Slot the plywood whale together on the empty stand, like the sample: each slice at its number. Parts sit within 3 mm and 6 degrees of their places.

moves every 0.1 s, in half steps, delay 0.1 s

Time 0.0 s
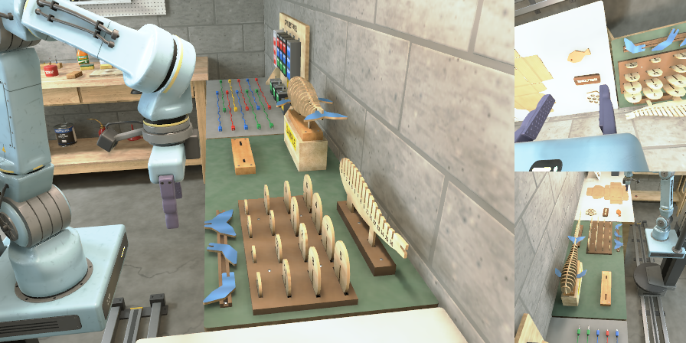C526 R466578384500600500490500599072e396514424

hold
B500505500
B500518500
B500531500
B500535500
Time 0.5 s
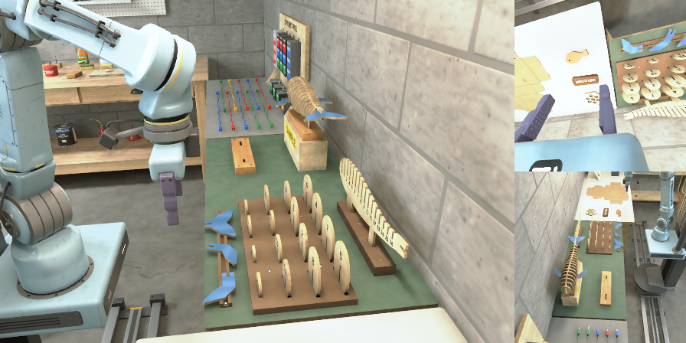C526 R465578389500600501490499599072e395514427

B500528500
B500513500
hold
hold
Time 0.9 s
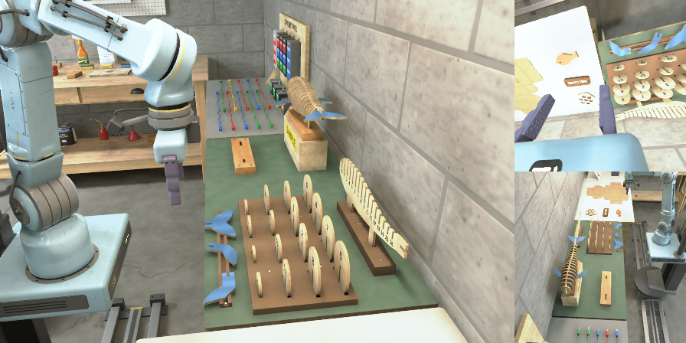C526 R464578400500600500490500599072e394514439

hold
hold
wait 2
R500502500
Re502486498
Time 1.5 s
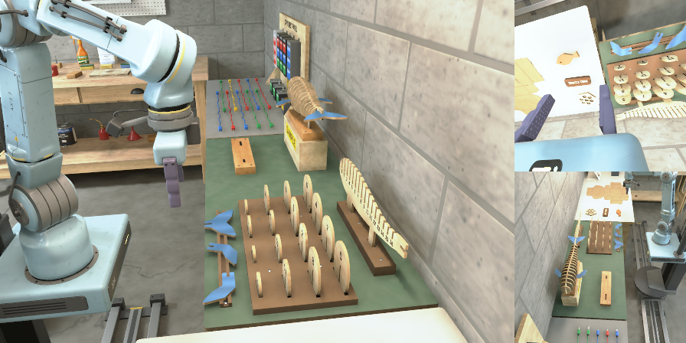C526 R464578398500600500490500599072e394514438

Re504474497
Re506470497
Re508468497
Re507466495
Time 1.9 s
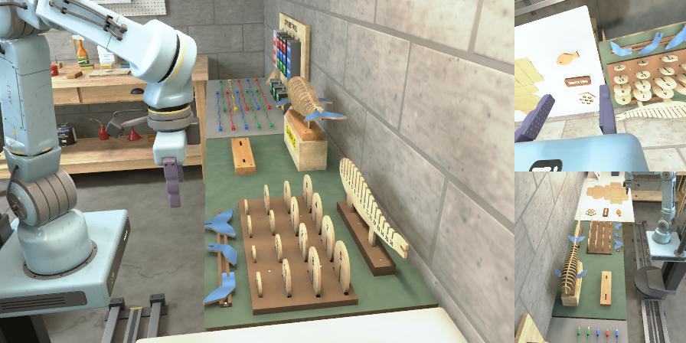C526 R464578398500600500490500599072e395509438

R500500500e507470495
Re506476497
Re504482497
R500498500
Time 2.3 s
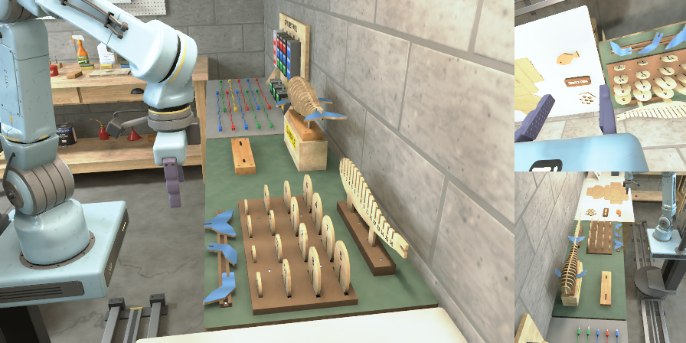C526 R464578399500600500490500599072e396503437

hold
hold
hold
hold
R509502509
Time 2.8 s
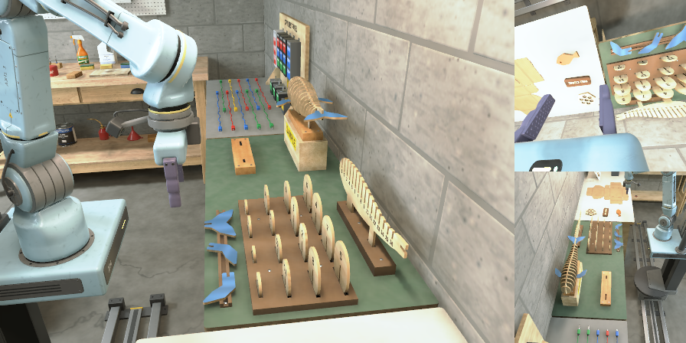C526 R464578399500600500490500599072e396502437

R521506517
R535512529
R542514536
R540512534500502500500
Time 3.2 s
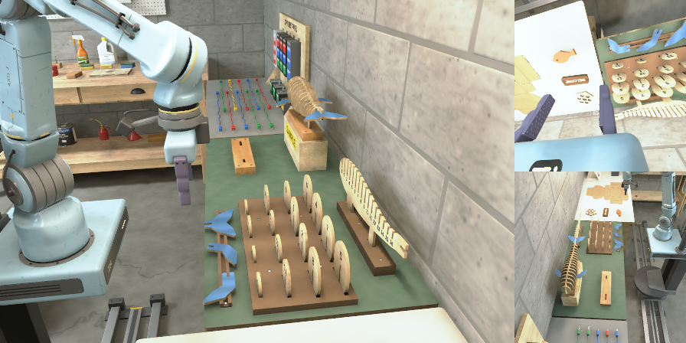C526 R468579402500600500490500599072e399502436

R535510529502506498494
R537510529504514497500
R542512534504524497490
R551516543504530497500
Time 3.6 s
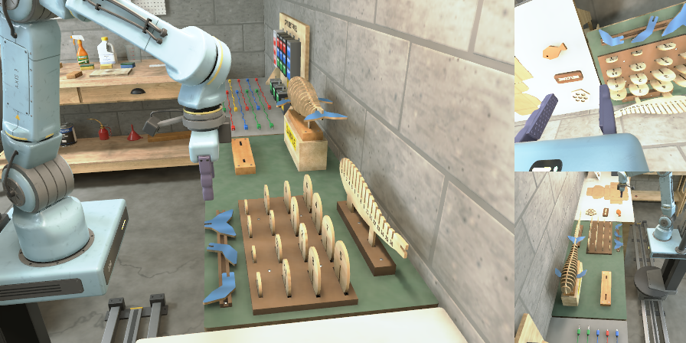C526 R477582409501600501495499600066e404504436

R556516548505532495494
R558516548505532495500
R558516550505534495493
R558518550507534495500
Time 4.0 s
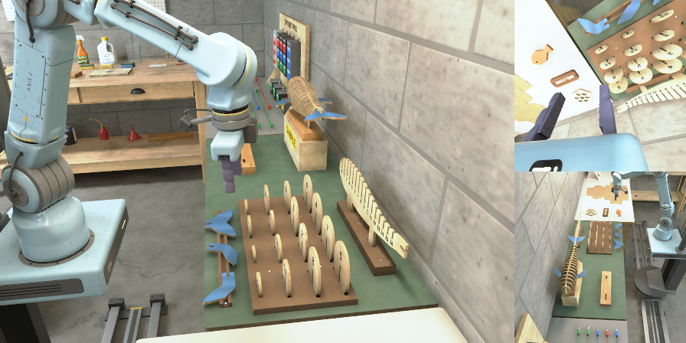C526 R489585419504600504519495598055e412506437

R558516548507534495494
R558516548505534495500
R558518548505534495494
R558516548505534495500
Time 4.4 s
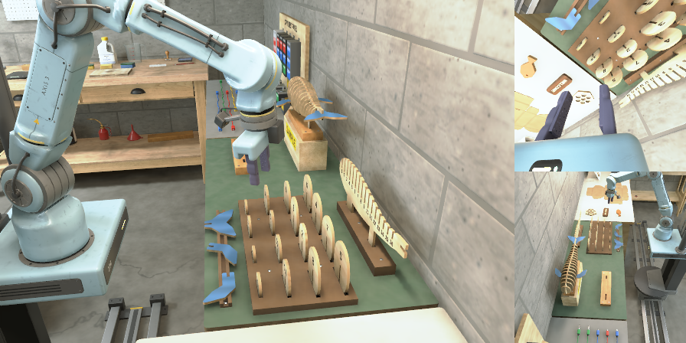C526 R500588428508599507540491591043e421510439

R558516548505534495494
R558516550505532495500
R558516548505532495493
R558516546505534495500
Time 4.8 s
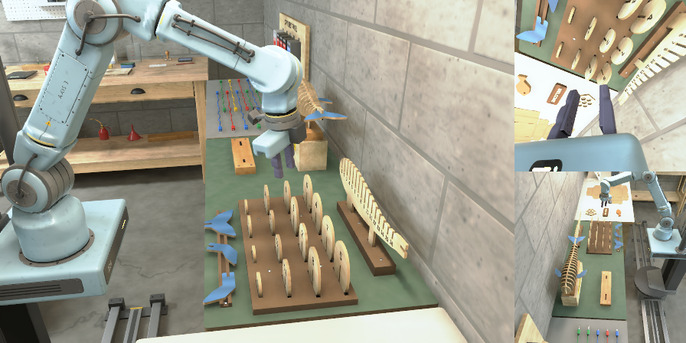C526 R515593440514599507564485575031e431515444

R558518546505534495500
R558518548505534495500
R558518548505532495500
R556518548505532495500
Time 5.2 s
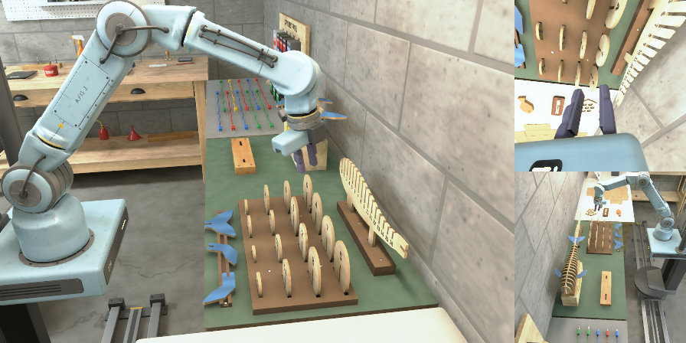C526 R528596450519598507581480556024e440522450

R556518546505534495500
R558520546505534495500
R558520546507532495500
R553522542505530495500
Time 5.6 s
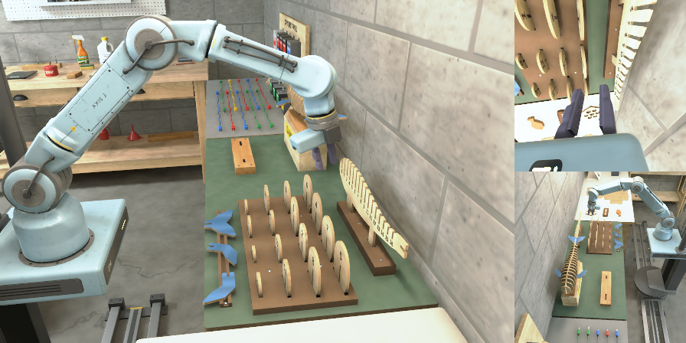C526 R541601461524597505591476532024e449531458

R548520537503528495500
R539516530503520495500
R532514523504512497500
R537518527502506498500
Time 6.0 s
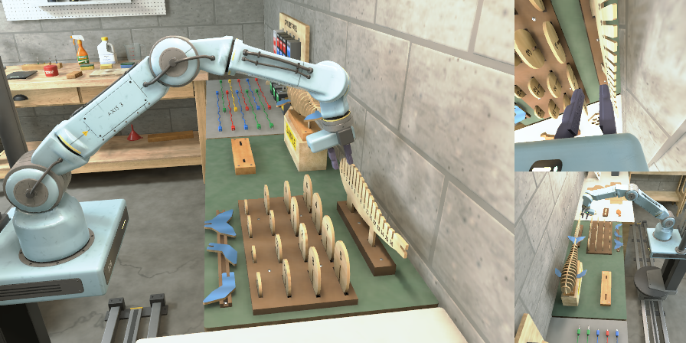C526 R550604468527596503595473514024e457541464

R548528535
R548538535
R538538524
R522526513
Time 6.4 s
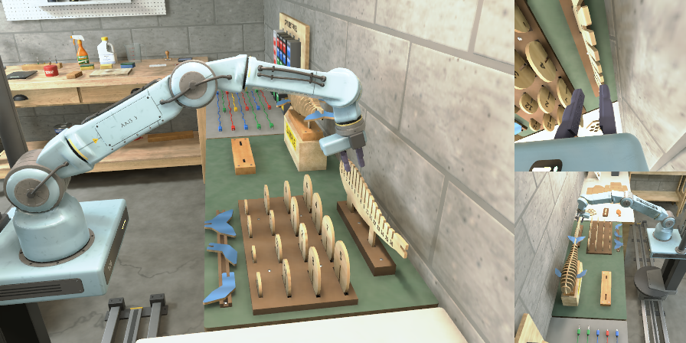C526 R561611476528596503595472510024e465555468

R511514504
R502506500500500500500
hold
R500502500
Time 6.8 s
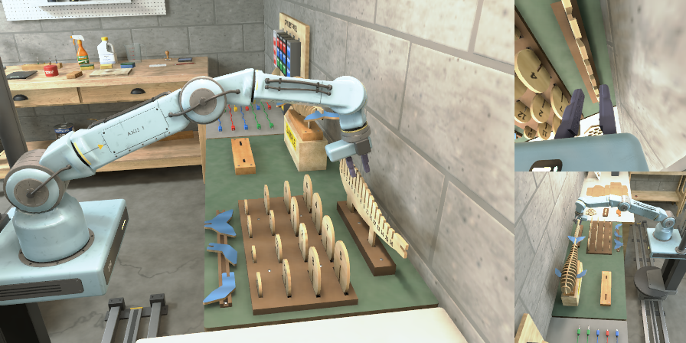C526 R564615477528596503595471510024e468562468

hold
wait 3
R502508500
R504520499
R508534501
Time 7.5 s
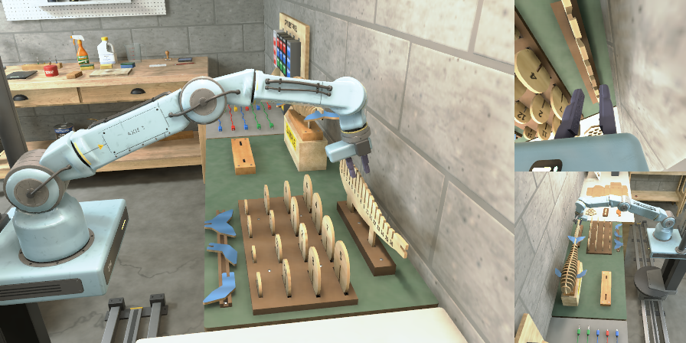C526 R564616477528596503595471510024e468563468

R510542500498500502500
R508540501
R502530500500502502500
R496518501501502504500
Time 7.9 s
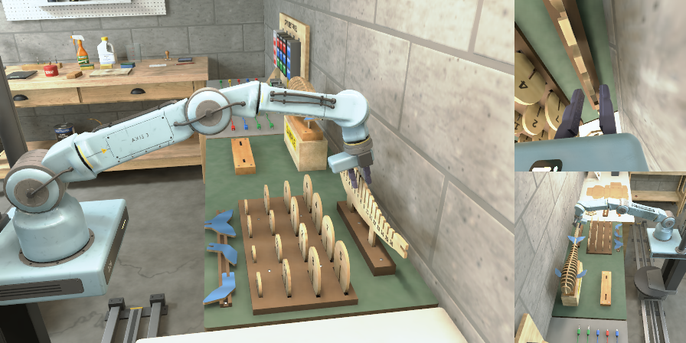C526 R566624477527596502596473510024e470569468

R494512501499500506500
hold
hold
hold
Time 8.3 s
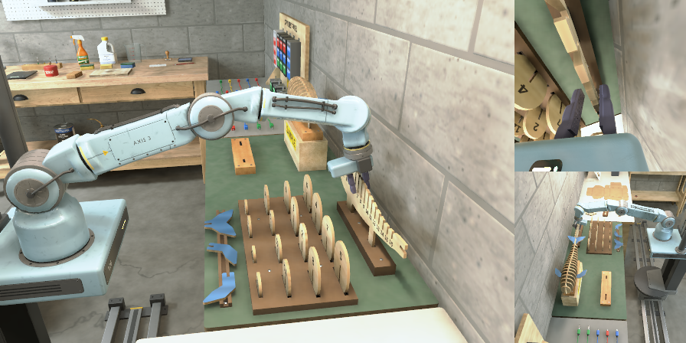C526 R565627478524597502597476510024e471572468

R500500500500500500476
hold
hold
hold
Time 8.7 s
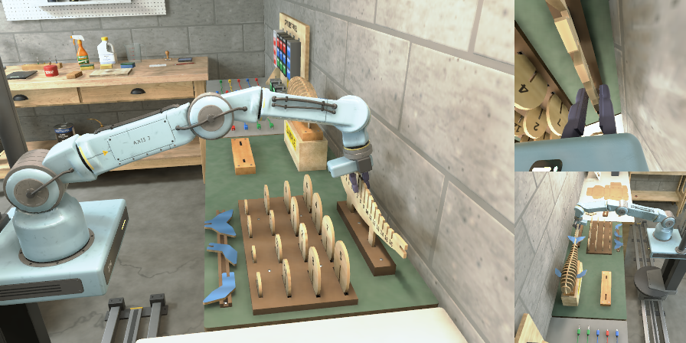C526 R565627478524597502596476510013e471571468

R502500500
hold
hold
hold
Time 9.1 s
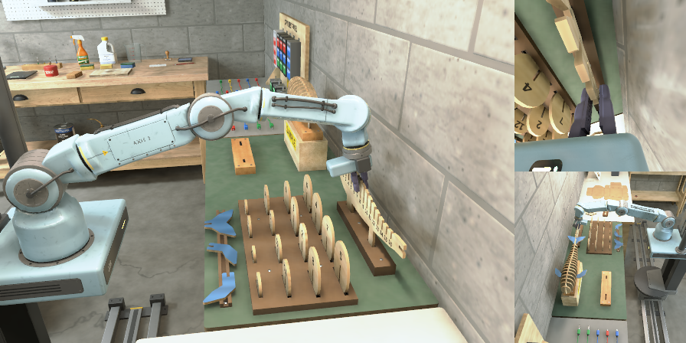C526 R564627477522598502597478509011e471572468

R506492501
R504484499
R500476500
R494476499
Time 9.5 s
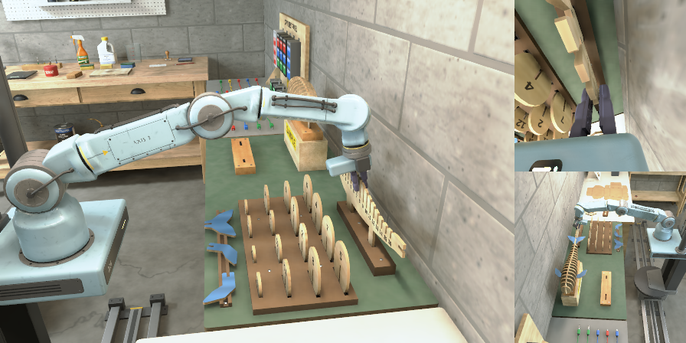C526 R563626477522598501597478509010e471571468

R488476500
R486470498
R484454499
R478438499
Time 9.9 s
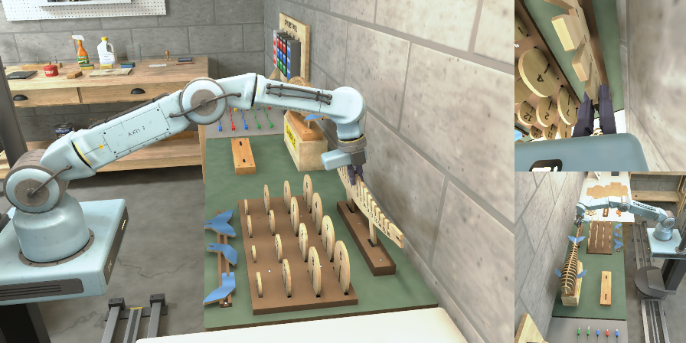C526 R560621477523597502597477510005e467561469

R464422502500500500500
R450416506
R433424514499500504500
R421442524500500510500
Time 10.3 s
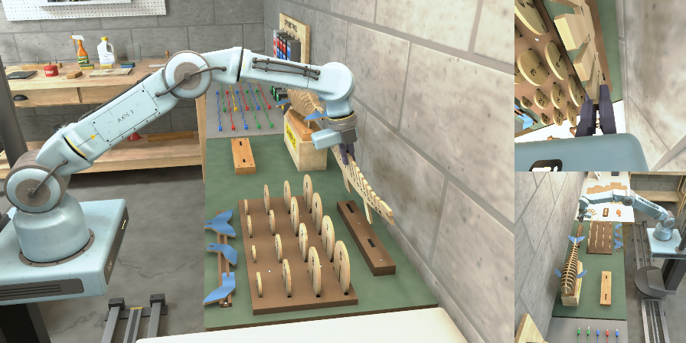C526 R554608477524597502597476510005e459546470

R415468540500500514500
R413486550498500514500
R417496566498500510500
R425502575499500508500
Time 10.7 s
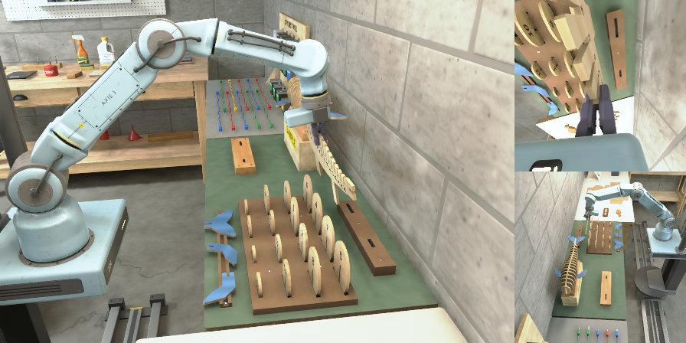C526 R534597485516599501598484510005e446532474

R432506581499500506500e462476528
R438508583499498506500e468484529
R438510585501498508500
R441510586499500508500
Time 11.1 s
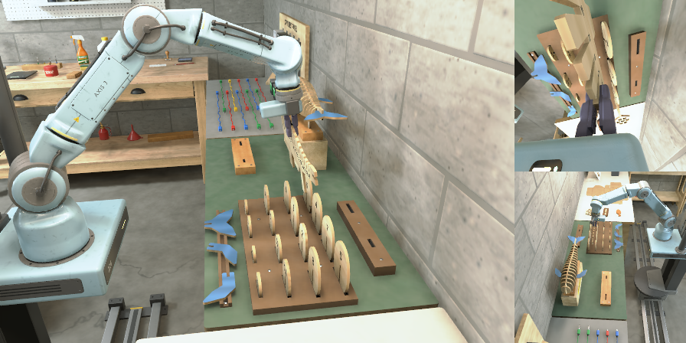C526 R519598503511599501599489510005e437526481

R440510584499500506500
R438514583499500506500
R436514581501500506500
R435516579501500504500
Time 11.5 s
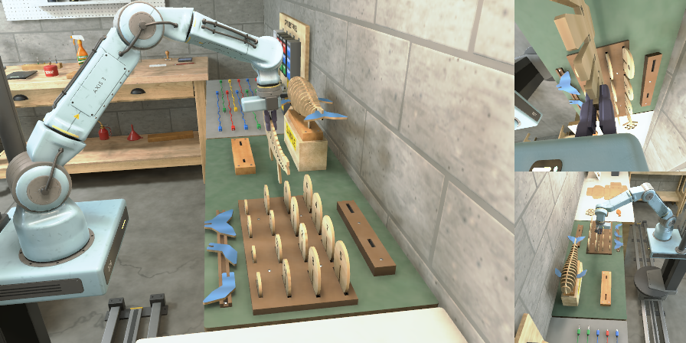C526 R508600519507600500599494510005e431525490

R433516577
R433516575500500502500
R431518574
R430520572
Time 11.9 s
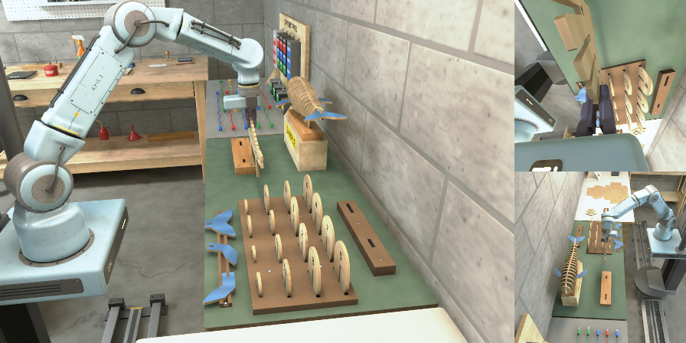C526 R491604539504600500599496510005e425525497

R433518565
R442516558
R458512541
R473508524
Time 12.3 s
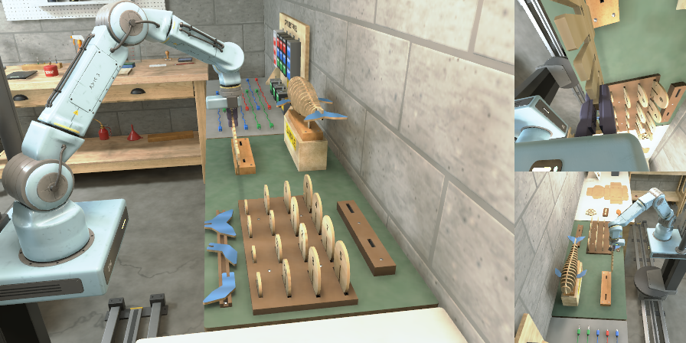C526 R477608553504600500599496510005e418525504

R487502510
hold
hold
hold
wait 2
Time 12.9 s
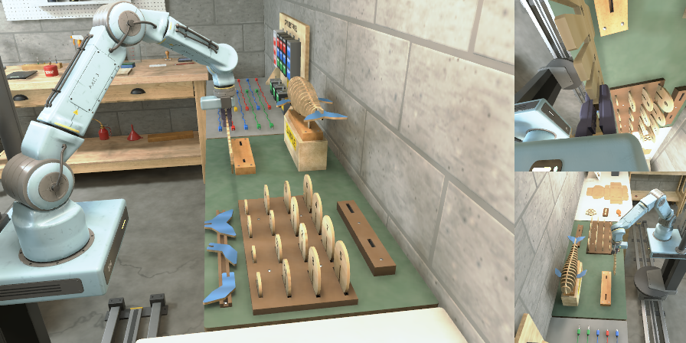C526 R474609557503600500599496510005e416526506

B500507500
B500520500
B500535500
B500546501
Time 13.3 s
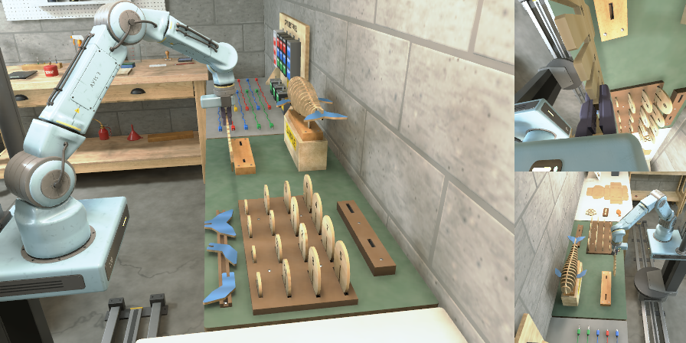C526 R473609562503600501599496510005e416526509

B501554501
B501558501
B500556501
B500551500
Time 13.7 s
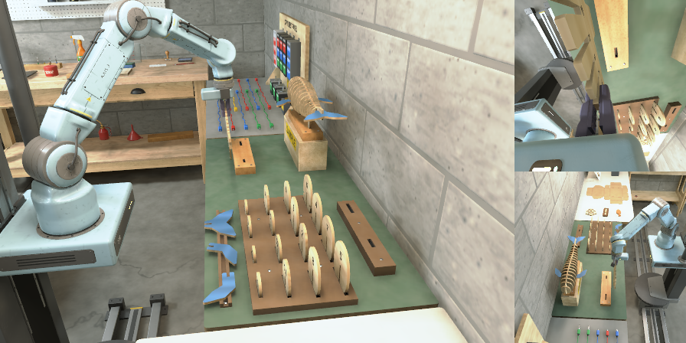C526 R470610586503600500599497510005e413526532

B500543500
B500533500
B500519501
hold
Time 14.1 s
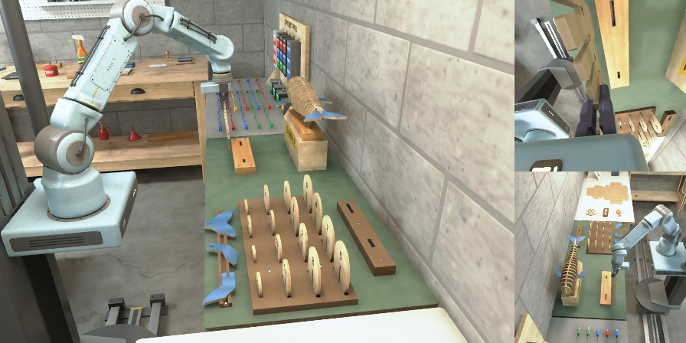C526 R468610604504600500599496510005e411526552

hold
R510504498 B500500500
R519512505
R536522509499500496500
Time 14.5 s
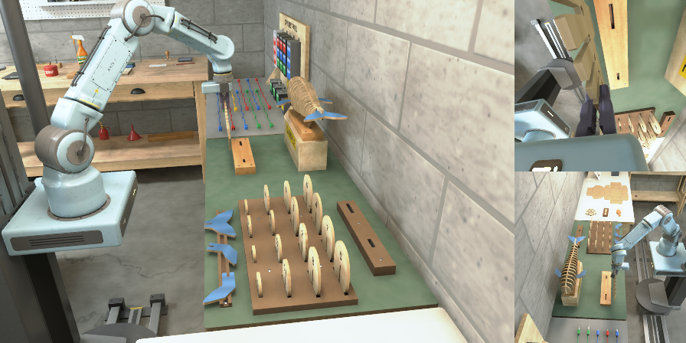C526 R469610604504600501599496510005e411526554

R548528507501500494500
R545534505
R535536505
R519528503500500498500
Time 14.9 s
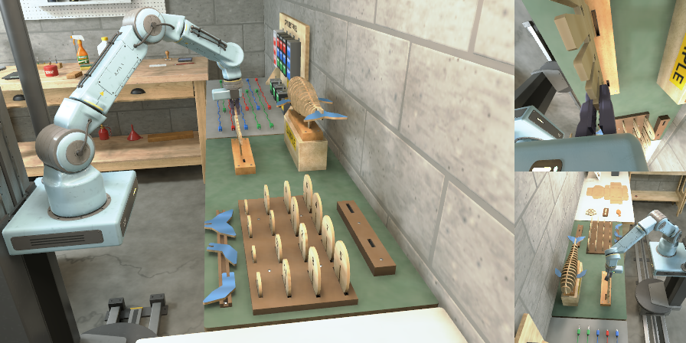C526 R479617606506600501599494510005e417532557

R506522501
R500514500
R500508500
R496504499
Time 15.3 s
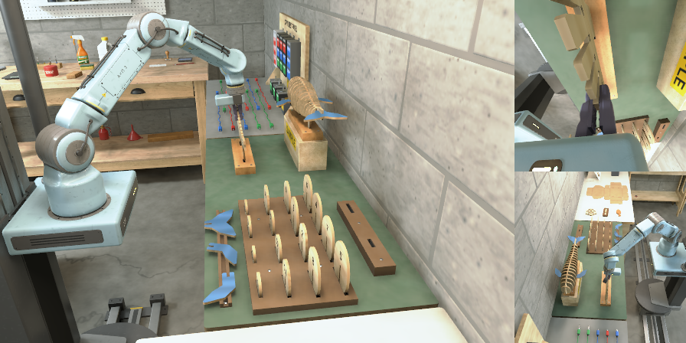C526 R480621606507600501599493510005e419536559

R492504499
R490502500
R488502500
R488504500
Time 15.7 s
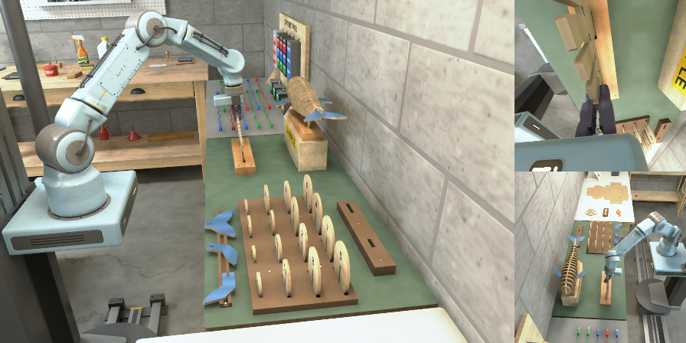C526 R479621606508600501599492510005e418535559

R492504499
R500506498499500504500
R508506499499500508500
R516508500500500510500
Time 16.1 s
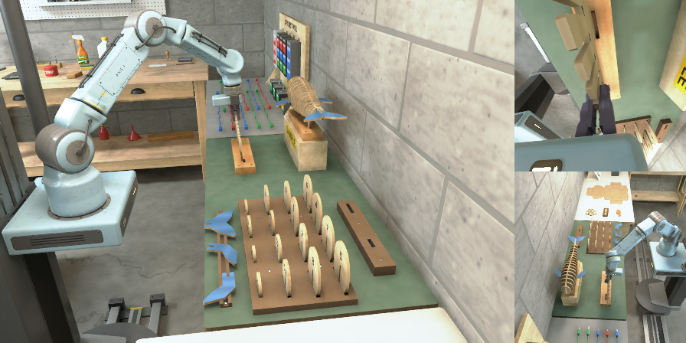C526 R478621606506600501599494510005e418534559

R518510499499500508500
R514510500501500504500
hold
hold
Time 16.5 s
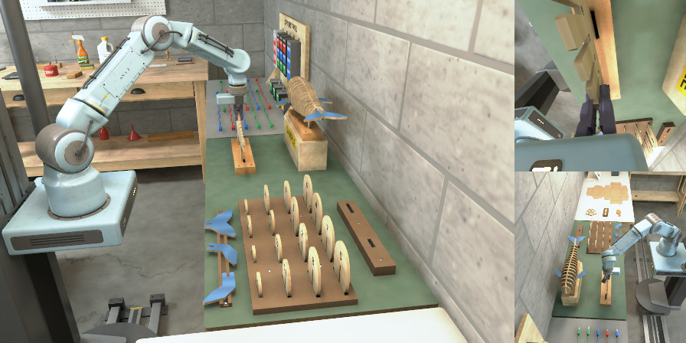C526 R480621606500600500599500510005e422538559

R506498499
R502482500
R485460496
R463448496500500498500
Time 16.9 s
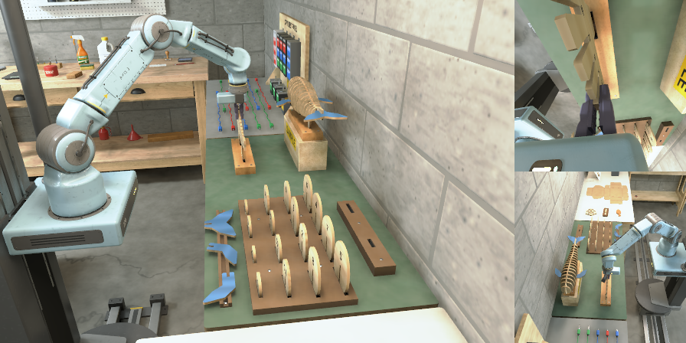C526 R480619606501600501599499510005e422537558

R451456496499500496500
R446470494
R461482496
R482492499
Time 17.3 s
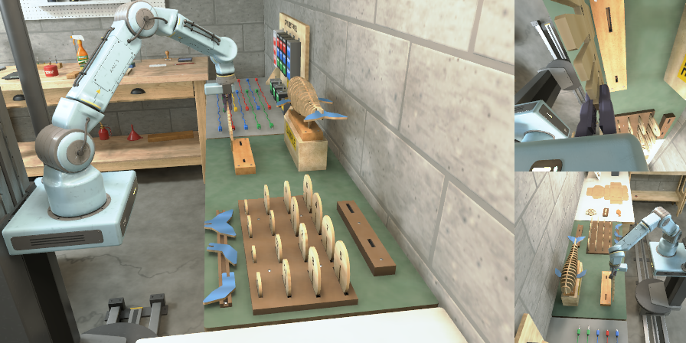C526 R470611605503600501599497510005e413528555

R494498501
R496498501
R498498498
hold
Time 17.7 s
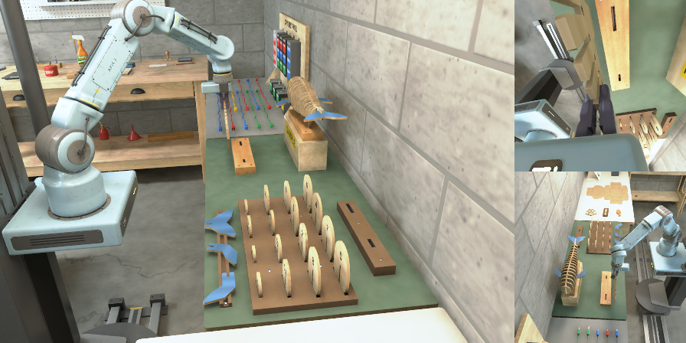C526 R468610605503600501599497510005e411526554

hold
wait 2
R508504501500500498500
R520510499
R538520498499500496500
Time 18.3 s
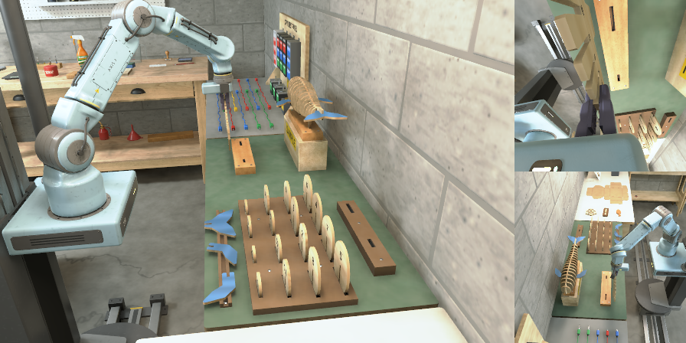C526 R469611605503600501599496510005e411527554

R550528496499500494500
R546534497
R538534498501500496500
R520528499
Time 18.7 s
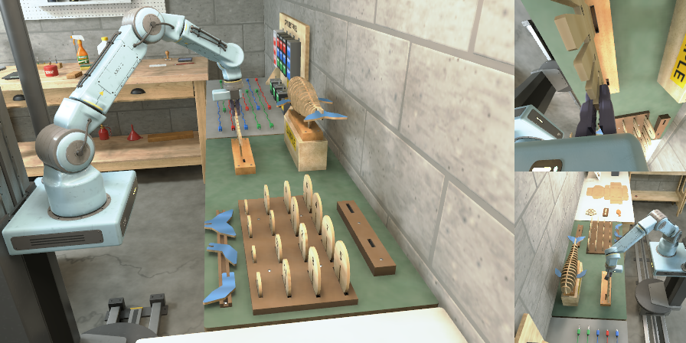C526 R479617604506600500599494510005e417532557

R506520499
R500514500
R500510500
R496504499
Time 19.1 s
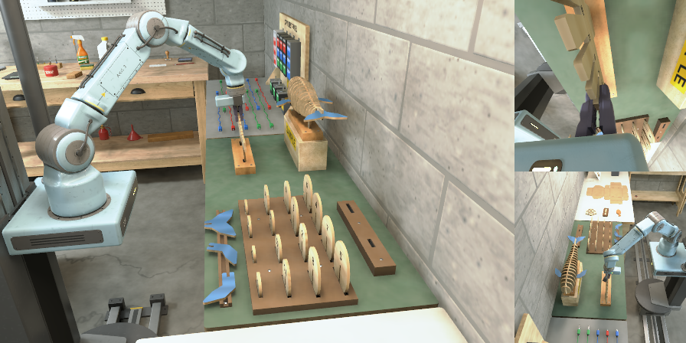C526 R481621604507600501599493510005e419535558

R492504499
R490504500
R488504500
R490504500
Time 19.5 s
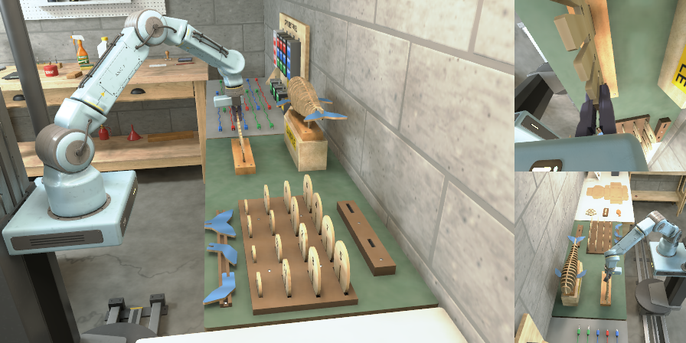C526 R479622604508600501599492510005e418534558

R490502500
R496502499499500506500
R504502499500500510500
R510504500498500512500
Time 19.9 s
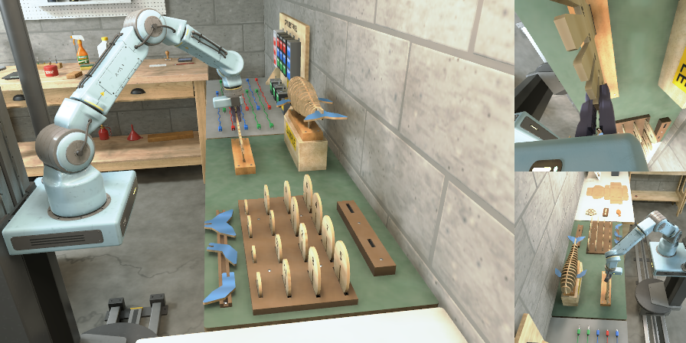C526 R479622604508600501599492510005e417534558

R512506500498500512500
R508504501
R502502500500500502500
hold
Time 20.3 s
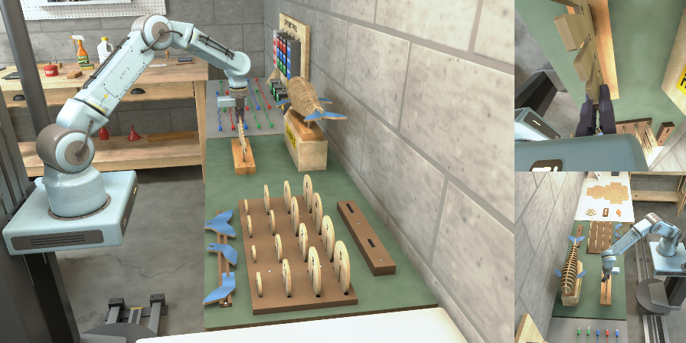C526 R481623604502600501599498510005e422537558

hold
R502506500500500502500
R502514500
R504518499500500502500
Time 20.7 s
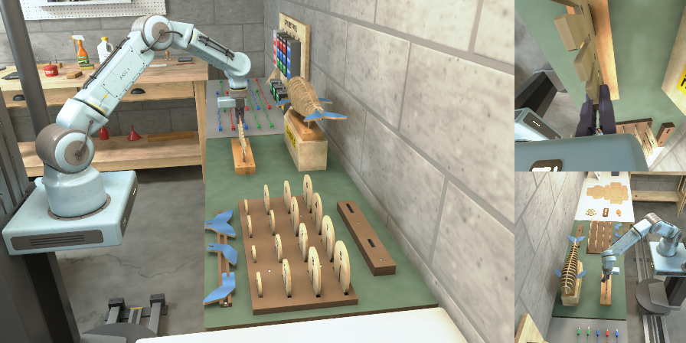C526 R481624604501600501599499510005e422537558

R504514499500500502500
R502508500
hold
R500504500500500500500
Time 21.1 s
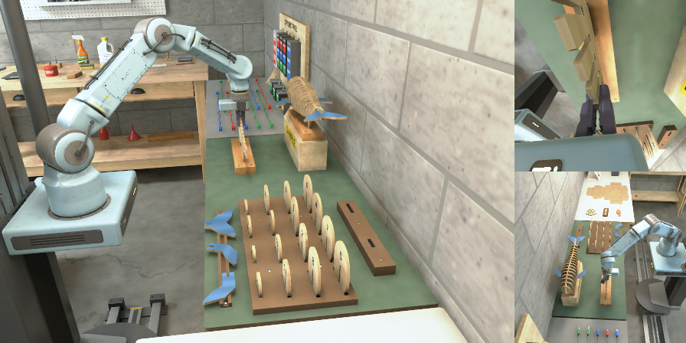C526 R482626604500600501599500510005e424539559

hold
hold
R502500498
R502500500500500500510
hold
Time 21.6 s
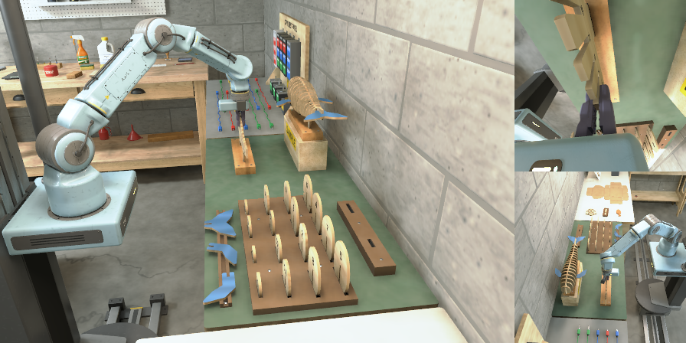C526 R482626604500600500599500510005e424539559

R502500500
hold
hold
R500498500
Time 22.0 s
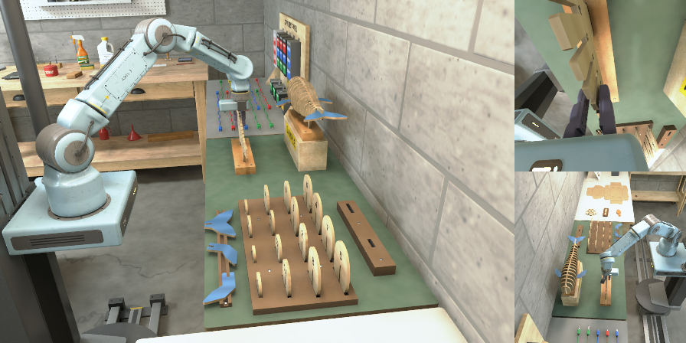C526 R482626604500600500599500510016e424540559

R500494500
R500486500
R500476500
R500466500
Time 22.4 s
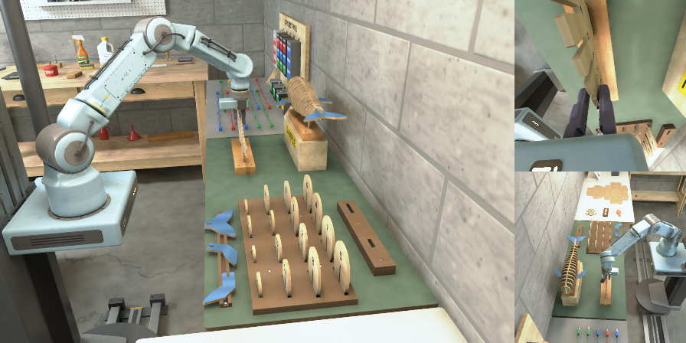C526 R482624604500600500599500510016e424539558

R500458498
R503464483
R507476467
R513486439
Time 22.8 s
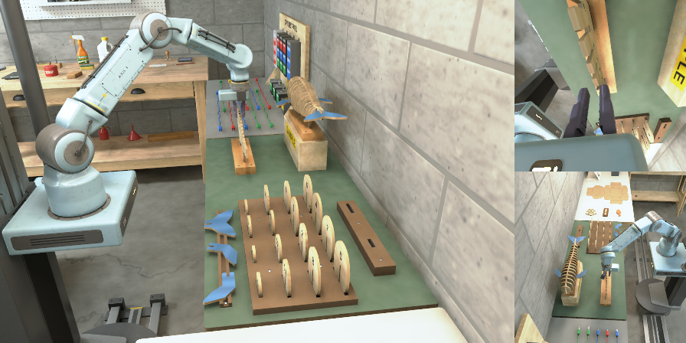C526 R483617602500600500599500510016e422536556

R516490419
R519496404498500500500
R519500402496500501500
R519502402494500499500
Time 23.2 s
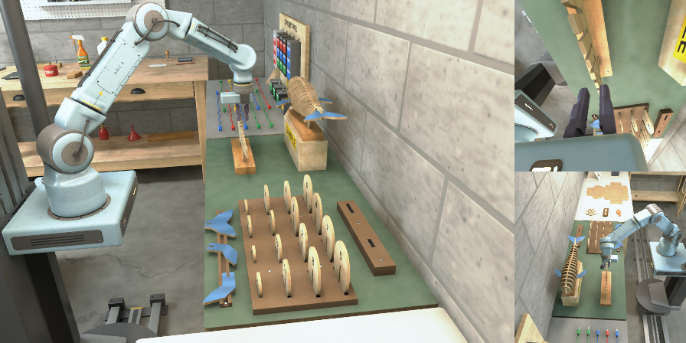C526 R486615586500600500599500510016e422529547

R521502400492500499500e509480456
R520504398492500499500
R520506396492500499500
R518506398490500500500
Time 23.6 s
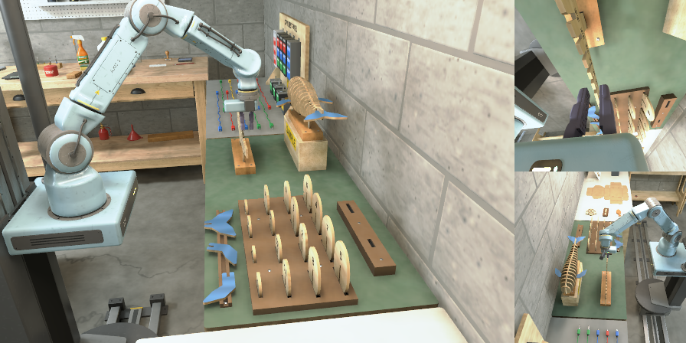C526 R490615564501600495599500511016e424524538

R521506400488500500500
R521506400488500500500
R520506398490500498500
R520506398490502498500
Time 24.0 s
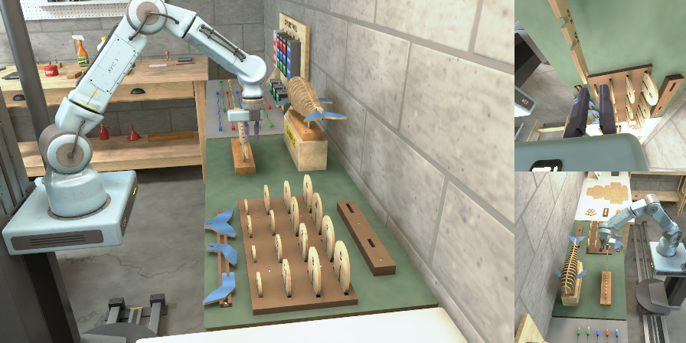C526 R495617538501599486599500511016e426522531

R520508398490502500500
R521508400490500500500
R519510400490500500500
R519512400492500499500
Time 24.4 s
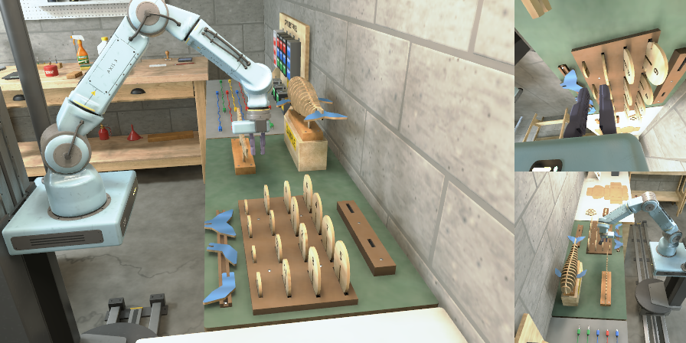C526 R499619516502598479599500510016e430522525

R521516402494500499500
R521522400494500499500
R519528404
R517538412
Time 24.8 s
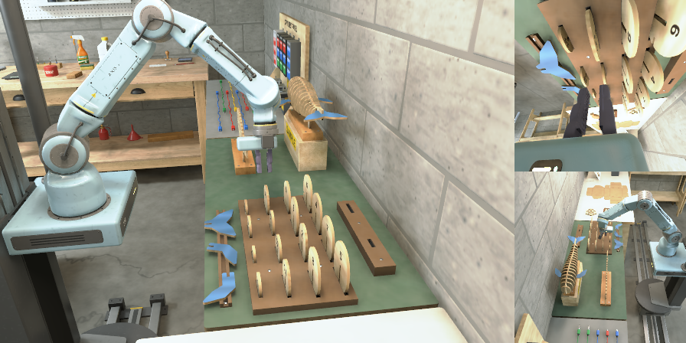C526 R503623494502597474599501510016e435525517

R516548421
R510554448
R506550475498500498500
R503532491
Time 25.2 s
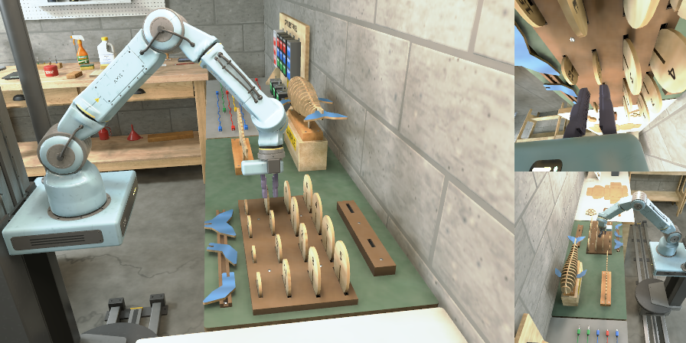C526 R506633479502597474599501510016e443531510

R500514498
hold
R500502500
hold
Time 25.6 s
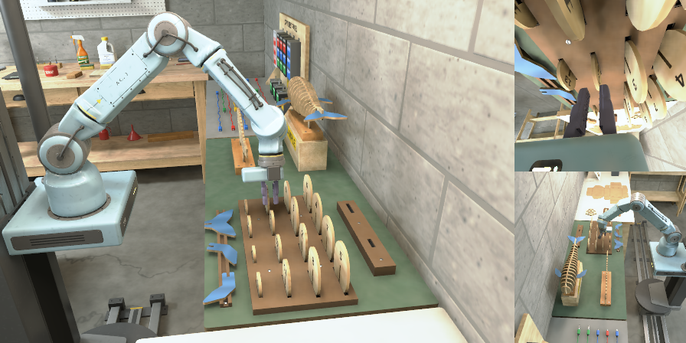C526 R506636479503596473599500510016e446533510

hold
hold
R500510500
R498522500e509510493
R498536500500500502500
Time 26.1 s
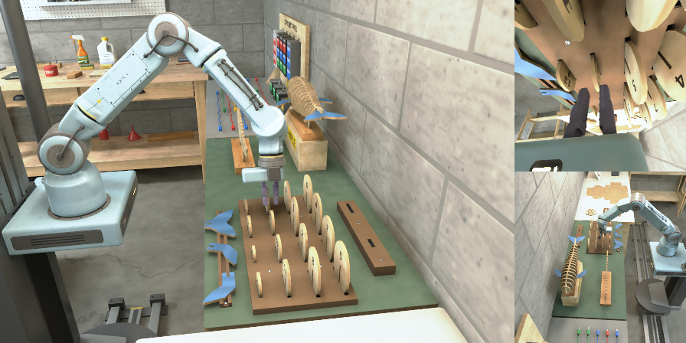C526 R506637479503596473599500510016e446534510

R498544500
R498540500
R496526501
R496512499
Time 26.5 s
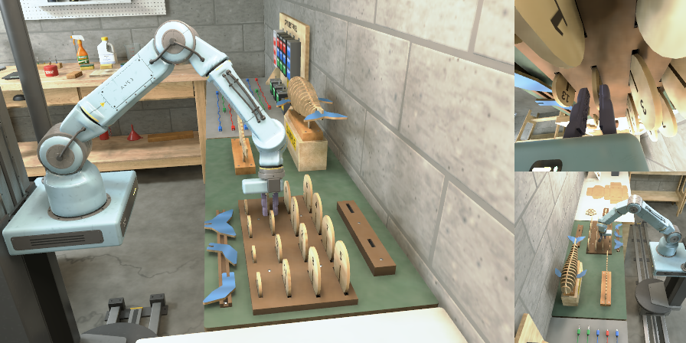C526 R505646479502596473599501510016e450538509

R498504500
hold
R500500500500500500484
hold
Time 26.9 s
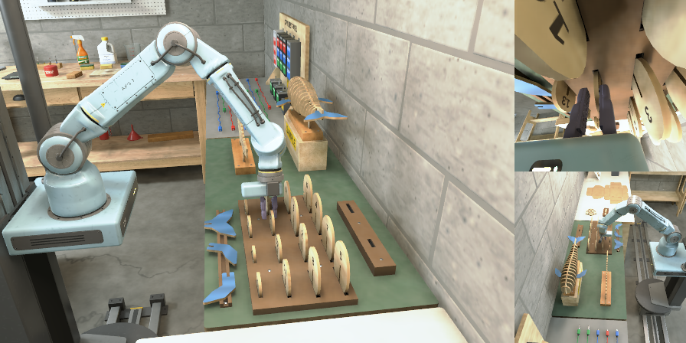C526 R505648479502596474599501510016e450539509

hold
hold
hold
hold
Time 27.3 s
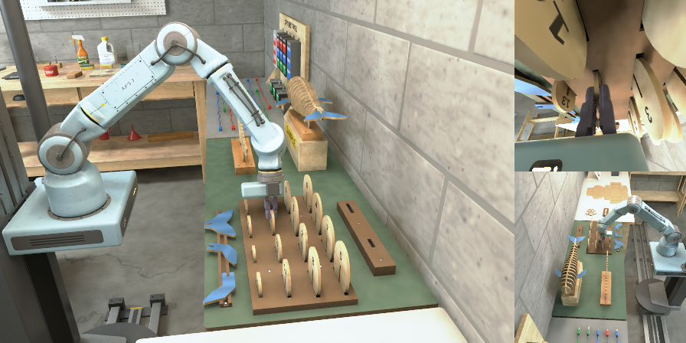C526 R505648479502596474599501510005e450539509

hold
hold
R502488500
R500470502
R499446506
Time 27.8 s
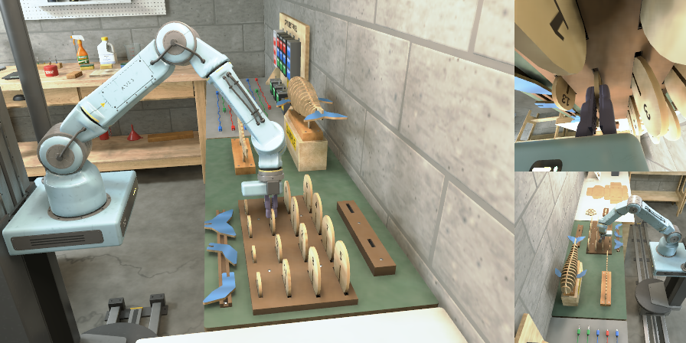C526 R505647479502596473599501510005e450538509

R496430515
R493420533
R488420554
R484430569500494500500
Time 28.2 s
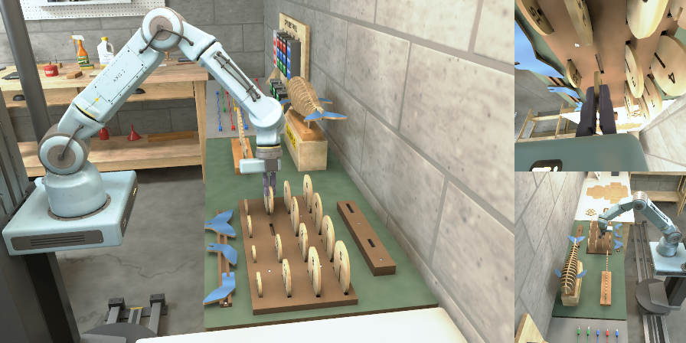C526 R504630484502596474599501510005e442530511

R484440581500486500500
R483452588500478500500
R482462592500472500500
R480470594500470500500
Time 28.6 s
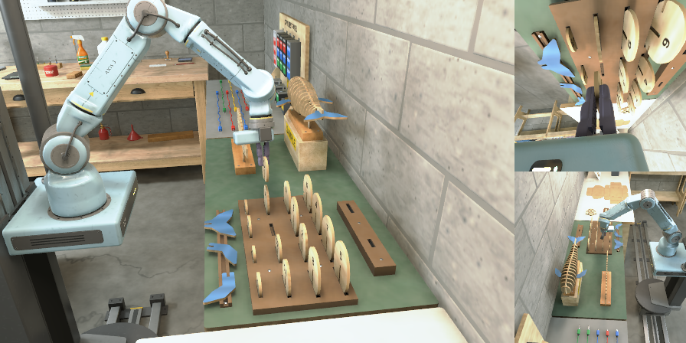C526 R501619500505596474598500520005e432522518

R481474600500470502500
R481478600500468502500
R481480600500466500500
R479484600500468500500
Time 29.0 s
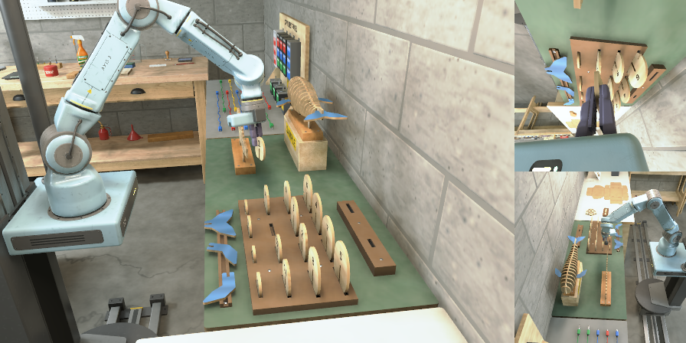C526 R496612524511597476589501546005e424518524

R481486600500468500500
R482486602502466500500
R479486600502466500500
R480486602500464500500
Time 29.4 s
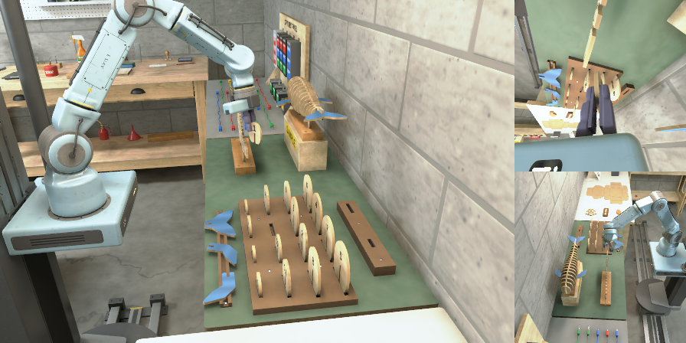C526 R492609547517597480575501566005e419517530

R480486602500464500500
R480486602500466500500
R481484600500466500500e497510523
R482486602500466500500
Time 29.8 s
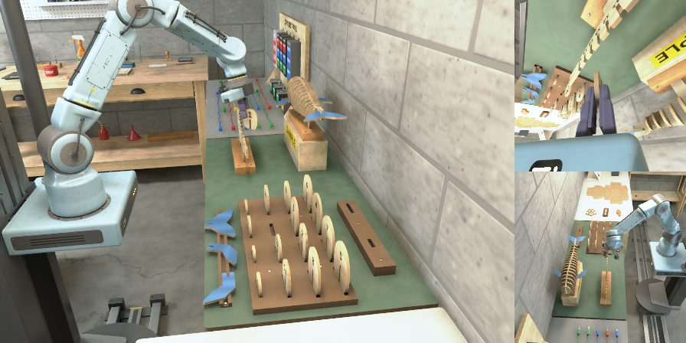C526 R488605569521597485554501584005e416518537

R479486600502466500500
R478486603502466500500
R479486600500466500500
R480488602500466500500
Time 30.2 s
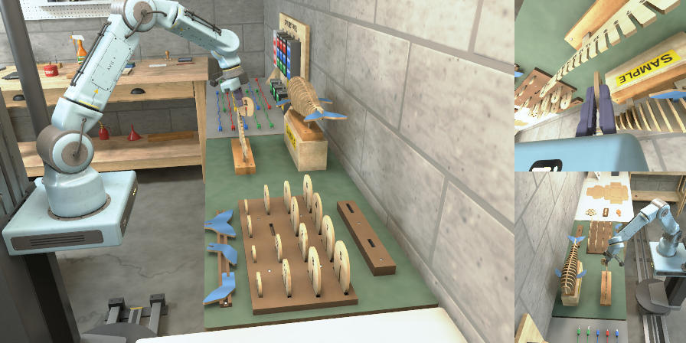C526 R484602591524597491531501595005e416522543

R480488602500468500500
R480490602502470500500
R480494602502470500500
R480498602500470500500
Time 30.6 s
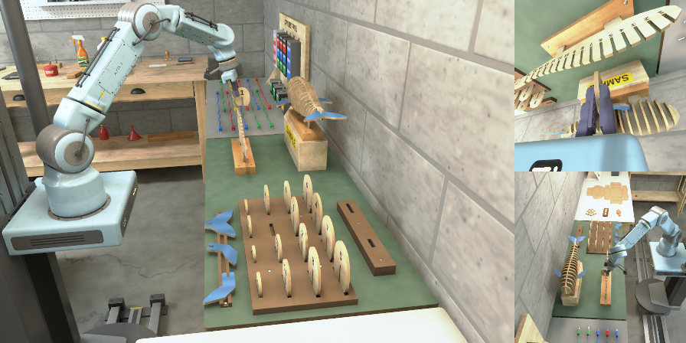C526 R480600611525597497510501599005e416528552

R480504602500472500500
R479518600502482500500
R482528590
R488540565500498500500
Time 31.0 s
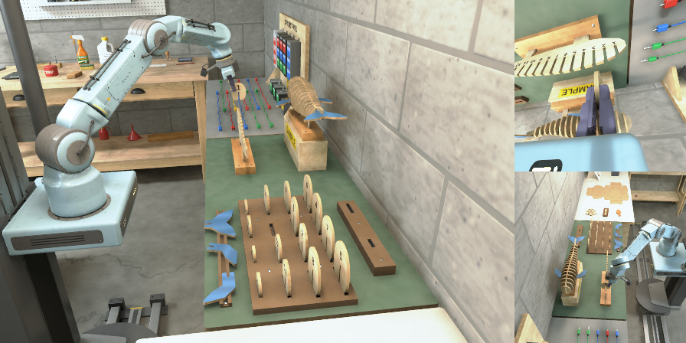C526 R475602636525597502490500600005e417541565

R493548535
R498536514
R499518504
R500506500
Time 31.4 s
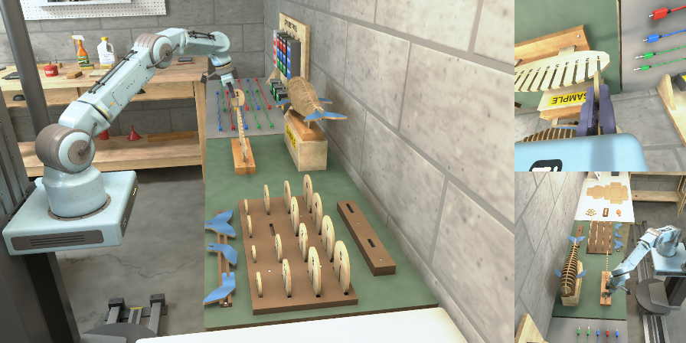C526 R473610644525597502490501599005e418552573

hold
R500502500
hold
hold
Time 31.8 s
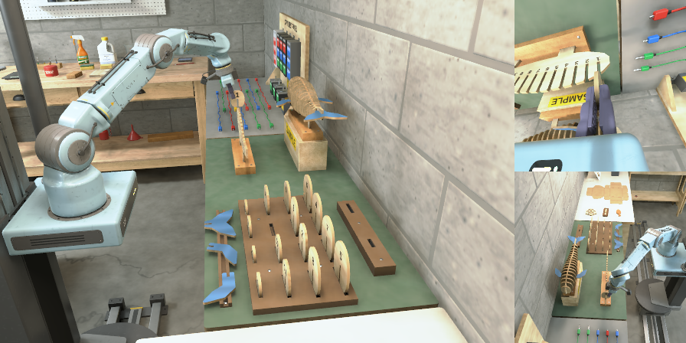C526 R473611643525597502490501599005e418552573

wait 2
R500514500500500498500
R500528498502500498500
R498540498
R500544500
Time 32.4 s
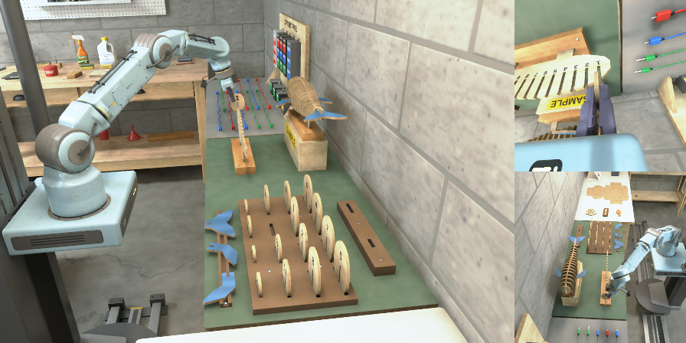C526 R473615643526596503490500599005e418552573

R500540502
R500528500
R500512498
hold
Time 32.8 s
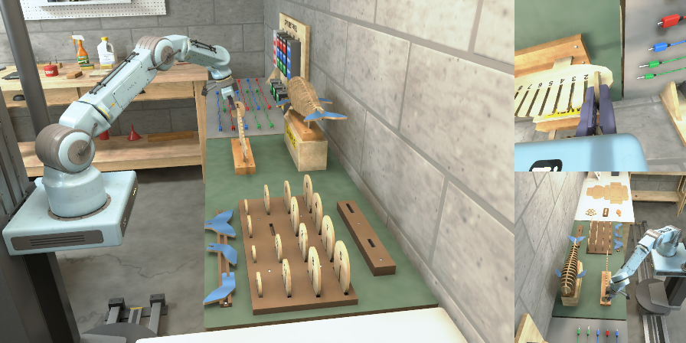C526 R473622643526596503490500599005e419554574

hold
hold
R500514500
R500526500
R500532500
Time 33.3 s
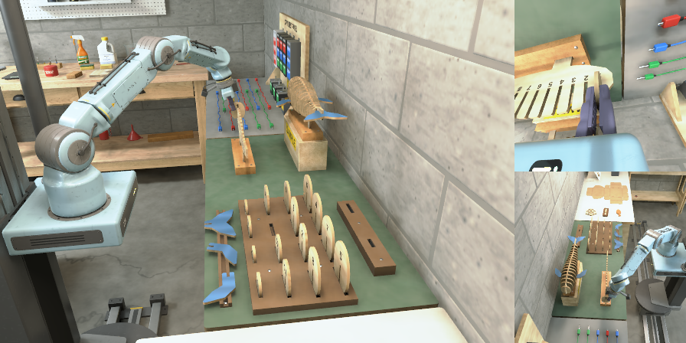C526 R473624643526596503490500599005e419554574

R500528500
R500518500
hold
hold
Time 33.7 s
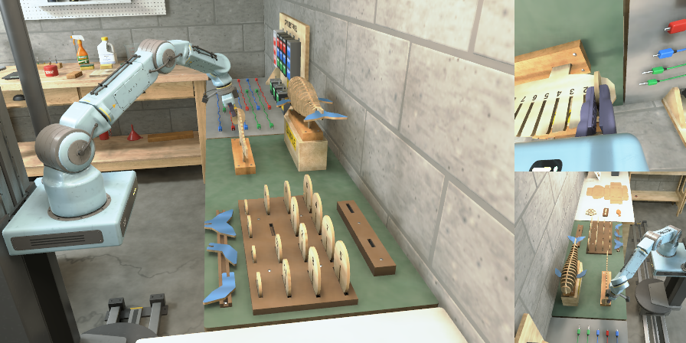C526 R473629643526596503490500599005e419557575

hold
hold
R500500502500500500510
hold
hold
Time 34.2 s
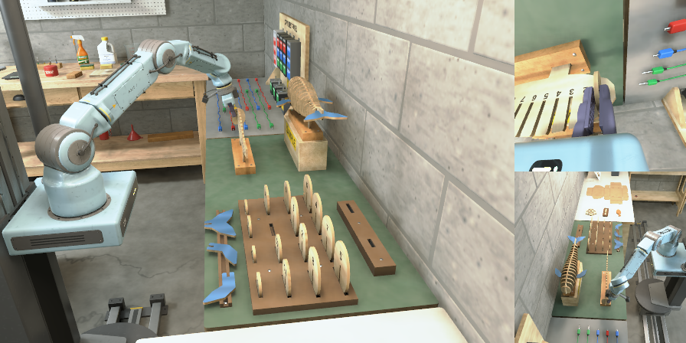C526 R473629644526596503490500599013e419557575

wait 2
R500498500
R498494502
R498486500
R500478500
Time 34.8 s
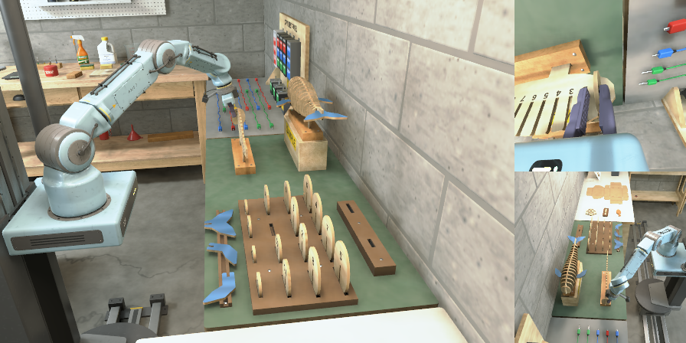C526 R473629644526596503490500599016e419557575

R502466500
R502456498
R503448483
R511442464
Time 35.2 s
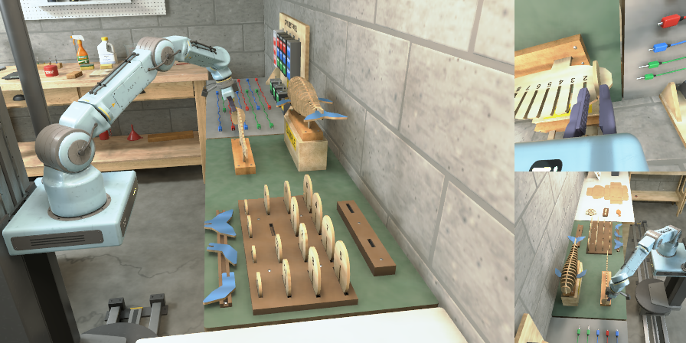C526 R473622644526596503490500599016e418554574

R518452436
R524466417500504500500
R526480407500510500500e511436438
R525488403500516502500
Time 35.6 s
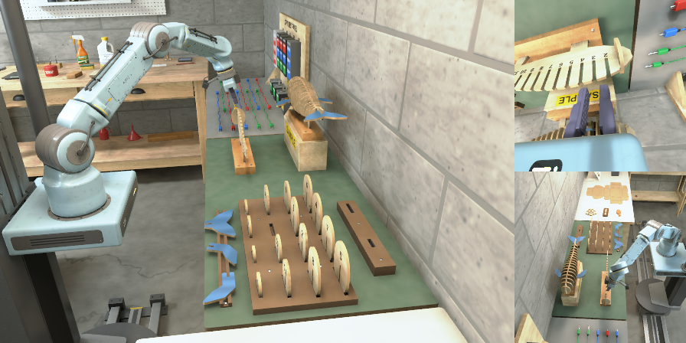C526 R477611631527596503491500600016e418541565

R527496403500520502500
R527500403500520502500
R527502401500522502500
R527504399500526502500
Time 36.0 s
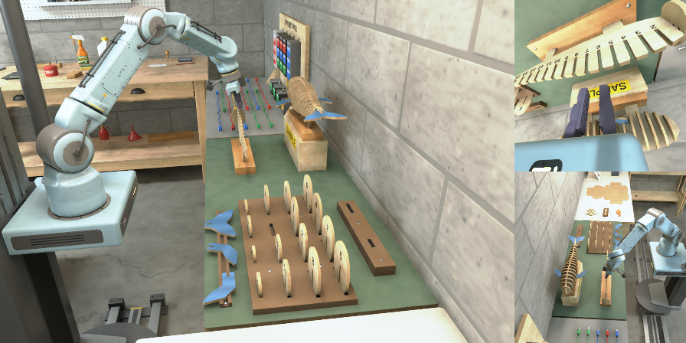C526 R482610609526597500505499600016e420530552

R527506403500528502500
R527508403500528500500
R527508401500528502500
R525506403500528502500
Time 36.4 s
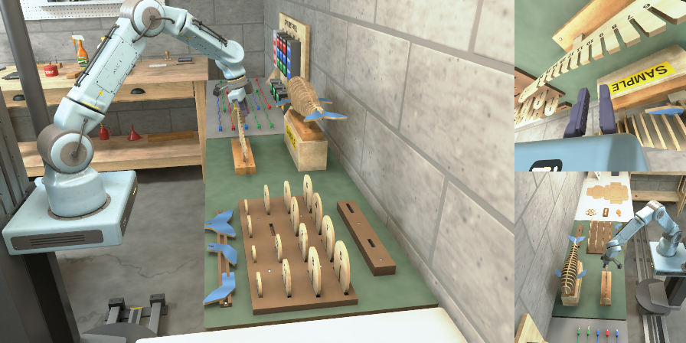C526 R488611587524597495525499597016e421524542

R527506403500530502500
R527508403500532502500
R529508398500532502500
R527508403500532502500
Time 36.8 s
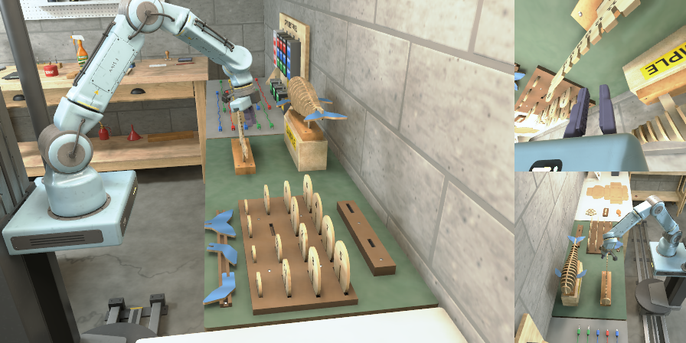C526 R494613565521597490547498588016e423521535

R525508403500532502500
R527508401500532502500
R527506401500532502500
R525506401502534502500
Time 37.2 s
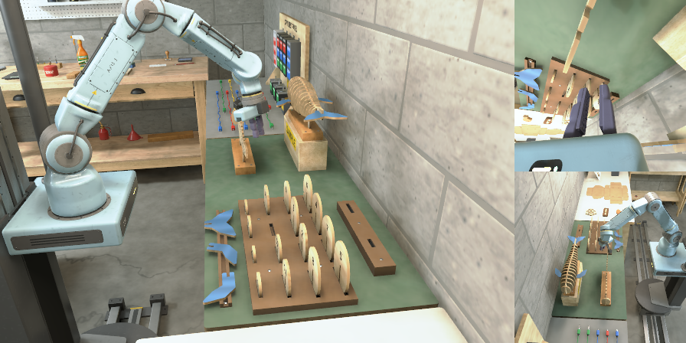C526 R500615544517598486567499575016e426521528

R525508403502532502500
R527508403500530502500
R527508401500530502500
R525508403500530502500
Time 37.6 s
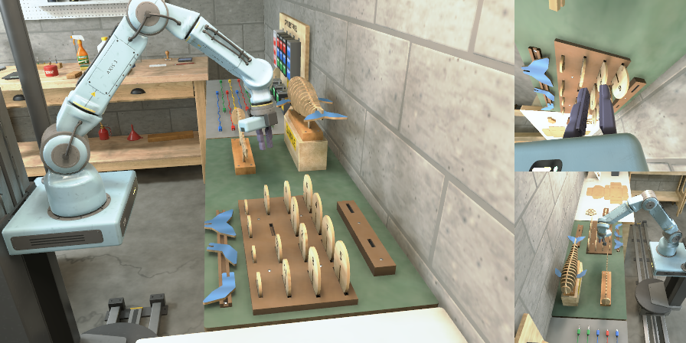C526 R505616522512598484583499556016e431522520

R525506403500528500500e528514459
R528508405500528500500
R527508401502528502500
R526510405502524502500
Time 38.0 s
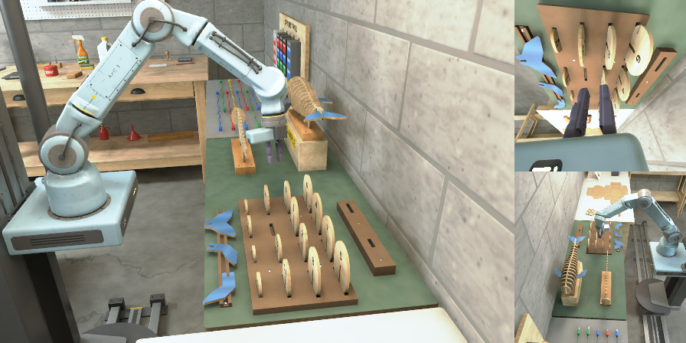C526 R511618500507598482593499536016e437525512

R525510403500522500500
R527512403500522500500
R528514405500520502500
R527518403500516502500
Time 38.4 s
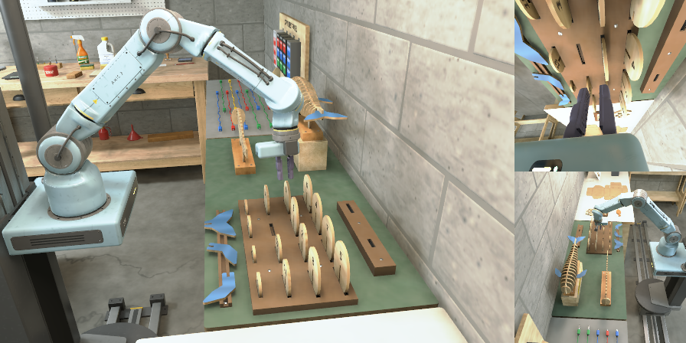C526 R516620479503598482598500519016e444531503

R526524405500510500500
R523528413
R516534437
R510538462
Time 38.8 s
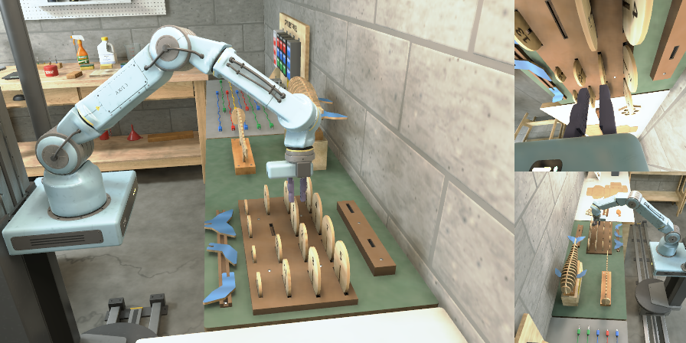C526 R521624460501598482599501510016e452540492

R505528483
R503514495
R500504502
R500502502500502500500
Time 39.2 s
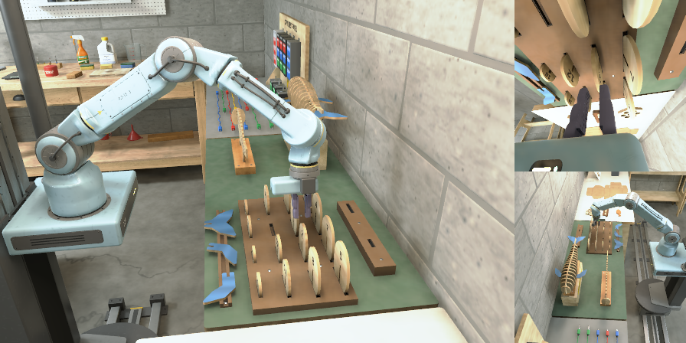C526 R523631453501598482599501511016e454544488

hold
hold
R500510500
R500522500
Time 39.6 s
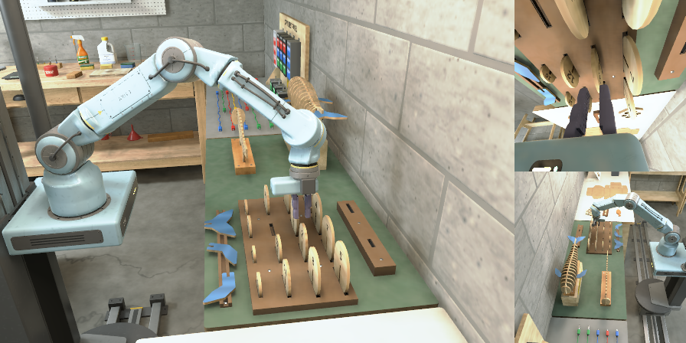C526 R523631453501598482600501510016e455544488

R498538500
R498544500
R496540501
R496528501
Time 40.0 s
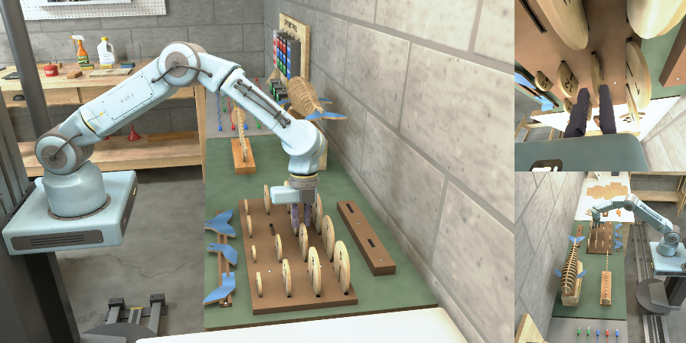C526 R523638453501598482600501510016e457548488

R498512500
hold
hold
R500500500500502500484
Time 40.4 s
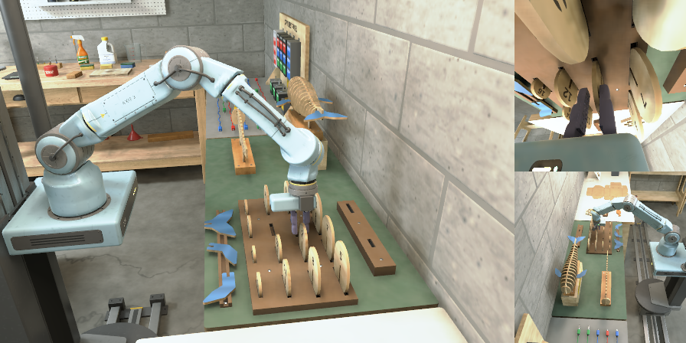C526 R523642453501598482600501510016e457549488

hold
hold
hold
hold
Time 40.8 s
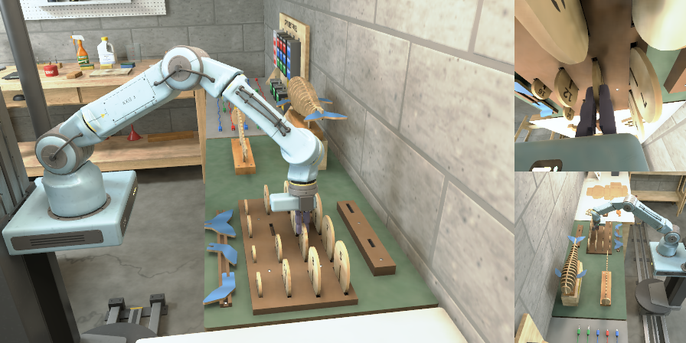C526 R523642453501598482600501509005e457549488

hold
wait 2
R500486500
R500470500
R499446504
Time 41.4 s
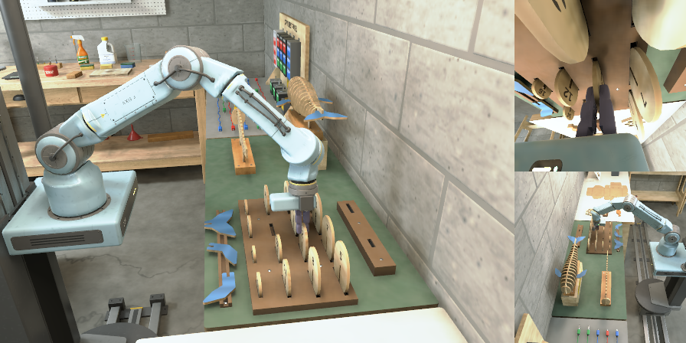C526 R523641453501598482600501509005e457549488

R496428511
R492416526
R488414540500498500500
R483424557500494500500e462448528
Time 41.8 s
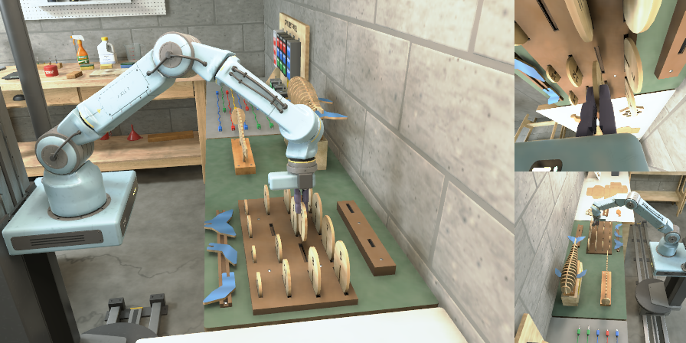C526 R522626456501598482600500509005e452541491

R479438574500488502500e461452532
R477456587500484502500
R474474595500482500500
R473484599500478500500
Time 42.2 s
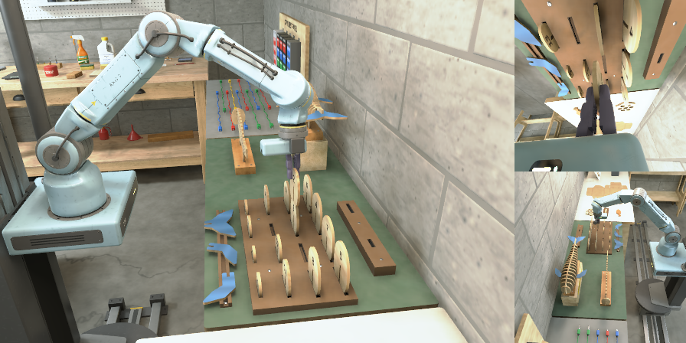C526 R518612471502598483599501517005e444530498

R473488597500478500500
R473490599500476500500
R473492599500474500500
R475492599500472500500
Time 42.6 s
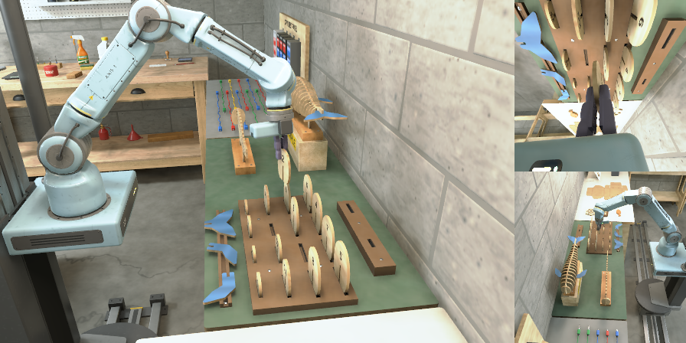C526 R512609493506598483594500534005e436523508

R473492599500472500500
R473490597500472500500
R473490601500468502500
R473492601500468502500
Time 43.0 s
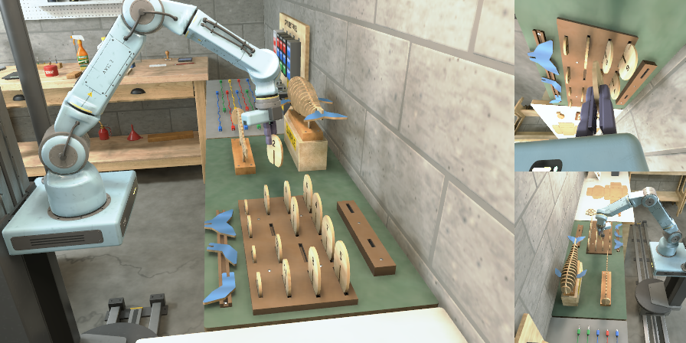C526 R506607515509598485585500553005e429519516

R473492601500468500500
R473490599500468500500
R473490599500468500500
R473492597502468500500
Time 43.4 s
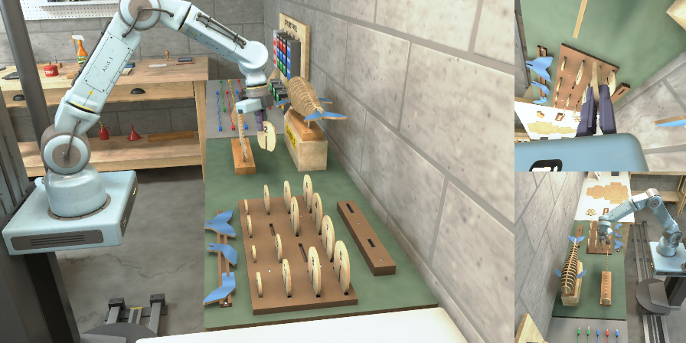C526 R500605538512598487569501572005e424518523

R473492601502468500500
R473490601500468500500
R473492599500468500500
R471492600500468500500
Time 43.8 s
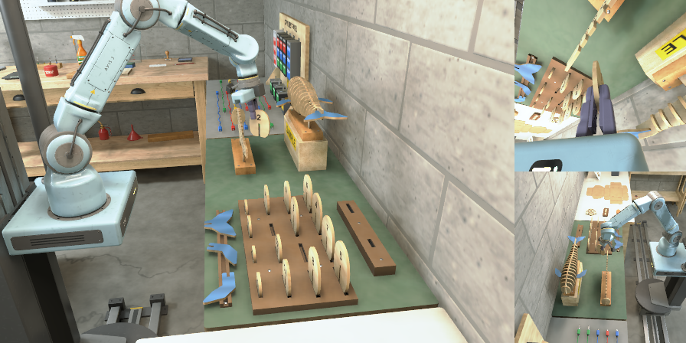C526 R495604560515598491550501587005e422519529

R473492597500470500500
R473490599500470500500
R473490599500470500500
R473492599502472500500e504522536
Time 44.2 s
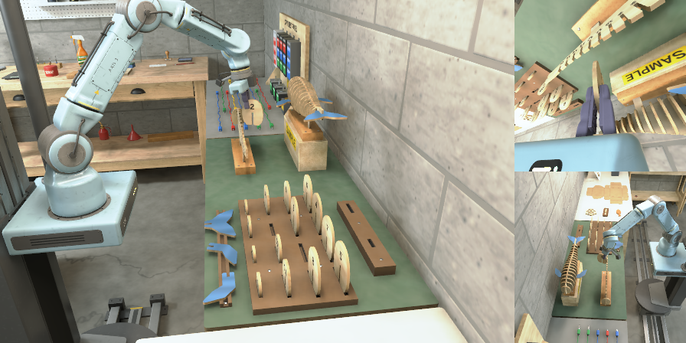C526 R489601582517598494527501596005e420521537

R473492599502474500500e504526538
R473492599500476500500e503530546
R471492602500476500500
R471492602502478500500
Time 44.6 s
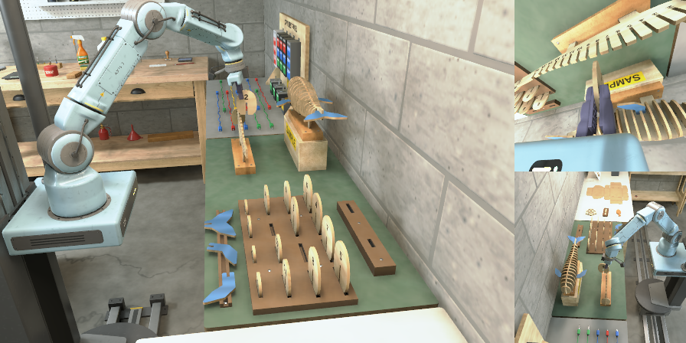C526 R483600604517599498507501600005e421527547

R471494600502482500500
R474498595500486498500
R476504591500488500500
R481514572500492500500
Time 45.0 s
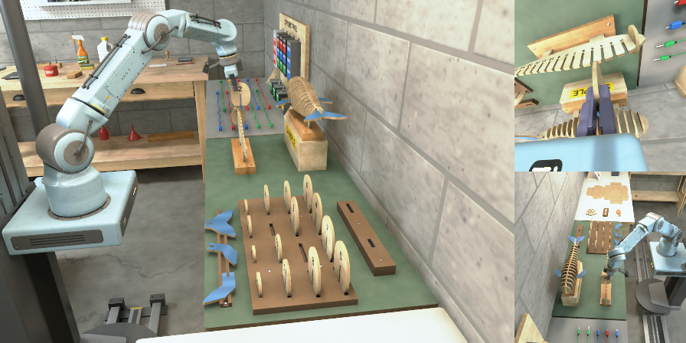C526 R477598626518598501493501600005e421537560

R487520549
R494516523
R497512509
R500508500
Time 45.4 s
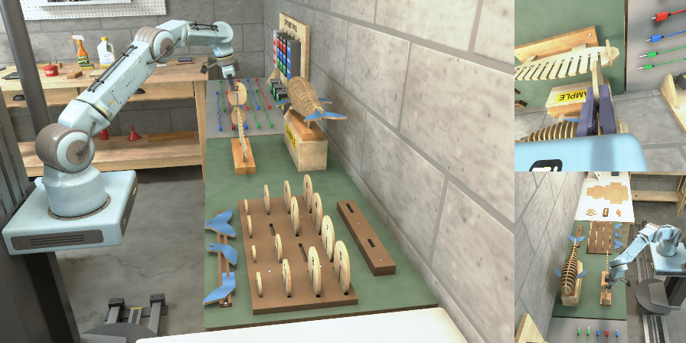C526 R474601637518598501489501599005e420547568

hold
hold
hold
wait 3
R502514500
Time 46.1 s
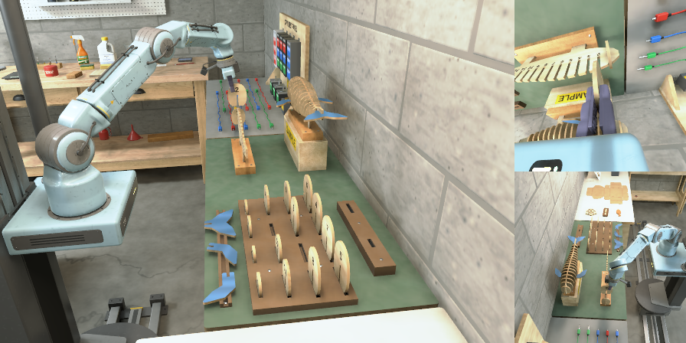C526 R473603638518598501489501599005e420547568

R502530500500502500500
R502548500
R502556500502500500500
R500552498
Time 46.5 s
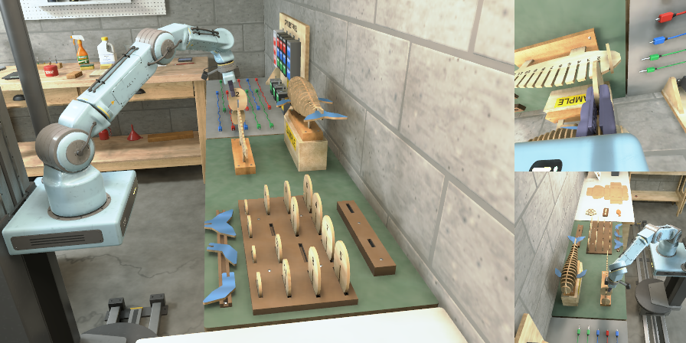C526 R474609638518598501490501600005e421548569

R500540498
R500542500
R500552500
R500548500
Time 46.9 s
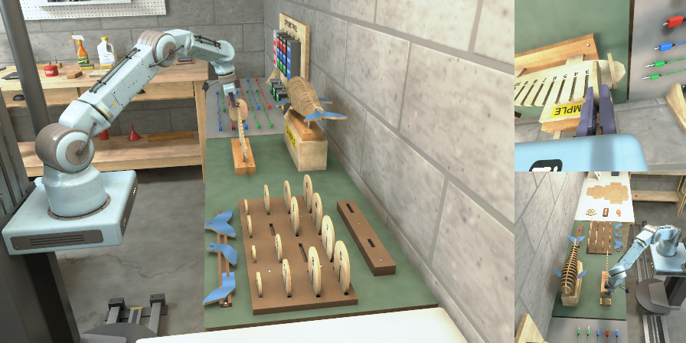C526 R474619637518598502490500599005e422550569

R500532498
R500516498
hold
hold
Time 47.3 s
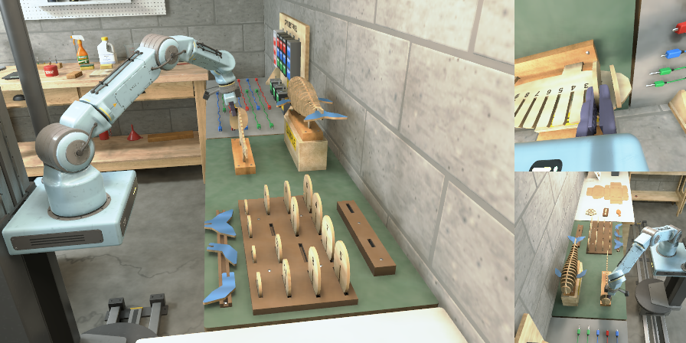C526 R474627637518598502490500599005e423553570

R502502500
R500500502498500500510
hold
hold
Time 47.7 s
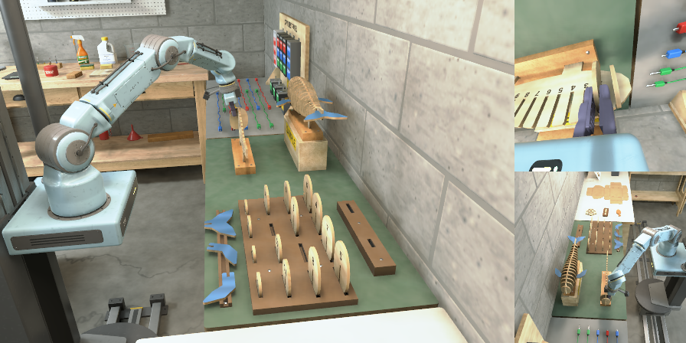C526 R474627637518598501490500599007e423553571

hold
hold
R500498502
R500494502
R500486500
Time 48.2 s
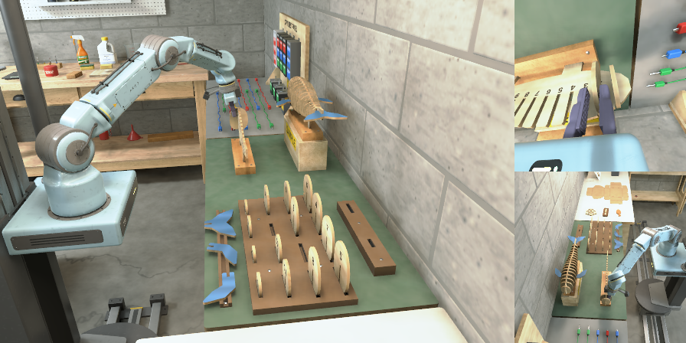C526 R474627638518598501490501599016e423553571

R500476500
R500464500
R500458498
R505458483
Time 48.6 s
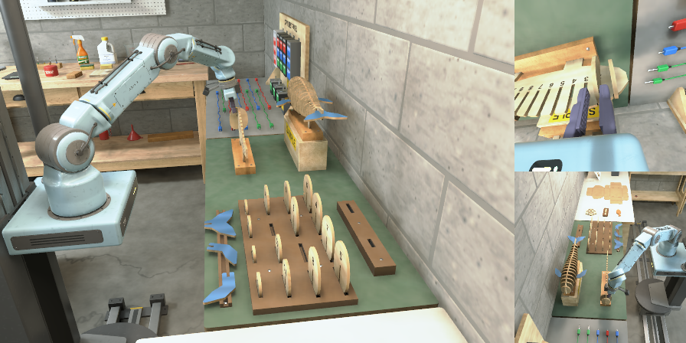C526 R474622638518598501490501599016e422552570

R513460464
R520470436500504502500
R525480415502510502500
R530490404502518500500
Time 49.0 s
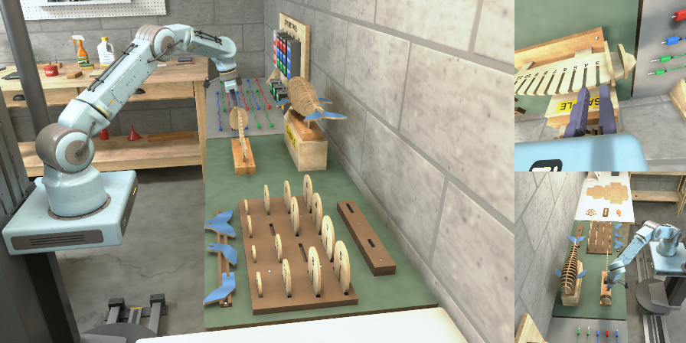C526 R476613630517598501491500600016e422543564

R531494402500526500500e509454442
R530498404500530502500
R531502400500532502500
R529502402500532502500
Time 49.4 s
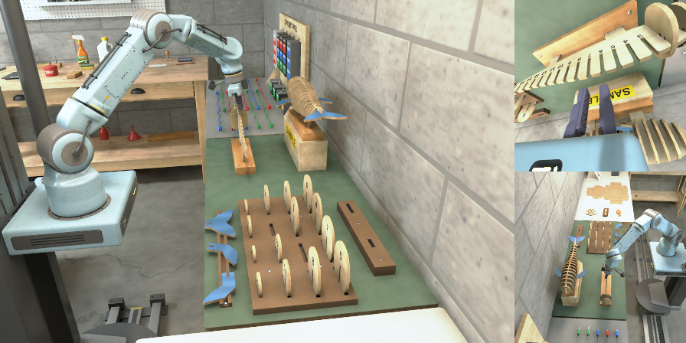C526 R483612608517599499509499600016e424533551

R530504404500534502500
R529506402500534502500
R529506400500534502500
R529506402500532502500
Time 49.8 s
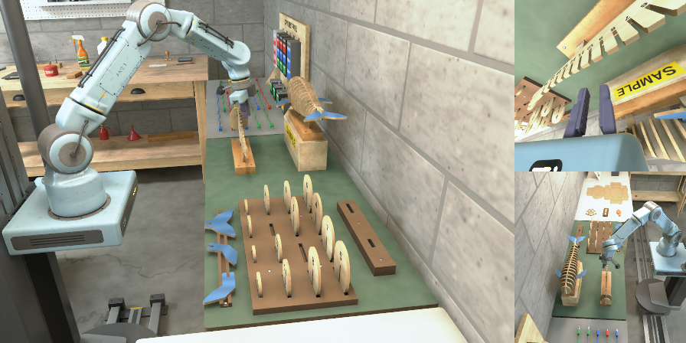C526 R488613590515599496531499595016e425527541

R532506404500534502500
R531506402500534502500
R529506402502534502500
R529504400502534502500
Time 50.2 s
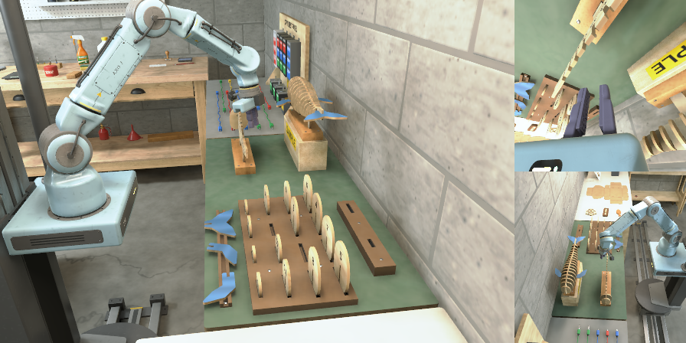C526 R495614565512599493557499582016e427524533

R529504402500534502500
R530506404500534502500
R530508404500534502500
R530506404500534502500
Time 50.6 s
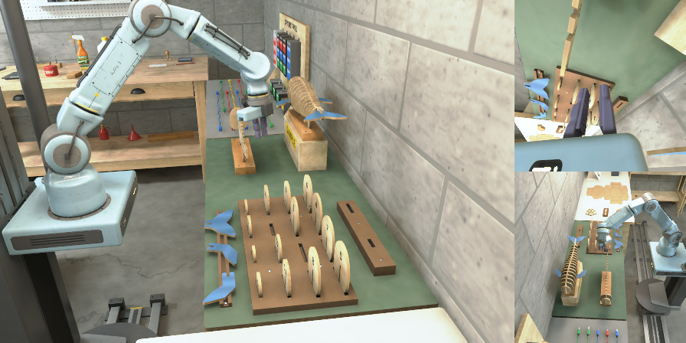C526 R501615546509599492574499567016e430523525

R529506402502534502500
R530506404502532502500
R531508402500532502500e528514457
R530510404500532502500
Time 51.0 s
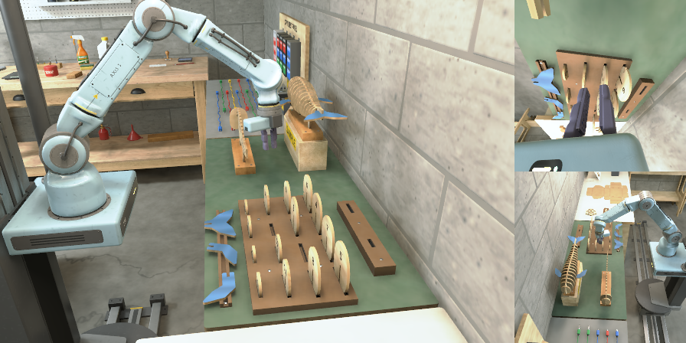C526 R508616522505599491590499543016e435525518

R529510402500532502500
R530512404500532502500
R530518404502530502500
R528522407502518500500
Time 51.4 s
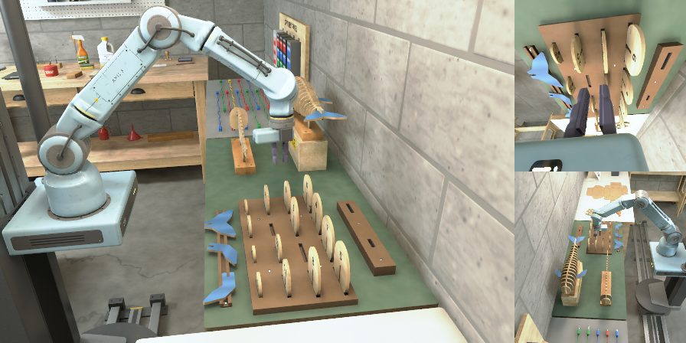C526 R514618503502600490597500522016e442529509

R526526417500508500500
R521534438
R514538461
R505526483
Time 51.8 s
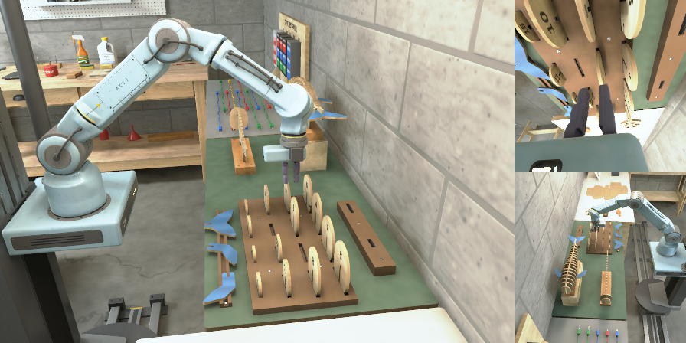C526 R519624484500600491600501510016e449536500

R501514496
R500506500
hold
hold
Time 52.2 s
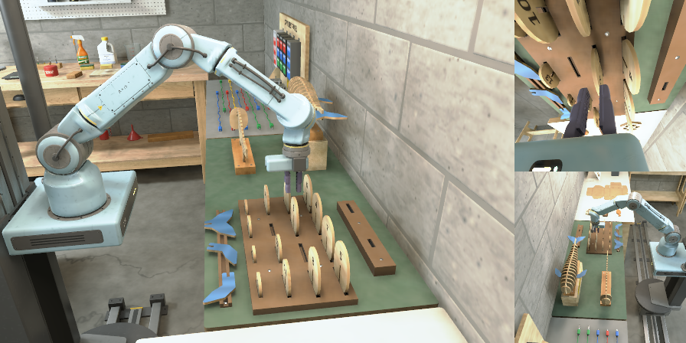C526 R521629480500600491599501510016e451538499

hold
R498510500
R498522500
R500536500
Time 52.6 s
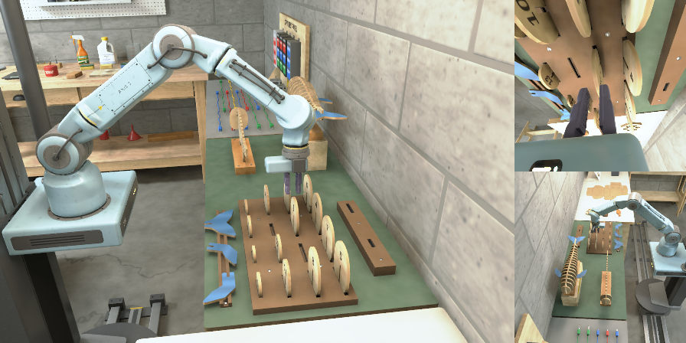C526 R520630480500600491599501510016e451538499

R498544500
R496540499
R496526499
R498512500
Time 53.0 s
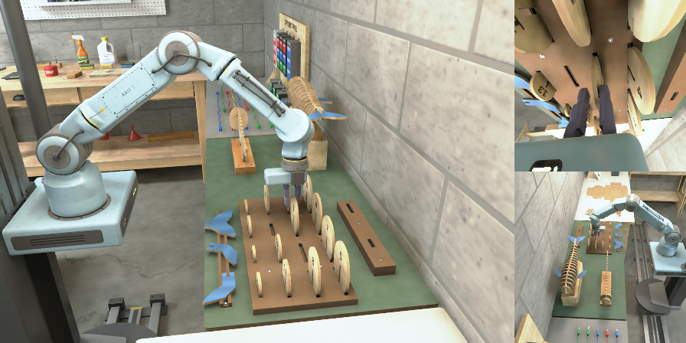C526 R520639480500600491599501510016e453542499

R500504500
hold
R500500500500500500484
hold
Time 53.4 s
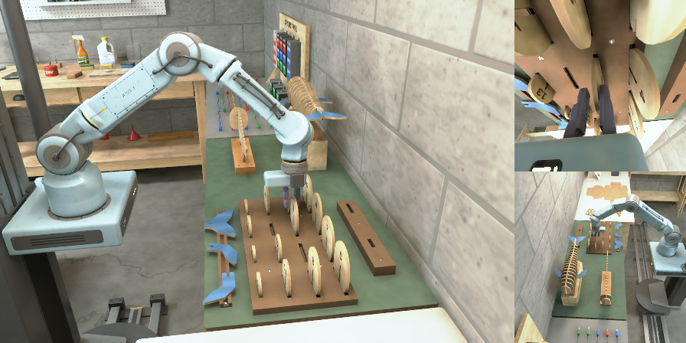C526 R520640480500600491599501510015e454543499

hold
hold
hold
hold
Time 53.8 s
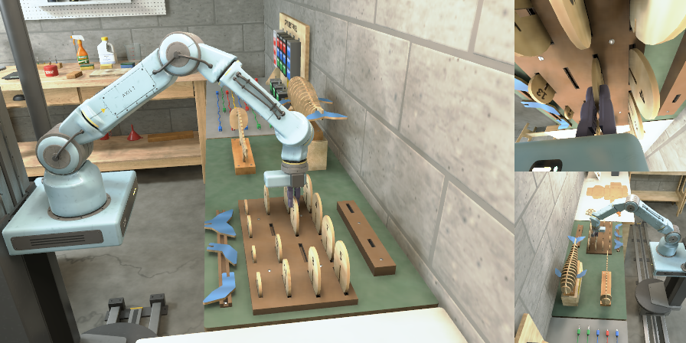C526 R520640480500600491599501510005e454543499

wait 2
R500486500
R500470500
R497448505
R494432515
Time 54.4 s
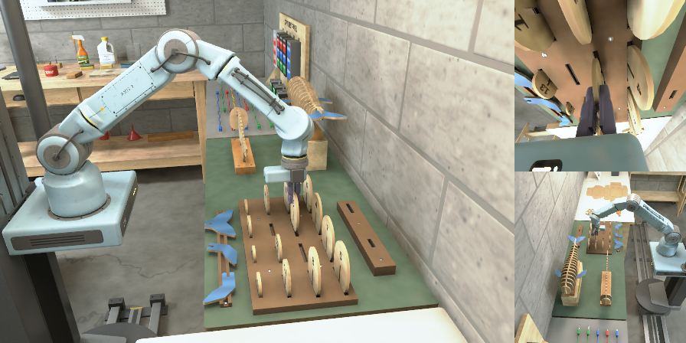C526 R520635480500600491599501510005e453541499

R489420536500498500500
R482424555500494500500
R477438572500484500500
R474452583500476500500
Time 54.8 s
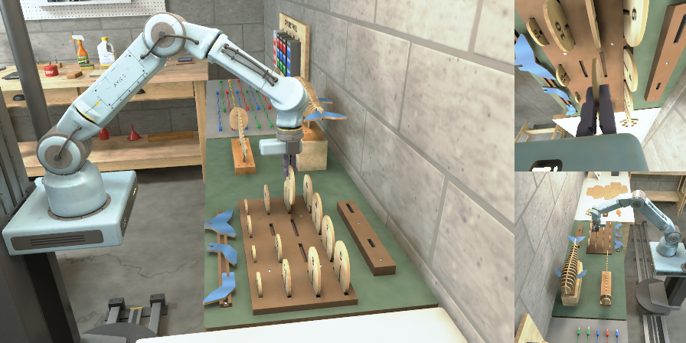C526 R517619490501600491599500514005e445532503

R472464593500472500500
R470474596500470500500
R471480598500470500500
R471482598500470500500
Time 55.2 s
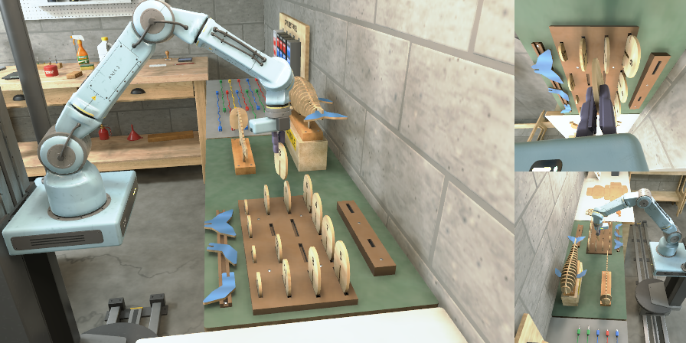C526 R511612510503600491594500535005e437525511

R470484596500468500500e475486524
R469482598500466502500e477488524
R470482596500468502500e480490529
R471482598500466500500e481492531
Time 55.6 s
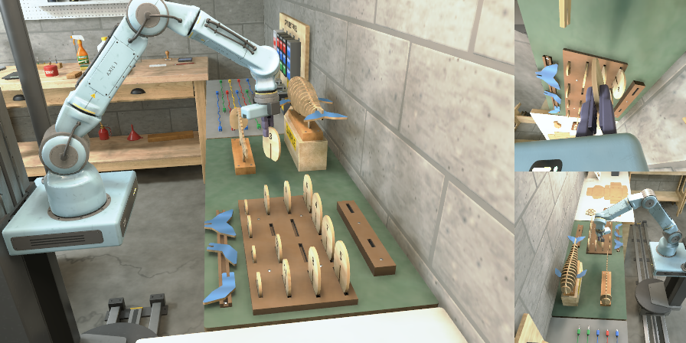C526 R505608529504600492584501554005e431521517

R471484600500466500500
R471482598500466500500
R470482596500466500500
R470482596500466500500
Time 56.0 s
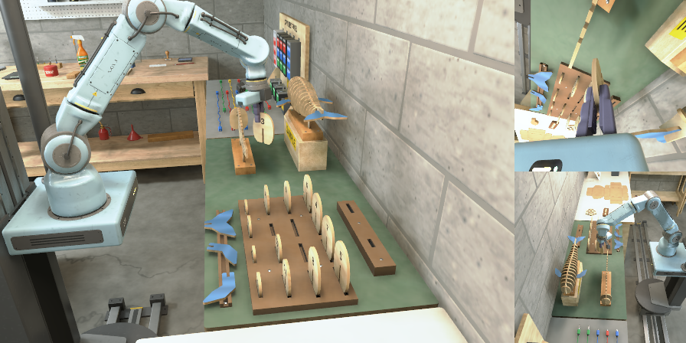C526 R498604553506600493565501576005e427520525

R471484598500466500500
R469484600502466500500
R470482596502466500500
R471482598500466500500
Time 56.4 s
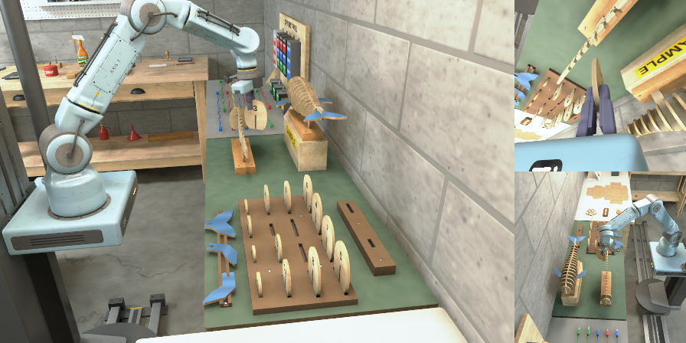C526 R491600575508600496543501590005e425521532

R471484598500468500500
R469484598500468500500
R470482594500470500500
R471482598500470500500
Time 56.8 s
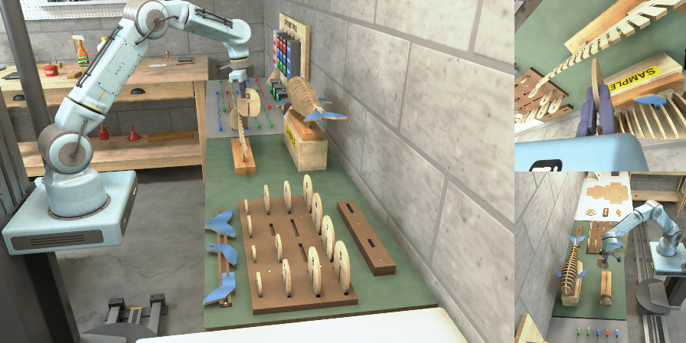C526 R485596596508600497519501598005e424525541

R470484596502470500500
R469488598502470500500
R470496596500476500500
R472506593500482500500
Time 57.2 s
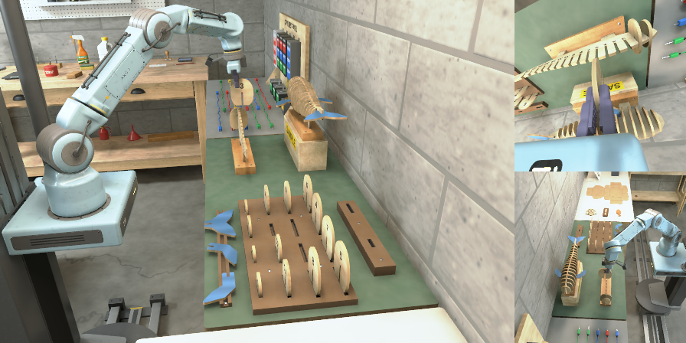C526 R478593618509600500497501600005e423533553

R479522572500488500500
R487534545
R495528519502500500500
R499516506
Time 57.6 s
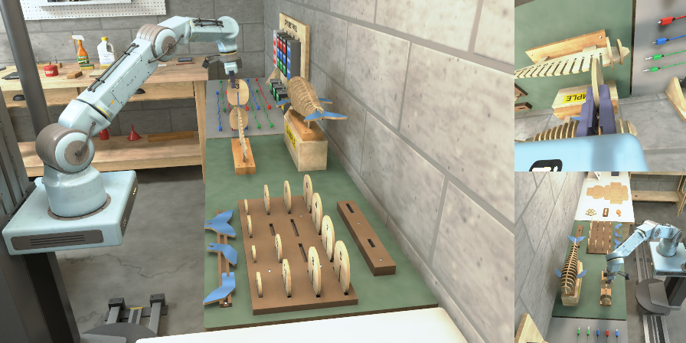C526 R475597631509600500490501599005e423545564

hold
R500504498
hold
hold
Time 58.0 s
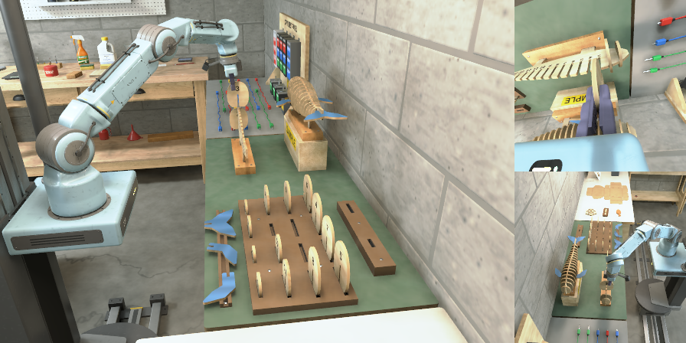C526 R474600632509600500490500599005e423545564

hold
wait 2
R500512500
R500524500
R502540500
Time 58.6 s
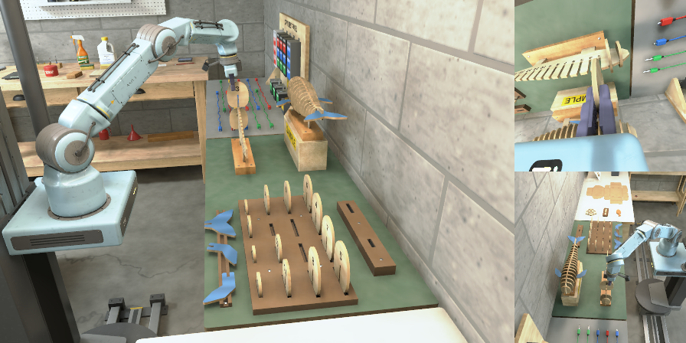C526 R474601632509600500490500599005e423545564

R502552500502500500500
R500552500
R500540500
R500536500
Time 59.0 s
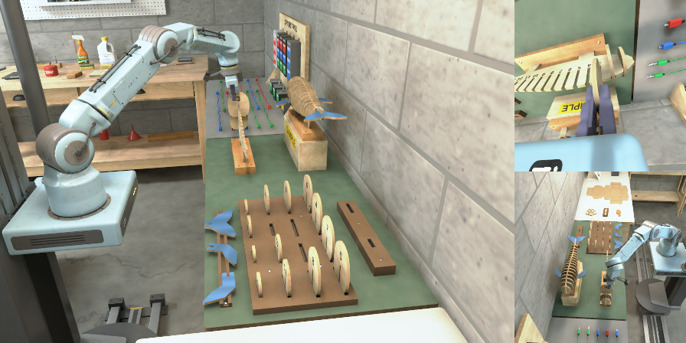C526 R475611631509600501490500599005e425546564

R500536500
R500544500
R500550500e512518502
R500542500e512516502
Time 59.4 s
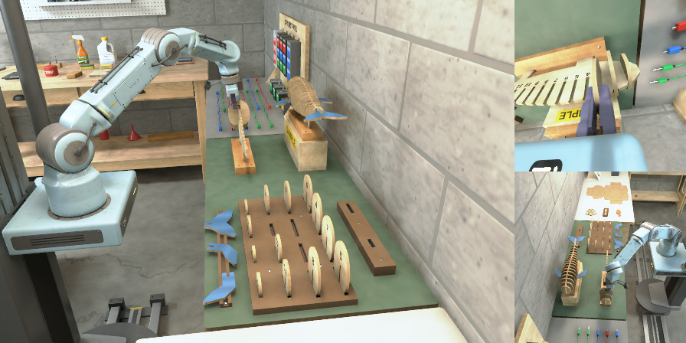C526 R475619631509600501490500599005e426548565

R500530500
R500514500
R500504500
hold
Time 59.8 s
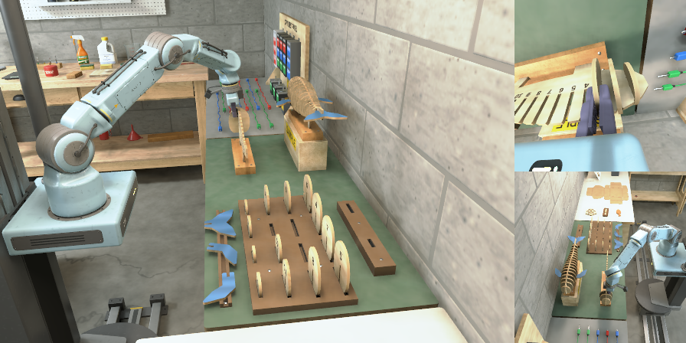C526 R474626632509600501490500599005e427551566

hold
hold
R500500502500500500510
hold
hold
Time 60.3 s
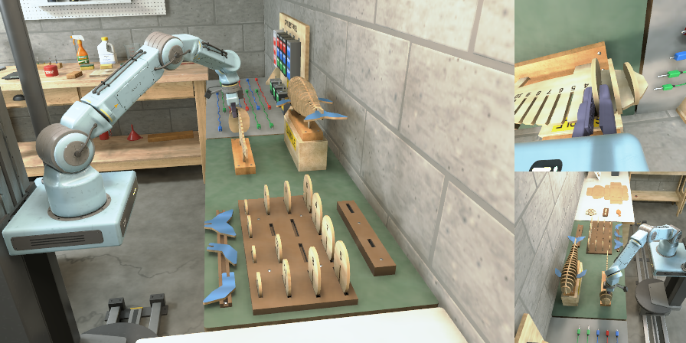C526 R474626632509600501490500599013e427551566

hold
hold
R500498502
R500494502
R500486500
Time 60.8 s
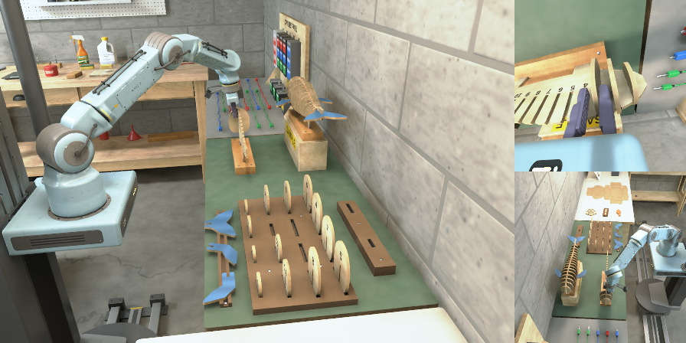C526 R474626632509600501490500599016e427551566

R500478500
R500466500
R501458496
R507456483
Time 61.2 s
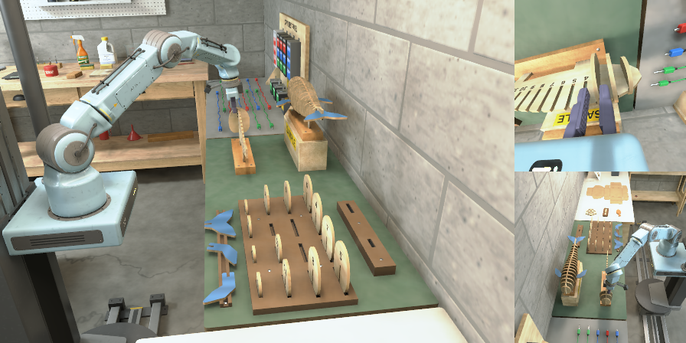C526 R475620632509600501490500599016e427550565

R515460465
R525470439500504500500
R532480420500508500500
R538488407500518502500
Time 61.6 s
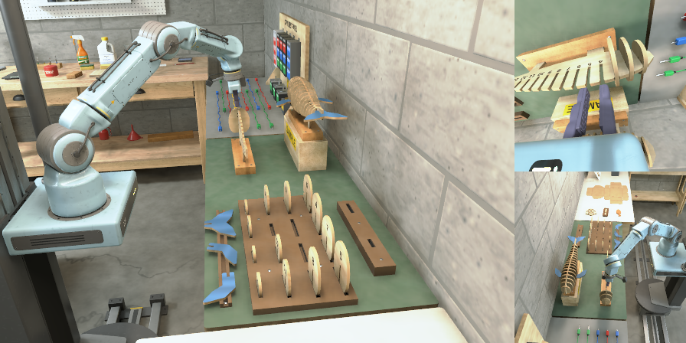C526 R478613624509600501491499600016e427543559

R540494407500528502500
R540498407500532502500
R538500407500532502500
R540502405500532502500
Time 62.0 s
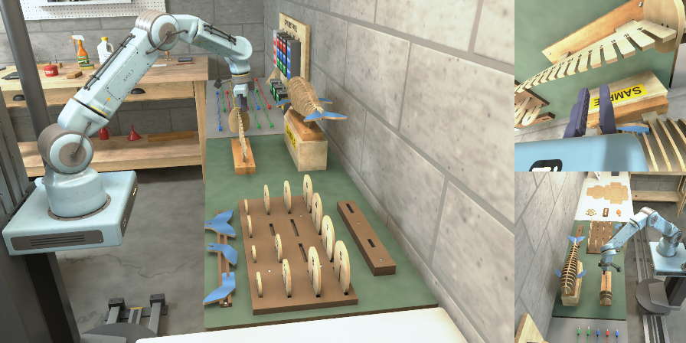C526 R487611601508600500513499599016e429534547

R538504409500532502500
R536506409500534502500
R538504409500534502500
R538504407500534502500
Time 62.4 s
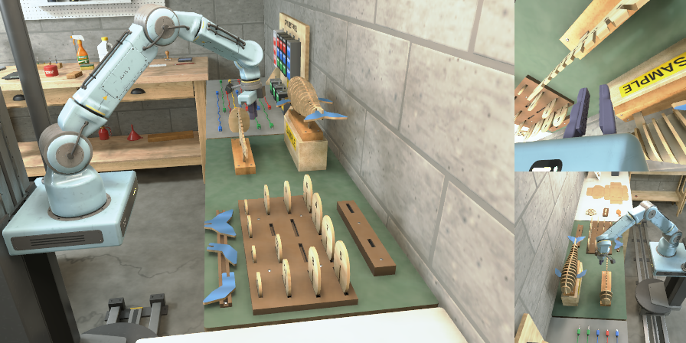C526 R495612581507600499537499593016e431529538

R540506405502534502500e519492454
R538506407502532502500
R538506409500532502500
R539506411500534502500
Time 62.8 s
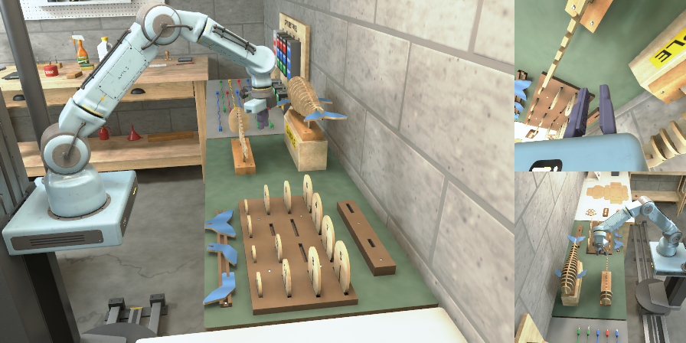C526 R503613562505600499557498582016e434528528

R538504409500534502500
R538504405500534502500
R538506407500534502500
R538506409502534502500
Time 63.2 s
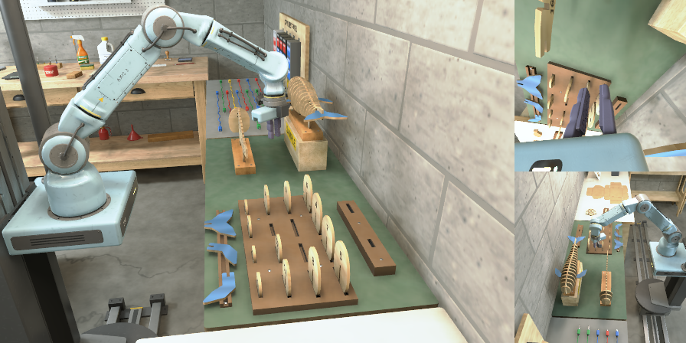C526 R512614539503600498579499562016e438529521

R540506407502532502500
R538506407500532502500
R538508407500534500500
R538510409500532502500
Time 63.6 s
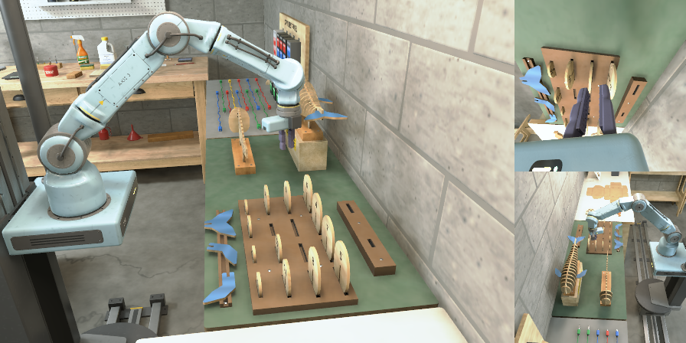C526 R520615519501600499592500540016e444532513

R540510407500532502500
R538514409500532502500
R536516409502530500500
R537522413502520500500
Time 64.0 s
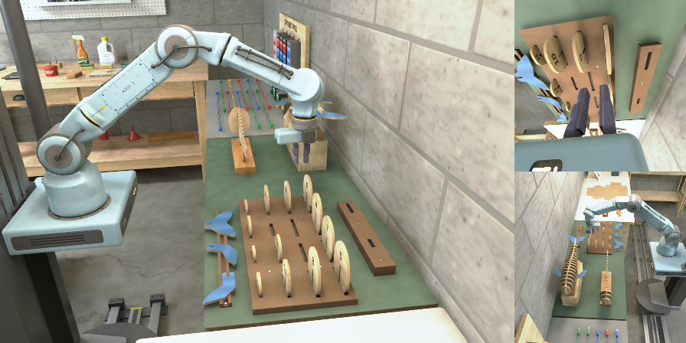C526 R529618499499600499599501516016e451539505

R534528418500508500500
R525534439
R515534463
R508526485
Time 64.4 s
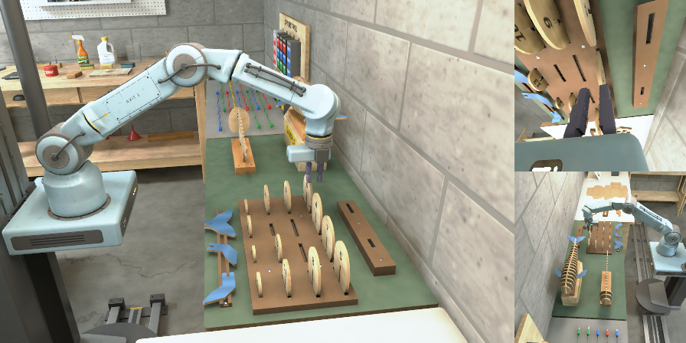C526 R535625483499600500599501510016e458548496

R503514495
R500506500
hold
hold
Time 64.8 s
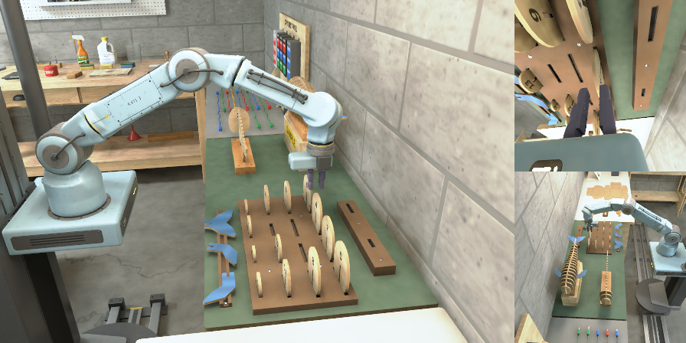C526 R535628482500600499599501510016e459551495

hold
hold
R500510500
R500520500
R498534500
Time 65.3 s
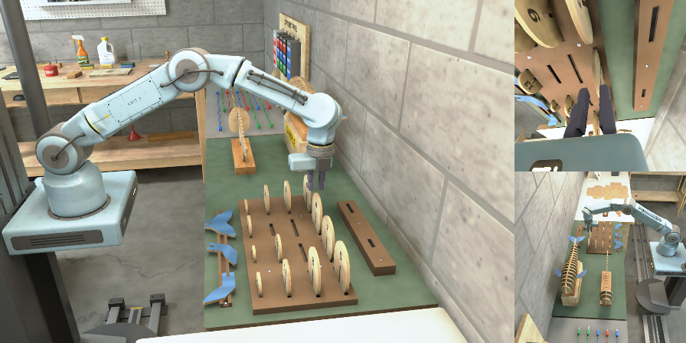C526 R535629482500600499599501510016e459551495

R498542500e507514493
R498538500
R496528501
hold
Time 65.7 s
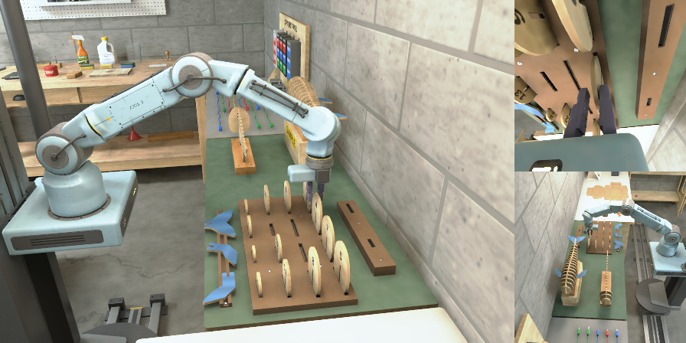C526 R535637482499600499599501511016e461554494

R500502500
hold
R500500498500500500484
hold
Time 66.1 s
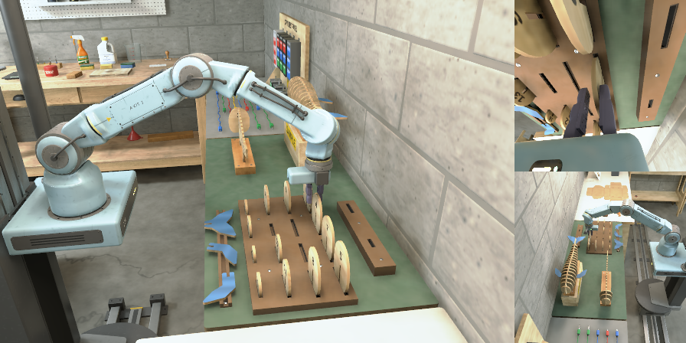C526 R535638482500600499599501510016e461554494

R500500500
hold
hold
hold
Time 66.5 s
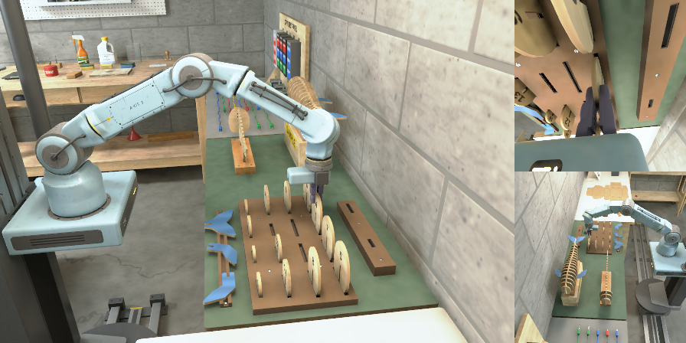C526 R535638482500600499599501511005e461554494

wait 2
R500488500
R500470500
R499446504
R495428509
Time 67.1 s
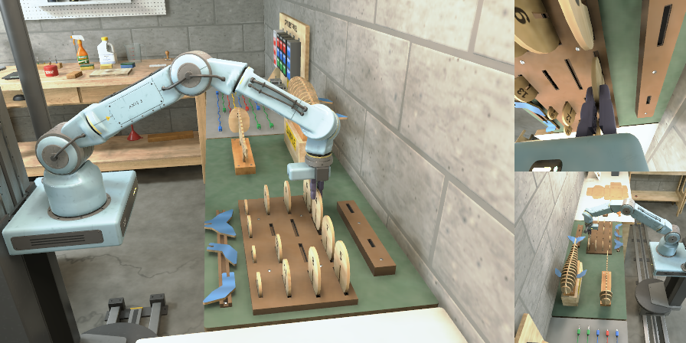C526 R535633482500600500599500510005e460553494

R490414524
R484412539
R477420558500490500500
R468438570500480500500
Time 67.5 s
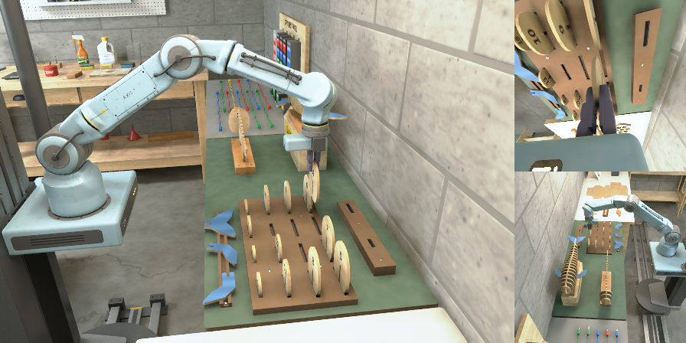C526 R532615488500600499599500511005e455544497

R464454582500472502500
R462468591500470502500
R462480593500470500500
R460484595500468500500
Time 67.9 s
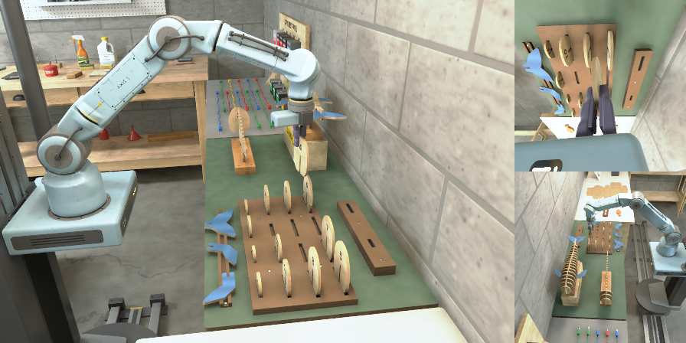C526 R524606507500600500595501532005e447534505

R460488593500468500500
R460490593500468500500
R460488593500466500500
R462488595500466500500
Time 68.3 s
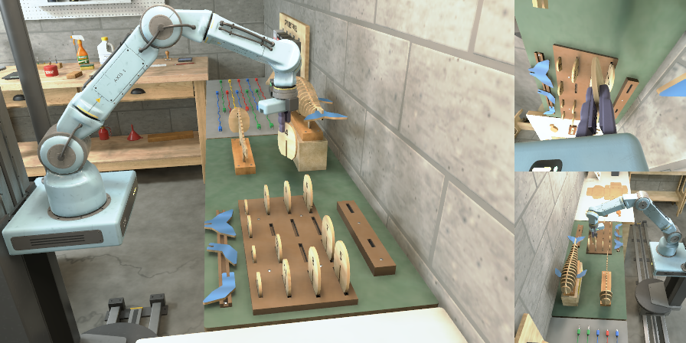C526 R515603528500600499584500554005e440528513

R460488595500466500500
R460488595500466500500
R460486593500466500500e484494527
R460488593500466500500
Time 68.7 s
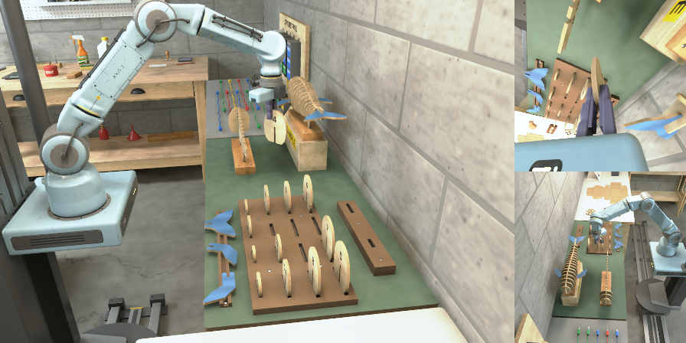C526 R508601546500600499569500572005e434525521

R460488595500466500500
R460488595500466500500
R460490595500466502500
R462490591500466500500
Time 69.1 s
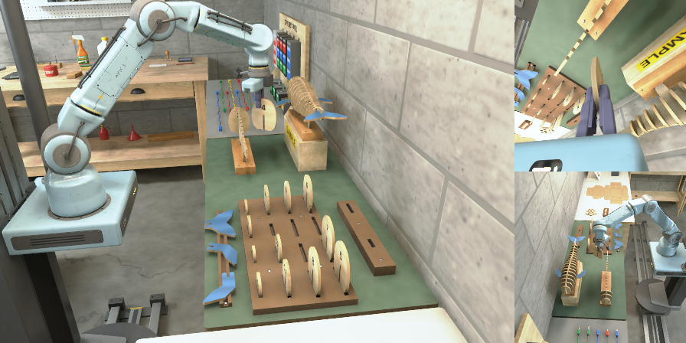C526 R498598570500600499545501589005e431525528

R460488593500466500500
R460488593500468500500
R462488593500468500500
R462488593502470500500
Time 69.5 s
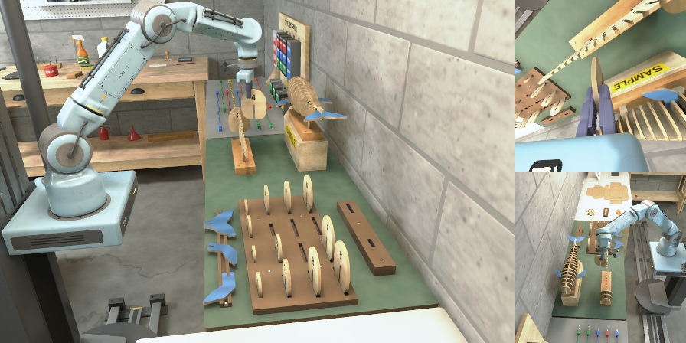C526 R490595591500600499521501598005e429528538

R458488596502470500500
R460492593500470500500
R462496593500474500500
R465502586500478500500
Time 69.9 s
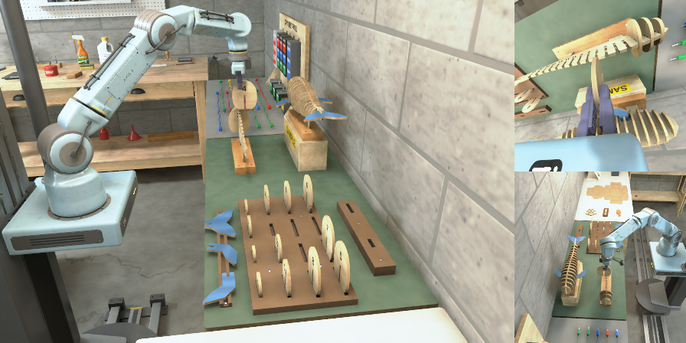C526 R481593612500600499498501600005e428534549

R470510569
R481518547
R492518524502500500500
R497512507
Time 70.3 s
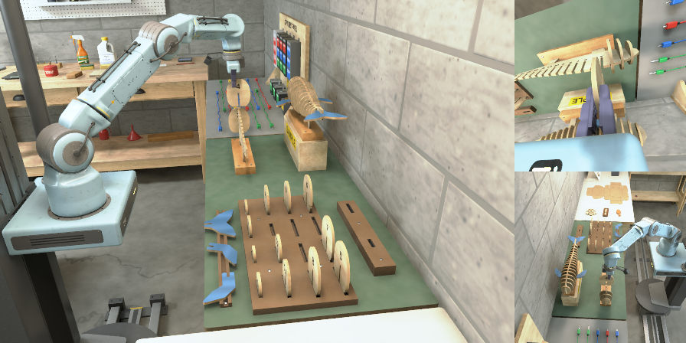C526 R475596626500600499490501600005e426543560

R500506498
hold
R500502500
hold
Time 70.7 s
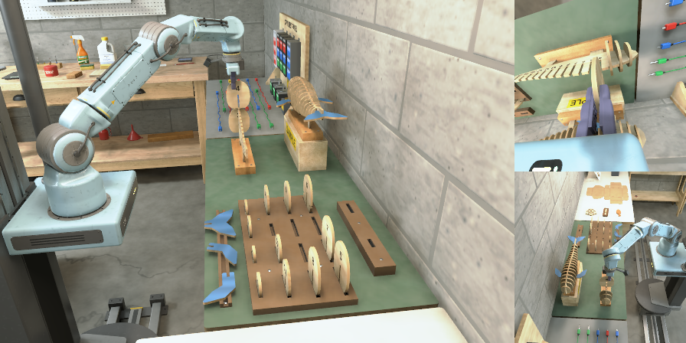C526 R475597626500600500490500600005e426543560

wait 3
R500512500
R500526500
R500544500
R500554500
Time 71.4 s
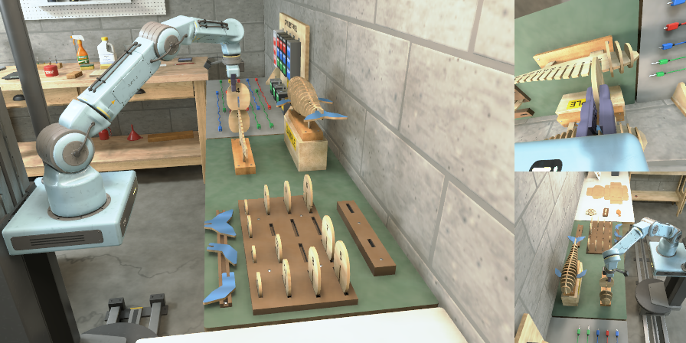C526 R475600626500600500490500600005e427543560

R500554500
R500544500
R500538500
R500538500
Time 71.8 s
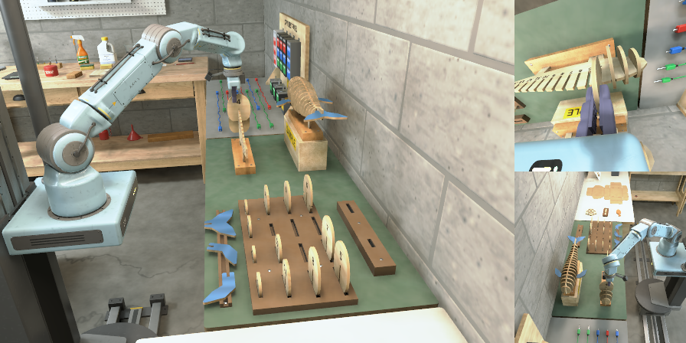C526 R475610626500600500490500600005e428545561

R500546500
R500552500
R500548498e514516500
R500530500
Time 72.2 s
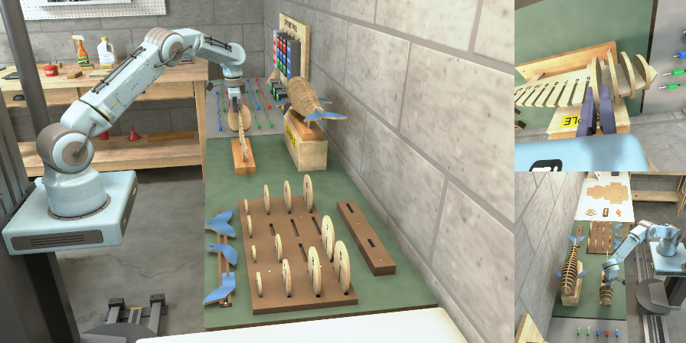C526 R475621626500600500490500600005e430548562

R500512500
R500506500
hold
hold
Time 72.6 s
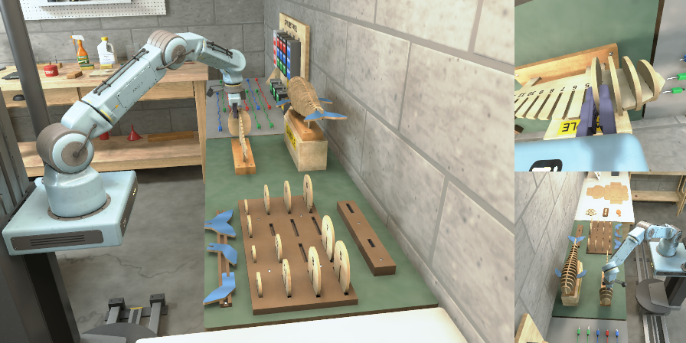C526 R475625626501600500490500600005e431550561

R500502500
R500500502500500500510
hold
hold
R500500500
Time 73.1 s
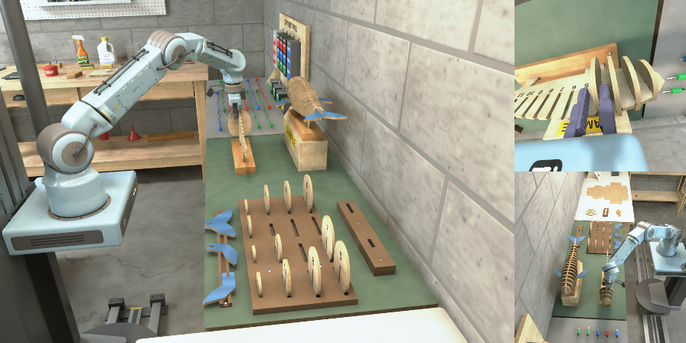C526 R475625626501600500490500600016e431550561

hold
R500498502
R500494502
R500486500
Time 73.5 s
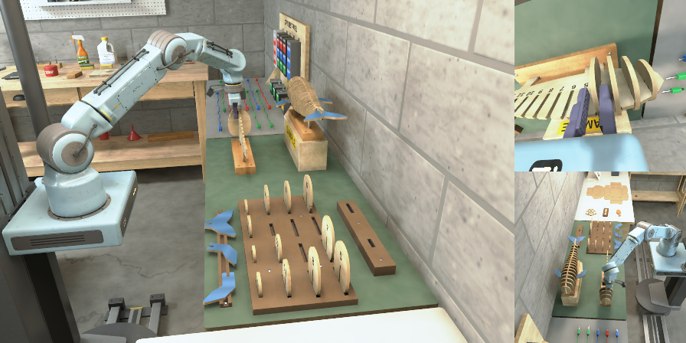C526 R475625626500600500490500600016e431550562

R500478498
R500466500
R502456498
R505454481
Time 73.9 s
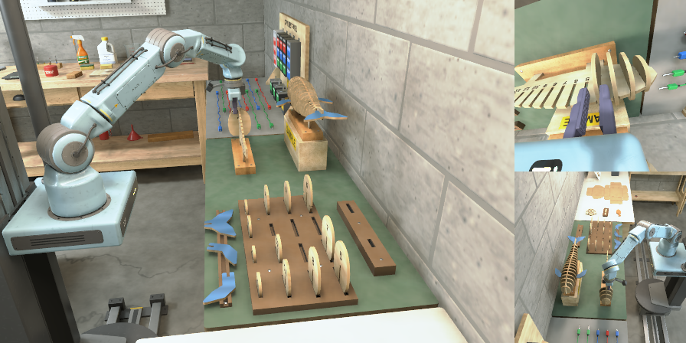C526 R475619626500600500490500600016e430548561

R514458459
R524470434500502500500
R531480412498504500500
R533488402498510498500
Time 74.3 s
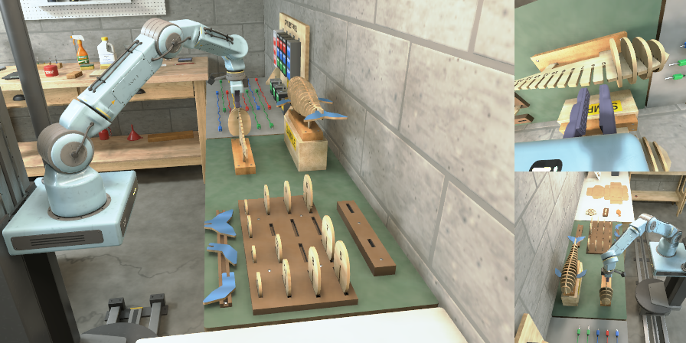C526 R479611615501600500491500600016e430541554

R533494400497516496500
R533498402495518495500
R535500401495520495500
R537502399495522495500
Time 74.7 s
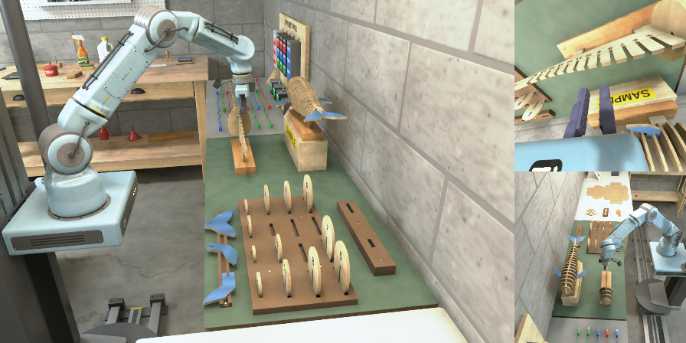C526 R486610593504600497503503600016e430531542

R536504395495524495500
R535504397495526495500
R535504399493528495500
R537504397493528493500
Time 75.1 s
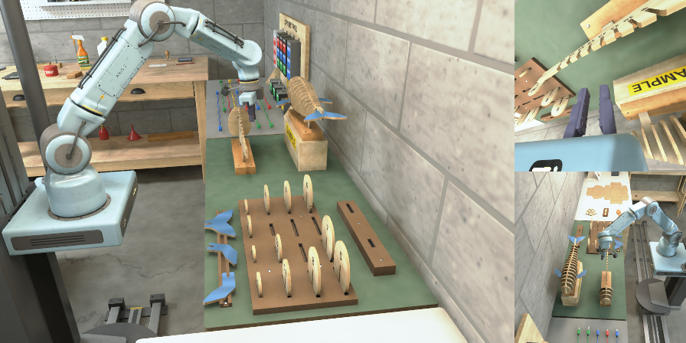C526 R494610570507600493522506597016e430526532

R535506399493528493500e507490465
R535504399493530493500
R537504397495532493500
R535506397495532491500
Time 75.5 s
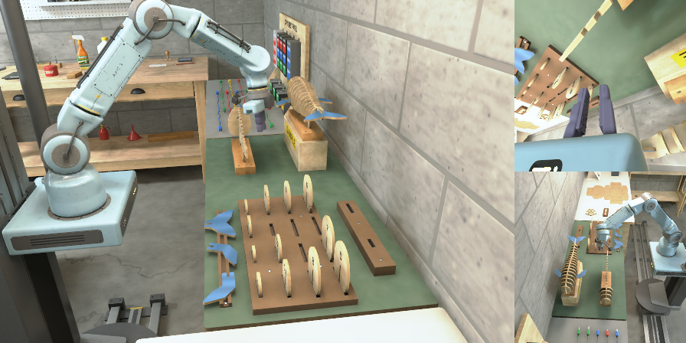C526 R502611548509599486544509590016e431523525

R535506397493532491500
R535504399493532493500
R537504397493532493500
R537504397493532493500
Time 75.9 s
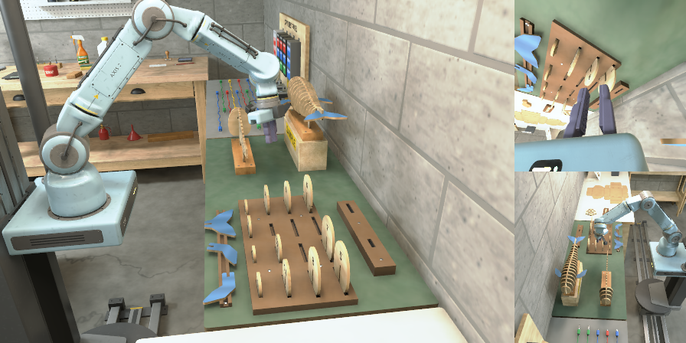C526 R509613525511597478565509576016e433524520

R533504402493530491500
R533506398493532491500
R535504397495532493500
R535504399495530493500
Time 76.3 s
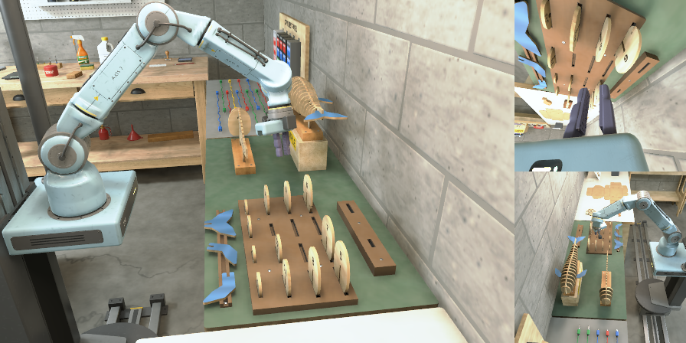C526 R517614502511595471582508557016e438526515

R533504400493528493500
R533504400493528493500
R534506395495526493500
R535506397495524493500
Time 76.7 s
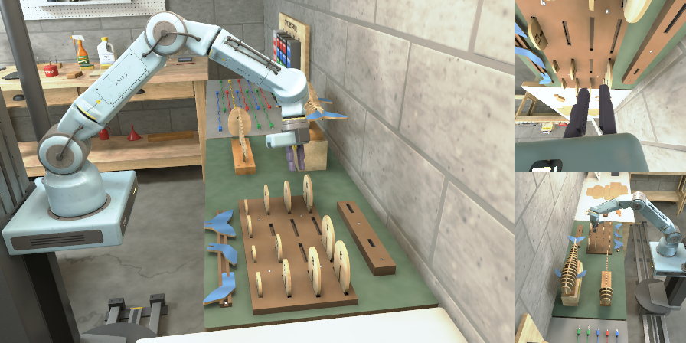C526 R523614482509593465591507540016e445532508

R535504397495524493500
R533506400495522495500e535542450
R533510398495522495500
R535512397497520494500
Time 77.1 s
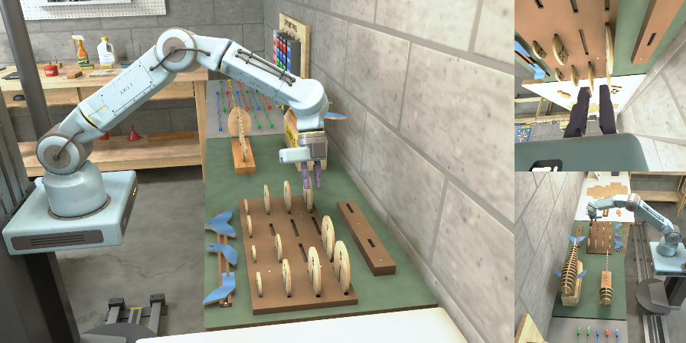C526 R530616460506592460597503523016e453541499

R535516401497516496500
R532520404497510496500
R529526411
R522534434
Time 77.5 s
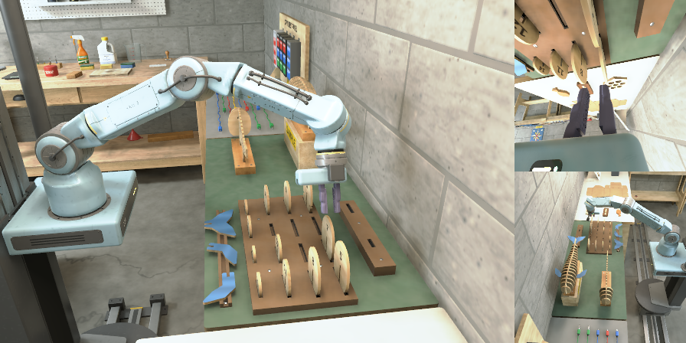C526 R538620435504591458599501510016e460555486

R516540457
R509528480
R503512493
R500504500
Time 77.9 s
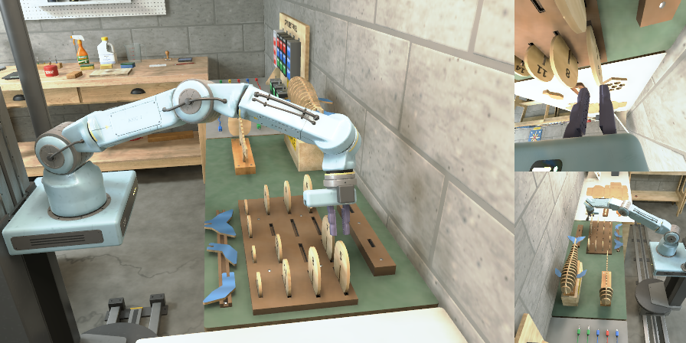C526 R541627427504591458599501511016e464566478

hold
hold
hold
R500510502
R500522502
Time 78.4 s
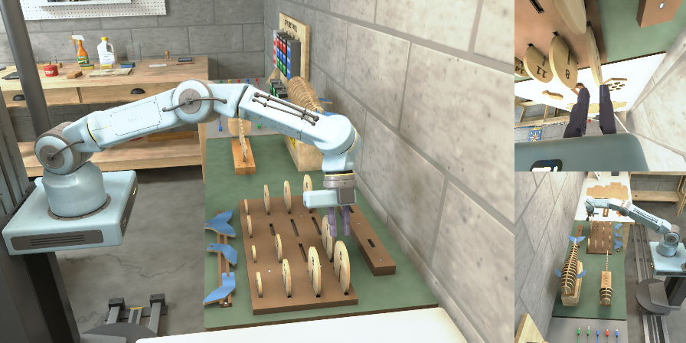C526 R541627427504590458599500511016e464566478

R500540502
R498548500498502500500
R498542500
R498526500500500500500
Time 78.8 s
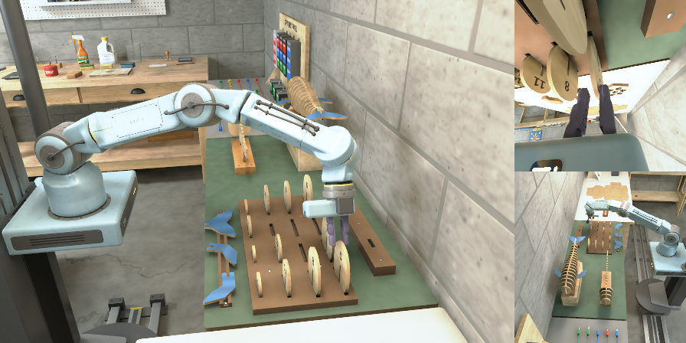C526 R541635427504590457599501510016e465569479

R496514499
hold
hold
R500498500500500500484
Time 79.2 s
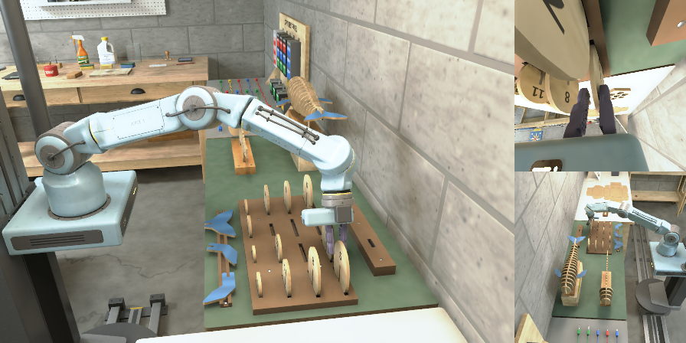C526 R540638427504590457599501510016e465570479

hold
hold
hold
hold
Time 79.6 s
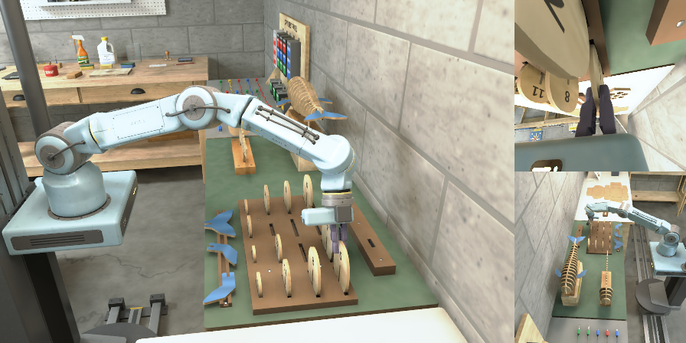C526 R540638427504590457599501510005e465570479

hold
R500488500
R500472502
R499446504
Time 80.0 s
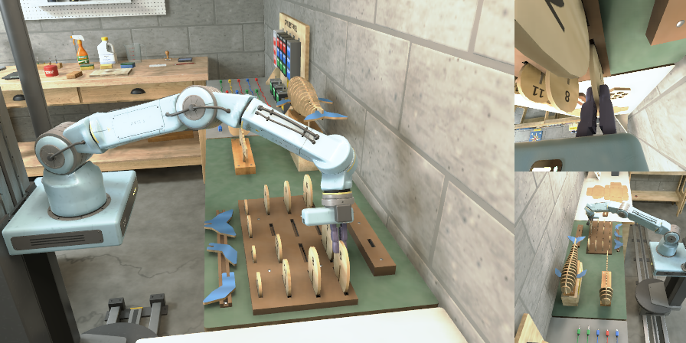C526 R540637427504590457599501510005e465570479

R497426509
R492414524
R486414539
R479422560500496500500
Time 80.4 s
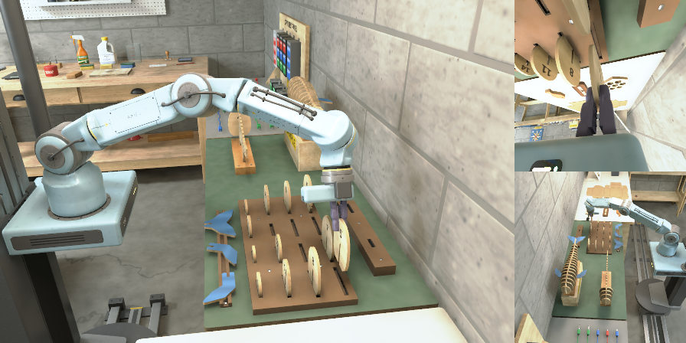C526 R539623430504590457599501510005e463561481

R473438573500490500500
R471456586500486500500
R468470594500484502500e455430551
R466482596500482502500
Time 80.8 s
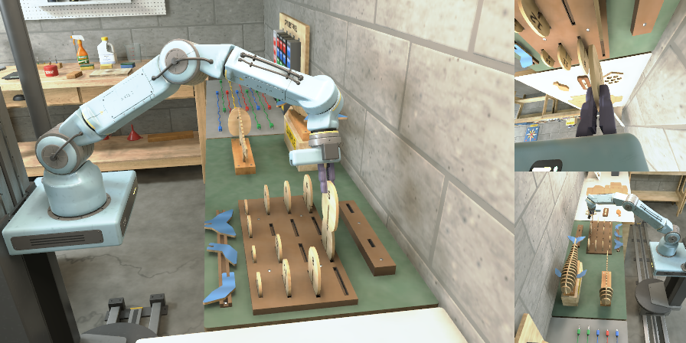C526 R534608445507590457599500517005e455544492

R466488596500480500500
R467492598500478500500
R467492600500476500500
R468490596500476500500
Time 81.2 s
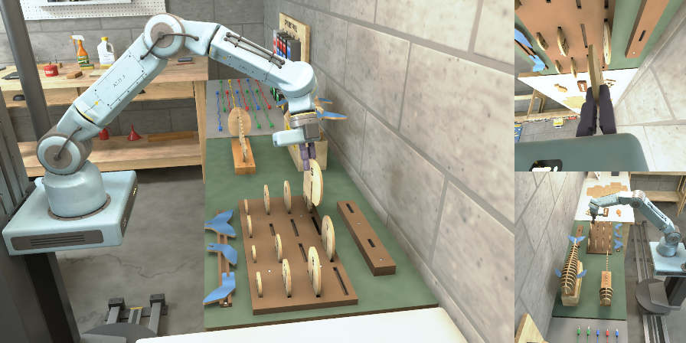C526 R527605467513590459595500532005e445531503

R468490596500474500500
R467490598500472502500
R467490598500472502500
R467490598500470500500
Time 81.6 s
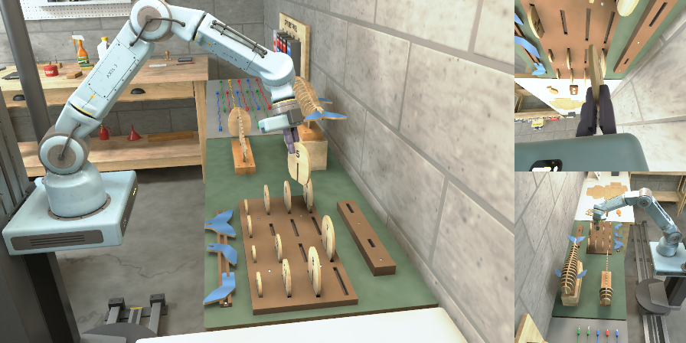C526 R520603488521590462587501550005e435523512

R467492598500470500500
R466490596500470500500
R469490598500468500500
R465490601500468500500
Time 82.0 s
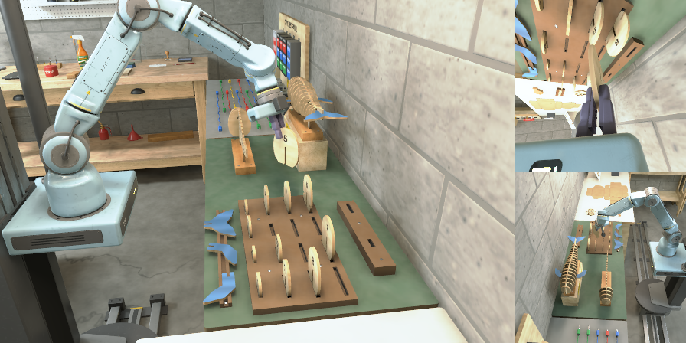C526 R513601510529590468573501568005e426518518

R467492600500468500500
R467492598500470500500
R467490598500468500500
R467490598500468500500
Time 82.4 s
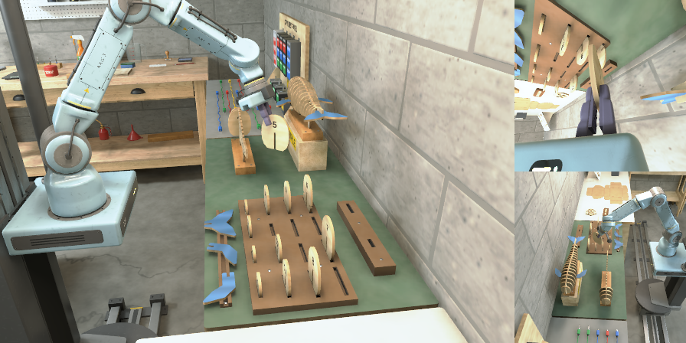C526 R506599532536590476555501584005e418514523

R466490596500470500500
R465492601502470500500
R465490601502472500500
R467490598500472500500e493502517
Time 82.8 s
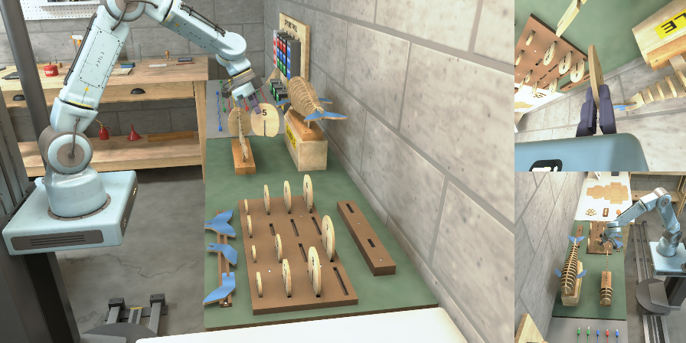C526 R498597554541590485533501594005e413513527

R467492598500474500500
R466492596500476500500
R463490601500476500500
R465490599500476500500
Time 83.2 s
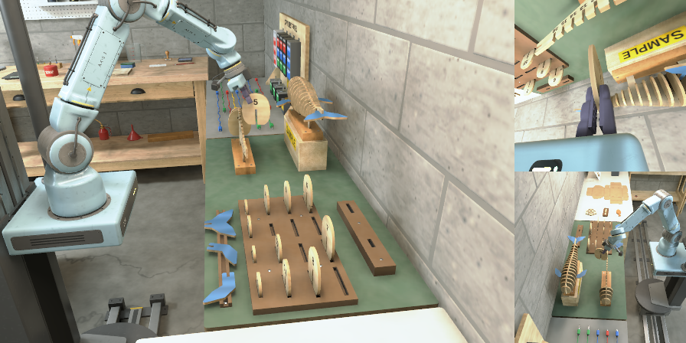C526 R491595575543590493514501599005e412514532

R466492594500480500500
R466492596500482500500
R463492601500482500500
R466498594500486500500
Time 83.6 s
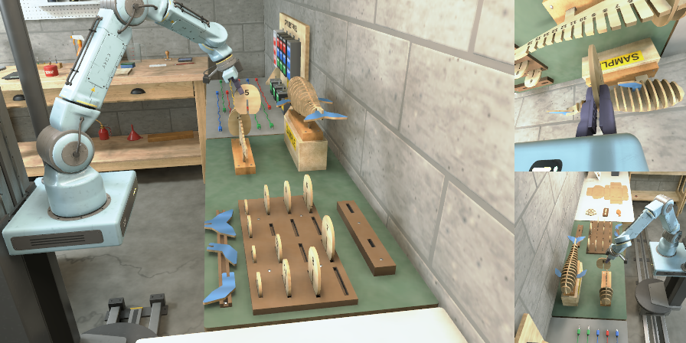C526 R483593598543590500498501600005e411517540

R467502590502490500500
R475512571
R481520549
R492520524
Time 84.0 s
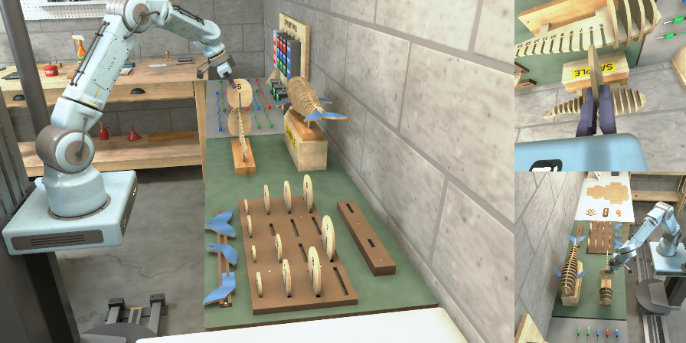C526 R477593615543590504490501599005e410523550

R499512506
R500506500
R500504500
hold
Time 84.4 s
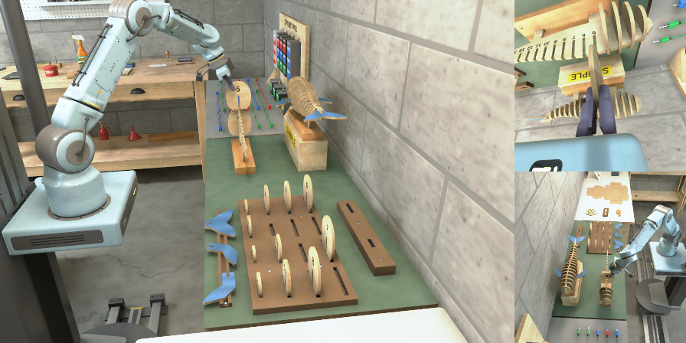C526 R476597620543590504490500600005e411525553

hold
hold
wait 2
R500512498
R500526498
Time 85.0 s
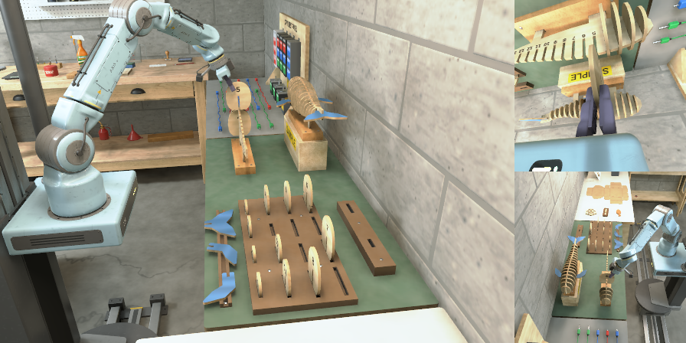C526 R475597620543590504490500600005e411525553

R500544500
R500554500
R500552500
R502544500
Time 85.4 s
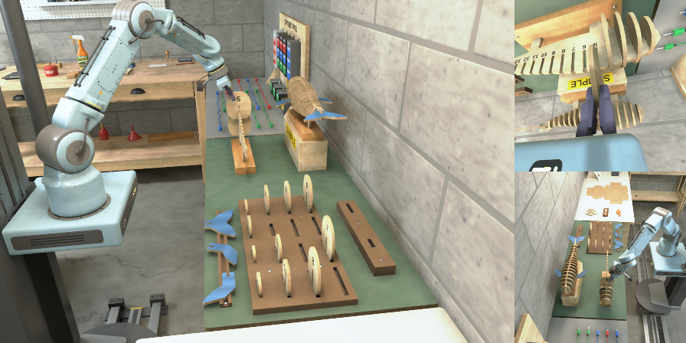C526 R475606620543590504490500599005e412527555

R500540498
R500538498
R500546498500500502500
R500554500
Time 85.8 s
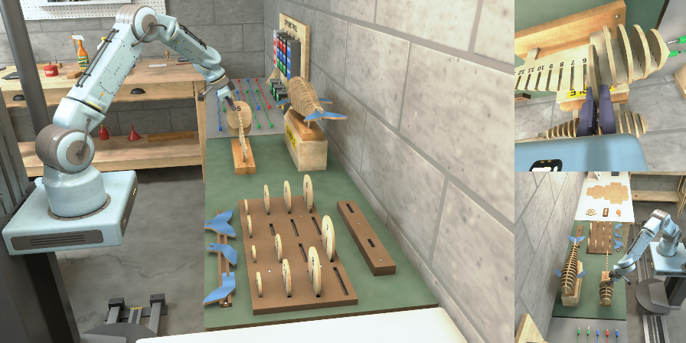C526 R475616619543590504490500599005e413530558

R500546500
R500530500
R500514498
hold
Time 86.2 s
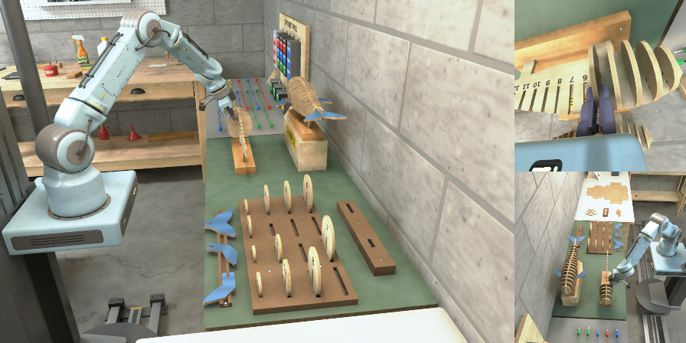C526 R476625619543590504490500599005e415534561

hold
hold
R500502500
R500500502500500500510
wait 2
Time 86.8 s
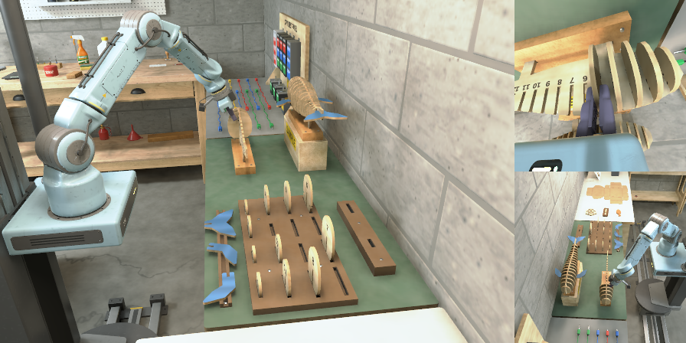C526 R475625619543590504490500599005e415534561

hold
hold
R500498502
R500494502
R498486500
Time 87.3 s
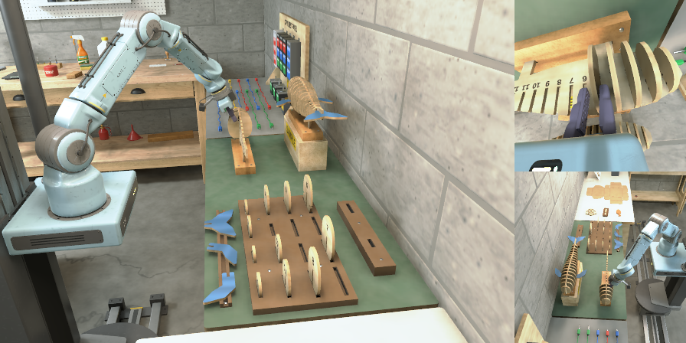C526 R476625620543590505490500599016e415534561

R500478500
R500466500
R501456496
R507448483
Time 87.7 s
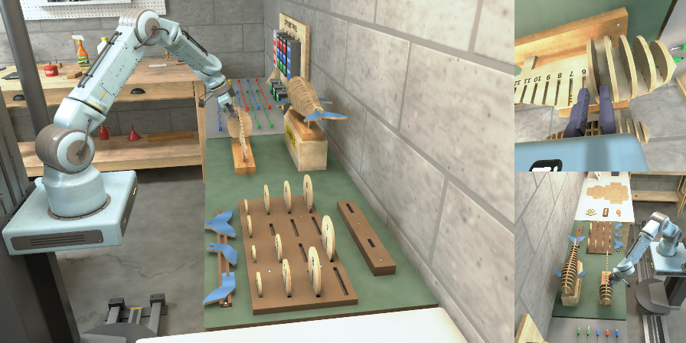C526 R475620620543590505490500599016e414532560

R517452465500502500500
R526466447500510502500
R532480432503518506500e516478457
R538492419505526507500e521480454
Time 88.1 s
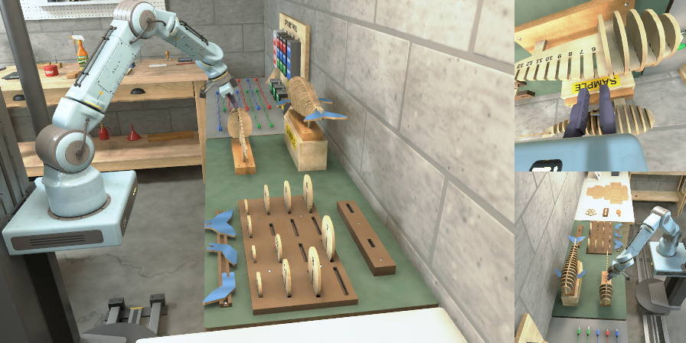C526 R479610613542590503493500600016e413527553

R543498410507532507500
R540502409507534509500
R541504411505534509500
R540506409505534509500
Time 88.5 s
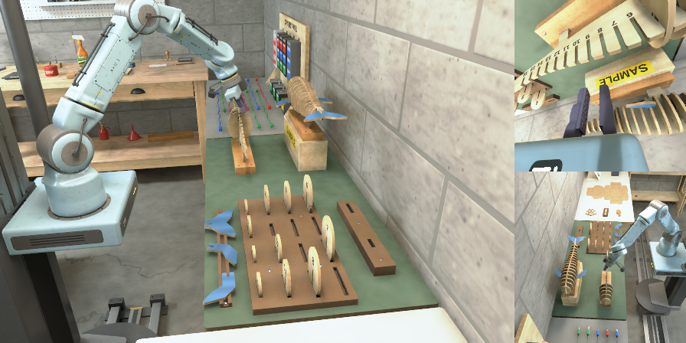C526 R487610594537593499516495599016e418523543

R541506411505534509500
R542506408507534509500
R542506408507534509500
R541506411505532507500
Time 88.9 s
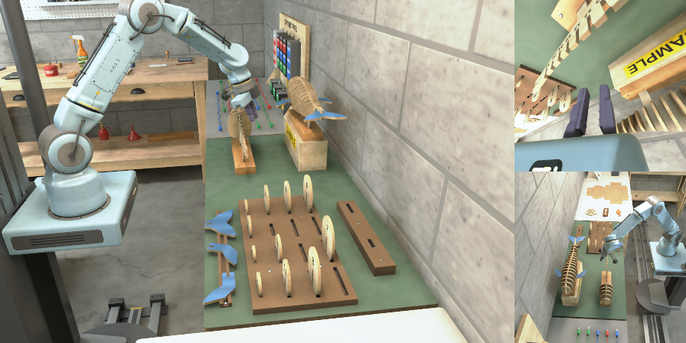C526 R495611576531595495538492592016e423522535

R541506411505534507500
R540506409507534509500
R542504408507534509500
R541504411505534509500
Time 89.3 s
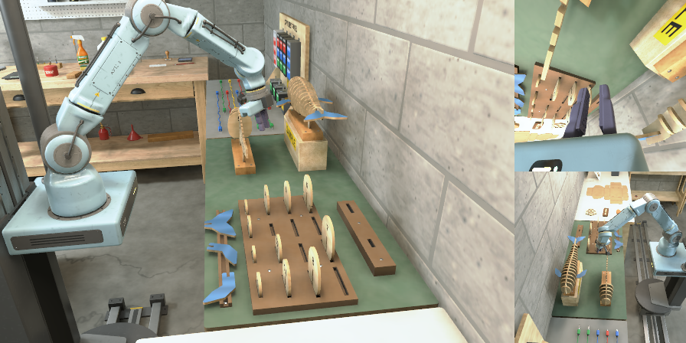C526 R505612553522597493564491577016e429522527

R543506410505534509500
R541506413507532507500
R541506411507532507500
R542506408507534509500e539526453
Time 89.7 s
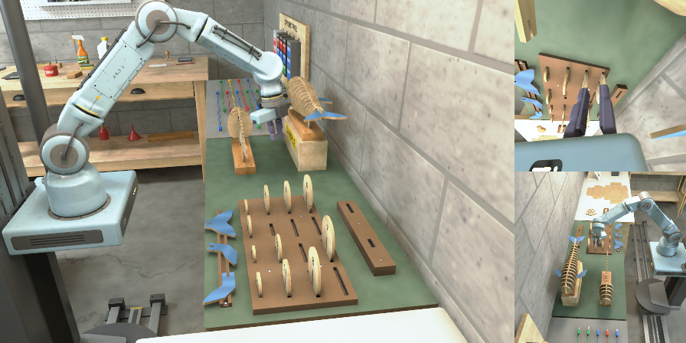C526 R514613534514599493581492557016e436526519

R543506410507534509500e541530453
R541506411507534509500e540532455
R539508413505534509500e540536459
R541512415505534507500
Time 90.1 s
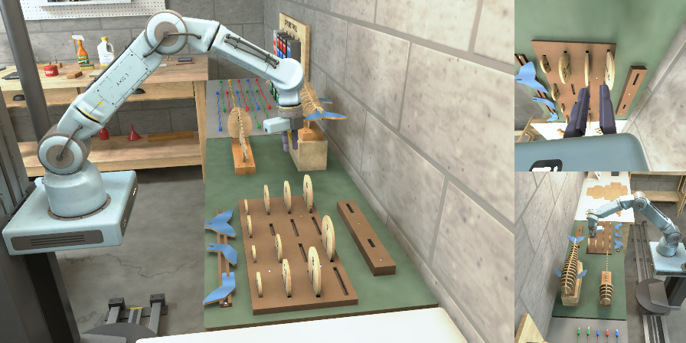C526 R522614516507600496593495537016e445532509

R542518421505530507500
R537530440505522505500
R531540465503512504500
R517544495
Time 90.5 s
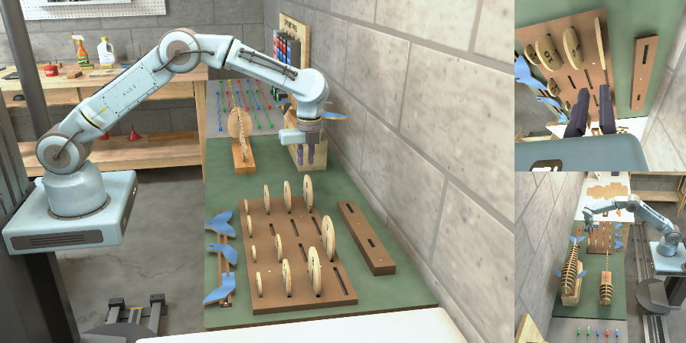C526 R531619497500600499599500513016e454542501

R507542517500502500500
R501528520
R500514510
R499504504
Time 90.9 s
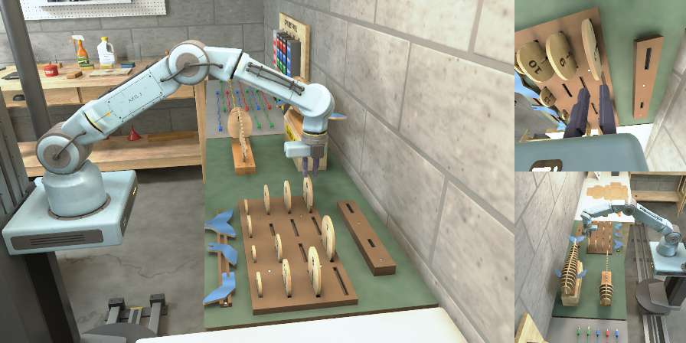C526 R534627498499600500600501510016e457548501

hold
hold
hold
R500508512
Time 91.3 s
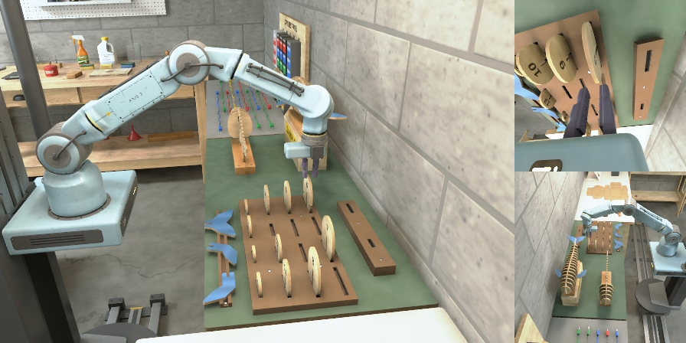C526 R534628499499600500599501510016e457548502

R498518525
R494532541
R494540550
R494538539498498498500
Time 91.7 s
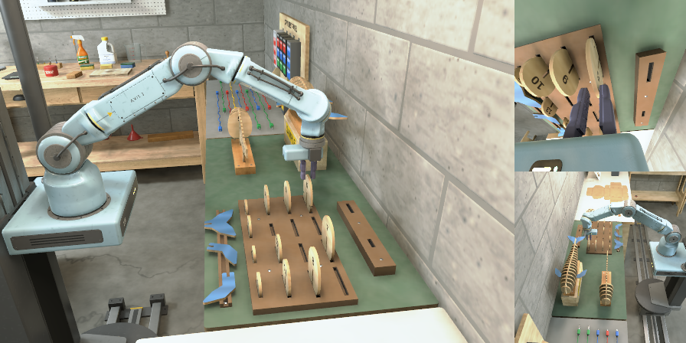C526 R533631504499600500600501510016e458549505

R493532519
R495518507500500500500
hold
hold
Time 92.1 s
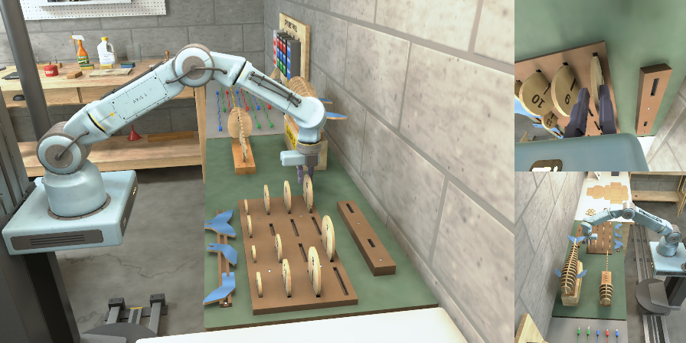C526 R532638510499600499599501510016e459551508

R500498498500500500484
hold
hold
R500500500
hold
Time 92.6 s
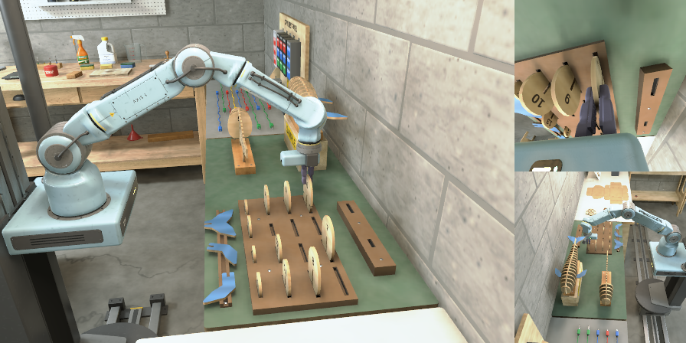C526 R532638509499600499599501510005e459551508

hold
hold
hold
R500488500
R500476500
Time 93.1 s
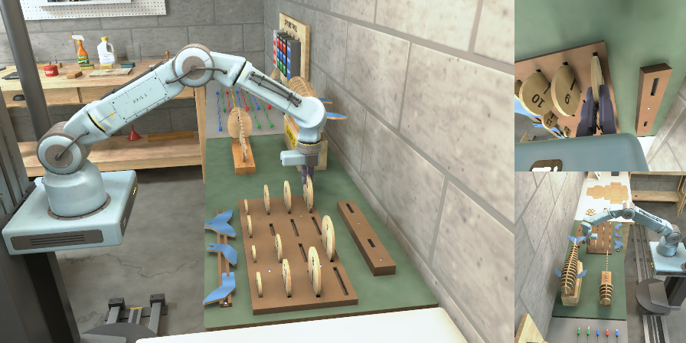C526 R532638509499600499599501510005e459551508

R498476500500498500500
R496484501500494500500
R494488499500488500500
R494488499500480500500
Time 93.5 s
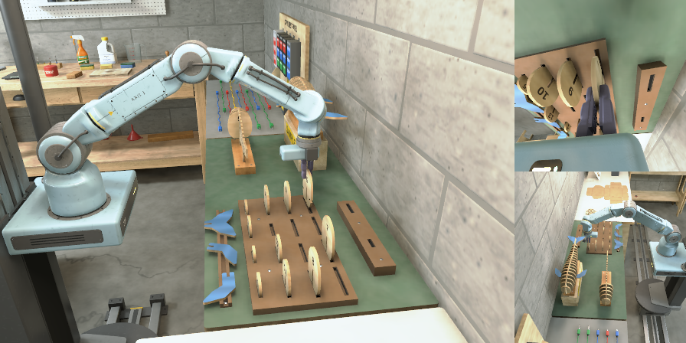C526 R531633510499600499599501514005e457549508

R494486499500472500500
R492486501500468500500
R490486504500466500500
R489488506500464500500
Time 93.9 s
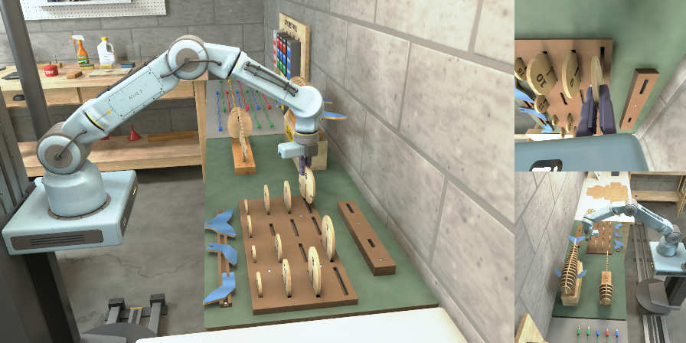C526 R530630509500600499594500535005e456546506

R491490507500468500500
R493490509500472500500
R493494509500476500500
R493494507500482500500
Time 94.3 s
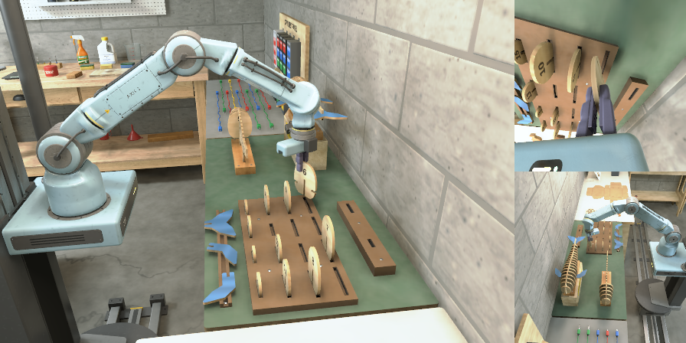C526 R528628511500600499583501556005e454543505

R490490516500490500500
R482484529500494500500
R472480551500490500500
R464474568500484500500
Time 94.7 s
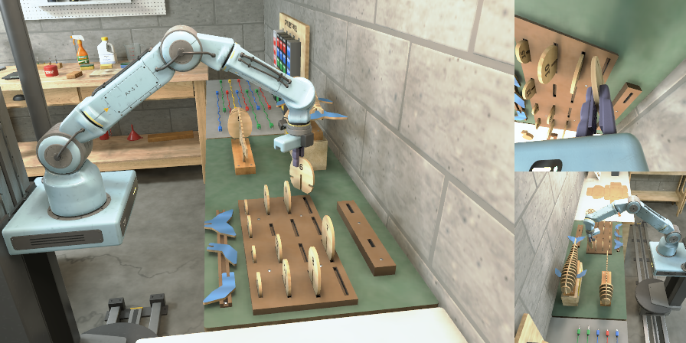C526 R525626516500600499578500563005e452540506

R458470581498480502500
R457468586500478502500e470472529
R457470586500476500500e472474527
R456470584500474500500e470476529
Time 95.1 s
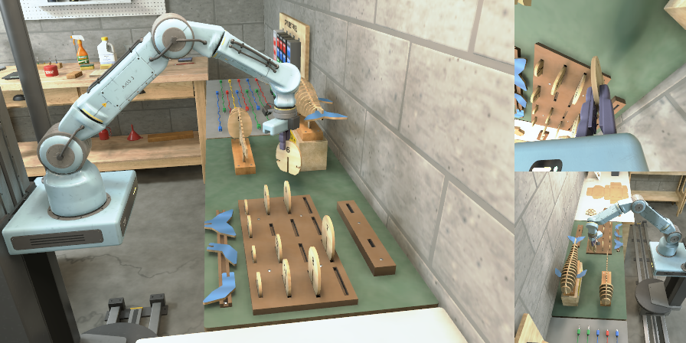C526 R516619534500600499567501574005e446534513

R453468590500470500500
R455468590500468500500
R457468588500468500500
R457470586500468500500
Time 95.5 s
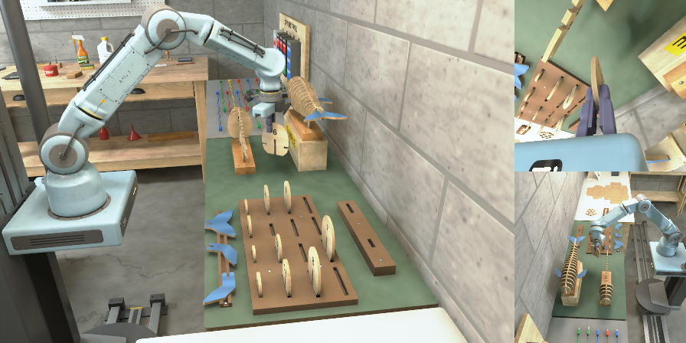C526 R506612553500600499549501587005e439529520

R455470586500468500500
R457470586500470502500
R457470586500470502500
R455470588500470500500
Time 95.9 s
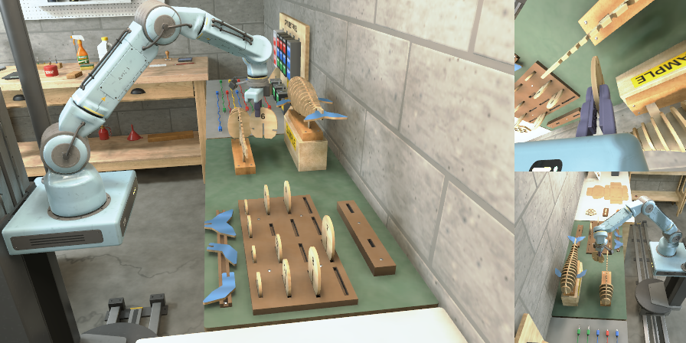C526 R497606573500600499526501596005e434527528

R455468588500470500500
R457468586500472500500
R457470586502476500500
R455470586502478500500
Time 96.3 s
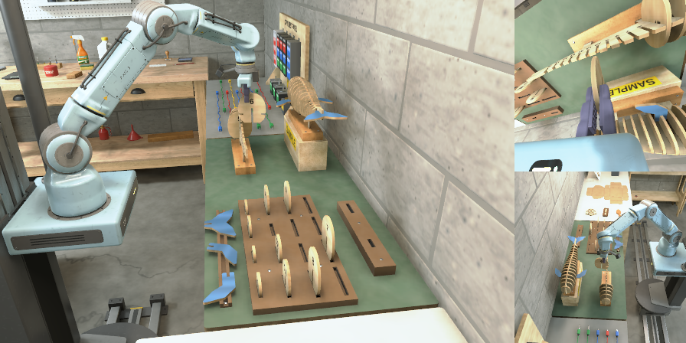C526 R487599592500600499504501600005e430528536

R458474583500480500500
R462482579500484500500
R469498561
R480514540500496500500
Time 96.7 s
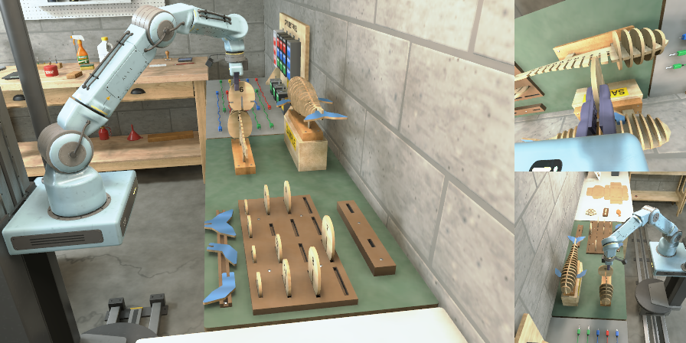C526 R478594610500600499491501600005e427531546

R491518520
R497512507
R498506500
R500504500
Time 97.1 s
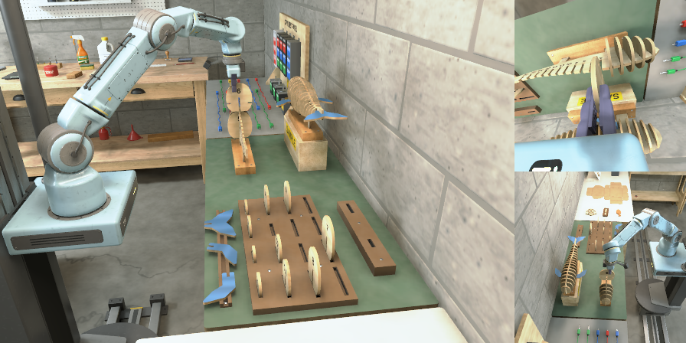C526 R476597614500600499490501599005e427534550

hold
R500502498
hold
R500500500
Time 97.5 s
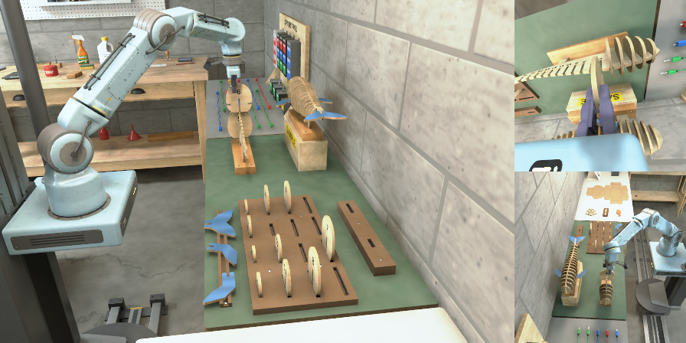C526 R476597614500600499490501599005e427534550

hold
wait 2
R500510500
R500524500502500500500
R502544502
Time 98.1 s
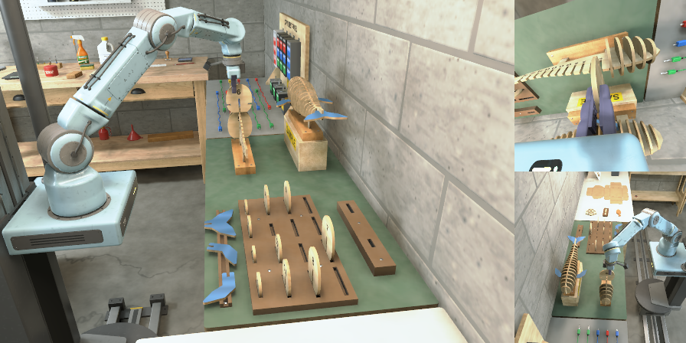C526 R476598614500600499490501599005e427534550

R502556500e516514500
R500552500
R500544500
R498538500
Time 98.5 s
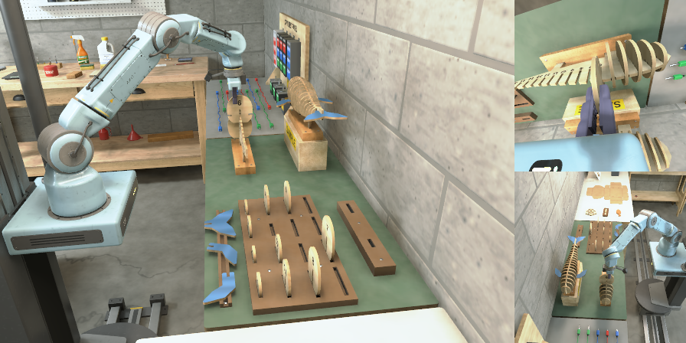C526 R476609614500600500490500599005e429536550

R500538500
R500544500
R500552500
R500546500
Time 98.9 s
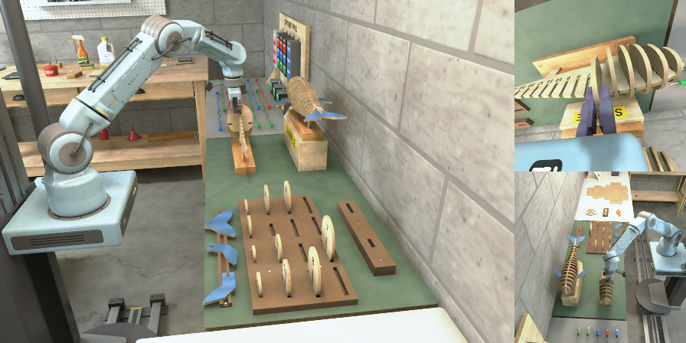C526 R476616614500600500490500599005e431539551

R500530500
R500514500
hold
hold
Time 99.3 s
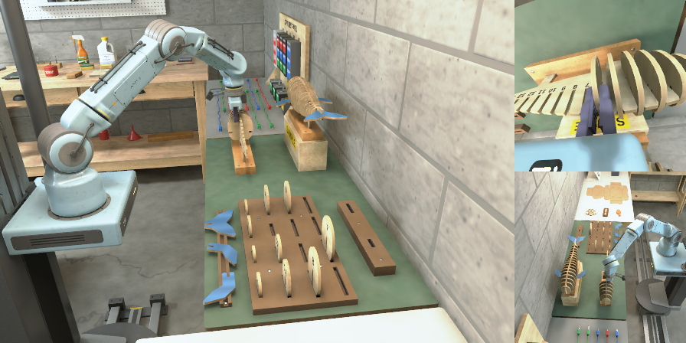C526 R476625614500600500490500599005e433542552

hold
R500500502500500500510
hold
hold
hold
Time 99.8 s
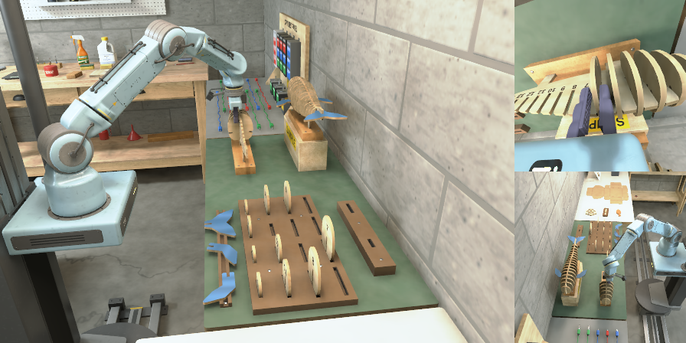C526 R476625614500600500490500599016e433542553

hold
R500498500
R500496502
R500486502
R500478500
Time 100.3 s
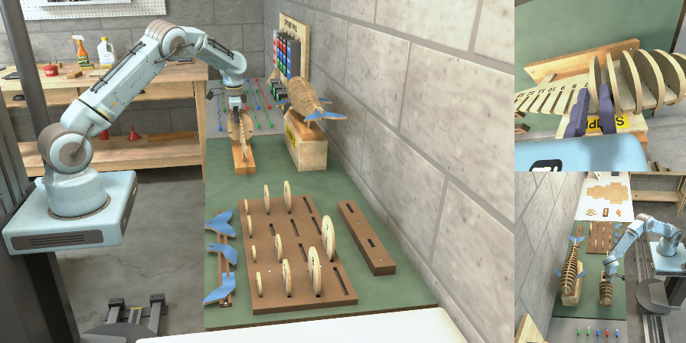C526 R476624614500600500490500599016e433542553

R500466498
R501456496
R507454483
R514460461
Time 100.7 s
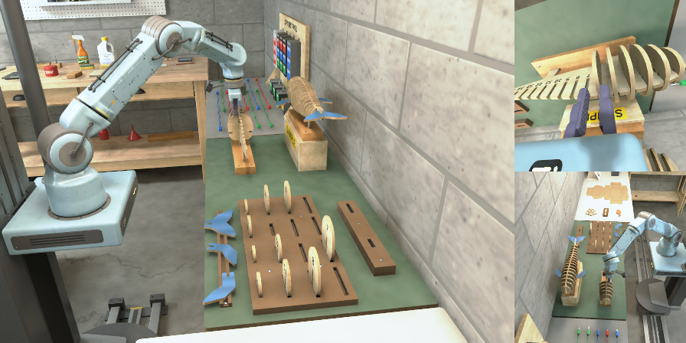C526 R476616613500600500490500599016e431539551

R526470433500504500500
R535480414500510500500
R539490403500518500500
R539496401500526500500
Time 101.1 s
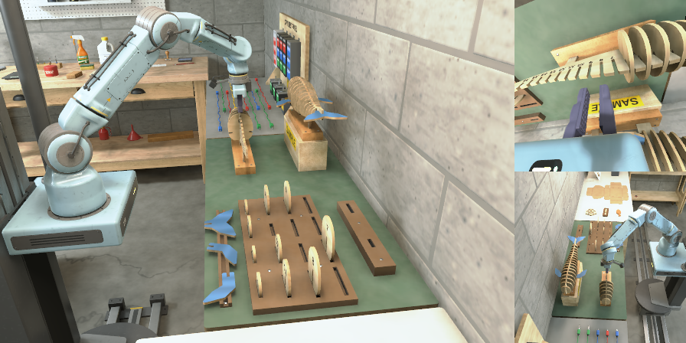C526 R481611601500600500493500600016e431532542

R539500401500530500500
R539502401500530500500e510484448
R541504400498532500500e510488450
R539504401498534500500
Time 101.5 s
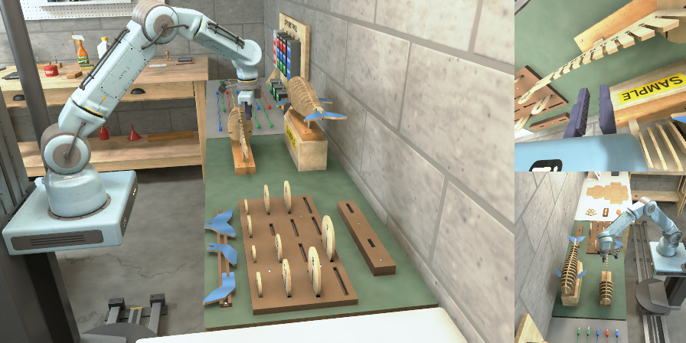C526 R491611576501600500518500598016e432527530

R539504403500534500500
R540506405500532500500
R539508403500534500500
R539506403500534500500
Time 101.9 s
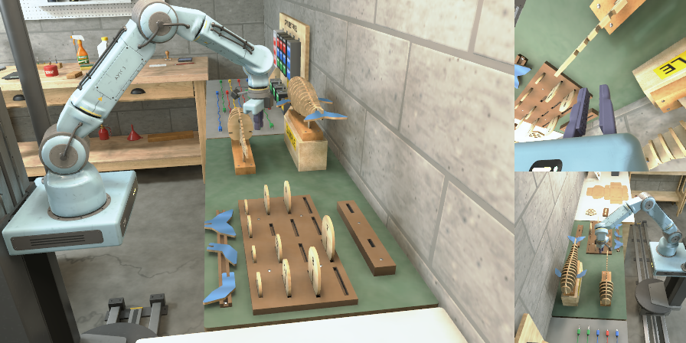C526 R499612554500600500542500591016e434525521

R539506401500536500500
R539506401500536500500
R538506403500534500500
R539506401498536500500
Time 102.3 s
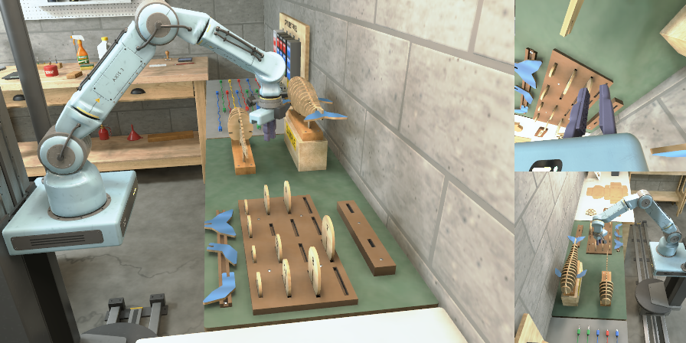C526 R508613533500600500565500576016e437525513

R541506402498536500500
R539506403500534500500
R537506401500534500500
R539506403500534500500
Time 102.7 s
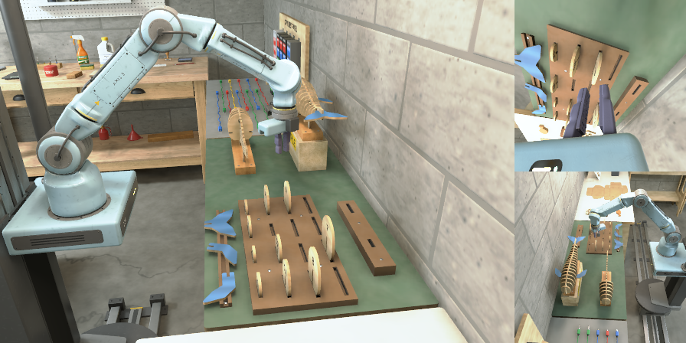C526 R515614513500600499581500559016e442529505

R540508405500532500500e529528455
R539508401500532500500
R539508401500532500500
R538512405500530500500
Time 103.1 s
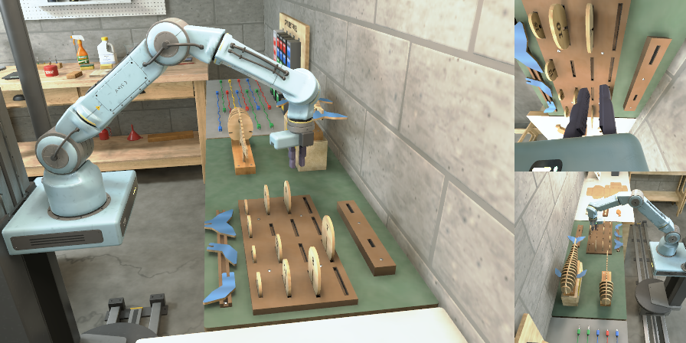C526 R525616489499600499594501533016e448535496

R538514403500530500500
R539516403500528498500
R538522405500518498500
R535528414500508500500
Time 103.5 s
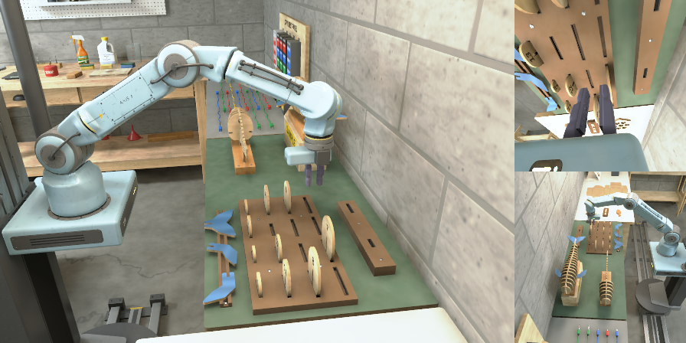C526 R533619467500600500599500512016e455546486

R526536433
R516540459
R507528483
R503514495
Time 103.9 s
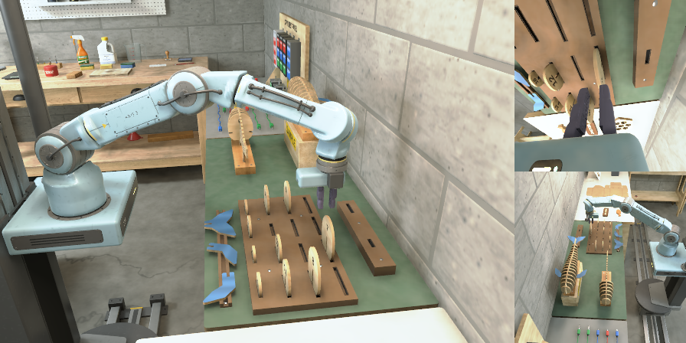C526 R538627455499600500599501510016e461559478

hold
R500502502
hold
hold
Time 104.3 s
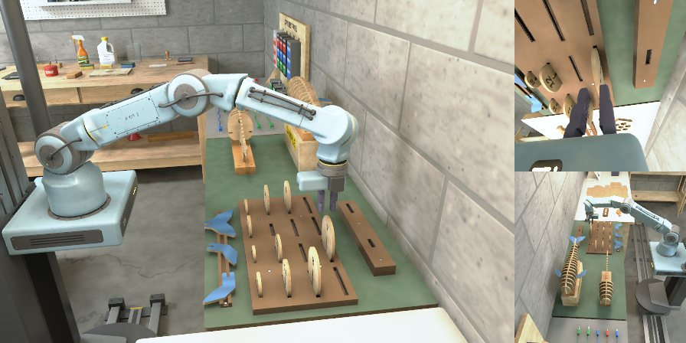C526 R538628455499600500599501510016e462561477

hold
R500510500
R500522500
R498538500
R498546500
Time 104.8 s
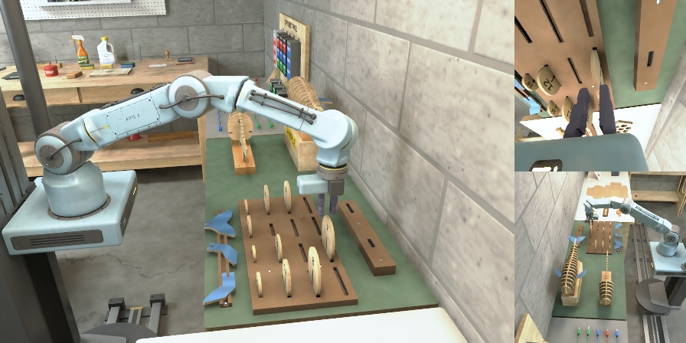C526 R538631455500600500599500510016e462561477

R498540500
R498528500
R496514501
hold
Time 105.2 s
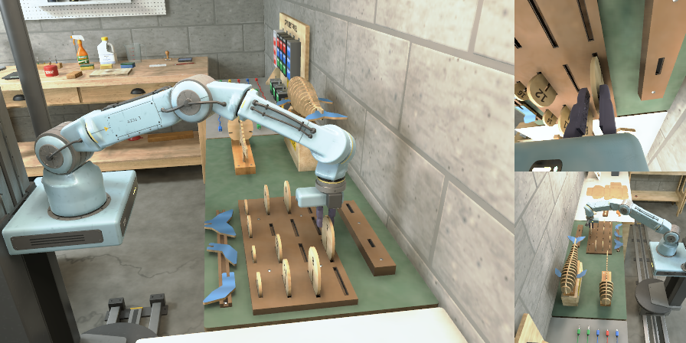C526 R538639455499600500599501510016e463564477

hold
R500500500500500500484
hold
hold
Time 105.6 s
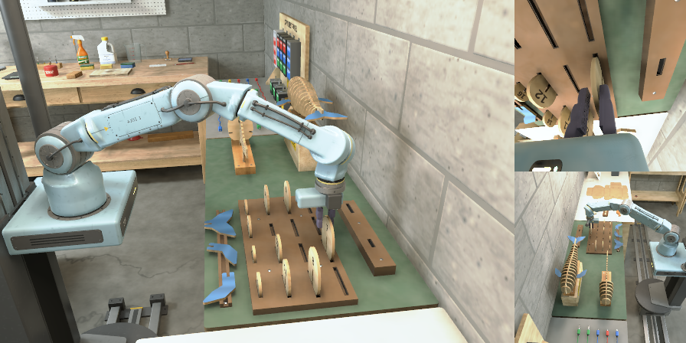C526 R538639455500600500599501510015e463564477

hold
hold
hold
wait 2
R500486500
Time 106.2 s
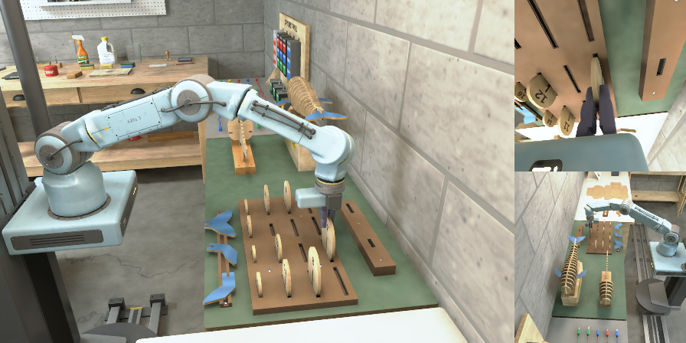C526 R538639455499600500599501510005e463564477

R500470502
R494452515
R487440534
R475438559500498500500
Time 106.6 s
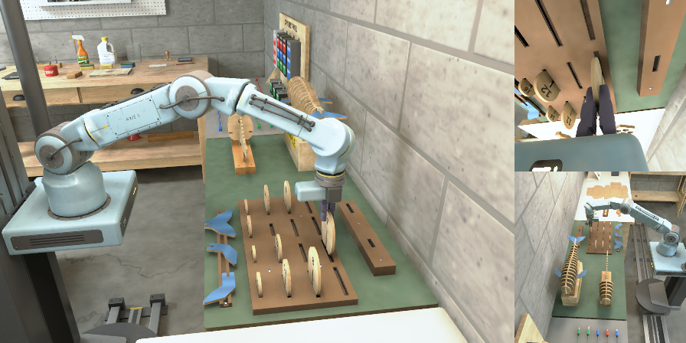C526 R537633456500600500599500510005e462560478

R467444576500494500500
R465454586500484500500
R464462591500474502500
R463468589500470502500e465448536
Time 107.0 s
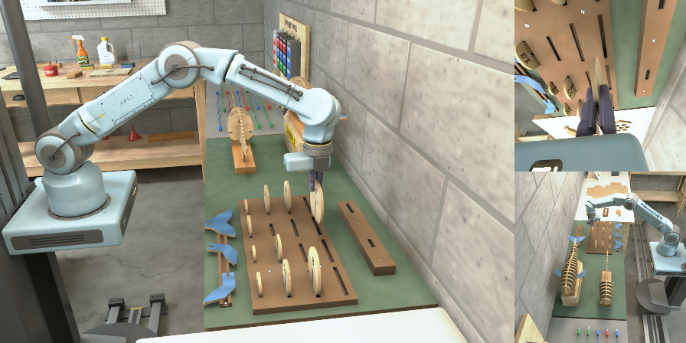C526 R531621472500600500599500516005e455544488

R464472591500470500500e465452534
R462474593500468500500e465456536
R462476593500468500500
R462478595500466500500
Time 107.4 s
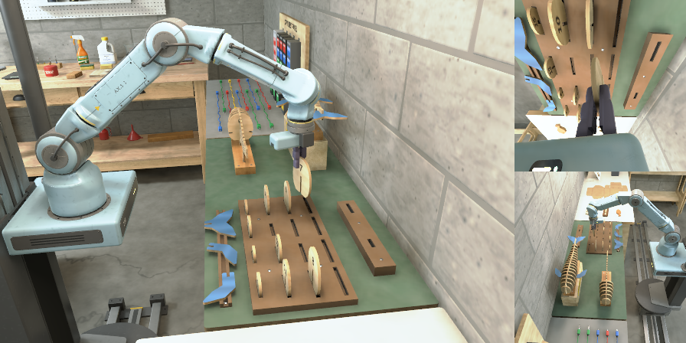C526 R523615492500600499592500539005e447534496

R462480593500466502500
R462480597500466502500
R462478595500466500500
R460478595500466500500
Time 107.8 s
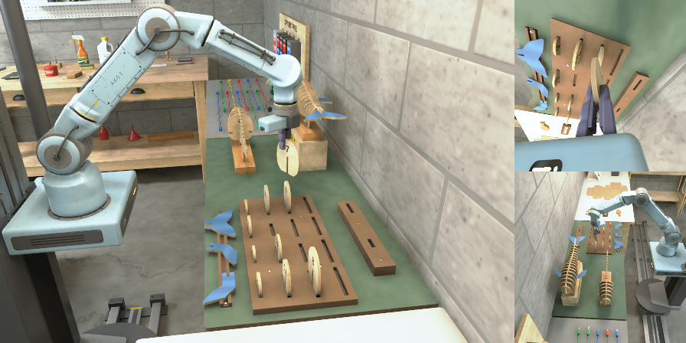C526 R515610513500600499579501561005e440527504

R462478595500466500500
R462480593500466500500
R462480595500464500500
R460480595500464500500
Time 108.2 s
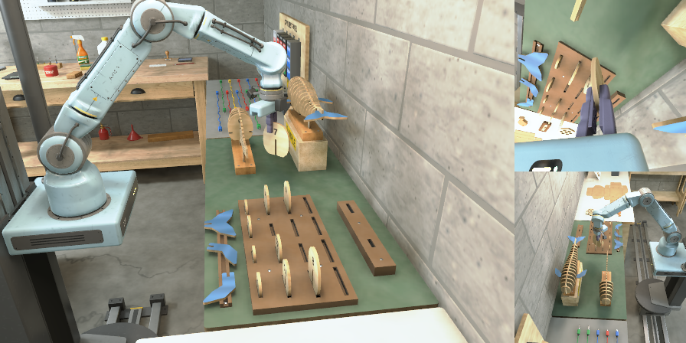C526 R506605534500600499560501580005e434522512

R462480593500466500500
R462478593500466500500
R462478595500466500500
R462480595500468502500
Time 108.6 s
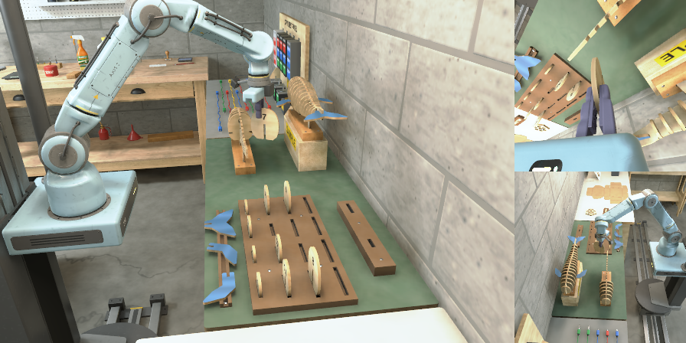C526 R499601552500600499540501592005e430521519

R462482593500468502500e497508531
R462482593502468500500
R462482593502470500500
R460484595500470500500
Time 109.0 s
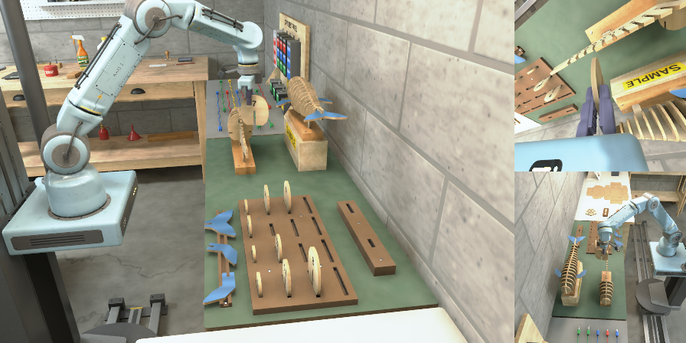C526 R490596575500600499513501599005e428522527

R462490595500472500500
R462494595500478500500
R463502589500488500500
R471516571500494500500
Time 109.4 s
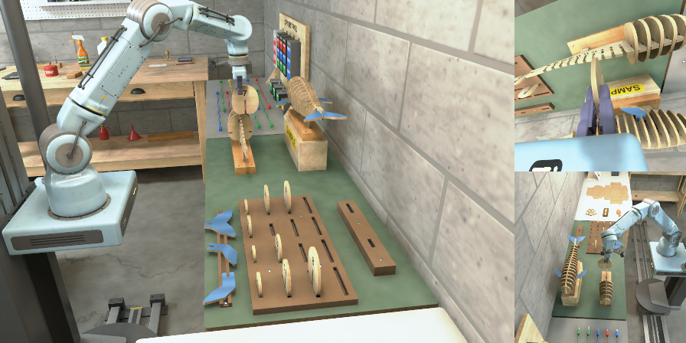C526 R481594596500600499492501600005e427526538

R481526547
R492522524
R497512507
R500506498
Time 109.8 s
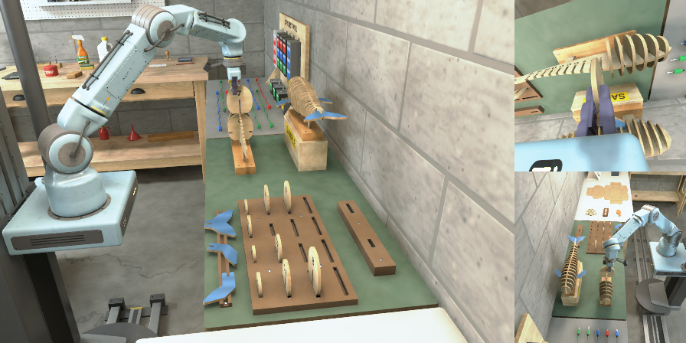C526 R477598608500600499489501599005e427531545

R502504498
hold
hold
R500500500
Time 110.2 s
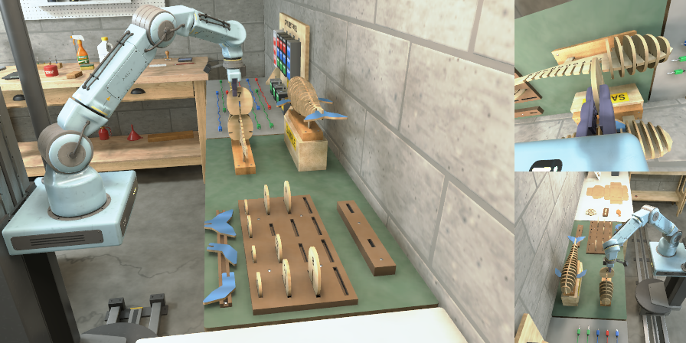C526 R477599608500600499490501599005e428531545

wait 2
R500512500
R500524500502500500500
R500542500
R500554500
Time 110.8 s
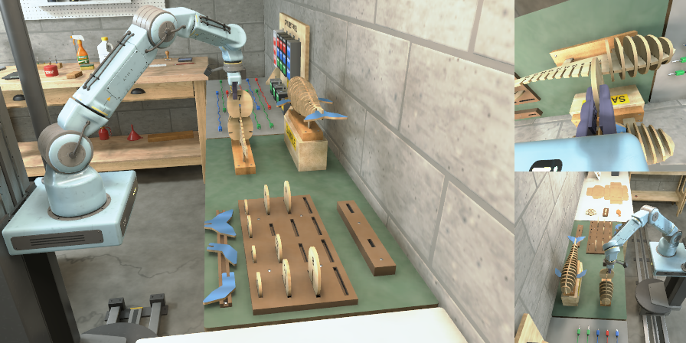C526 R477603608500600500490500599005e428532545

R500552500
R500542500
R498538498
R500536500
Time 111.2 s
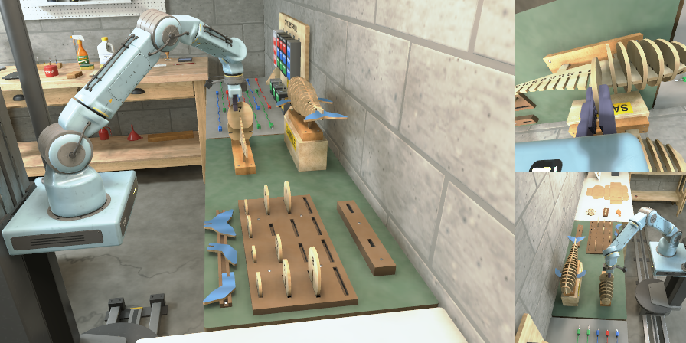C526 R477613608500600500490500599005e430534546

R500544500
R500552500
R500544500
R500530500
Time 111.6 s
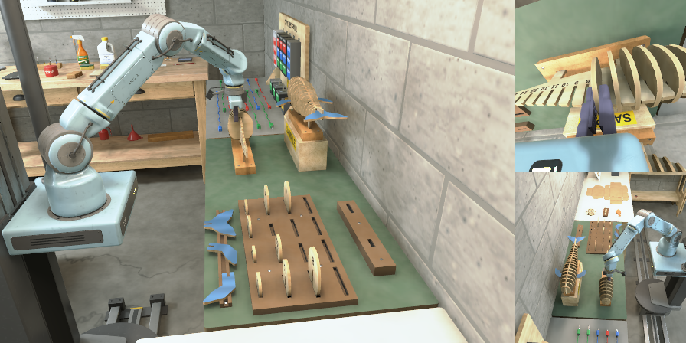C526 R477624608500600500490500599005e432538548

R500514500
R500504500
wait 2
R500502502
R500500502500500500510
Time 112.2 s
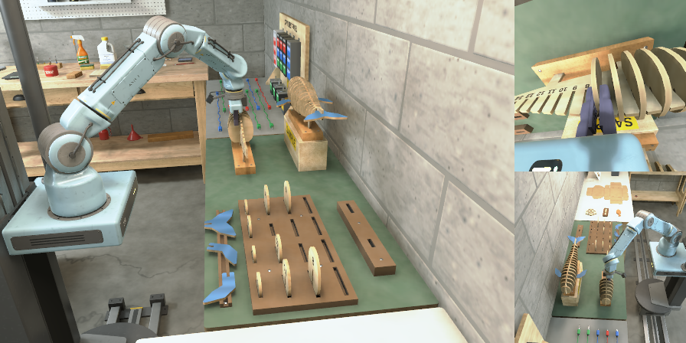C526 R477626608500600500490500599005e433539549

hold
R500500502
hold
hold
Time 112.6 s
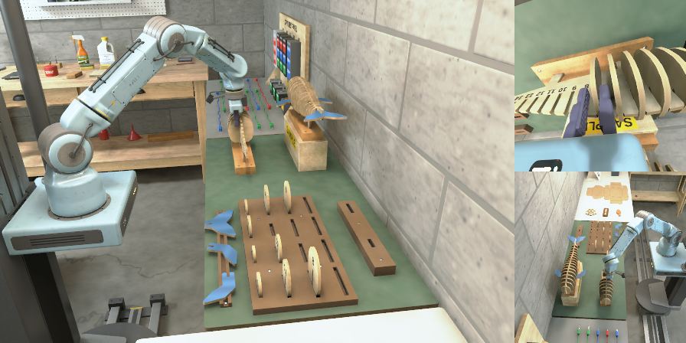C526 R477626608500600500490500599016e433539549

R500498500
R500494500
R500486500
R500478500e501494492
R500466500
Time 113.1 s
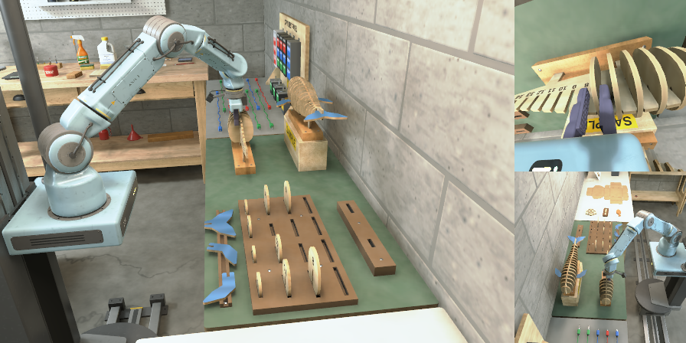C526 R477625608500600500490500599016e433539549

R501458496
R503454481
R510458462500502500500
R520470434500504500500
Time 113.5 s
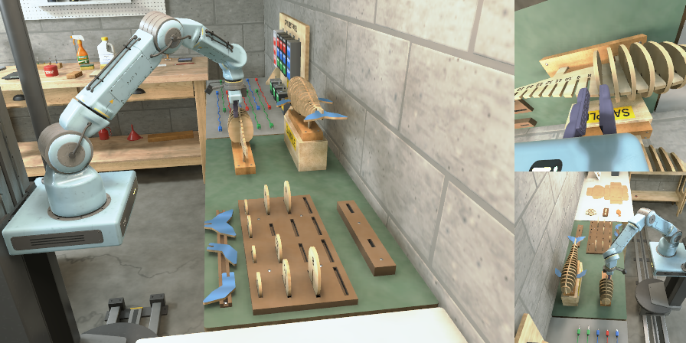C526 R477617607500600500489500599016e431535546

R525482413500506500500
R527488403500512500500
R527494403498518500500
R527498403498522502500
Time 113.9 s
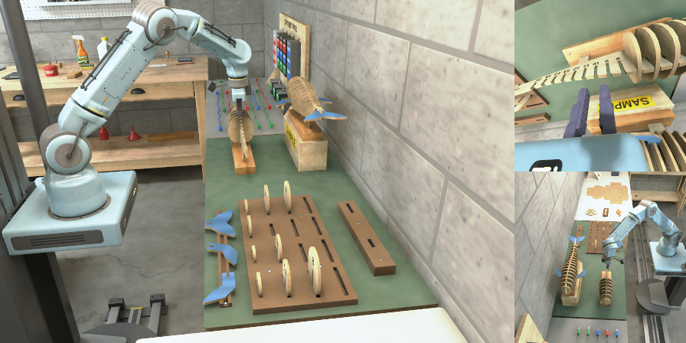C526 R482611589500600500495500600016e431527534

R529502400500524500500
R527504401500526500500
R529504400500526500500
R529504400500528500500
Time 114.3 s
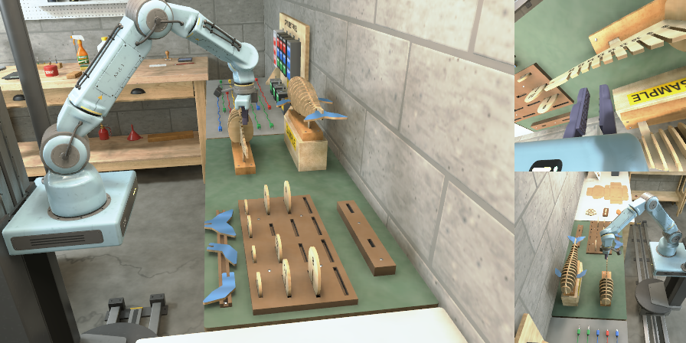C526 R488611567500600500513500599016e430522523

R527504401500530500500
R527506403498530500500e507494456
R529506402498532500500
R529506400500532500500
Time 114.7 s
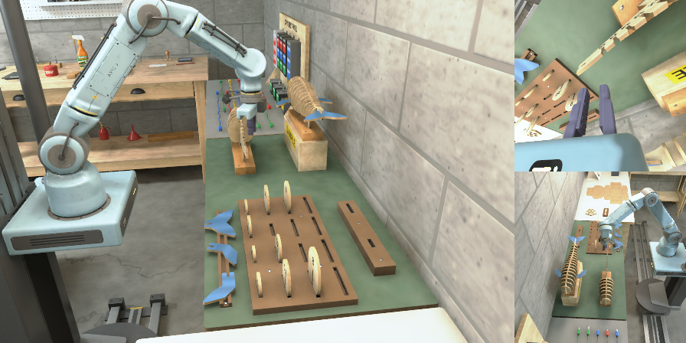C526 R494612545500600500535500594016e431520514

R527506401500532500500
R527506401500534500500
R529506400500534500500
R527506401500532500500
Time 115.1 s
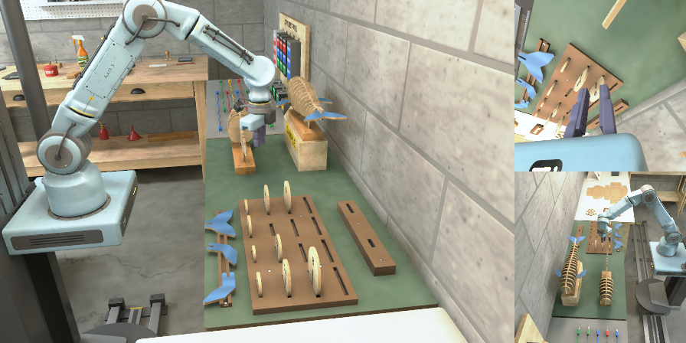C526 R499614526500600500554500584016e432520505

R527506401500534500500
R529506402498534500500
R529506402498532500500
R529506400500532500500
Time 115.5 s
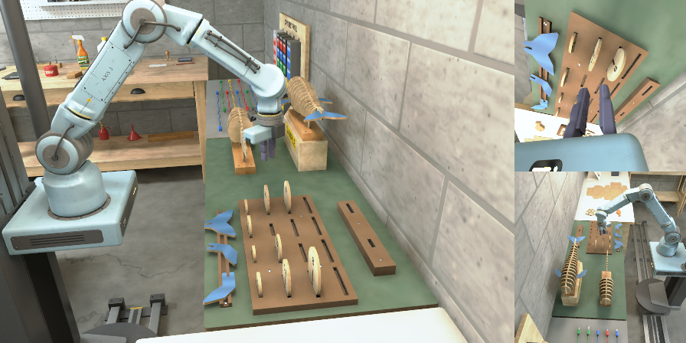C526 R506615501500600500576501565016e435522498

R527506399500532500500
R527504401500530500500
R528506405500528500500
R529506400500528500500
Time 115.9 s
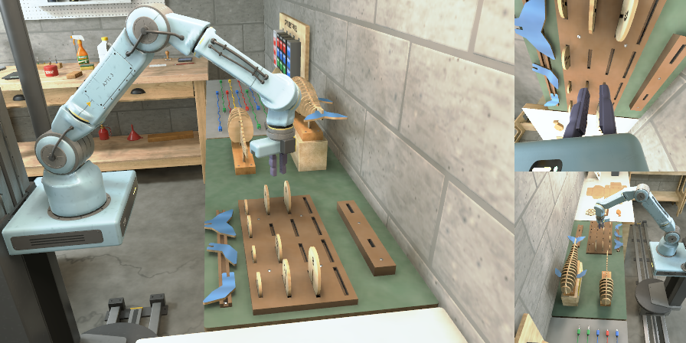C526 R511616482499600500588501547016e440527490

R529508400500528500500e525536450
R527510401500526500500
R527510403500524498500
R527512401500524498500
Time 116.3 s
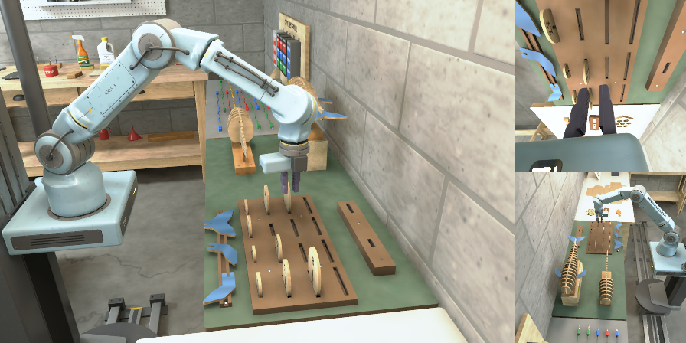C526 R518618458499600500597501525016e446535479

R527516403500520500500
R528522405498512500500
R525528413
R518536432500502500500
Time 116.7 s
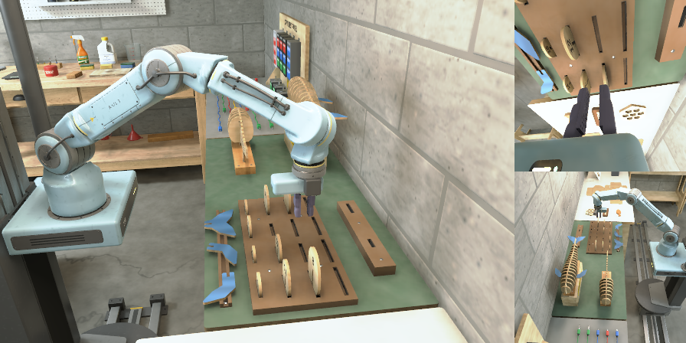C526 R524621436499600500599501511016e452548469

R510538460
R505526483
R501514494
R500506500
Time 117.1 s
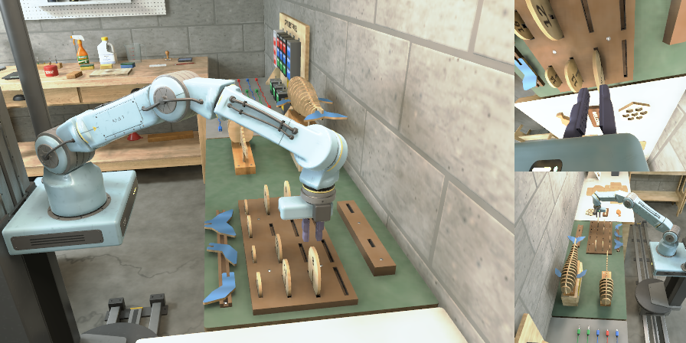C526 R526628426499600500599501510016e456558462

hold
hold
hold
R500510500
R500522500
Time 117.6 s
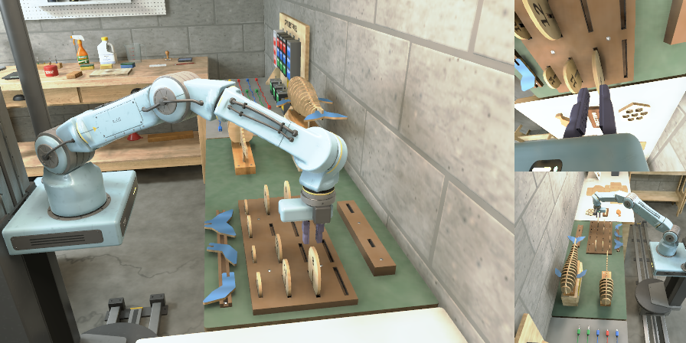C526 R526629426499600500599501510016e456559462

R500538502
R500546502
R498540500
R496528499
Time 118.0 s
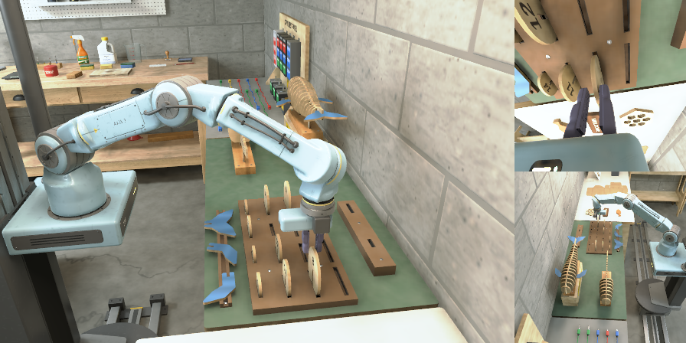C526 R526637426499600500599501510016e457561461

R496512501
hold
hold
R500500500500500498484
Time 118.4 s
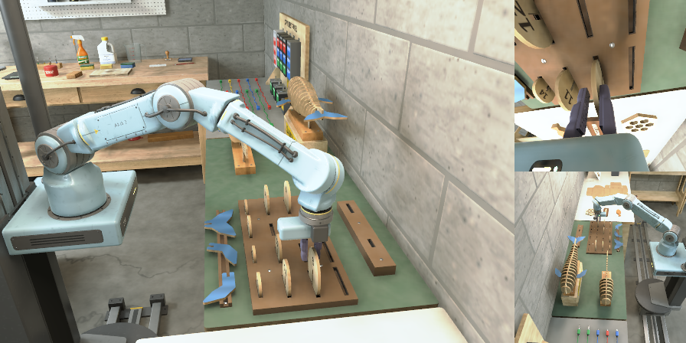C526 R525640426499600500599501510016e457562461

hold
hold
hold
hold
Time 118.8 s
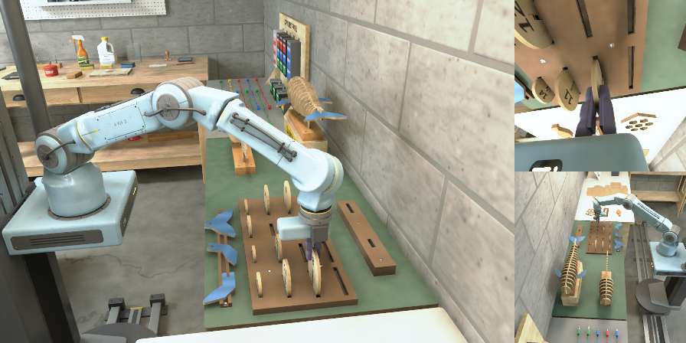C526 R525640426500600499599500510005e457562461

hold
hold
hold
R500486500
R500470502
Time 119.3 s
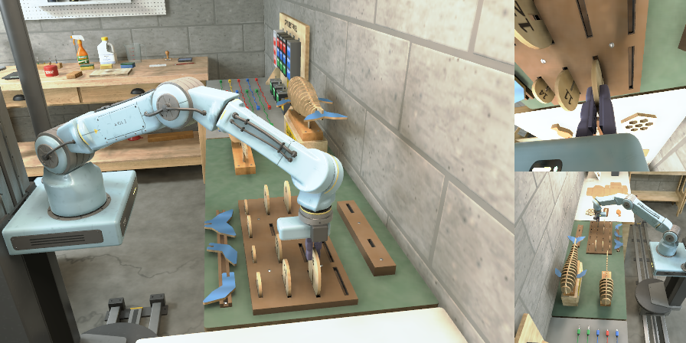C526 R525640426500600500599500510005e457562461

R495450519
R490440538
R482438564500498502500
R476446583500494502500
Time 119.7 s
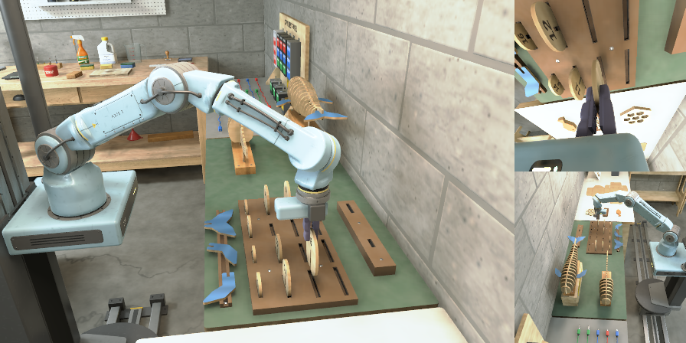C526 R524629432500600499599500510005e455554465

R474456593500486500500
R471464598500480500500
R471470600500476502500e466444544
R473474599500474502500
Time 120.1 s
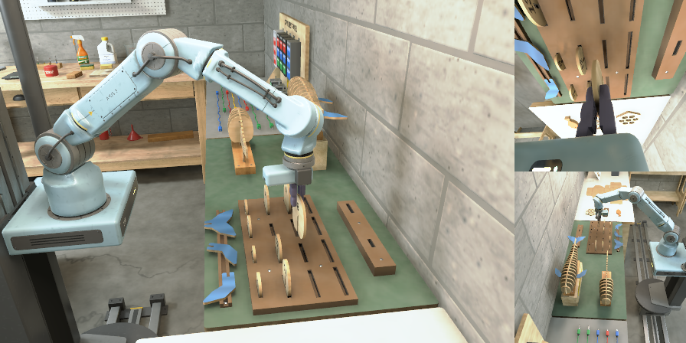C526 R518620453500600499598500522005e448538476

R471476600500472500500
R471478602500470500500
R472480604500468500500
R473482599500468500500
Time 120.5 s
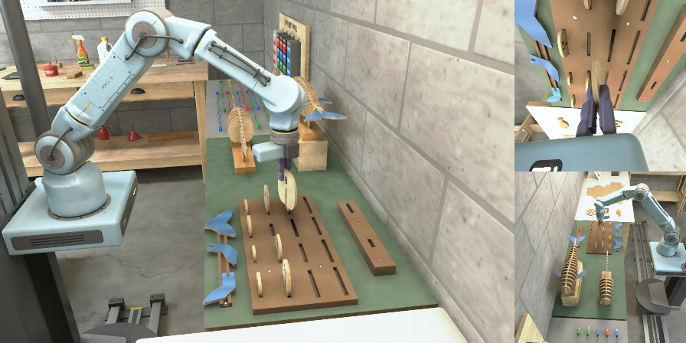C526 R513615472500600499592500540005e441528486

R471482600500468502500
R471482600500468502500
R471482602500466500500
R471480602500464500500
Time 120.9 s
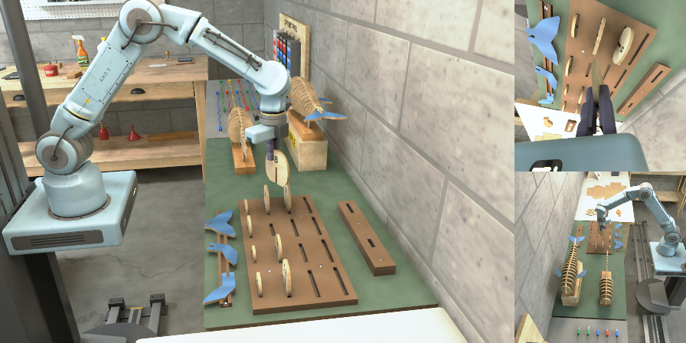C526 R506611497500600499577501564005e435522495

R471480602500464500500
R471482602500466500500
R471482602500466500500
R471480602500466500500
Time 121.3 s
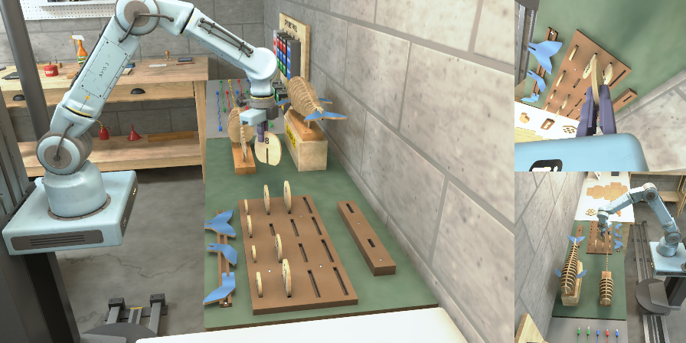C526 R500607520500600499557501582005e429518503

R473480597500466502500
R471482600500466502500
R473484599502468500500e494500527
R471482602502468500500e496502529
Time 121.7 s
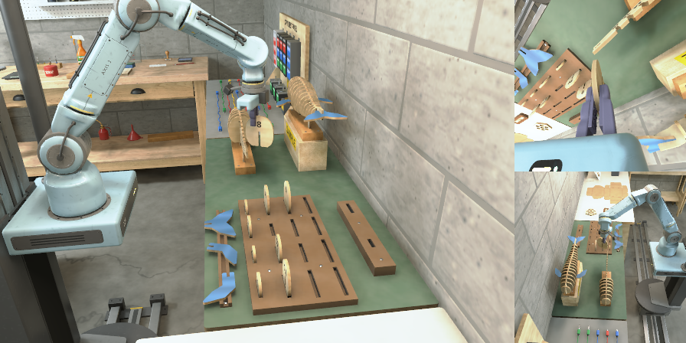C526 R494602542500600499534501594005e426517511

R471482600500470500500e497506535
R471482602500470500500
R471482602500472500500
R471484602500472500500
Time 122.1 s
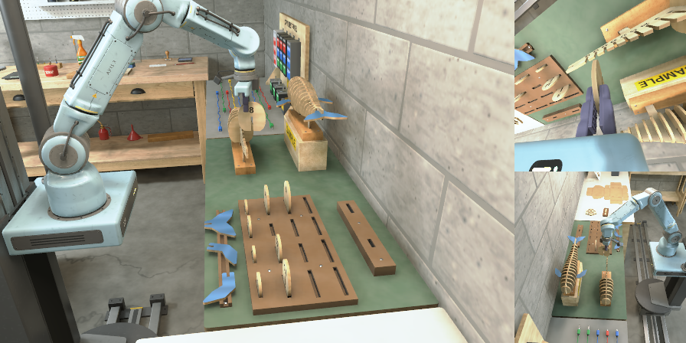C526 R487598564500600499511501599005e426518518

R471488600502474500500
R471490602502478500500
R473496599500484500500
R474504595500490500500
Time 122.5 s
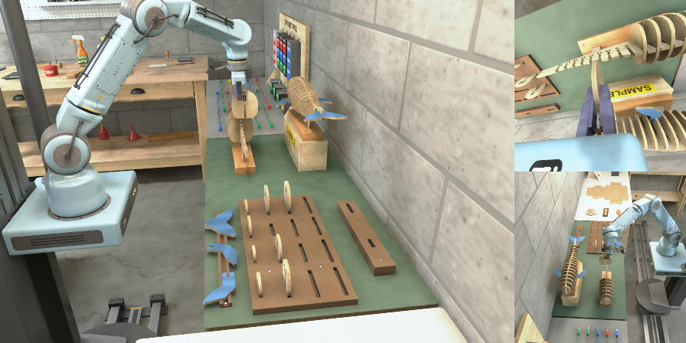C526 R481596587500600499493501600005e426522529

R478518578
R484526553
R492522526
R499514506
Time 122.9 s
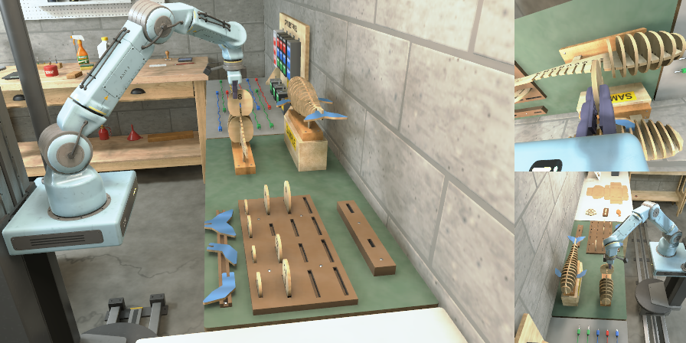C526 R477600602500600499490501599005e427528540

R500506500
R500504500
R500502500
hold
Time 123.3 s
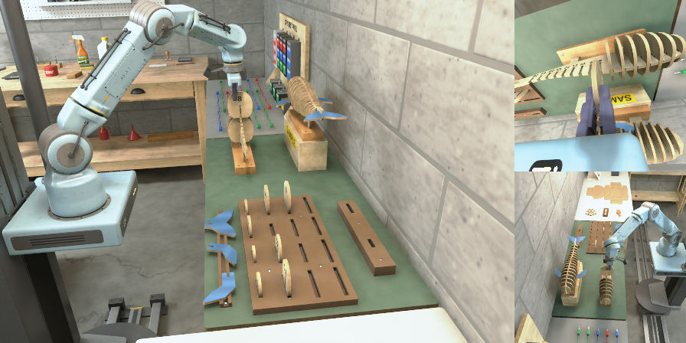C526 R477601602500600500490500599005e428528541

hold
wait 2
R500510498
R500524498
R502540500500498500500
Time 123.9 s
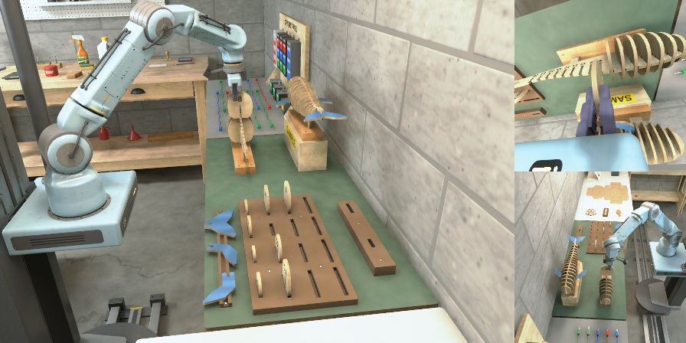C526 R477602602500600500490500599005e428529541

R502552500
R500548500
R500540500
R500536500
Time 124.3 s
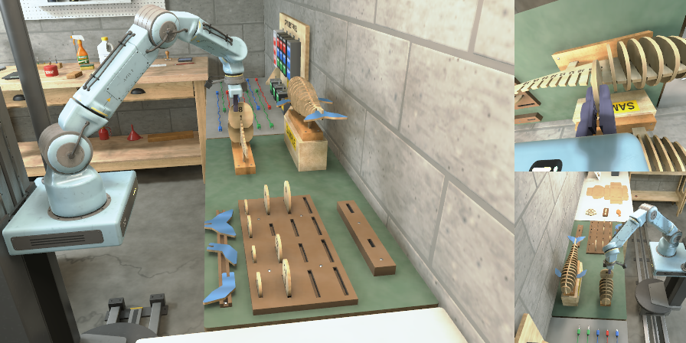C526 R477612602500600500489500599005e430531542

R500536500
R500542498
R500548498e519518503
R502542500
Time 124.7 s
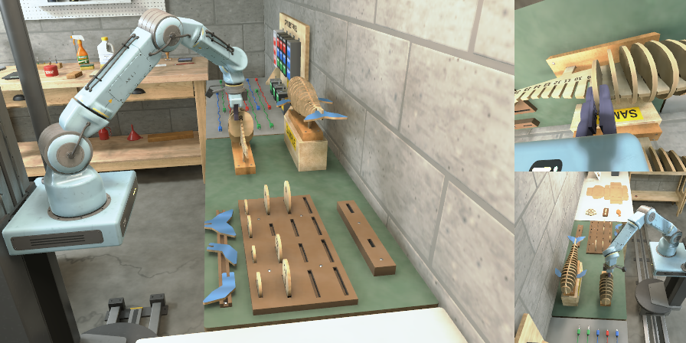C526 R477621602500600500489500599005e432534543

R502528500
R500514498
R500504498
hold
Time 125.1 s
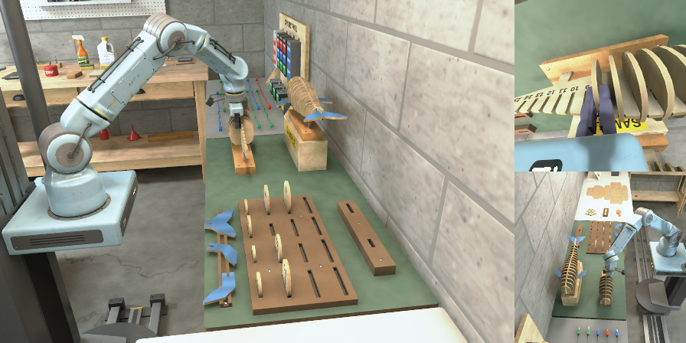C526 R477627601500600500489500599005e435537544

hold
R500502502
R500500502500500500510
hold
R500500502
hold
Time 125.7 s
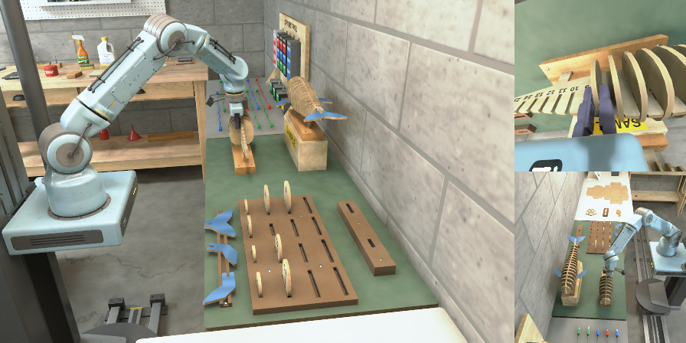C526 R477627602500600500489500599013e435537544

hold
R498498502
R498494502
R500486500
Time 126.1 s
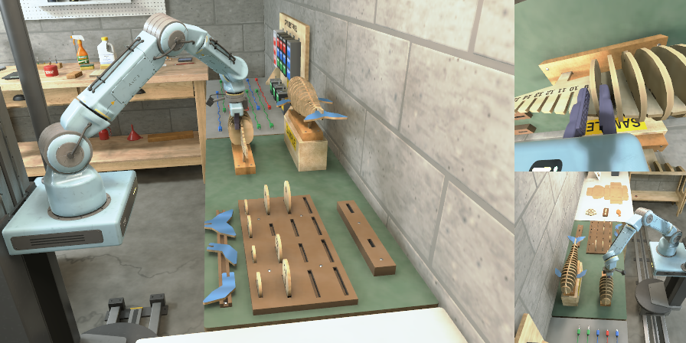C526 R477627602500600500489500599016e435537544

R500478500
R500466500
R502456498
R507456483
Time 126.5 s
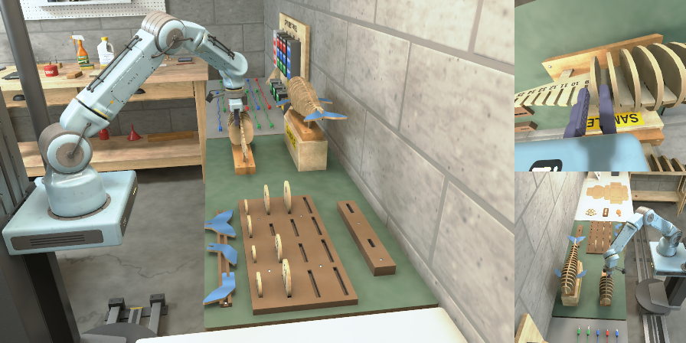C526 R477622602500600500489500599016e433535543

R515464467
R521476454
R522486448500502500500
R518494459500506500500
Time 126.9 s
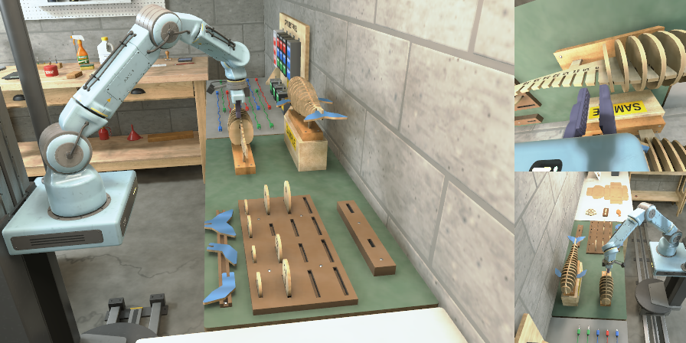C526 R480614596500600500489500599016e432530538

R513498470500510500500
R515500467498516500500
R518500459498524500500
R521500452500530500500
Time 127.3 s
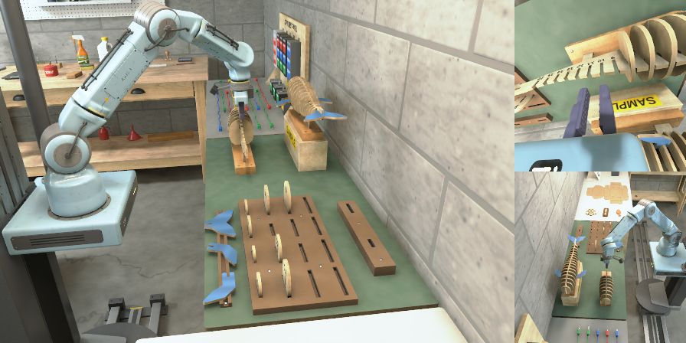C526 R484613587500600500497500600016e432528534

R524502448500534500500
R524502446500534500500
R522504446500534500500
R524504446500534500500
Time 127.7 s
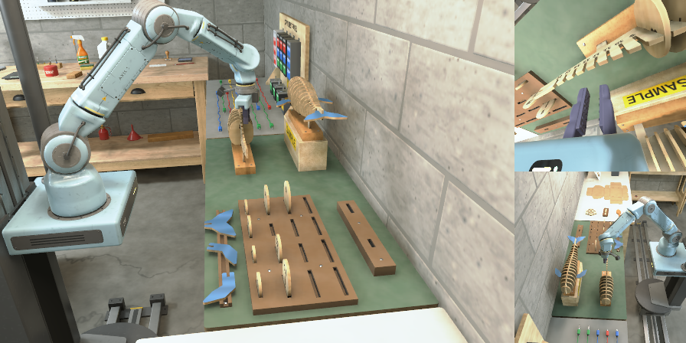C526 R488614576500600499521501598016e432526529

R524506446500534502500
R524506446500534500500
R524504448500534500500
R524506448500534500500
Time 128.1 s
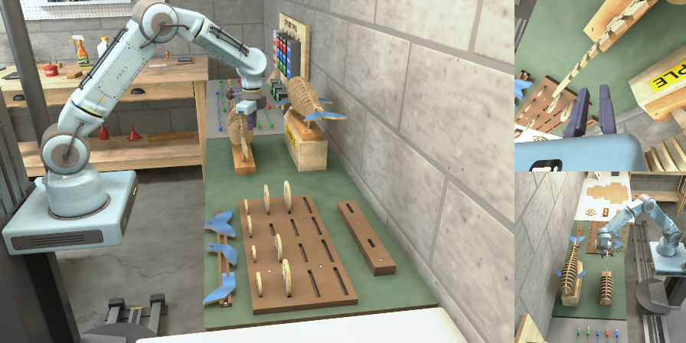C526 R493615565500600500543500590016e433525525

R526508445500534500500
R524508446500534500500
R522506446500534500500e511504478
R524508446498534500500e513504478
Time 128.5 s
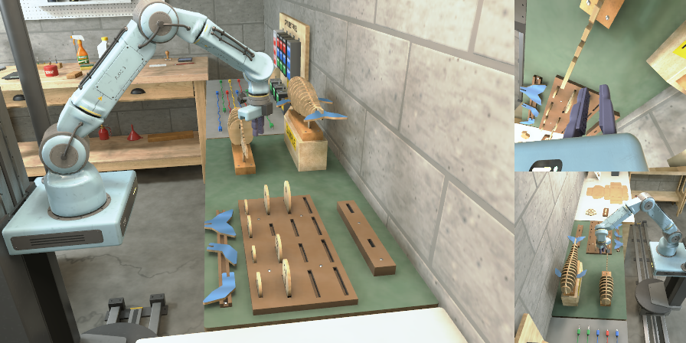C526 R498616554500600500565500576016e435525521

R524508446500534500500e511504482
R522508448500532500500e510506484
R522508448500532500500
R524508446500534500500
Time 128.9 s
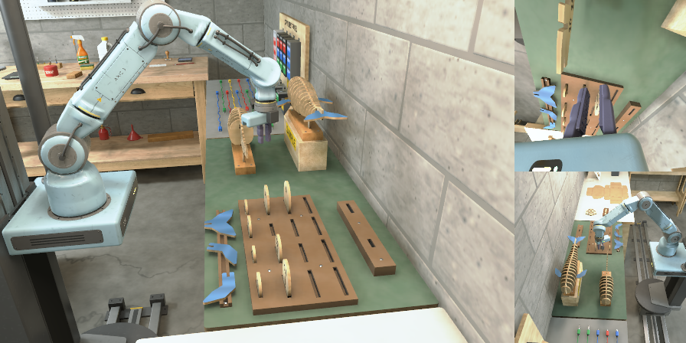C526 R504618540500600500584501554016e437526517

R524510448500534500500
R524512448500534500500
R524512448500534500500
R519510453500530500500
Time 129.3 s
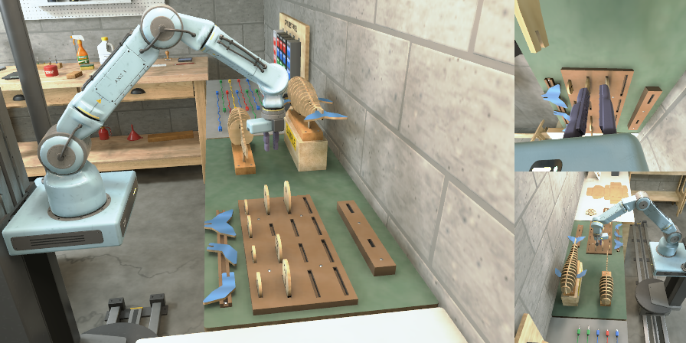C526 R509620528499600500595501530016e440528513

R516510461500526500500
R513510470500516500500
R513510470500508500500
R518516459500504500500
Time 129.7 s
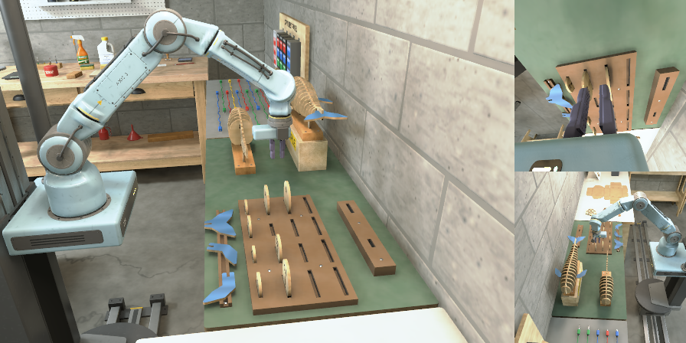C526 R512622520499600500599501513016e443531511

R523524450
R521534454
R513538470
R506528485
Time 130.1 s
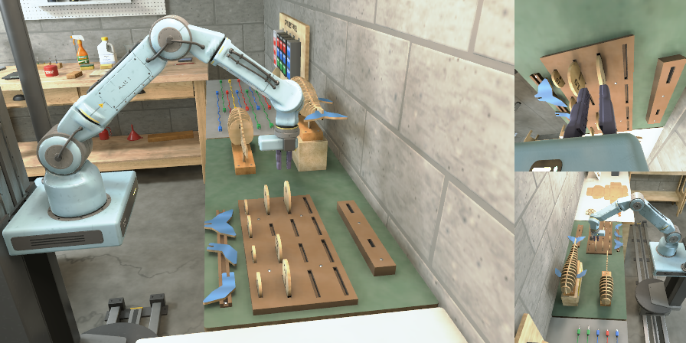C526 R517627510499600500599501510016e447535506

R503514495
R500504500
hold
R500502500
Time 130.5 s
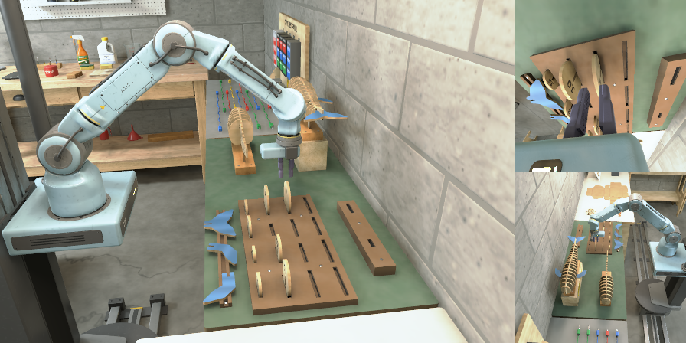C526 R518631508499600500599501510016e449537505

hold
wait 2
R500508500
R500520500
R498534500
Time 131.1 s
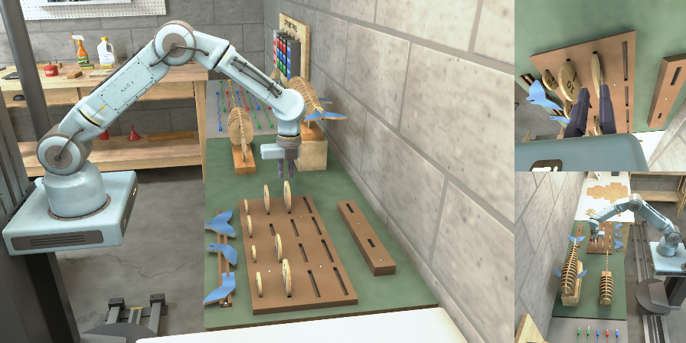C526 R518632508499600500599501510016e449537506

R496542499
R496538499
R498526498
R498512500
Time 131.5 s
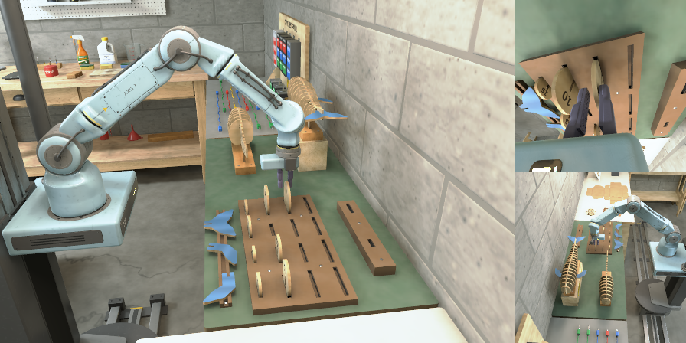C526 R517640508499600500599501510016e452541506

hold
hold
R500500500500500500484
hold
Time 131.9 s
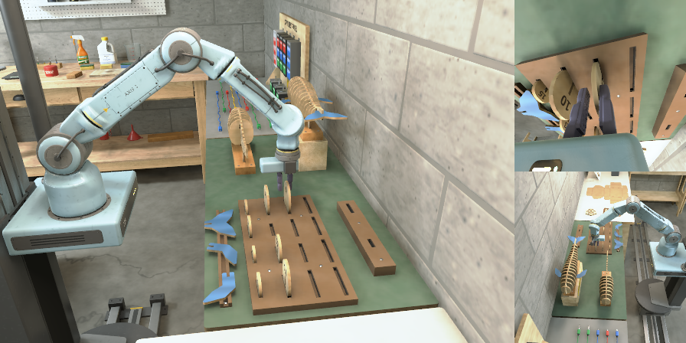C526 R517642508499600500599501510016e452541506

hold
hold
hold
hold
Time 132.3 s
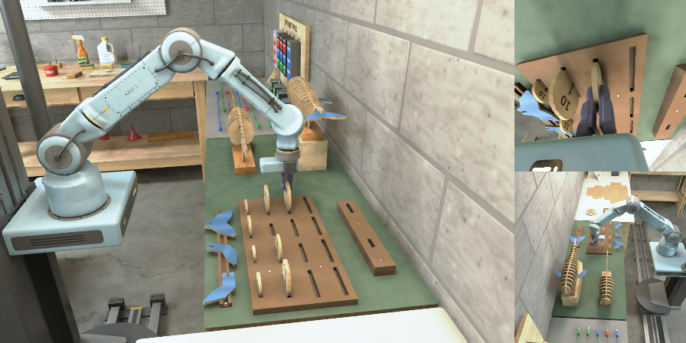C526 R517642508499600500599501510005e452541506

hold
hold
R500486500
R498470502
R491456520
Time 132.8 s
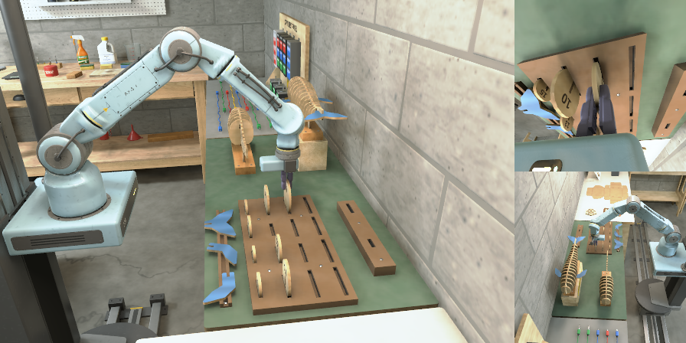C526 R517640508499600500599501510005e452541506

R482448539
R479452548
R480464544
R485476535500494500500
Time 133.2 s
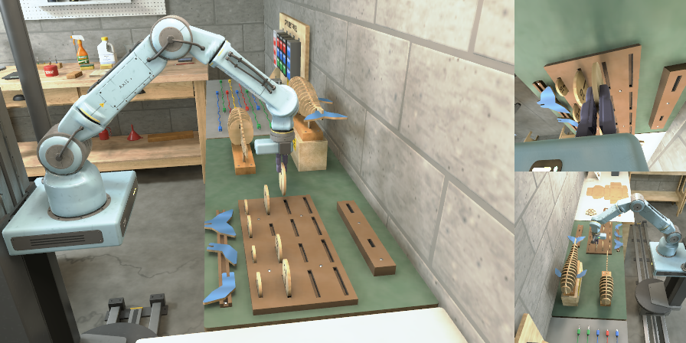C526 R514631515499600500599501510005e446534509

R486484528500488500500
R485482531500480500500e488486502
R482478539500472500500
R481474546500468500500
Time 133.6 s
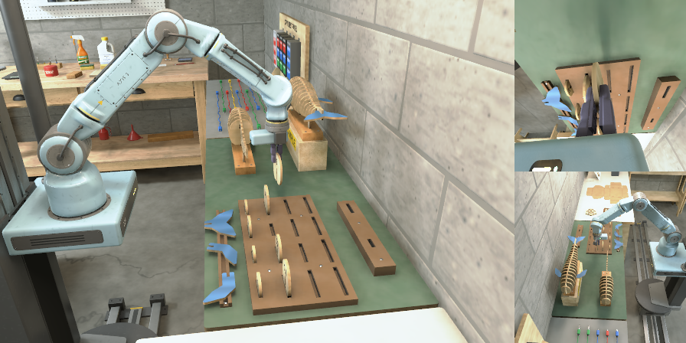C526 R510625523499600500598501522005e443531512

R478474552500464500500
R476476552500464500500
R477476550500466500500
R478476552500464500500
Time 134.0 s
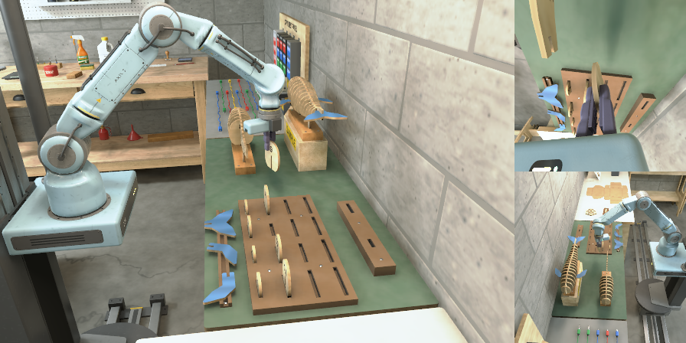C526 R505620534500600500589500547005e439527514

R476476554500464500500
R476476552500464500500
R477478550500464500500
R478480552500464500500
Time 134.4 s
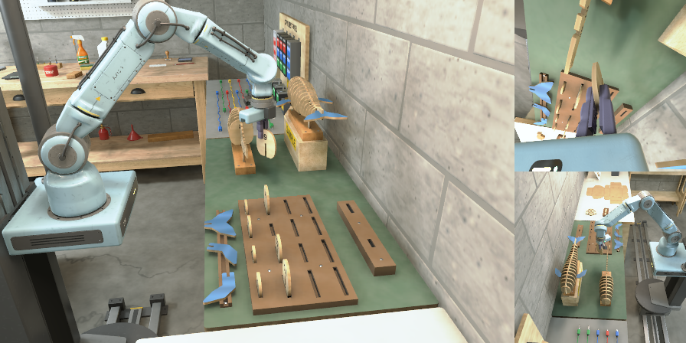C526 R500615546500600500572500569005e435524517

R476478552500466500500
R476478554500466500500
R476478552500464500500
R476480552500464502500
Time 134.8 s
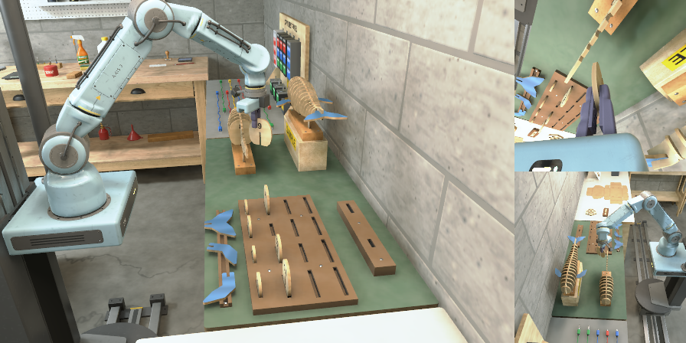C526 R496611556500600499554501584005e432523521

R476480552500466500500
R476482554500464500500
R476482552500464500500
R476482554500464500500
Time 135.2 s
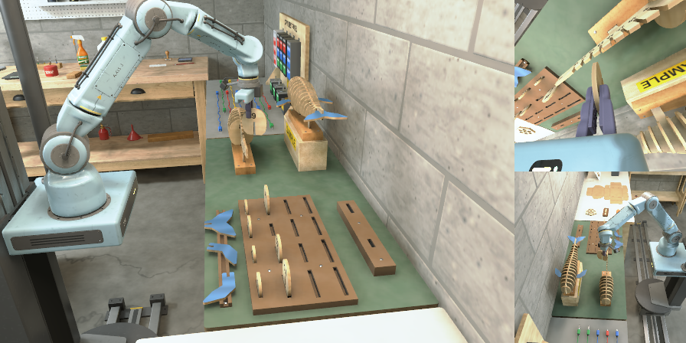C526 R490606569500600499526501597005e430522524

R478482552500466500500
R477484550500468500500
R479486546500470500500
R482490539500476500500
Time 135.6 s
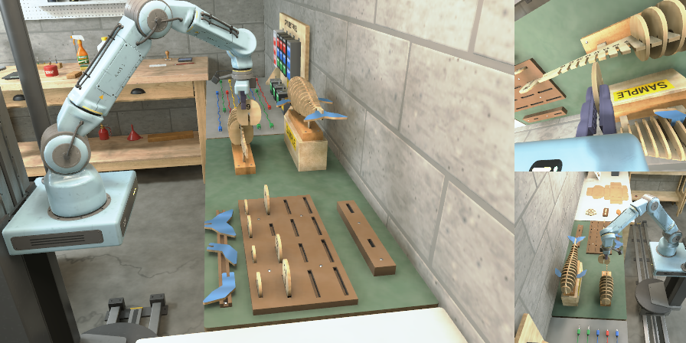C526 R485602580500600499500501600005e429523528

R487494532500484500500
R484494537500492500500
R479496546e501510520
R479508548
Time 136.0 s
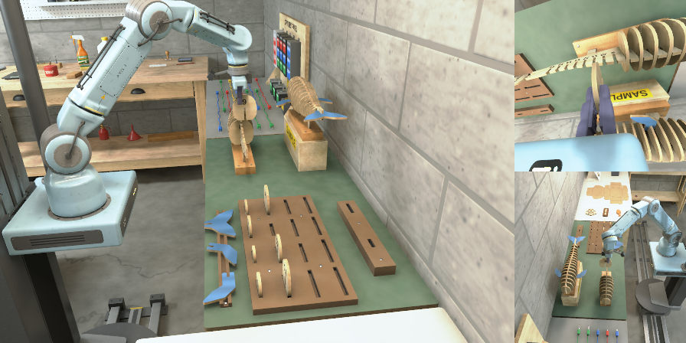C526 R481600589500600499490501599005e428524532

R484520539
R489518522
R495512507
hold
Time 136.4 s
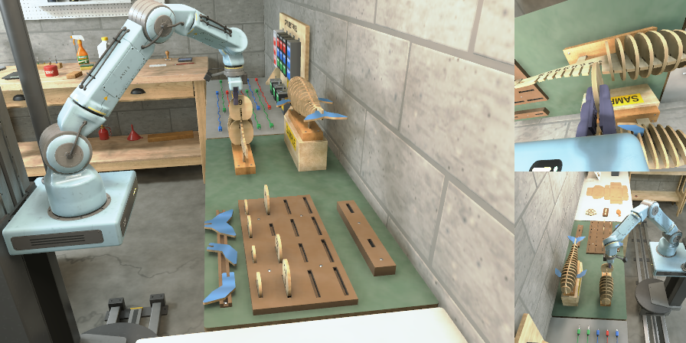C526 R478603596500600499490501599005e429527537

R502504500
hold
hold
hold
hold
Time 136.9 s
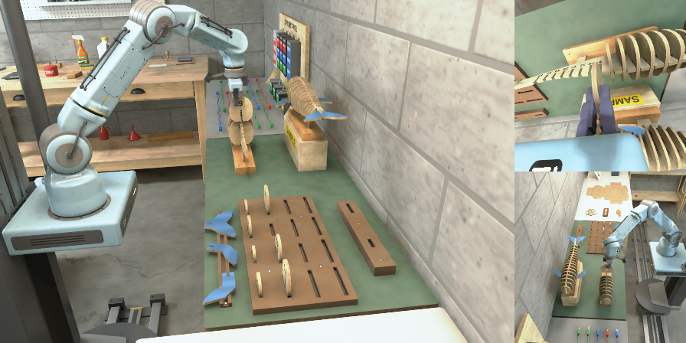C526 R478604596500600499490501599005e429527537

hold
R498514500
R498530498502500502500
R500548500
R500556498
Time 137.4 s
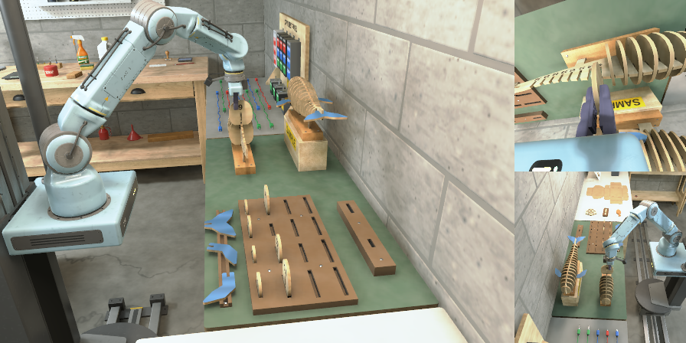C526 R478609596499600500490500599005e430528537

R500550500
R500540500
R500544500
R500552500
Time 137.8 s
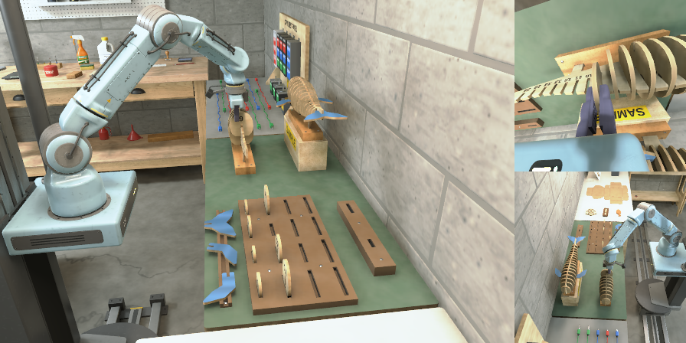C526 R478619596499600500490500599005e433531538

R500548500
R500534500
R500518500
hold
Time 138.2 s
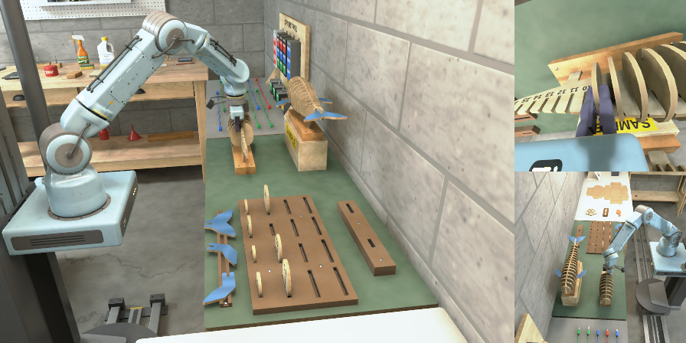C526 R478628596499600500490500599005e435535540

hold
hold
hold
R500500502500500500510
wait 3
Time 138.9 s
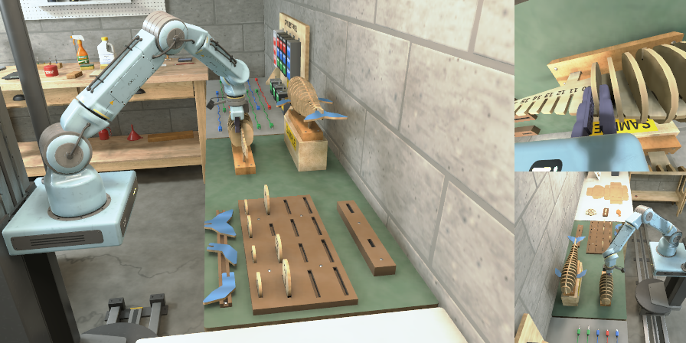C526 R478628596499600500490500599014e435535541

hold
R500498502
R498494502
R498486500
R500478500
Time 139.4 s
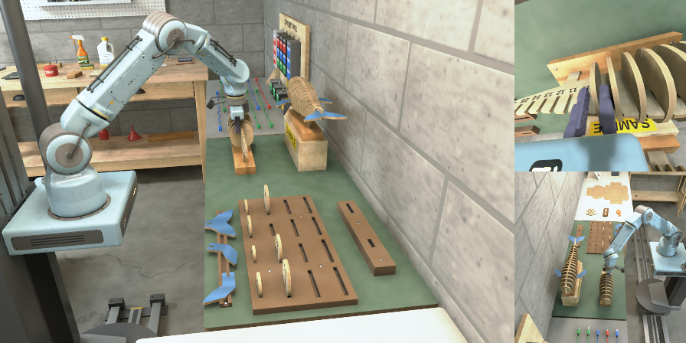C526 R478628596499600500490500599016e435535541

R500466500
R502456498
R503448483
R509448468
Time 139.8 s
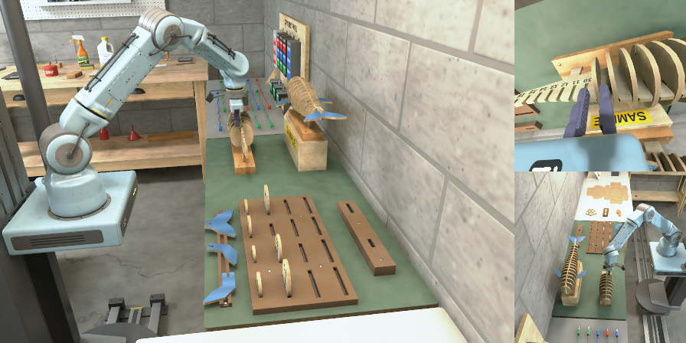C526 R478621596499600500490500599016e433532539

R513462453
R514478449
R512490460500504500500
R510496470500508500500
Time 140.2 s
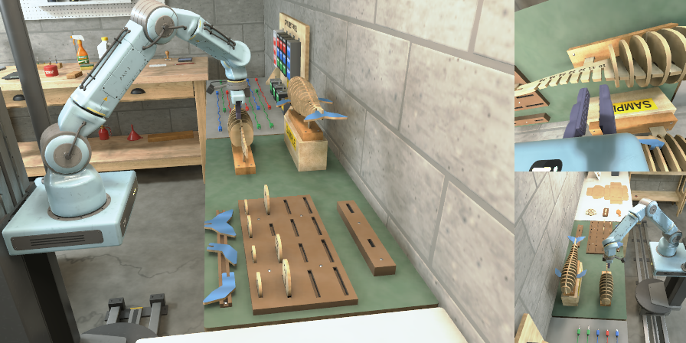C526 R480612587499600500490500599016e431526532

R510498470500516500500
R510498462500524500500
R513500453500530500500
R514502449498534500500
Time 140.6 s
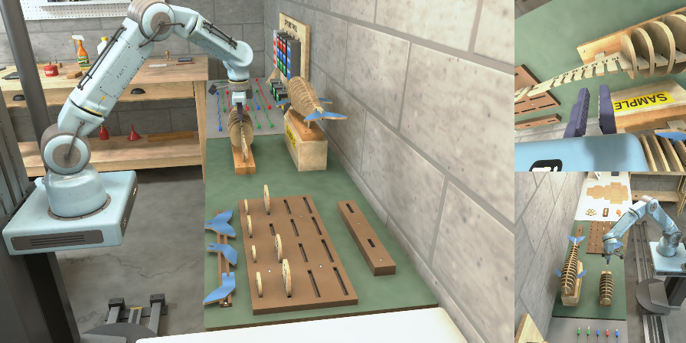C526 R482611581499600500499500600016e430524529

R514504447498536500500e500490476
R514504449500534500500
R516506449500534500500
R514506449500534500500
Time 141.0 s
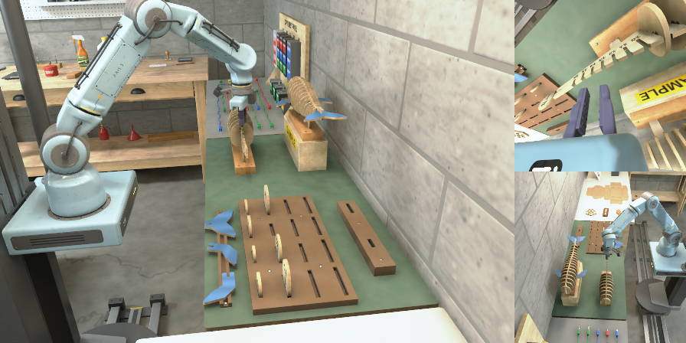C526 R486612568500600500528500596016e430522524

R514508449500534500500
R516508447500534500500
R514510449500534500500
R514508449498534500500
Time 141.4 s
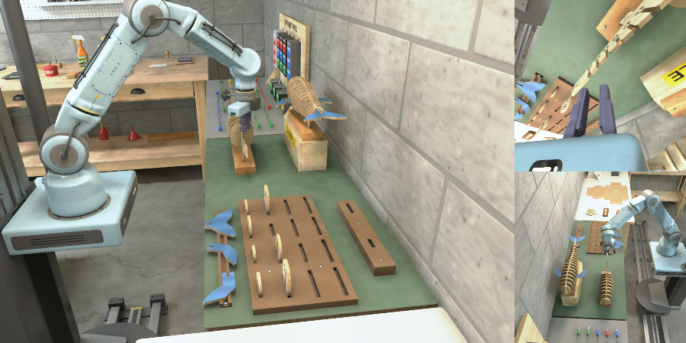C526 R489614557500600500552500586016e429521520

R514510449498534500500
R514510449500534500500
R514510449500534500500
R514510449500534500500
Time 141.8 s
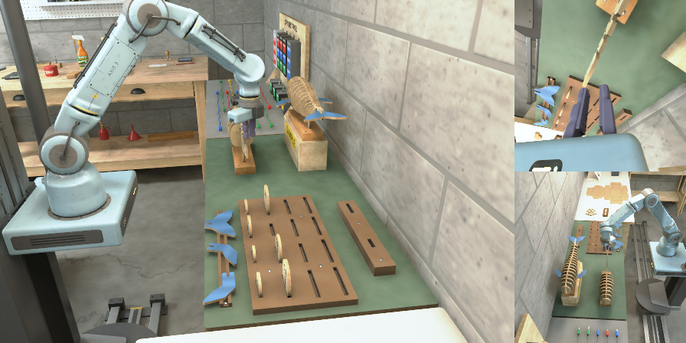C526 R492616546500600500572501569016e430520517

R514512449500532500500
R514512449500534500500
R515512451500534500500
R515512451498534500500
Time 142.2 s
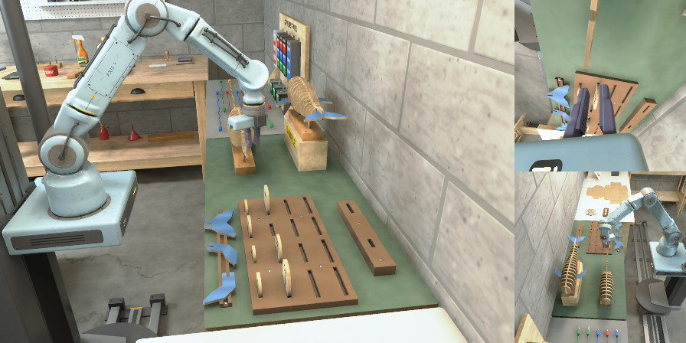C526 R495618534500600500588500548016e431520514

R514514449498534500500
R515514451500532500500
R513514455500530500500
R510512462500526500500
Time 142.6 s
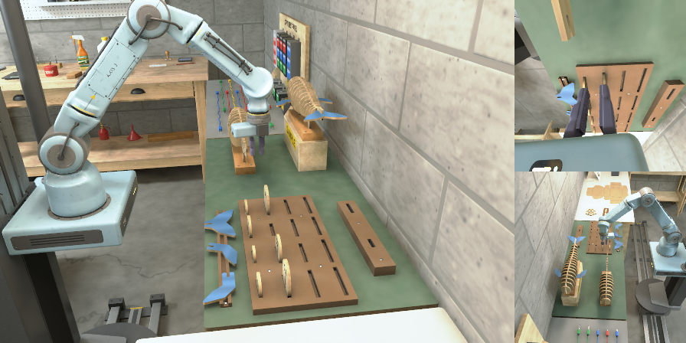C526 R498621523499600499597501524016e433522512

R508510470500516498500
R508510474500508498500
R512518462
R514528449
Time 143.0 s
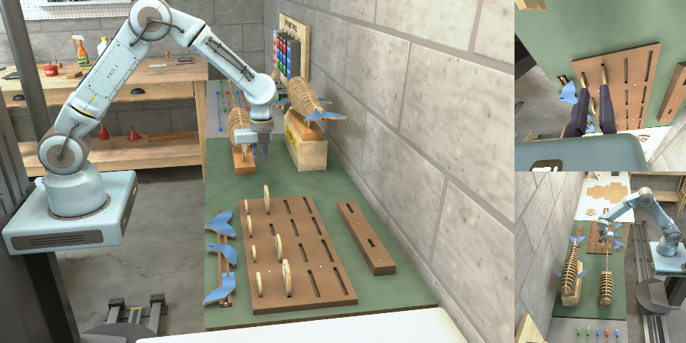C526 R500624516500600499599500510016e435523510

R513536455
R509540468
R506530485
R501514494
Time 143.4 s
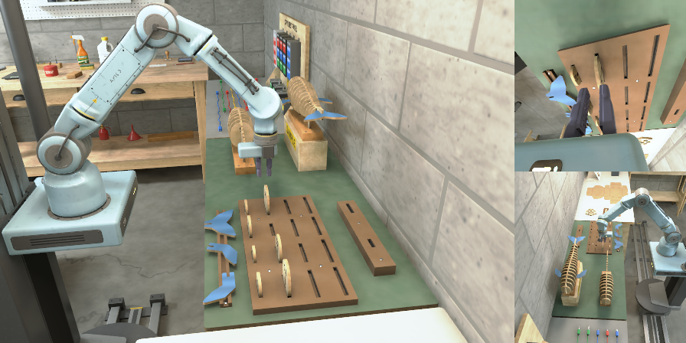C526 R503631507500600499599500510016e440527506

R498504500500500500500
R500502500
hold
R500500500
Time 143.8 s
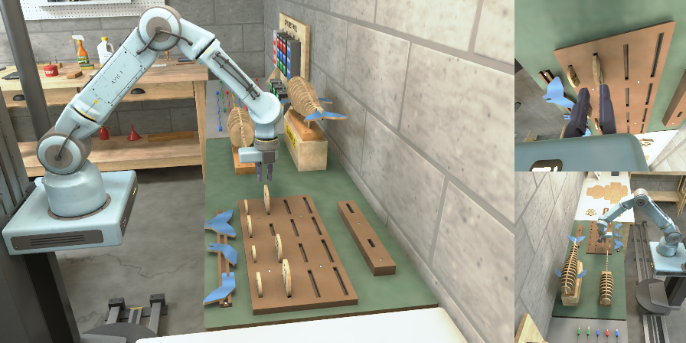C526 R503633506500600499599500510016e441528505

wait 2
R500510500e505504493
R500520500
R498534500
R498544500
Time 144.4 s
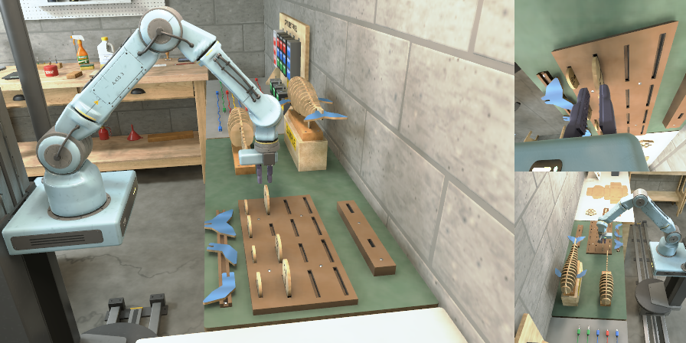C526 R503635506500600499599500510016e442529504

R498538500
R496526499
R496514499
hold
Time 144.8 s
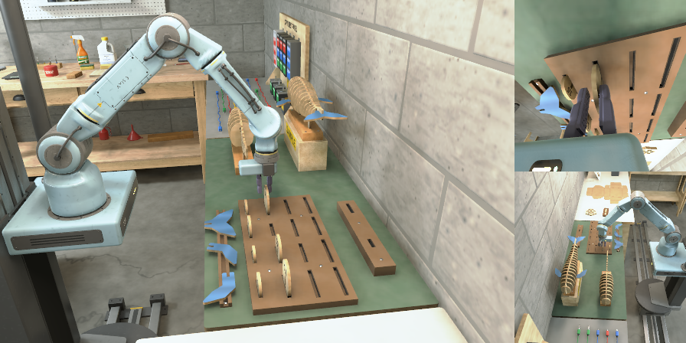C526 R502643506500600499599500510016e446533505

hold
R500498500500500500484
hold
hold
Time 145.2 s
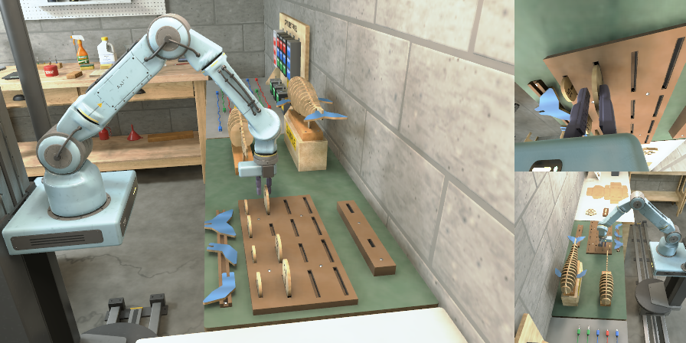C526 R502644506500600499599500510016e446533505

hold
hold
hold
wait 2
R500486500
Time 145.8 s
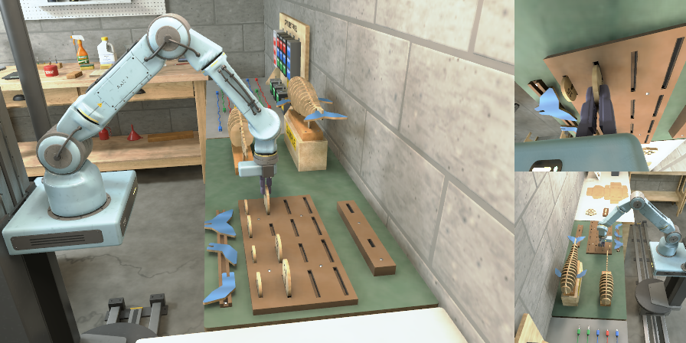C526 R502644506500600499599500510005e446533505

R500470502
R499446506
R496428513
R490416528
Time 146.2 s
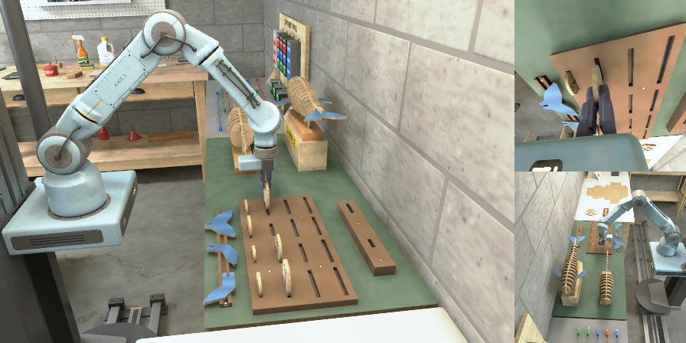C526 R502637507500600499599500510005e443530505

R486420543
R488438542
R491458536
R494474527500494502500
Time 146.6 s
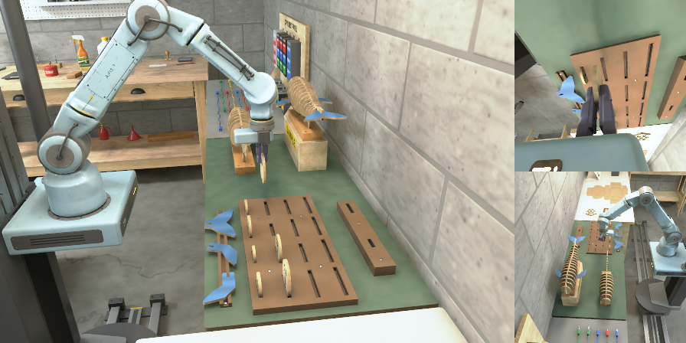C526 R500621514500600499599500510005e434522509

R494482523500486500500
R492480528500476500500
R489474536500470500500
R488472542500466500500
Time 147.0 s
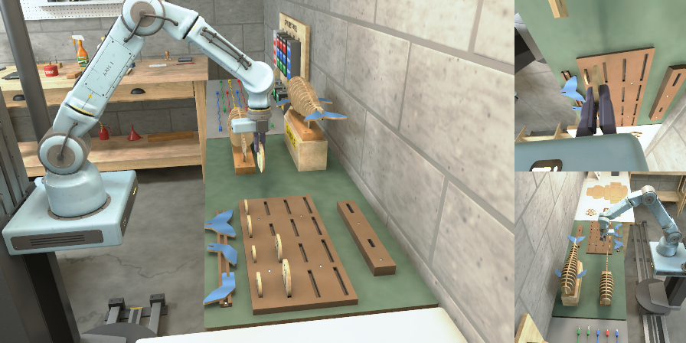C526 R498616519500600499598501518005e431519510

R487474545500464500500
R485476547500464500500
R485476549500464500500
R487478549500466500500
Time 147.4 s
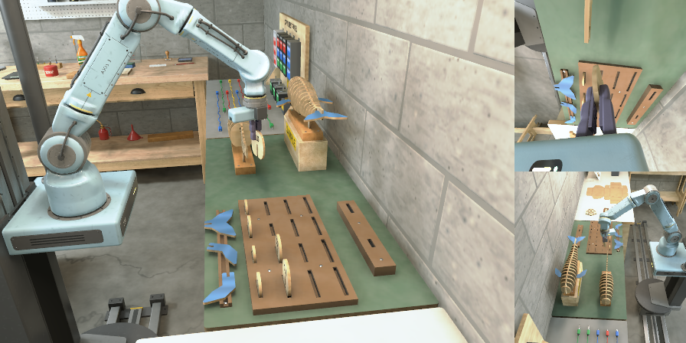C526 R495610530500600499589501546005e427517512

R487482549500466500500
R485484549500464500500e496498503
R485482549500464500500
R487484549500466500500
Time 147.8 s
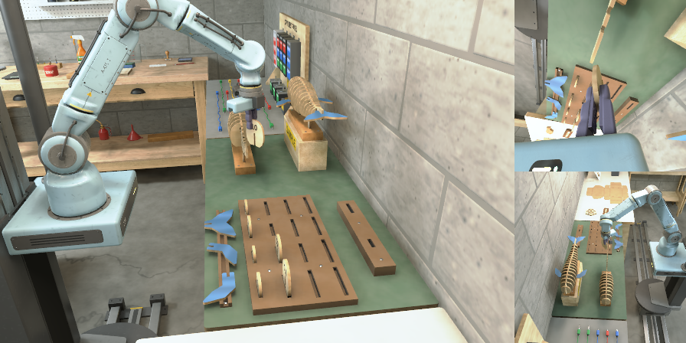C526 R492605541500600499573501568005e425516514

R486484553500464502500
R484486553500464500500
R485488549500466500500
R486488551500464500500
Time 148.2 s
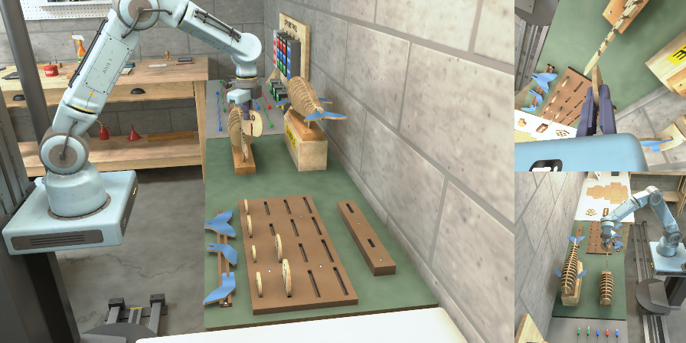C526 R489602552500600499552501585005e424516516

R486490551500464500500
R486490551502464500500
R484490553500464500500
R484492553500466500500
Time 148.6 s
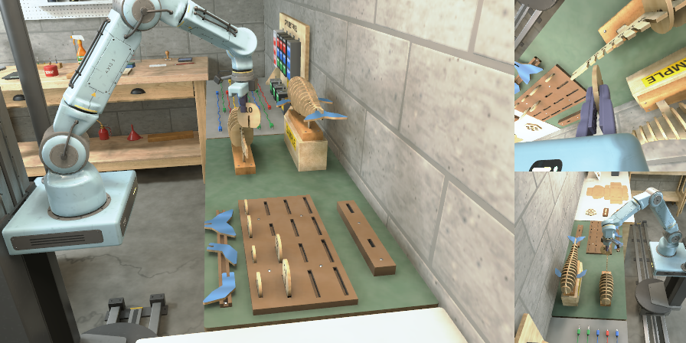C526 R487600562500600499530501595005e424517520

R486492553500466500500
R485494549500466500500
R488498542500470500500
R489500534500480500500
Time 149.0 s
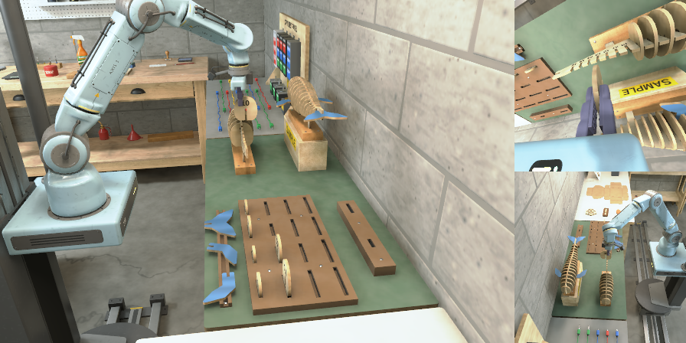C526 R483598573500600499504501600005e425519524

R492502530500488500500
R490510538502494500500
R485518549
R487534547500500500500
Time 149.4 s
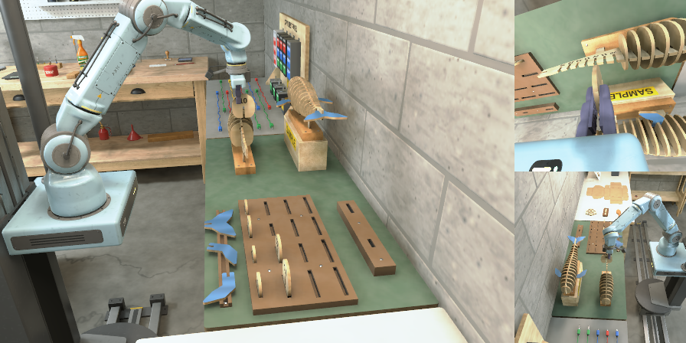C526 R481598582500600500490500599005e426521528

R491544534
R496536515
R499518504
R500506498
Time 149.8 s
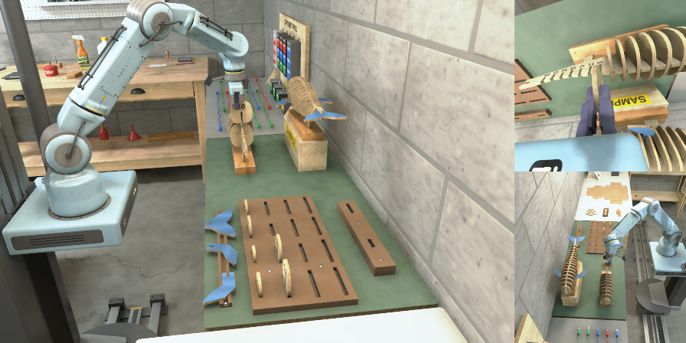C526 R479606590500600499490501599005e428525533

R500504498
hold
R500500500
hold
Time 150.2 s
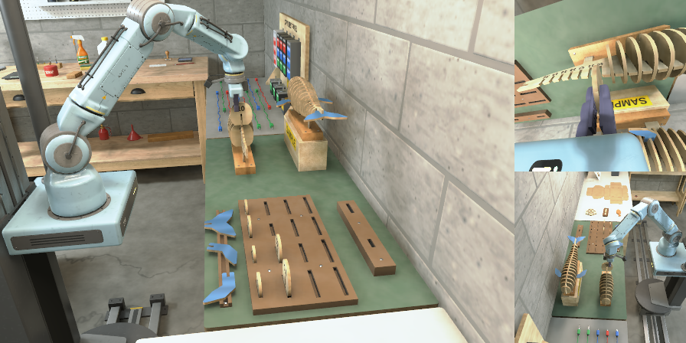C526 R479607590500600500490500599005e429525533

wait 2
R500512500
R502526500
R502544500
R500552500
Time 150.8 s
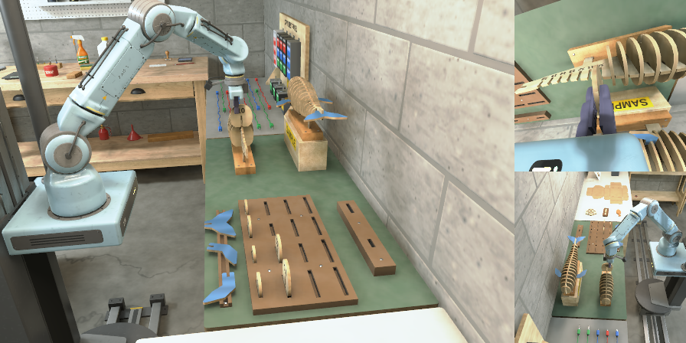C526 R479610590500600499490501599005e429526534

R500548500
R500538500
R500540500
R500546500
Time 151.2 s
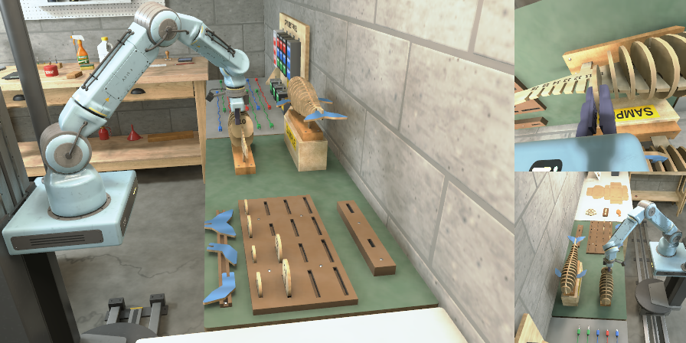C526 R479620590500600500490501599005e432529536

R500542500
R500532500
R500516500
hold
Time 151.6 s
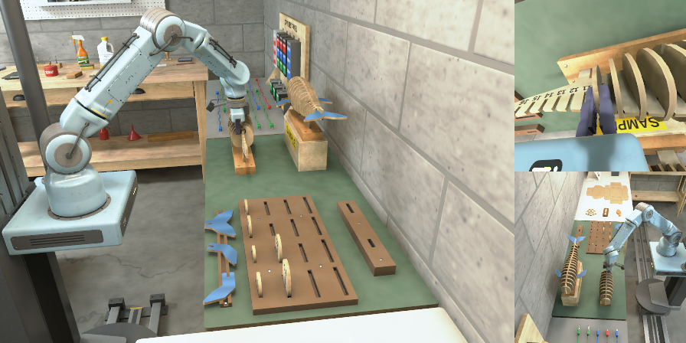C526 R479629590500600500490500599005e435533538

hold
hold
R500502502500500500510
hold
hold
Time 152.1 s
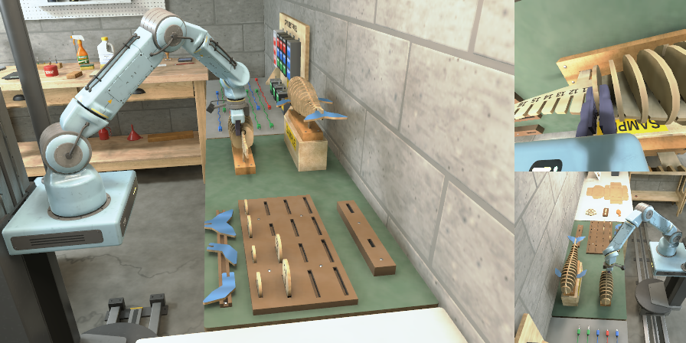C526 R479629590500600500490500599005e435533538

hold
R498498500
R498496502e505500493
R500494502e503500493
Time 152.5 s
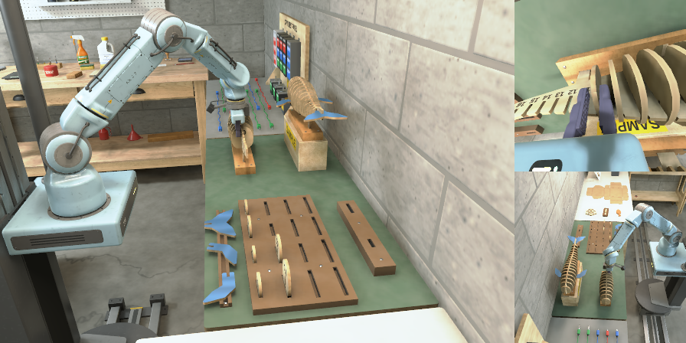C526 R479630590500600500490500599016e435533538

R502488500
R500478500
R500464500
R501456496
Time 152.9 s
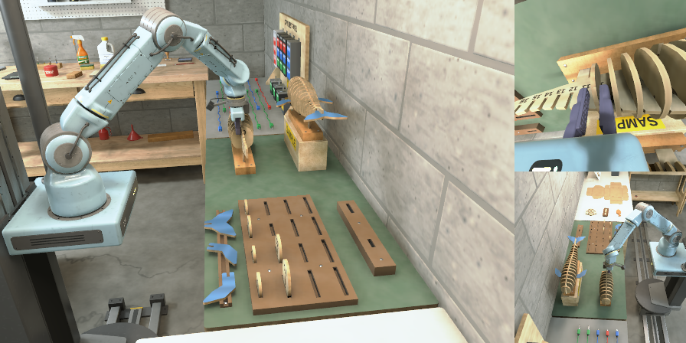C526 R479627590500600500490500599016e435532537

R503456481
R508460460
R514472433500504500500
R518482410500510500500
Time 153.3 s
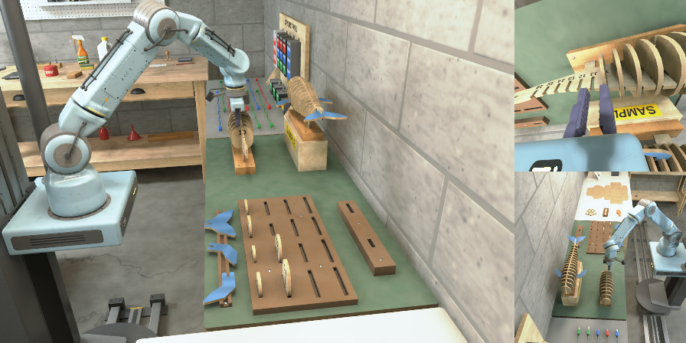C526 R479618587500600500490500599016e432527532

R520492398500518500500
R522498395500526500500
R520500398500530502500
R520502398500530500500
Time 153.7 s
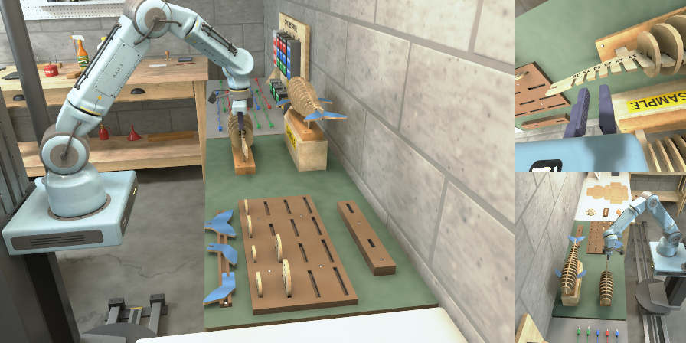C526 R484615565501600500503500600016e430521521

R522506395500532500500
R521506400500532500500
R521508400498532500500
R520508398498534500500e505498457
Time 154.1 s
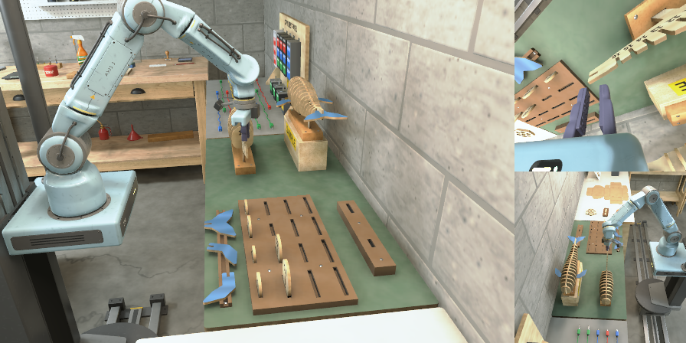C526 R488616542500600500527500596016e428518511

R520508398500534500500
R522508397500534500500
R522508397500536500500
R521508400500536500500
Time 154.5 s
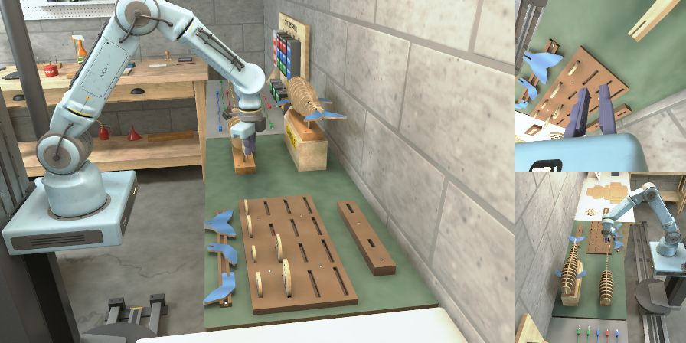C526 R493618519500600500551500586016e429518502

R520508396500536500500
R520508398500534500500
R521508400500534500500
R521508400498534500500
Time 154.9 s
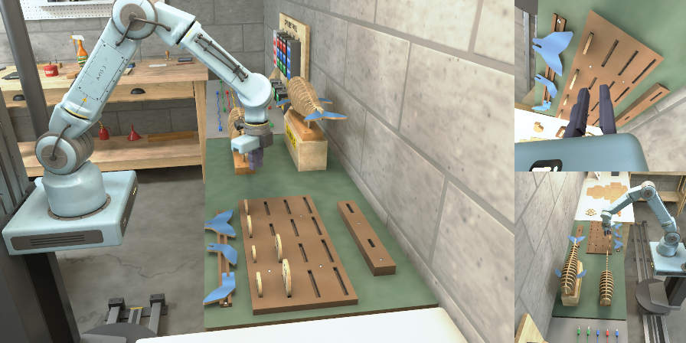C526 R497620496500600500572500569016e432519494

R521508400498534500500
R522508397500534500500
R522508395500534500500
R520510396500532500500
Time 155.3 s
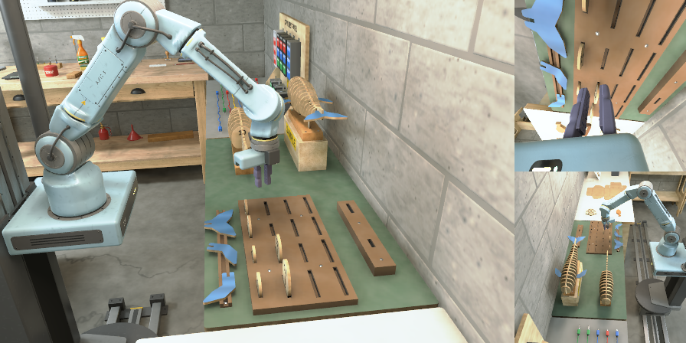C526 R501621474500600499588501548016e436523486

R521512400500532500500
R521512400500532500500e521534450
R520516398500530500500
R521518400500526500500
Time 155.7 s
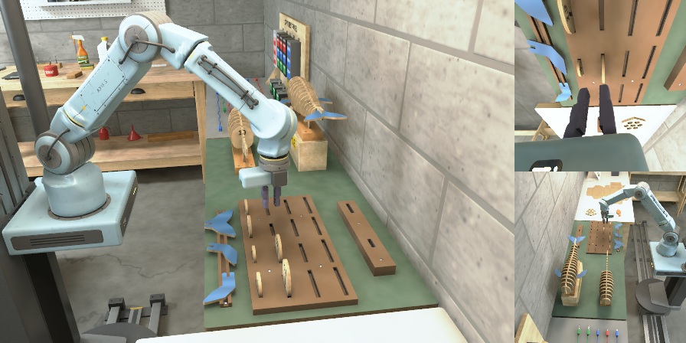C526 R505623454499600500596501527016e441530476

R519524404500518498500
R518530408500510498500
R513536429
R510540458
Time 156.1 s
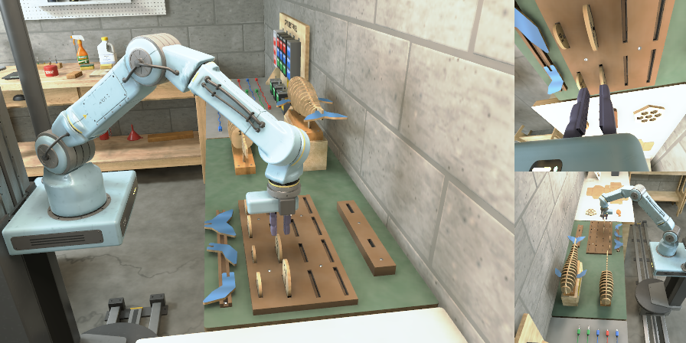C526 R510629430500600500599500510016e446541464

R505528483
R501512496
R498504500
hold
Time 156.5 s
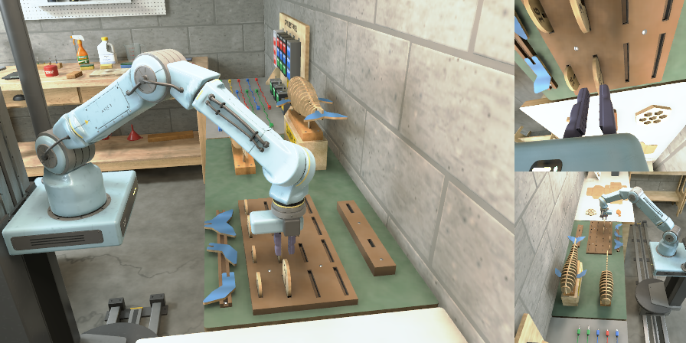C526 R511635424500600500599500510016e448547460

R500502500
hold
hold
R500510500
R500522500
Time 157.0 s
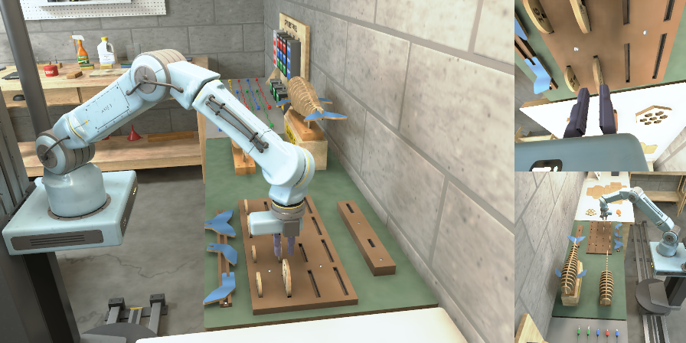C526 R511635424500600500599500510016e448547460

R500536500
R500544500
R498540500
R496528501
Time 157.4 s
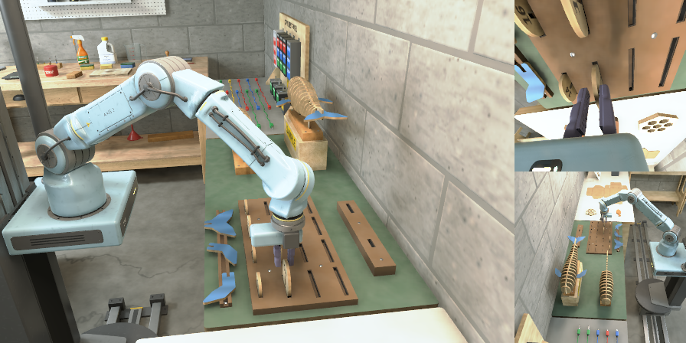C526 R511644424500600500599500510016e450550459

R496514501
hold
hold
R500498500500500500484
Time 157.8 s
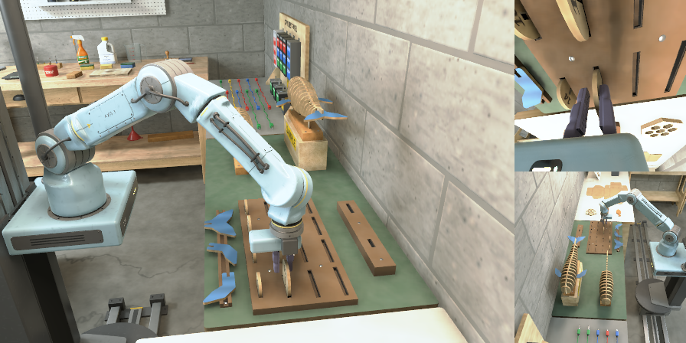C526 R510646424500600500599500510016e451552459

hold
hold
hold
hold
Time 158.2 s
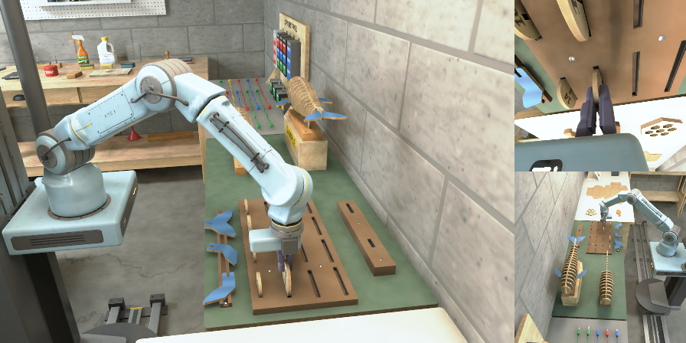C526 R510646424500600500599500510005e451551459

hold
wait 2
R500488500
R500472502
R498448510
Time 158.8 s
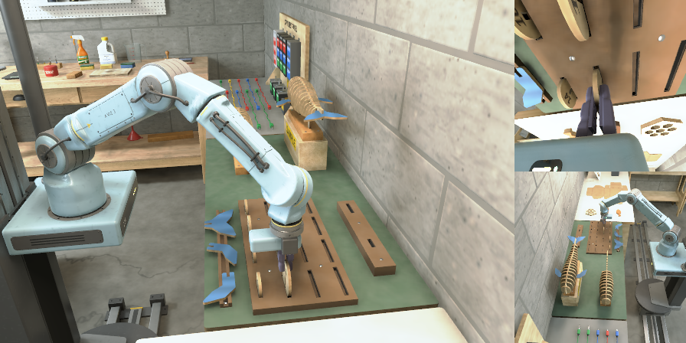C526 R510645424500600500599500510005e450551459

R496432525
R491428548
R486434569500498502500
R483444584500488502500e469442545
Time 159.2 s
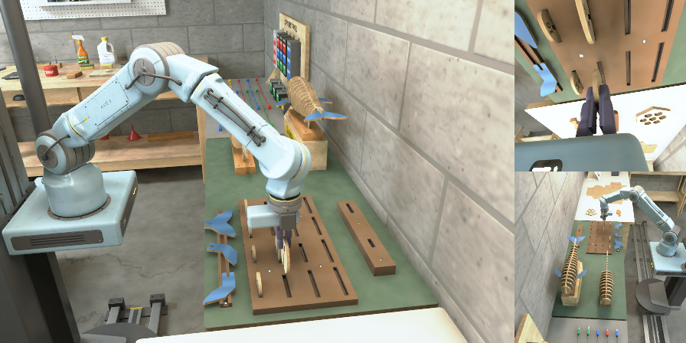C526 R509632430500600500599500510005e446542464

R482456592500476500500e466446544
R480466594500470500500e469452545
R481470598500468500500e471456545
R479476598500468502500e472462543
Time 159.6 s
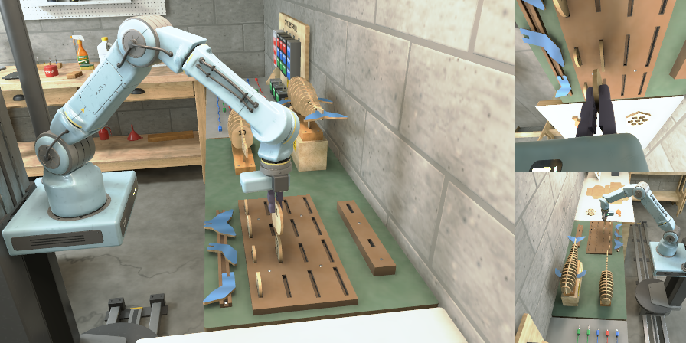C526 R506622447500600500598500522005e439530475

R479480598500468502500
R481482600500466500500
R481484600500466500500
R479486600500466500500
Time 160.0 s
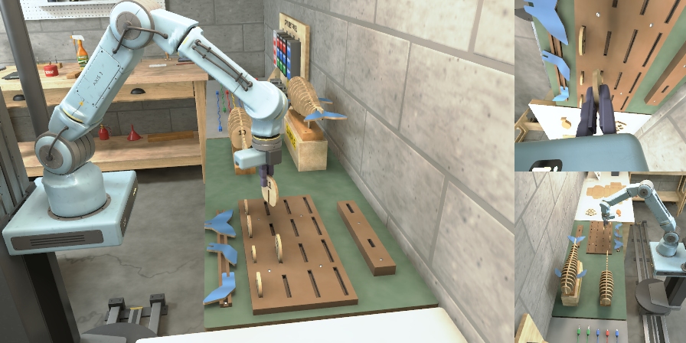C526 R501617472500600499587501549005e433522484

R479486600500466500500
R479486598500466500500
R479486600500466502500
R481486600500466502500
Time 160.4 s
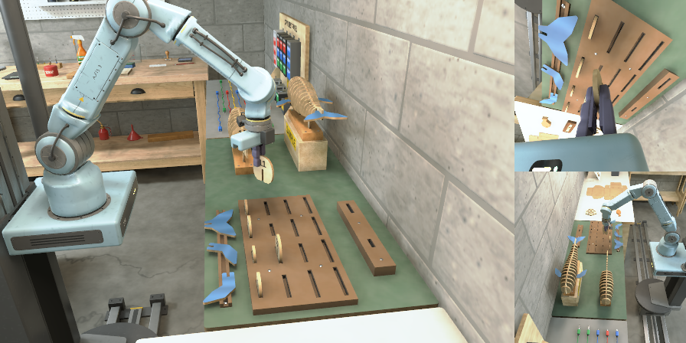C526 R497614491500600499574501567005e429517493

R479486600500464500500
R479486600500464500500
R479486600500466500500
R481486600502466500500
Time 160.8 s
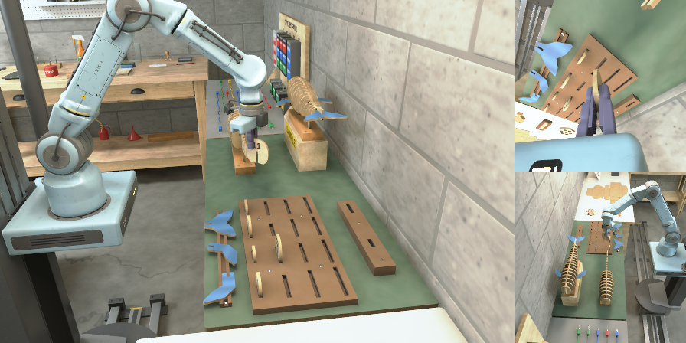C526 R493611513500600499553501585005e426515501

R479486600502466500500e498500527
R480486602500466500500e500504528
R480488602500466500500
R479488600500468502500
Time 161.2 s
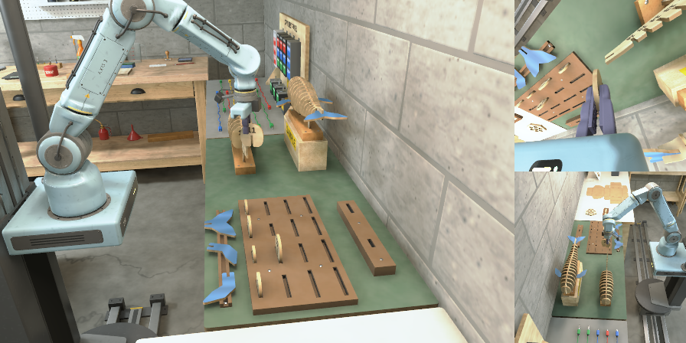C526 R488607538500600499526501596005e425515508

R479488600500468502500
R481492600500468500500
R480496602502470500500
R479500598502478500500
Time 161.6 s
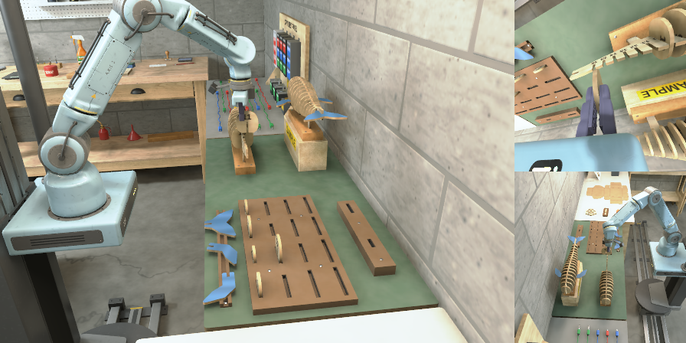C526 R484605561499600499501501600005e426518517

R480506594500486500500
R484520577
R490530550
R497522523
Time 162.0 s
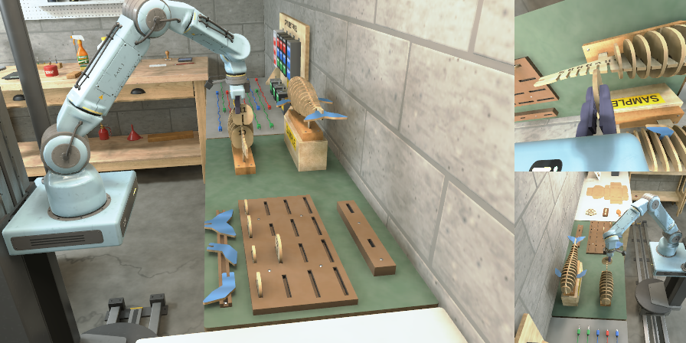C526 R480607581499600499490501599005e428523528

R499512506
R500508500
hold
hold
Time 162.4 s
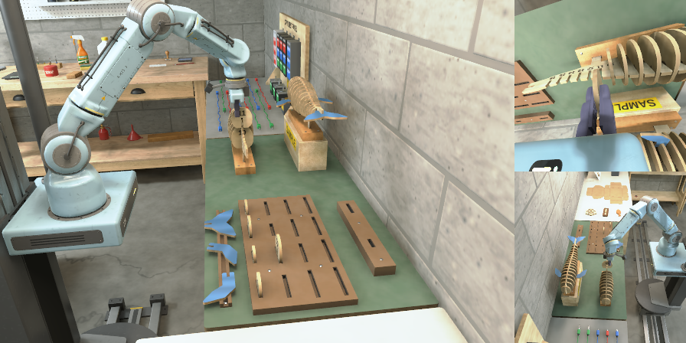C526 R479610584499600499490501599005e430525530

R500500500
hold
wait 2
R500512498
R500524498502500500500
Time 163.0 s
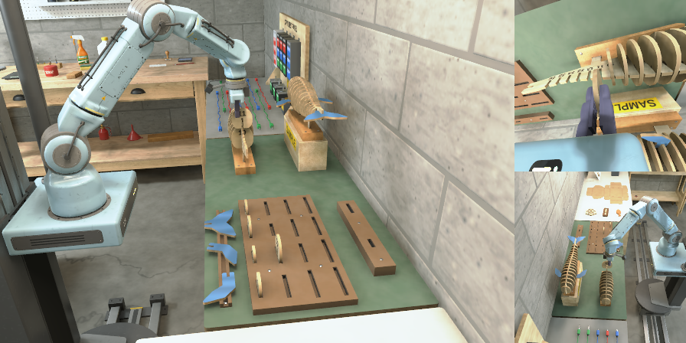C526 R479611584499600499490501599005e430525530

R500538500
R500546500
R500544500
R500536500
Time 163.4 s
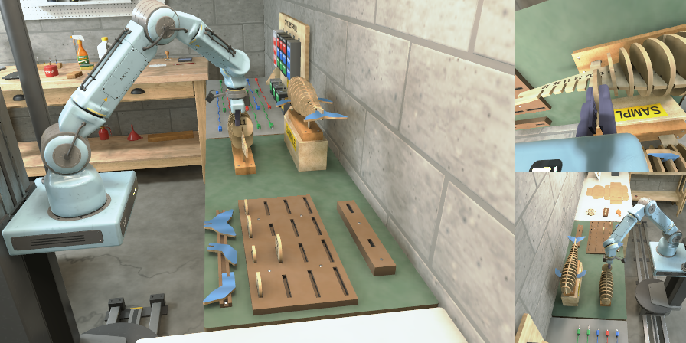C526 R479619584499600500490500599005e432527531

R500536500
R500540500
R500538500
R500528500
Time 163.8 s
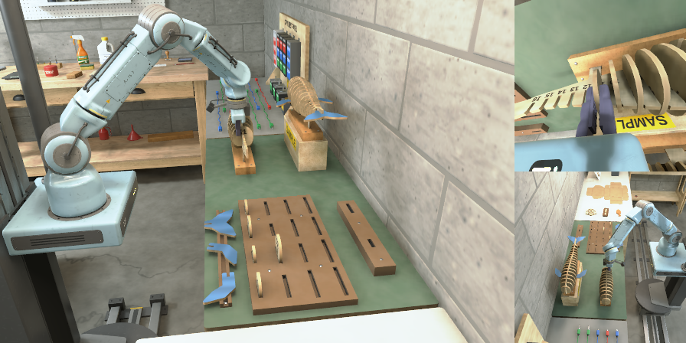C526 R479628584499600500490500599005e435530533

R498514500e510506498
hold
R500502500
hold
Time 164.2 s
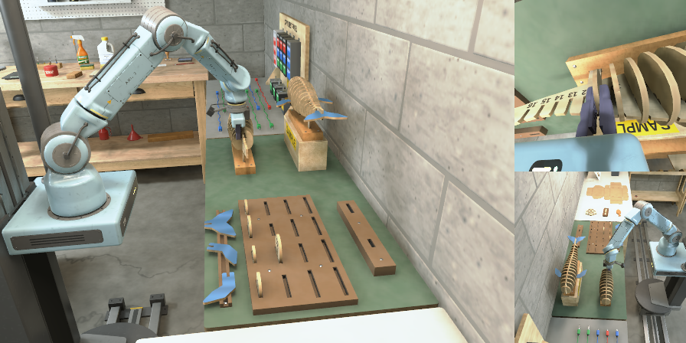C526 R479631584500600500490500599005e437532533

hold
hold
R500500502500500500510
hold
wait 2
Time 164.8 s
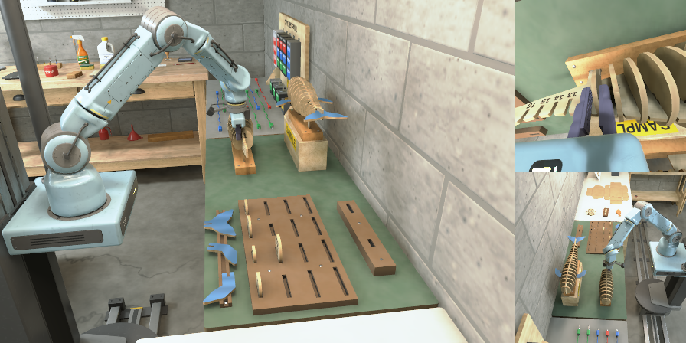C526 R479631584500600500490500599012e437532533

hold
R500498502
R500494502
R500486500
R500478500
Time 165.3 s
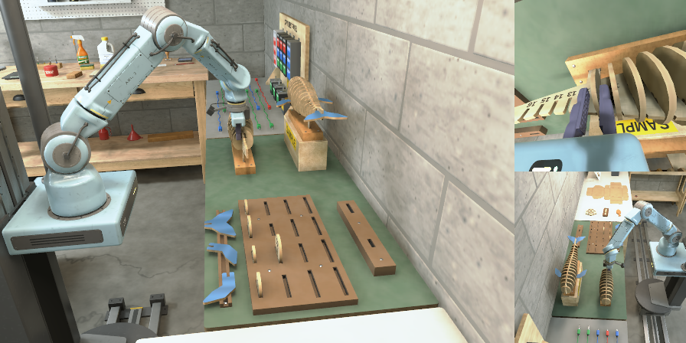C526 R479630584500600500490500599016e436532533

R498466500
R500456498
R505454481
R510462462
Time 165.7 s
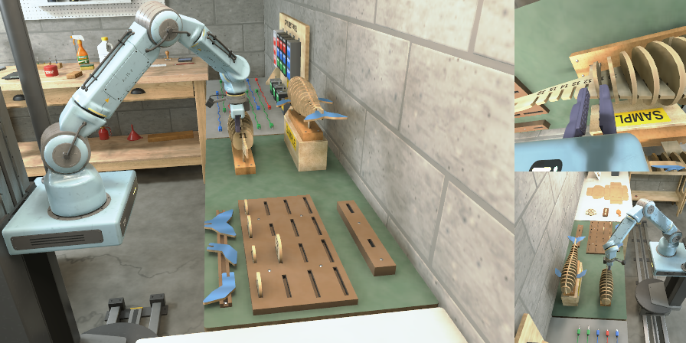C526 R479622584500600500490500599016e434529532

R512474448
R513484441
R513490441500508500500
R512494446500518500500
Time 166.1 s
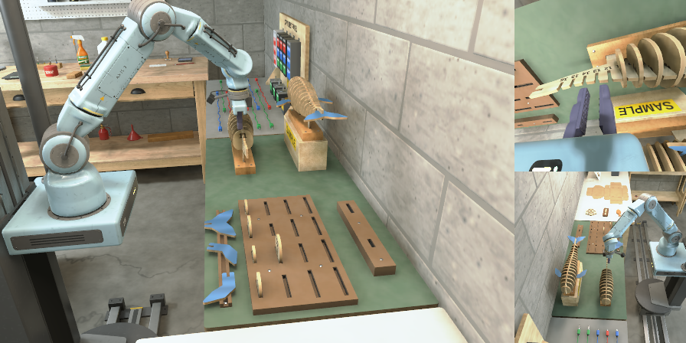C526 R482616572500600500491500600016e432524524

R514496437498526500500
R519500424498532500500
R520500418500534500500
R519502414500534500500
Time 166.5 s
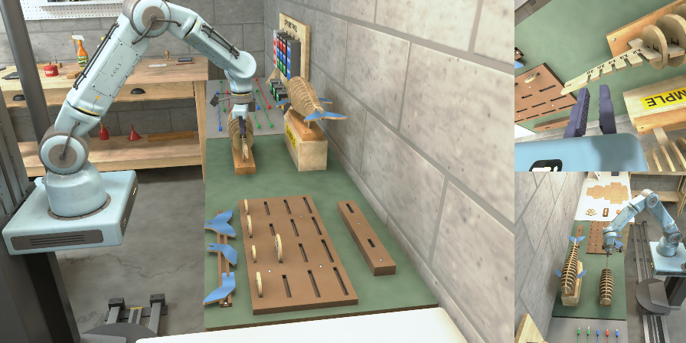C526 R485616557500600500512500599016e430521518

R521502414500534500500
R519504416500536500500
R519504416500536500500
R519506416500534500500
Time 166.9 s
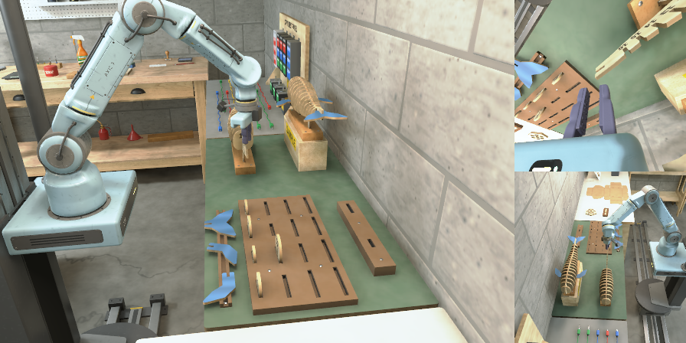C526 R489616538500600500538500593016e429518511

R519506416500534500500e505500465
R519504414498536500500e507502465
R519504414498536500500
R520506418500534500500
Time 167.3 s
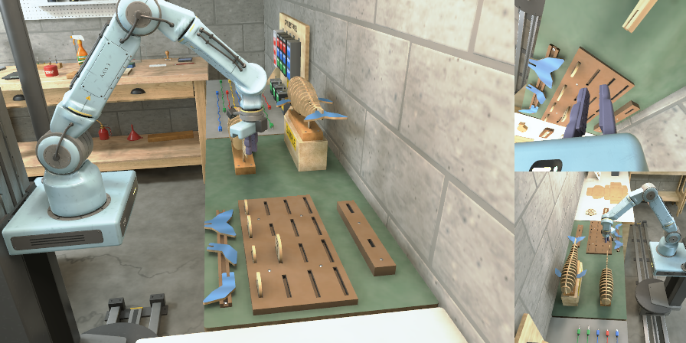C526 R493618519500600499561501579016e430518503

R521506416500534500500
R521506414500536500500
R519506416500536500500
R519506414500536500500
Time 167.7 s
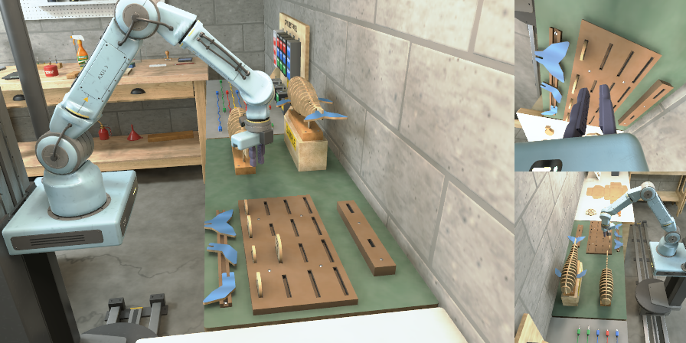C526 R498619501500600500580501560016e432519497

R519508414500534500500
R519510416500534500500
R520512418498534500500
R520514418498536500500
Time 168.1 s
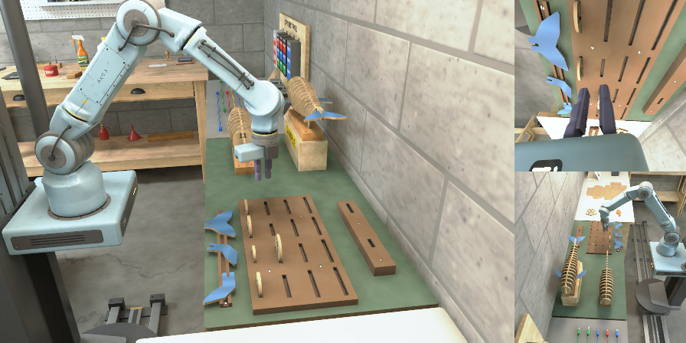C526 R502621482499600500593501536016e435522490

R516516423500534500500
R515516429500528500500
R513516441500520500500
R513520451500512498500
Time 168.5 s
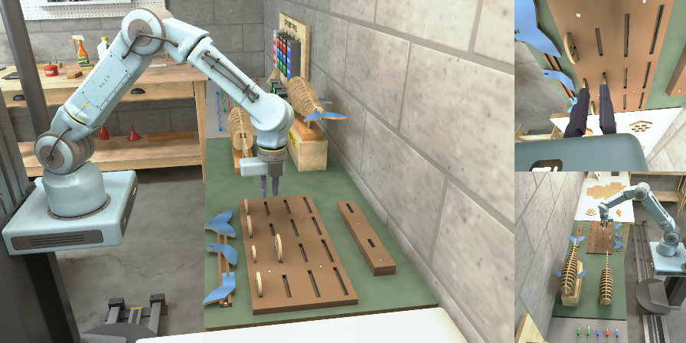C526 R505624466499600500599501514016e440527484

R512530448
R513542441
R513550451
R506548475e518530475
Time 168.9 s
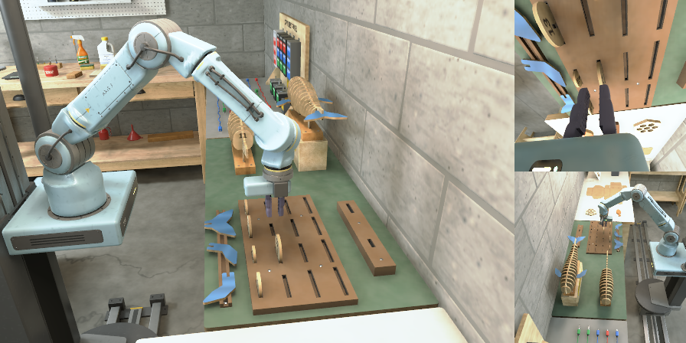C526 R508632454499600500599501510016e444533478

R501534492e512520484
R500516498
hold
R500502500
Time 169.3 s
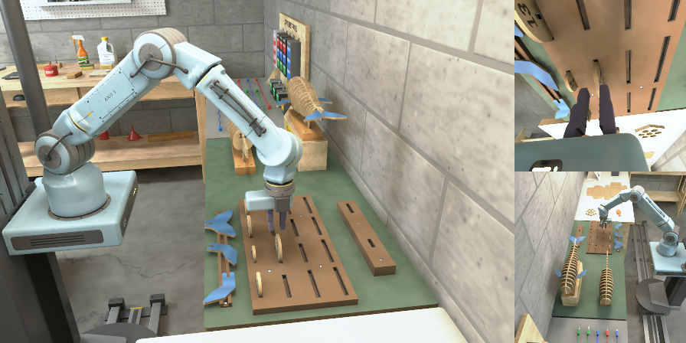C526 R508638452500600500599500511016e447538474

hold
hold
hold
R500508500
R500520500
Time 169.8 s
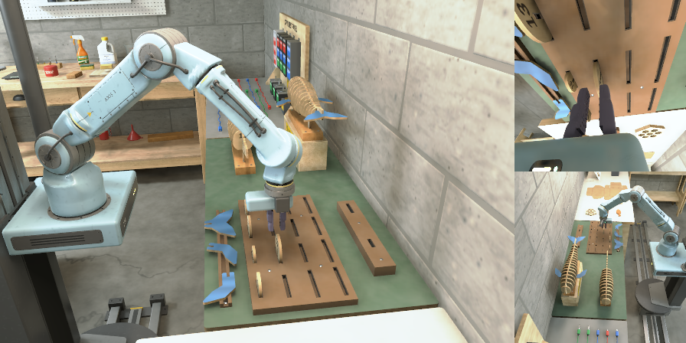C526 R508638452500600499599500511016e447538474

R500536500
R498546498
R498540498
R496526499
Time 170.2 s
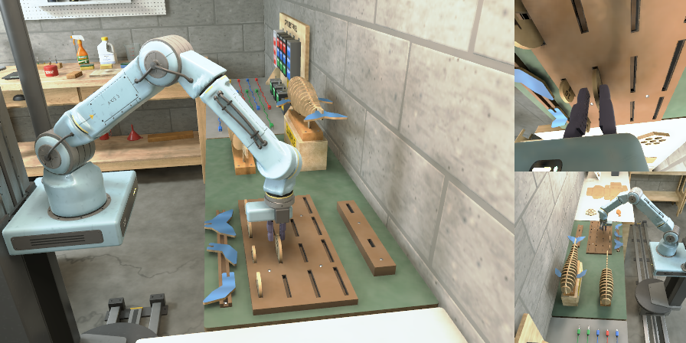C526 R508646451500600499599501511016e449542473

R498512500
hold
R500500500
R500500500500502500484
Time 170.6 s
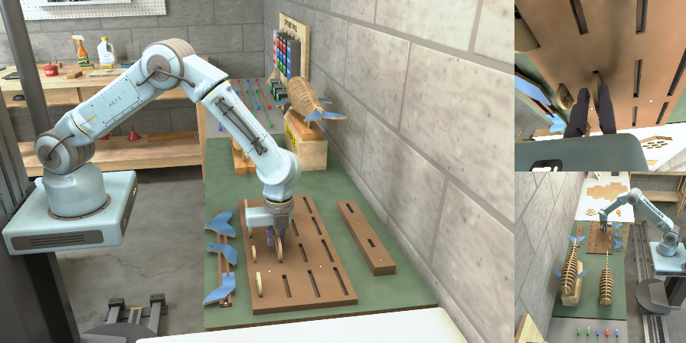C526 R508649451500600499599500511016e451543473

hold
hold
hold
hold
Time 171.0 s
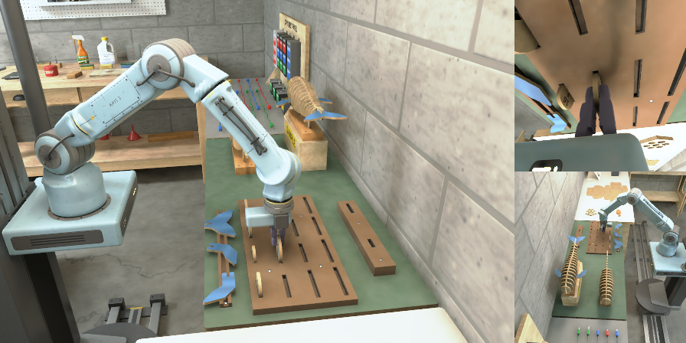C526 R508649451500600500600500510005e451543473

hold
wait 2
R500486500
R498472502
R495458521
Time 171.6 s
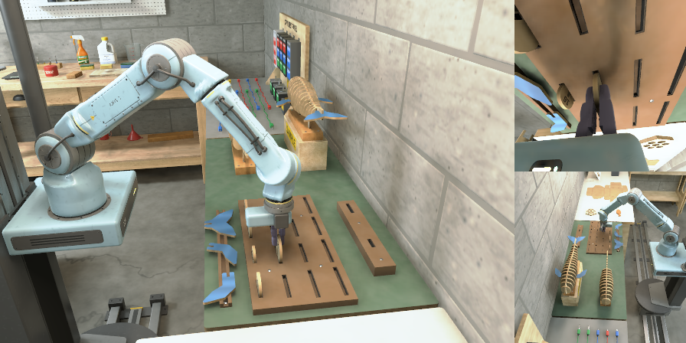C526 R508648451500600500600500510005e450543473

R490452540
R488456551
R488464554500498500500
R490474550500490502500
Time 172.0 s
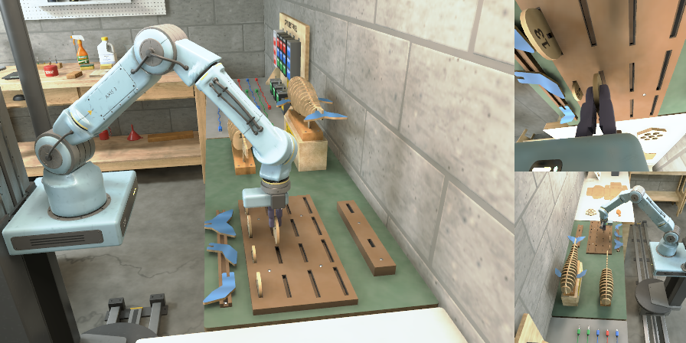C526 R506638459500600499600500510005e446535479

R489478546500484502500
R486476555500476500500
R484474569500470500500
R483472575500466500500
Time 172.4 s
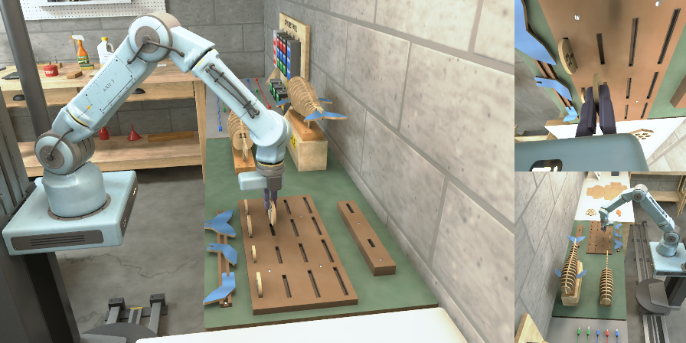C526 R503633470499600499598501522005e442530485

R484472577500464500500
R482472578500464500500e475476524
R482474580500466500500e477478522
R482476578500466502500
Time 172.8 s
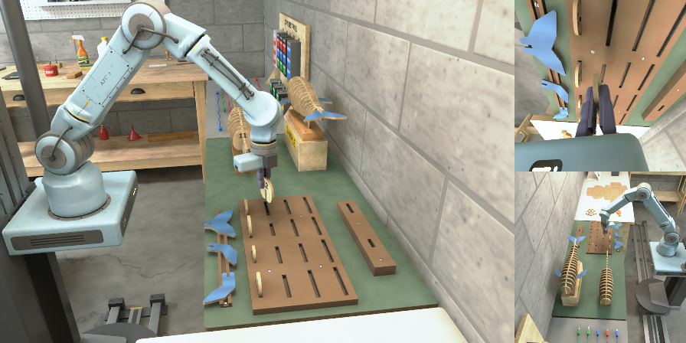C526 R500626487500600499589500547005e437524491

R482476580500466502500
R482476580500466500500
R482476578500466500500
R482476578500466500500
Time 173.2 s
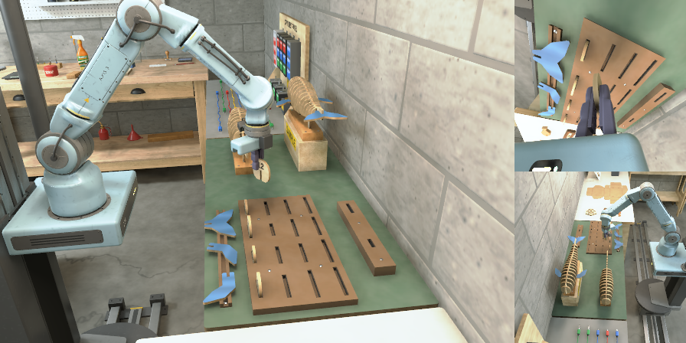C526 R497622502499600499576501565005e432520497

R482476580500466500500
R482476580500466500500
R482476580502466500500
R484476577502466500500
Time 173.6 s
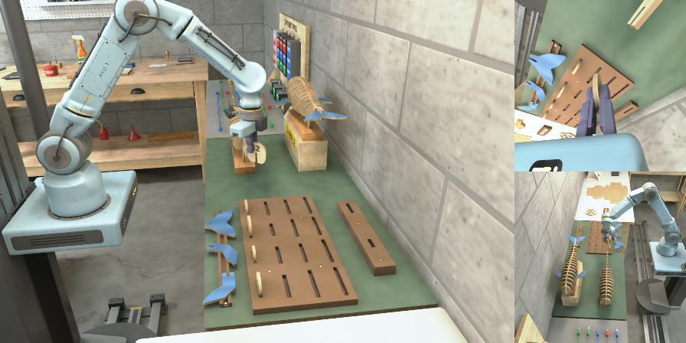C526 R492616522500600499553501585005e428517504

R484476577500464500500
R482478580500464500500
R482480578500466500500
R482480578500466500500
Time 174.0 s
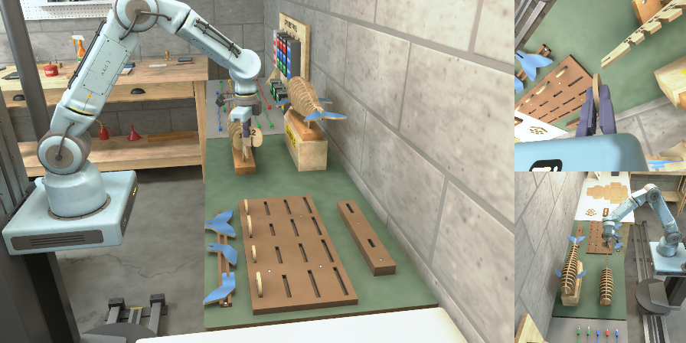C526 R488611540500600499529501596005e426516509

R482482580500466502500
R482488578500468500500
R483492575500470500500
R485494561500476500500
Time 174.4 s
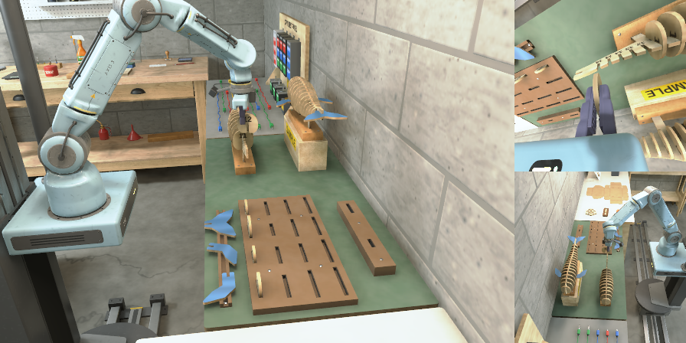C526 R485607557500600499503501600005e426517516

R489498548502484500500
R488506554502492500500e511514521
R487516561
R490532550
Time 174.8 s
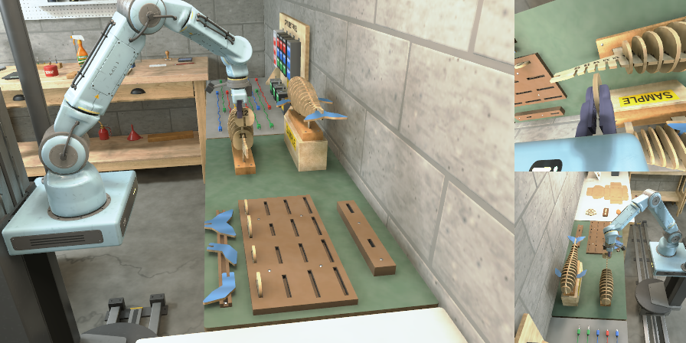C526 R482606570500600500490500599005e427520521

R491542534
R496532515
R501518504
R500506500
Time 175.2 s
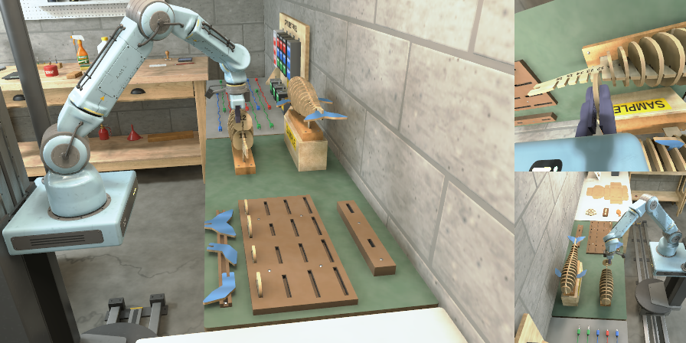C526 R480614578500600500490500599005e430524526

R500504500
hold
hold
hold
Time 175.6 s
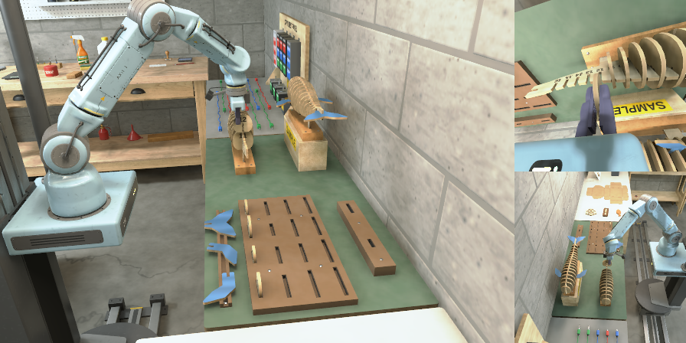C526 R480615578500600500490500599005e431524526

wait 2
R500510500
R500520498
R500534498
R500540498
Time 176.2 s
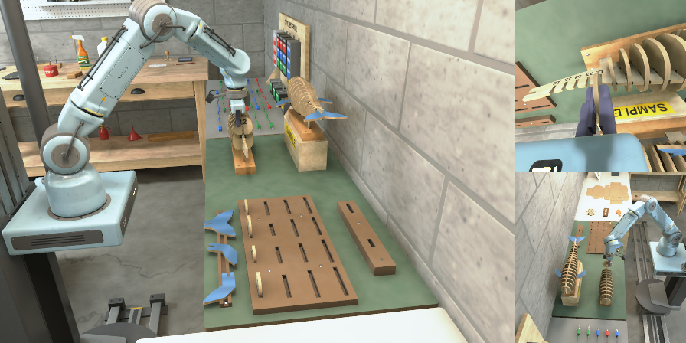C526 R480618578500600500490500599005e431525527

R500538500
R500530500
R500534500
R500536500
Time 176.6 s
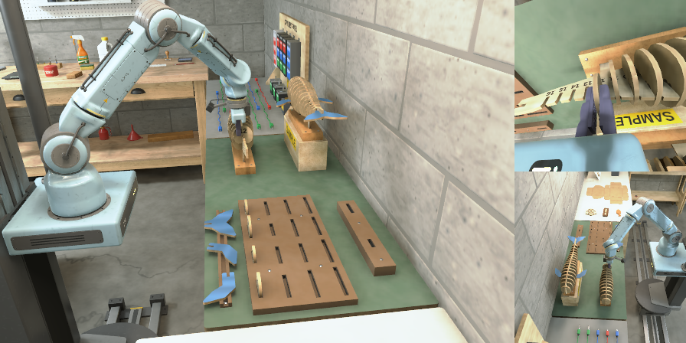C526 R480626578500600500490500599005e434528528

R500532500
R500524500
R500512500
hold
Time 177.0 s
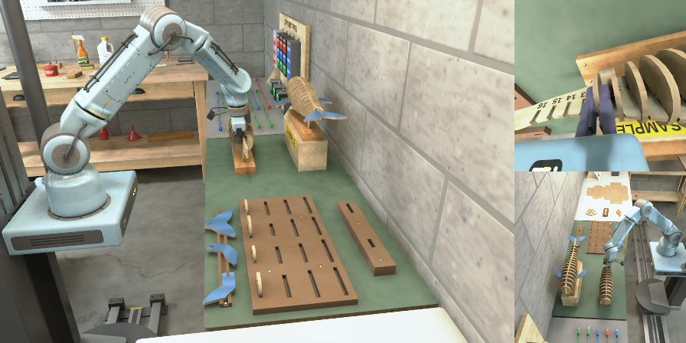C526 R480632578500600500490500599005e437531530

R500502500
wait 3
R500500502500500500510
hold
hold
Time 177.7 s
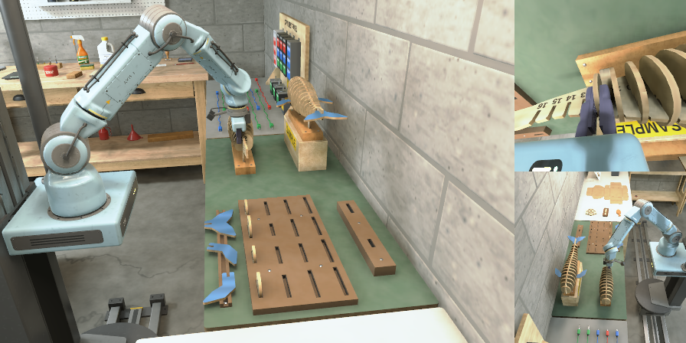C526 R480632578500600500490500599006e437531530

hold
hold
R500498502
R498494502
R498486500
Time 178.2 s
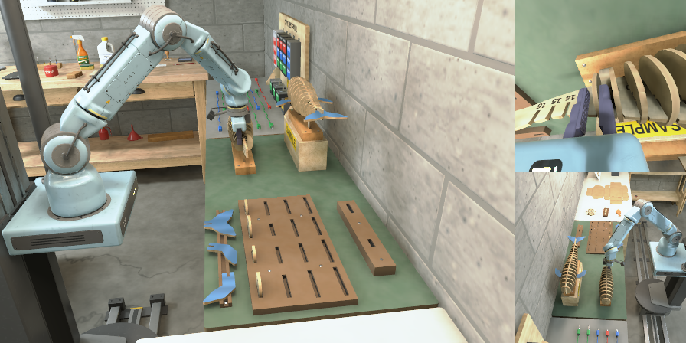C526 R480632578500600500490500599016e437531530

R500478500
R502466500
R502456498
R501448484
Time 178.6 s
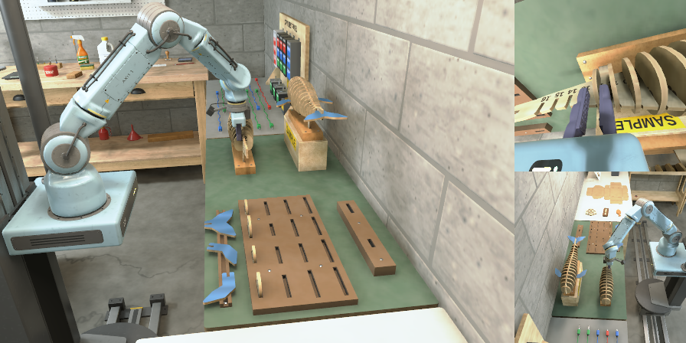C526 R480627578500600500490500599016e435529529

R503448467
R504464451
R506478444
R505490455500502500500
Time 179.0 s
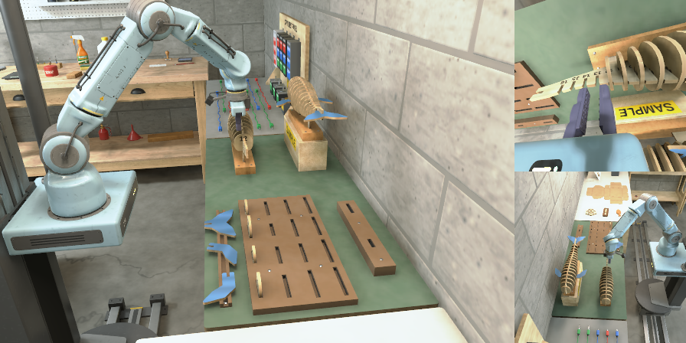C526 R481617572500600500490500599016e431523523

R505496467498508500500
R505500465498518500500
R505502457500524500500
R506502446500530500500e496490472
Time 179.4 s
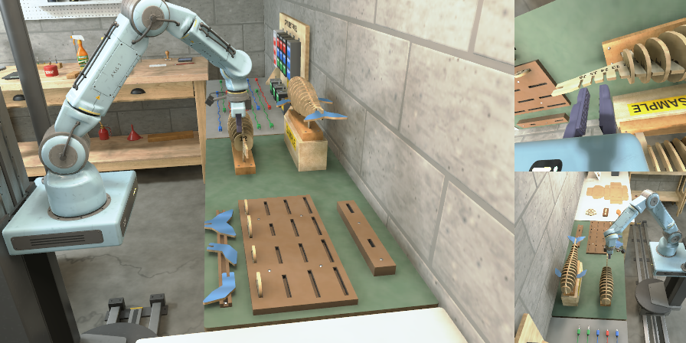C526 R482616563500600499497501600016e429520519

R507502442500534500500
R507504442500534500500
R505508443500534500500
R507508442500534500500
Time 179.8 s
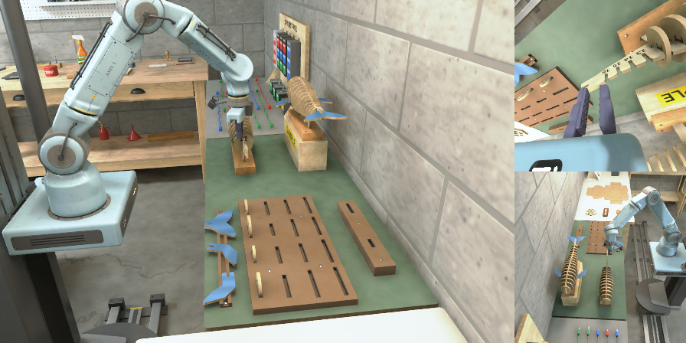C526 R483616550500600499521501598016e427518514

R507508440500534500500
R507510442500534500500
R507510442500534500500
R507512440500534500500
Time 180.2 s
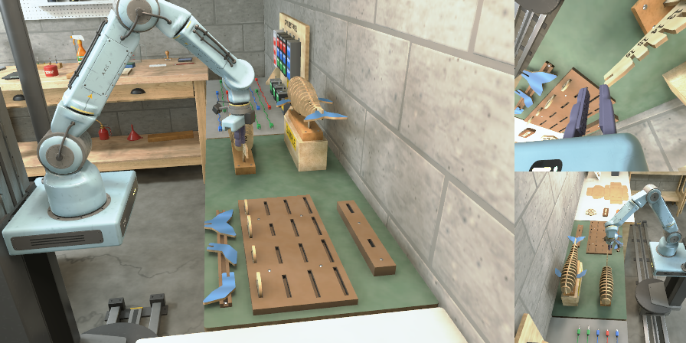C526 R484618539500600499543500590016e427517510

R507512440500534500500
R507512442500534500500
R505512443500534502500
R507512442500534500500
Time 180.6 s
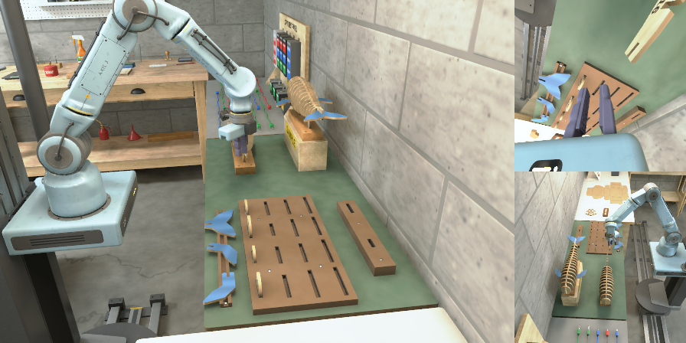C526 R486621525500600500567500574016e427516506

R507512442500534500500
R505512443500536500500
R507514442498534500500
R507514442498534500500
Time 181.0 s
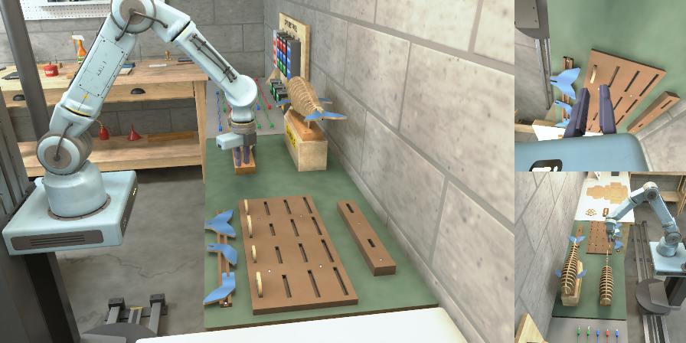C526 R487624512500600500584500554016e428517502

R507516442500534500500
R506516444500534500500
R506516444500534500500
R506514450500530500500
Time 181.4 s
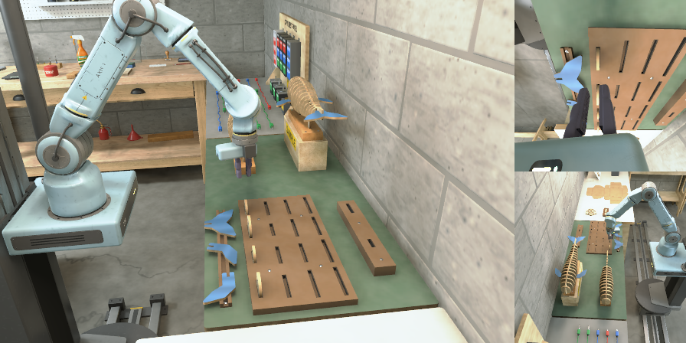C526 R488627499499600499595501530016e430518499

R506514459500524500500
R505512467500516500500
R503512469500508500500
R505520457e513512470
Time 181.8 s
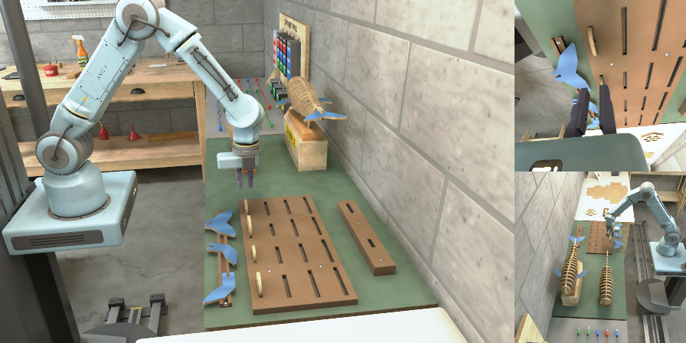C526 R489630490499600499599501512016e433520496

R508530446
R506536450
R503538467
R501528484
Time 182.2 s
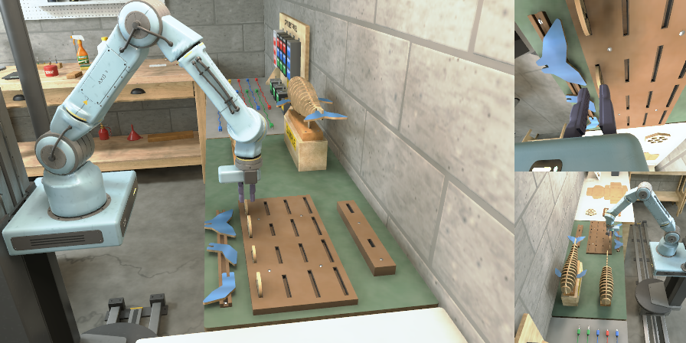C526 R490636480499600500599501510016e437524489

R499516494
hold
R500502502
hold
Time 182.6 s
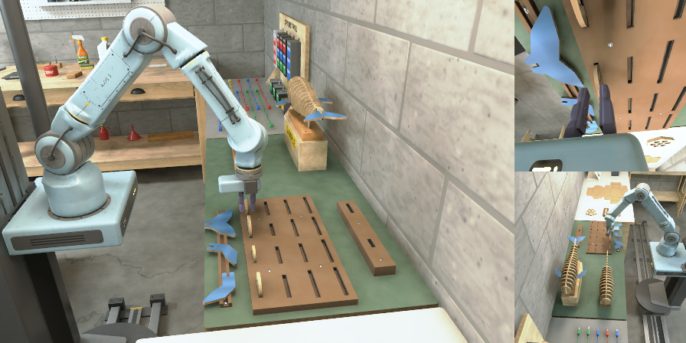C526 R490640477499600500599501511016e439526488

hold
hold
R500510500
R500522500
R500536500
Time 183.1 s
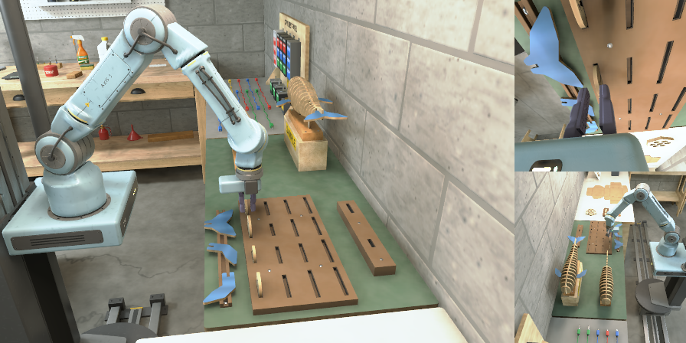C526 R491641477499600500599501511016e440527488

R498542500
R498538500
R496526501
hold
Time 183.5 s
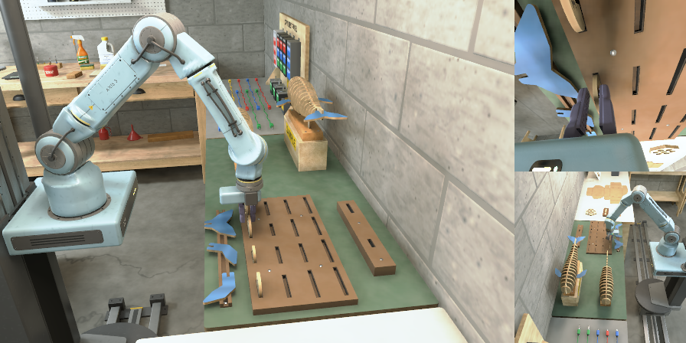C526 R490649478499600499599501511016e444531487

R500502500
hold
R500500500500500500484
hold
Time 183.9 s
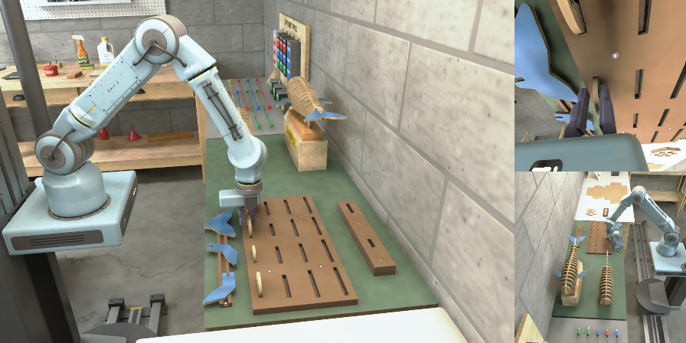C526 R490651478499600499599501511016e445532487

hold
hold
hold
hold
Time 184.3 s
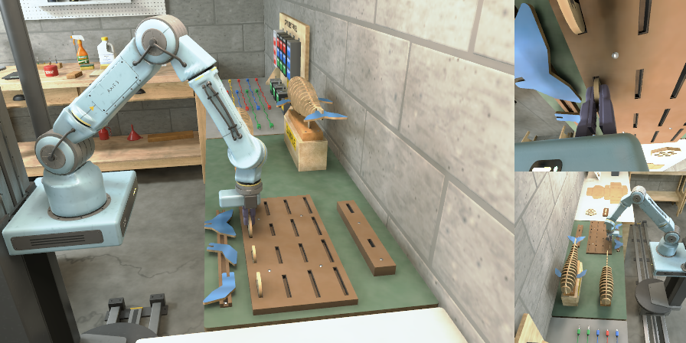C526 R490651478499600500599501510005e445532487

hold
hold
R500488500
R500472500
R499452508
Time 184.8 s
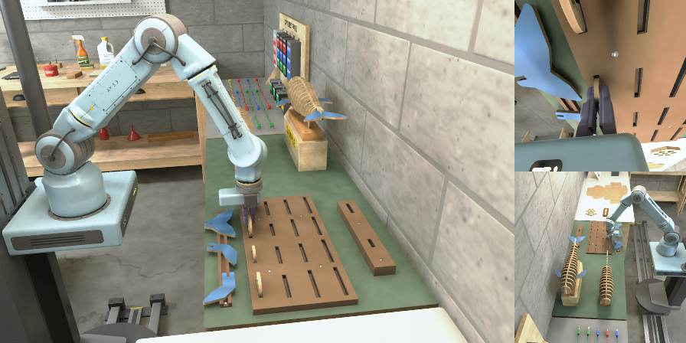C526 R490649478499600500599501510005e444532487

R497438521
R496444529
R497458531
R497470531500494500500
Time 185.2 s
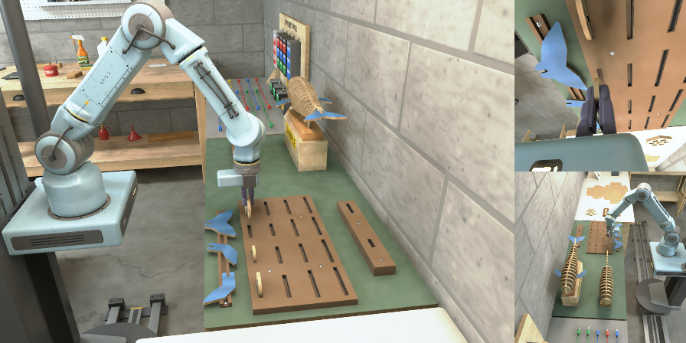C526 R490638481500600499599501511005e438525491

R496476529500486500500
R496476537500478500500
R495472547500470500500
R493470556500466500500
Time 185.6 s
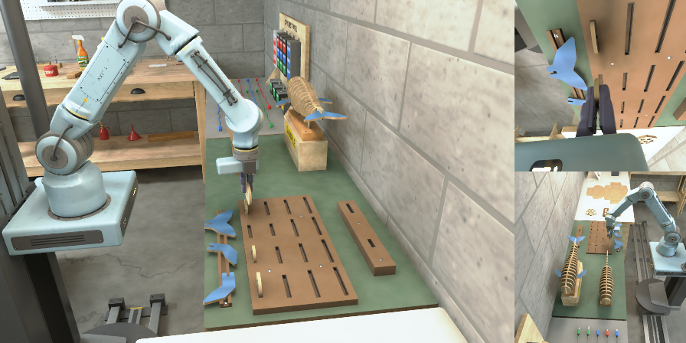C526 R489631490500600499597500523005e434521494

R493474560500466500500
R493476562500466500500
R494476564500466502500e486490512
R493478562500466500500
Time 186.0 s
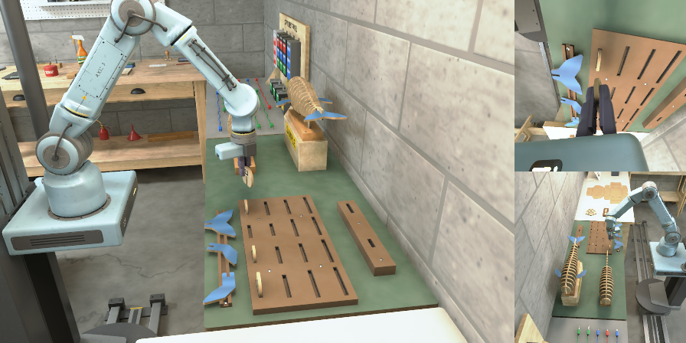C526 R487626502500600499589501545005e429518499

R493480560500466500500
R491478562500466500500
R494478564500466500500
R494478564500466500500
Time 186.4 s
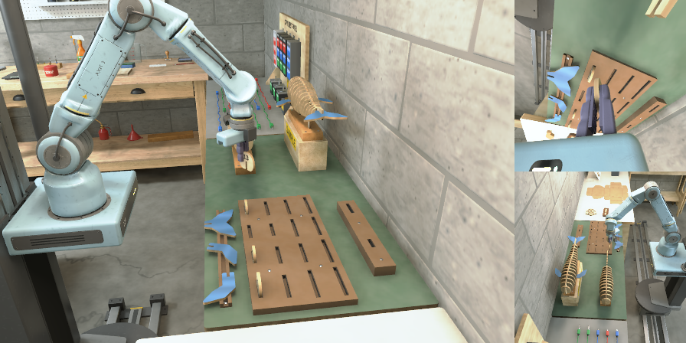C526 R486621515500600499574501567005e426516502

R494478564500466500500
R491478562500466500500
R491480560500466502500
R494480564500466500500
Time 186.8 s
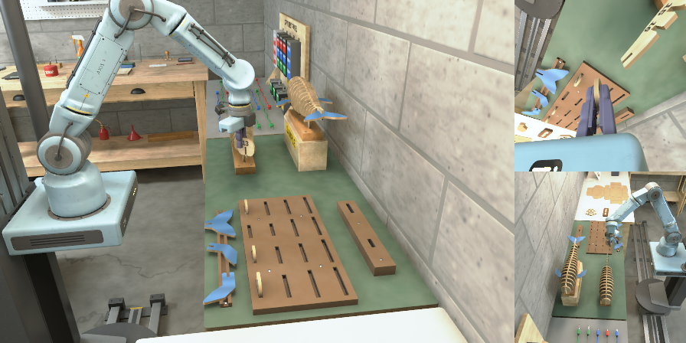C526 R484616531500600499551501586005e424515507

R493480562502466500500
R493478562502466500500
R493478562500466500500
R492480564500466500500
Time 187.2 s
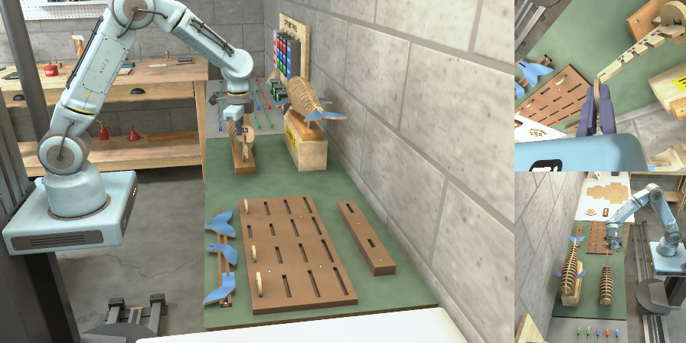C526 R483611543500600500531500595005e424515510

R492482564500466500500
R493488562500466500500
R493492562500468500500
R496496549500474500500
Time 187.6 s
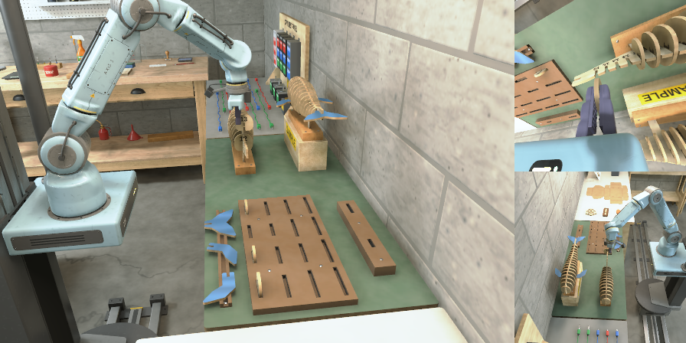C526 R482608557500600499505501600005e425516515

R496502539500480500500
R496512537
R496522539
R497538531e523520517
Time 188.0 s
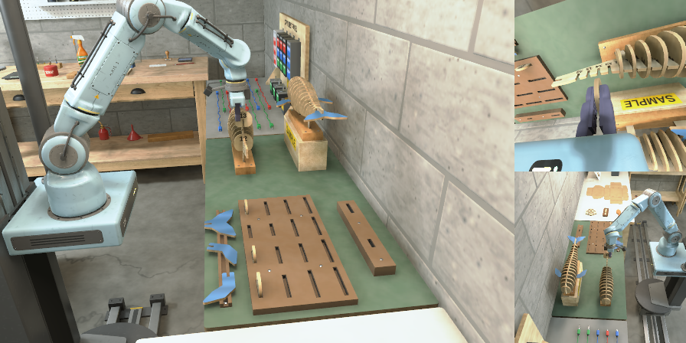C526 R480609568500600499490501599005e427519520

R499548520
R499536508
R499518504500498500500
R498506500
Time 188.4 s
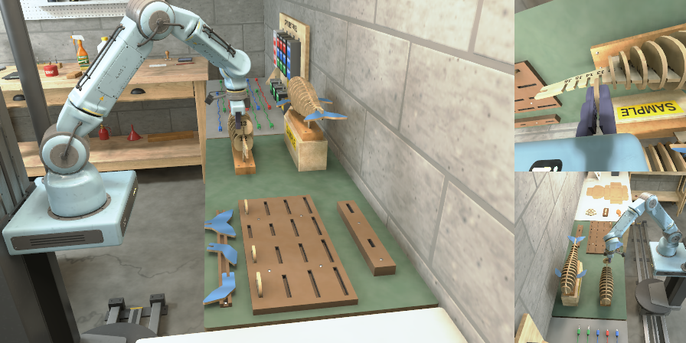C526 R480617572500600499490501600005e431523523

R500504500
hold
hold
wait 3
R500512498
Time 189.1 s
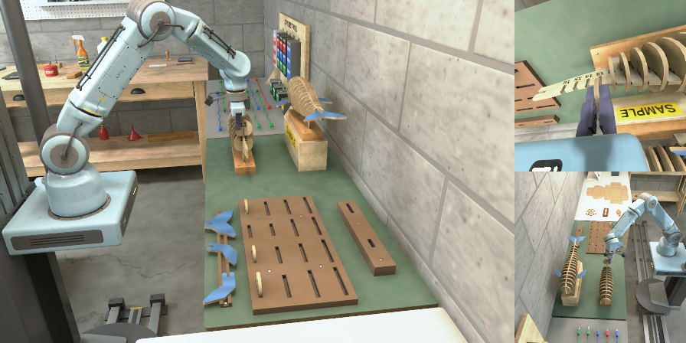C526 R480618572500600499489501599005e431523523

R500524498502502500500
R500534498
R502538498500500500500
R500534500
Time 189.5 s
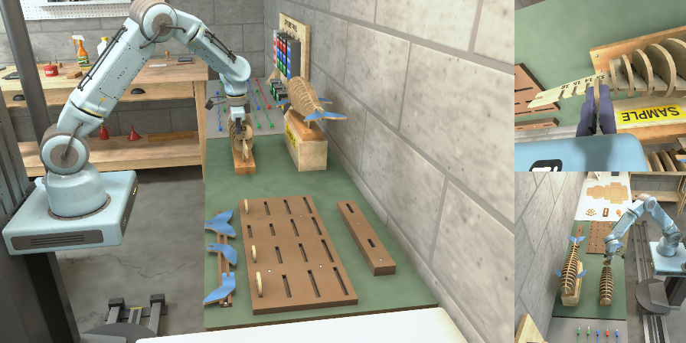C526 R480622572500600500490500599005e433525524

R500526500
R500512498
hold
R500500500
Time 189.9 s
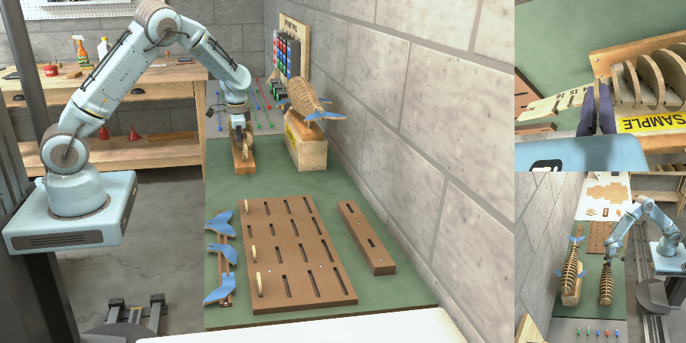C526 R480628572500600500490500599005e435527525

hold
R500502500
R500510500
R500518500
R500522500
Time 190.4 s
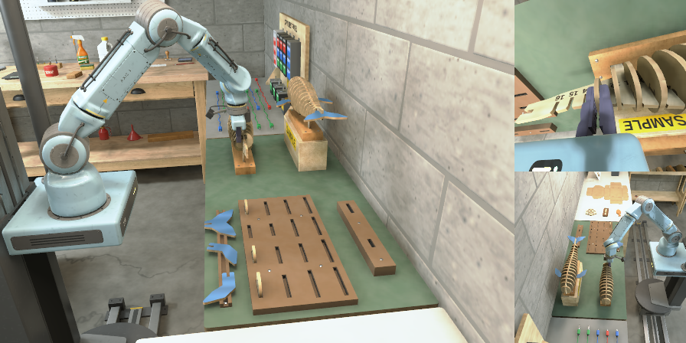C526 R480629572500600500490500599005e435527525

R500522500
R500514500
hold
hold
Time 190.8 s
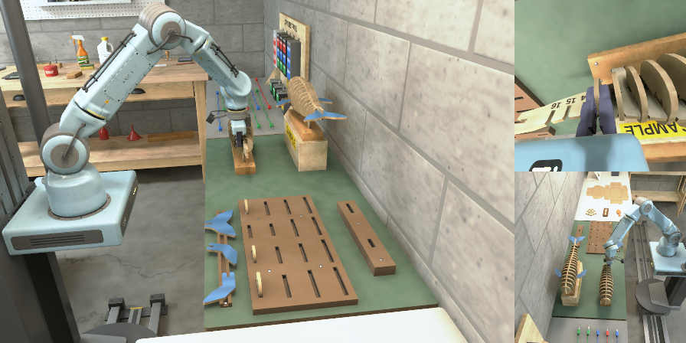C526 R480633572500600500490500599005e437529526

hold
R500500502500500500510
hold
R500500502
hold
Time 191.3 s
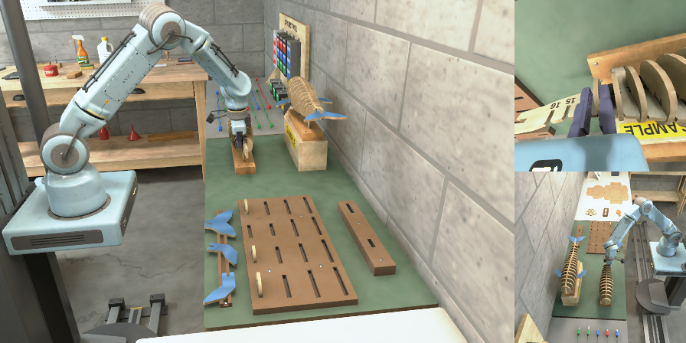C526 R480633572500600499490501599016e437529527

hold
R500498502
R500494502
R498486500
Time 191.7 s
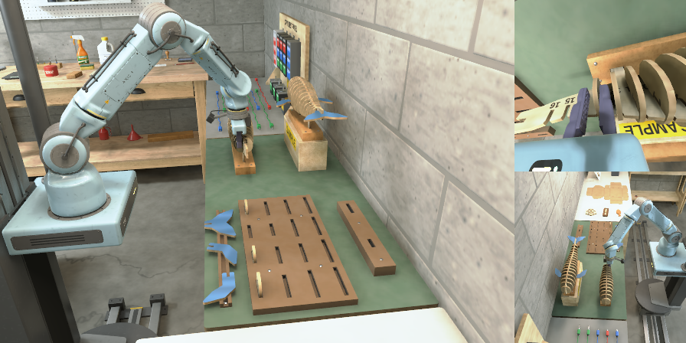C526 R480633572500600499490501599016e437529527

R498478500
R500466500
R502456498
R503454479
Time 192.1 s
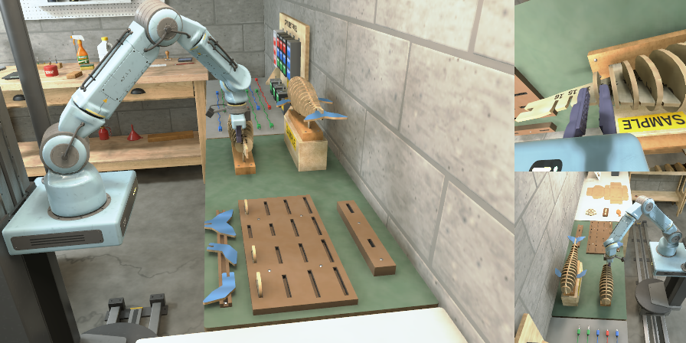C526 R480626572500600500490500599016e435527526

R504462461
R507474440500502500500
R509484426500506500500
R509490416500516500500
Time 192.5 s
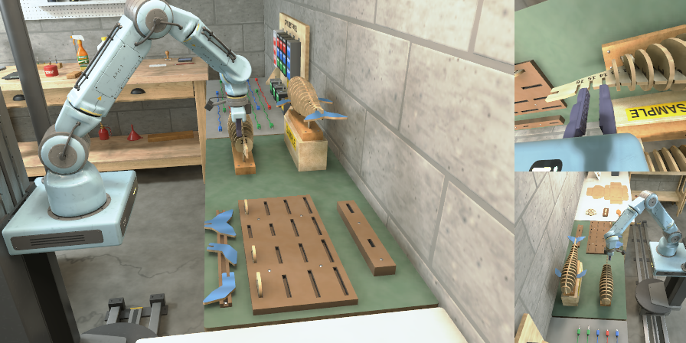C526 R481619562500600500491500600016e431522519

R510494411500526500500
R512498407500532500500
R512502405500536500500
R511504401498536500500
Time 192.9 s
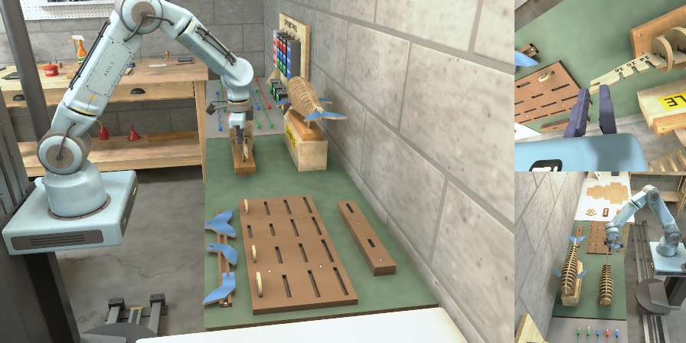C526 R483618542500600500511500599016e428517510

R511504401498536500500e496494458
R513504403500536500500
R513506403500534500500
R512506405500534500500
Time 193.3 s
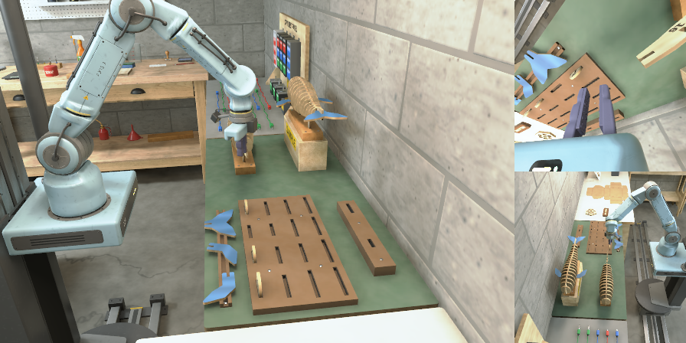C526 R486619520500600500538500592016e426516501

R512506405500534500500
R511506403500534500500
R511508401500536500500
R511508403500536500500
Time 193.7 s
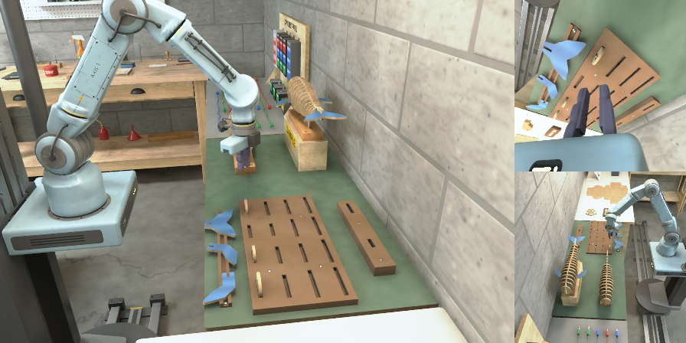C526 R488620499500600500561500579016e426516494

R511506403500534500500
R511506401500534500500
R512508405500534500500
R512508405498536500500
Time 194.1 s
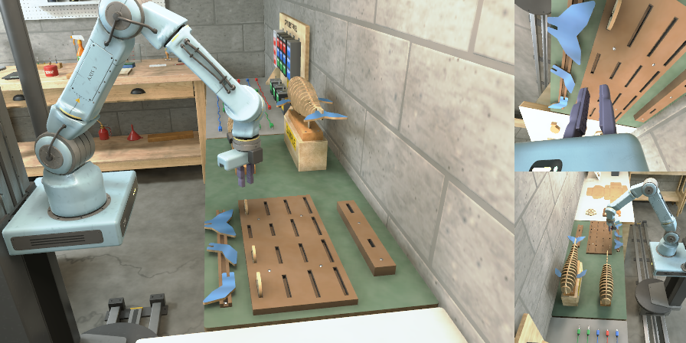C526 R490622477500600500580500560016e428518486

R511508403498536500500
R511510403500534500500e515522455
R511512403500534500500e517524453
R511514403500536500500
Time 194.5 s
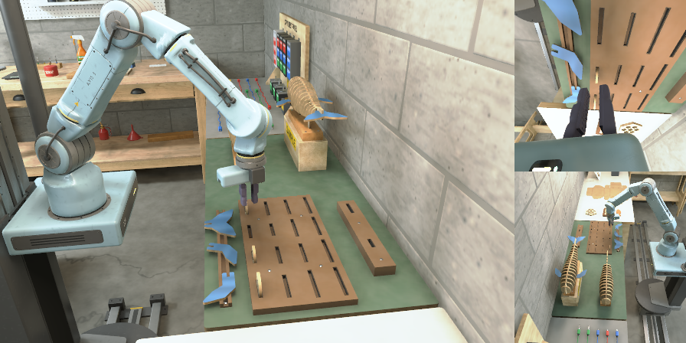C526 R493624456499600500593501537016e431522478

R512518405500534500500
R511522415500528500500
R510526422500522500500
R509536426500512500500
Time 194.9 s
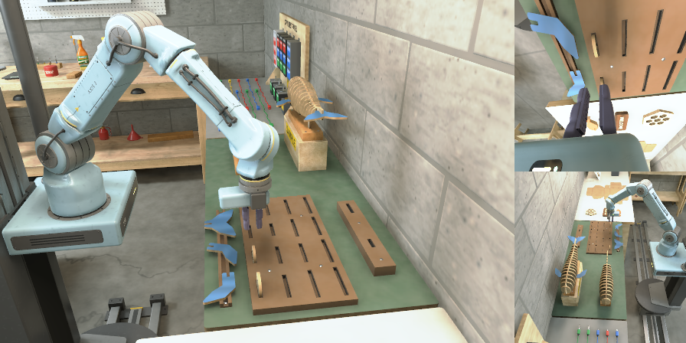C526 R495628438499600500599501516016e436528468

R507546428
R506552448
R504550473
R503534491
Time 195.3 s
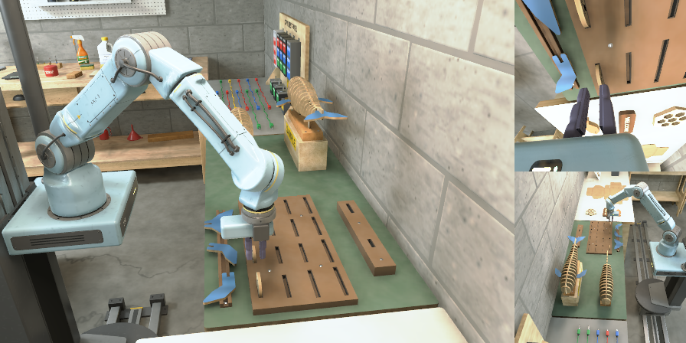C526 R496639423499600500599501510016e441538459

R500514498
R500504500
R500502500
hold
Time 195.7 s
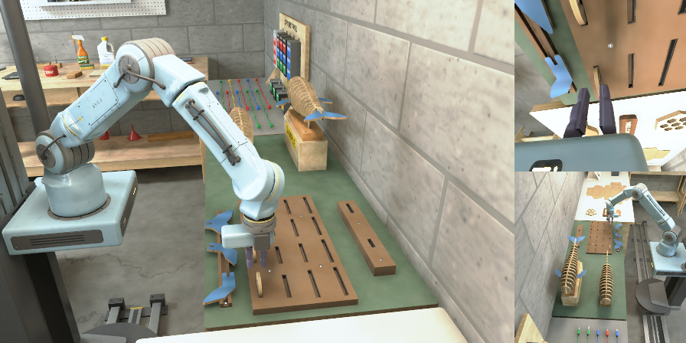C526 R496642423499600500599501511016e442541458

hold
R500510500
R500522500
R500538500
R498546502
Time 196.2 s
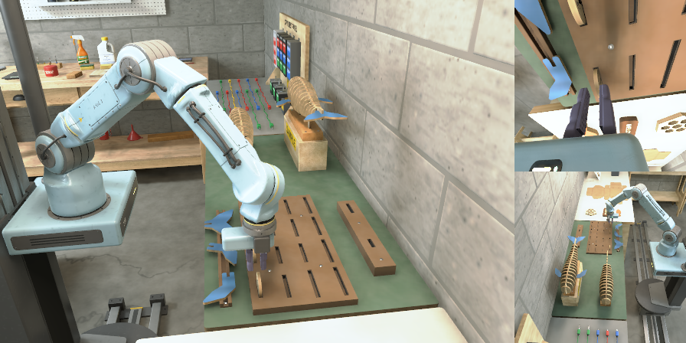C526 R496644423499600500599501511016e443542457

R498540500
R496528501
hold
hold
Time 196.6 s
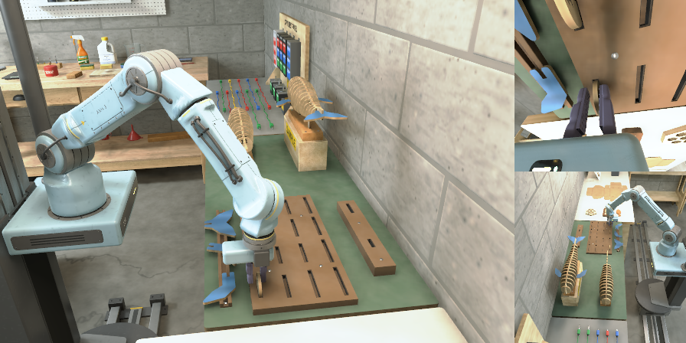C526 R496652423499600500599501511016e446546456

R500500500
R500502500500500500484
hold
R500500500
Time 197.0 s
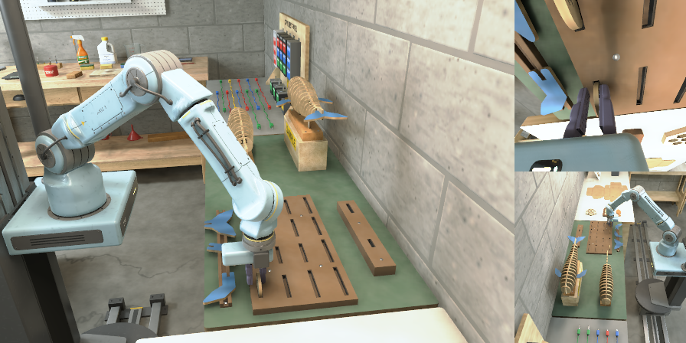C526 R496653423499600500599501511015e446546456

hold
hold
hold
hold
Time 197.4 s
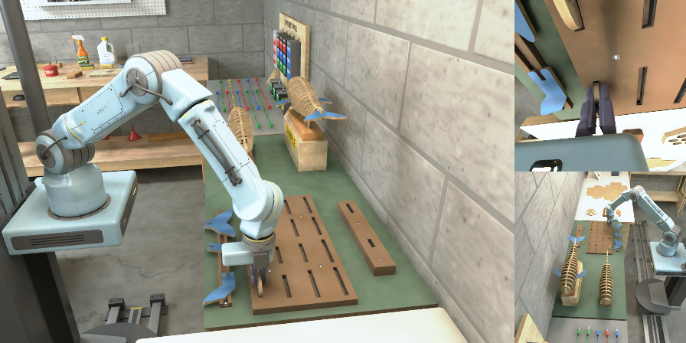C526 R496653423499600500599501511005e446546456

hold
R500486500
R500470502
R498446512
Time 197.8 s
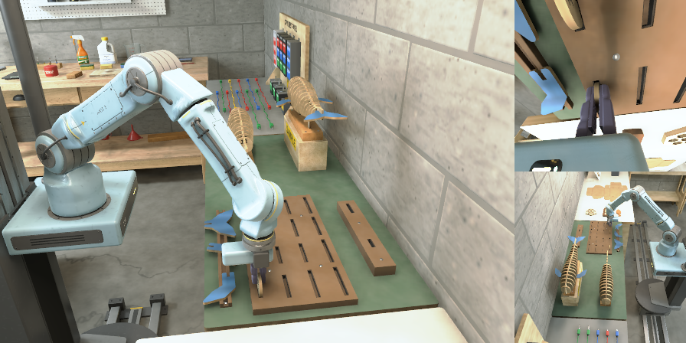C526 R496652423499600500599501510005e445546456

R496432527e473452524
R495428547e471446535
R495440561
R494454564500492500500
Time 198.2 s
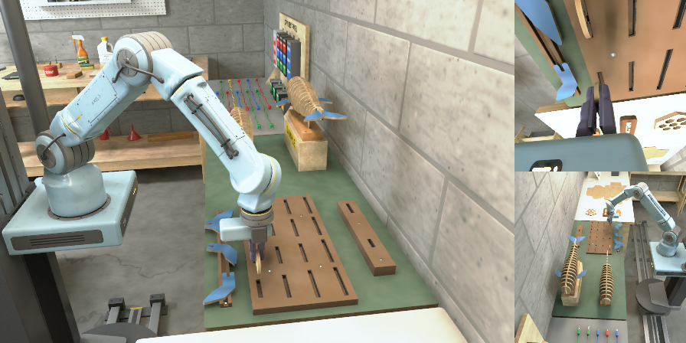C526 R495639428499600500599501510005e440536461

R491466562500484500500
R491470570500476500500
R493472584500468500500
R490472593500464500500
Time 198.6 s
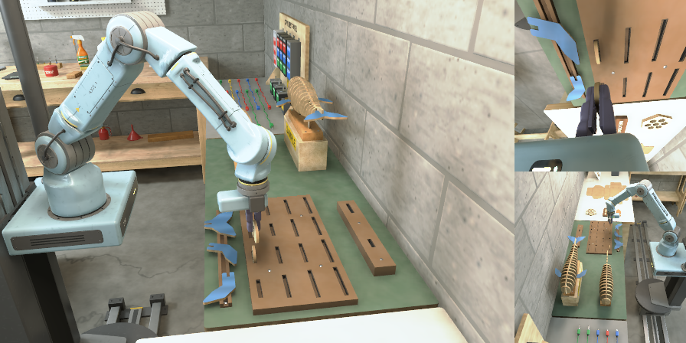C526 R493630443500600500598500521005e436528470

R490476591500464500500
R490480595500464502500
R488484595500464502500
R490486595500464500500
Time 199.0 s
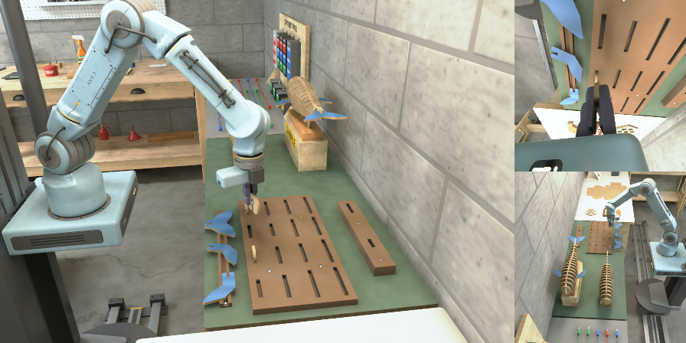C526 R492625464500600499588501547005e431521480

R490486595500464500500
R490488595500464500500
R488488595500464500500e488488528
R488486595500464500500
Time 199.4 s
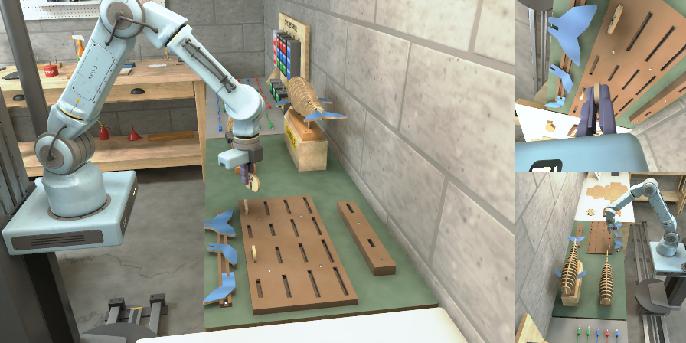C526 R490622482500600499574501567005e428517488

R490488593502466502500
R491488597502464502500
R490486595500464500500
R488486595500464500500
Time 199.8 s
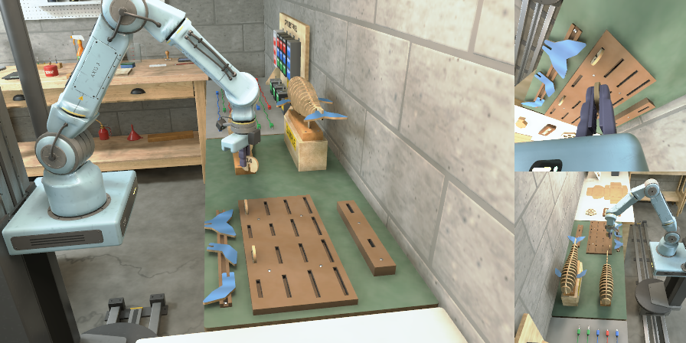C526 R487619506499600500550501587005e426515495

R489488597500464500500
R490488595500466500500
R490490595500464500500
R488492595502464500500
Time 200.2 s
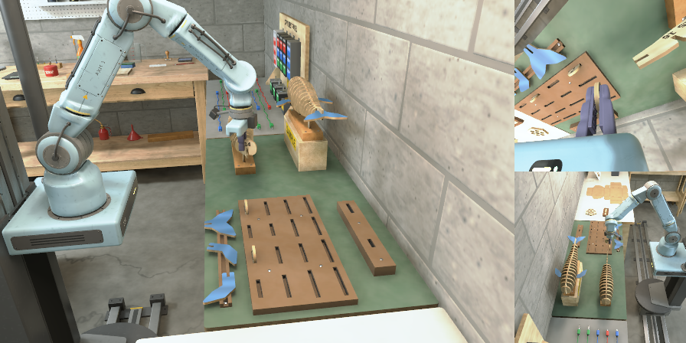C526 R485616527500600499525501597005e425515503

R489492597502464500500
R490494589500468500500
R490498580500472500500
R491504574500482500500
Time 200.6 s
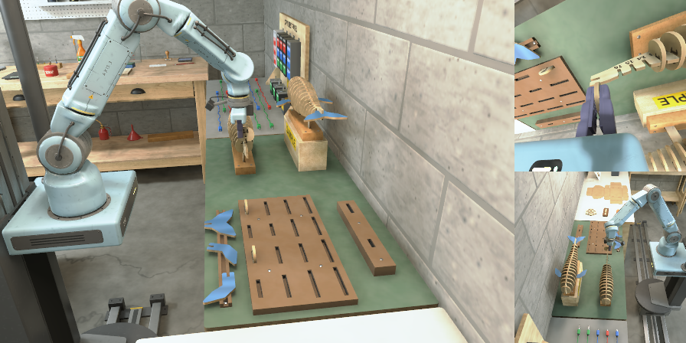C526 R483614545500600500501500600005e427517510

R494508568e517518530
R493520562
R496528549
R496524527
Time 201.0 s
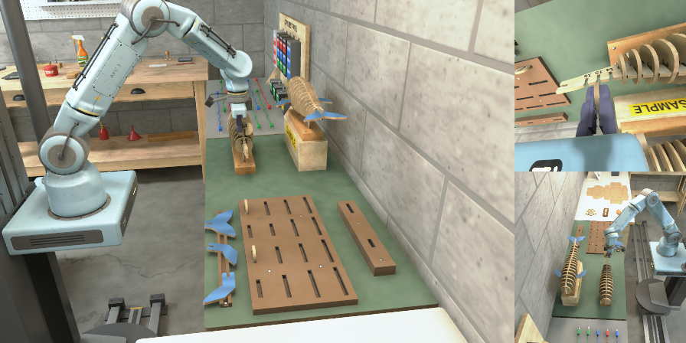C526 R482616561500600499490501599005e430521518

R499514508
hold
R500504500
hold
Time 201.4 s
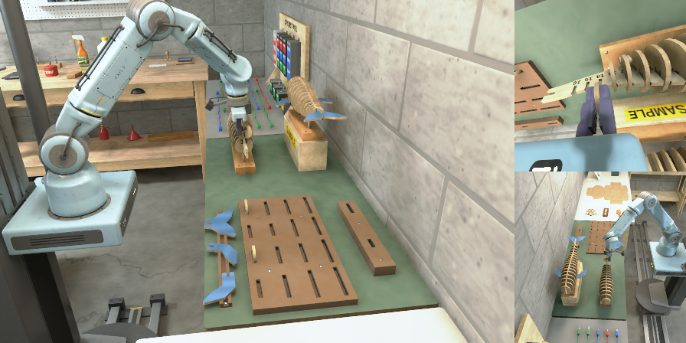C526 R481620566500600499490501600005e432523520

hold
hold
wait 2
R500510500500498500500
R500522498
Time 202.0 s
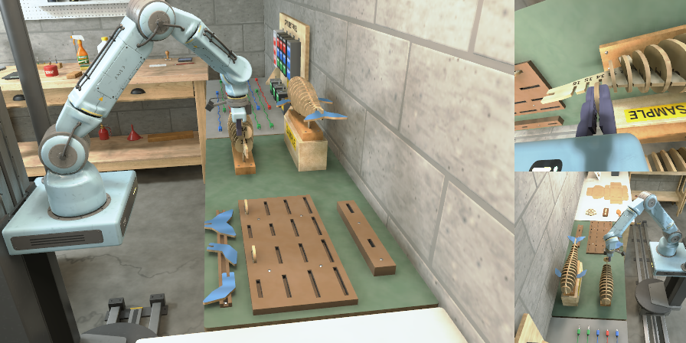C526 R481621566500600499490501600005e432523520

R500532498
R500534500
R500532500
R500524500
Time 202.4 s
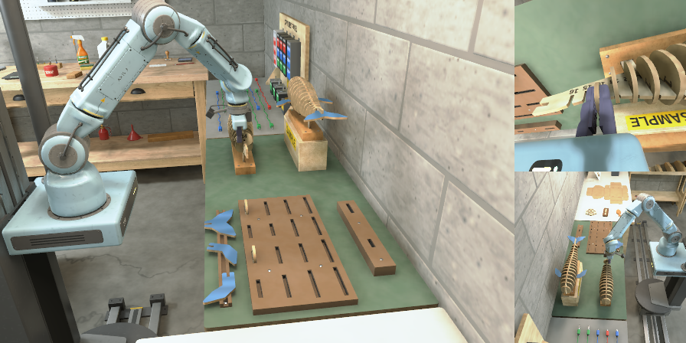C526 R481627566500600499489501599005e435525521

hold
R500502500
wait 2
R500508500
R500516500
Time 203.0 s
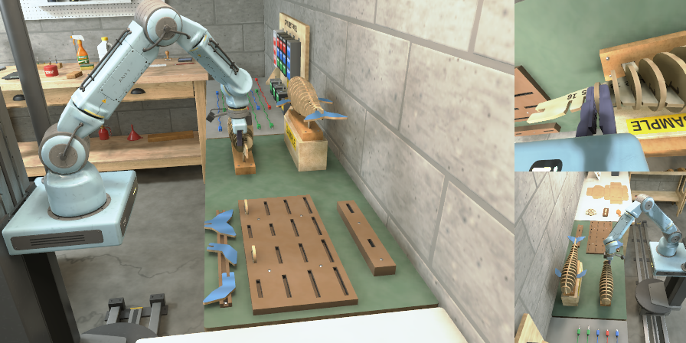C526 R481630566500600499489501599005e436527522

R500520500
R500518500
R500510500
hold
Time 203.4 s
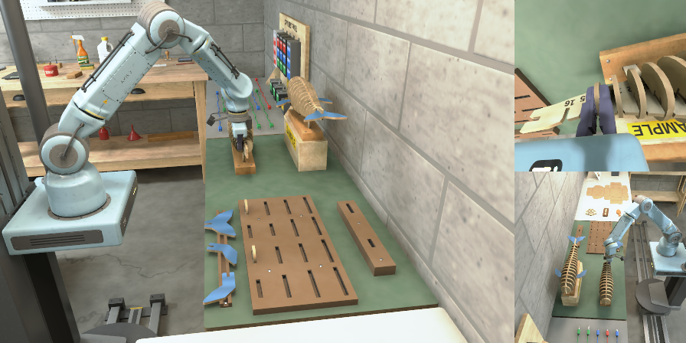C526 R481633566500600499489501599005e437528523

hold
hold
R500500502500500500510
R501500504
hold
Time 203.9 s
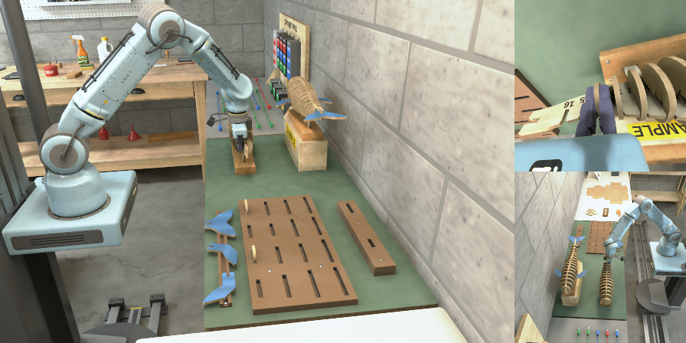C526 R481634566500600499489501599009e437528523

hold
hold
R500498500
R500494500
R500486500
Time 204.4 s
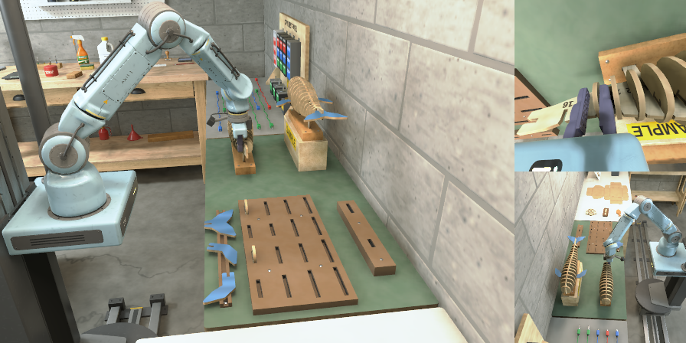C526 R481633566500600499489501599016e437528523

R500478500
R500466500
R500456498
R501452484
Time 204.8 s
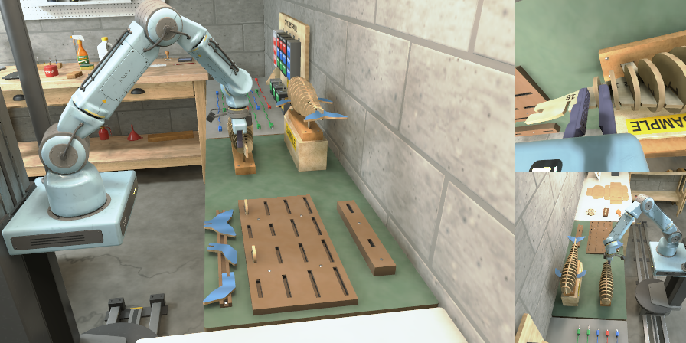C526 R481629566500600499489501599016e435526522

R503456469
R504468463
R503482467500502500500
R504492475500508500500
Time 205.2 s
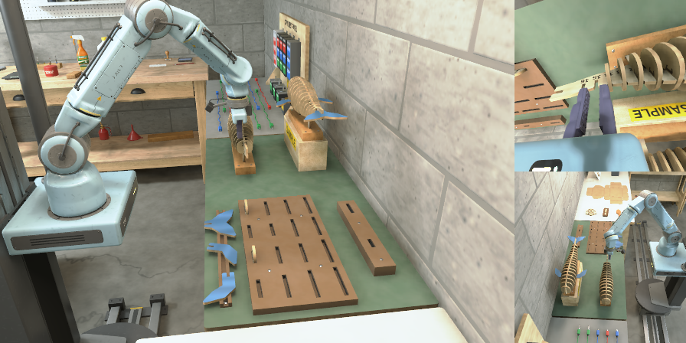C526 R482619561500600499489501599016e431521518

R503496479500516500500
R502498475500524500500
R503498469500530500500
R505496465500534500500
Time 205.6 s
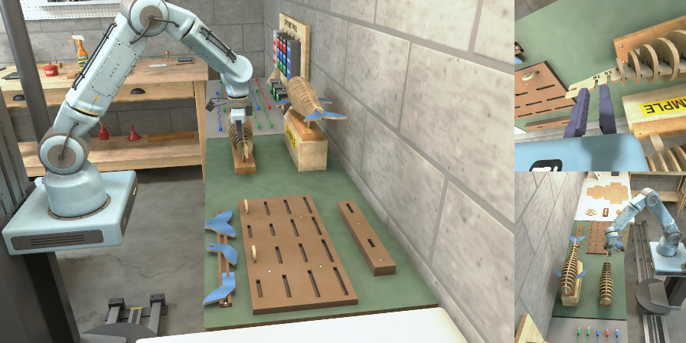C526 R482618555500600499501501600016e429519515

R505496465500534500500
R504498463500534500500
R504500463500534500500
R504500463500534500500
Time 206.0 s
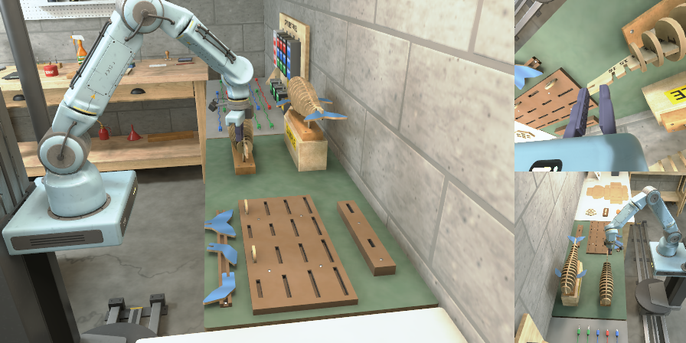C526 R483617548500600499523501597016e427518513

R505500465500534500500
R505500465500534500500
R505500465500534500500
R504500463500534500500
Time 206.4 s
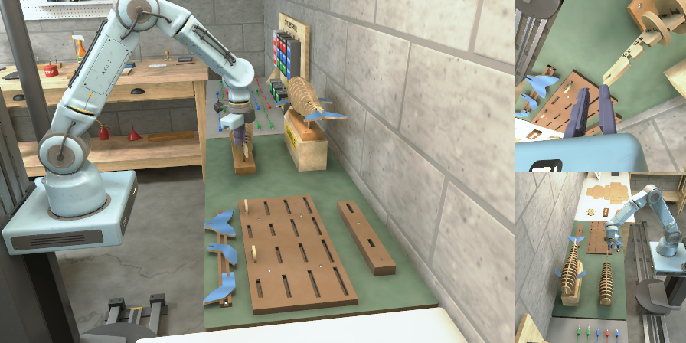C526 R484617539500600500551500586016e426516511

R505502465500534500500e500498486
R504504463500534500500
R504504463500534500500
R505504465500534500500
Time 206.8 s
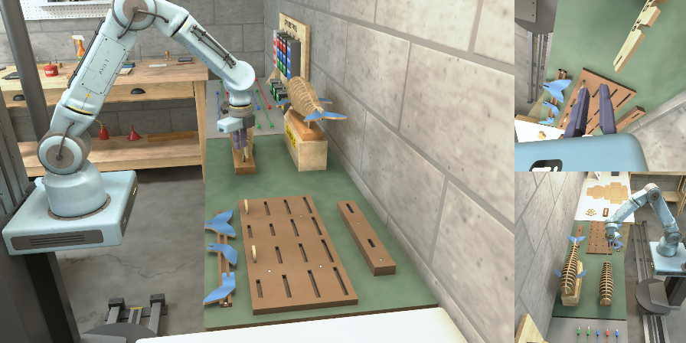C526 R485618531500600500572500570016e425516509

R505506465500534500500
R505508465500534500500
R503508465500534500500
R503510465500534500500
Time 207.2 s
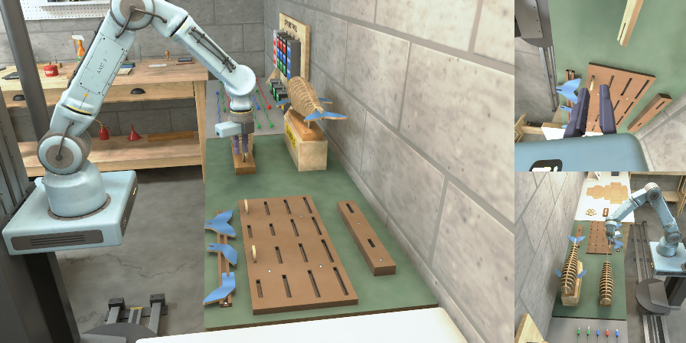C526 R486619524500600500587500549016e425515507

R505512467500534500500
R505514469500532500500
R504514473500530500500
R503514477500526500500
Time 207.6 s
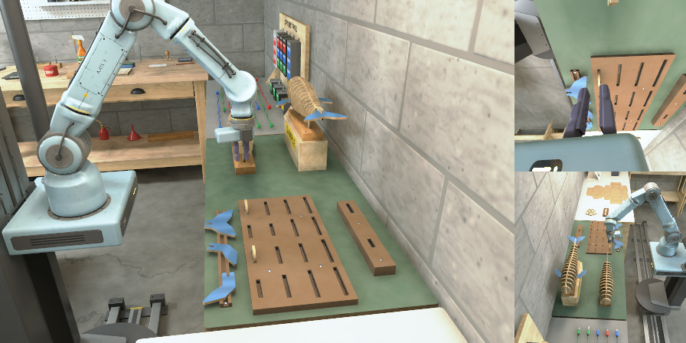C526 R487622516500600500597500525016e426516506

R501512484500518500500
R503518479500510500500
R502528473
R503548469
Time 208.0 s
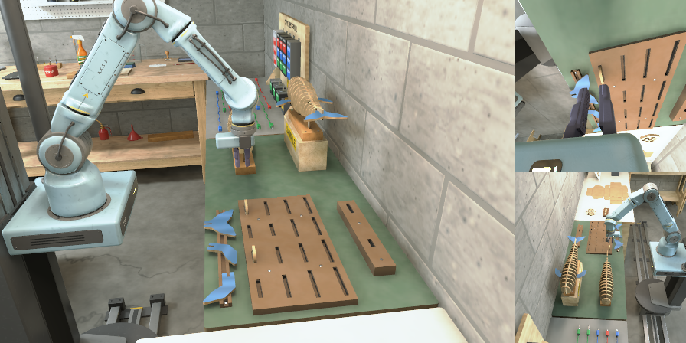C526 R487625511500600500599500510016e428517506

R505564467
R505566477
R500556490
R500534498
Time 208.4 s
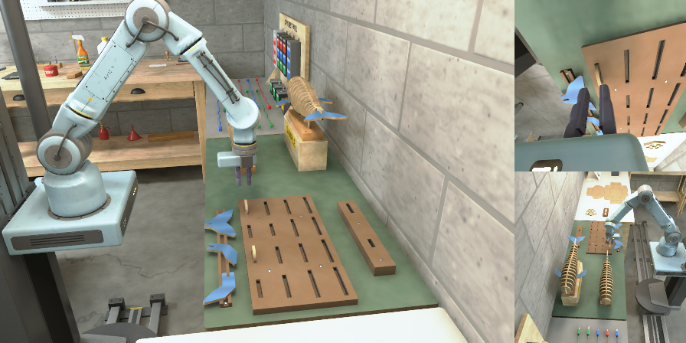C526 R488637505500600500599500510016e436523503

R500514500
R500506500
hold
hold
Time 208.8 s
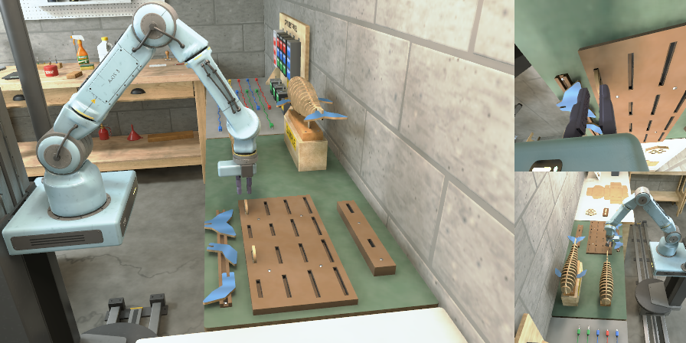C526 R488642505500600500599500510016e439526503

hold
R500510500
R500522500
R498534498
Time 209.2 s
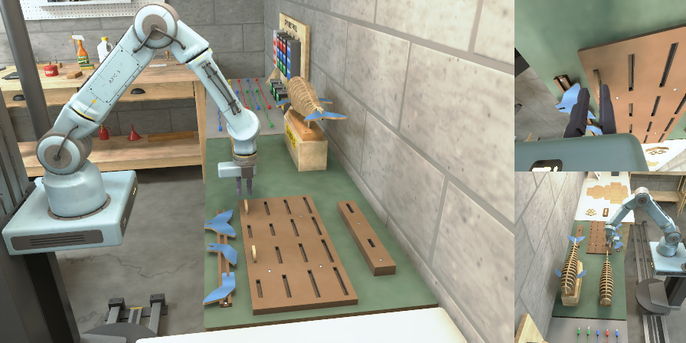C526 R488644505500600500599500510016e440526503

R498542498
R498536498
R498526500
R498512500
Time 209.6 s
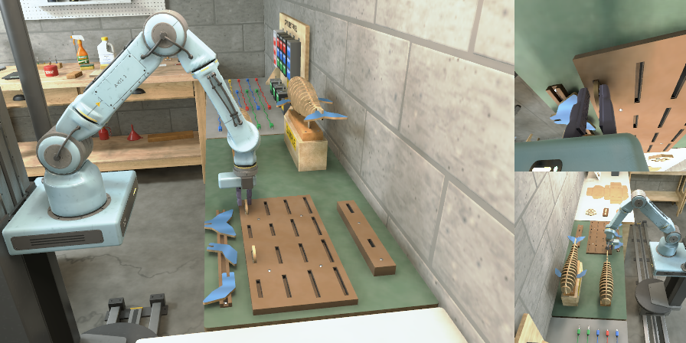C526 R487651505500600500599500510016e444531504

R498504500
hold
R500500500500500500484
hold
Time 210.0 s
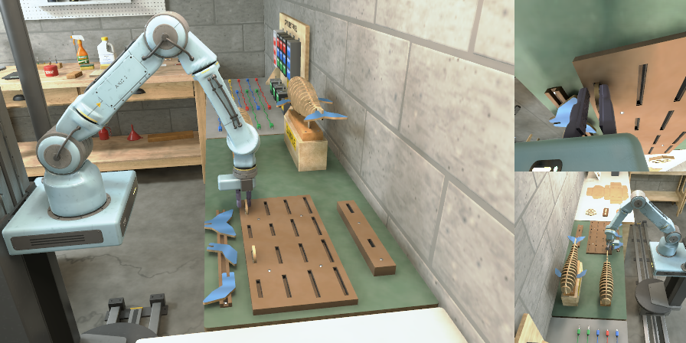C526 R487653505500600500599500510015e445532504

hold
hold
hold
hold
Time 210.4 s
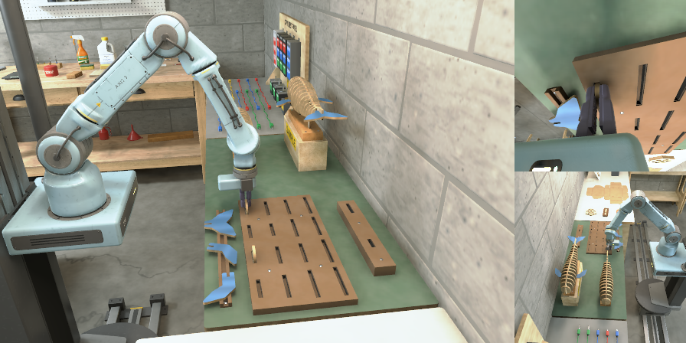C526 R487653505500600500599500510005e445532504

R500486500
R500470502e483482495
R498452514e472472502
R498440527e463466512
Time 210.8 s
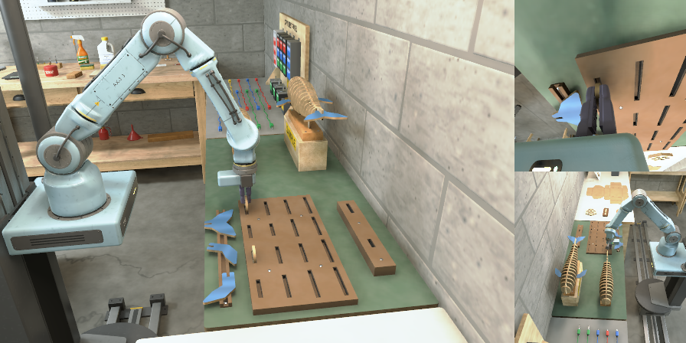C526 R487648505500600500599500510005e443530503

R497446531
R496458529
R497474523500494502500
R499482516500486500500
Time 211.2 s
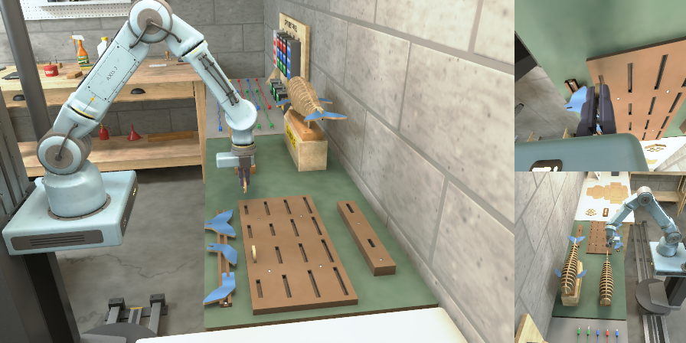C526 R486639511500600500599500510005e436523506

R499482518500476500500
R497476523500470500500
R496472529500466500500
R496472529500464500500
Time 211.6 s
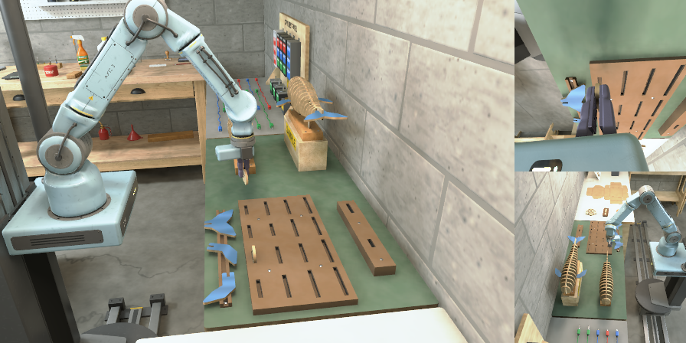C526 R486633516500600500596500530005e433521507

R497474531500464500500
R497472531500464500500
R497472531500464500500
R497474531500466500500
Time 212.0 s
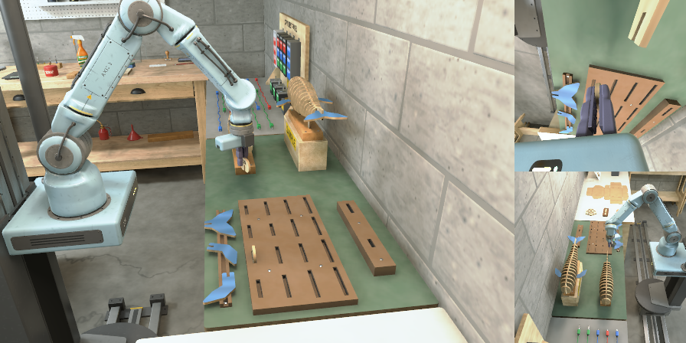C526 R485627523500600500584500555005e430518507

R497474531500466500500
R497474533500464500500
R497474533500464500500
R497474531500464500500
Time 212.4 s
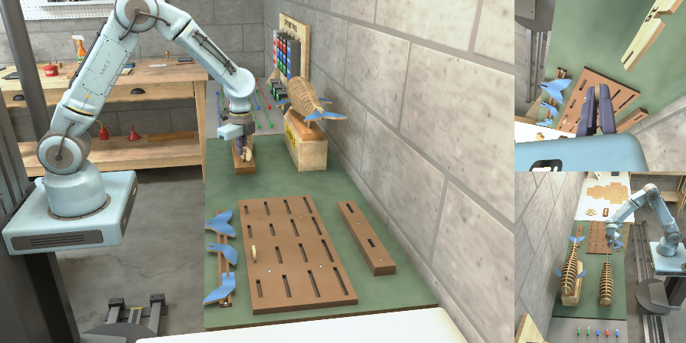C526 R485621530500600500566500575005e427517508

R497474531500464500500
R497474533500464500500
R497476533500464500500
R495478533500466500500
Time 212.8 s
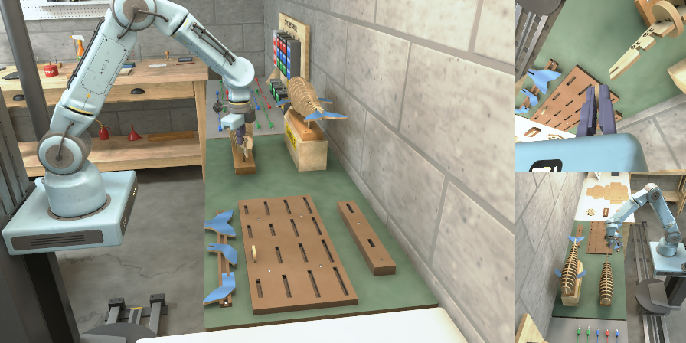C526 R484615537500600499543500590005e425515508

R497478533500466500500
R496478537500464500500
R496482537500464500500
R496484537500464500500e506504501
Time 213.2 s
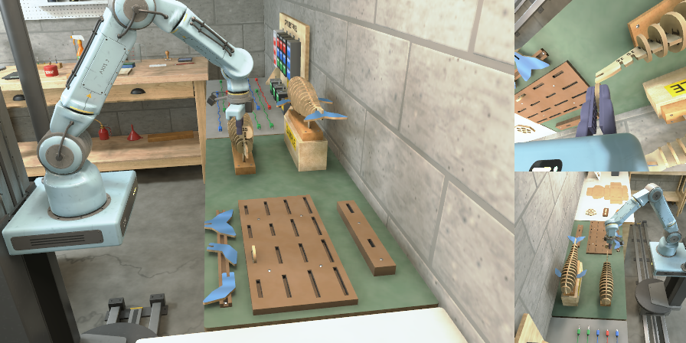C526 R483610545500600499517500599005e424515510

R495488535500468500500
R497490531500472500500
R498494527500480500500
R497500523500488500500
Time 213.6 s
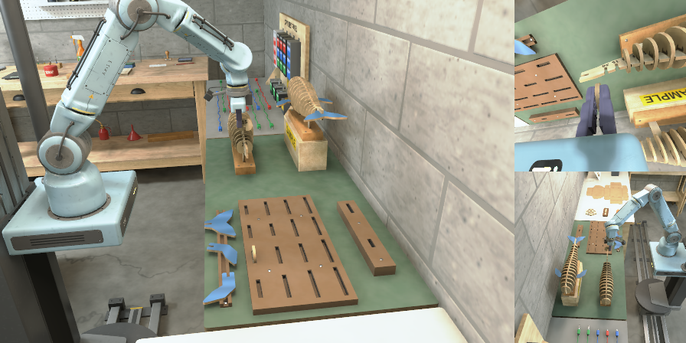C526 R482608552500600499493501600005e425516510

R496516529500494500500
R496532539
R499550531
R498554514
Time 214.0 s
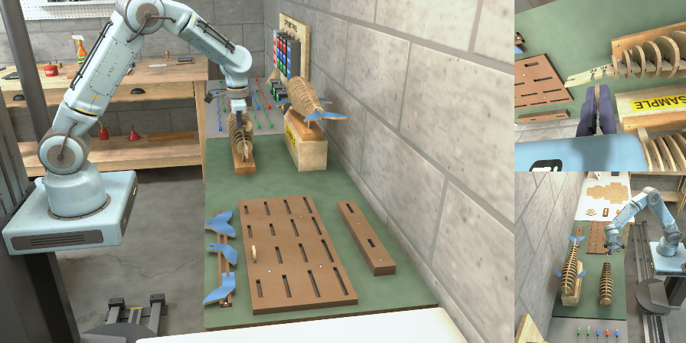C526 R482613559500600499489501599005e428518514

R499540504
R500520502
R500506500
R500502500
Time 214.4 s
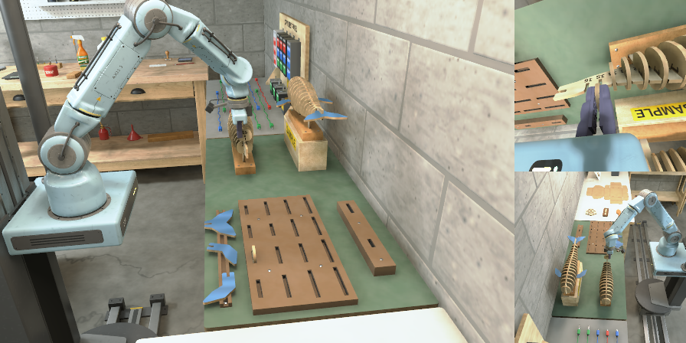C526 R482620560500600499490501599005e431521517

hold
R500502500
hold
hold
hold
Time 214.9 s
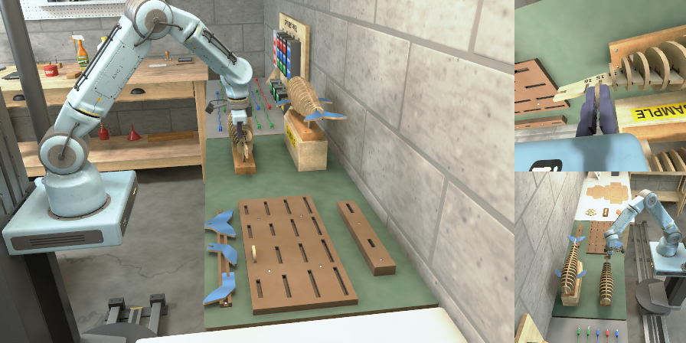C526 R482621560500600499490501599005e432522517

R500508500
R500520500
R500530500
R500532498
R500528498
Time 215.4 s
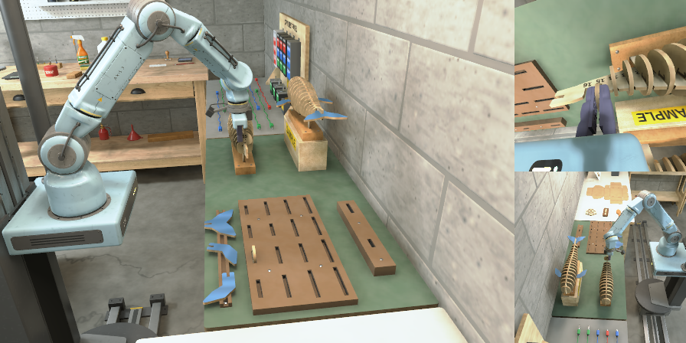C526 R482623560500600499490501599005e433523518

R500522500
hold
R500504500
hold
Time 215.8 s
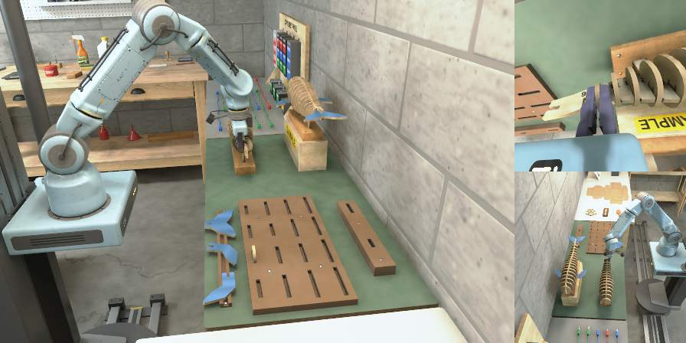C526 R482629560500600499490501599005e435525519

hold
R500506500
R500512500
R500516500
R500516500
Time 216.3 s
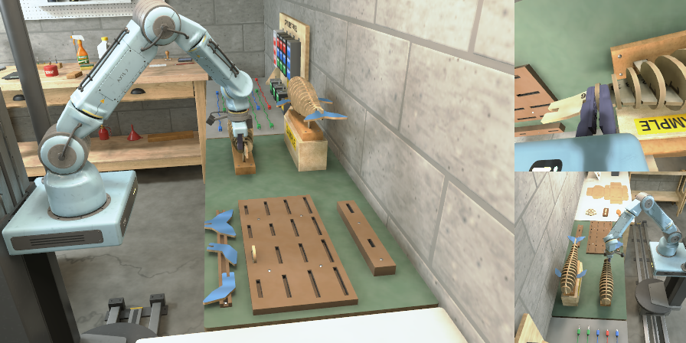C526 R482631560500600499490501599005e436526519

hold
hold
hold
R498502502
R498500502500500502510
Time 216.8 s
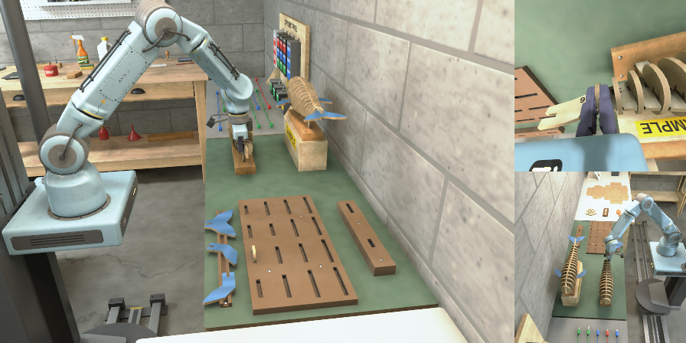C526 R482632560500600499490501599005e437526519

hold
R500500502
hold
hold
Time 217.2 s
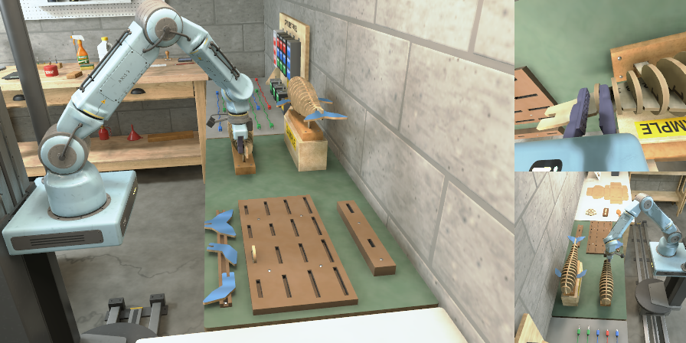C526 R482632560500600499490500599016e437527519

R500498500
R500496500
R500486502
R500476500
R500466500
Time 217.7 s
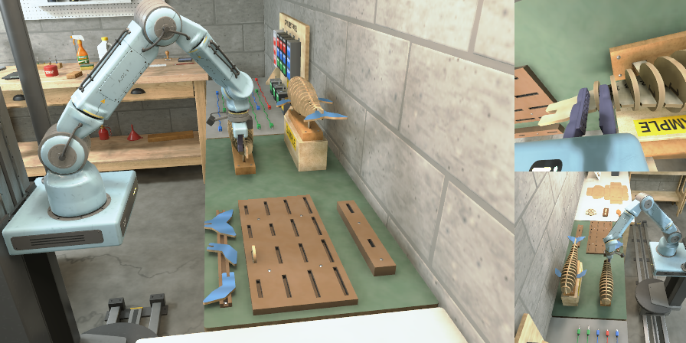C526 R482631560500600499490500599016e436526519

R500456498
R500450490
R503450479
R505466467500508500500
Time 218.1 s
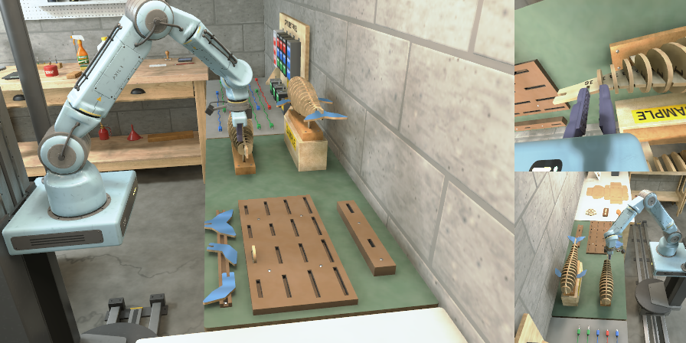C526 R482620559500600500490500599016e432522517

R506482459500516500500
R507496442500524500500
R509504428500530500500
R510510420500534500500
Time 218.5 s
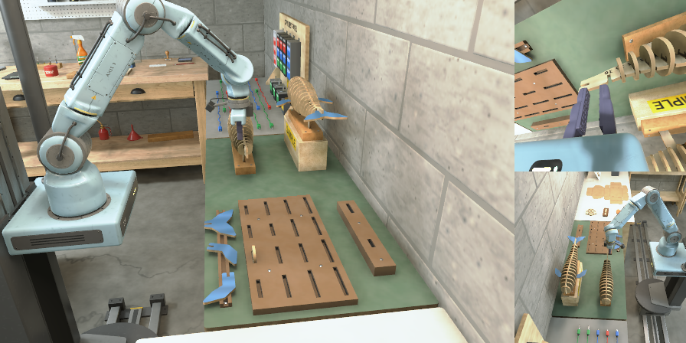C526 R483617548500600500504500600016e428518512

R510512420500534500500e498494464
R509512418500536500500
R509514416500536500500
R510514420500534500500
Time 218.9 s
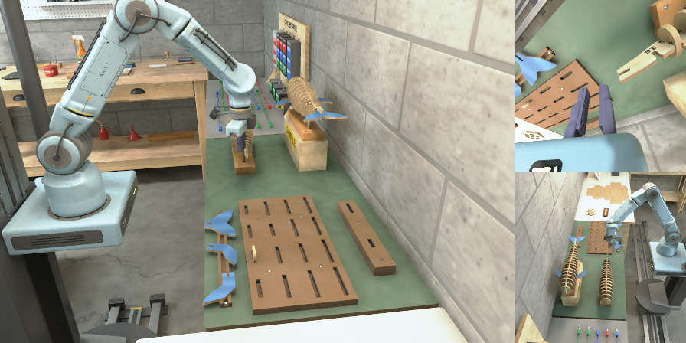C526 R485619532500600500527500596016e428517505

R509512418498534500500
R509512416498536500500
R509512418500536500500
R510512420500534500500
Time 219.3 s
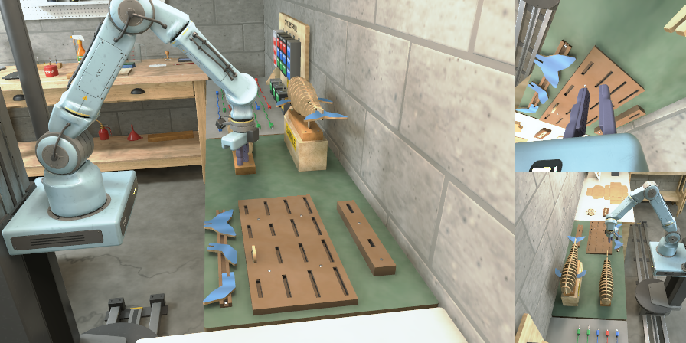C526 R487622512500600499555501584016e428516499

R509514418500536500500
R509514418500536500500
R510512420500534500500
R509512418498536500500
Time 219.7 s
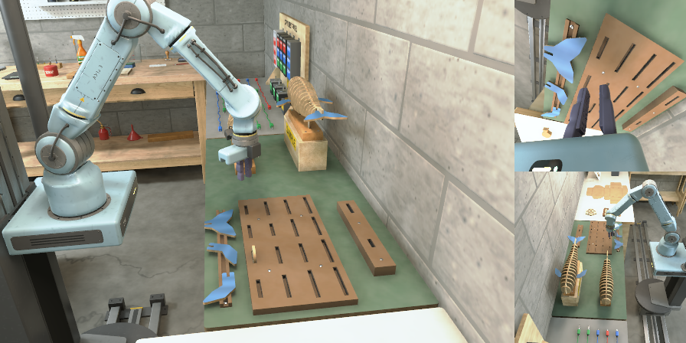C526 R488625496500600500573500568016e429518492

R509512418498536500500
R510512420500534500500
R509512418500536500500e512514460
R509512418500536498500
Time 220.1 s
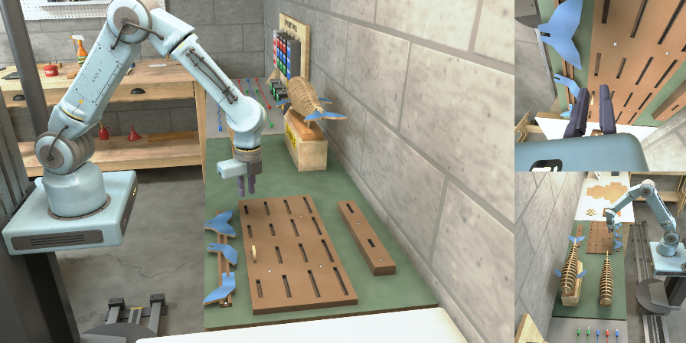C526 R491628475499600499590501543016e432520486

R510514420500534500500
R510516423500532500500
R508520432500530500500
R504522449500520500500
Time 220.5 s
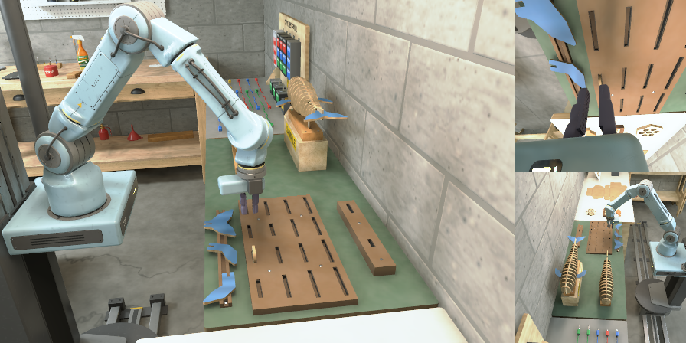C526 R493631458499600500598501518016e435524478

R504526463500512500500
R504538475
R504544485
R501532494
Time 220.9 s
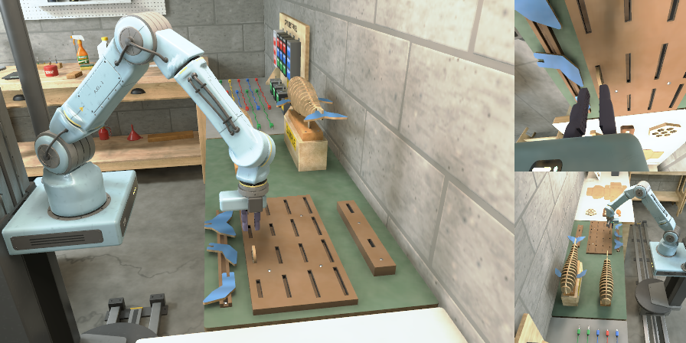C526 R493639450499600500599501511016e439529473

R500514498
R498506500
hold
hold
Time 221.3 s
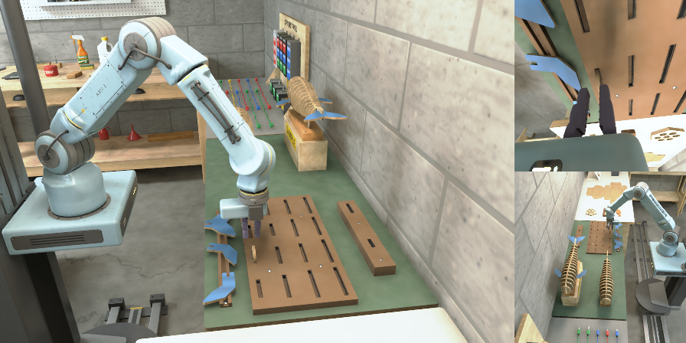C526 R493642450499600500599501511016e441532472

hold
R500510500
R500522500
R500538500
R498546500
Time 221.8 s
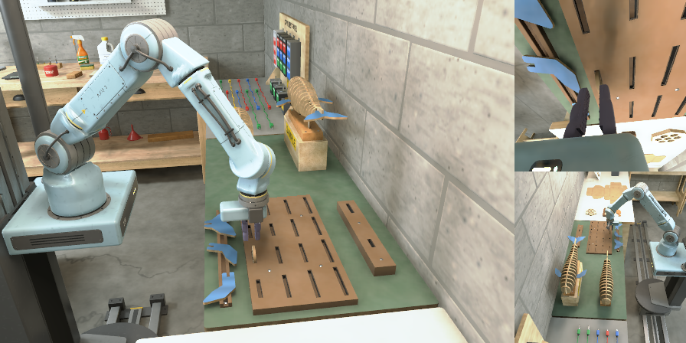C526 R493644450499600500599501511016e442533471

R498542500
R498528500
R498512500
hold
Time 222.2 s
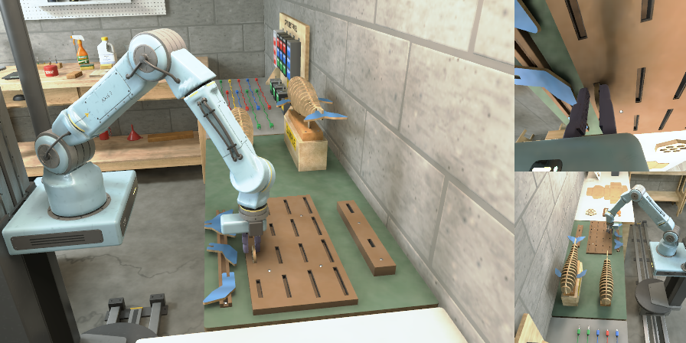C526 R493653450499600500599501511016e446538470

R498500500
R498500500500502500484
R500500500
hold
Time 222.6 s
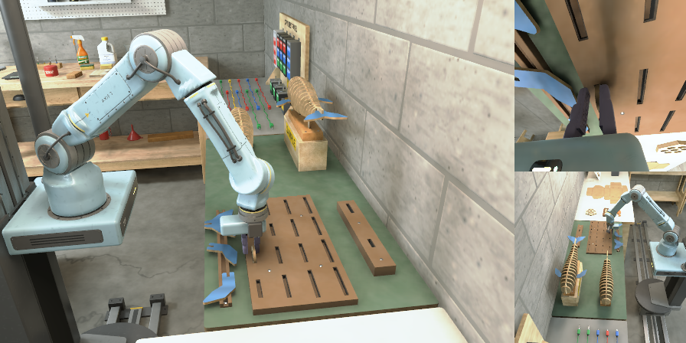C526 R493653450499600500599501510013e446538470

hold
hold
hold
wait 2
R500488500
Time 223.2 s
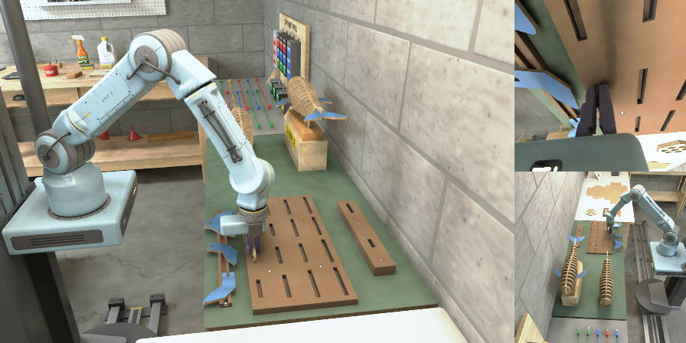C526 R493653450499600500600501510005e446538470

R500472502
R498456514
R496452529
R495460535500498500500
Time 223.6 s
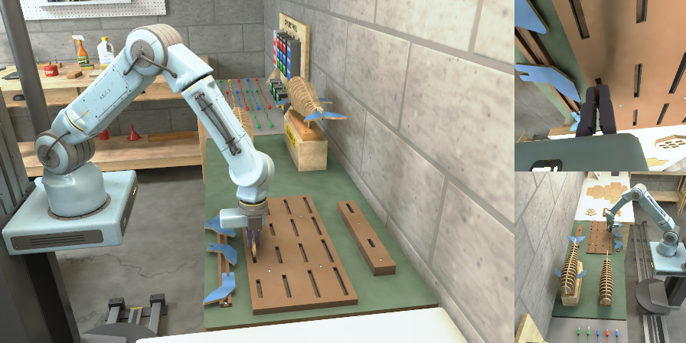C526 R493647451499600500600501510005e443534472

R495470535500494500500
R496478537500486500500
R497478545500478500500
R494476556500472500500
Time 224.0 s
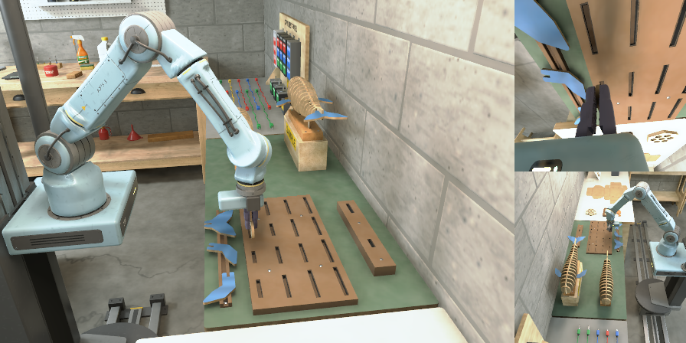C526 R492640459499600500599501515005e440529478

R492474566500466500500e479478521
R492476568500466500500
R493476570500466500500
R493478572500464500500
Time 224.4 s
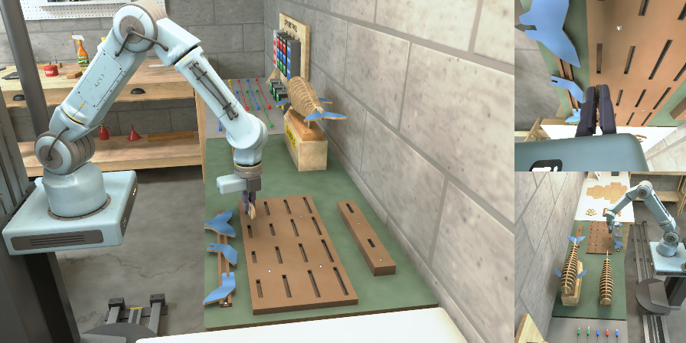C526 R490635473500600499592501538005e435524483

R491478570500464500500
R493478570500466500500
R493478570500466502500
R493480572500464502500
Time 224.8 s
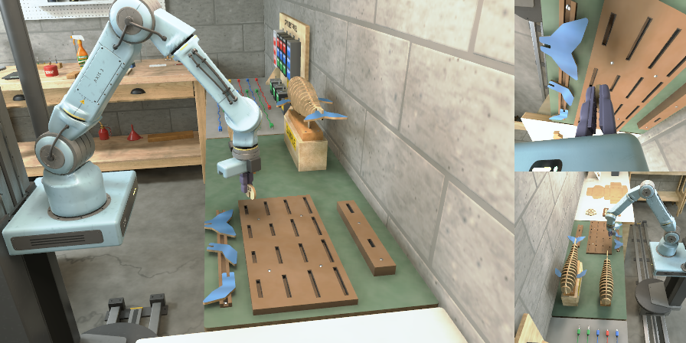C526 R489630486500600499581500559005e432520489

R493480570500466500500
R493478570500466500500
R492478568502466500500
R493478570502466500500
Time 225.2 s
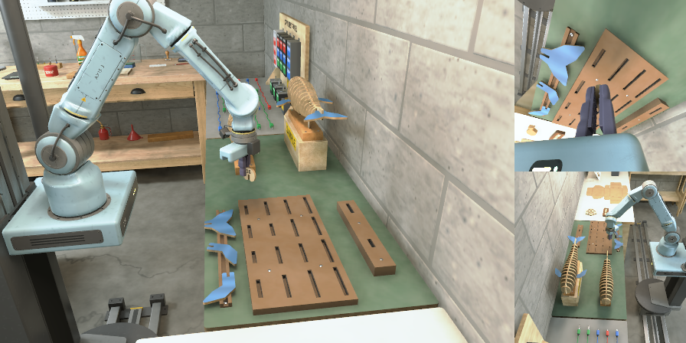C526 R487625504500600499560501580005e429517495

R493480570500466500500
R493480570500466500500
R493478570500464500500
R492478568500466500500
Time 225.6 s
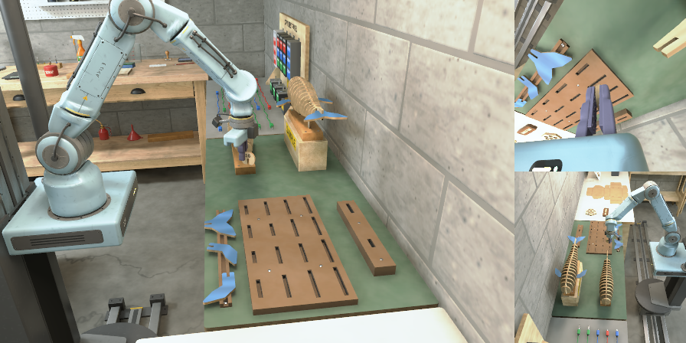C526 R486621517500600499540501592005e427516500

R493480570500466500500e499500516
R491482570500466500500e502502516
R493484570500466500500
R494488566502468500500
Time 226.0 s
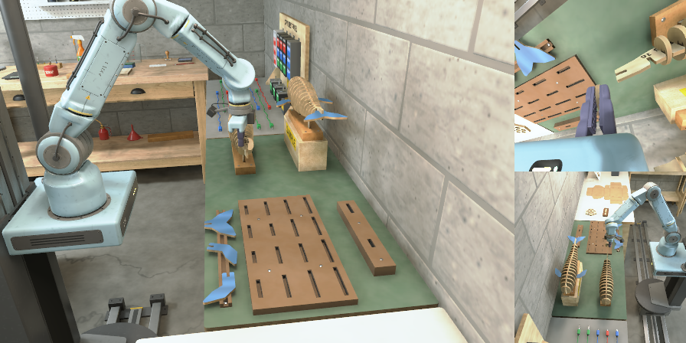C526 R484616533500600499514501599005e426516504

R494492556502474500500
R495498545500484500500
R494504539500492500500
R495518535500496500500
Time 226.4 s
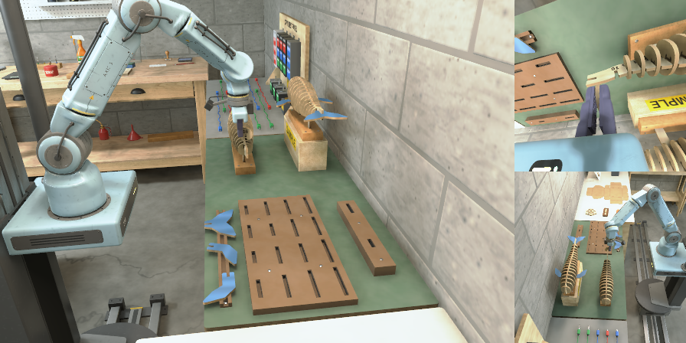C526 R483614546500600500492500600005e427517509

R497528531
R499526520
R499516506
R500506498
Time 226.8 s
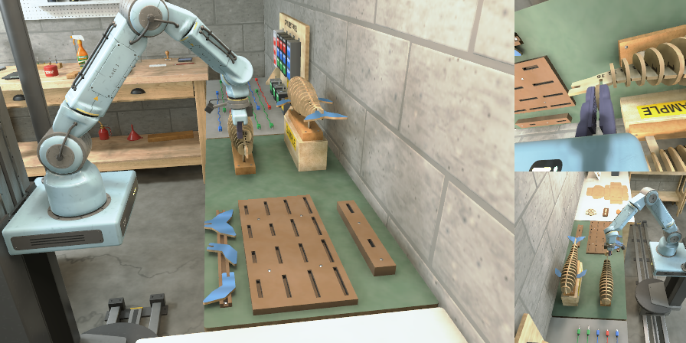C526 R482619554500600499490500599005e430520513

hold
R500502500
R500502500
hold
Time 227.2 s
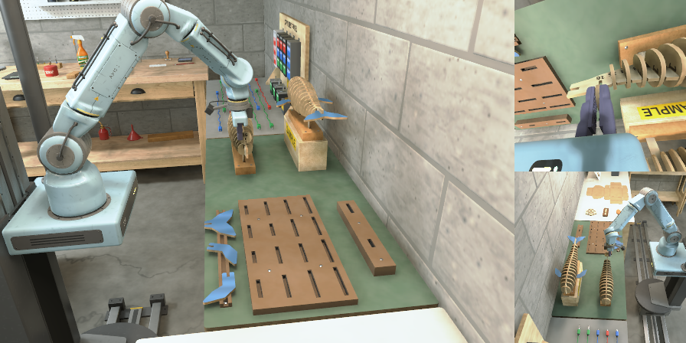C526 R482620554500600500490500599005e431520513

hold
hold
R500510500
R500520500
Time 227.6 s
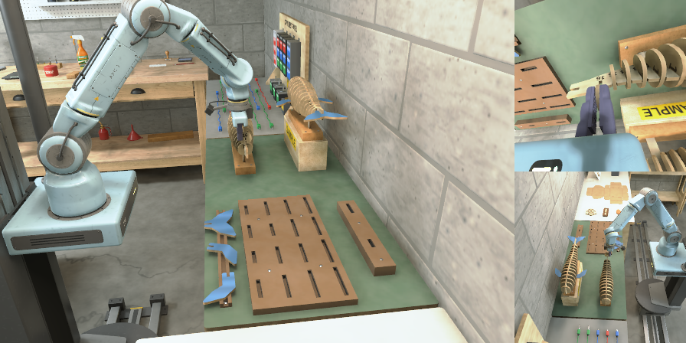C526 R482620554500600500490500599005e431520513

R500528500
R500530500
R500526500
R500520500
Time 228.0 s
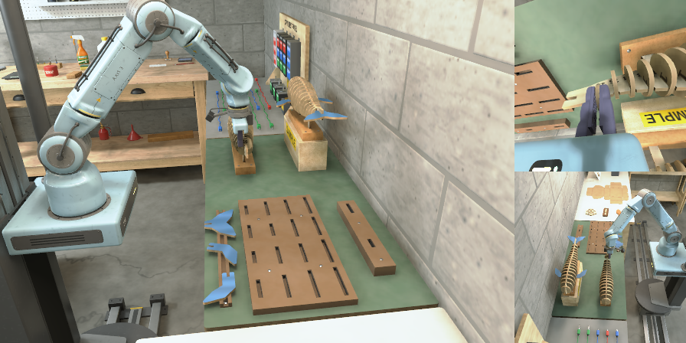C526 R482626554500600500490500599005e433522514

R500510500
hold
hold
R500506500
R500512500
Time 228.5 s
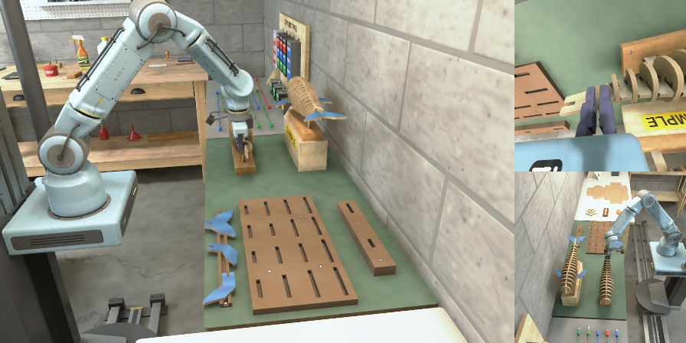C526 R482628554500600500490500599005e434523515

R500516500
R500514500
R500508500
hold
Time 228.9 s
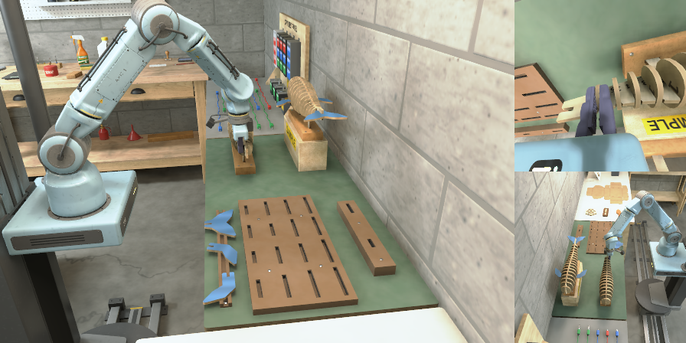C526 R482631554500600500490500599005e436525515

hold
R500502502
R500500502500500500510
hold
hold
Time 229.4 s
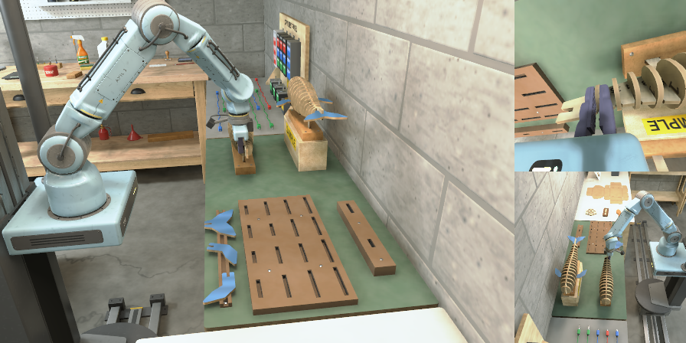C526 R482631554500600500490500599006e436525516

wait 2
R500498502
R500494502
R500486500
R500478500
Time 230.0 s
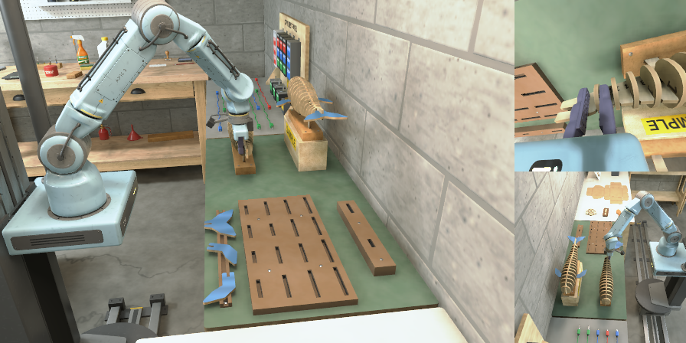C526 R482631554500600500490500599016e436525516

R500466500
R500458498
R499458480
R498466462
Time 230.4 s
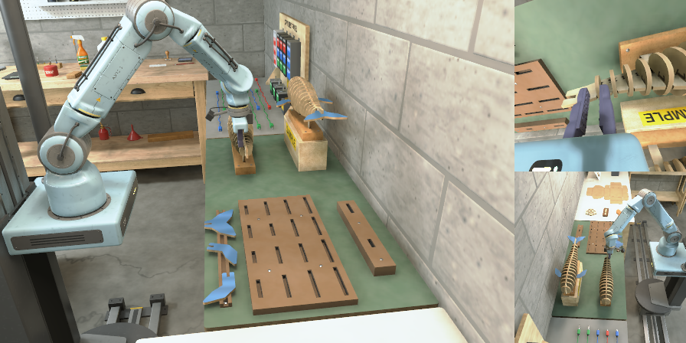C526 R482623554500600500490500599016e432521514

R496480450
R496492446
R497500456500496500500
R497502470500490500500
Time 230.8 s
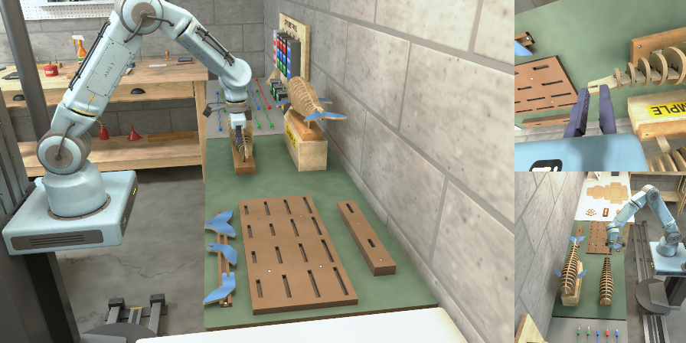C526 R481618544500600500490500599016e428517508

R497504470500480500500
R498504460498472500506
R499506452498468500500
R497506452500466500500e500500460
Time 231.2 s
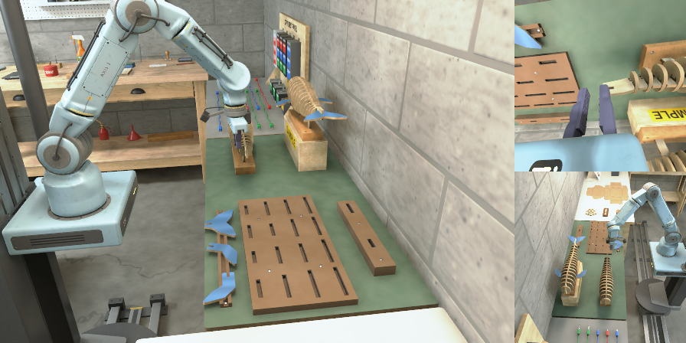C526 R481619536500600499476501597019e427516503

R497508452500464500500
R498508448500464500506
R496508450500466502500
R496508450500466500500
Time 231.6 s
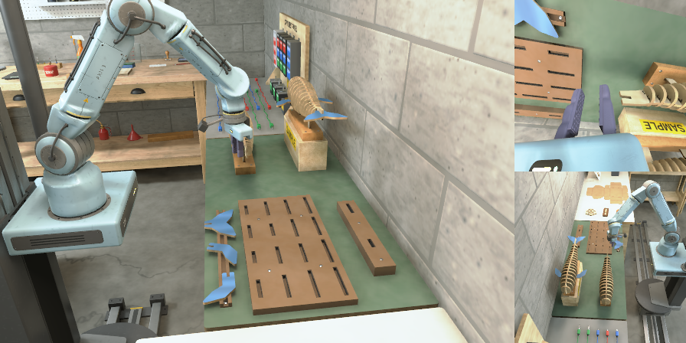C526 R480621525500600500450500587028e427516495

R497510452500464500500
R496510450500464500506
R496512450500466500500
R496512450500464500500
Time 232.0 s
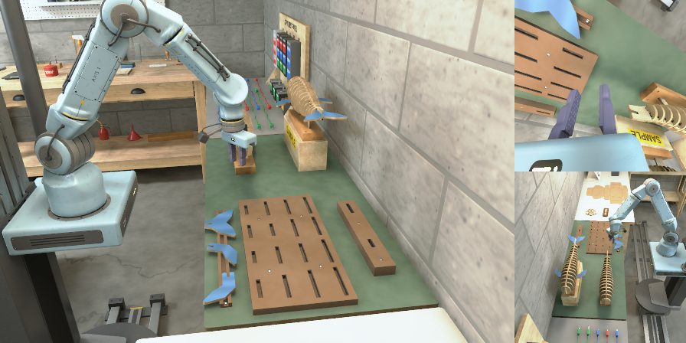C526 R479623514500600500429500570034e426516487

R499510452500464500500
R498510450498464500506
R496512450498466500500
R496512450500466500500
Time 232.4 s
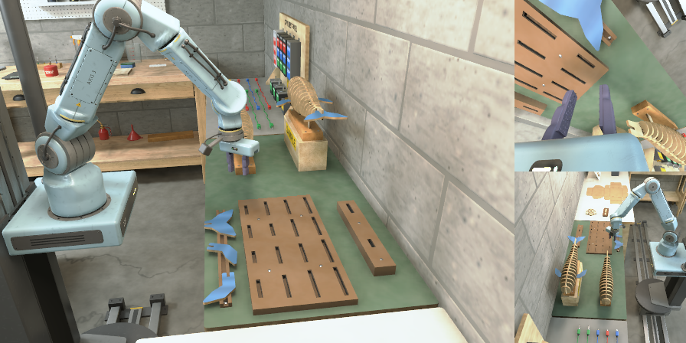C526 R478625503500600500412500548040e425517480

R496510450500464500500
R496510450500464500506
R497512452500466500500
R496512450500466500500
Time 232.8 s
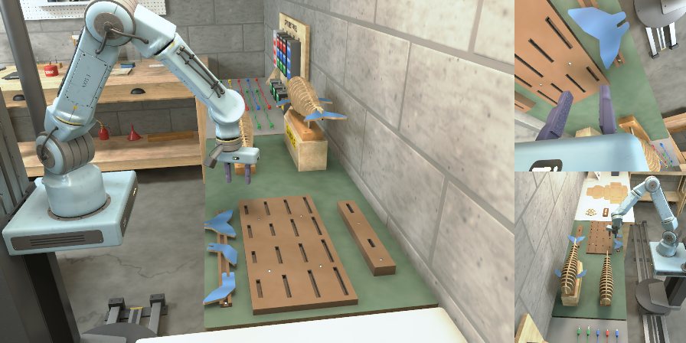C526 R477628492500600500403500523046e424518472

R496512450500464500500
R496512450500464500500
R499514452500466500500
R498514450500466500500
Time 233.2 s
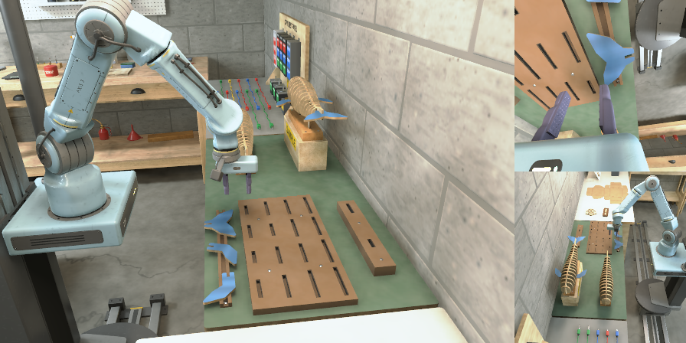C526 R477630481500600500400500495046e423520464

R496514450500464500500
R497514452500464500500
R496514450498464500500
R497514452498466500500e494518459
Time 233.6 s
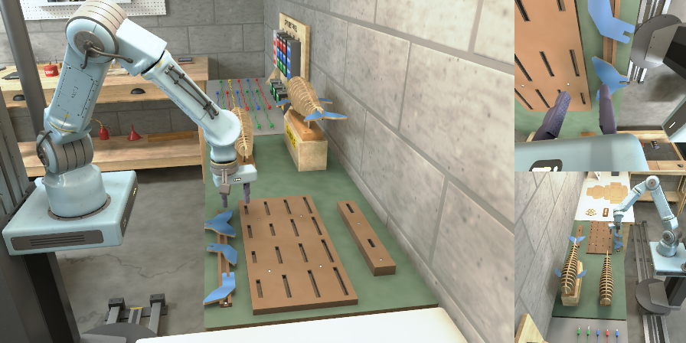C526 R476634470500600500405500468046e422524455

R497514454500468500500e491520457
R500514460500472500500
R499512470500478500500
R498510474500486500500
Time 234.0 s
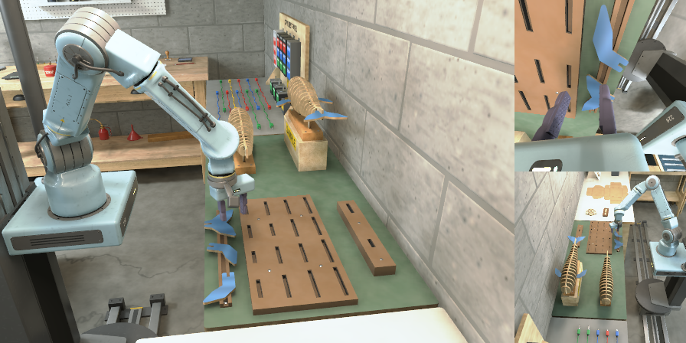C526 R475636461500600500414500448046e420527447

R496516464
R497524452
R498534448
R497540454
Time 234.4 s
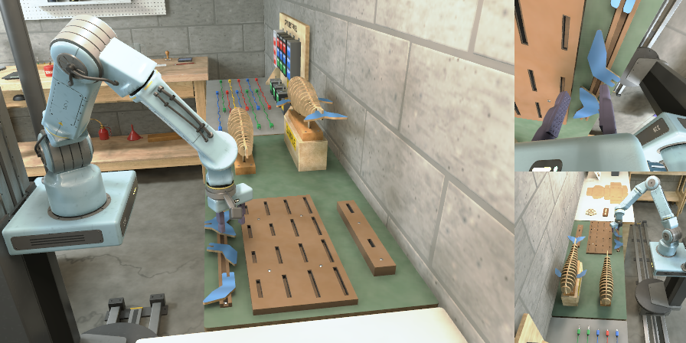C526 R475640452500600499419499441046e419530442

R498530474
R499514492
R500506500
R500504500
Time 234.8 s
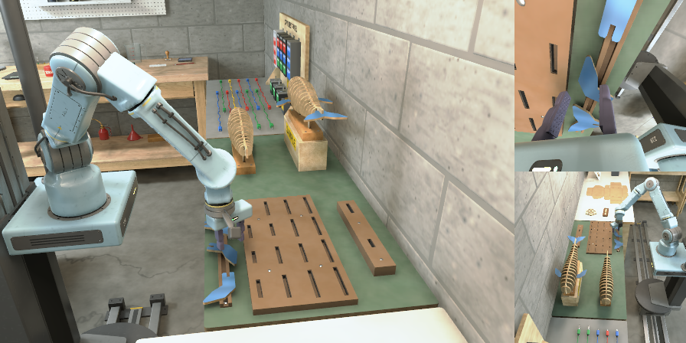C526 R474647446500600500419500441046e420535438

hold
hold
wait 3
R500508500500500500495
R500516500500500500493
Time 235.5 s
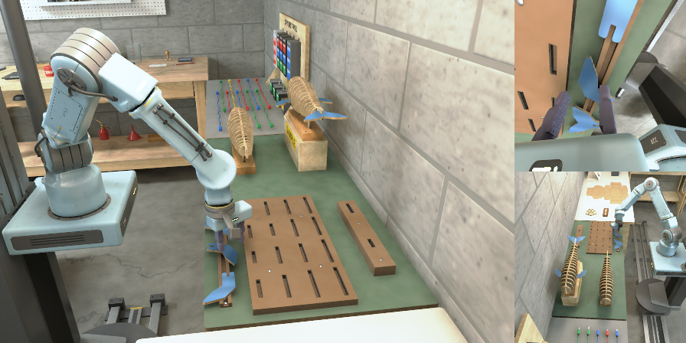C526 R474647446500600499419500441046e421535438

R500526500
R500530502500502500500
R503528504
R505518503
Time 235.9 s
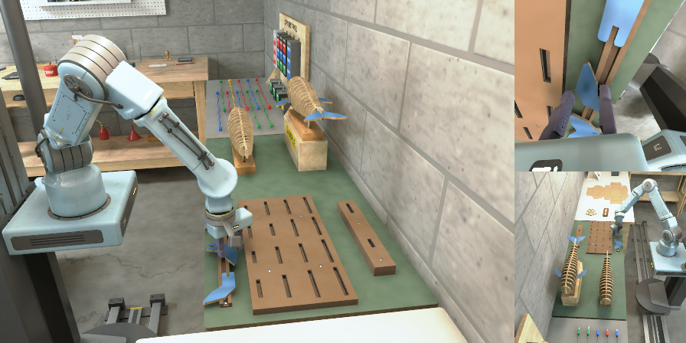C526 R474652446500600499419499441039e423538437

R502508502
R500502500
hold
R500500500500500500461
hold
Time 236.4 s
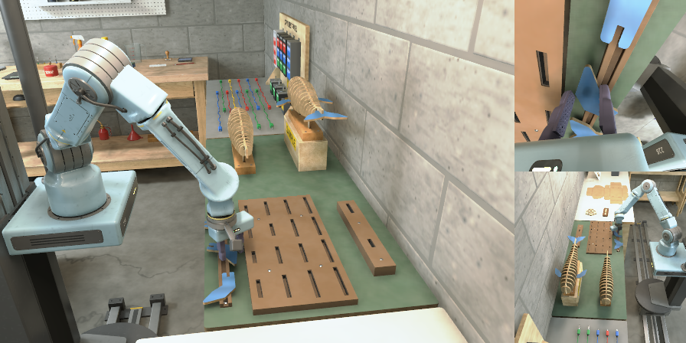C526 R475655447500600499419499442039e425540437

hold
hold
hold
hold
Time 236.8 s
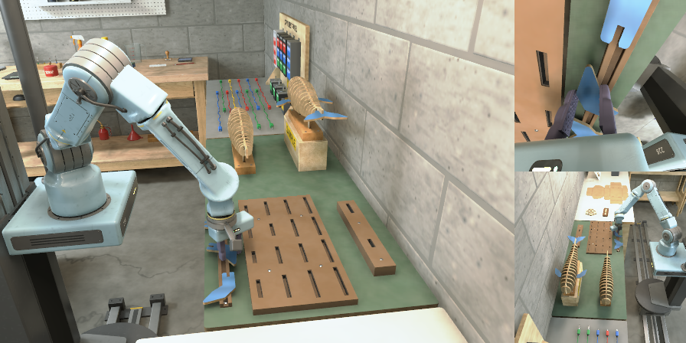C526 R475655447500600499419499442032e425540437

hold
hold
R500488500
R500472500
R502448510
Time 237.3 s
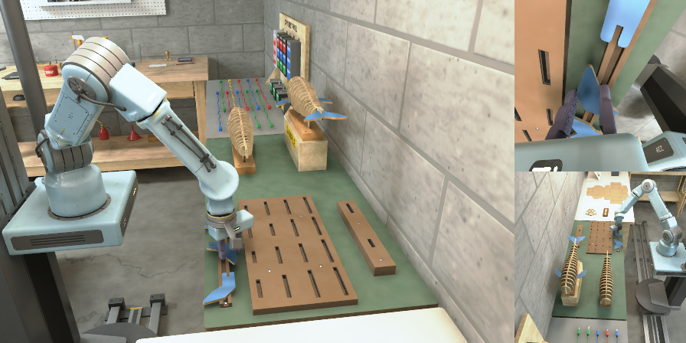C526 R475653447500600499419499442032e425539437

R504432524
R505428548
R509432569
R509444584
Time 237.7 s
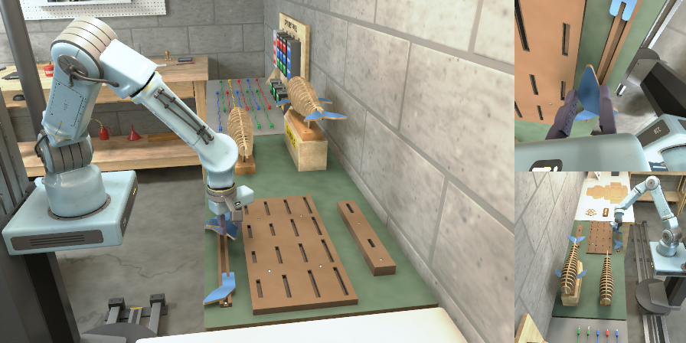C526 R476638454500600499419500442032e420530443

R510454592500498500500e503474542
R513462595502496498500e508480541
R513468595502494498500e513482547
R514472601500494498500e518484552
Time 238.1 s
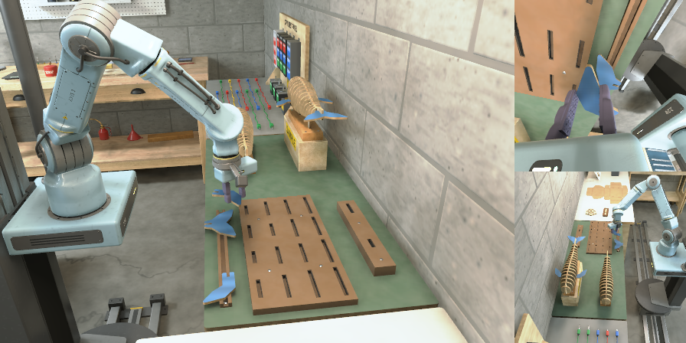C526 R478629474501600500420501440032e420524453

R512478601499494496500
R513480599499494496500
R512482601501492496500
R514484601501492496500
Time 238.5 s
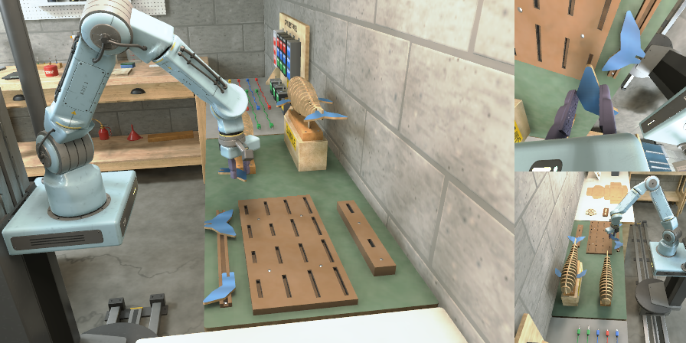C526 R481624494503600499423502437032e424521464

R514482601499492494500
R514482601499492494500
R514482601499490494500
R514482601499490494500
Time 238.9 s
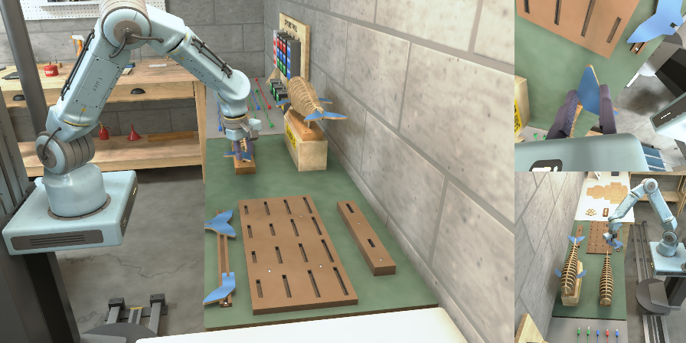C526 R484620519507600499427505431032e429520476

R512484601501492494500e526512551
R512484601501492496500
R514484601499490496500
R514482601499492494500
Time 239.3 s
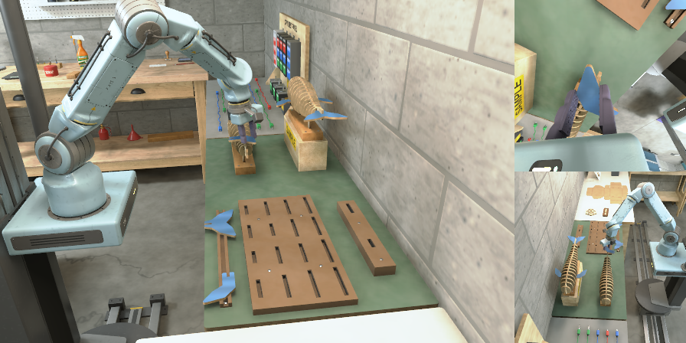C526 R488616541511599499433507426032e435522488

R514482601499492494500
R514484601499492494500
R514484601501492496500
R514484601501494496500
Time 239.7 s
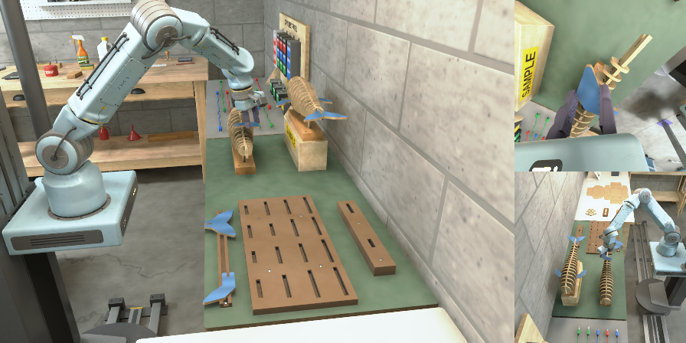C526 R491613563515599499437509422032e439526503

R516486603499494496500
R516488603e520540574
R518490600500496498500e518544574
R520496600e515550581
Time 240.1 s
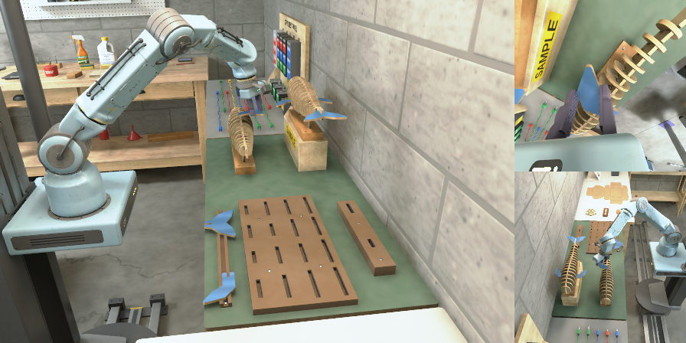C526 R494610583517599500440510420032e443533518

R521502596e511554583
R524512575e509554571
R523518555e509550555
R517518530
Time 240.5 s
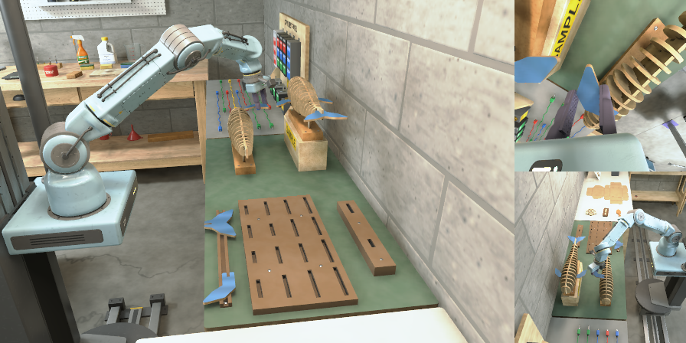C526 R499611605517598500442510420032e446545536

R510512511
R504506499
hold
hold
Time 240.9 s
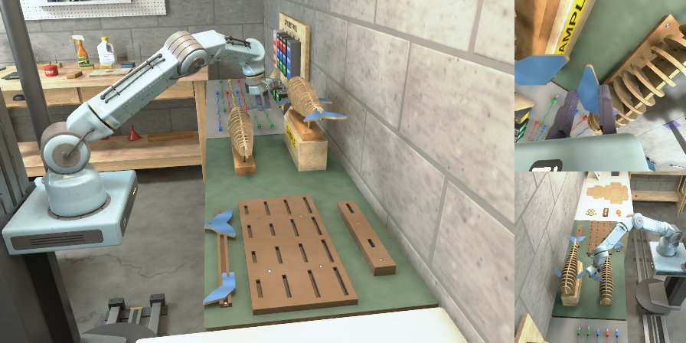C526 R501613607518598500442510419032e447550540

R500500500
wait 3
R504512501500500498500
R508526501
R508540501502498500500
R508550501
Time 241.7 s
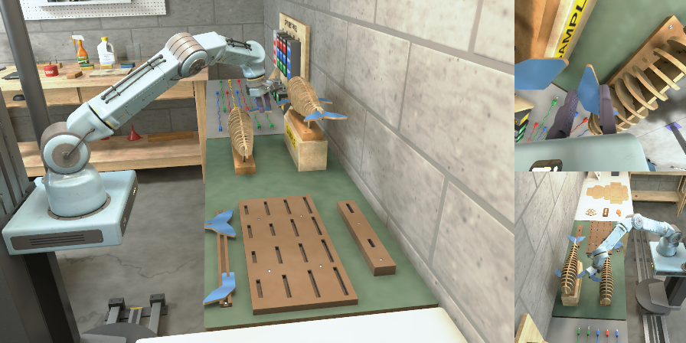C526 R502615607519598500442511419032e448551541

R504552501
R502552502
R500544500500500502500
R498538500499500506500
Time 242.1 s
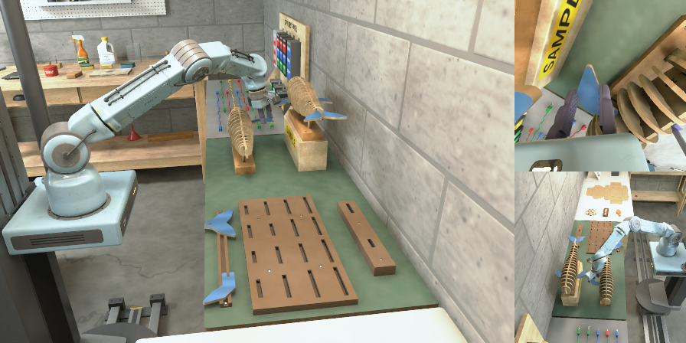C526 R503627607518598501442511419032e451556541

R498528500499500508500
R500520500499500508500
R502514500500500510500
R500510500498500512500
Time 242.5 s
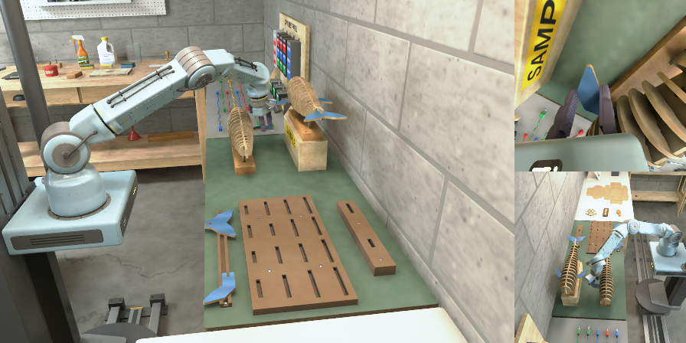C526 R503634607513599500442508419032e453561542

R500506500498500512500
R500506500500500510500
R502506500499500508500
hold
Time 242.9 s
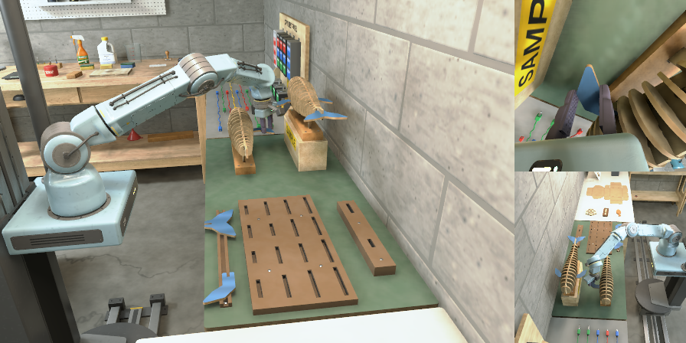C526 R503635607504600499441502419032e454565544

R500500500500500502500
R500500500500500502500
hold
hold
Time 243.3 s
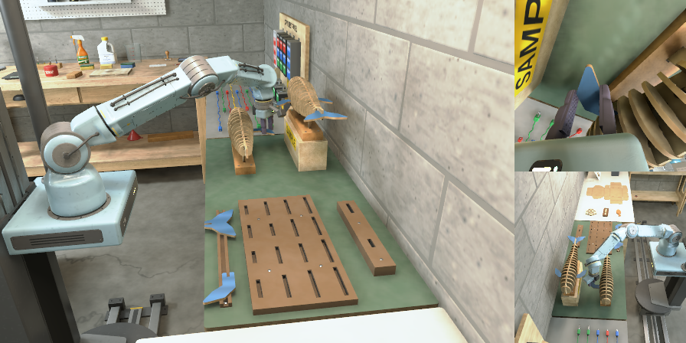C526 R503636607502600499441500419032e454567545

hold
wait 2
R496500499
R490502498
R488502498
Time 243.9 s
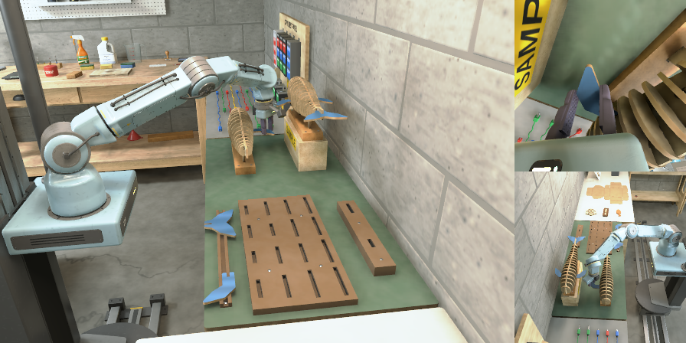C526 R503636607501600499441500419032e454567544

R488502498
hold
R498500500
hold
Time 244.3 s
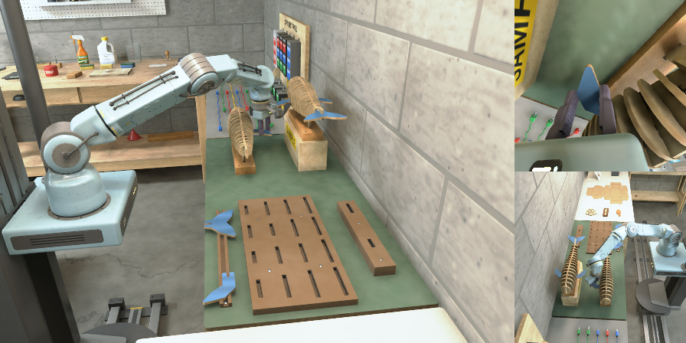C526 R500636607502600499441500419032e454565543

hold
hold
R494500499
R488500500
R486500498
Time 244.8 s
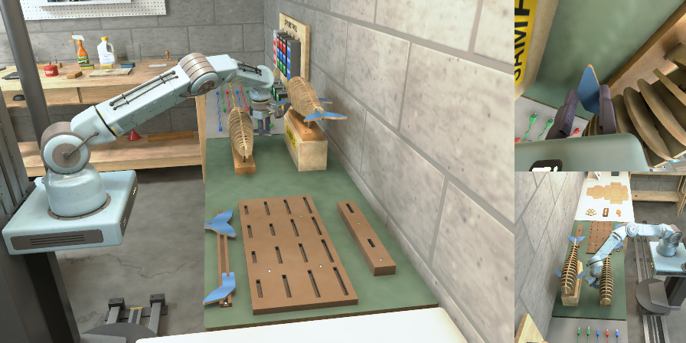C526 R500637607501600499441500419032e454564543

R488500498
R496500499
R502502502
hold
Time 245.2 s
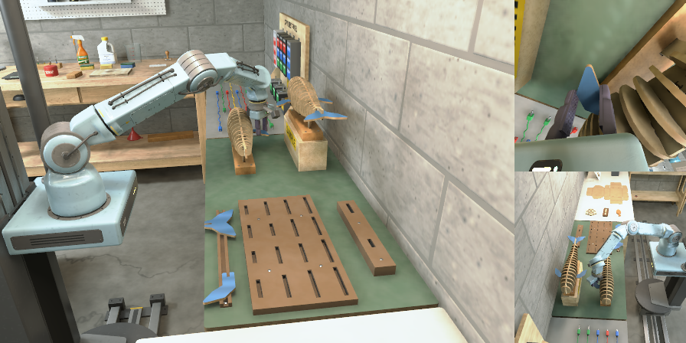C526 R498636607502600499441500419032e454563542

hold
hold
R502500500500500498510
hold
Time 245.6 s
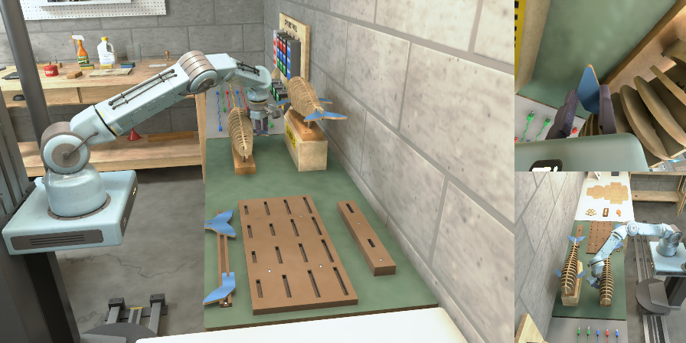C526 R498637607502600499441500419032e454563542

R500500500500500500511
R498500498
hold
R498498498
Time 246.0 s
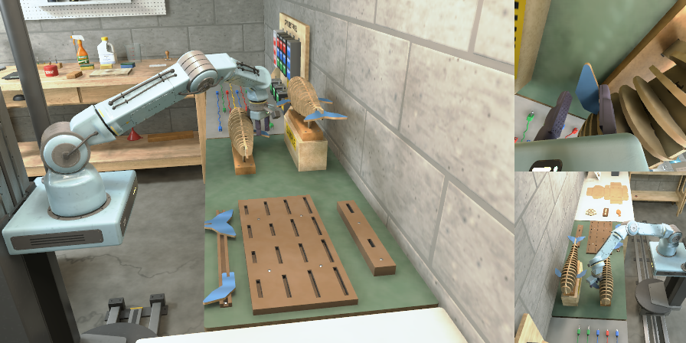C526 R498637607502600499441500419043e454563542

R500490498
R502476500
R502462500502500498500e497484492
R502450502501500494500e493476491
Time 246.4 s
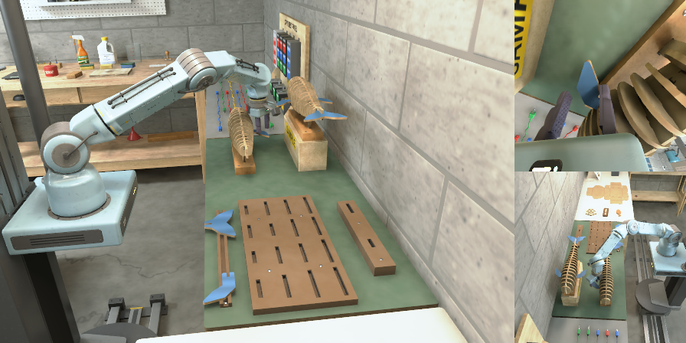C526 R498633607502600499441501419043e453561542

R504440499500500490500
R500432500500500488500
R498428498500500488500
R496430499502500488500
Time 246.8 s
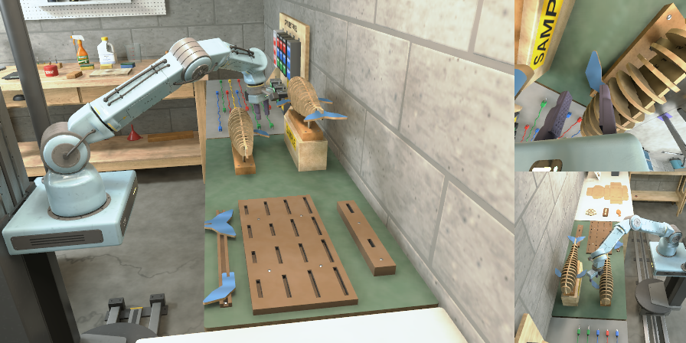C526 R498619606510600500442506419043e450554540

R493434491502500490500
R484442476
R480456452
R476474425
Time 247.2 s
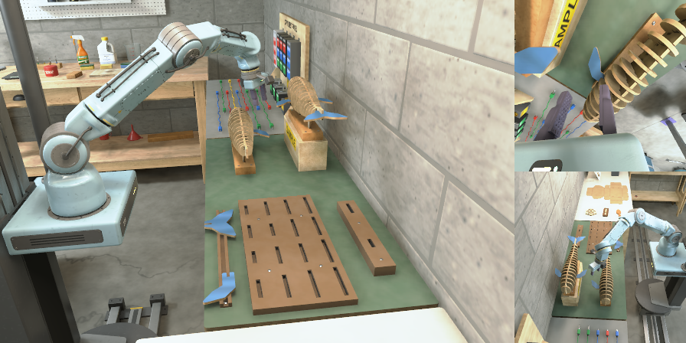C526 R497607604516599501442510419043e445543536

R475490405
R475504403498502502500e487454415
R477512402499504504500
R478518400501506504500
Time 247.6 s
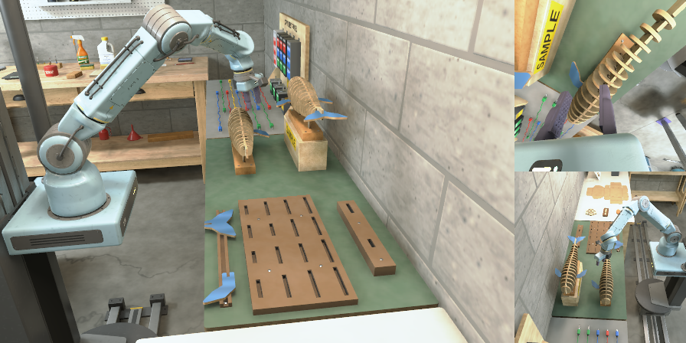C526 R490605583515599500441509420043e442531519

R479520402501506504506
R479522404499506504500
R479524404499506506500
R479526404501508506500
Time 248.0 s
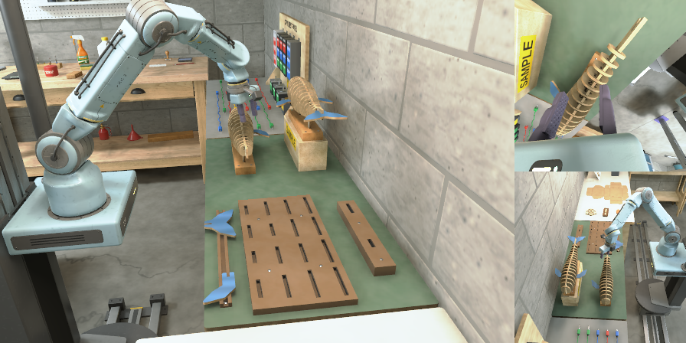C526 R486608563513599500438508422049e437524503

R481526404501508506500
R481526402499508506500e481488440
R479526406499508506505e481492442
R479526404499508506500
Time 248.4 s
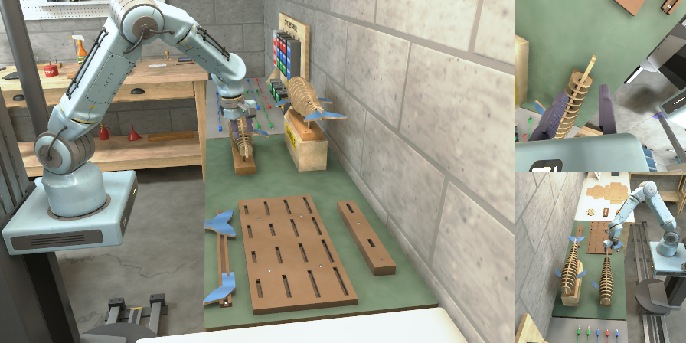C526 R481614542508600500433505426049e432520490

R479524402501508506503
R481526402501508506500
R481528404499508504500
R481528404499506504500
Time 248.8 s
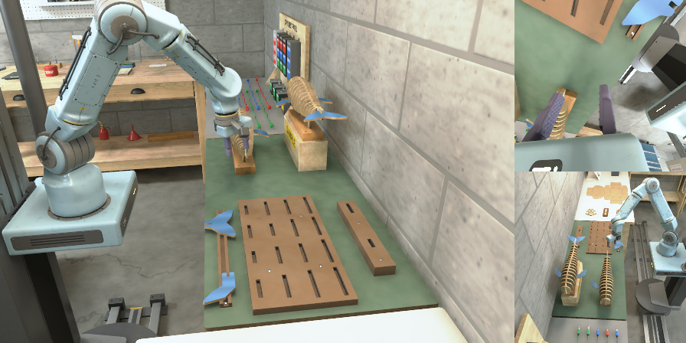C526 R476621518504600500428502431056e427518478

R479530406501506504500
R479534404501506504500
R481536406499504504500
R482540410498504502500
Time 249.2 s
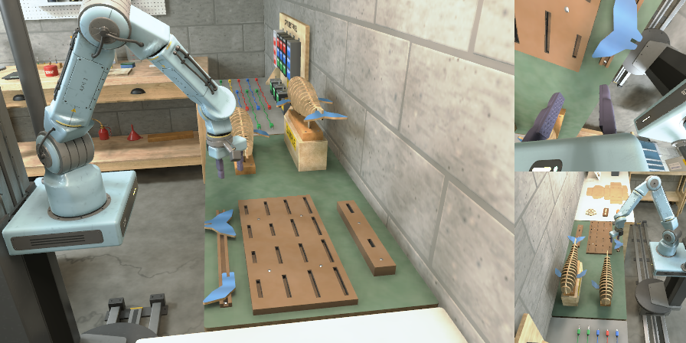C526 R471628497501600500425500434056e422518468

R482548414500502502500
R483556420e506528448
R488560433e513532455
R491556457e522530474
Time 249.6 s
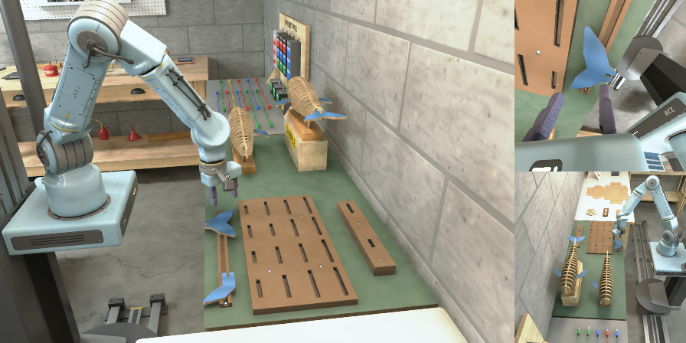C526 R467639479499600500424499435056e422523457

R496544476e522524486
R499526492
R500510498
R500504500
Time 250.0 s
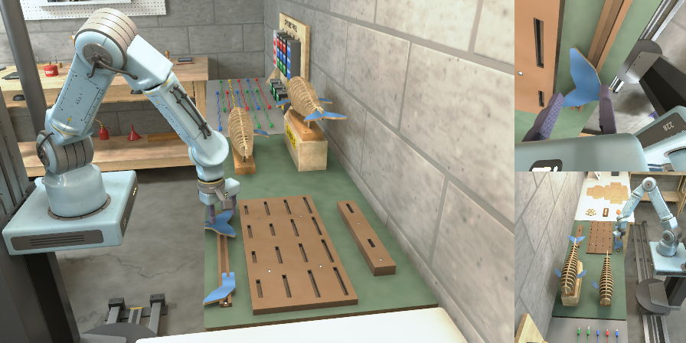C526 R466647474499600500424499435056e426528453

hold
R500502500
hold
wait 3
R500514500500502500500
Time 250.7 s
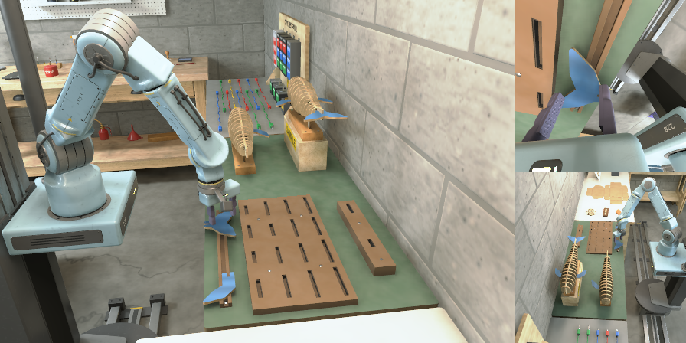C526 R466647474499600500424499435056e427528453

R500530502502502500500
R502536502
R502530502
R500518502
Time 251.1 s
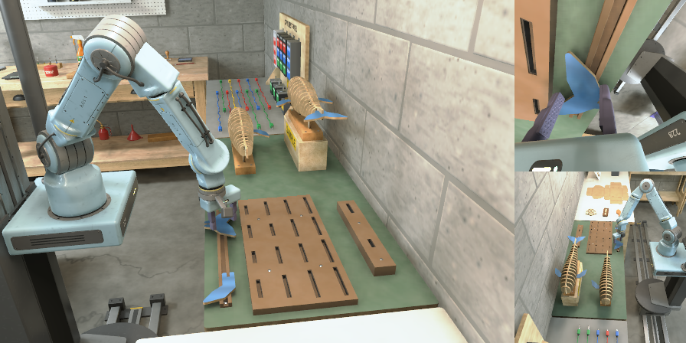C526 R467653475499600501424500435056e430532453

hold
R500500500
R500500500500500500460
R500500500500500500460
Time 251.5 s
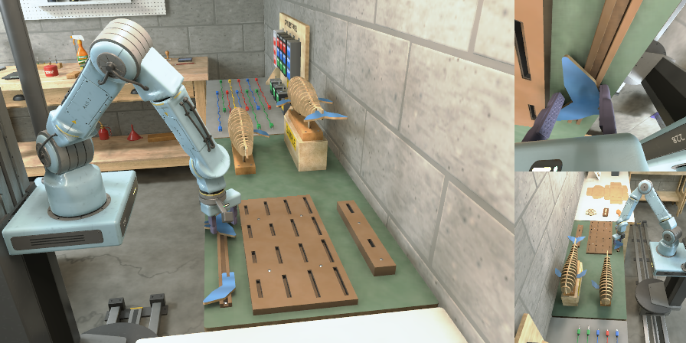C526 R467655475500600501424500435056e432533453

R500500500500500500460
R500500500500500500460
R500500500500500500490
R500500500500500500490
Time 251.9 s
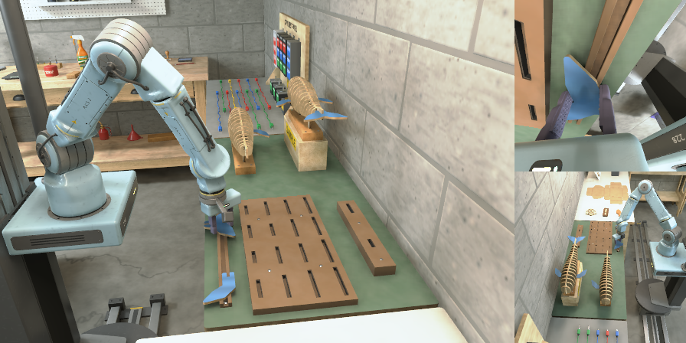C526 R467655475500600501424500435042e432533453

R500500500500500500490
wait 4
R500488500
R500472502
R504458512
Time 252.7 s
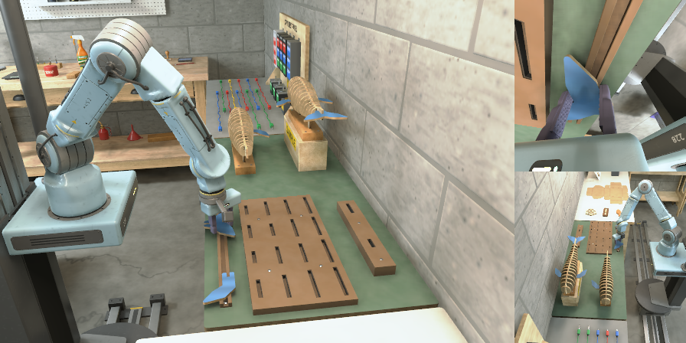C526 R467654475500600501424500435041e432532453

R508450523
R508460527
R508474523500502500500
R507486517500510500500
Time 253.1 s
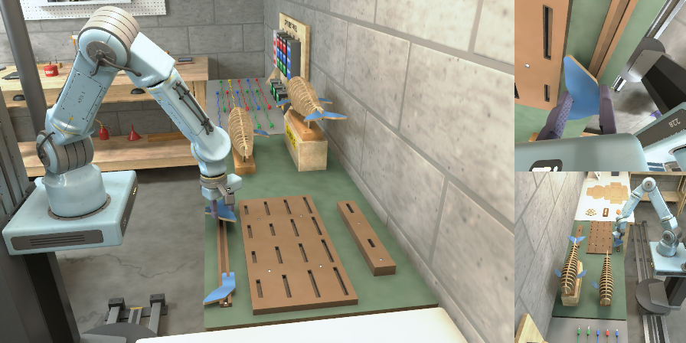C526 R468645479500600501424500435041e427527456

R506490515500518500500
R505490519500524500500
R508488523500530500500
R508486525500534500500
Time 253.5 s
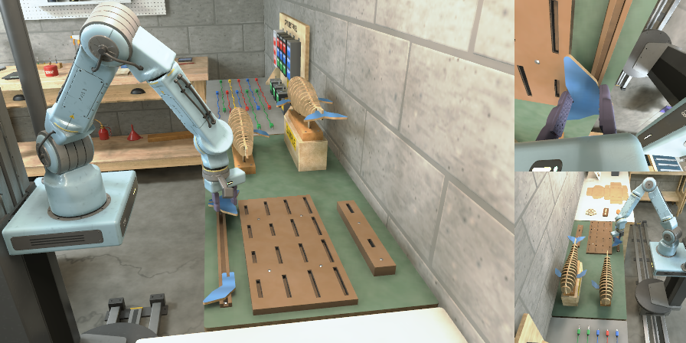C526 R469642483500600500416500445041e427525459

R508486525500534500500
R508486525500534500500
R508488527500534500500
R508488527500534500500
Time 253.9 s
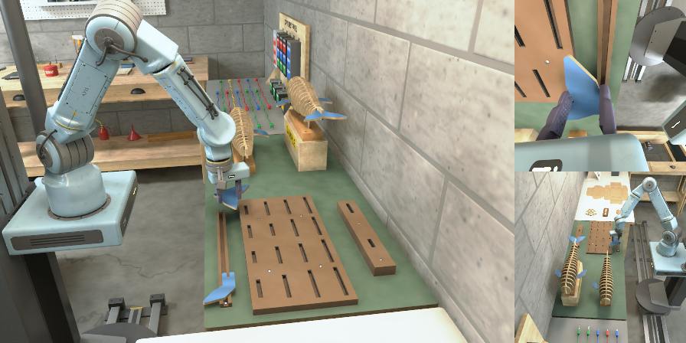C526 R471639488500600500405500469041e427523465

R508488527500532500500
R508490527500532500500
R510490527500534500500
R510490527500534500500e505498517
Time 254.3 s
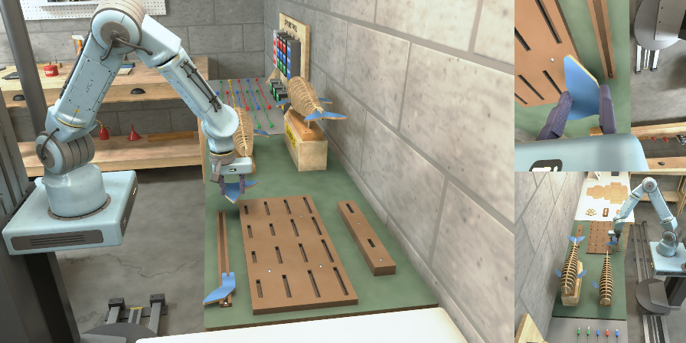C526 R473636494500600500400500494041e428521471

R508490527500534500500
R506490527500534500500
R508490527500534500500
R508490527500534500500
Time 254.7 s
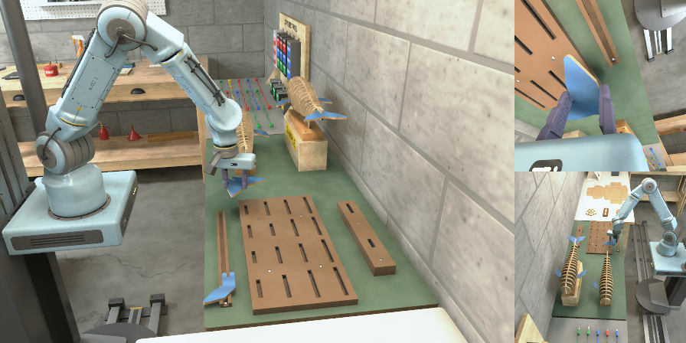C526 R475634500500600500402500521041e429520475

R508492527500534500500
R509492529500534500500
R509490529500534500500
R507490529500534500500
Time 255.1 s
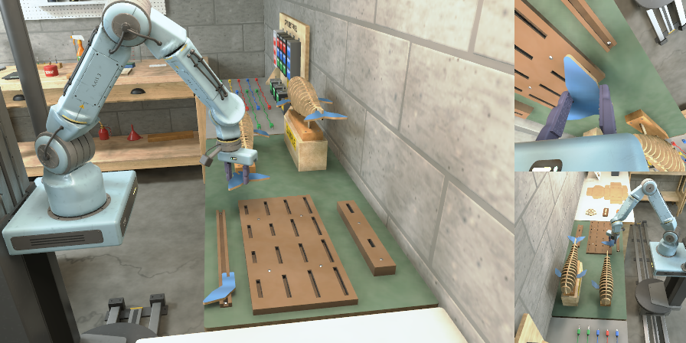C526 R477632506500600500410500543041e430519481

R506492527500534500500
R506492527500532500500
R506492523500528500500
R505494519500522500500
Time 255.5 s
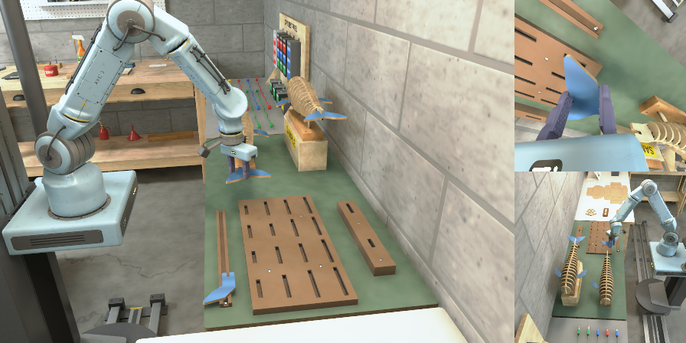C526 R479630512500600500426500567041e430519487

R504496516500516500500
R504494526
R506492538500502500500
R506492550
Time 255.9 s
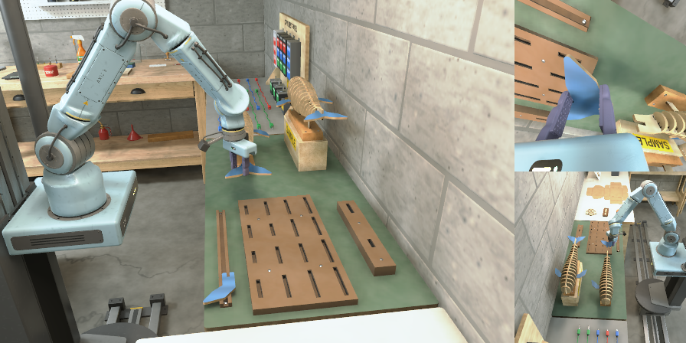C526 R480629516500600500434500575041e430518491

R502492554
R500494538
R501498518
R501500506
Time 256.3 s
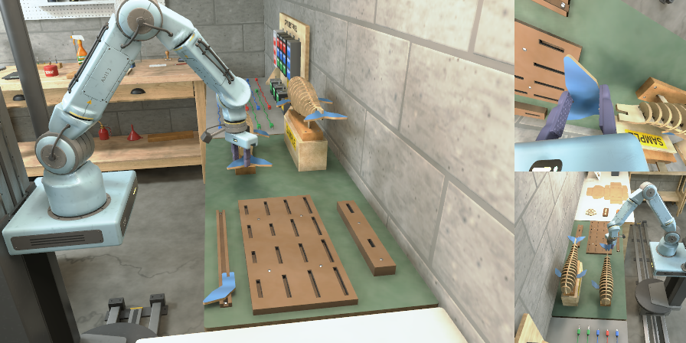C526 R480627527500600500435500576041e431519496

R499500504
R498500502
hold
hold
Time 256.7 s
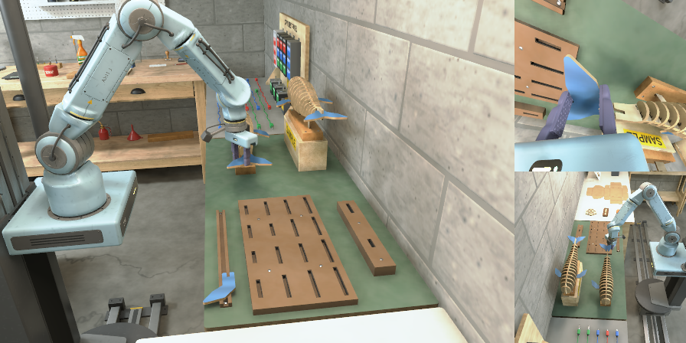C526 R480627528500600500435500576041e431519497

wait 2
R501500506
R500500512
R499500516
R499500520
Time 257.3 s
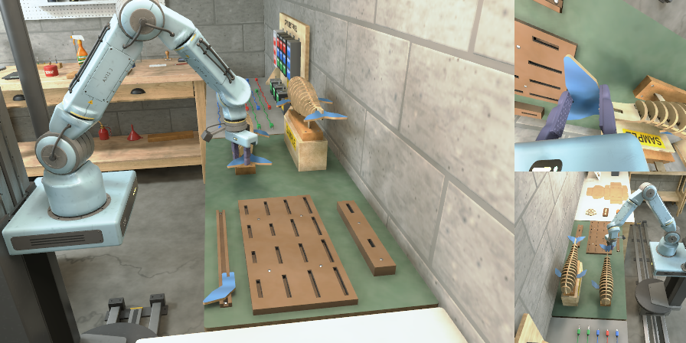C526 R480627530500600500434500576041e432519497

R498500525
R498500525
R496500527
R496500529
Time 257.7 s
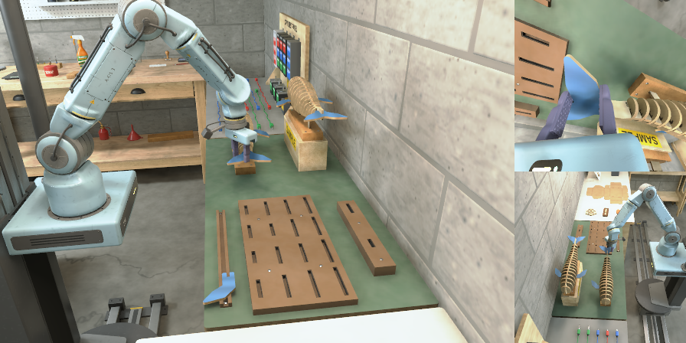C526 R480627535500600500434500576041e432520500

R496500527
R497500523
R500500512
hold
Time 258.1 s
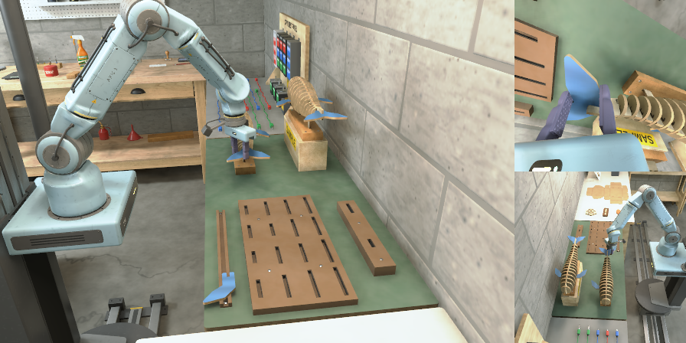C526 R479627540500600500435500576041e433520503

hold
R498500502
R498500502500500500512
hold
hold
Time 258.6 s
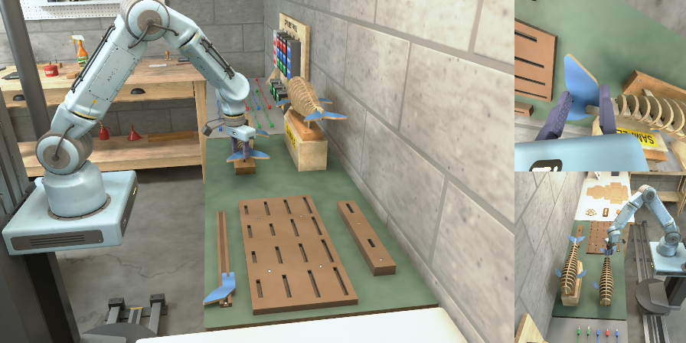C526 R479627541500600500435500576046e433520504

hold
hold
R498498500
R498494500
R500486500
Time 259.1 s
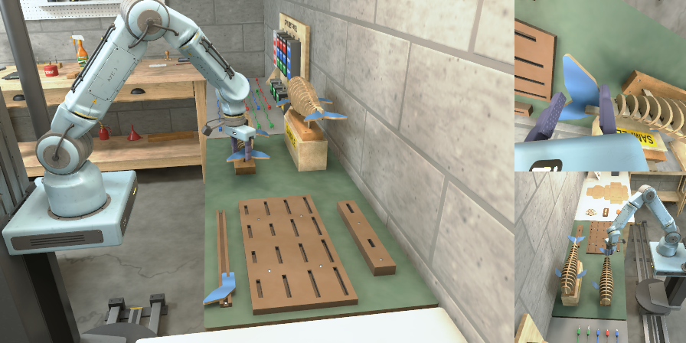C526 R479627541500600500435500576054e433520504

R500480498
R498474488
R498474474
R498484448
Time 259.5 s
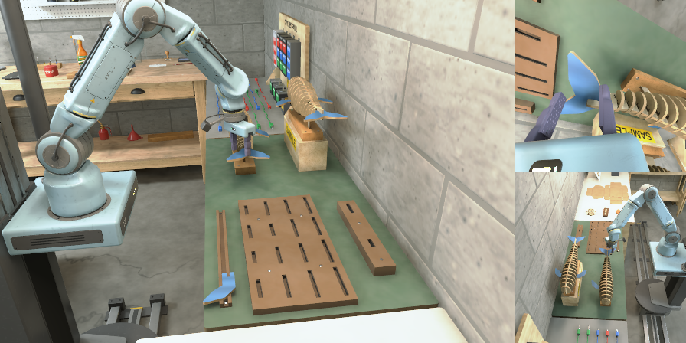C526 R479623540500600500435500576054e430518503

R497496426502500498500
R494506412505500495500
R495512404507500493500e480490438
R495514402509500491500
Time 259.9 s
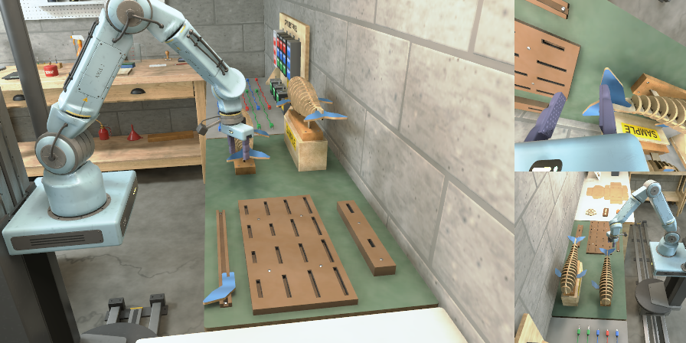C526 R478621528501600501435500576054e425515494

R497516401508500489496
R495516406510498488500
R496516408512498488500
R495516404512500486500
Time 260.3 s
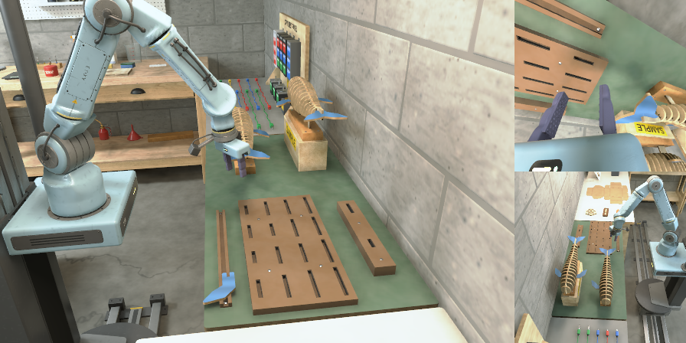C526 R477625504510599509434500575050e421514480

R497516403512500486500
R498518407514500486500
R497518405514500484500
R495516406514500484500
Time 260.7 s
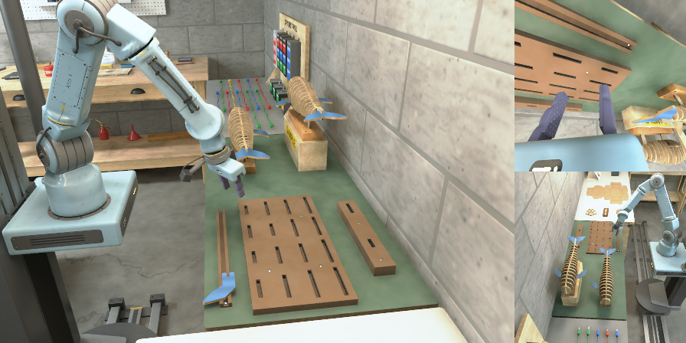C526 R476629483520596519434500575050e415517461

R495514404514500486496
R497514403514498486500
R497516403512498486500
R495516404512500486500
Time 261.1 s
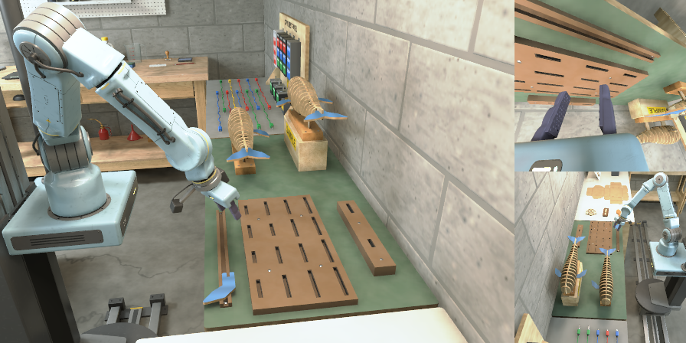C526 R475632462531591528433500574045e404526437

R495516406510500488500
R495520402509500491500
R495522406507500491500
R496528408505500493500
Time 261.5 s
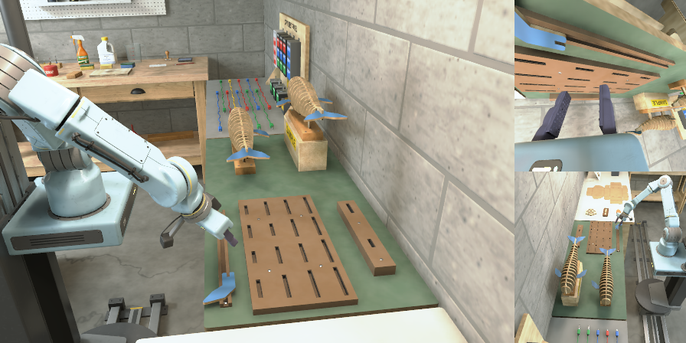C526 R474636441539585536433500574045e391540418

R495536414505500495500
R496542436
R497542458
R499530480
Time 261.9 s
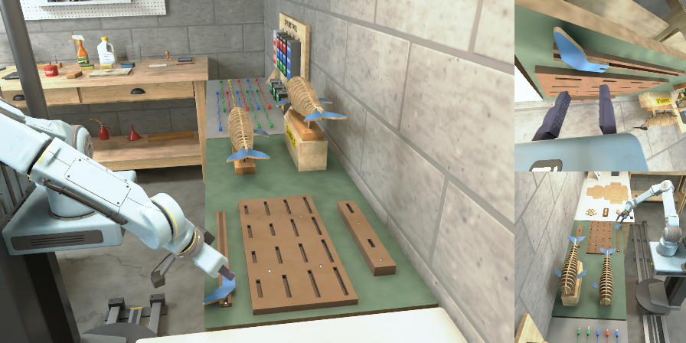C526 R472643423542582539432500574046e385554408

R499518492
R500506500
hold
R500502500
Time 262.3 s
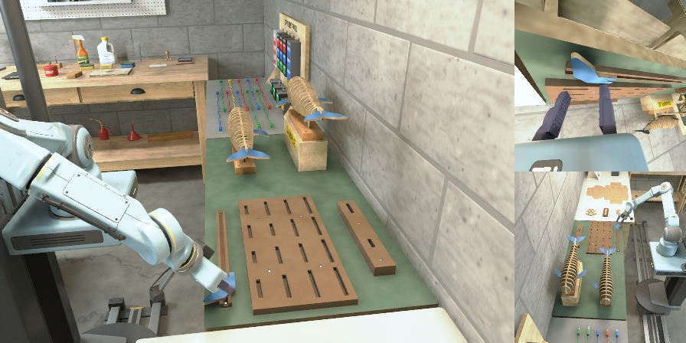C526 R472648420542582539432500574046e385558406

hold
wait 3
R500500500502500498500
R502500502505500493500
R500502502512500488500
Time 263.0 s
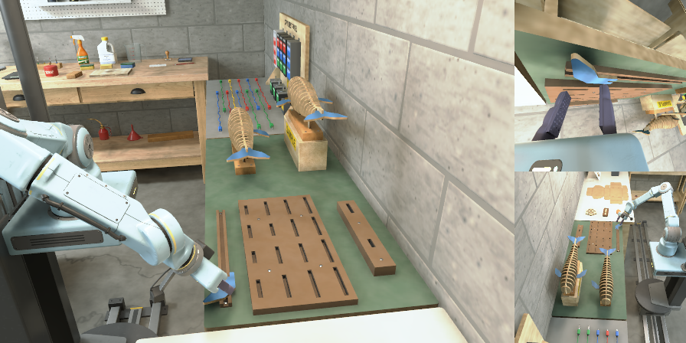C526 R472648420542582539433500574046e385558406

R500504500518500483500
R500506498519500479500
R500504500521502477500
R500504502525502476500
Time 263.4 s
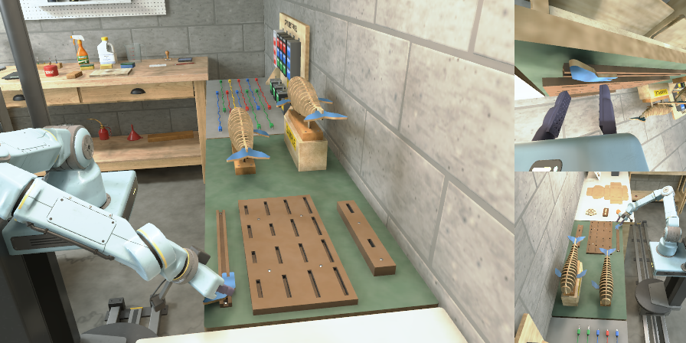C526 R472649420550573546432500574046e377570400

R500504500524500474500
R500504500522500474500
R498504500522500474500
R498502498523500476500
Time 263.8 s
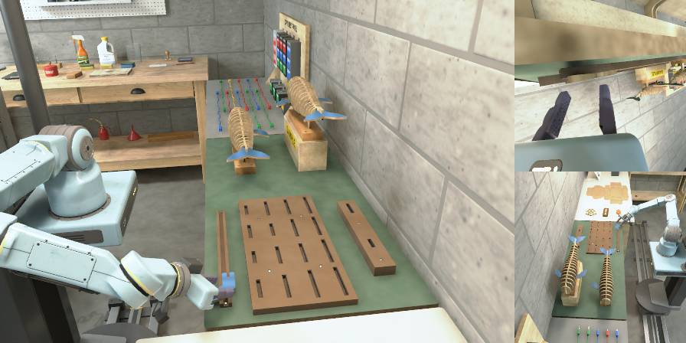C526 R473650420564550558433500574046e366591396

R500502498523500476500
R500504500521500477500e473600510
R498504500519500479500
R498504498514500486500
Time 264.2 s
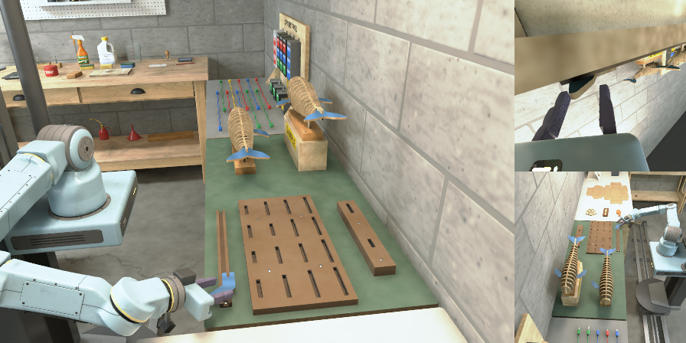C526 R472650420570531564433500574045e359612397

R500506500509500493500
R502512498505500495500
R502516498
R502512498
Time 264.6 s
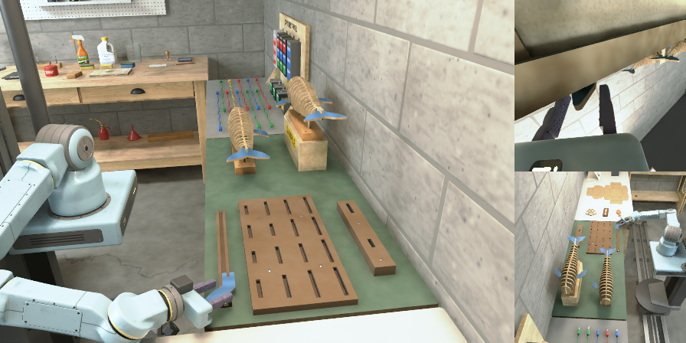C526 R472652420573517566433500574046e357622399

hold
hold
R502500500500500500460
R500500500500500500460
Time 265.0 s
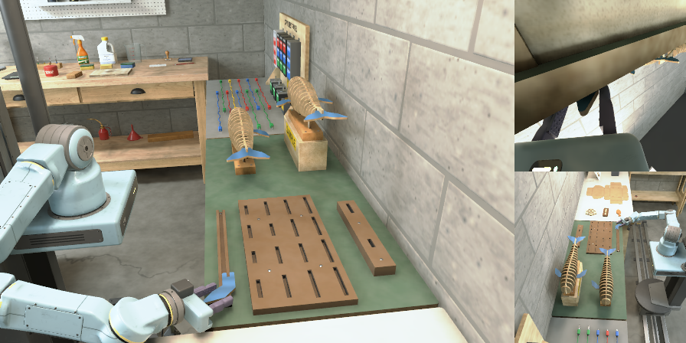C526 R472653420573517566433500574046e358623399

R500500500500500500460
R500500500500500500464
hold
hold
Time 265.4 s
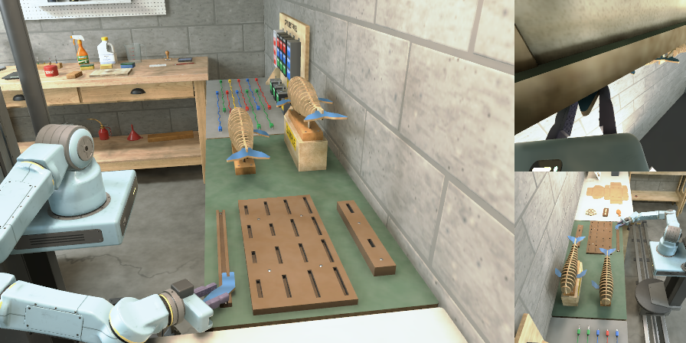C526 R473653420573517566433500574032e358623399

hold
hold
R500486500
R500470502
R502450510
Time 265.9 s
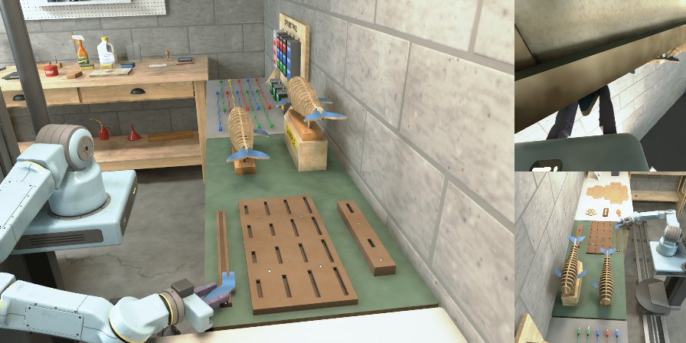C526 R473653420573517566433500574031e358622399

R505434517
R507436529498500498500
R508452539495498493500
R513456555487496484500
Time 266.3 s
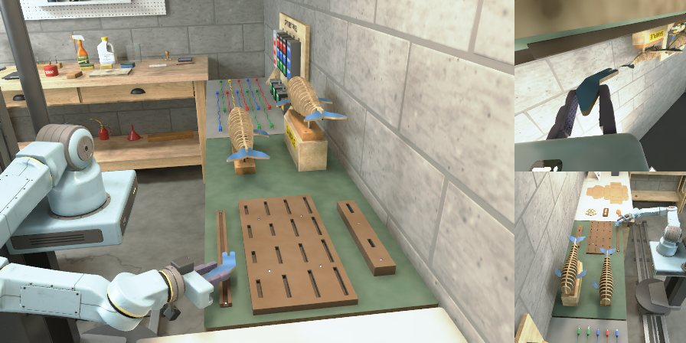C526 R474640424573517566433501574031e357614397

R517458568482496476500
R518464578480494475500
R519466586480494473500
R522468588480494473500
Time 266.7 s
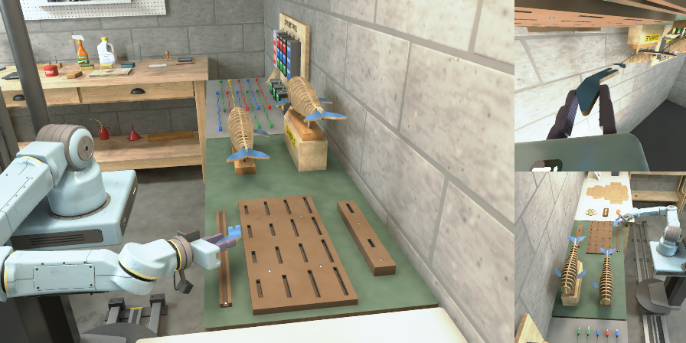C526 R476632436573514566432517571031e359613397

R522468588479494471500
R519470586480494473500
R519470586480494473500
R520470588477494471500
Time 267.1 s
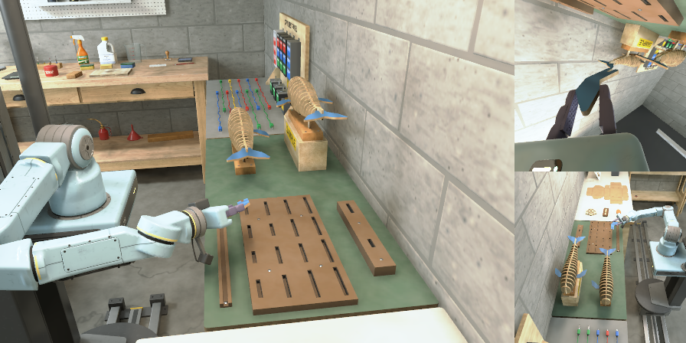C526 R482624457572510568436546562031e368615397

R520470590477494471500
R520468588480494473500
R520468588480494473500
R520470588480494473500
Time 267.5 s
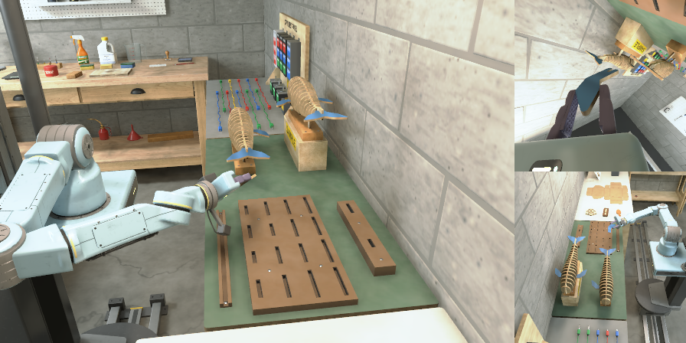C526 R486617477571506570445568549031e382610397

R520470590479494471500
R520470588480494473500
R518470588478494473500
R516468589477494471500e584434535
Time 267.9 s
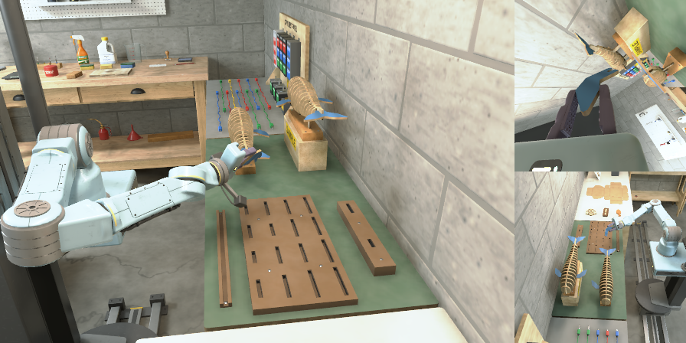C526 R491610496568503573460585534031e401599400

R512468591479494471500
R508468590480494473500
R502468591478494473500
R497470587480494473500
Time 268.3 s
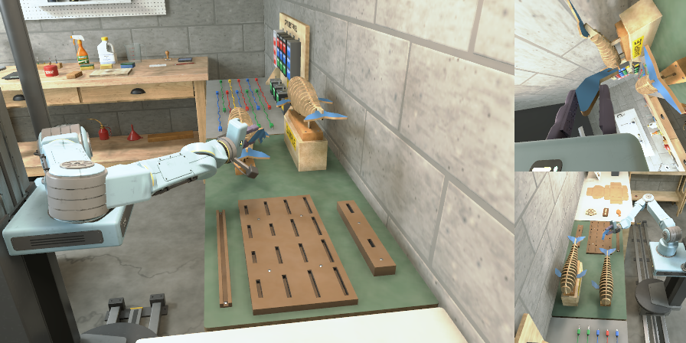C526 R494603516565501576478596517031e419583410

R493470582482496473500e559432564
R486470581483498470500e553436569
R481470586481498469500e550432577
R477470585481498471500e545434580
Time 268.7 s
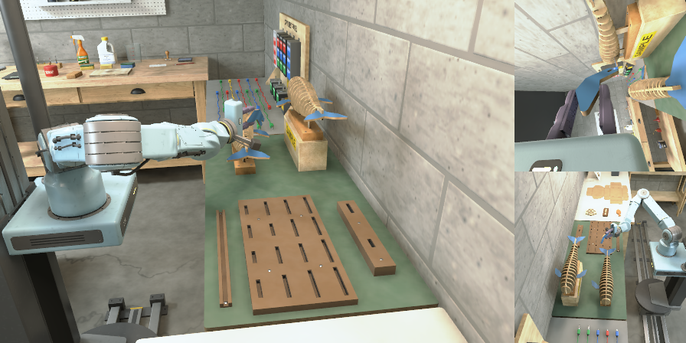C526 R493597532563500578496600504031e433567425

R474468581483498470500e537436581
R468470582483498468500e533442584
R466470580483498470500e525444585
R464468581483498468500e520440590
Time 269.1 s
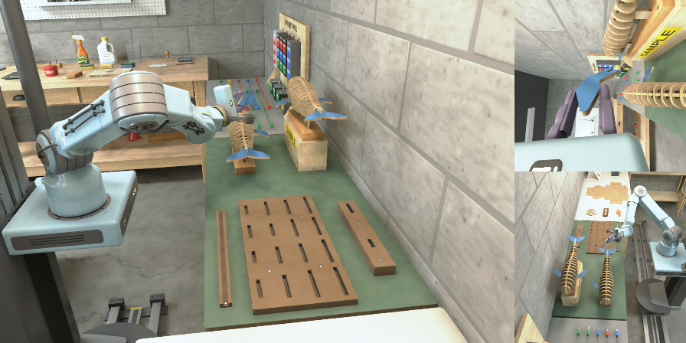C526 R488591551561496579519598490031e441553443

R464470579481498469500e512446589
R462472581481498471500e508450590
R462474579483498470500e504454590
R462480579483500470500e502462593
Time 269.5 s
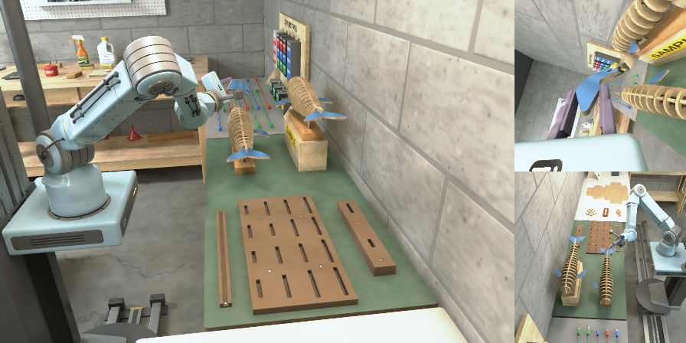C526 R479583571558493581545586475031e445540463

R458490581483500468500e503468599
R457510574483498470500e502472605
R459528563484498472500e499478609
R460550555485500470500e504494617
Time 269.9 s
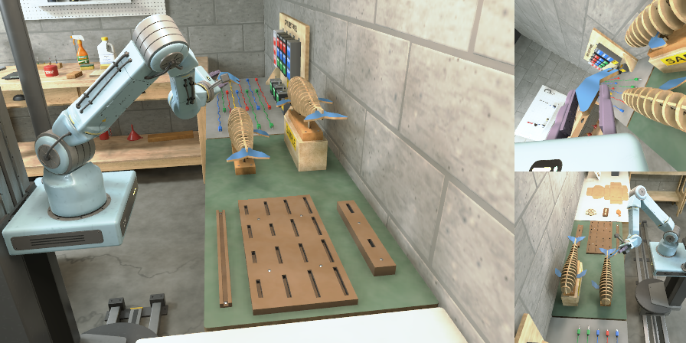C526 R470581588556490583563570466031e445533484

R462568544485502470500e515520611
R466580530485502468500e522536604
R469588519485502468500e520544602
R470588515485502468500e514550603
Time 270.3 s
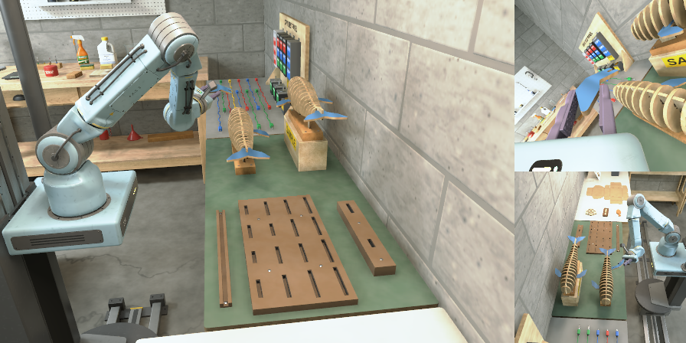C526 R462595598553487584577548458031e448536509

R472590515485502468500e510556606
R474590512485502468500e506562604
R474590512485502468500e503570597
R476584514485502470500e509578573
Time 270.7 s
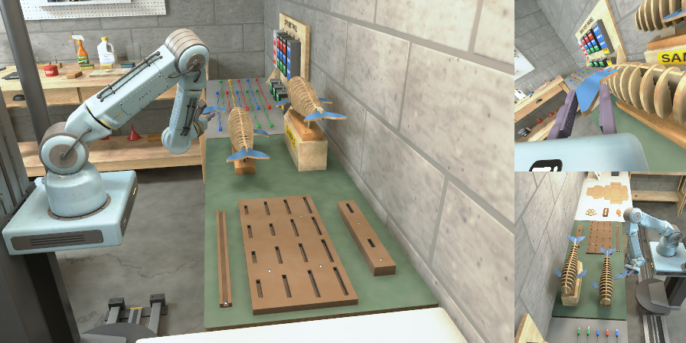C526 R456615601551484585585522453031e451548532

R484576513488502476500e509574557
R497564509494500485500e501558548
R507550507497500492500
R511528504
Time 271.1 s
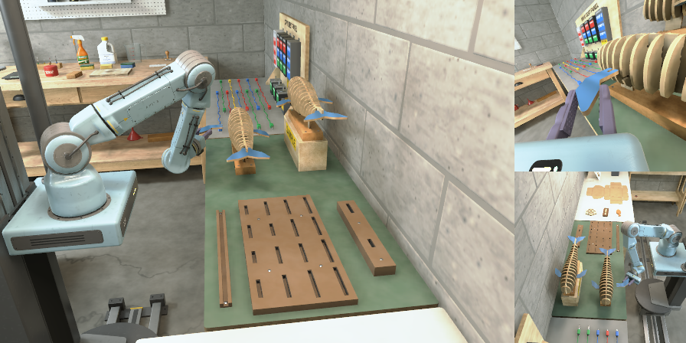C526 R452630603548483586587503451031e452564546

R510512502
R506504501
hold
R502500500
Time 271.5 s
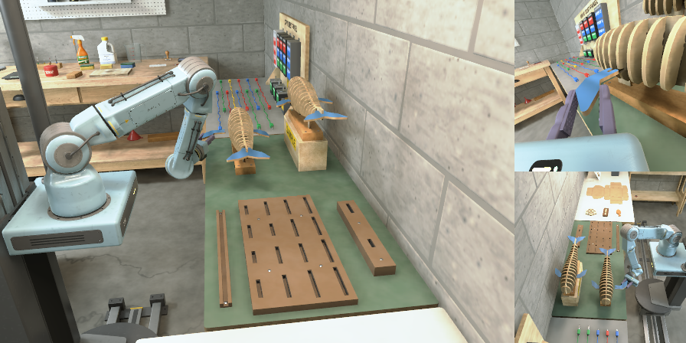C526 R454636604548483586587501451031e453568547

hold
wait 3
R514502502498500498500
R527504502
R522504501498498500500
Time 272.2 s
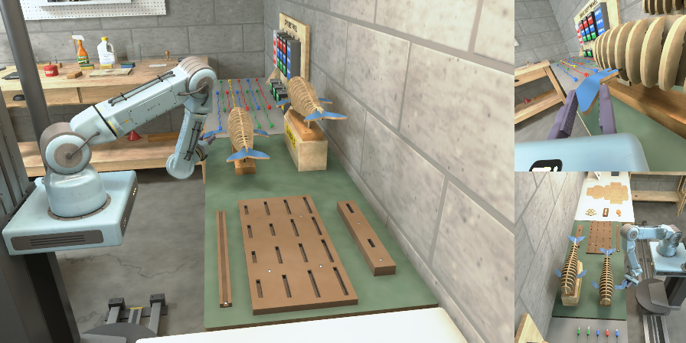C526 R456636604548483586587500451031e452567547

R512504500
R506500501
R504500501
hold
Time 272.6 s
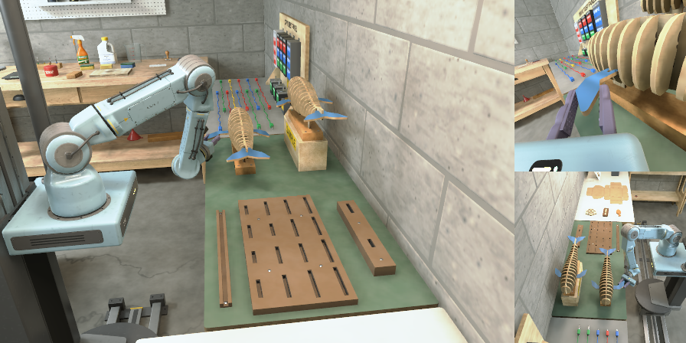C526 R459637604547484587588500452031e452566548

hold
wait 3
R502502500
R506502499500498500500
R508502499500496500500
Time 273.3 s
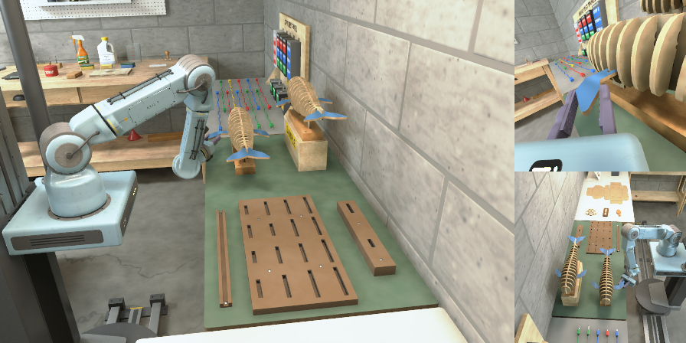C526 R460637604547484586588500452031e452566548

R510502498
R510502500
R510500502
R507500503
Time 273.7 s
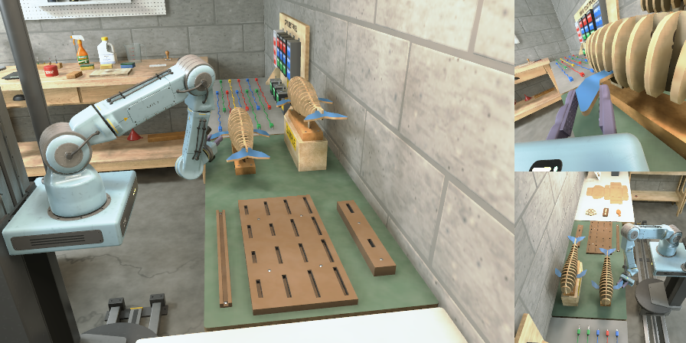C526 R462637604546484587588500453031e452566548

hold
hold
R504500501500502500500
R510500502500504500500
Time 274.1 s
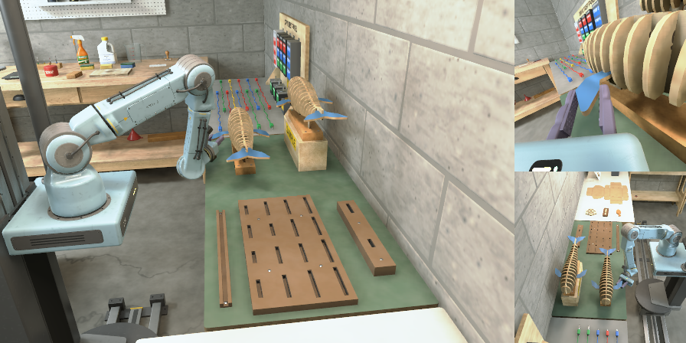C526 R463637605546484587588500453031e451566548

R513502504
R513502504498504500500
R504502501
R498502498
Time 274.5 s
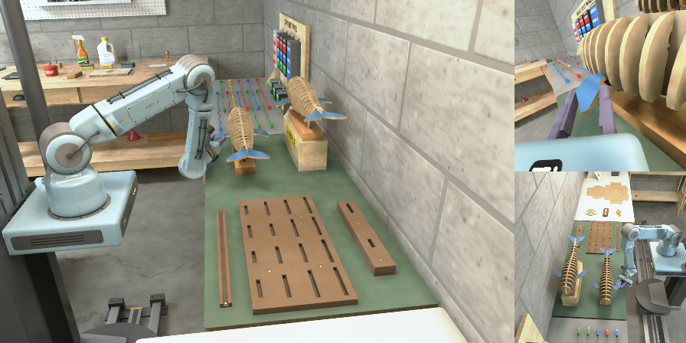C526 R465638605548484586587499451031e451566549

R498502498500500500500
hold
hold
hold
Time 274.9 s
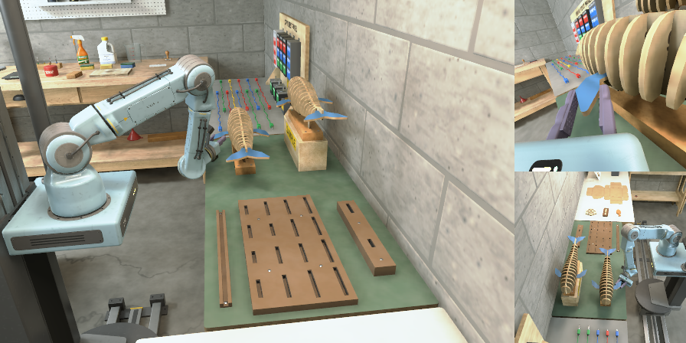C526 R464638605548484586587499451031e451566548

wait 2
R500500500500500500510
hold
R500500500500500500511
R502500500
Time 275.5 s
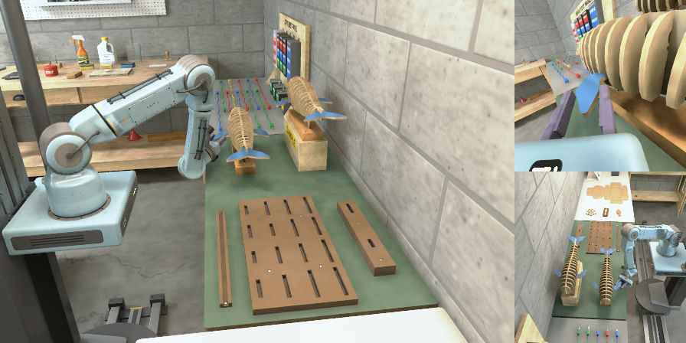C526 R464638605548484586587499451038e451566548

hold
R502500498
R499500492
R494502485
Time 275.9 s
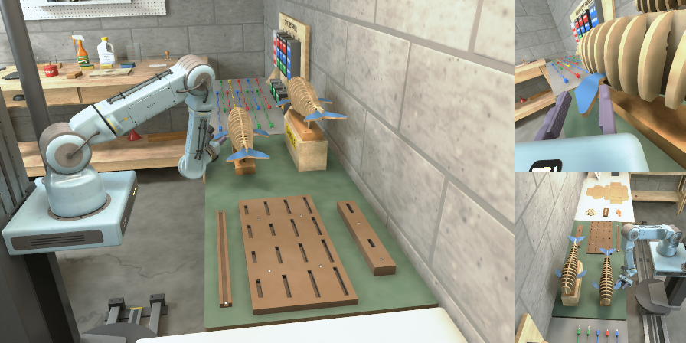C526 R465638605548484586587499451044e451566548

R486504474
R477502459
R472498448
R466494440
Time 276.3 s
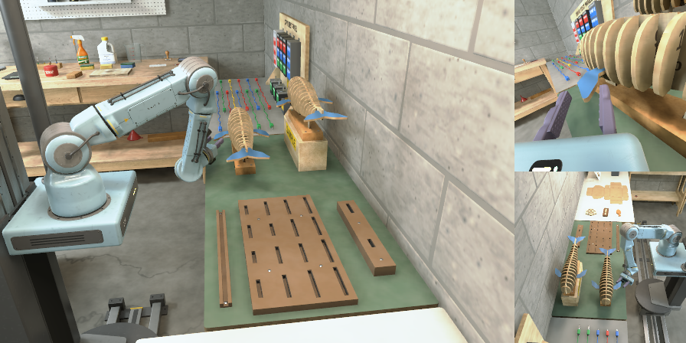C526 R462638599549484586587499451044e454567545

R469492444
R477492455
R483494468
R489498483
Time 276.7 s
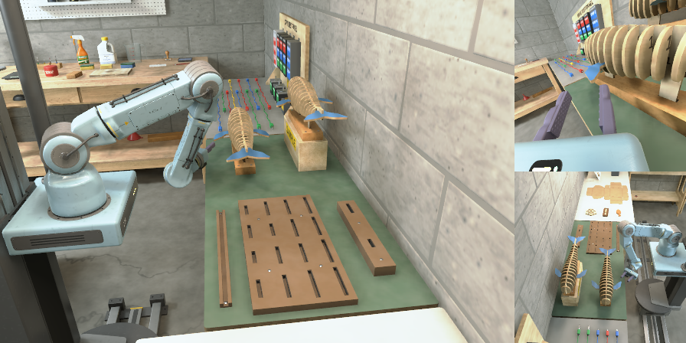C526 R455637587549484586587499451044e459569536

R495500495
R500500498
hold
hold
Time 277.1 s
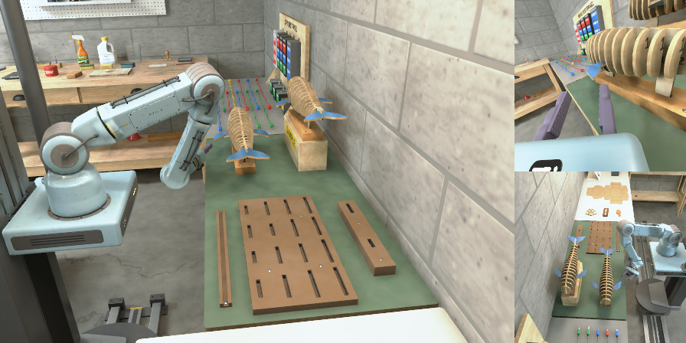C526 R454636585548484586587499451044e460569534

R500500500
hold
hold
hold
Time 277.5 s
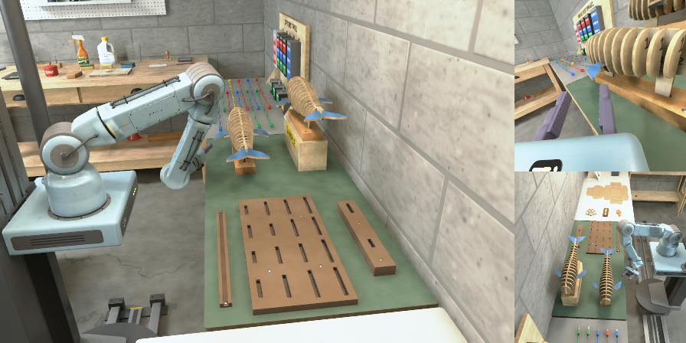C526 R454636585548484586587499451044e460569534

hold
hold
hold
hold
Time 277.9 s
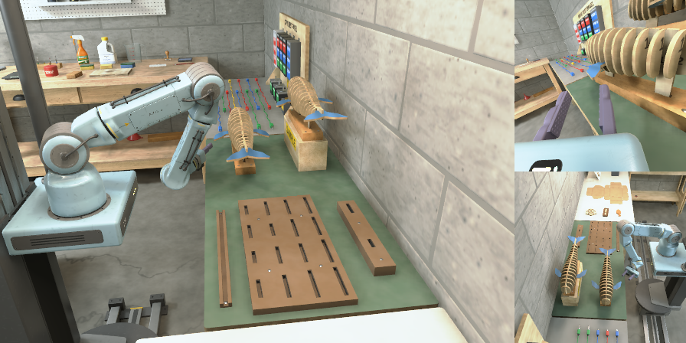C526 R454636585548484586587499451044e460569534

done
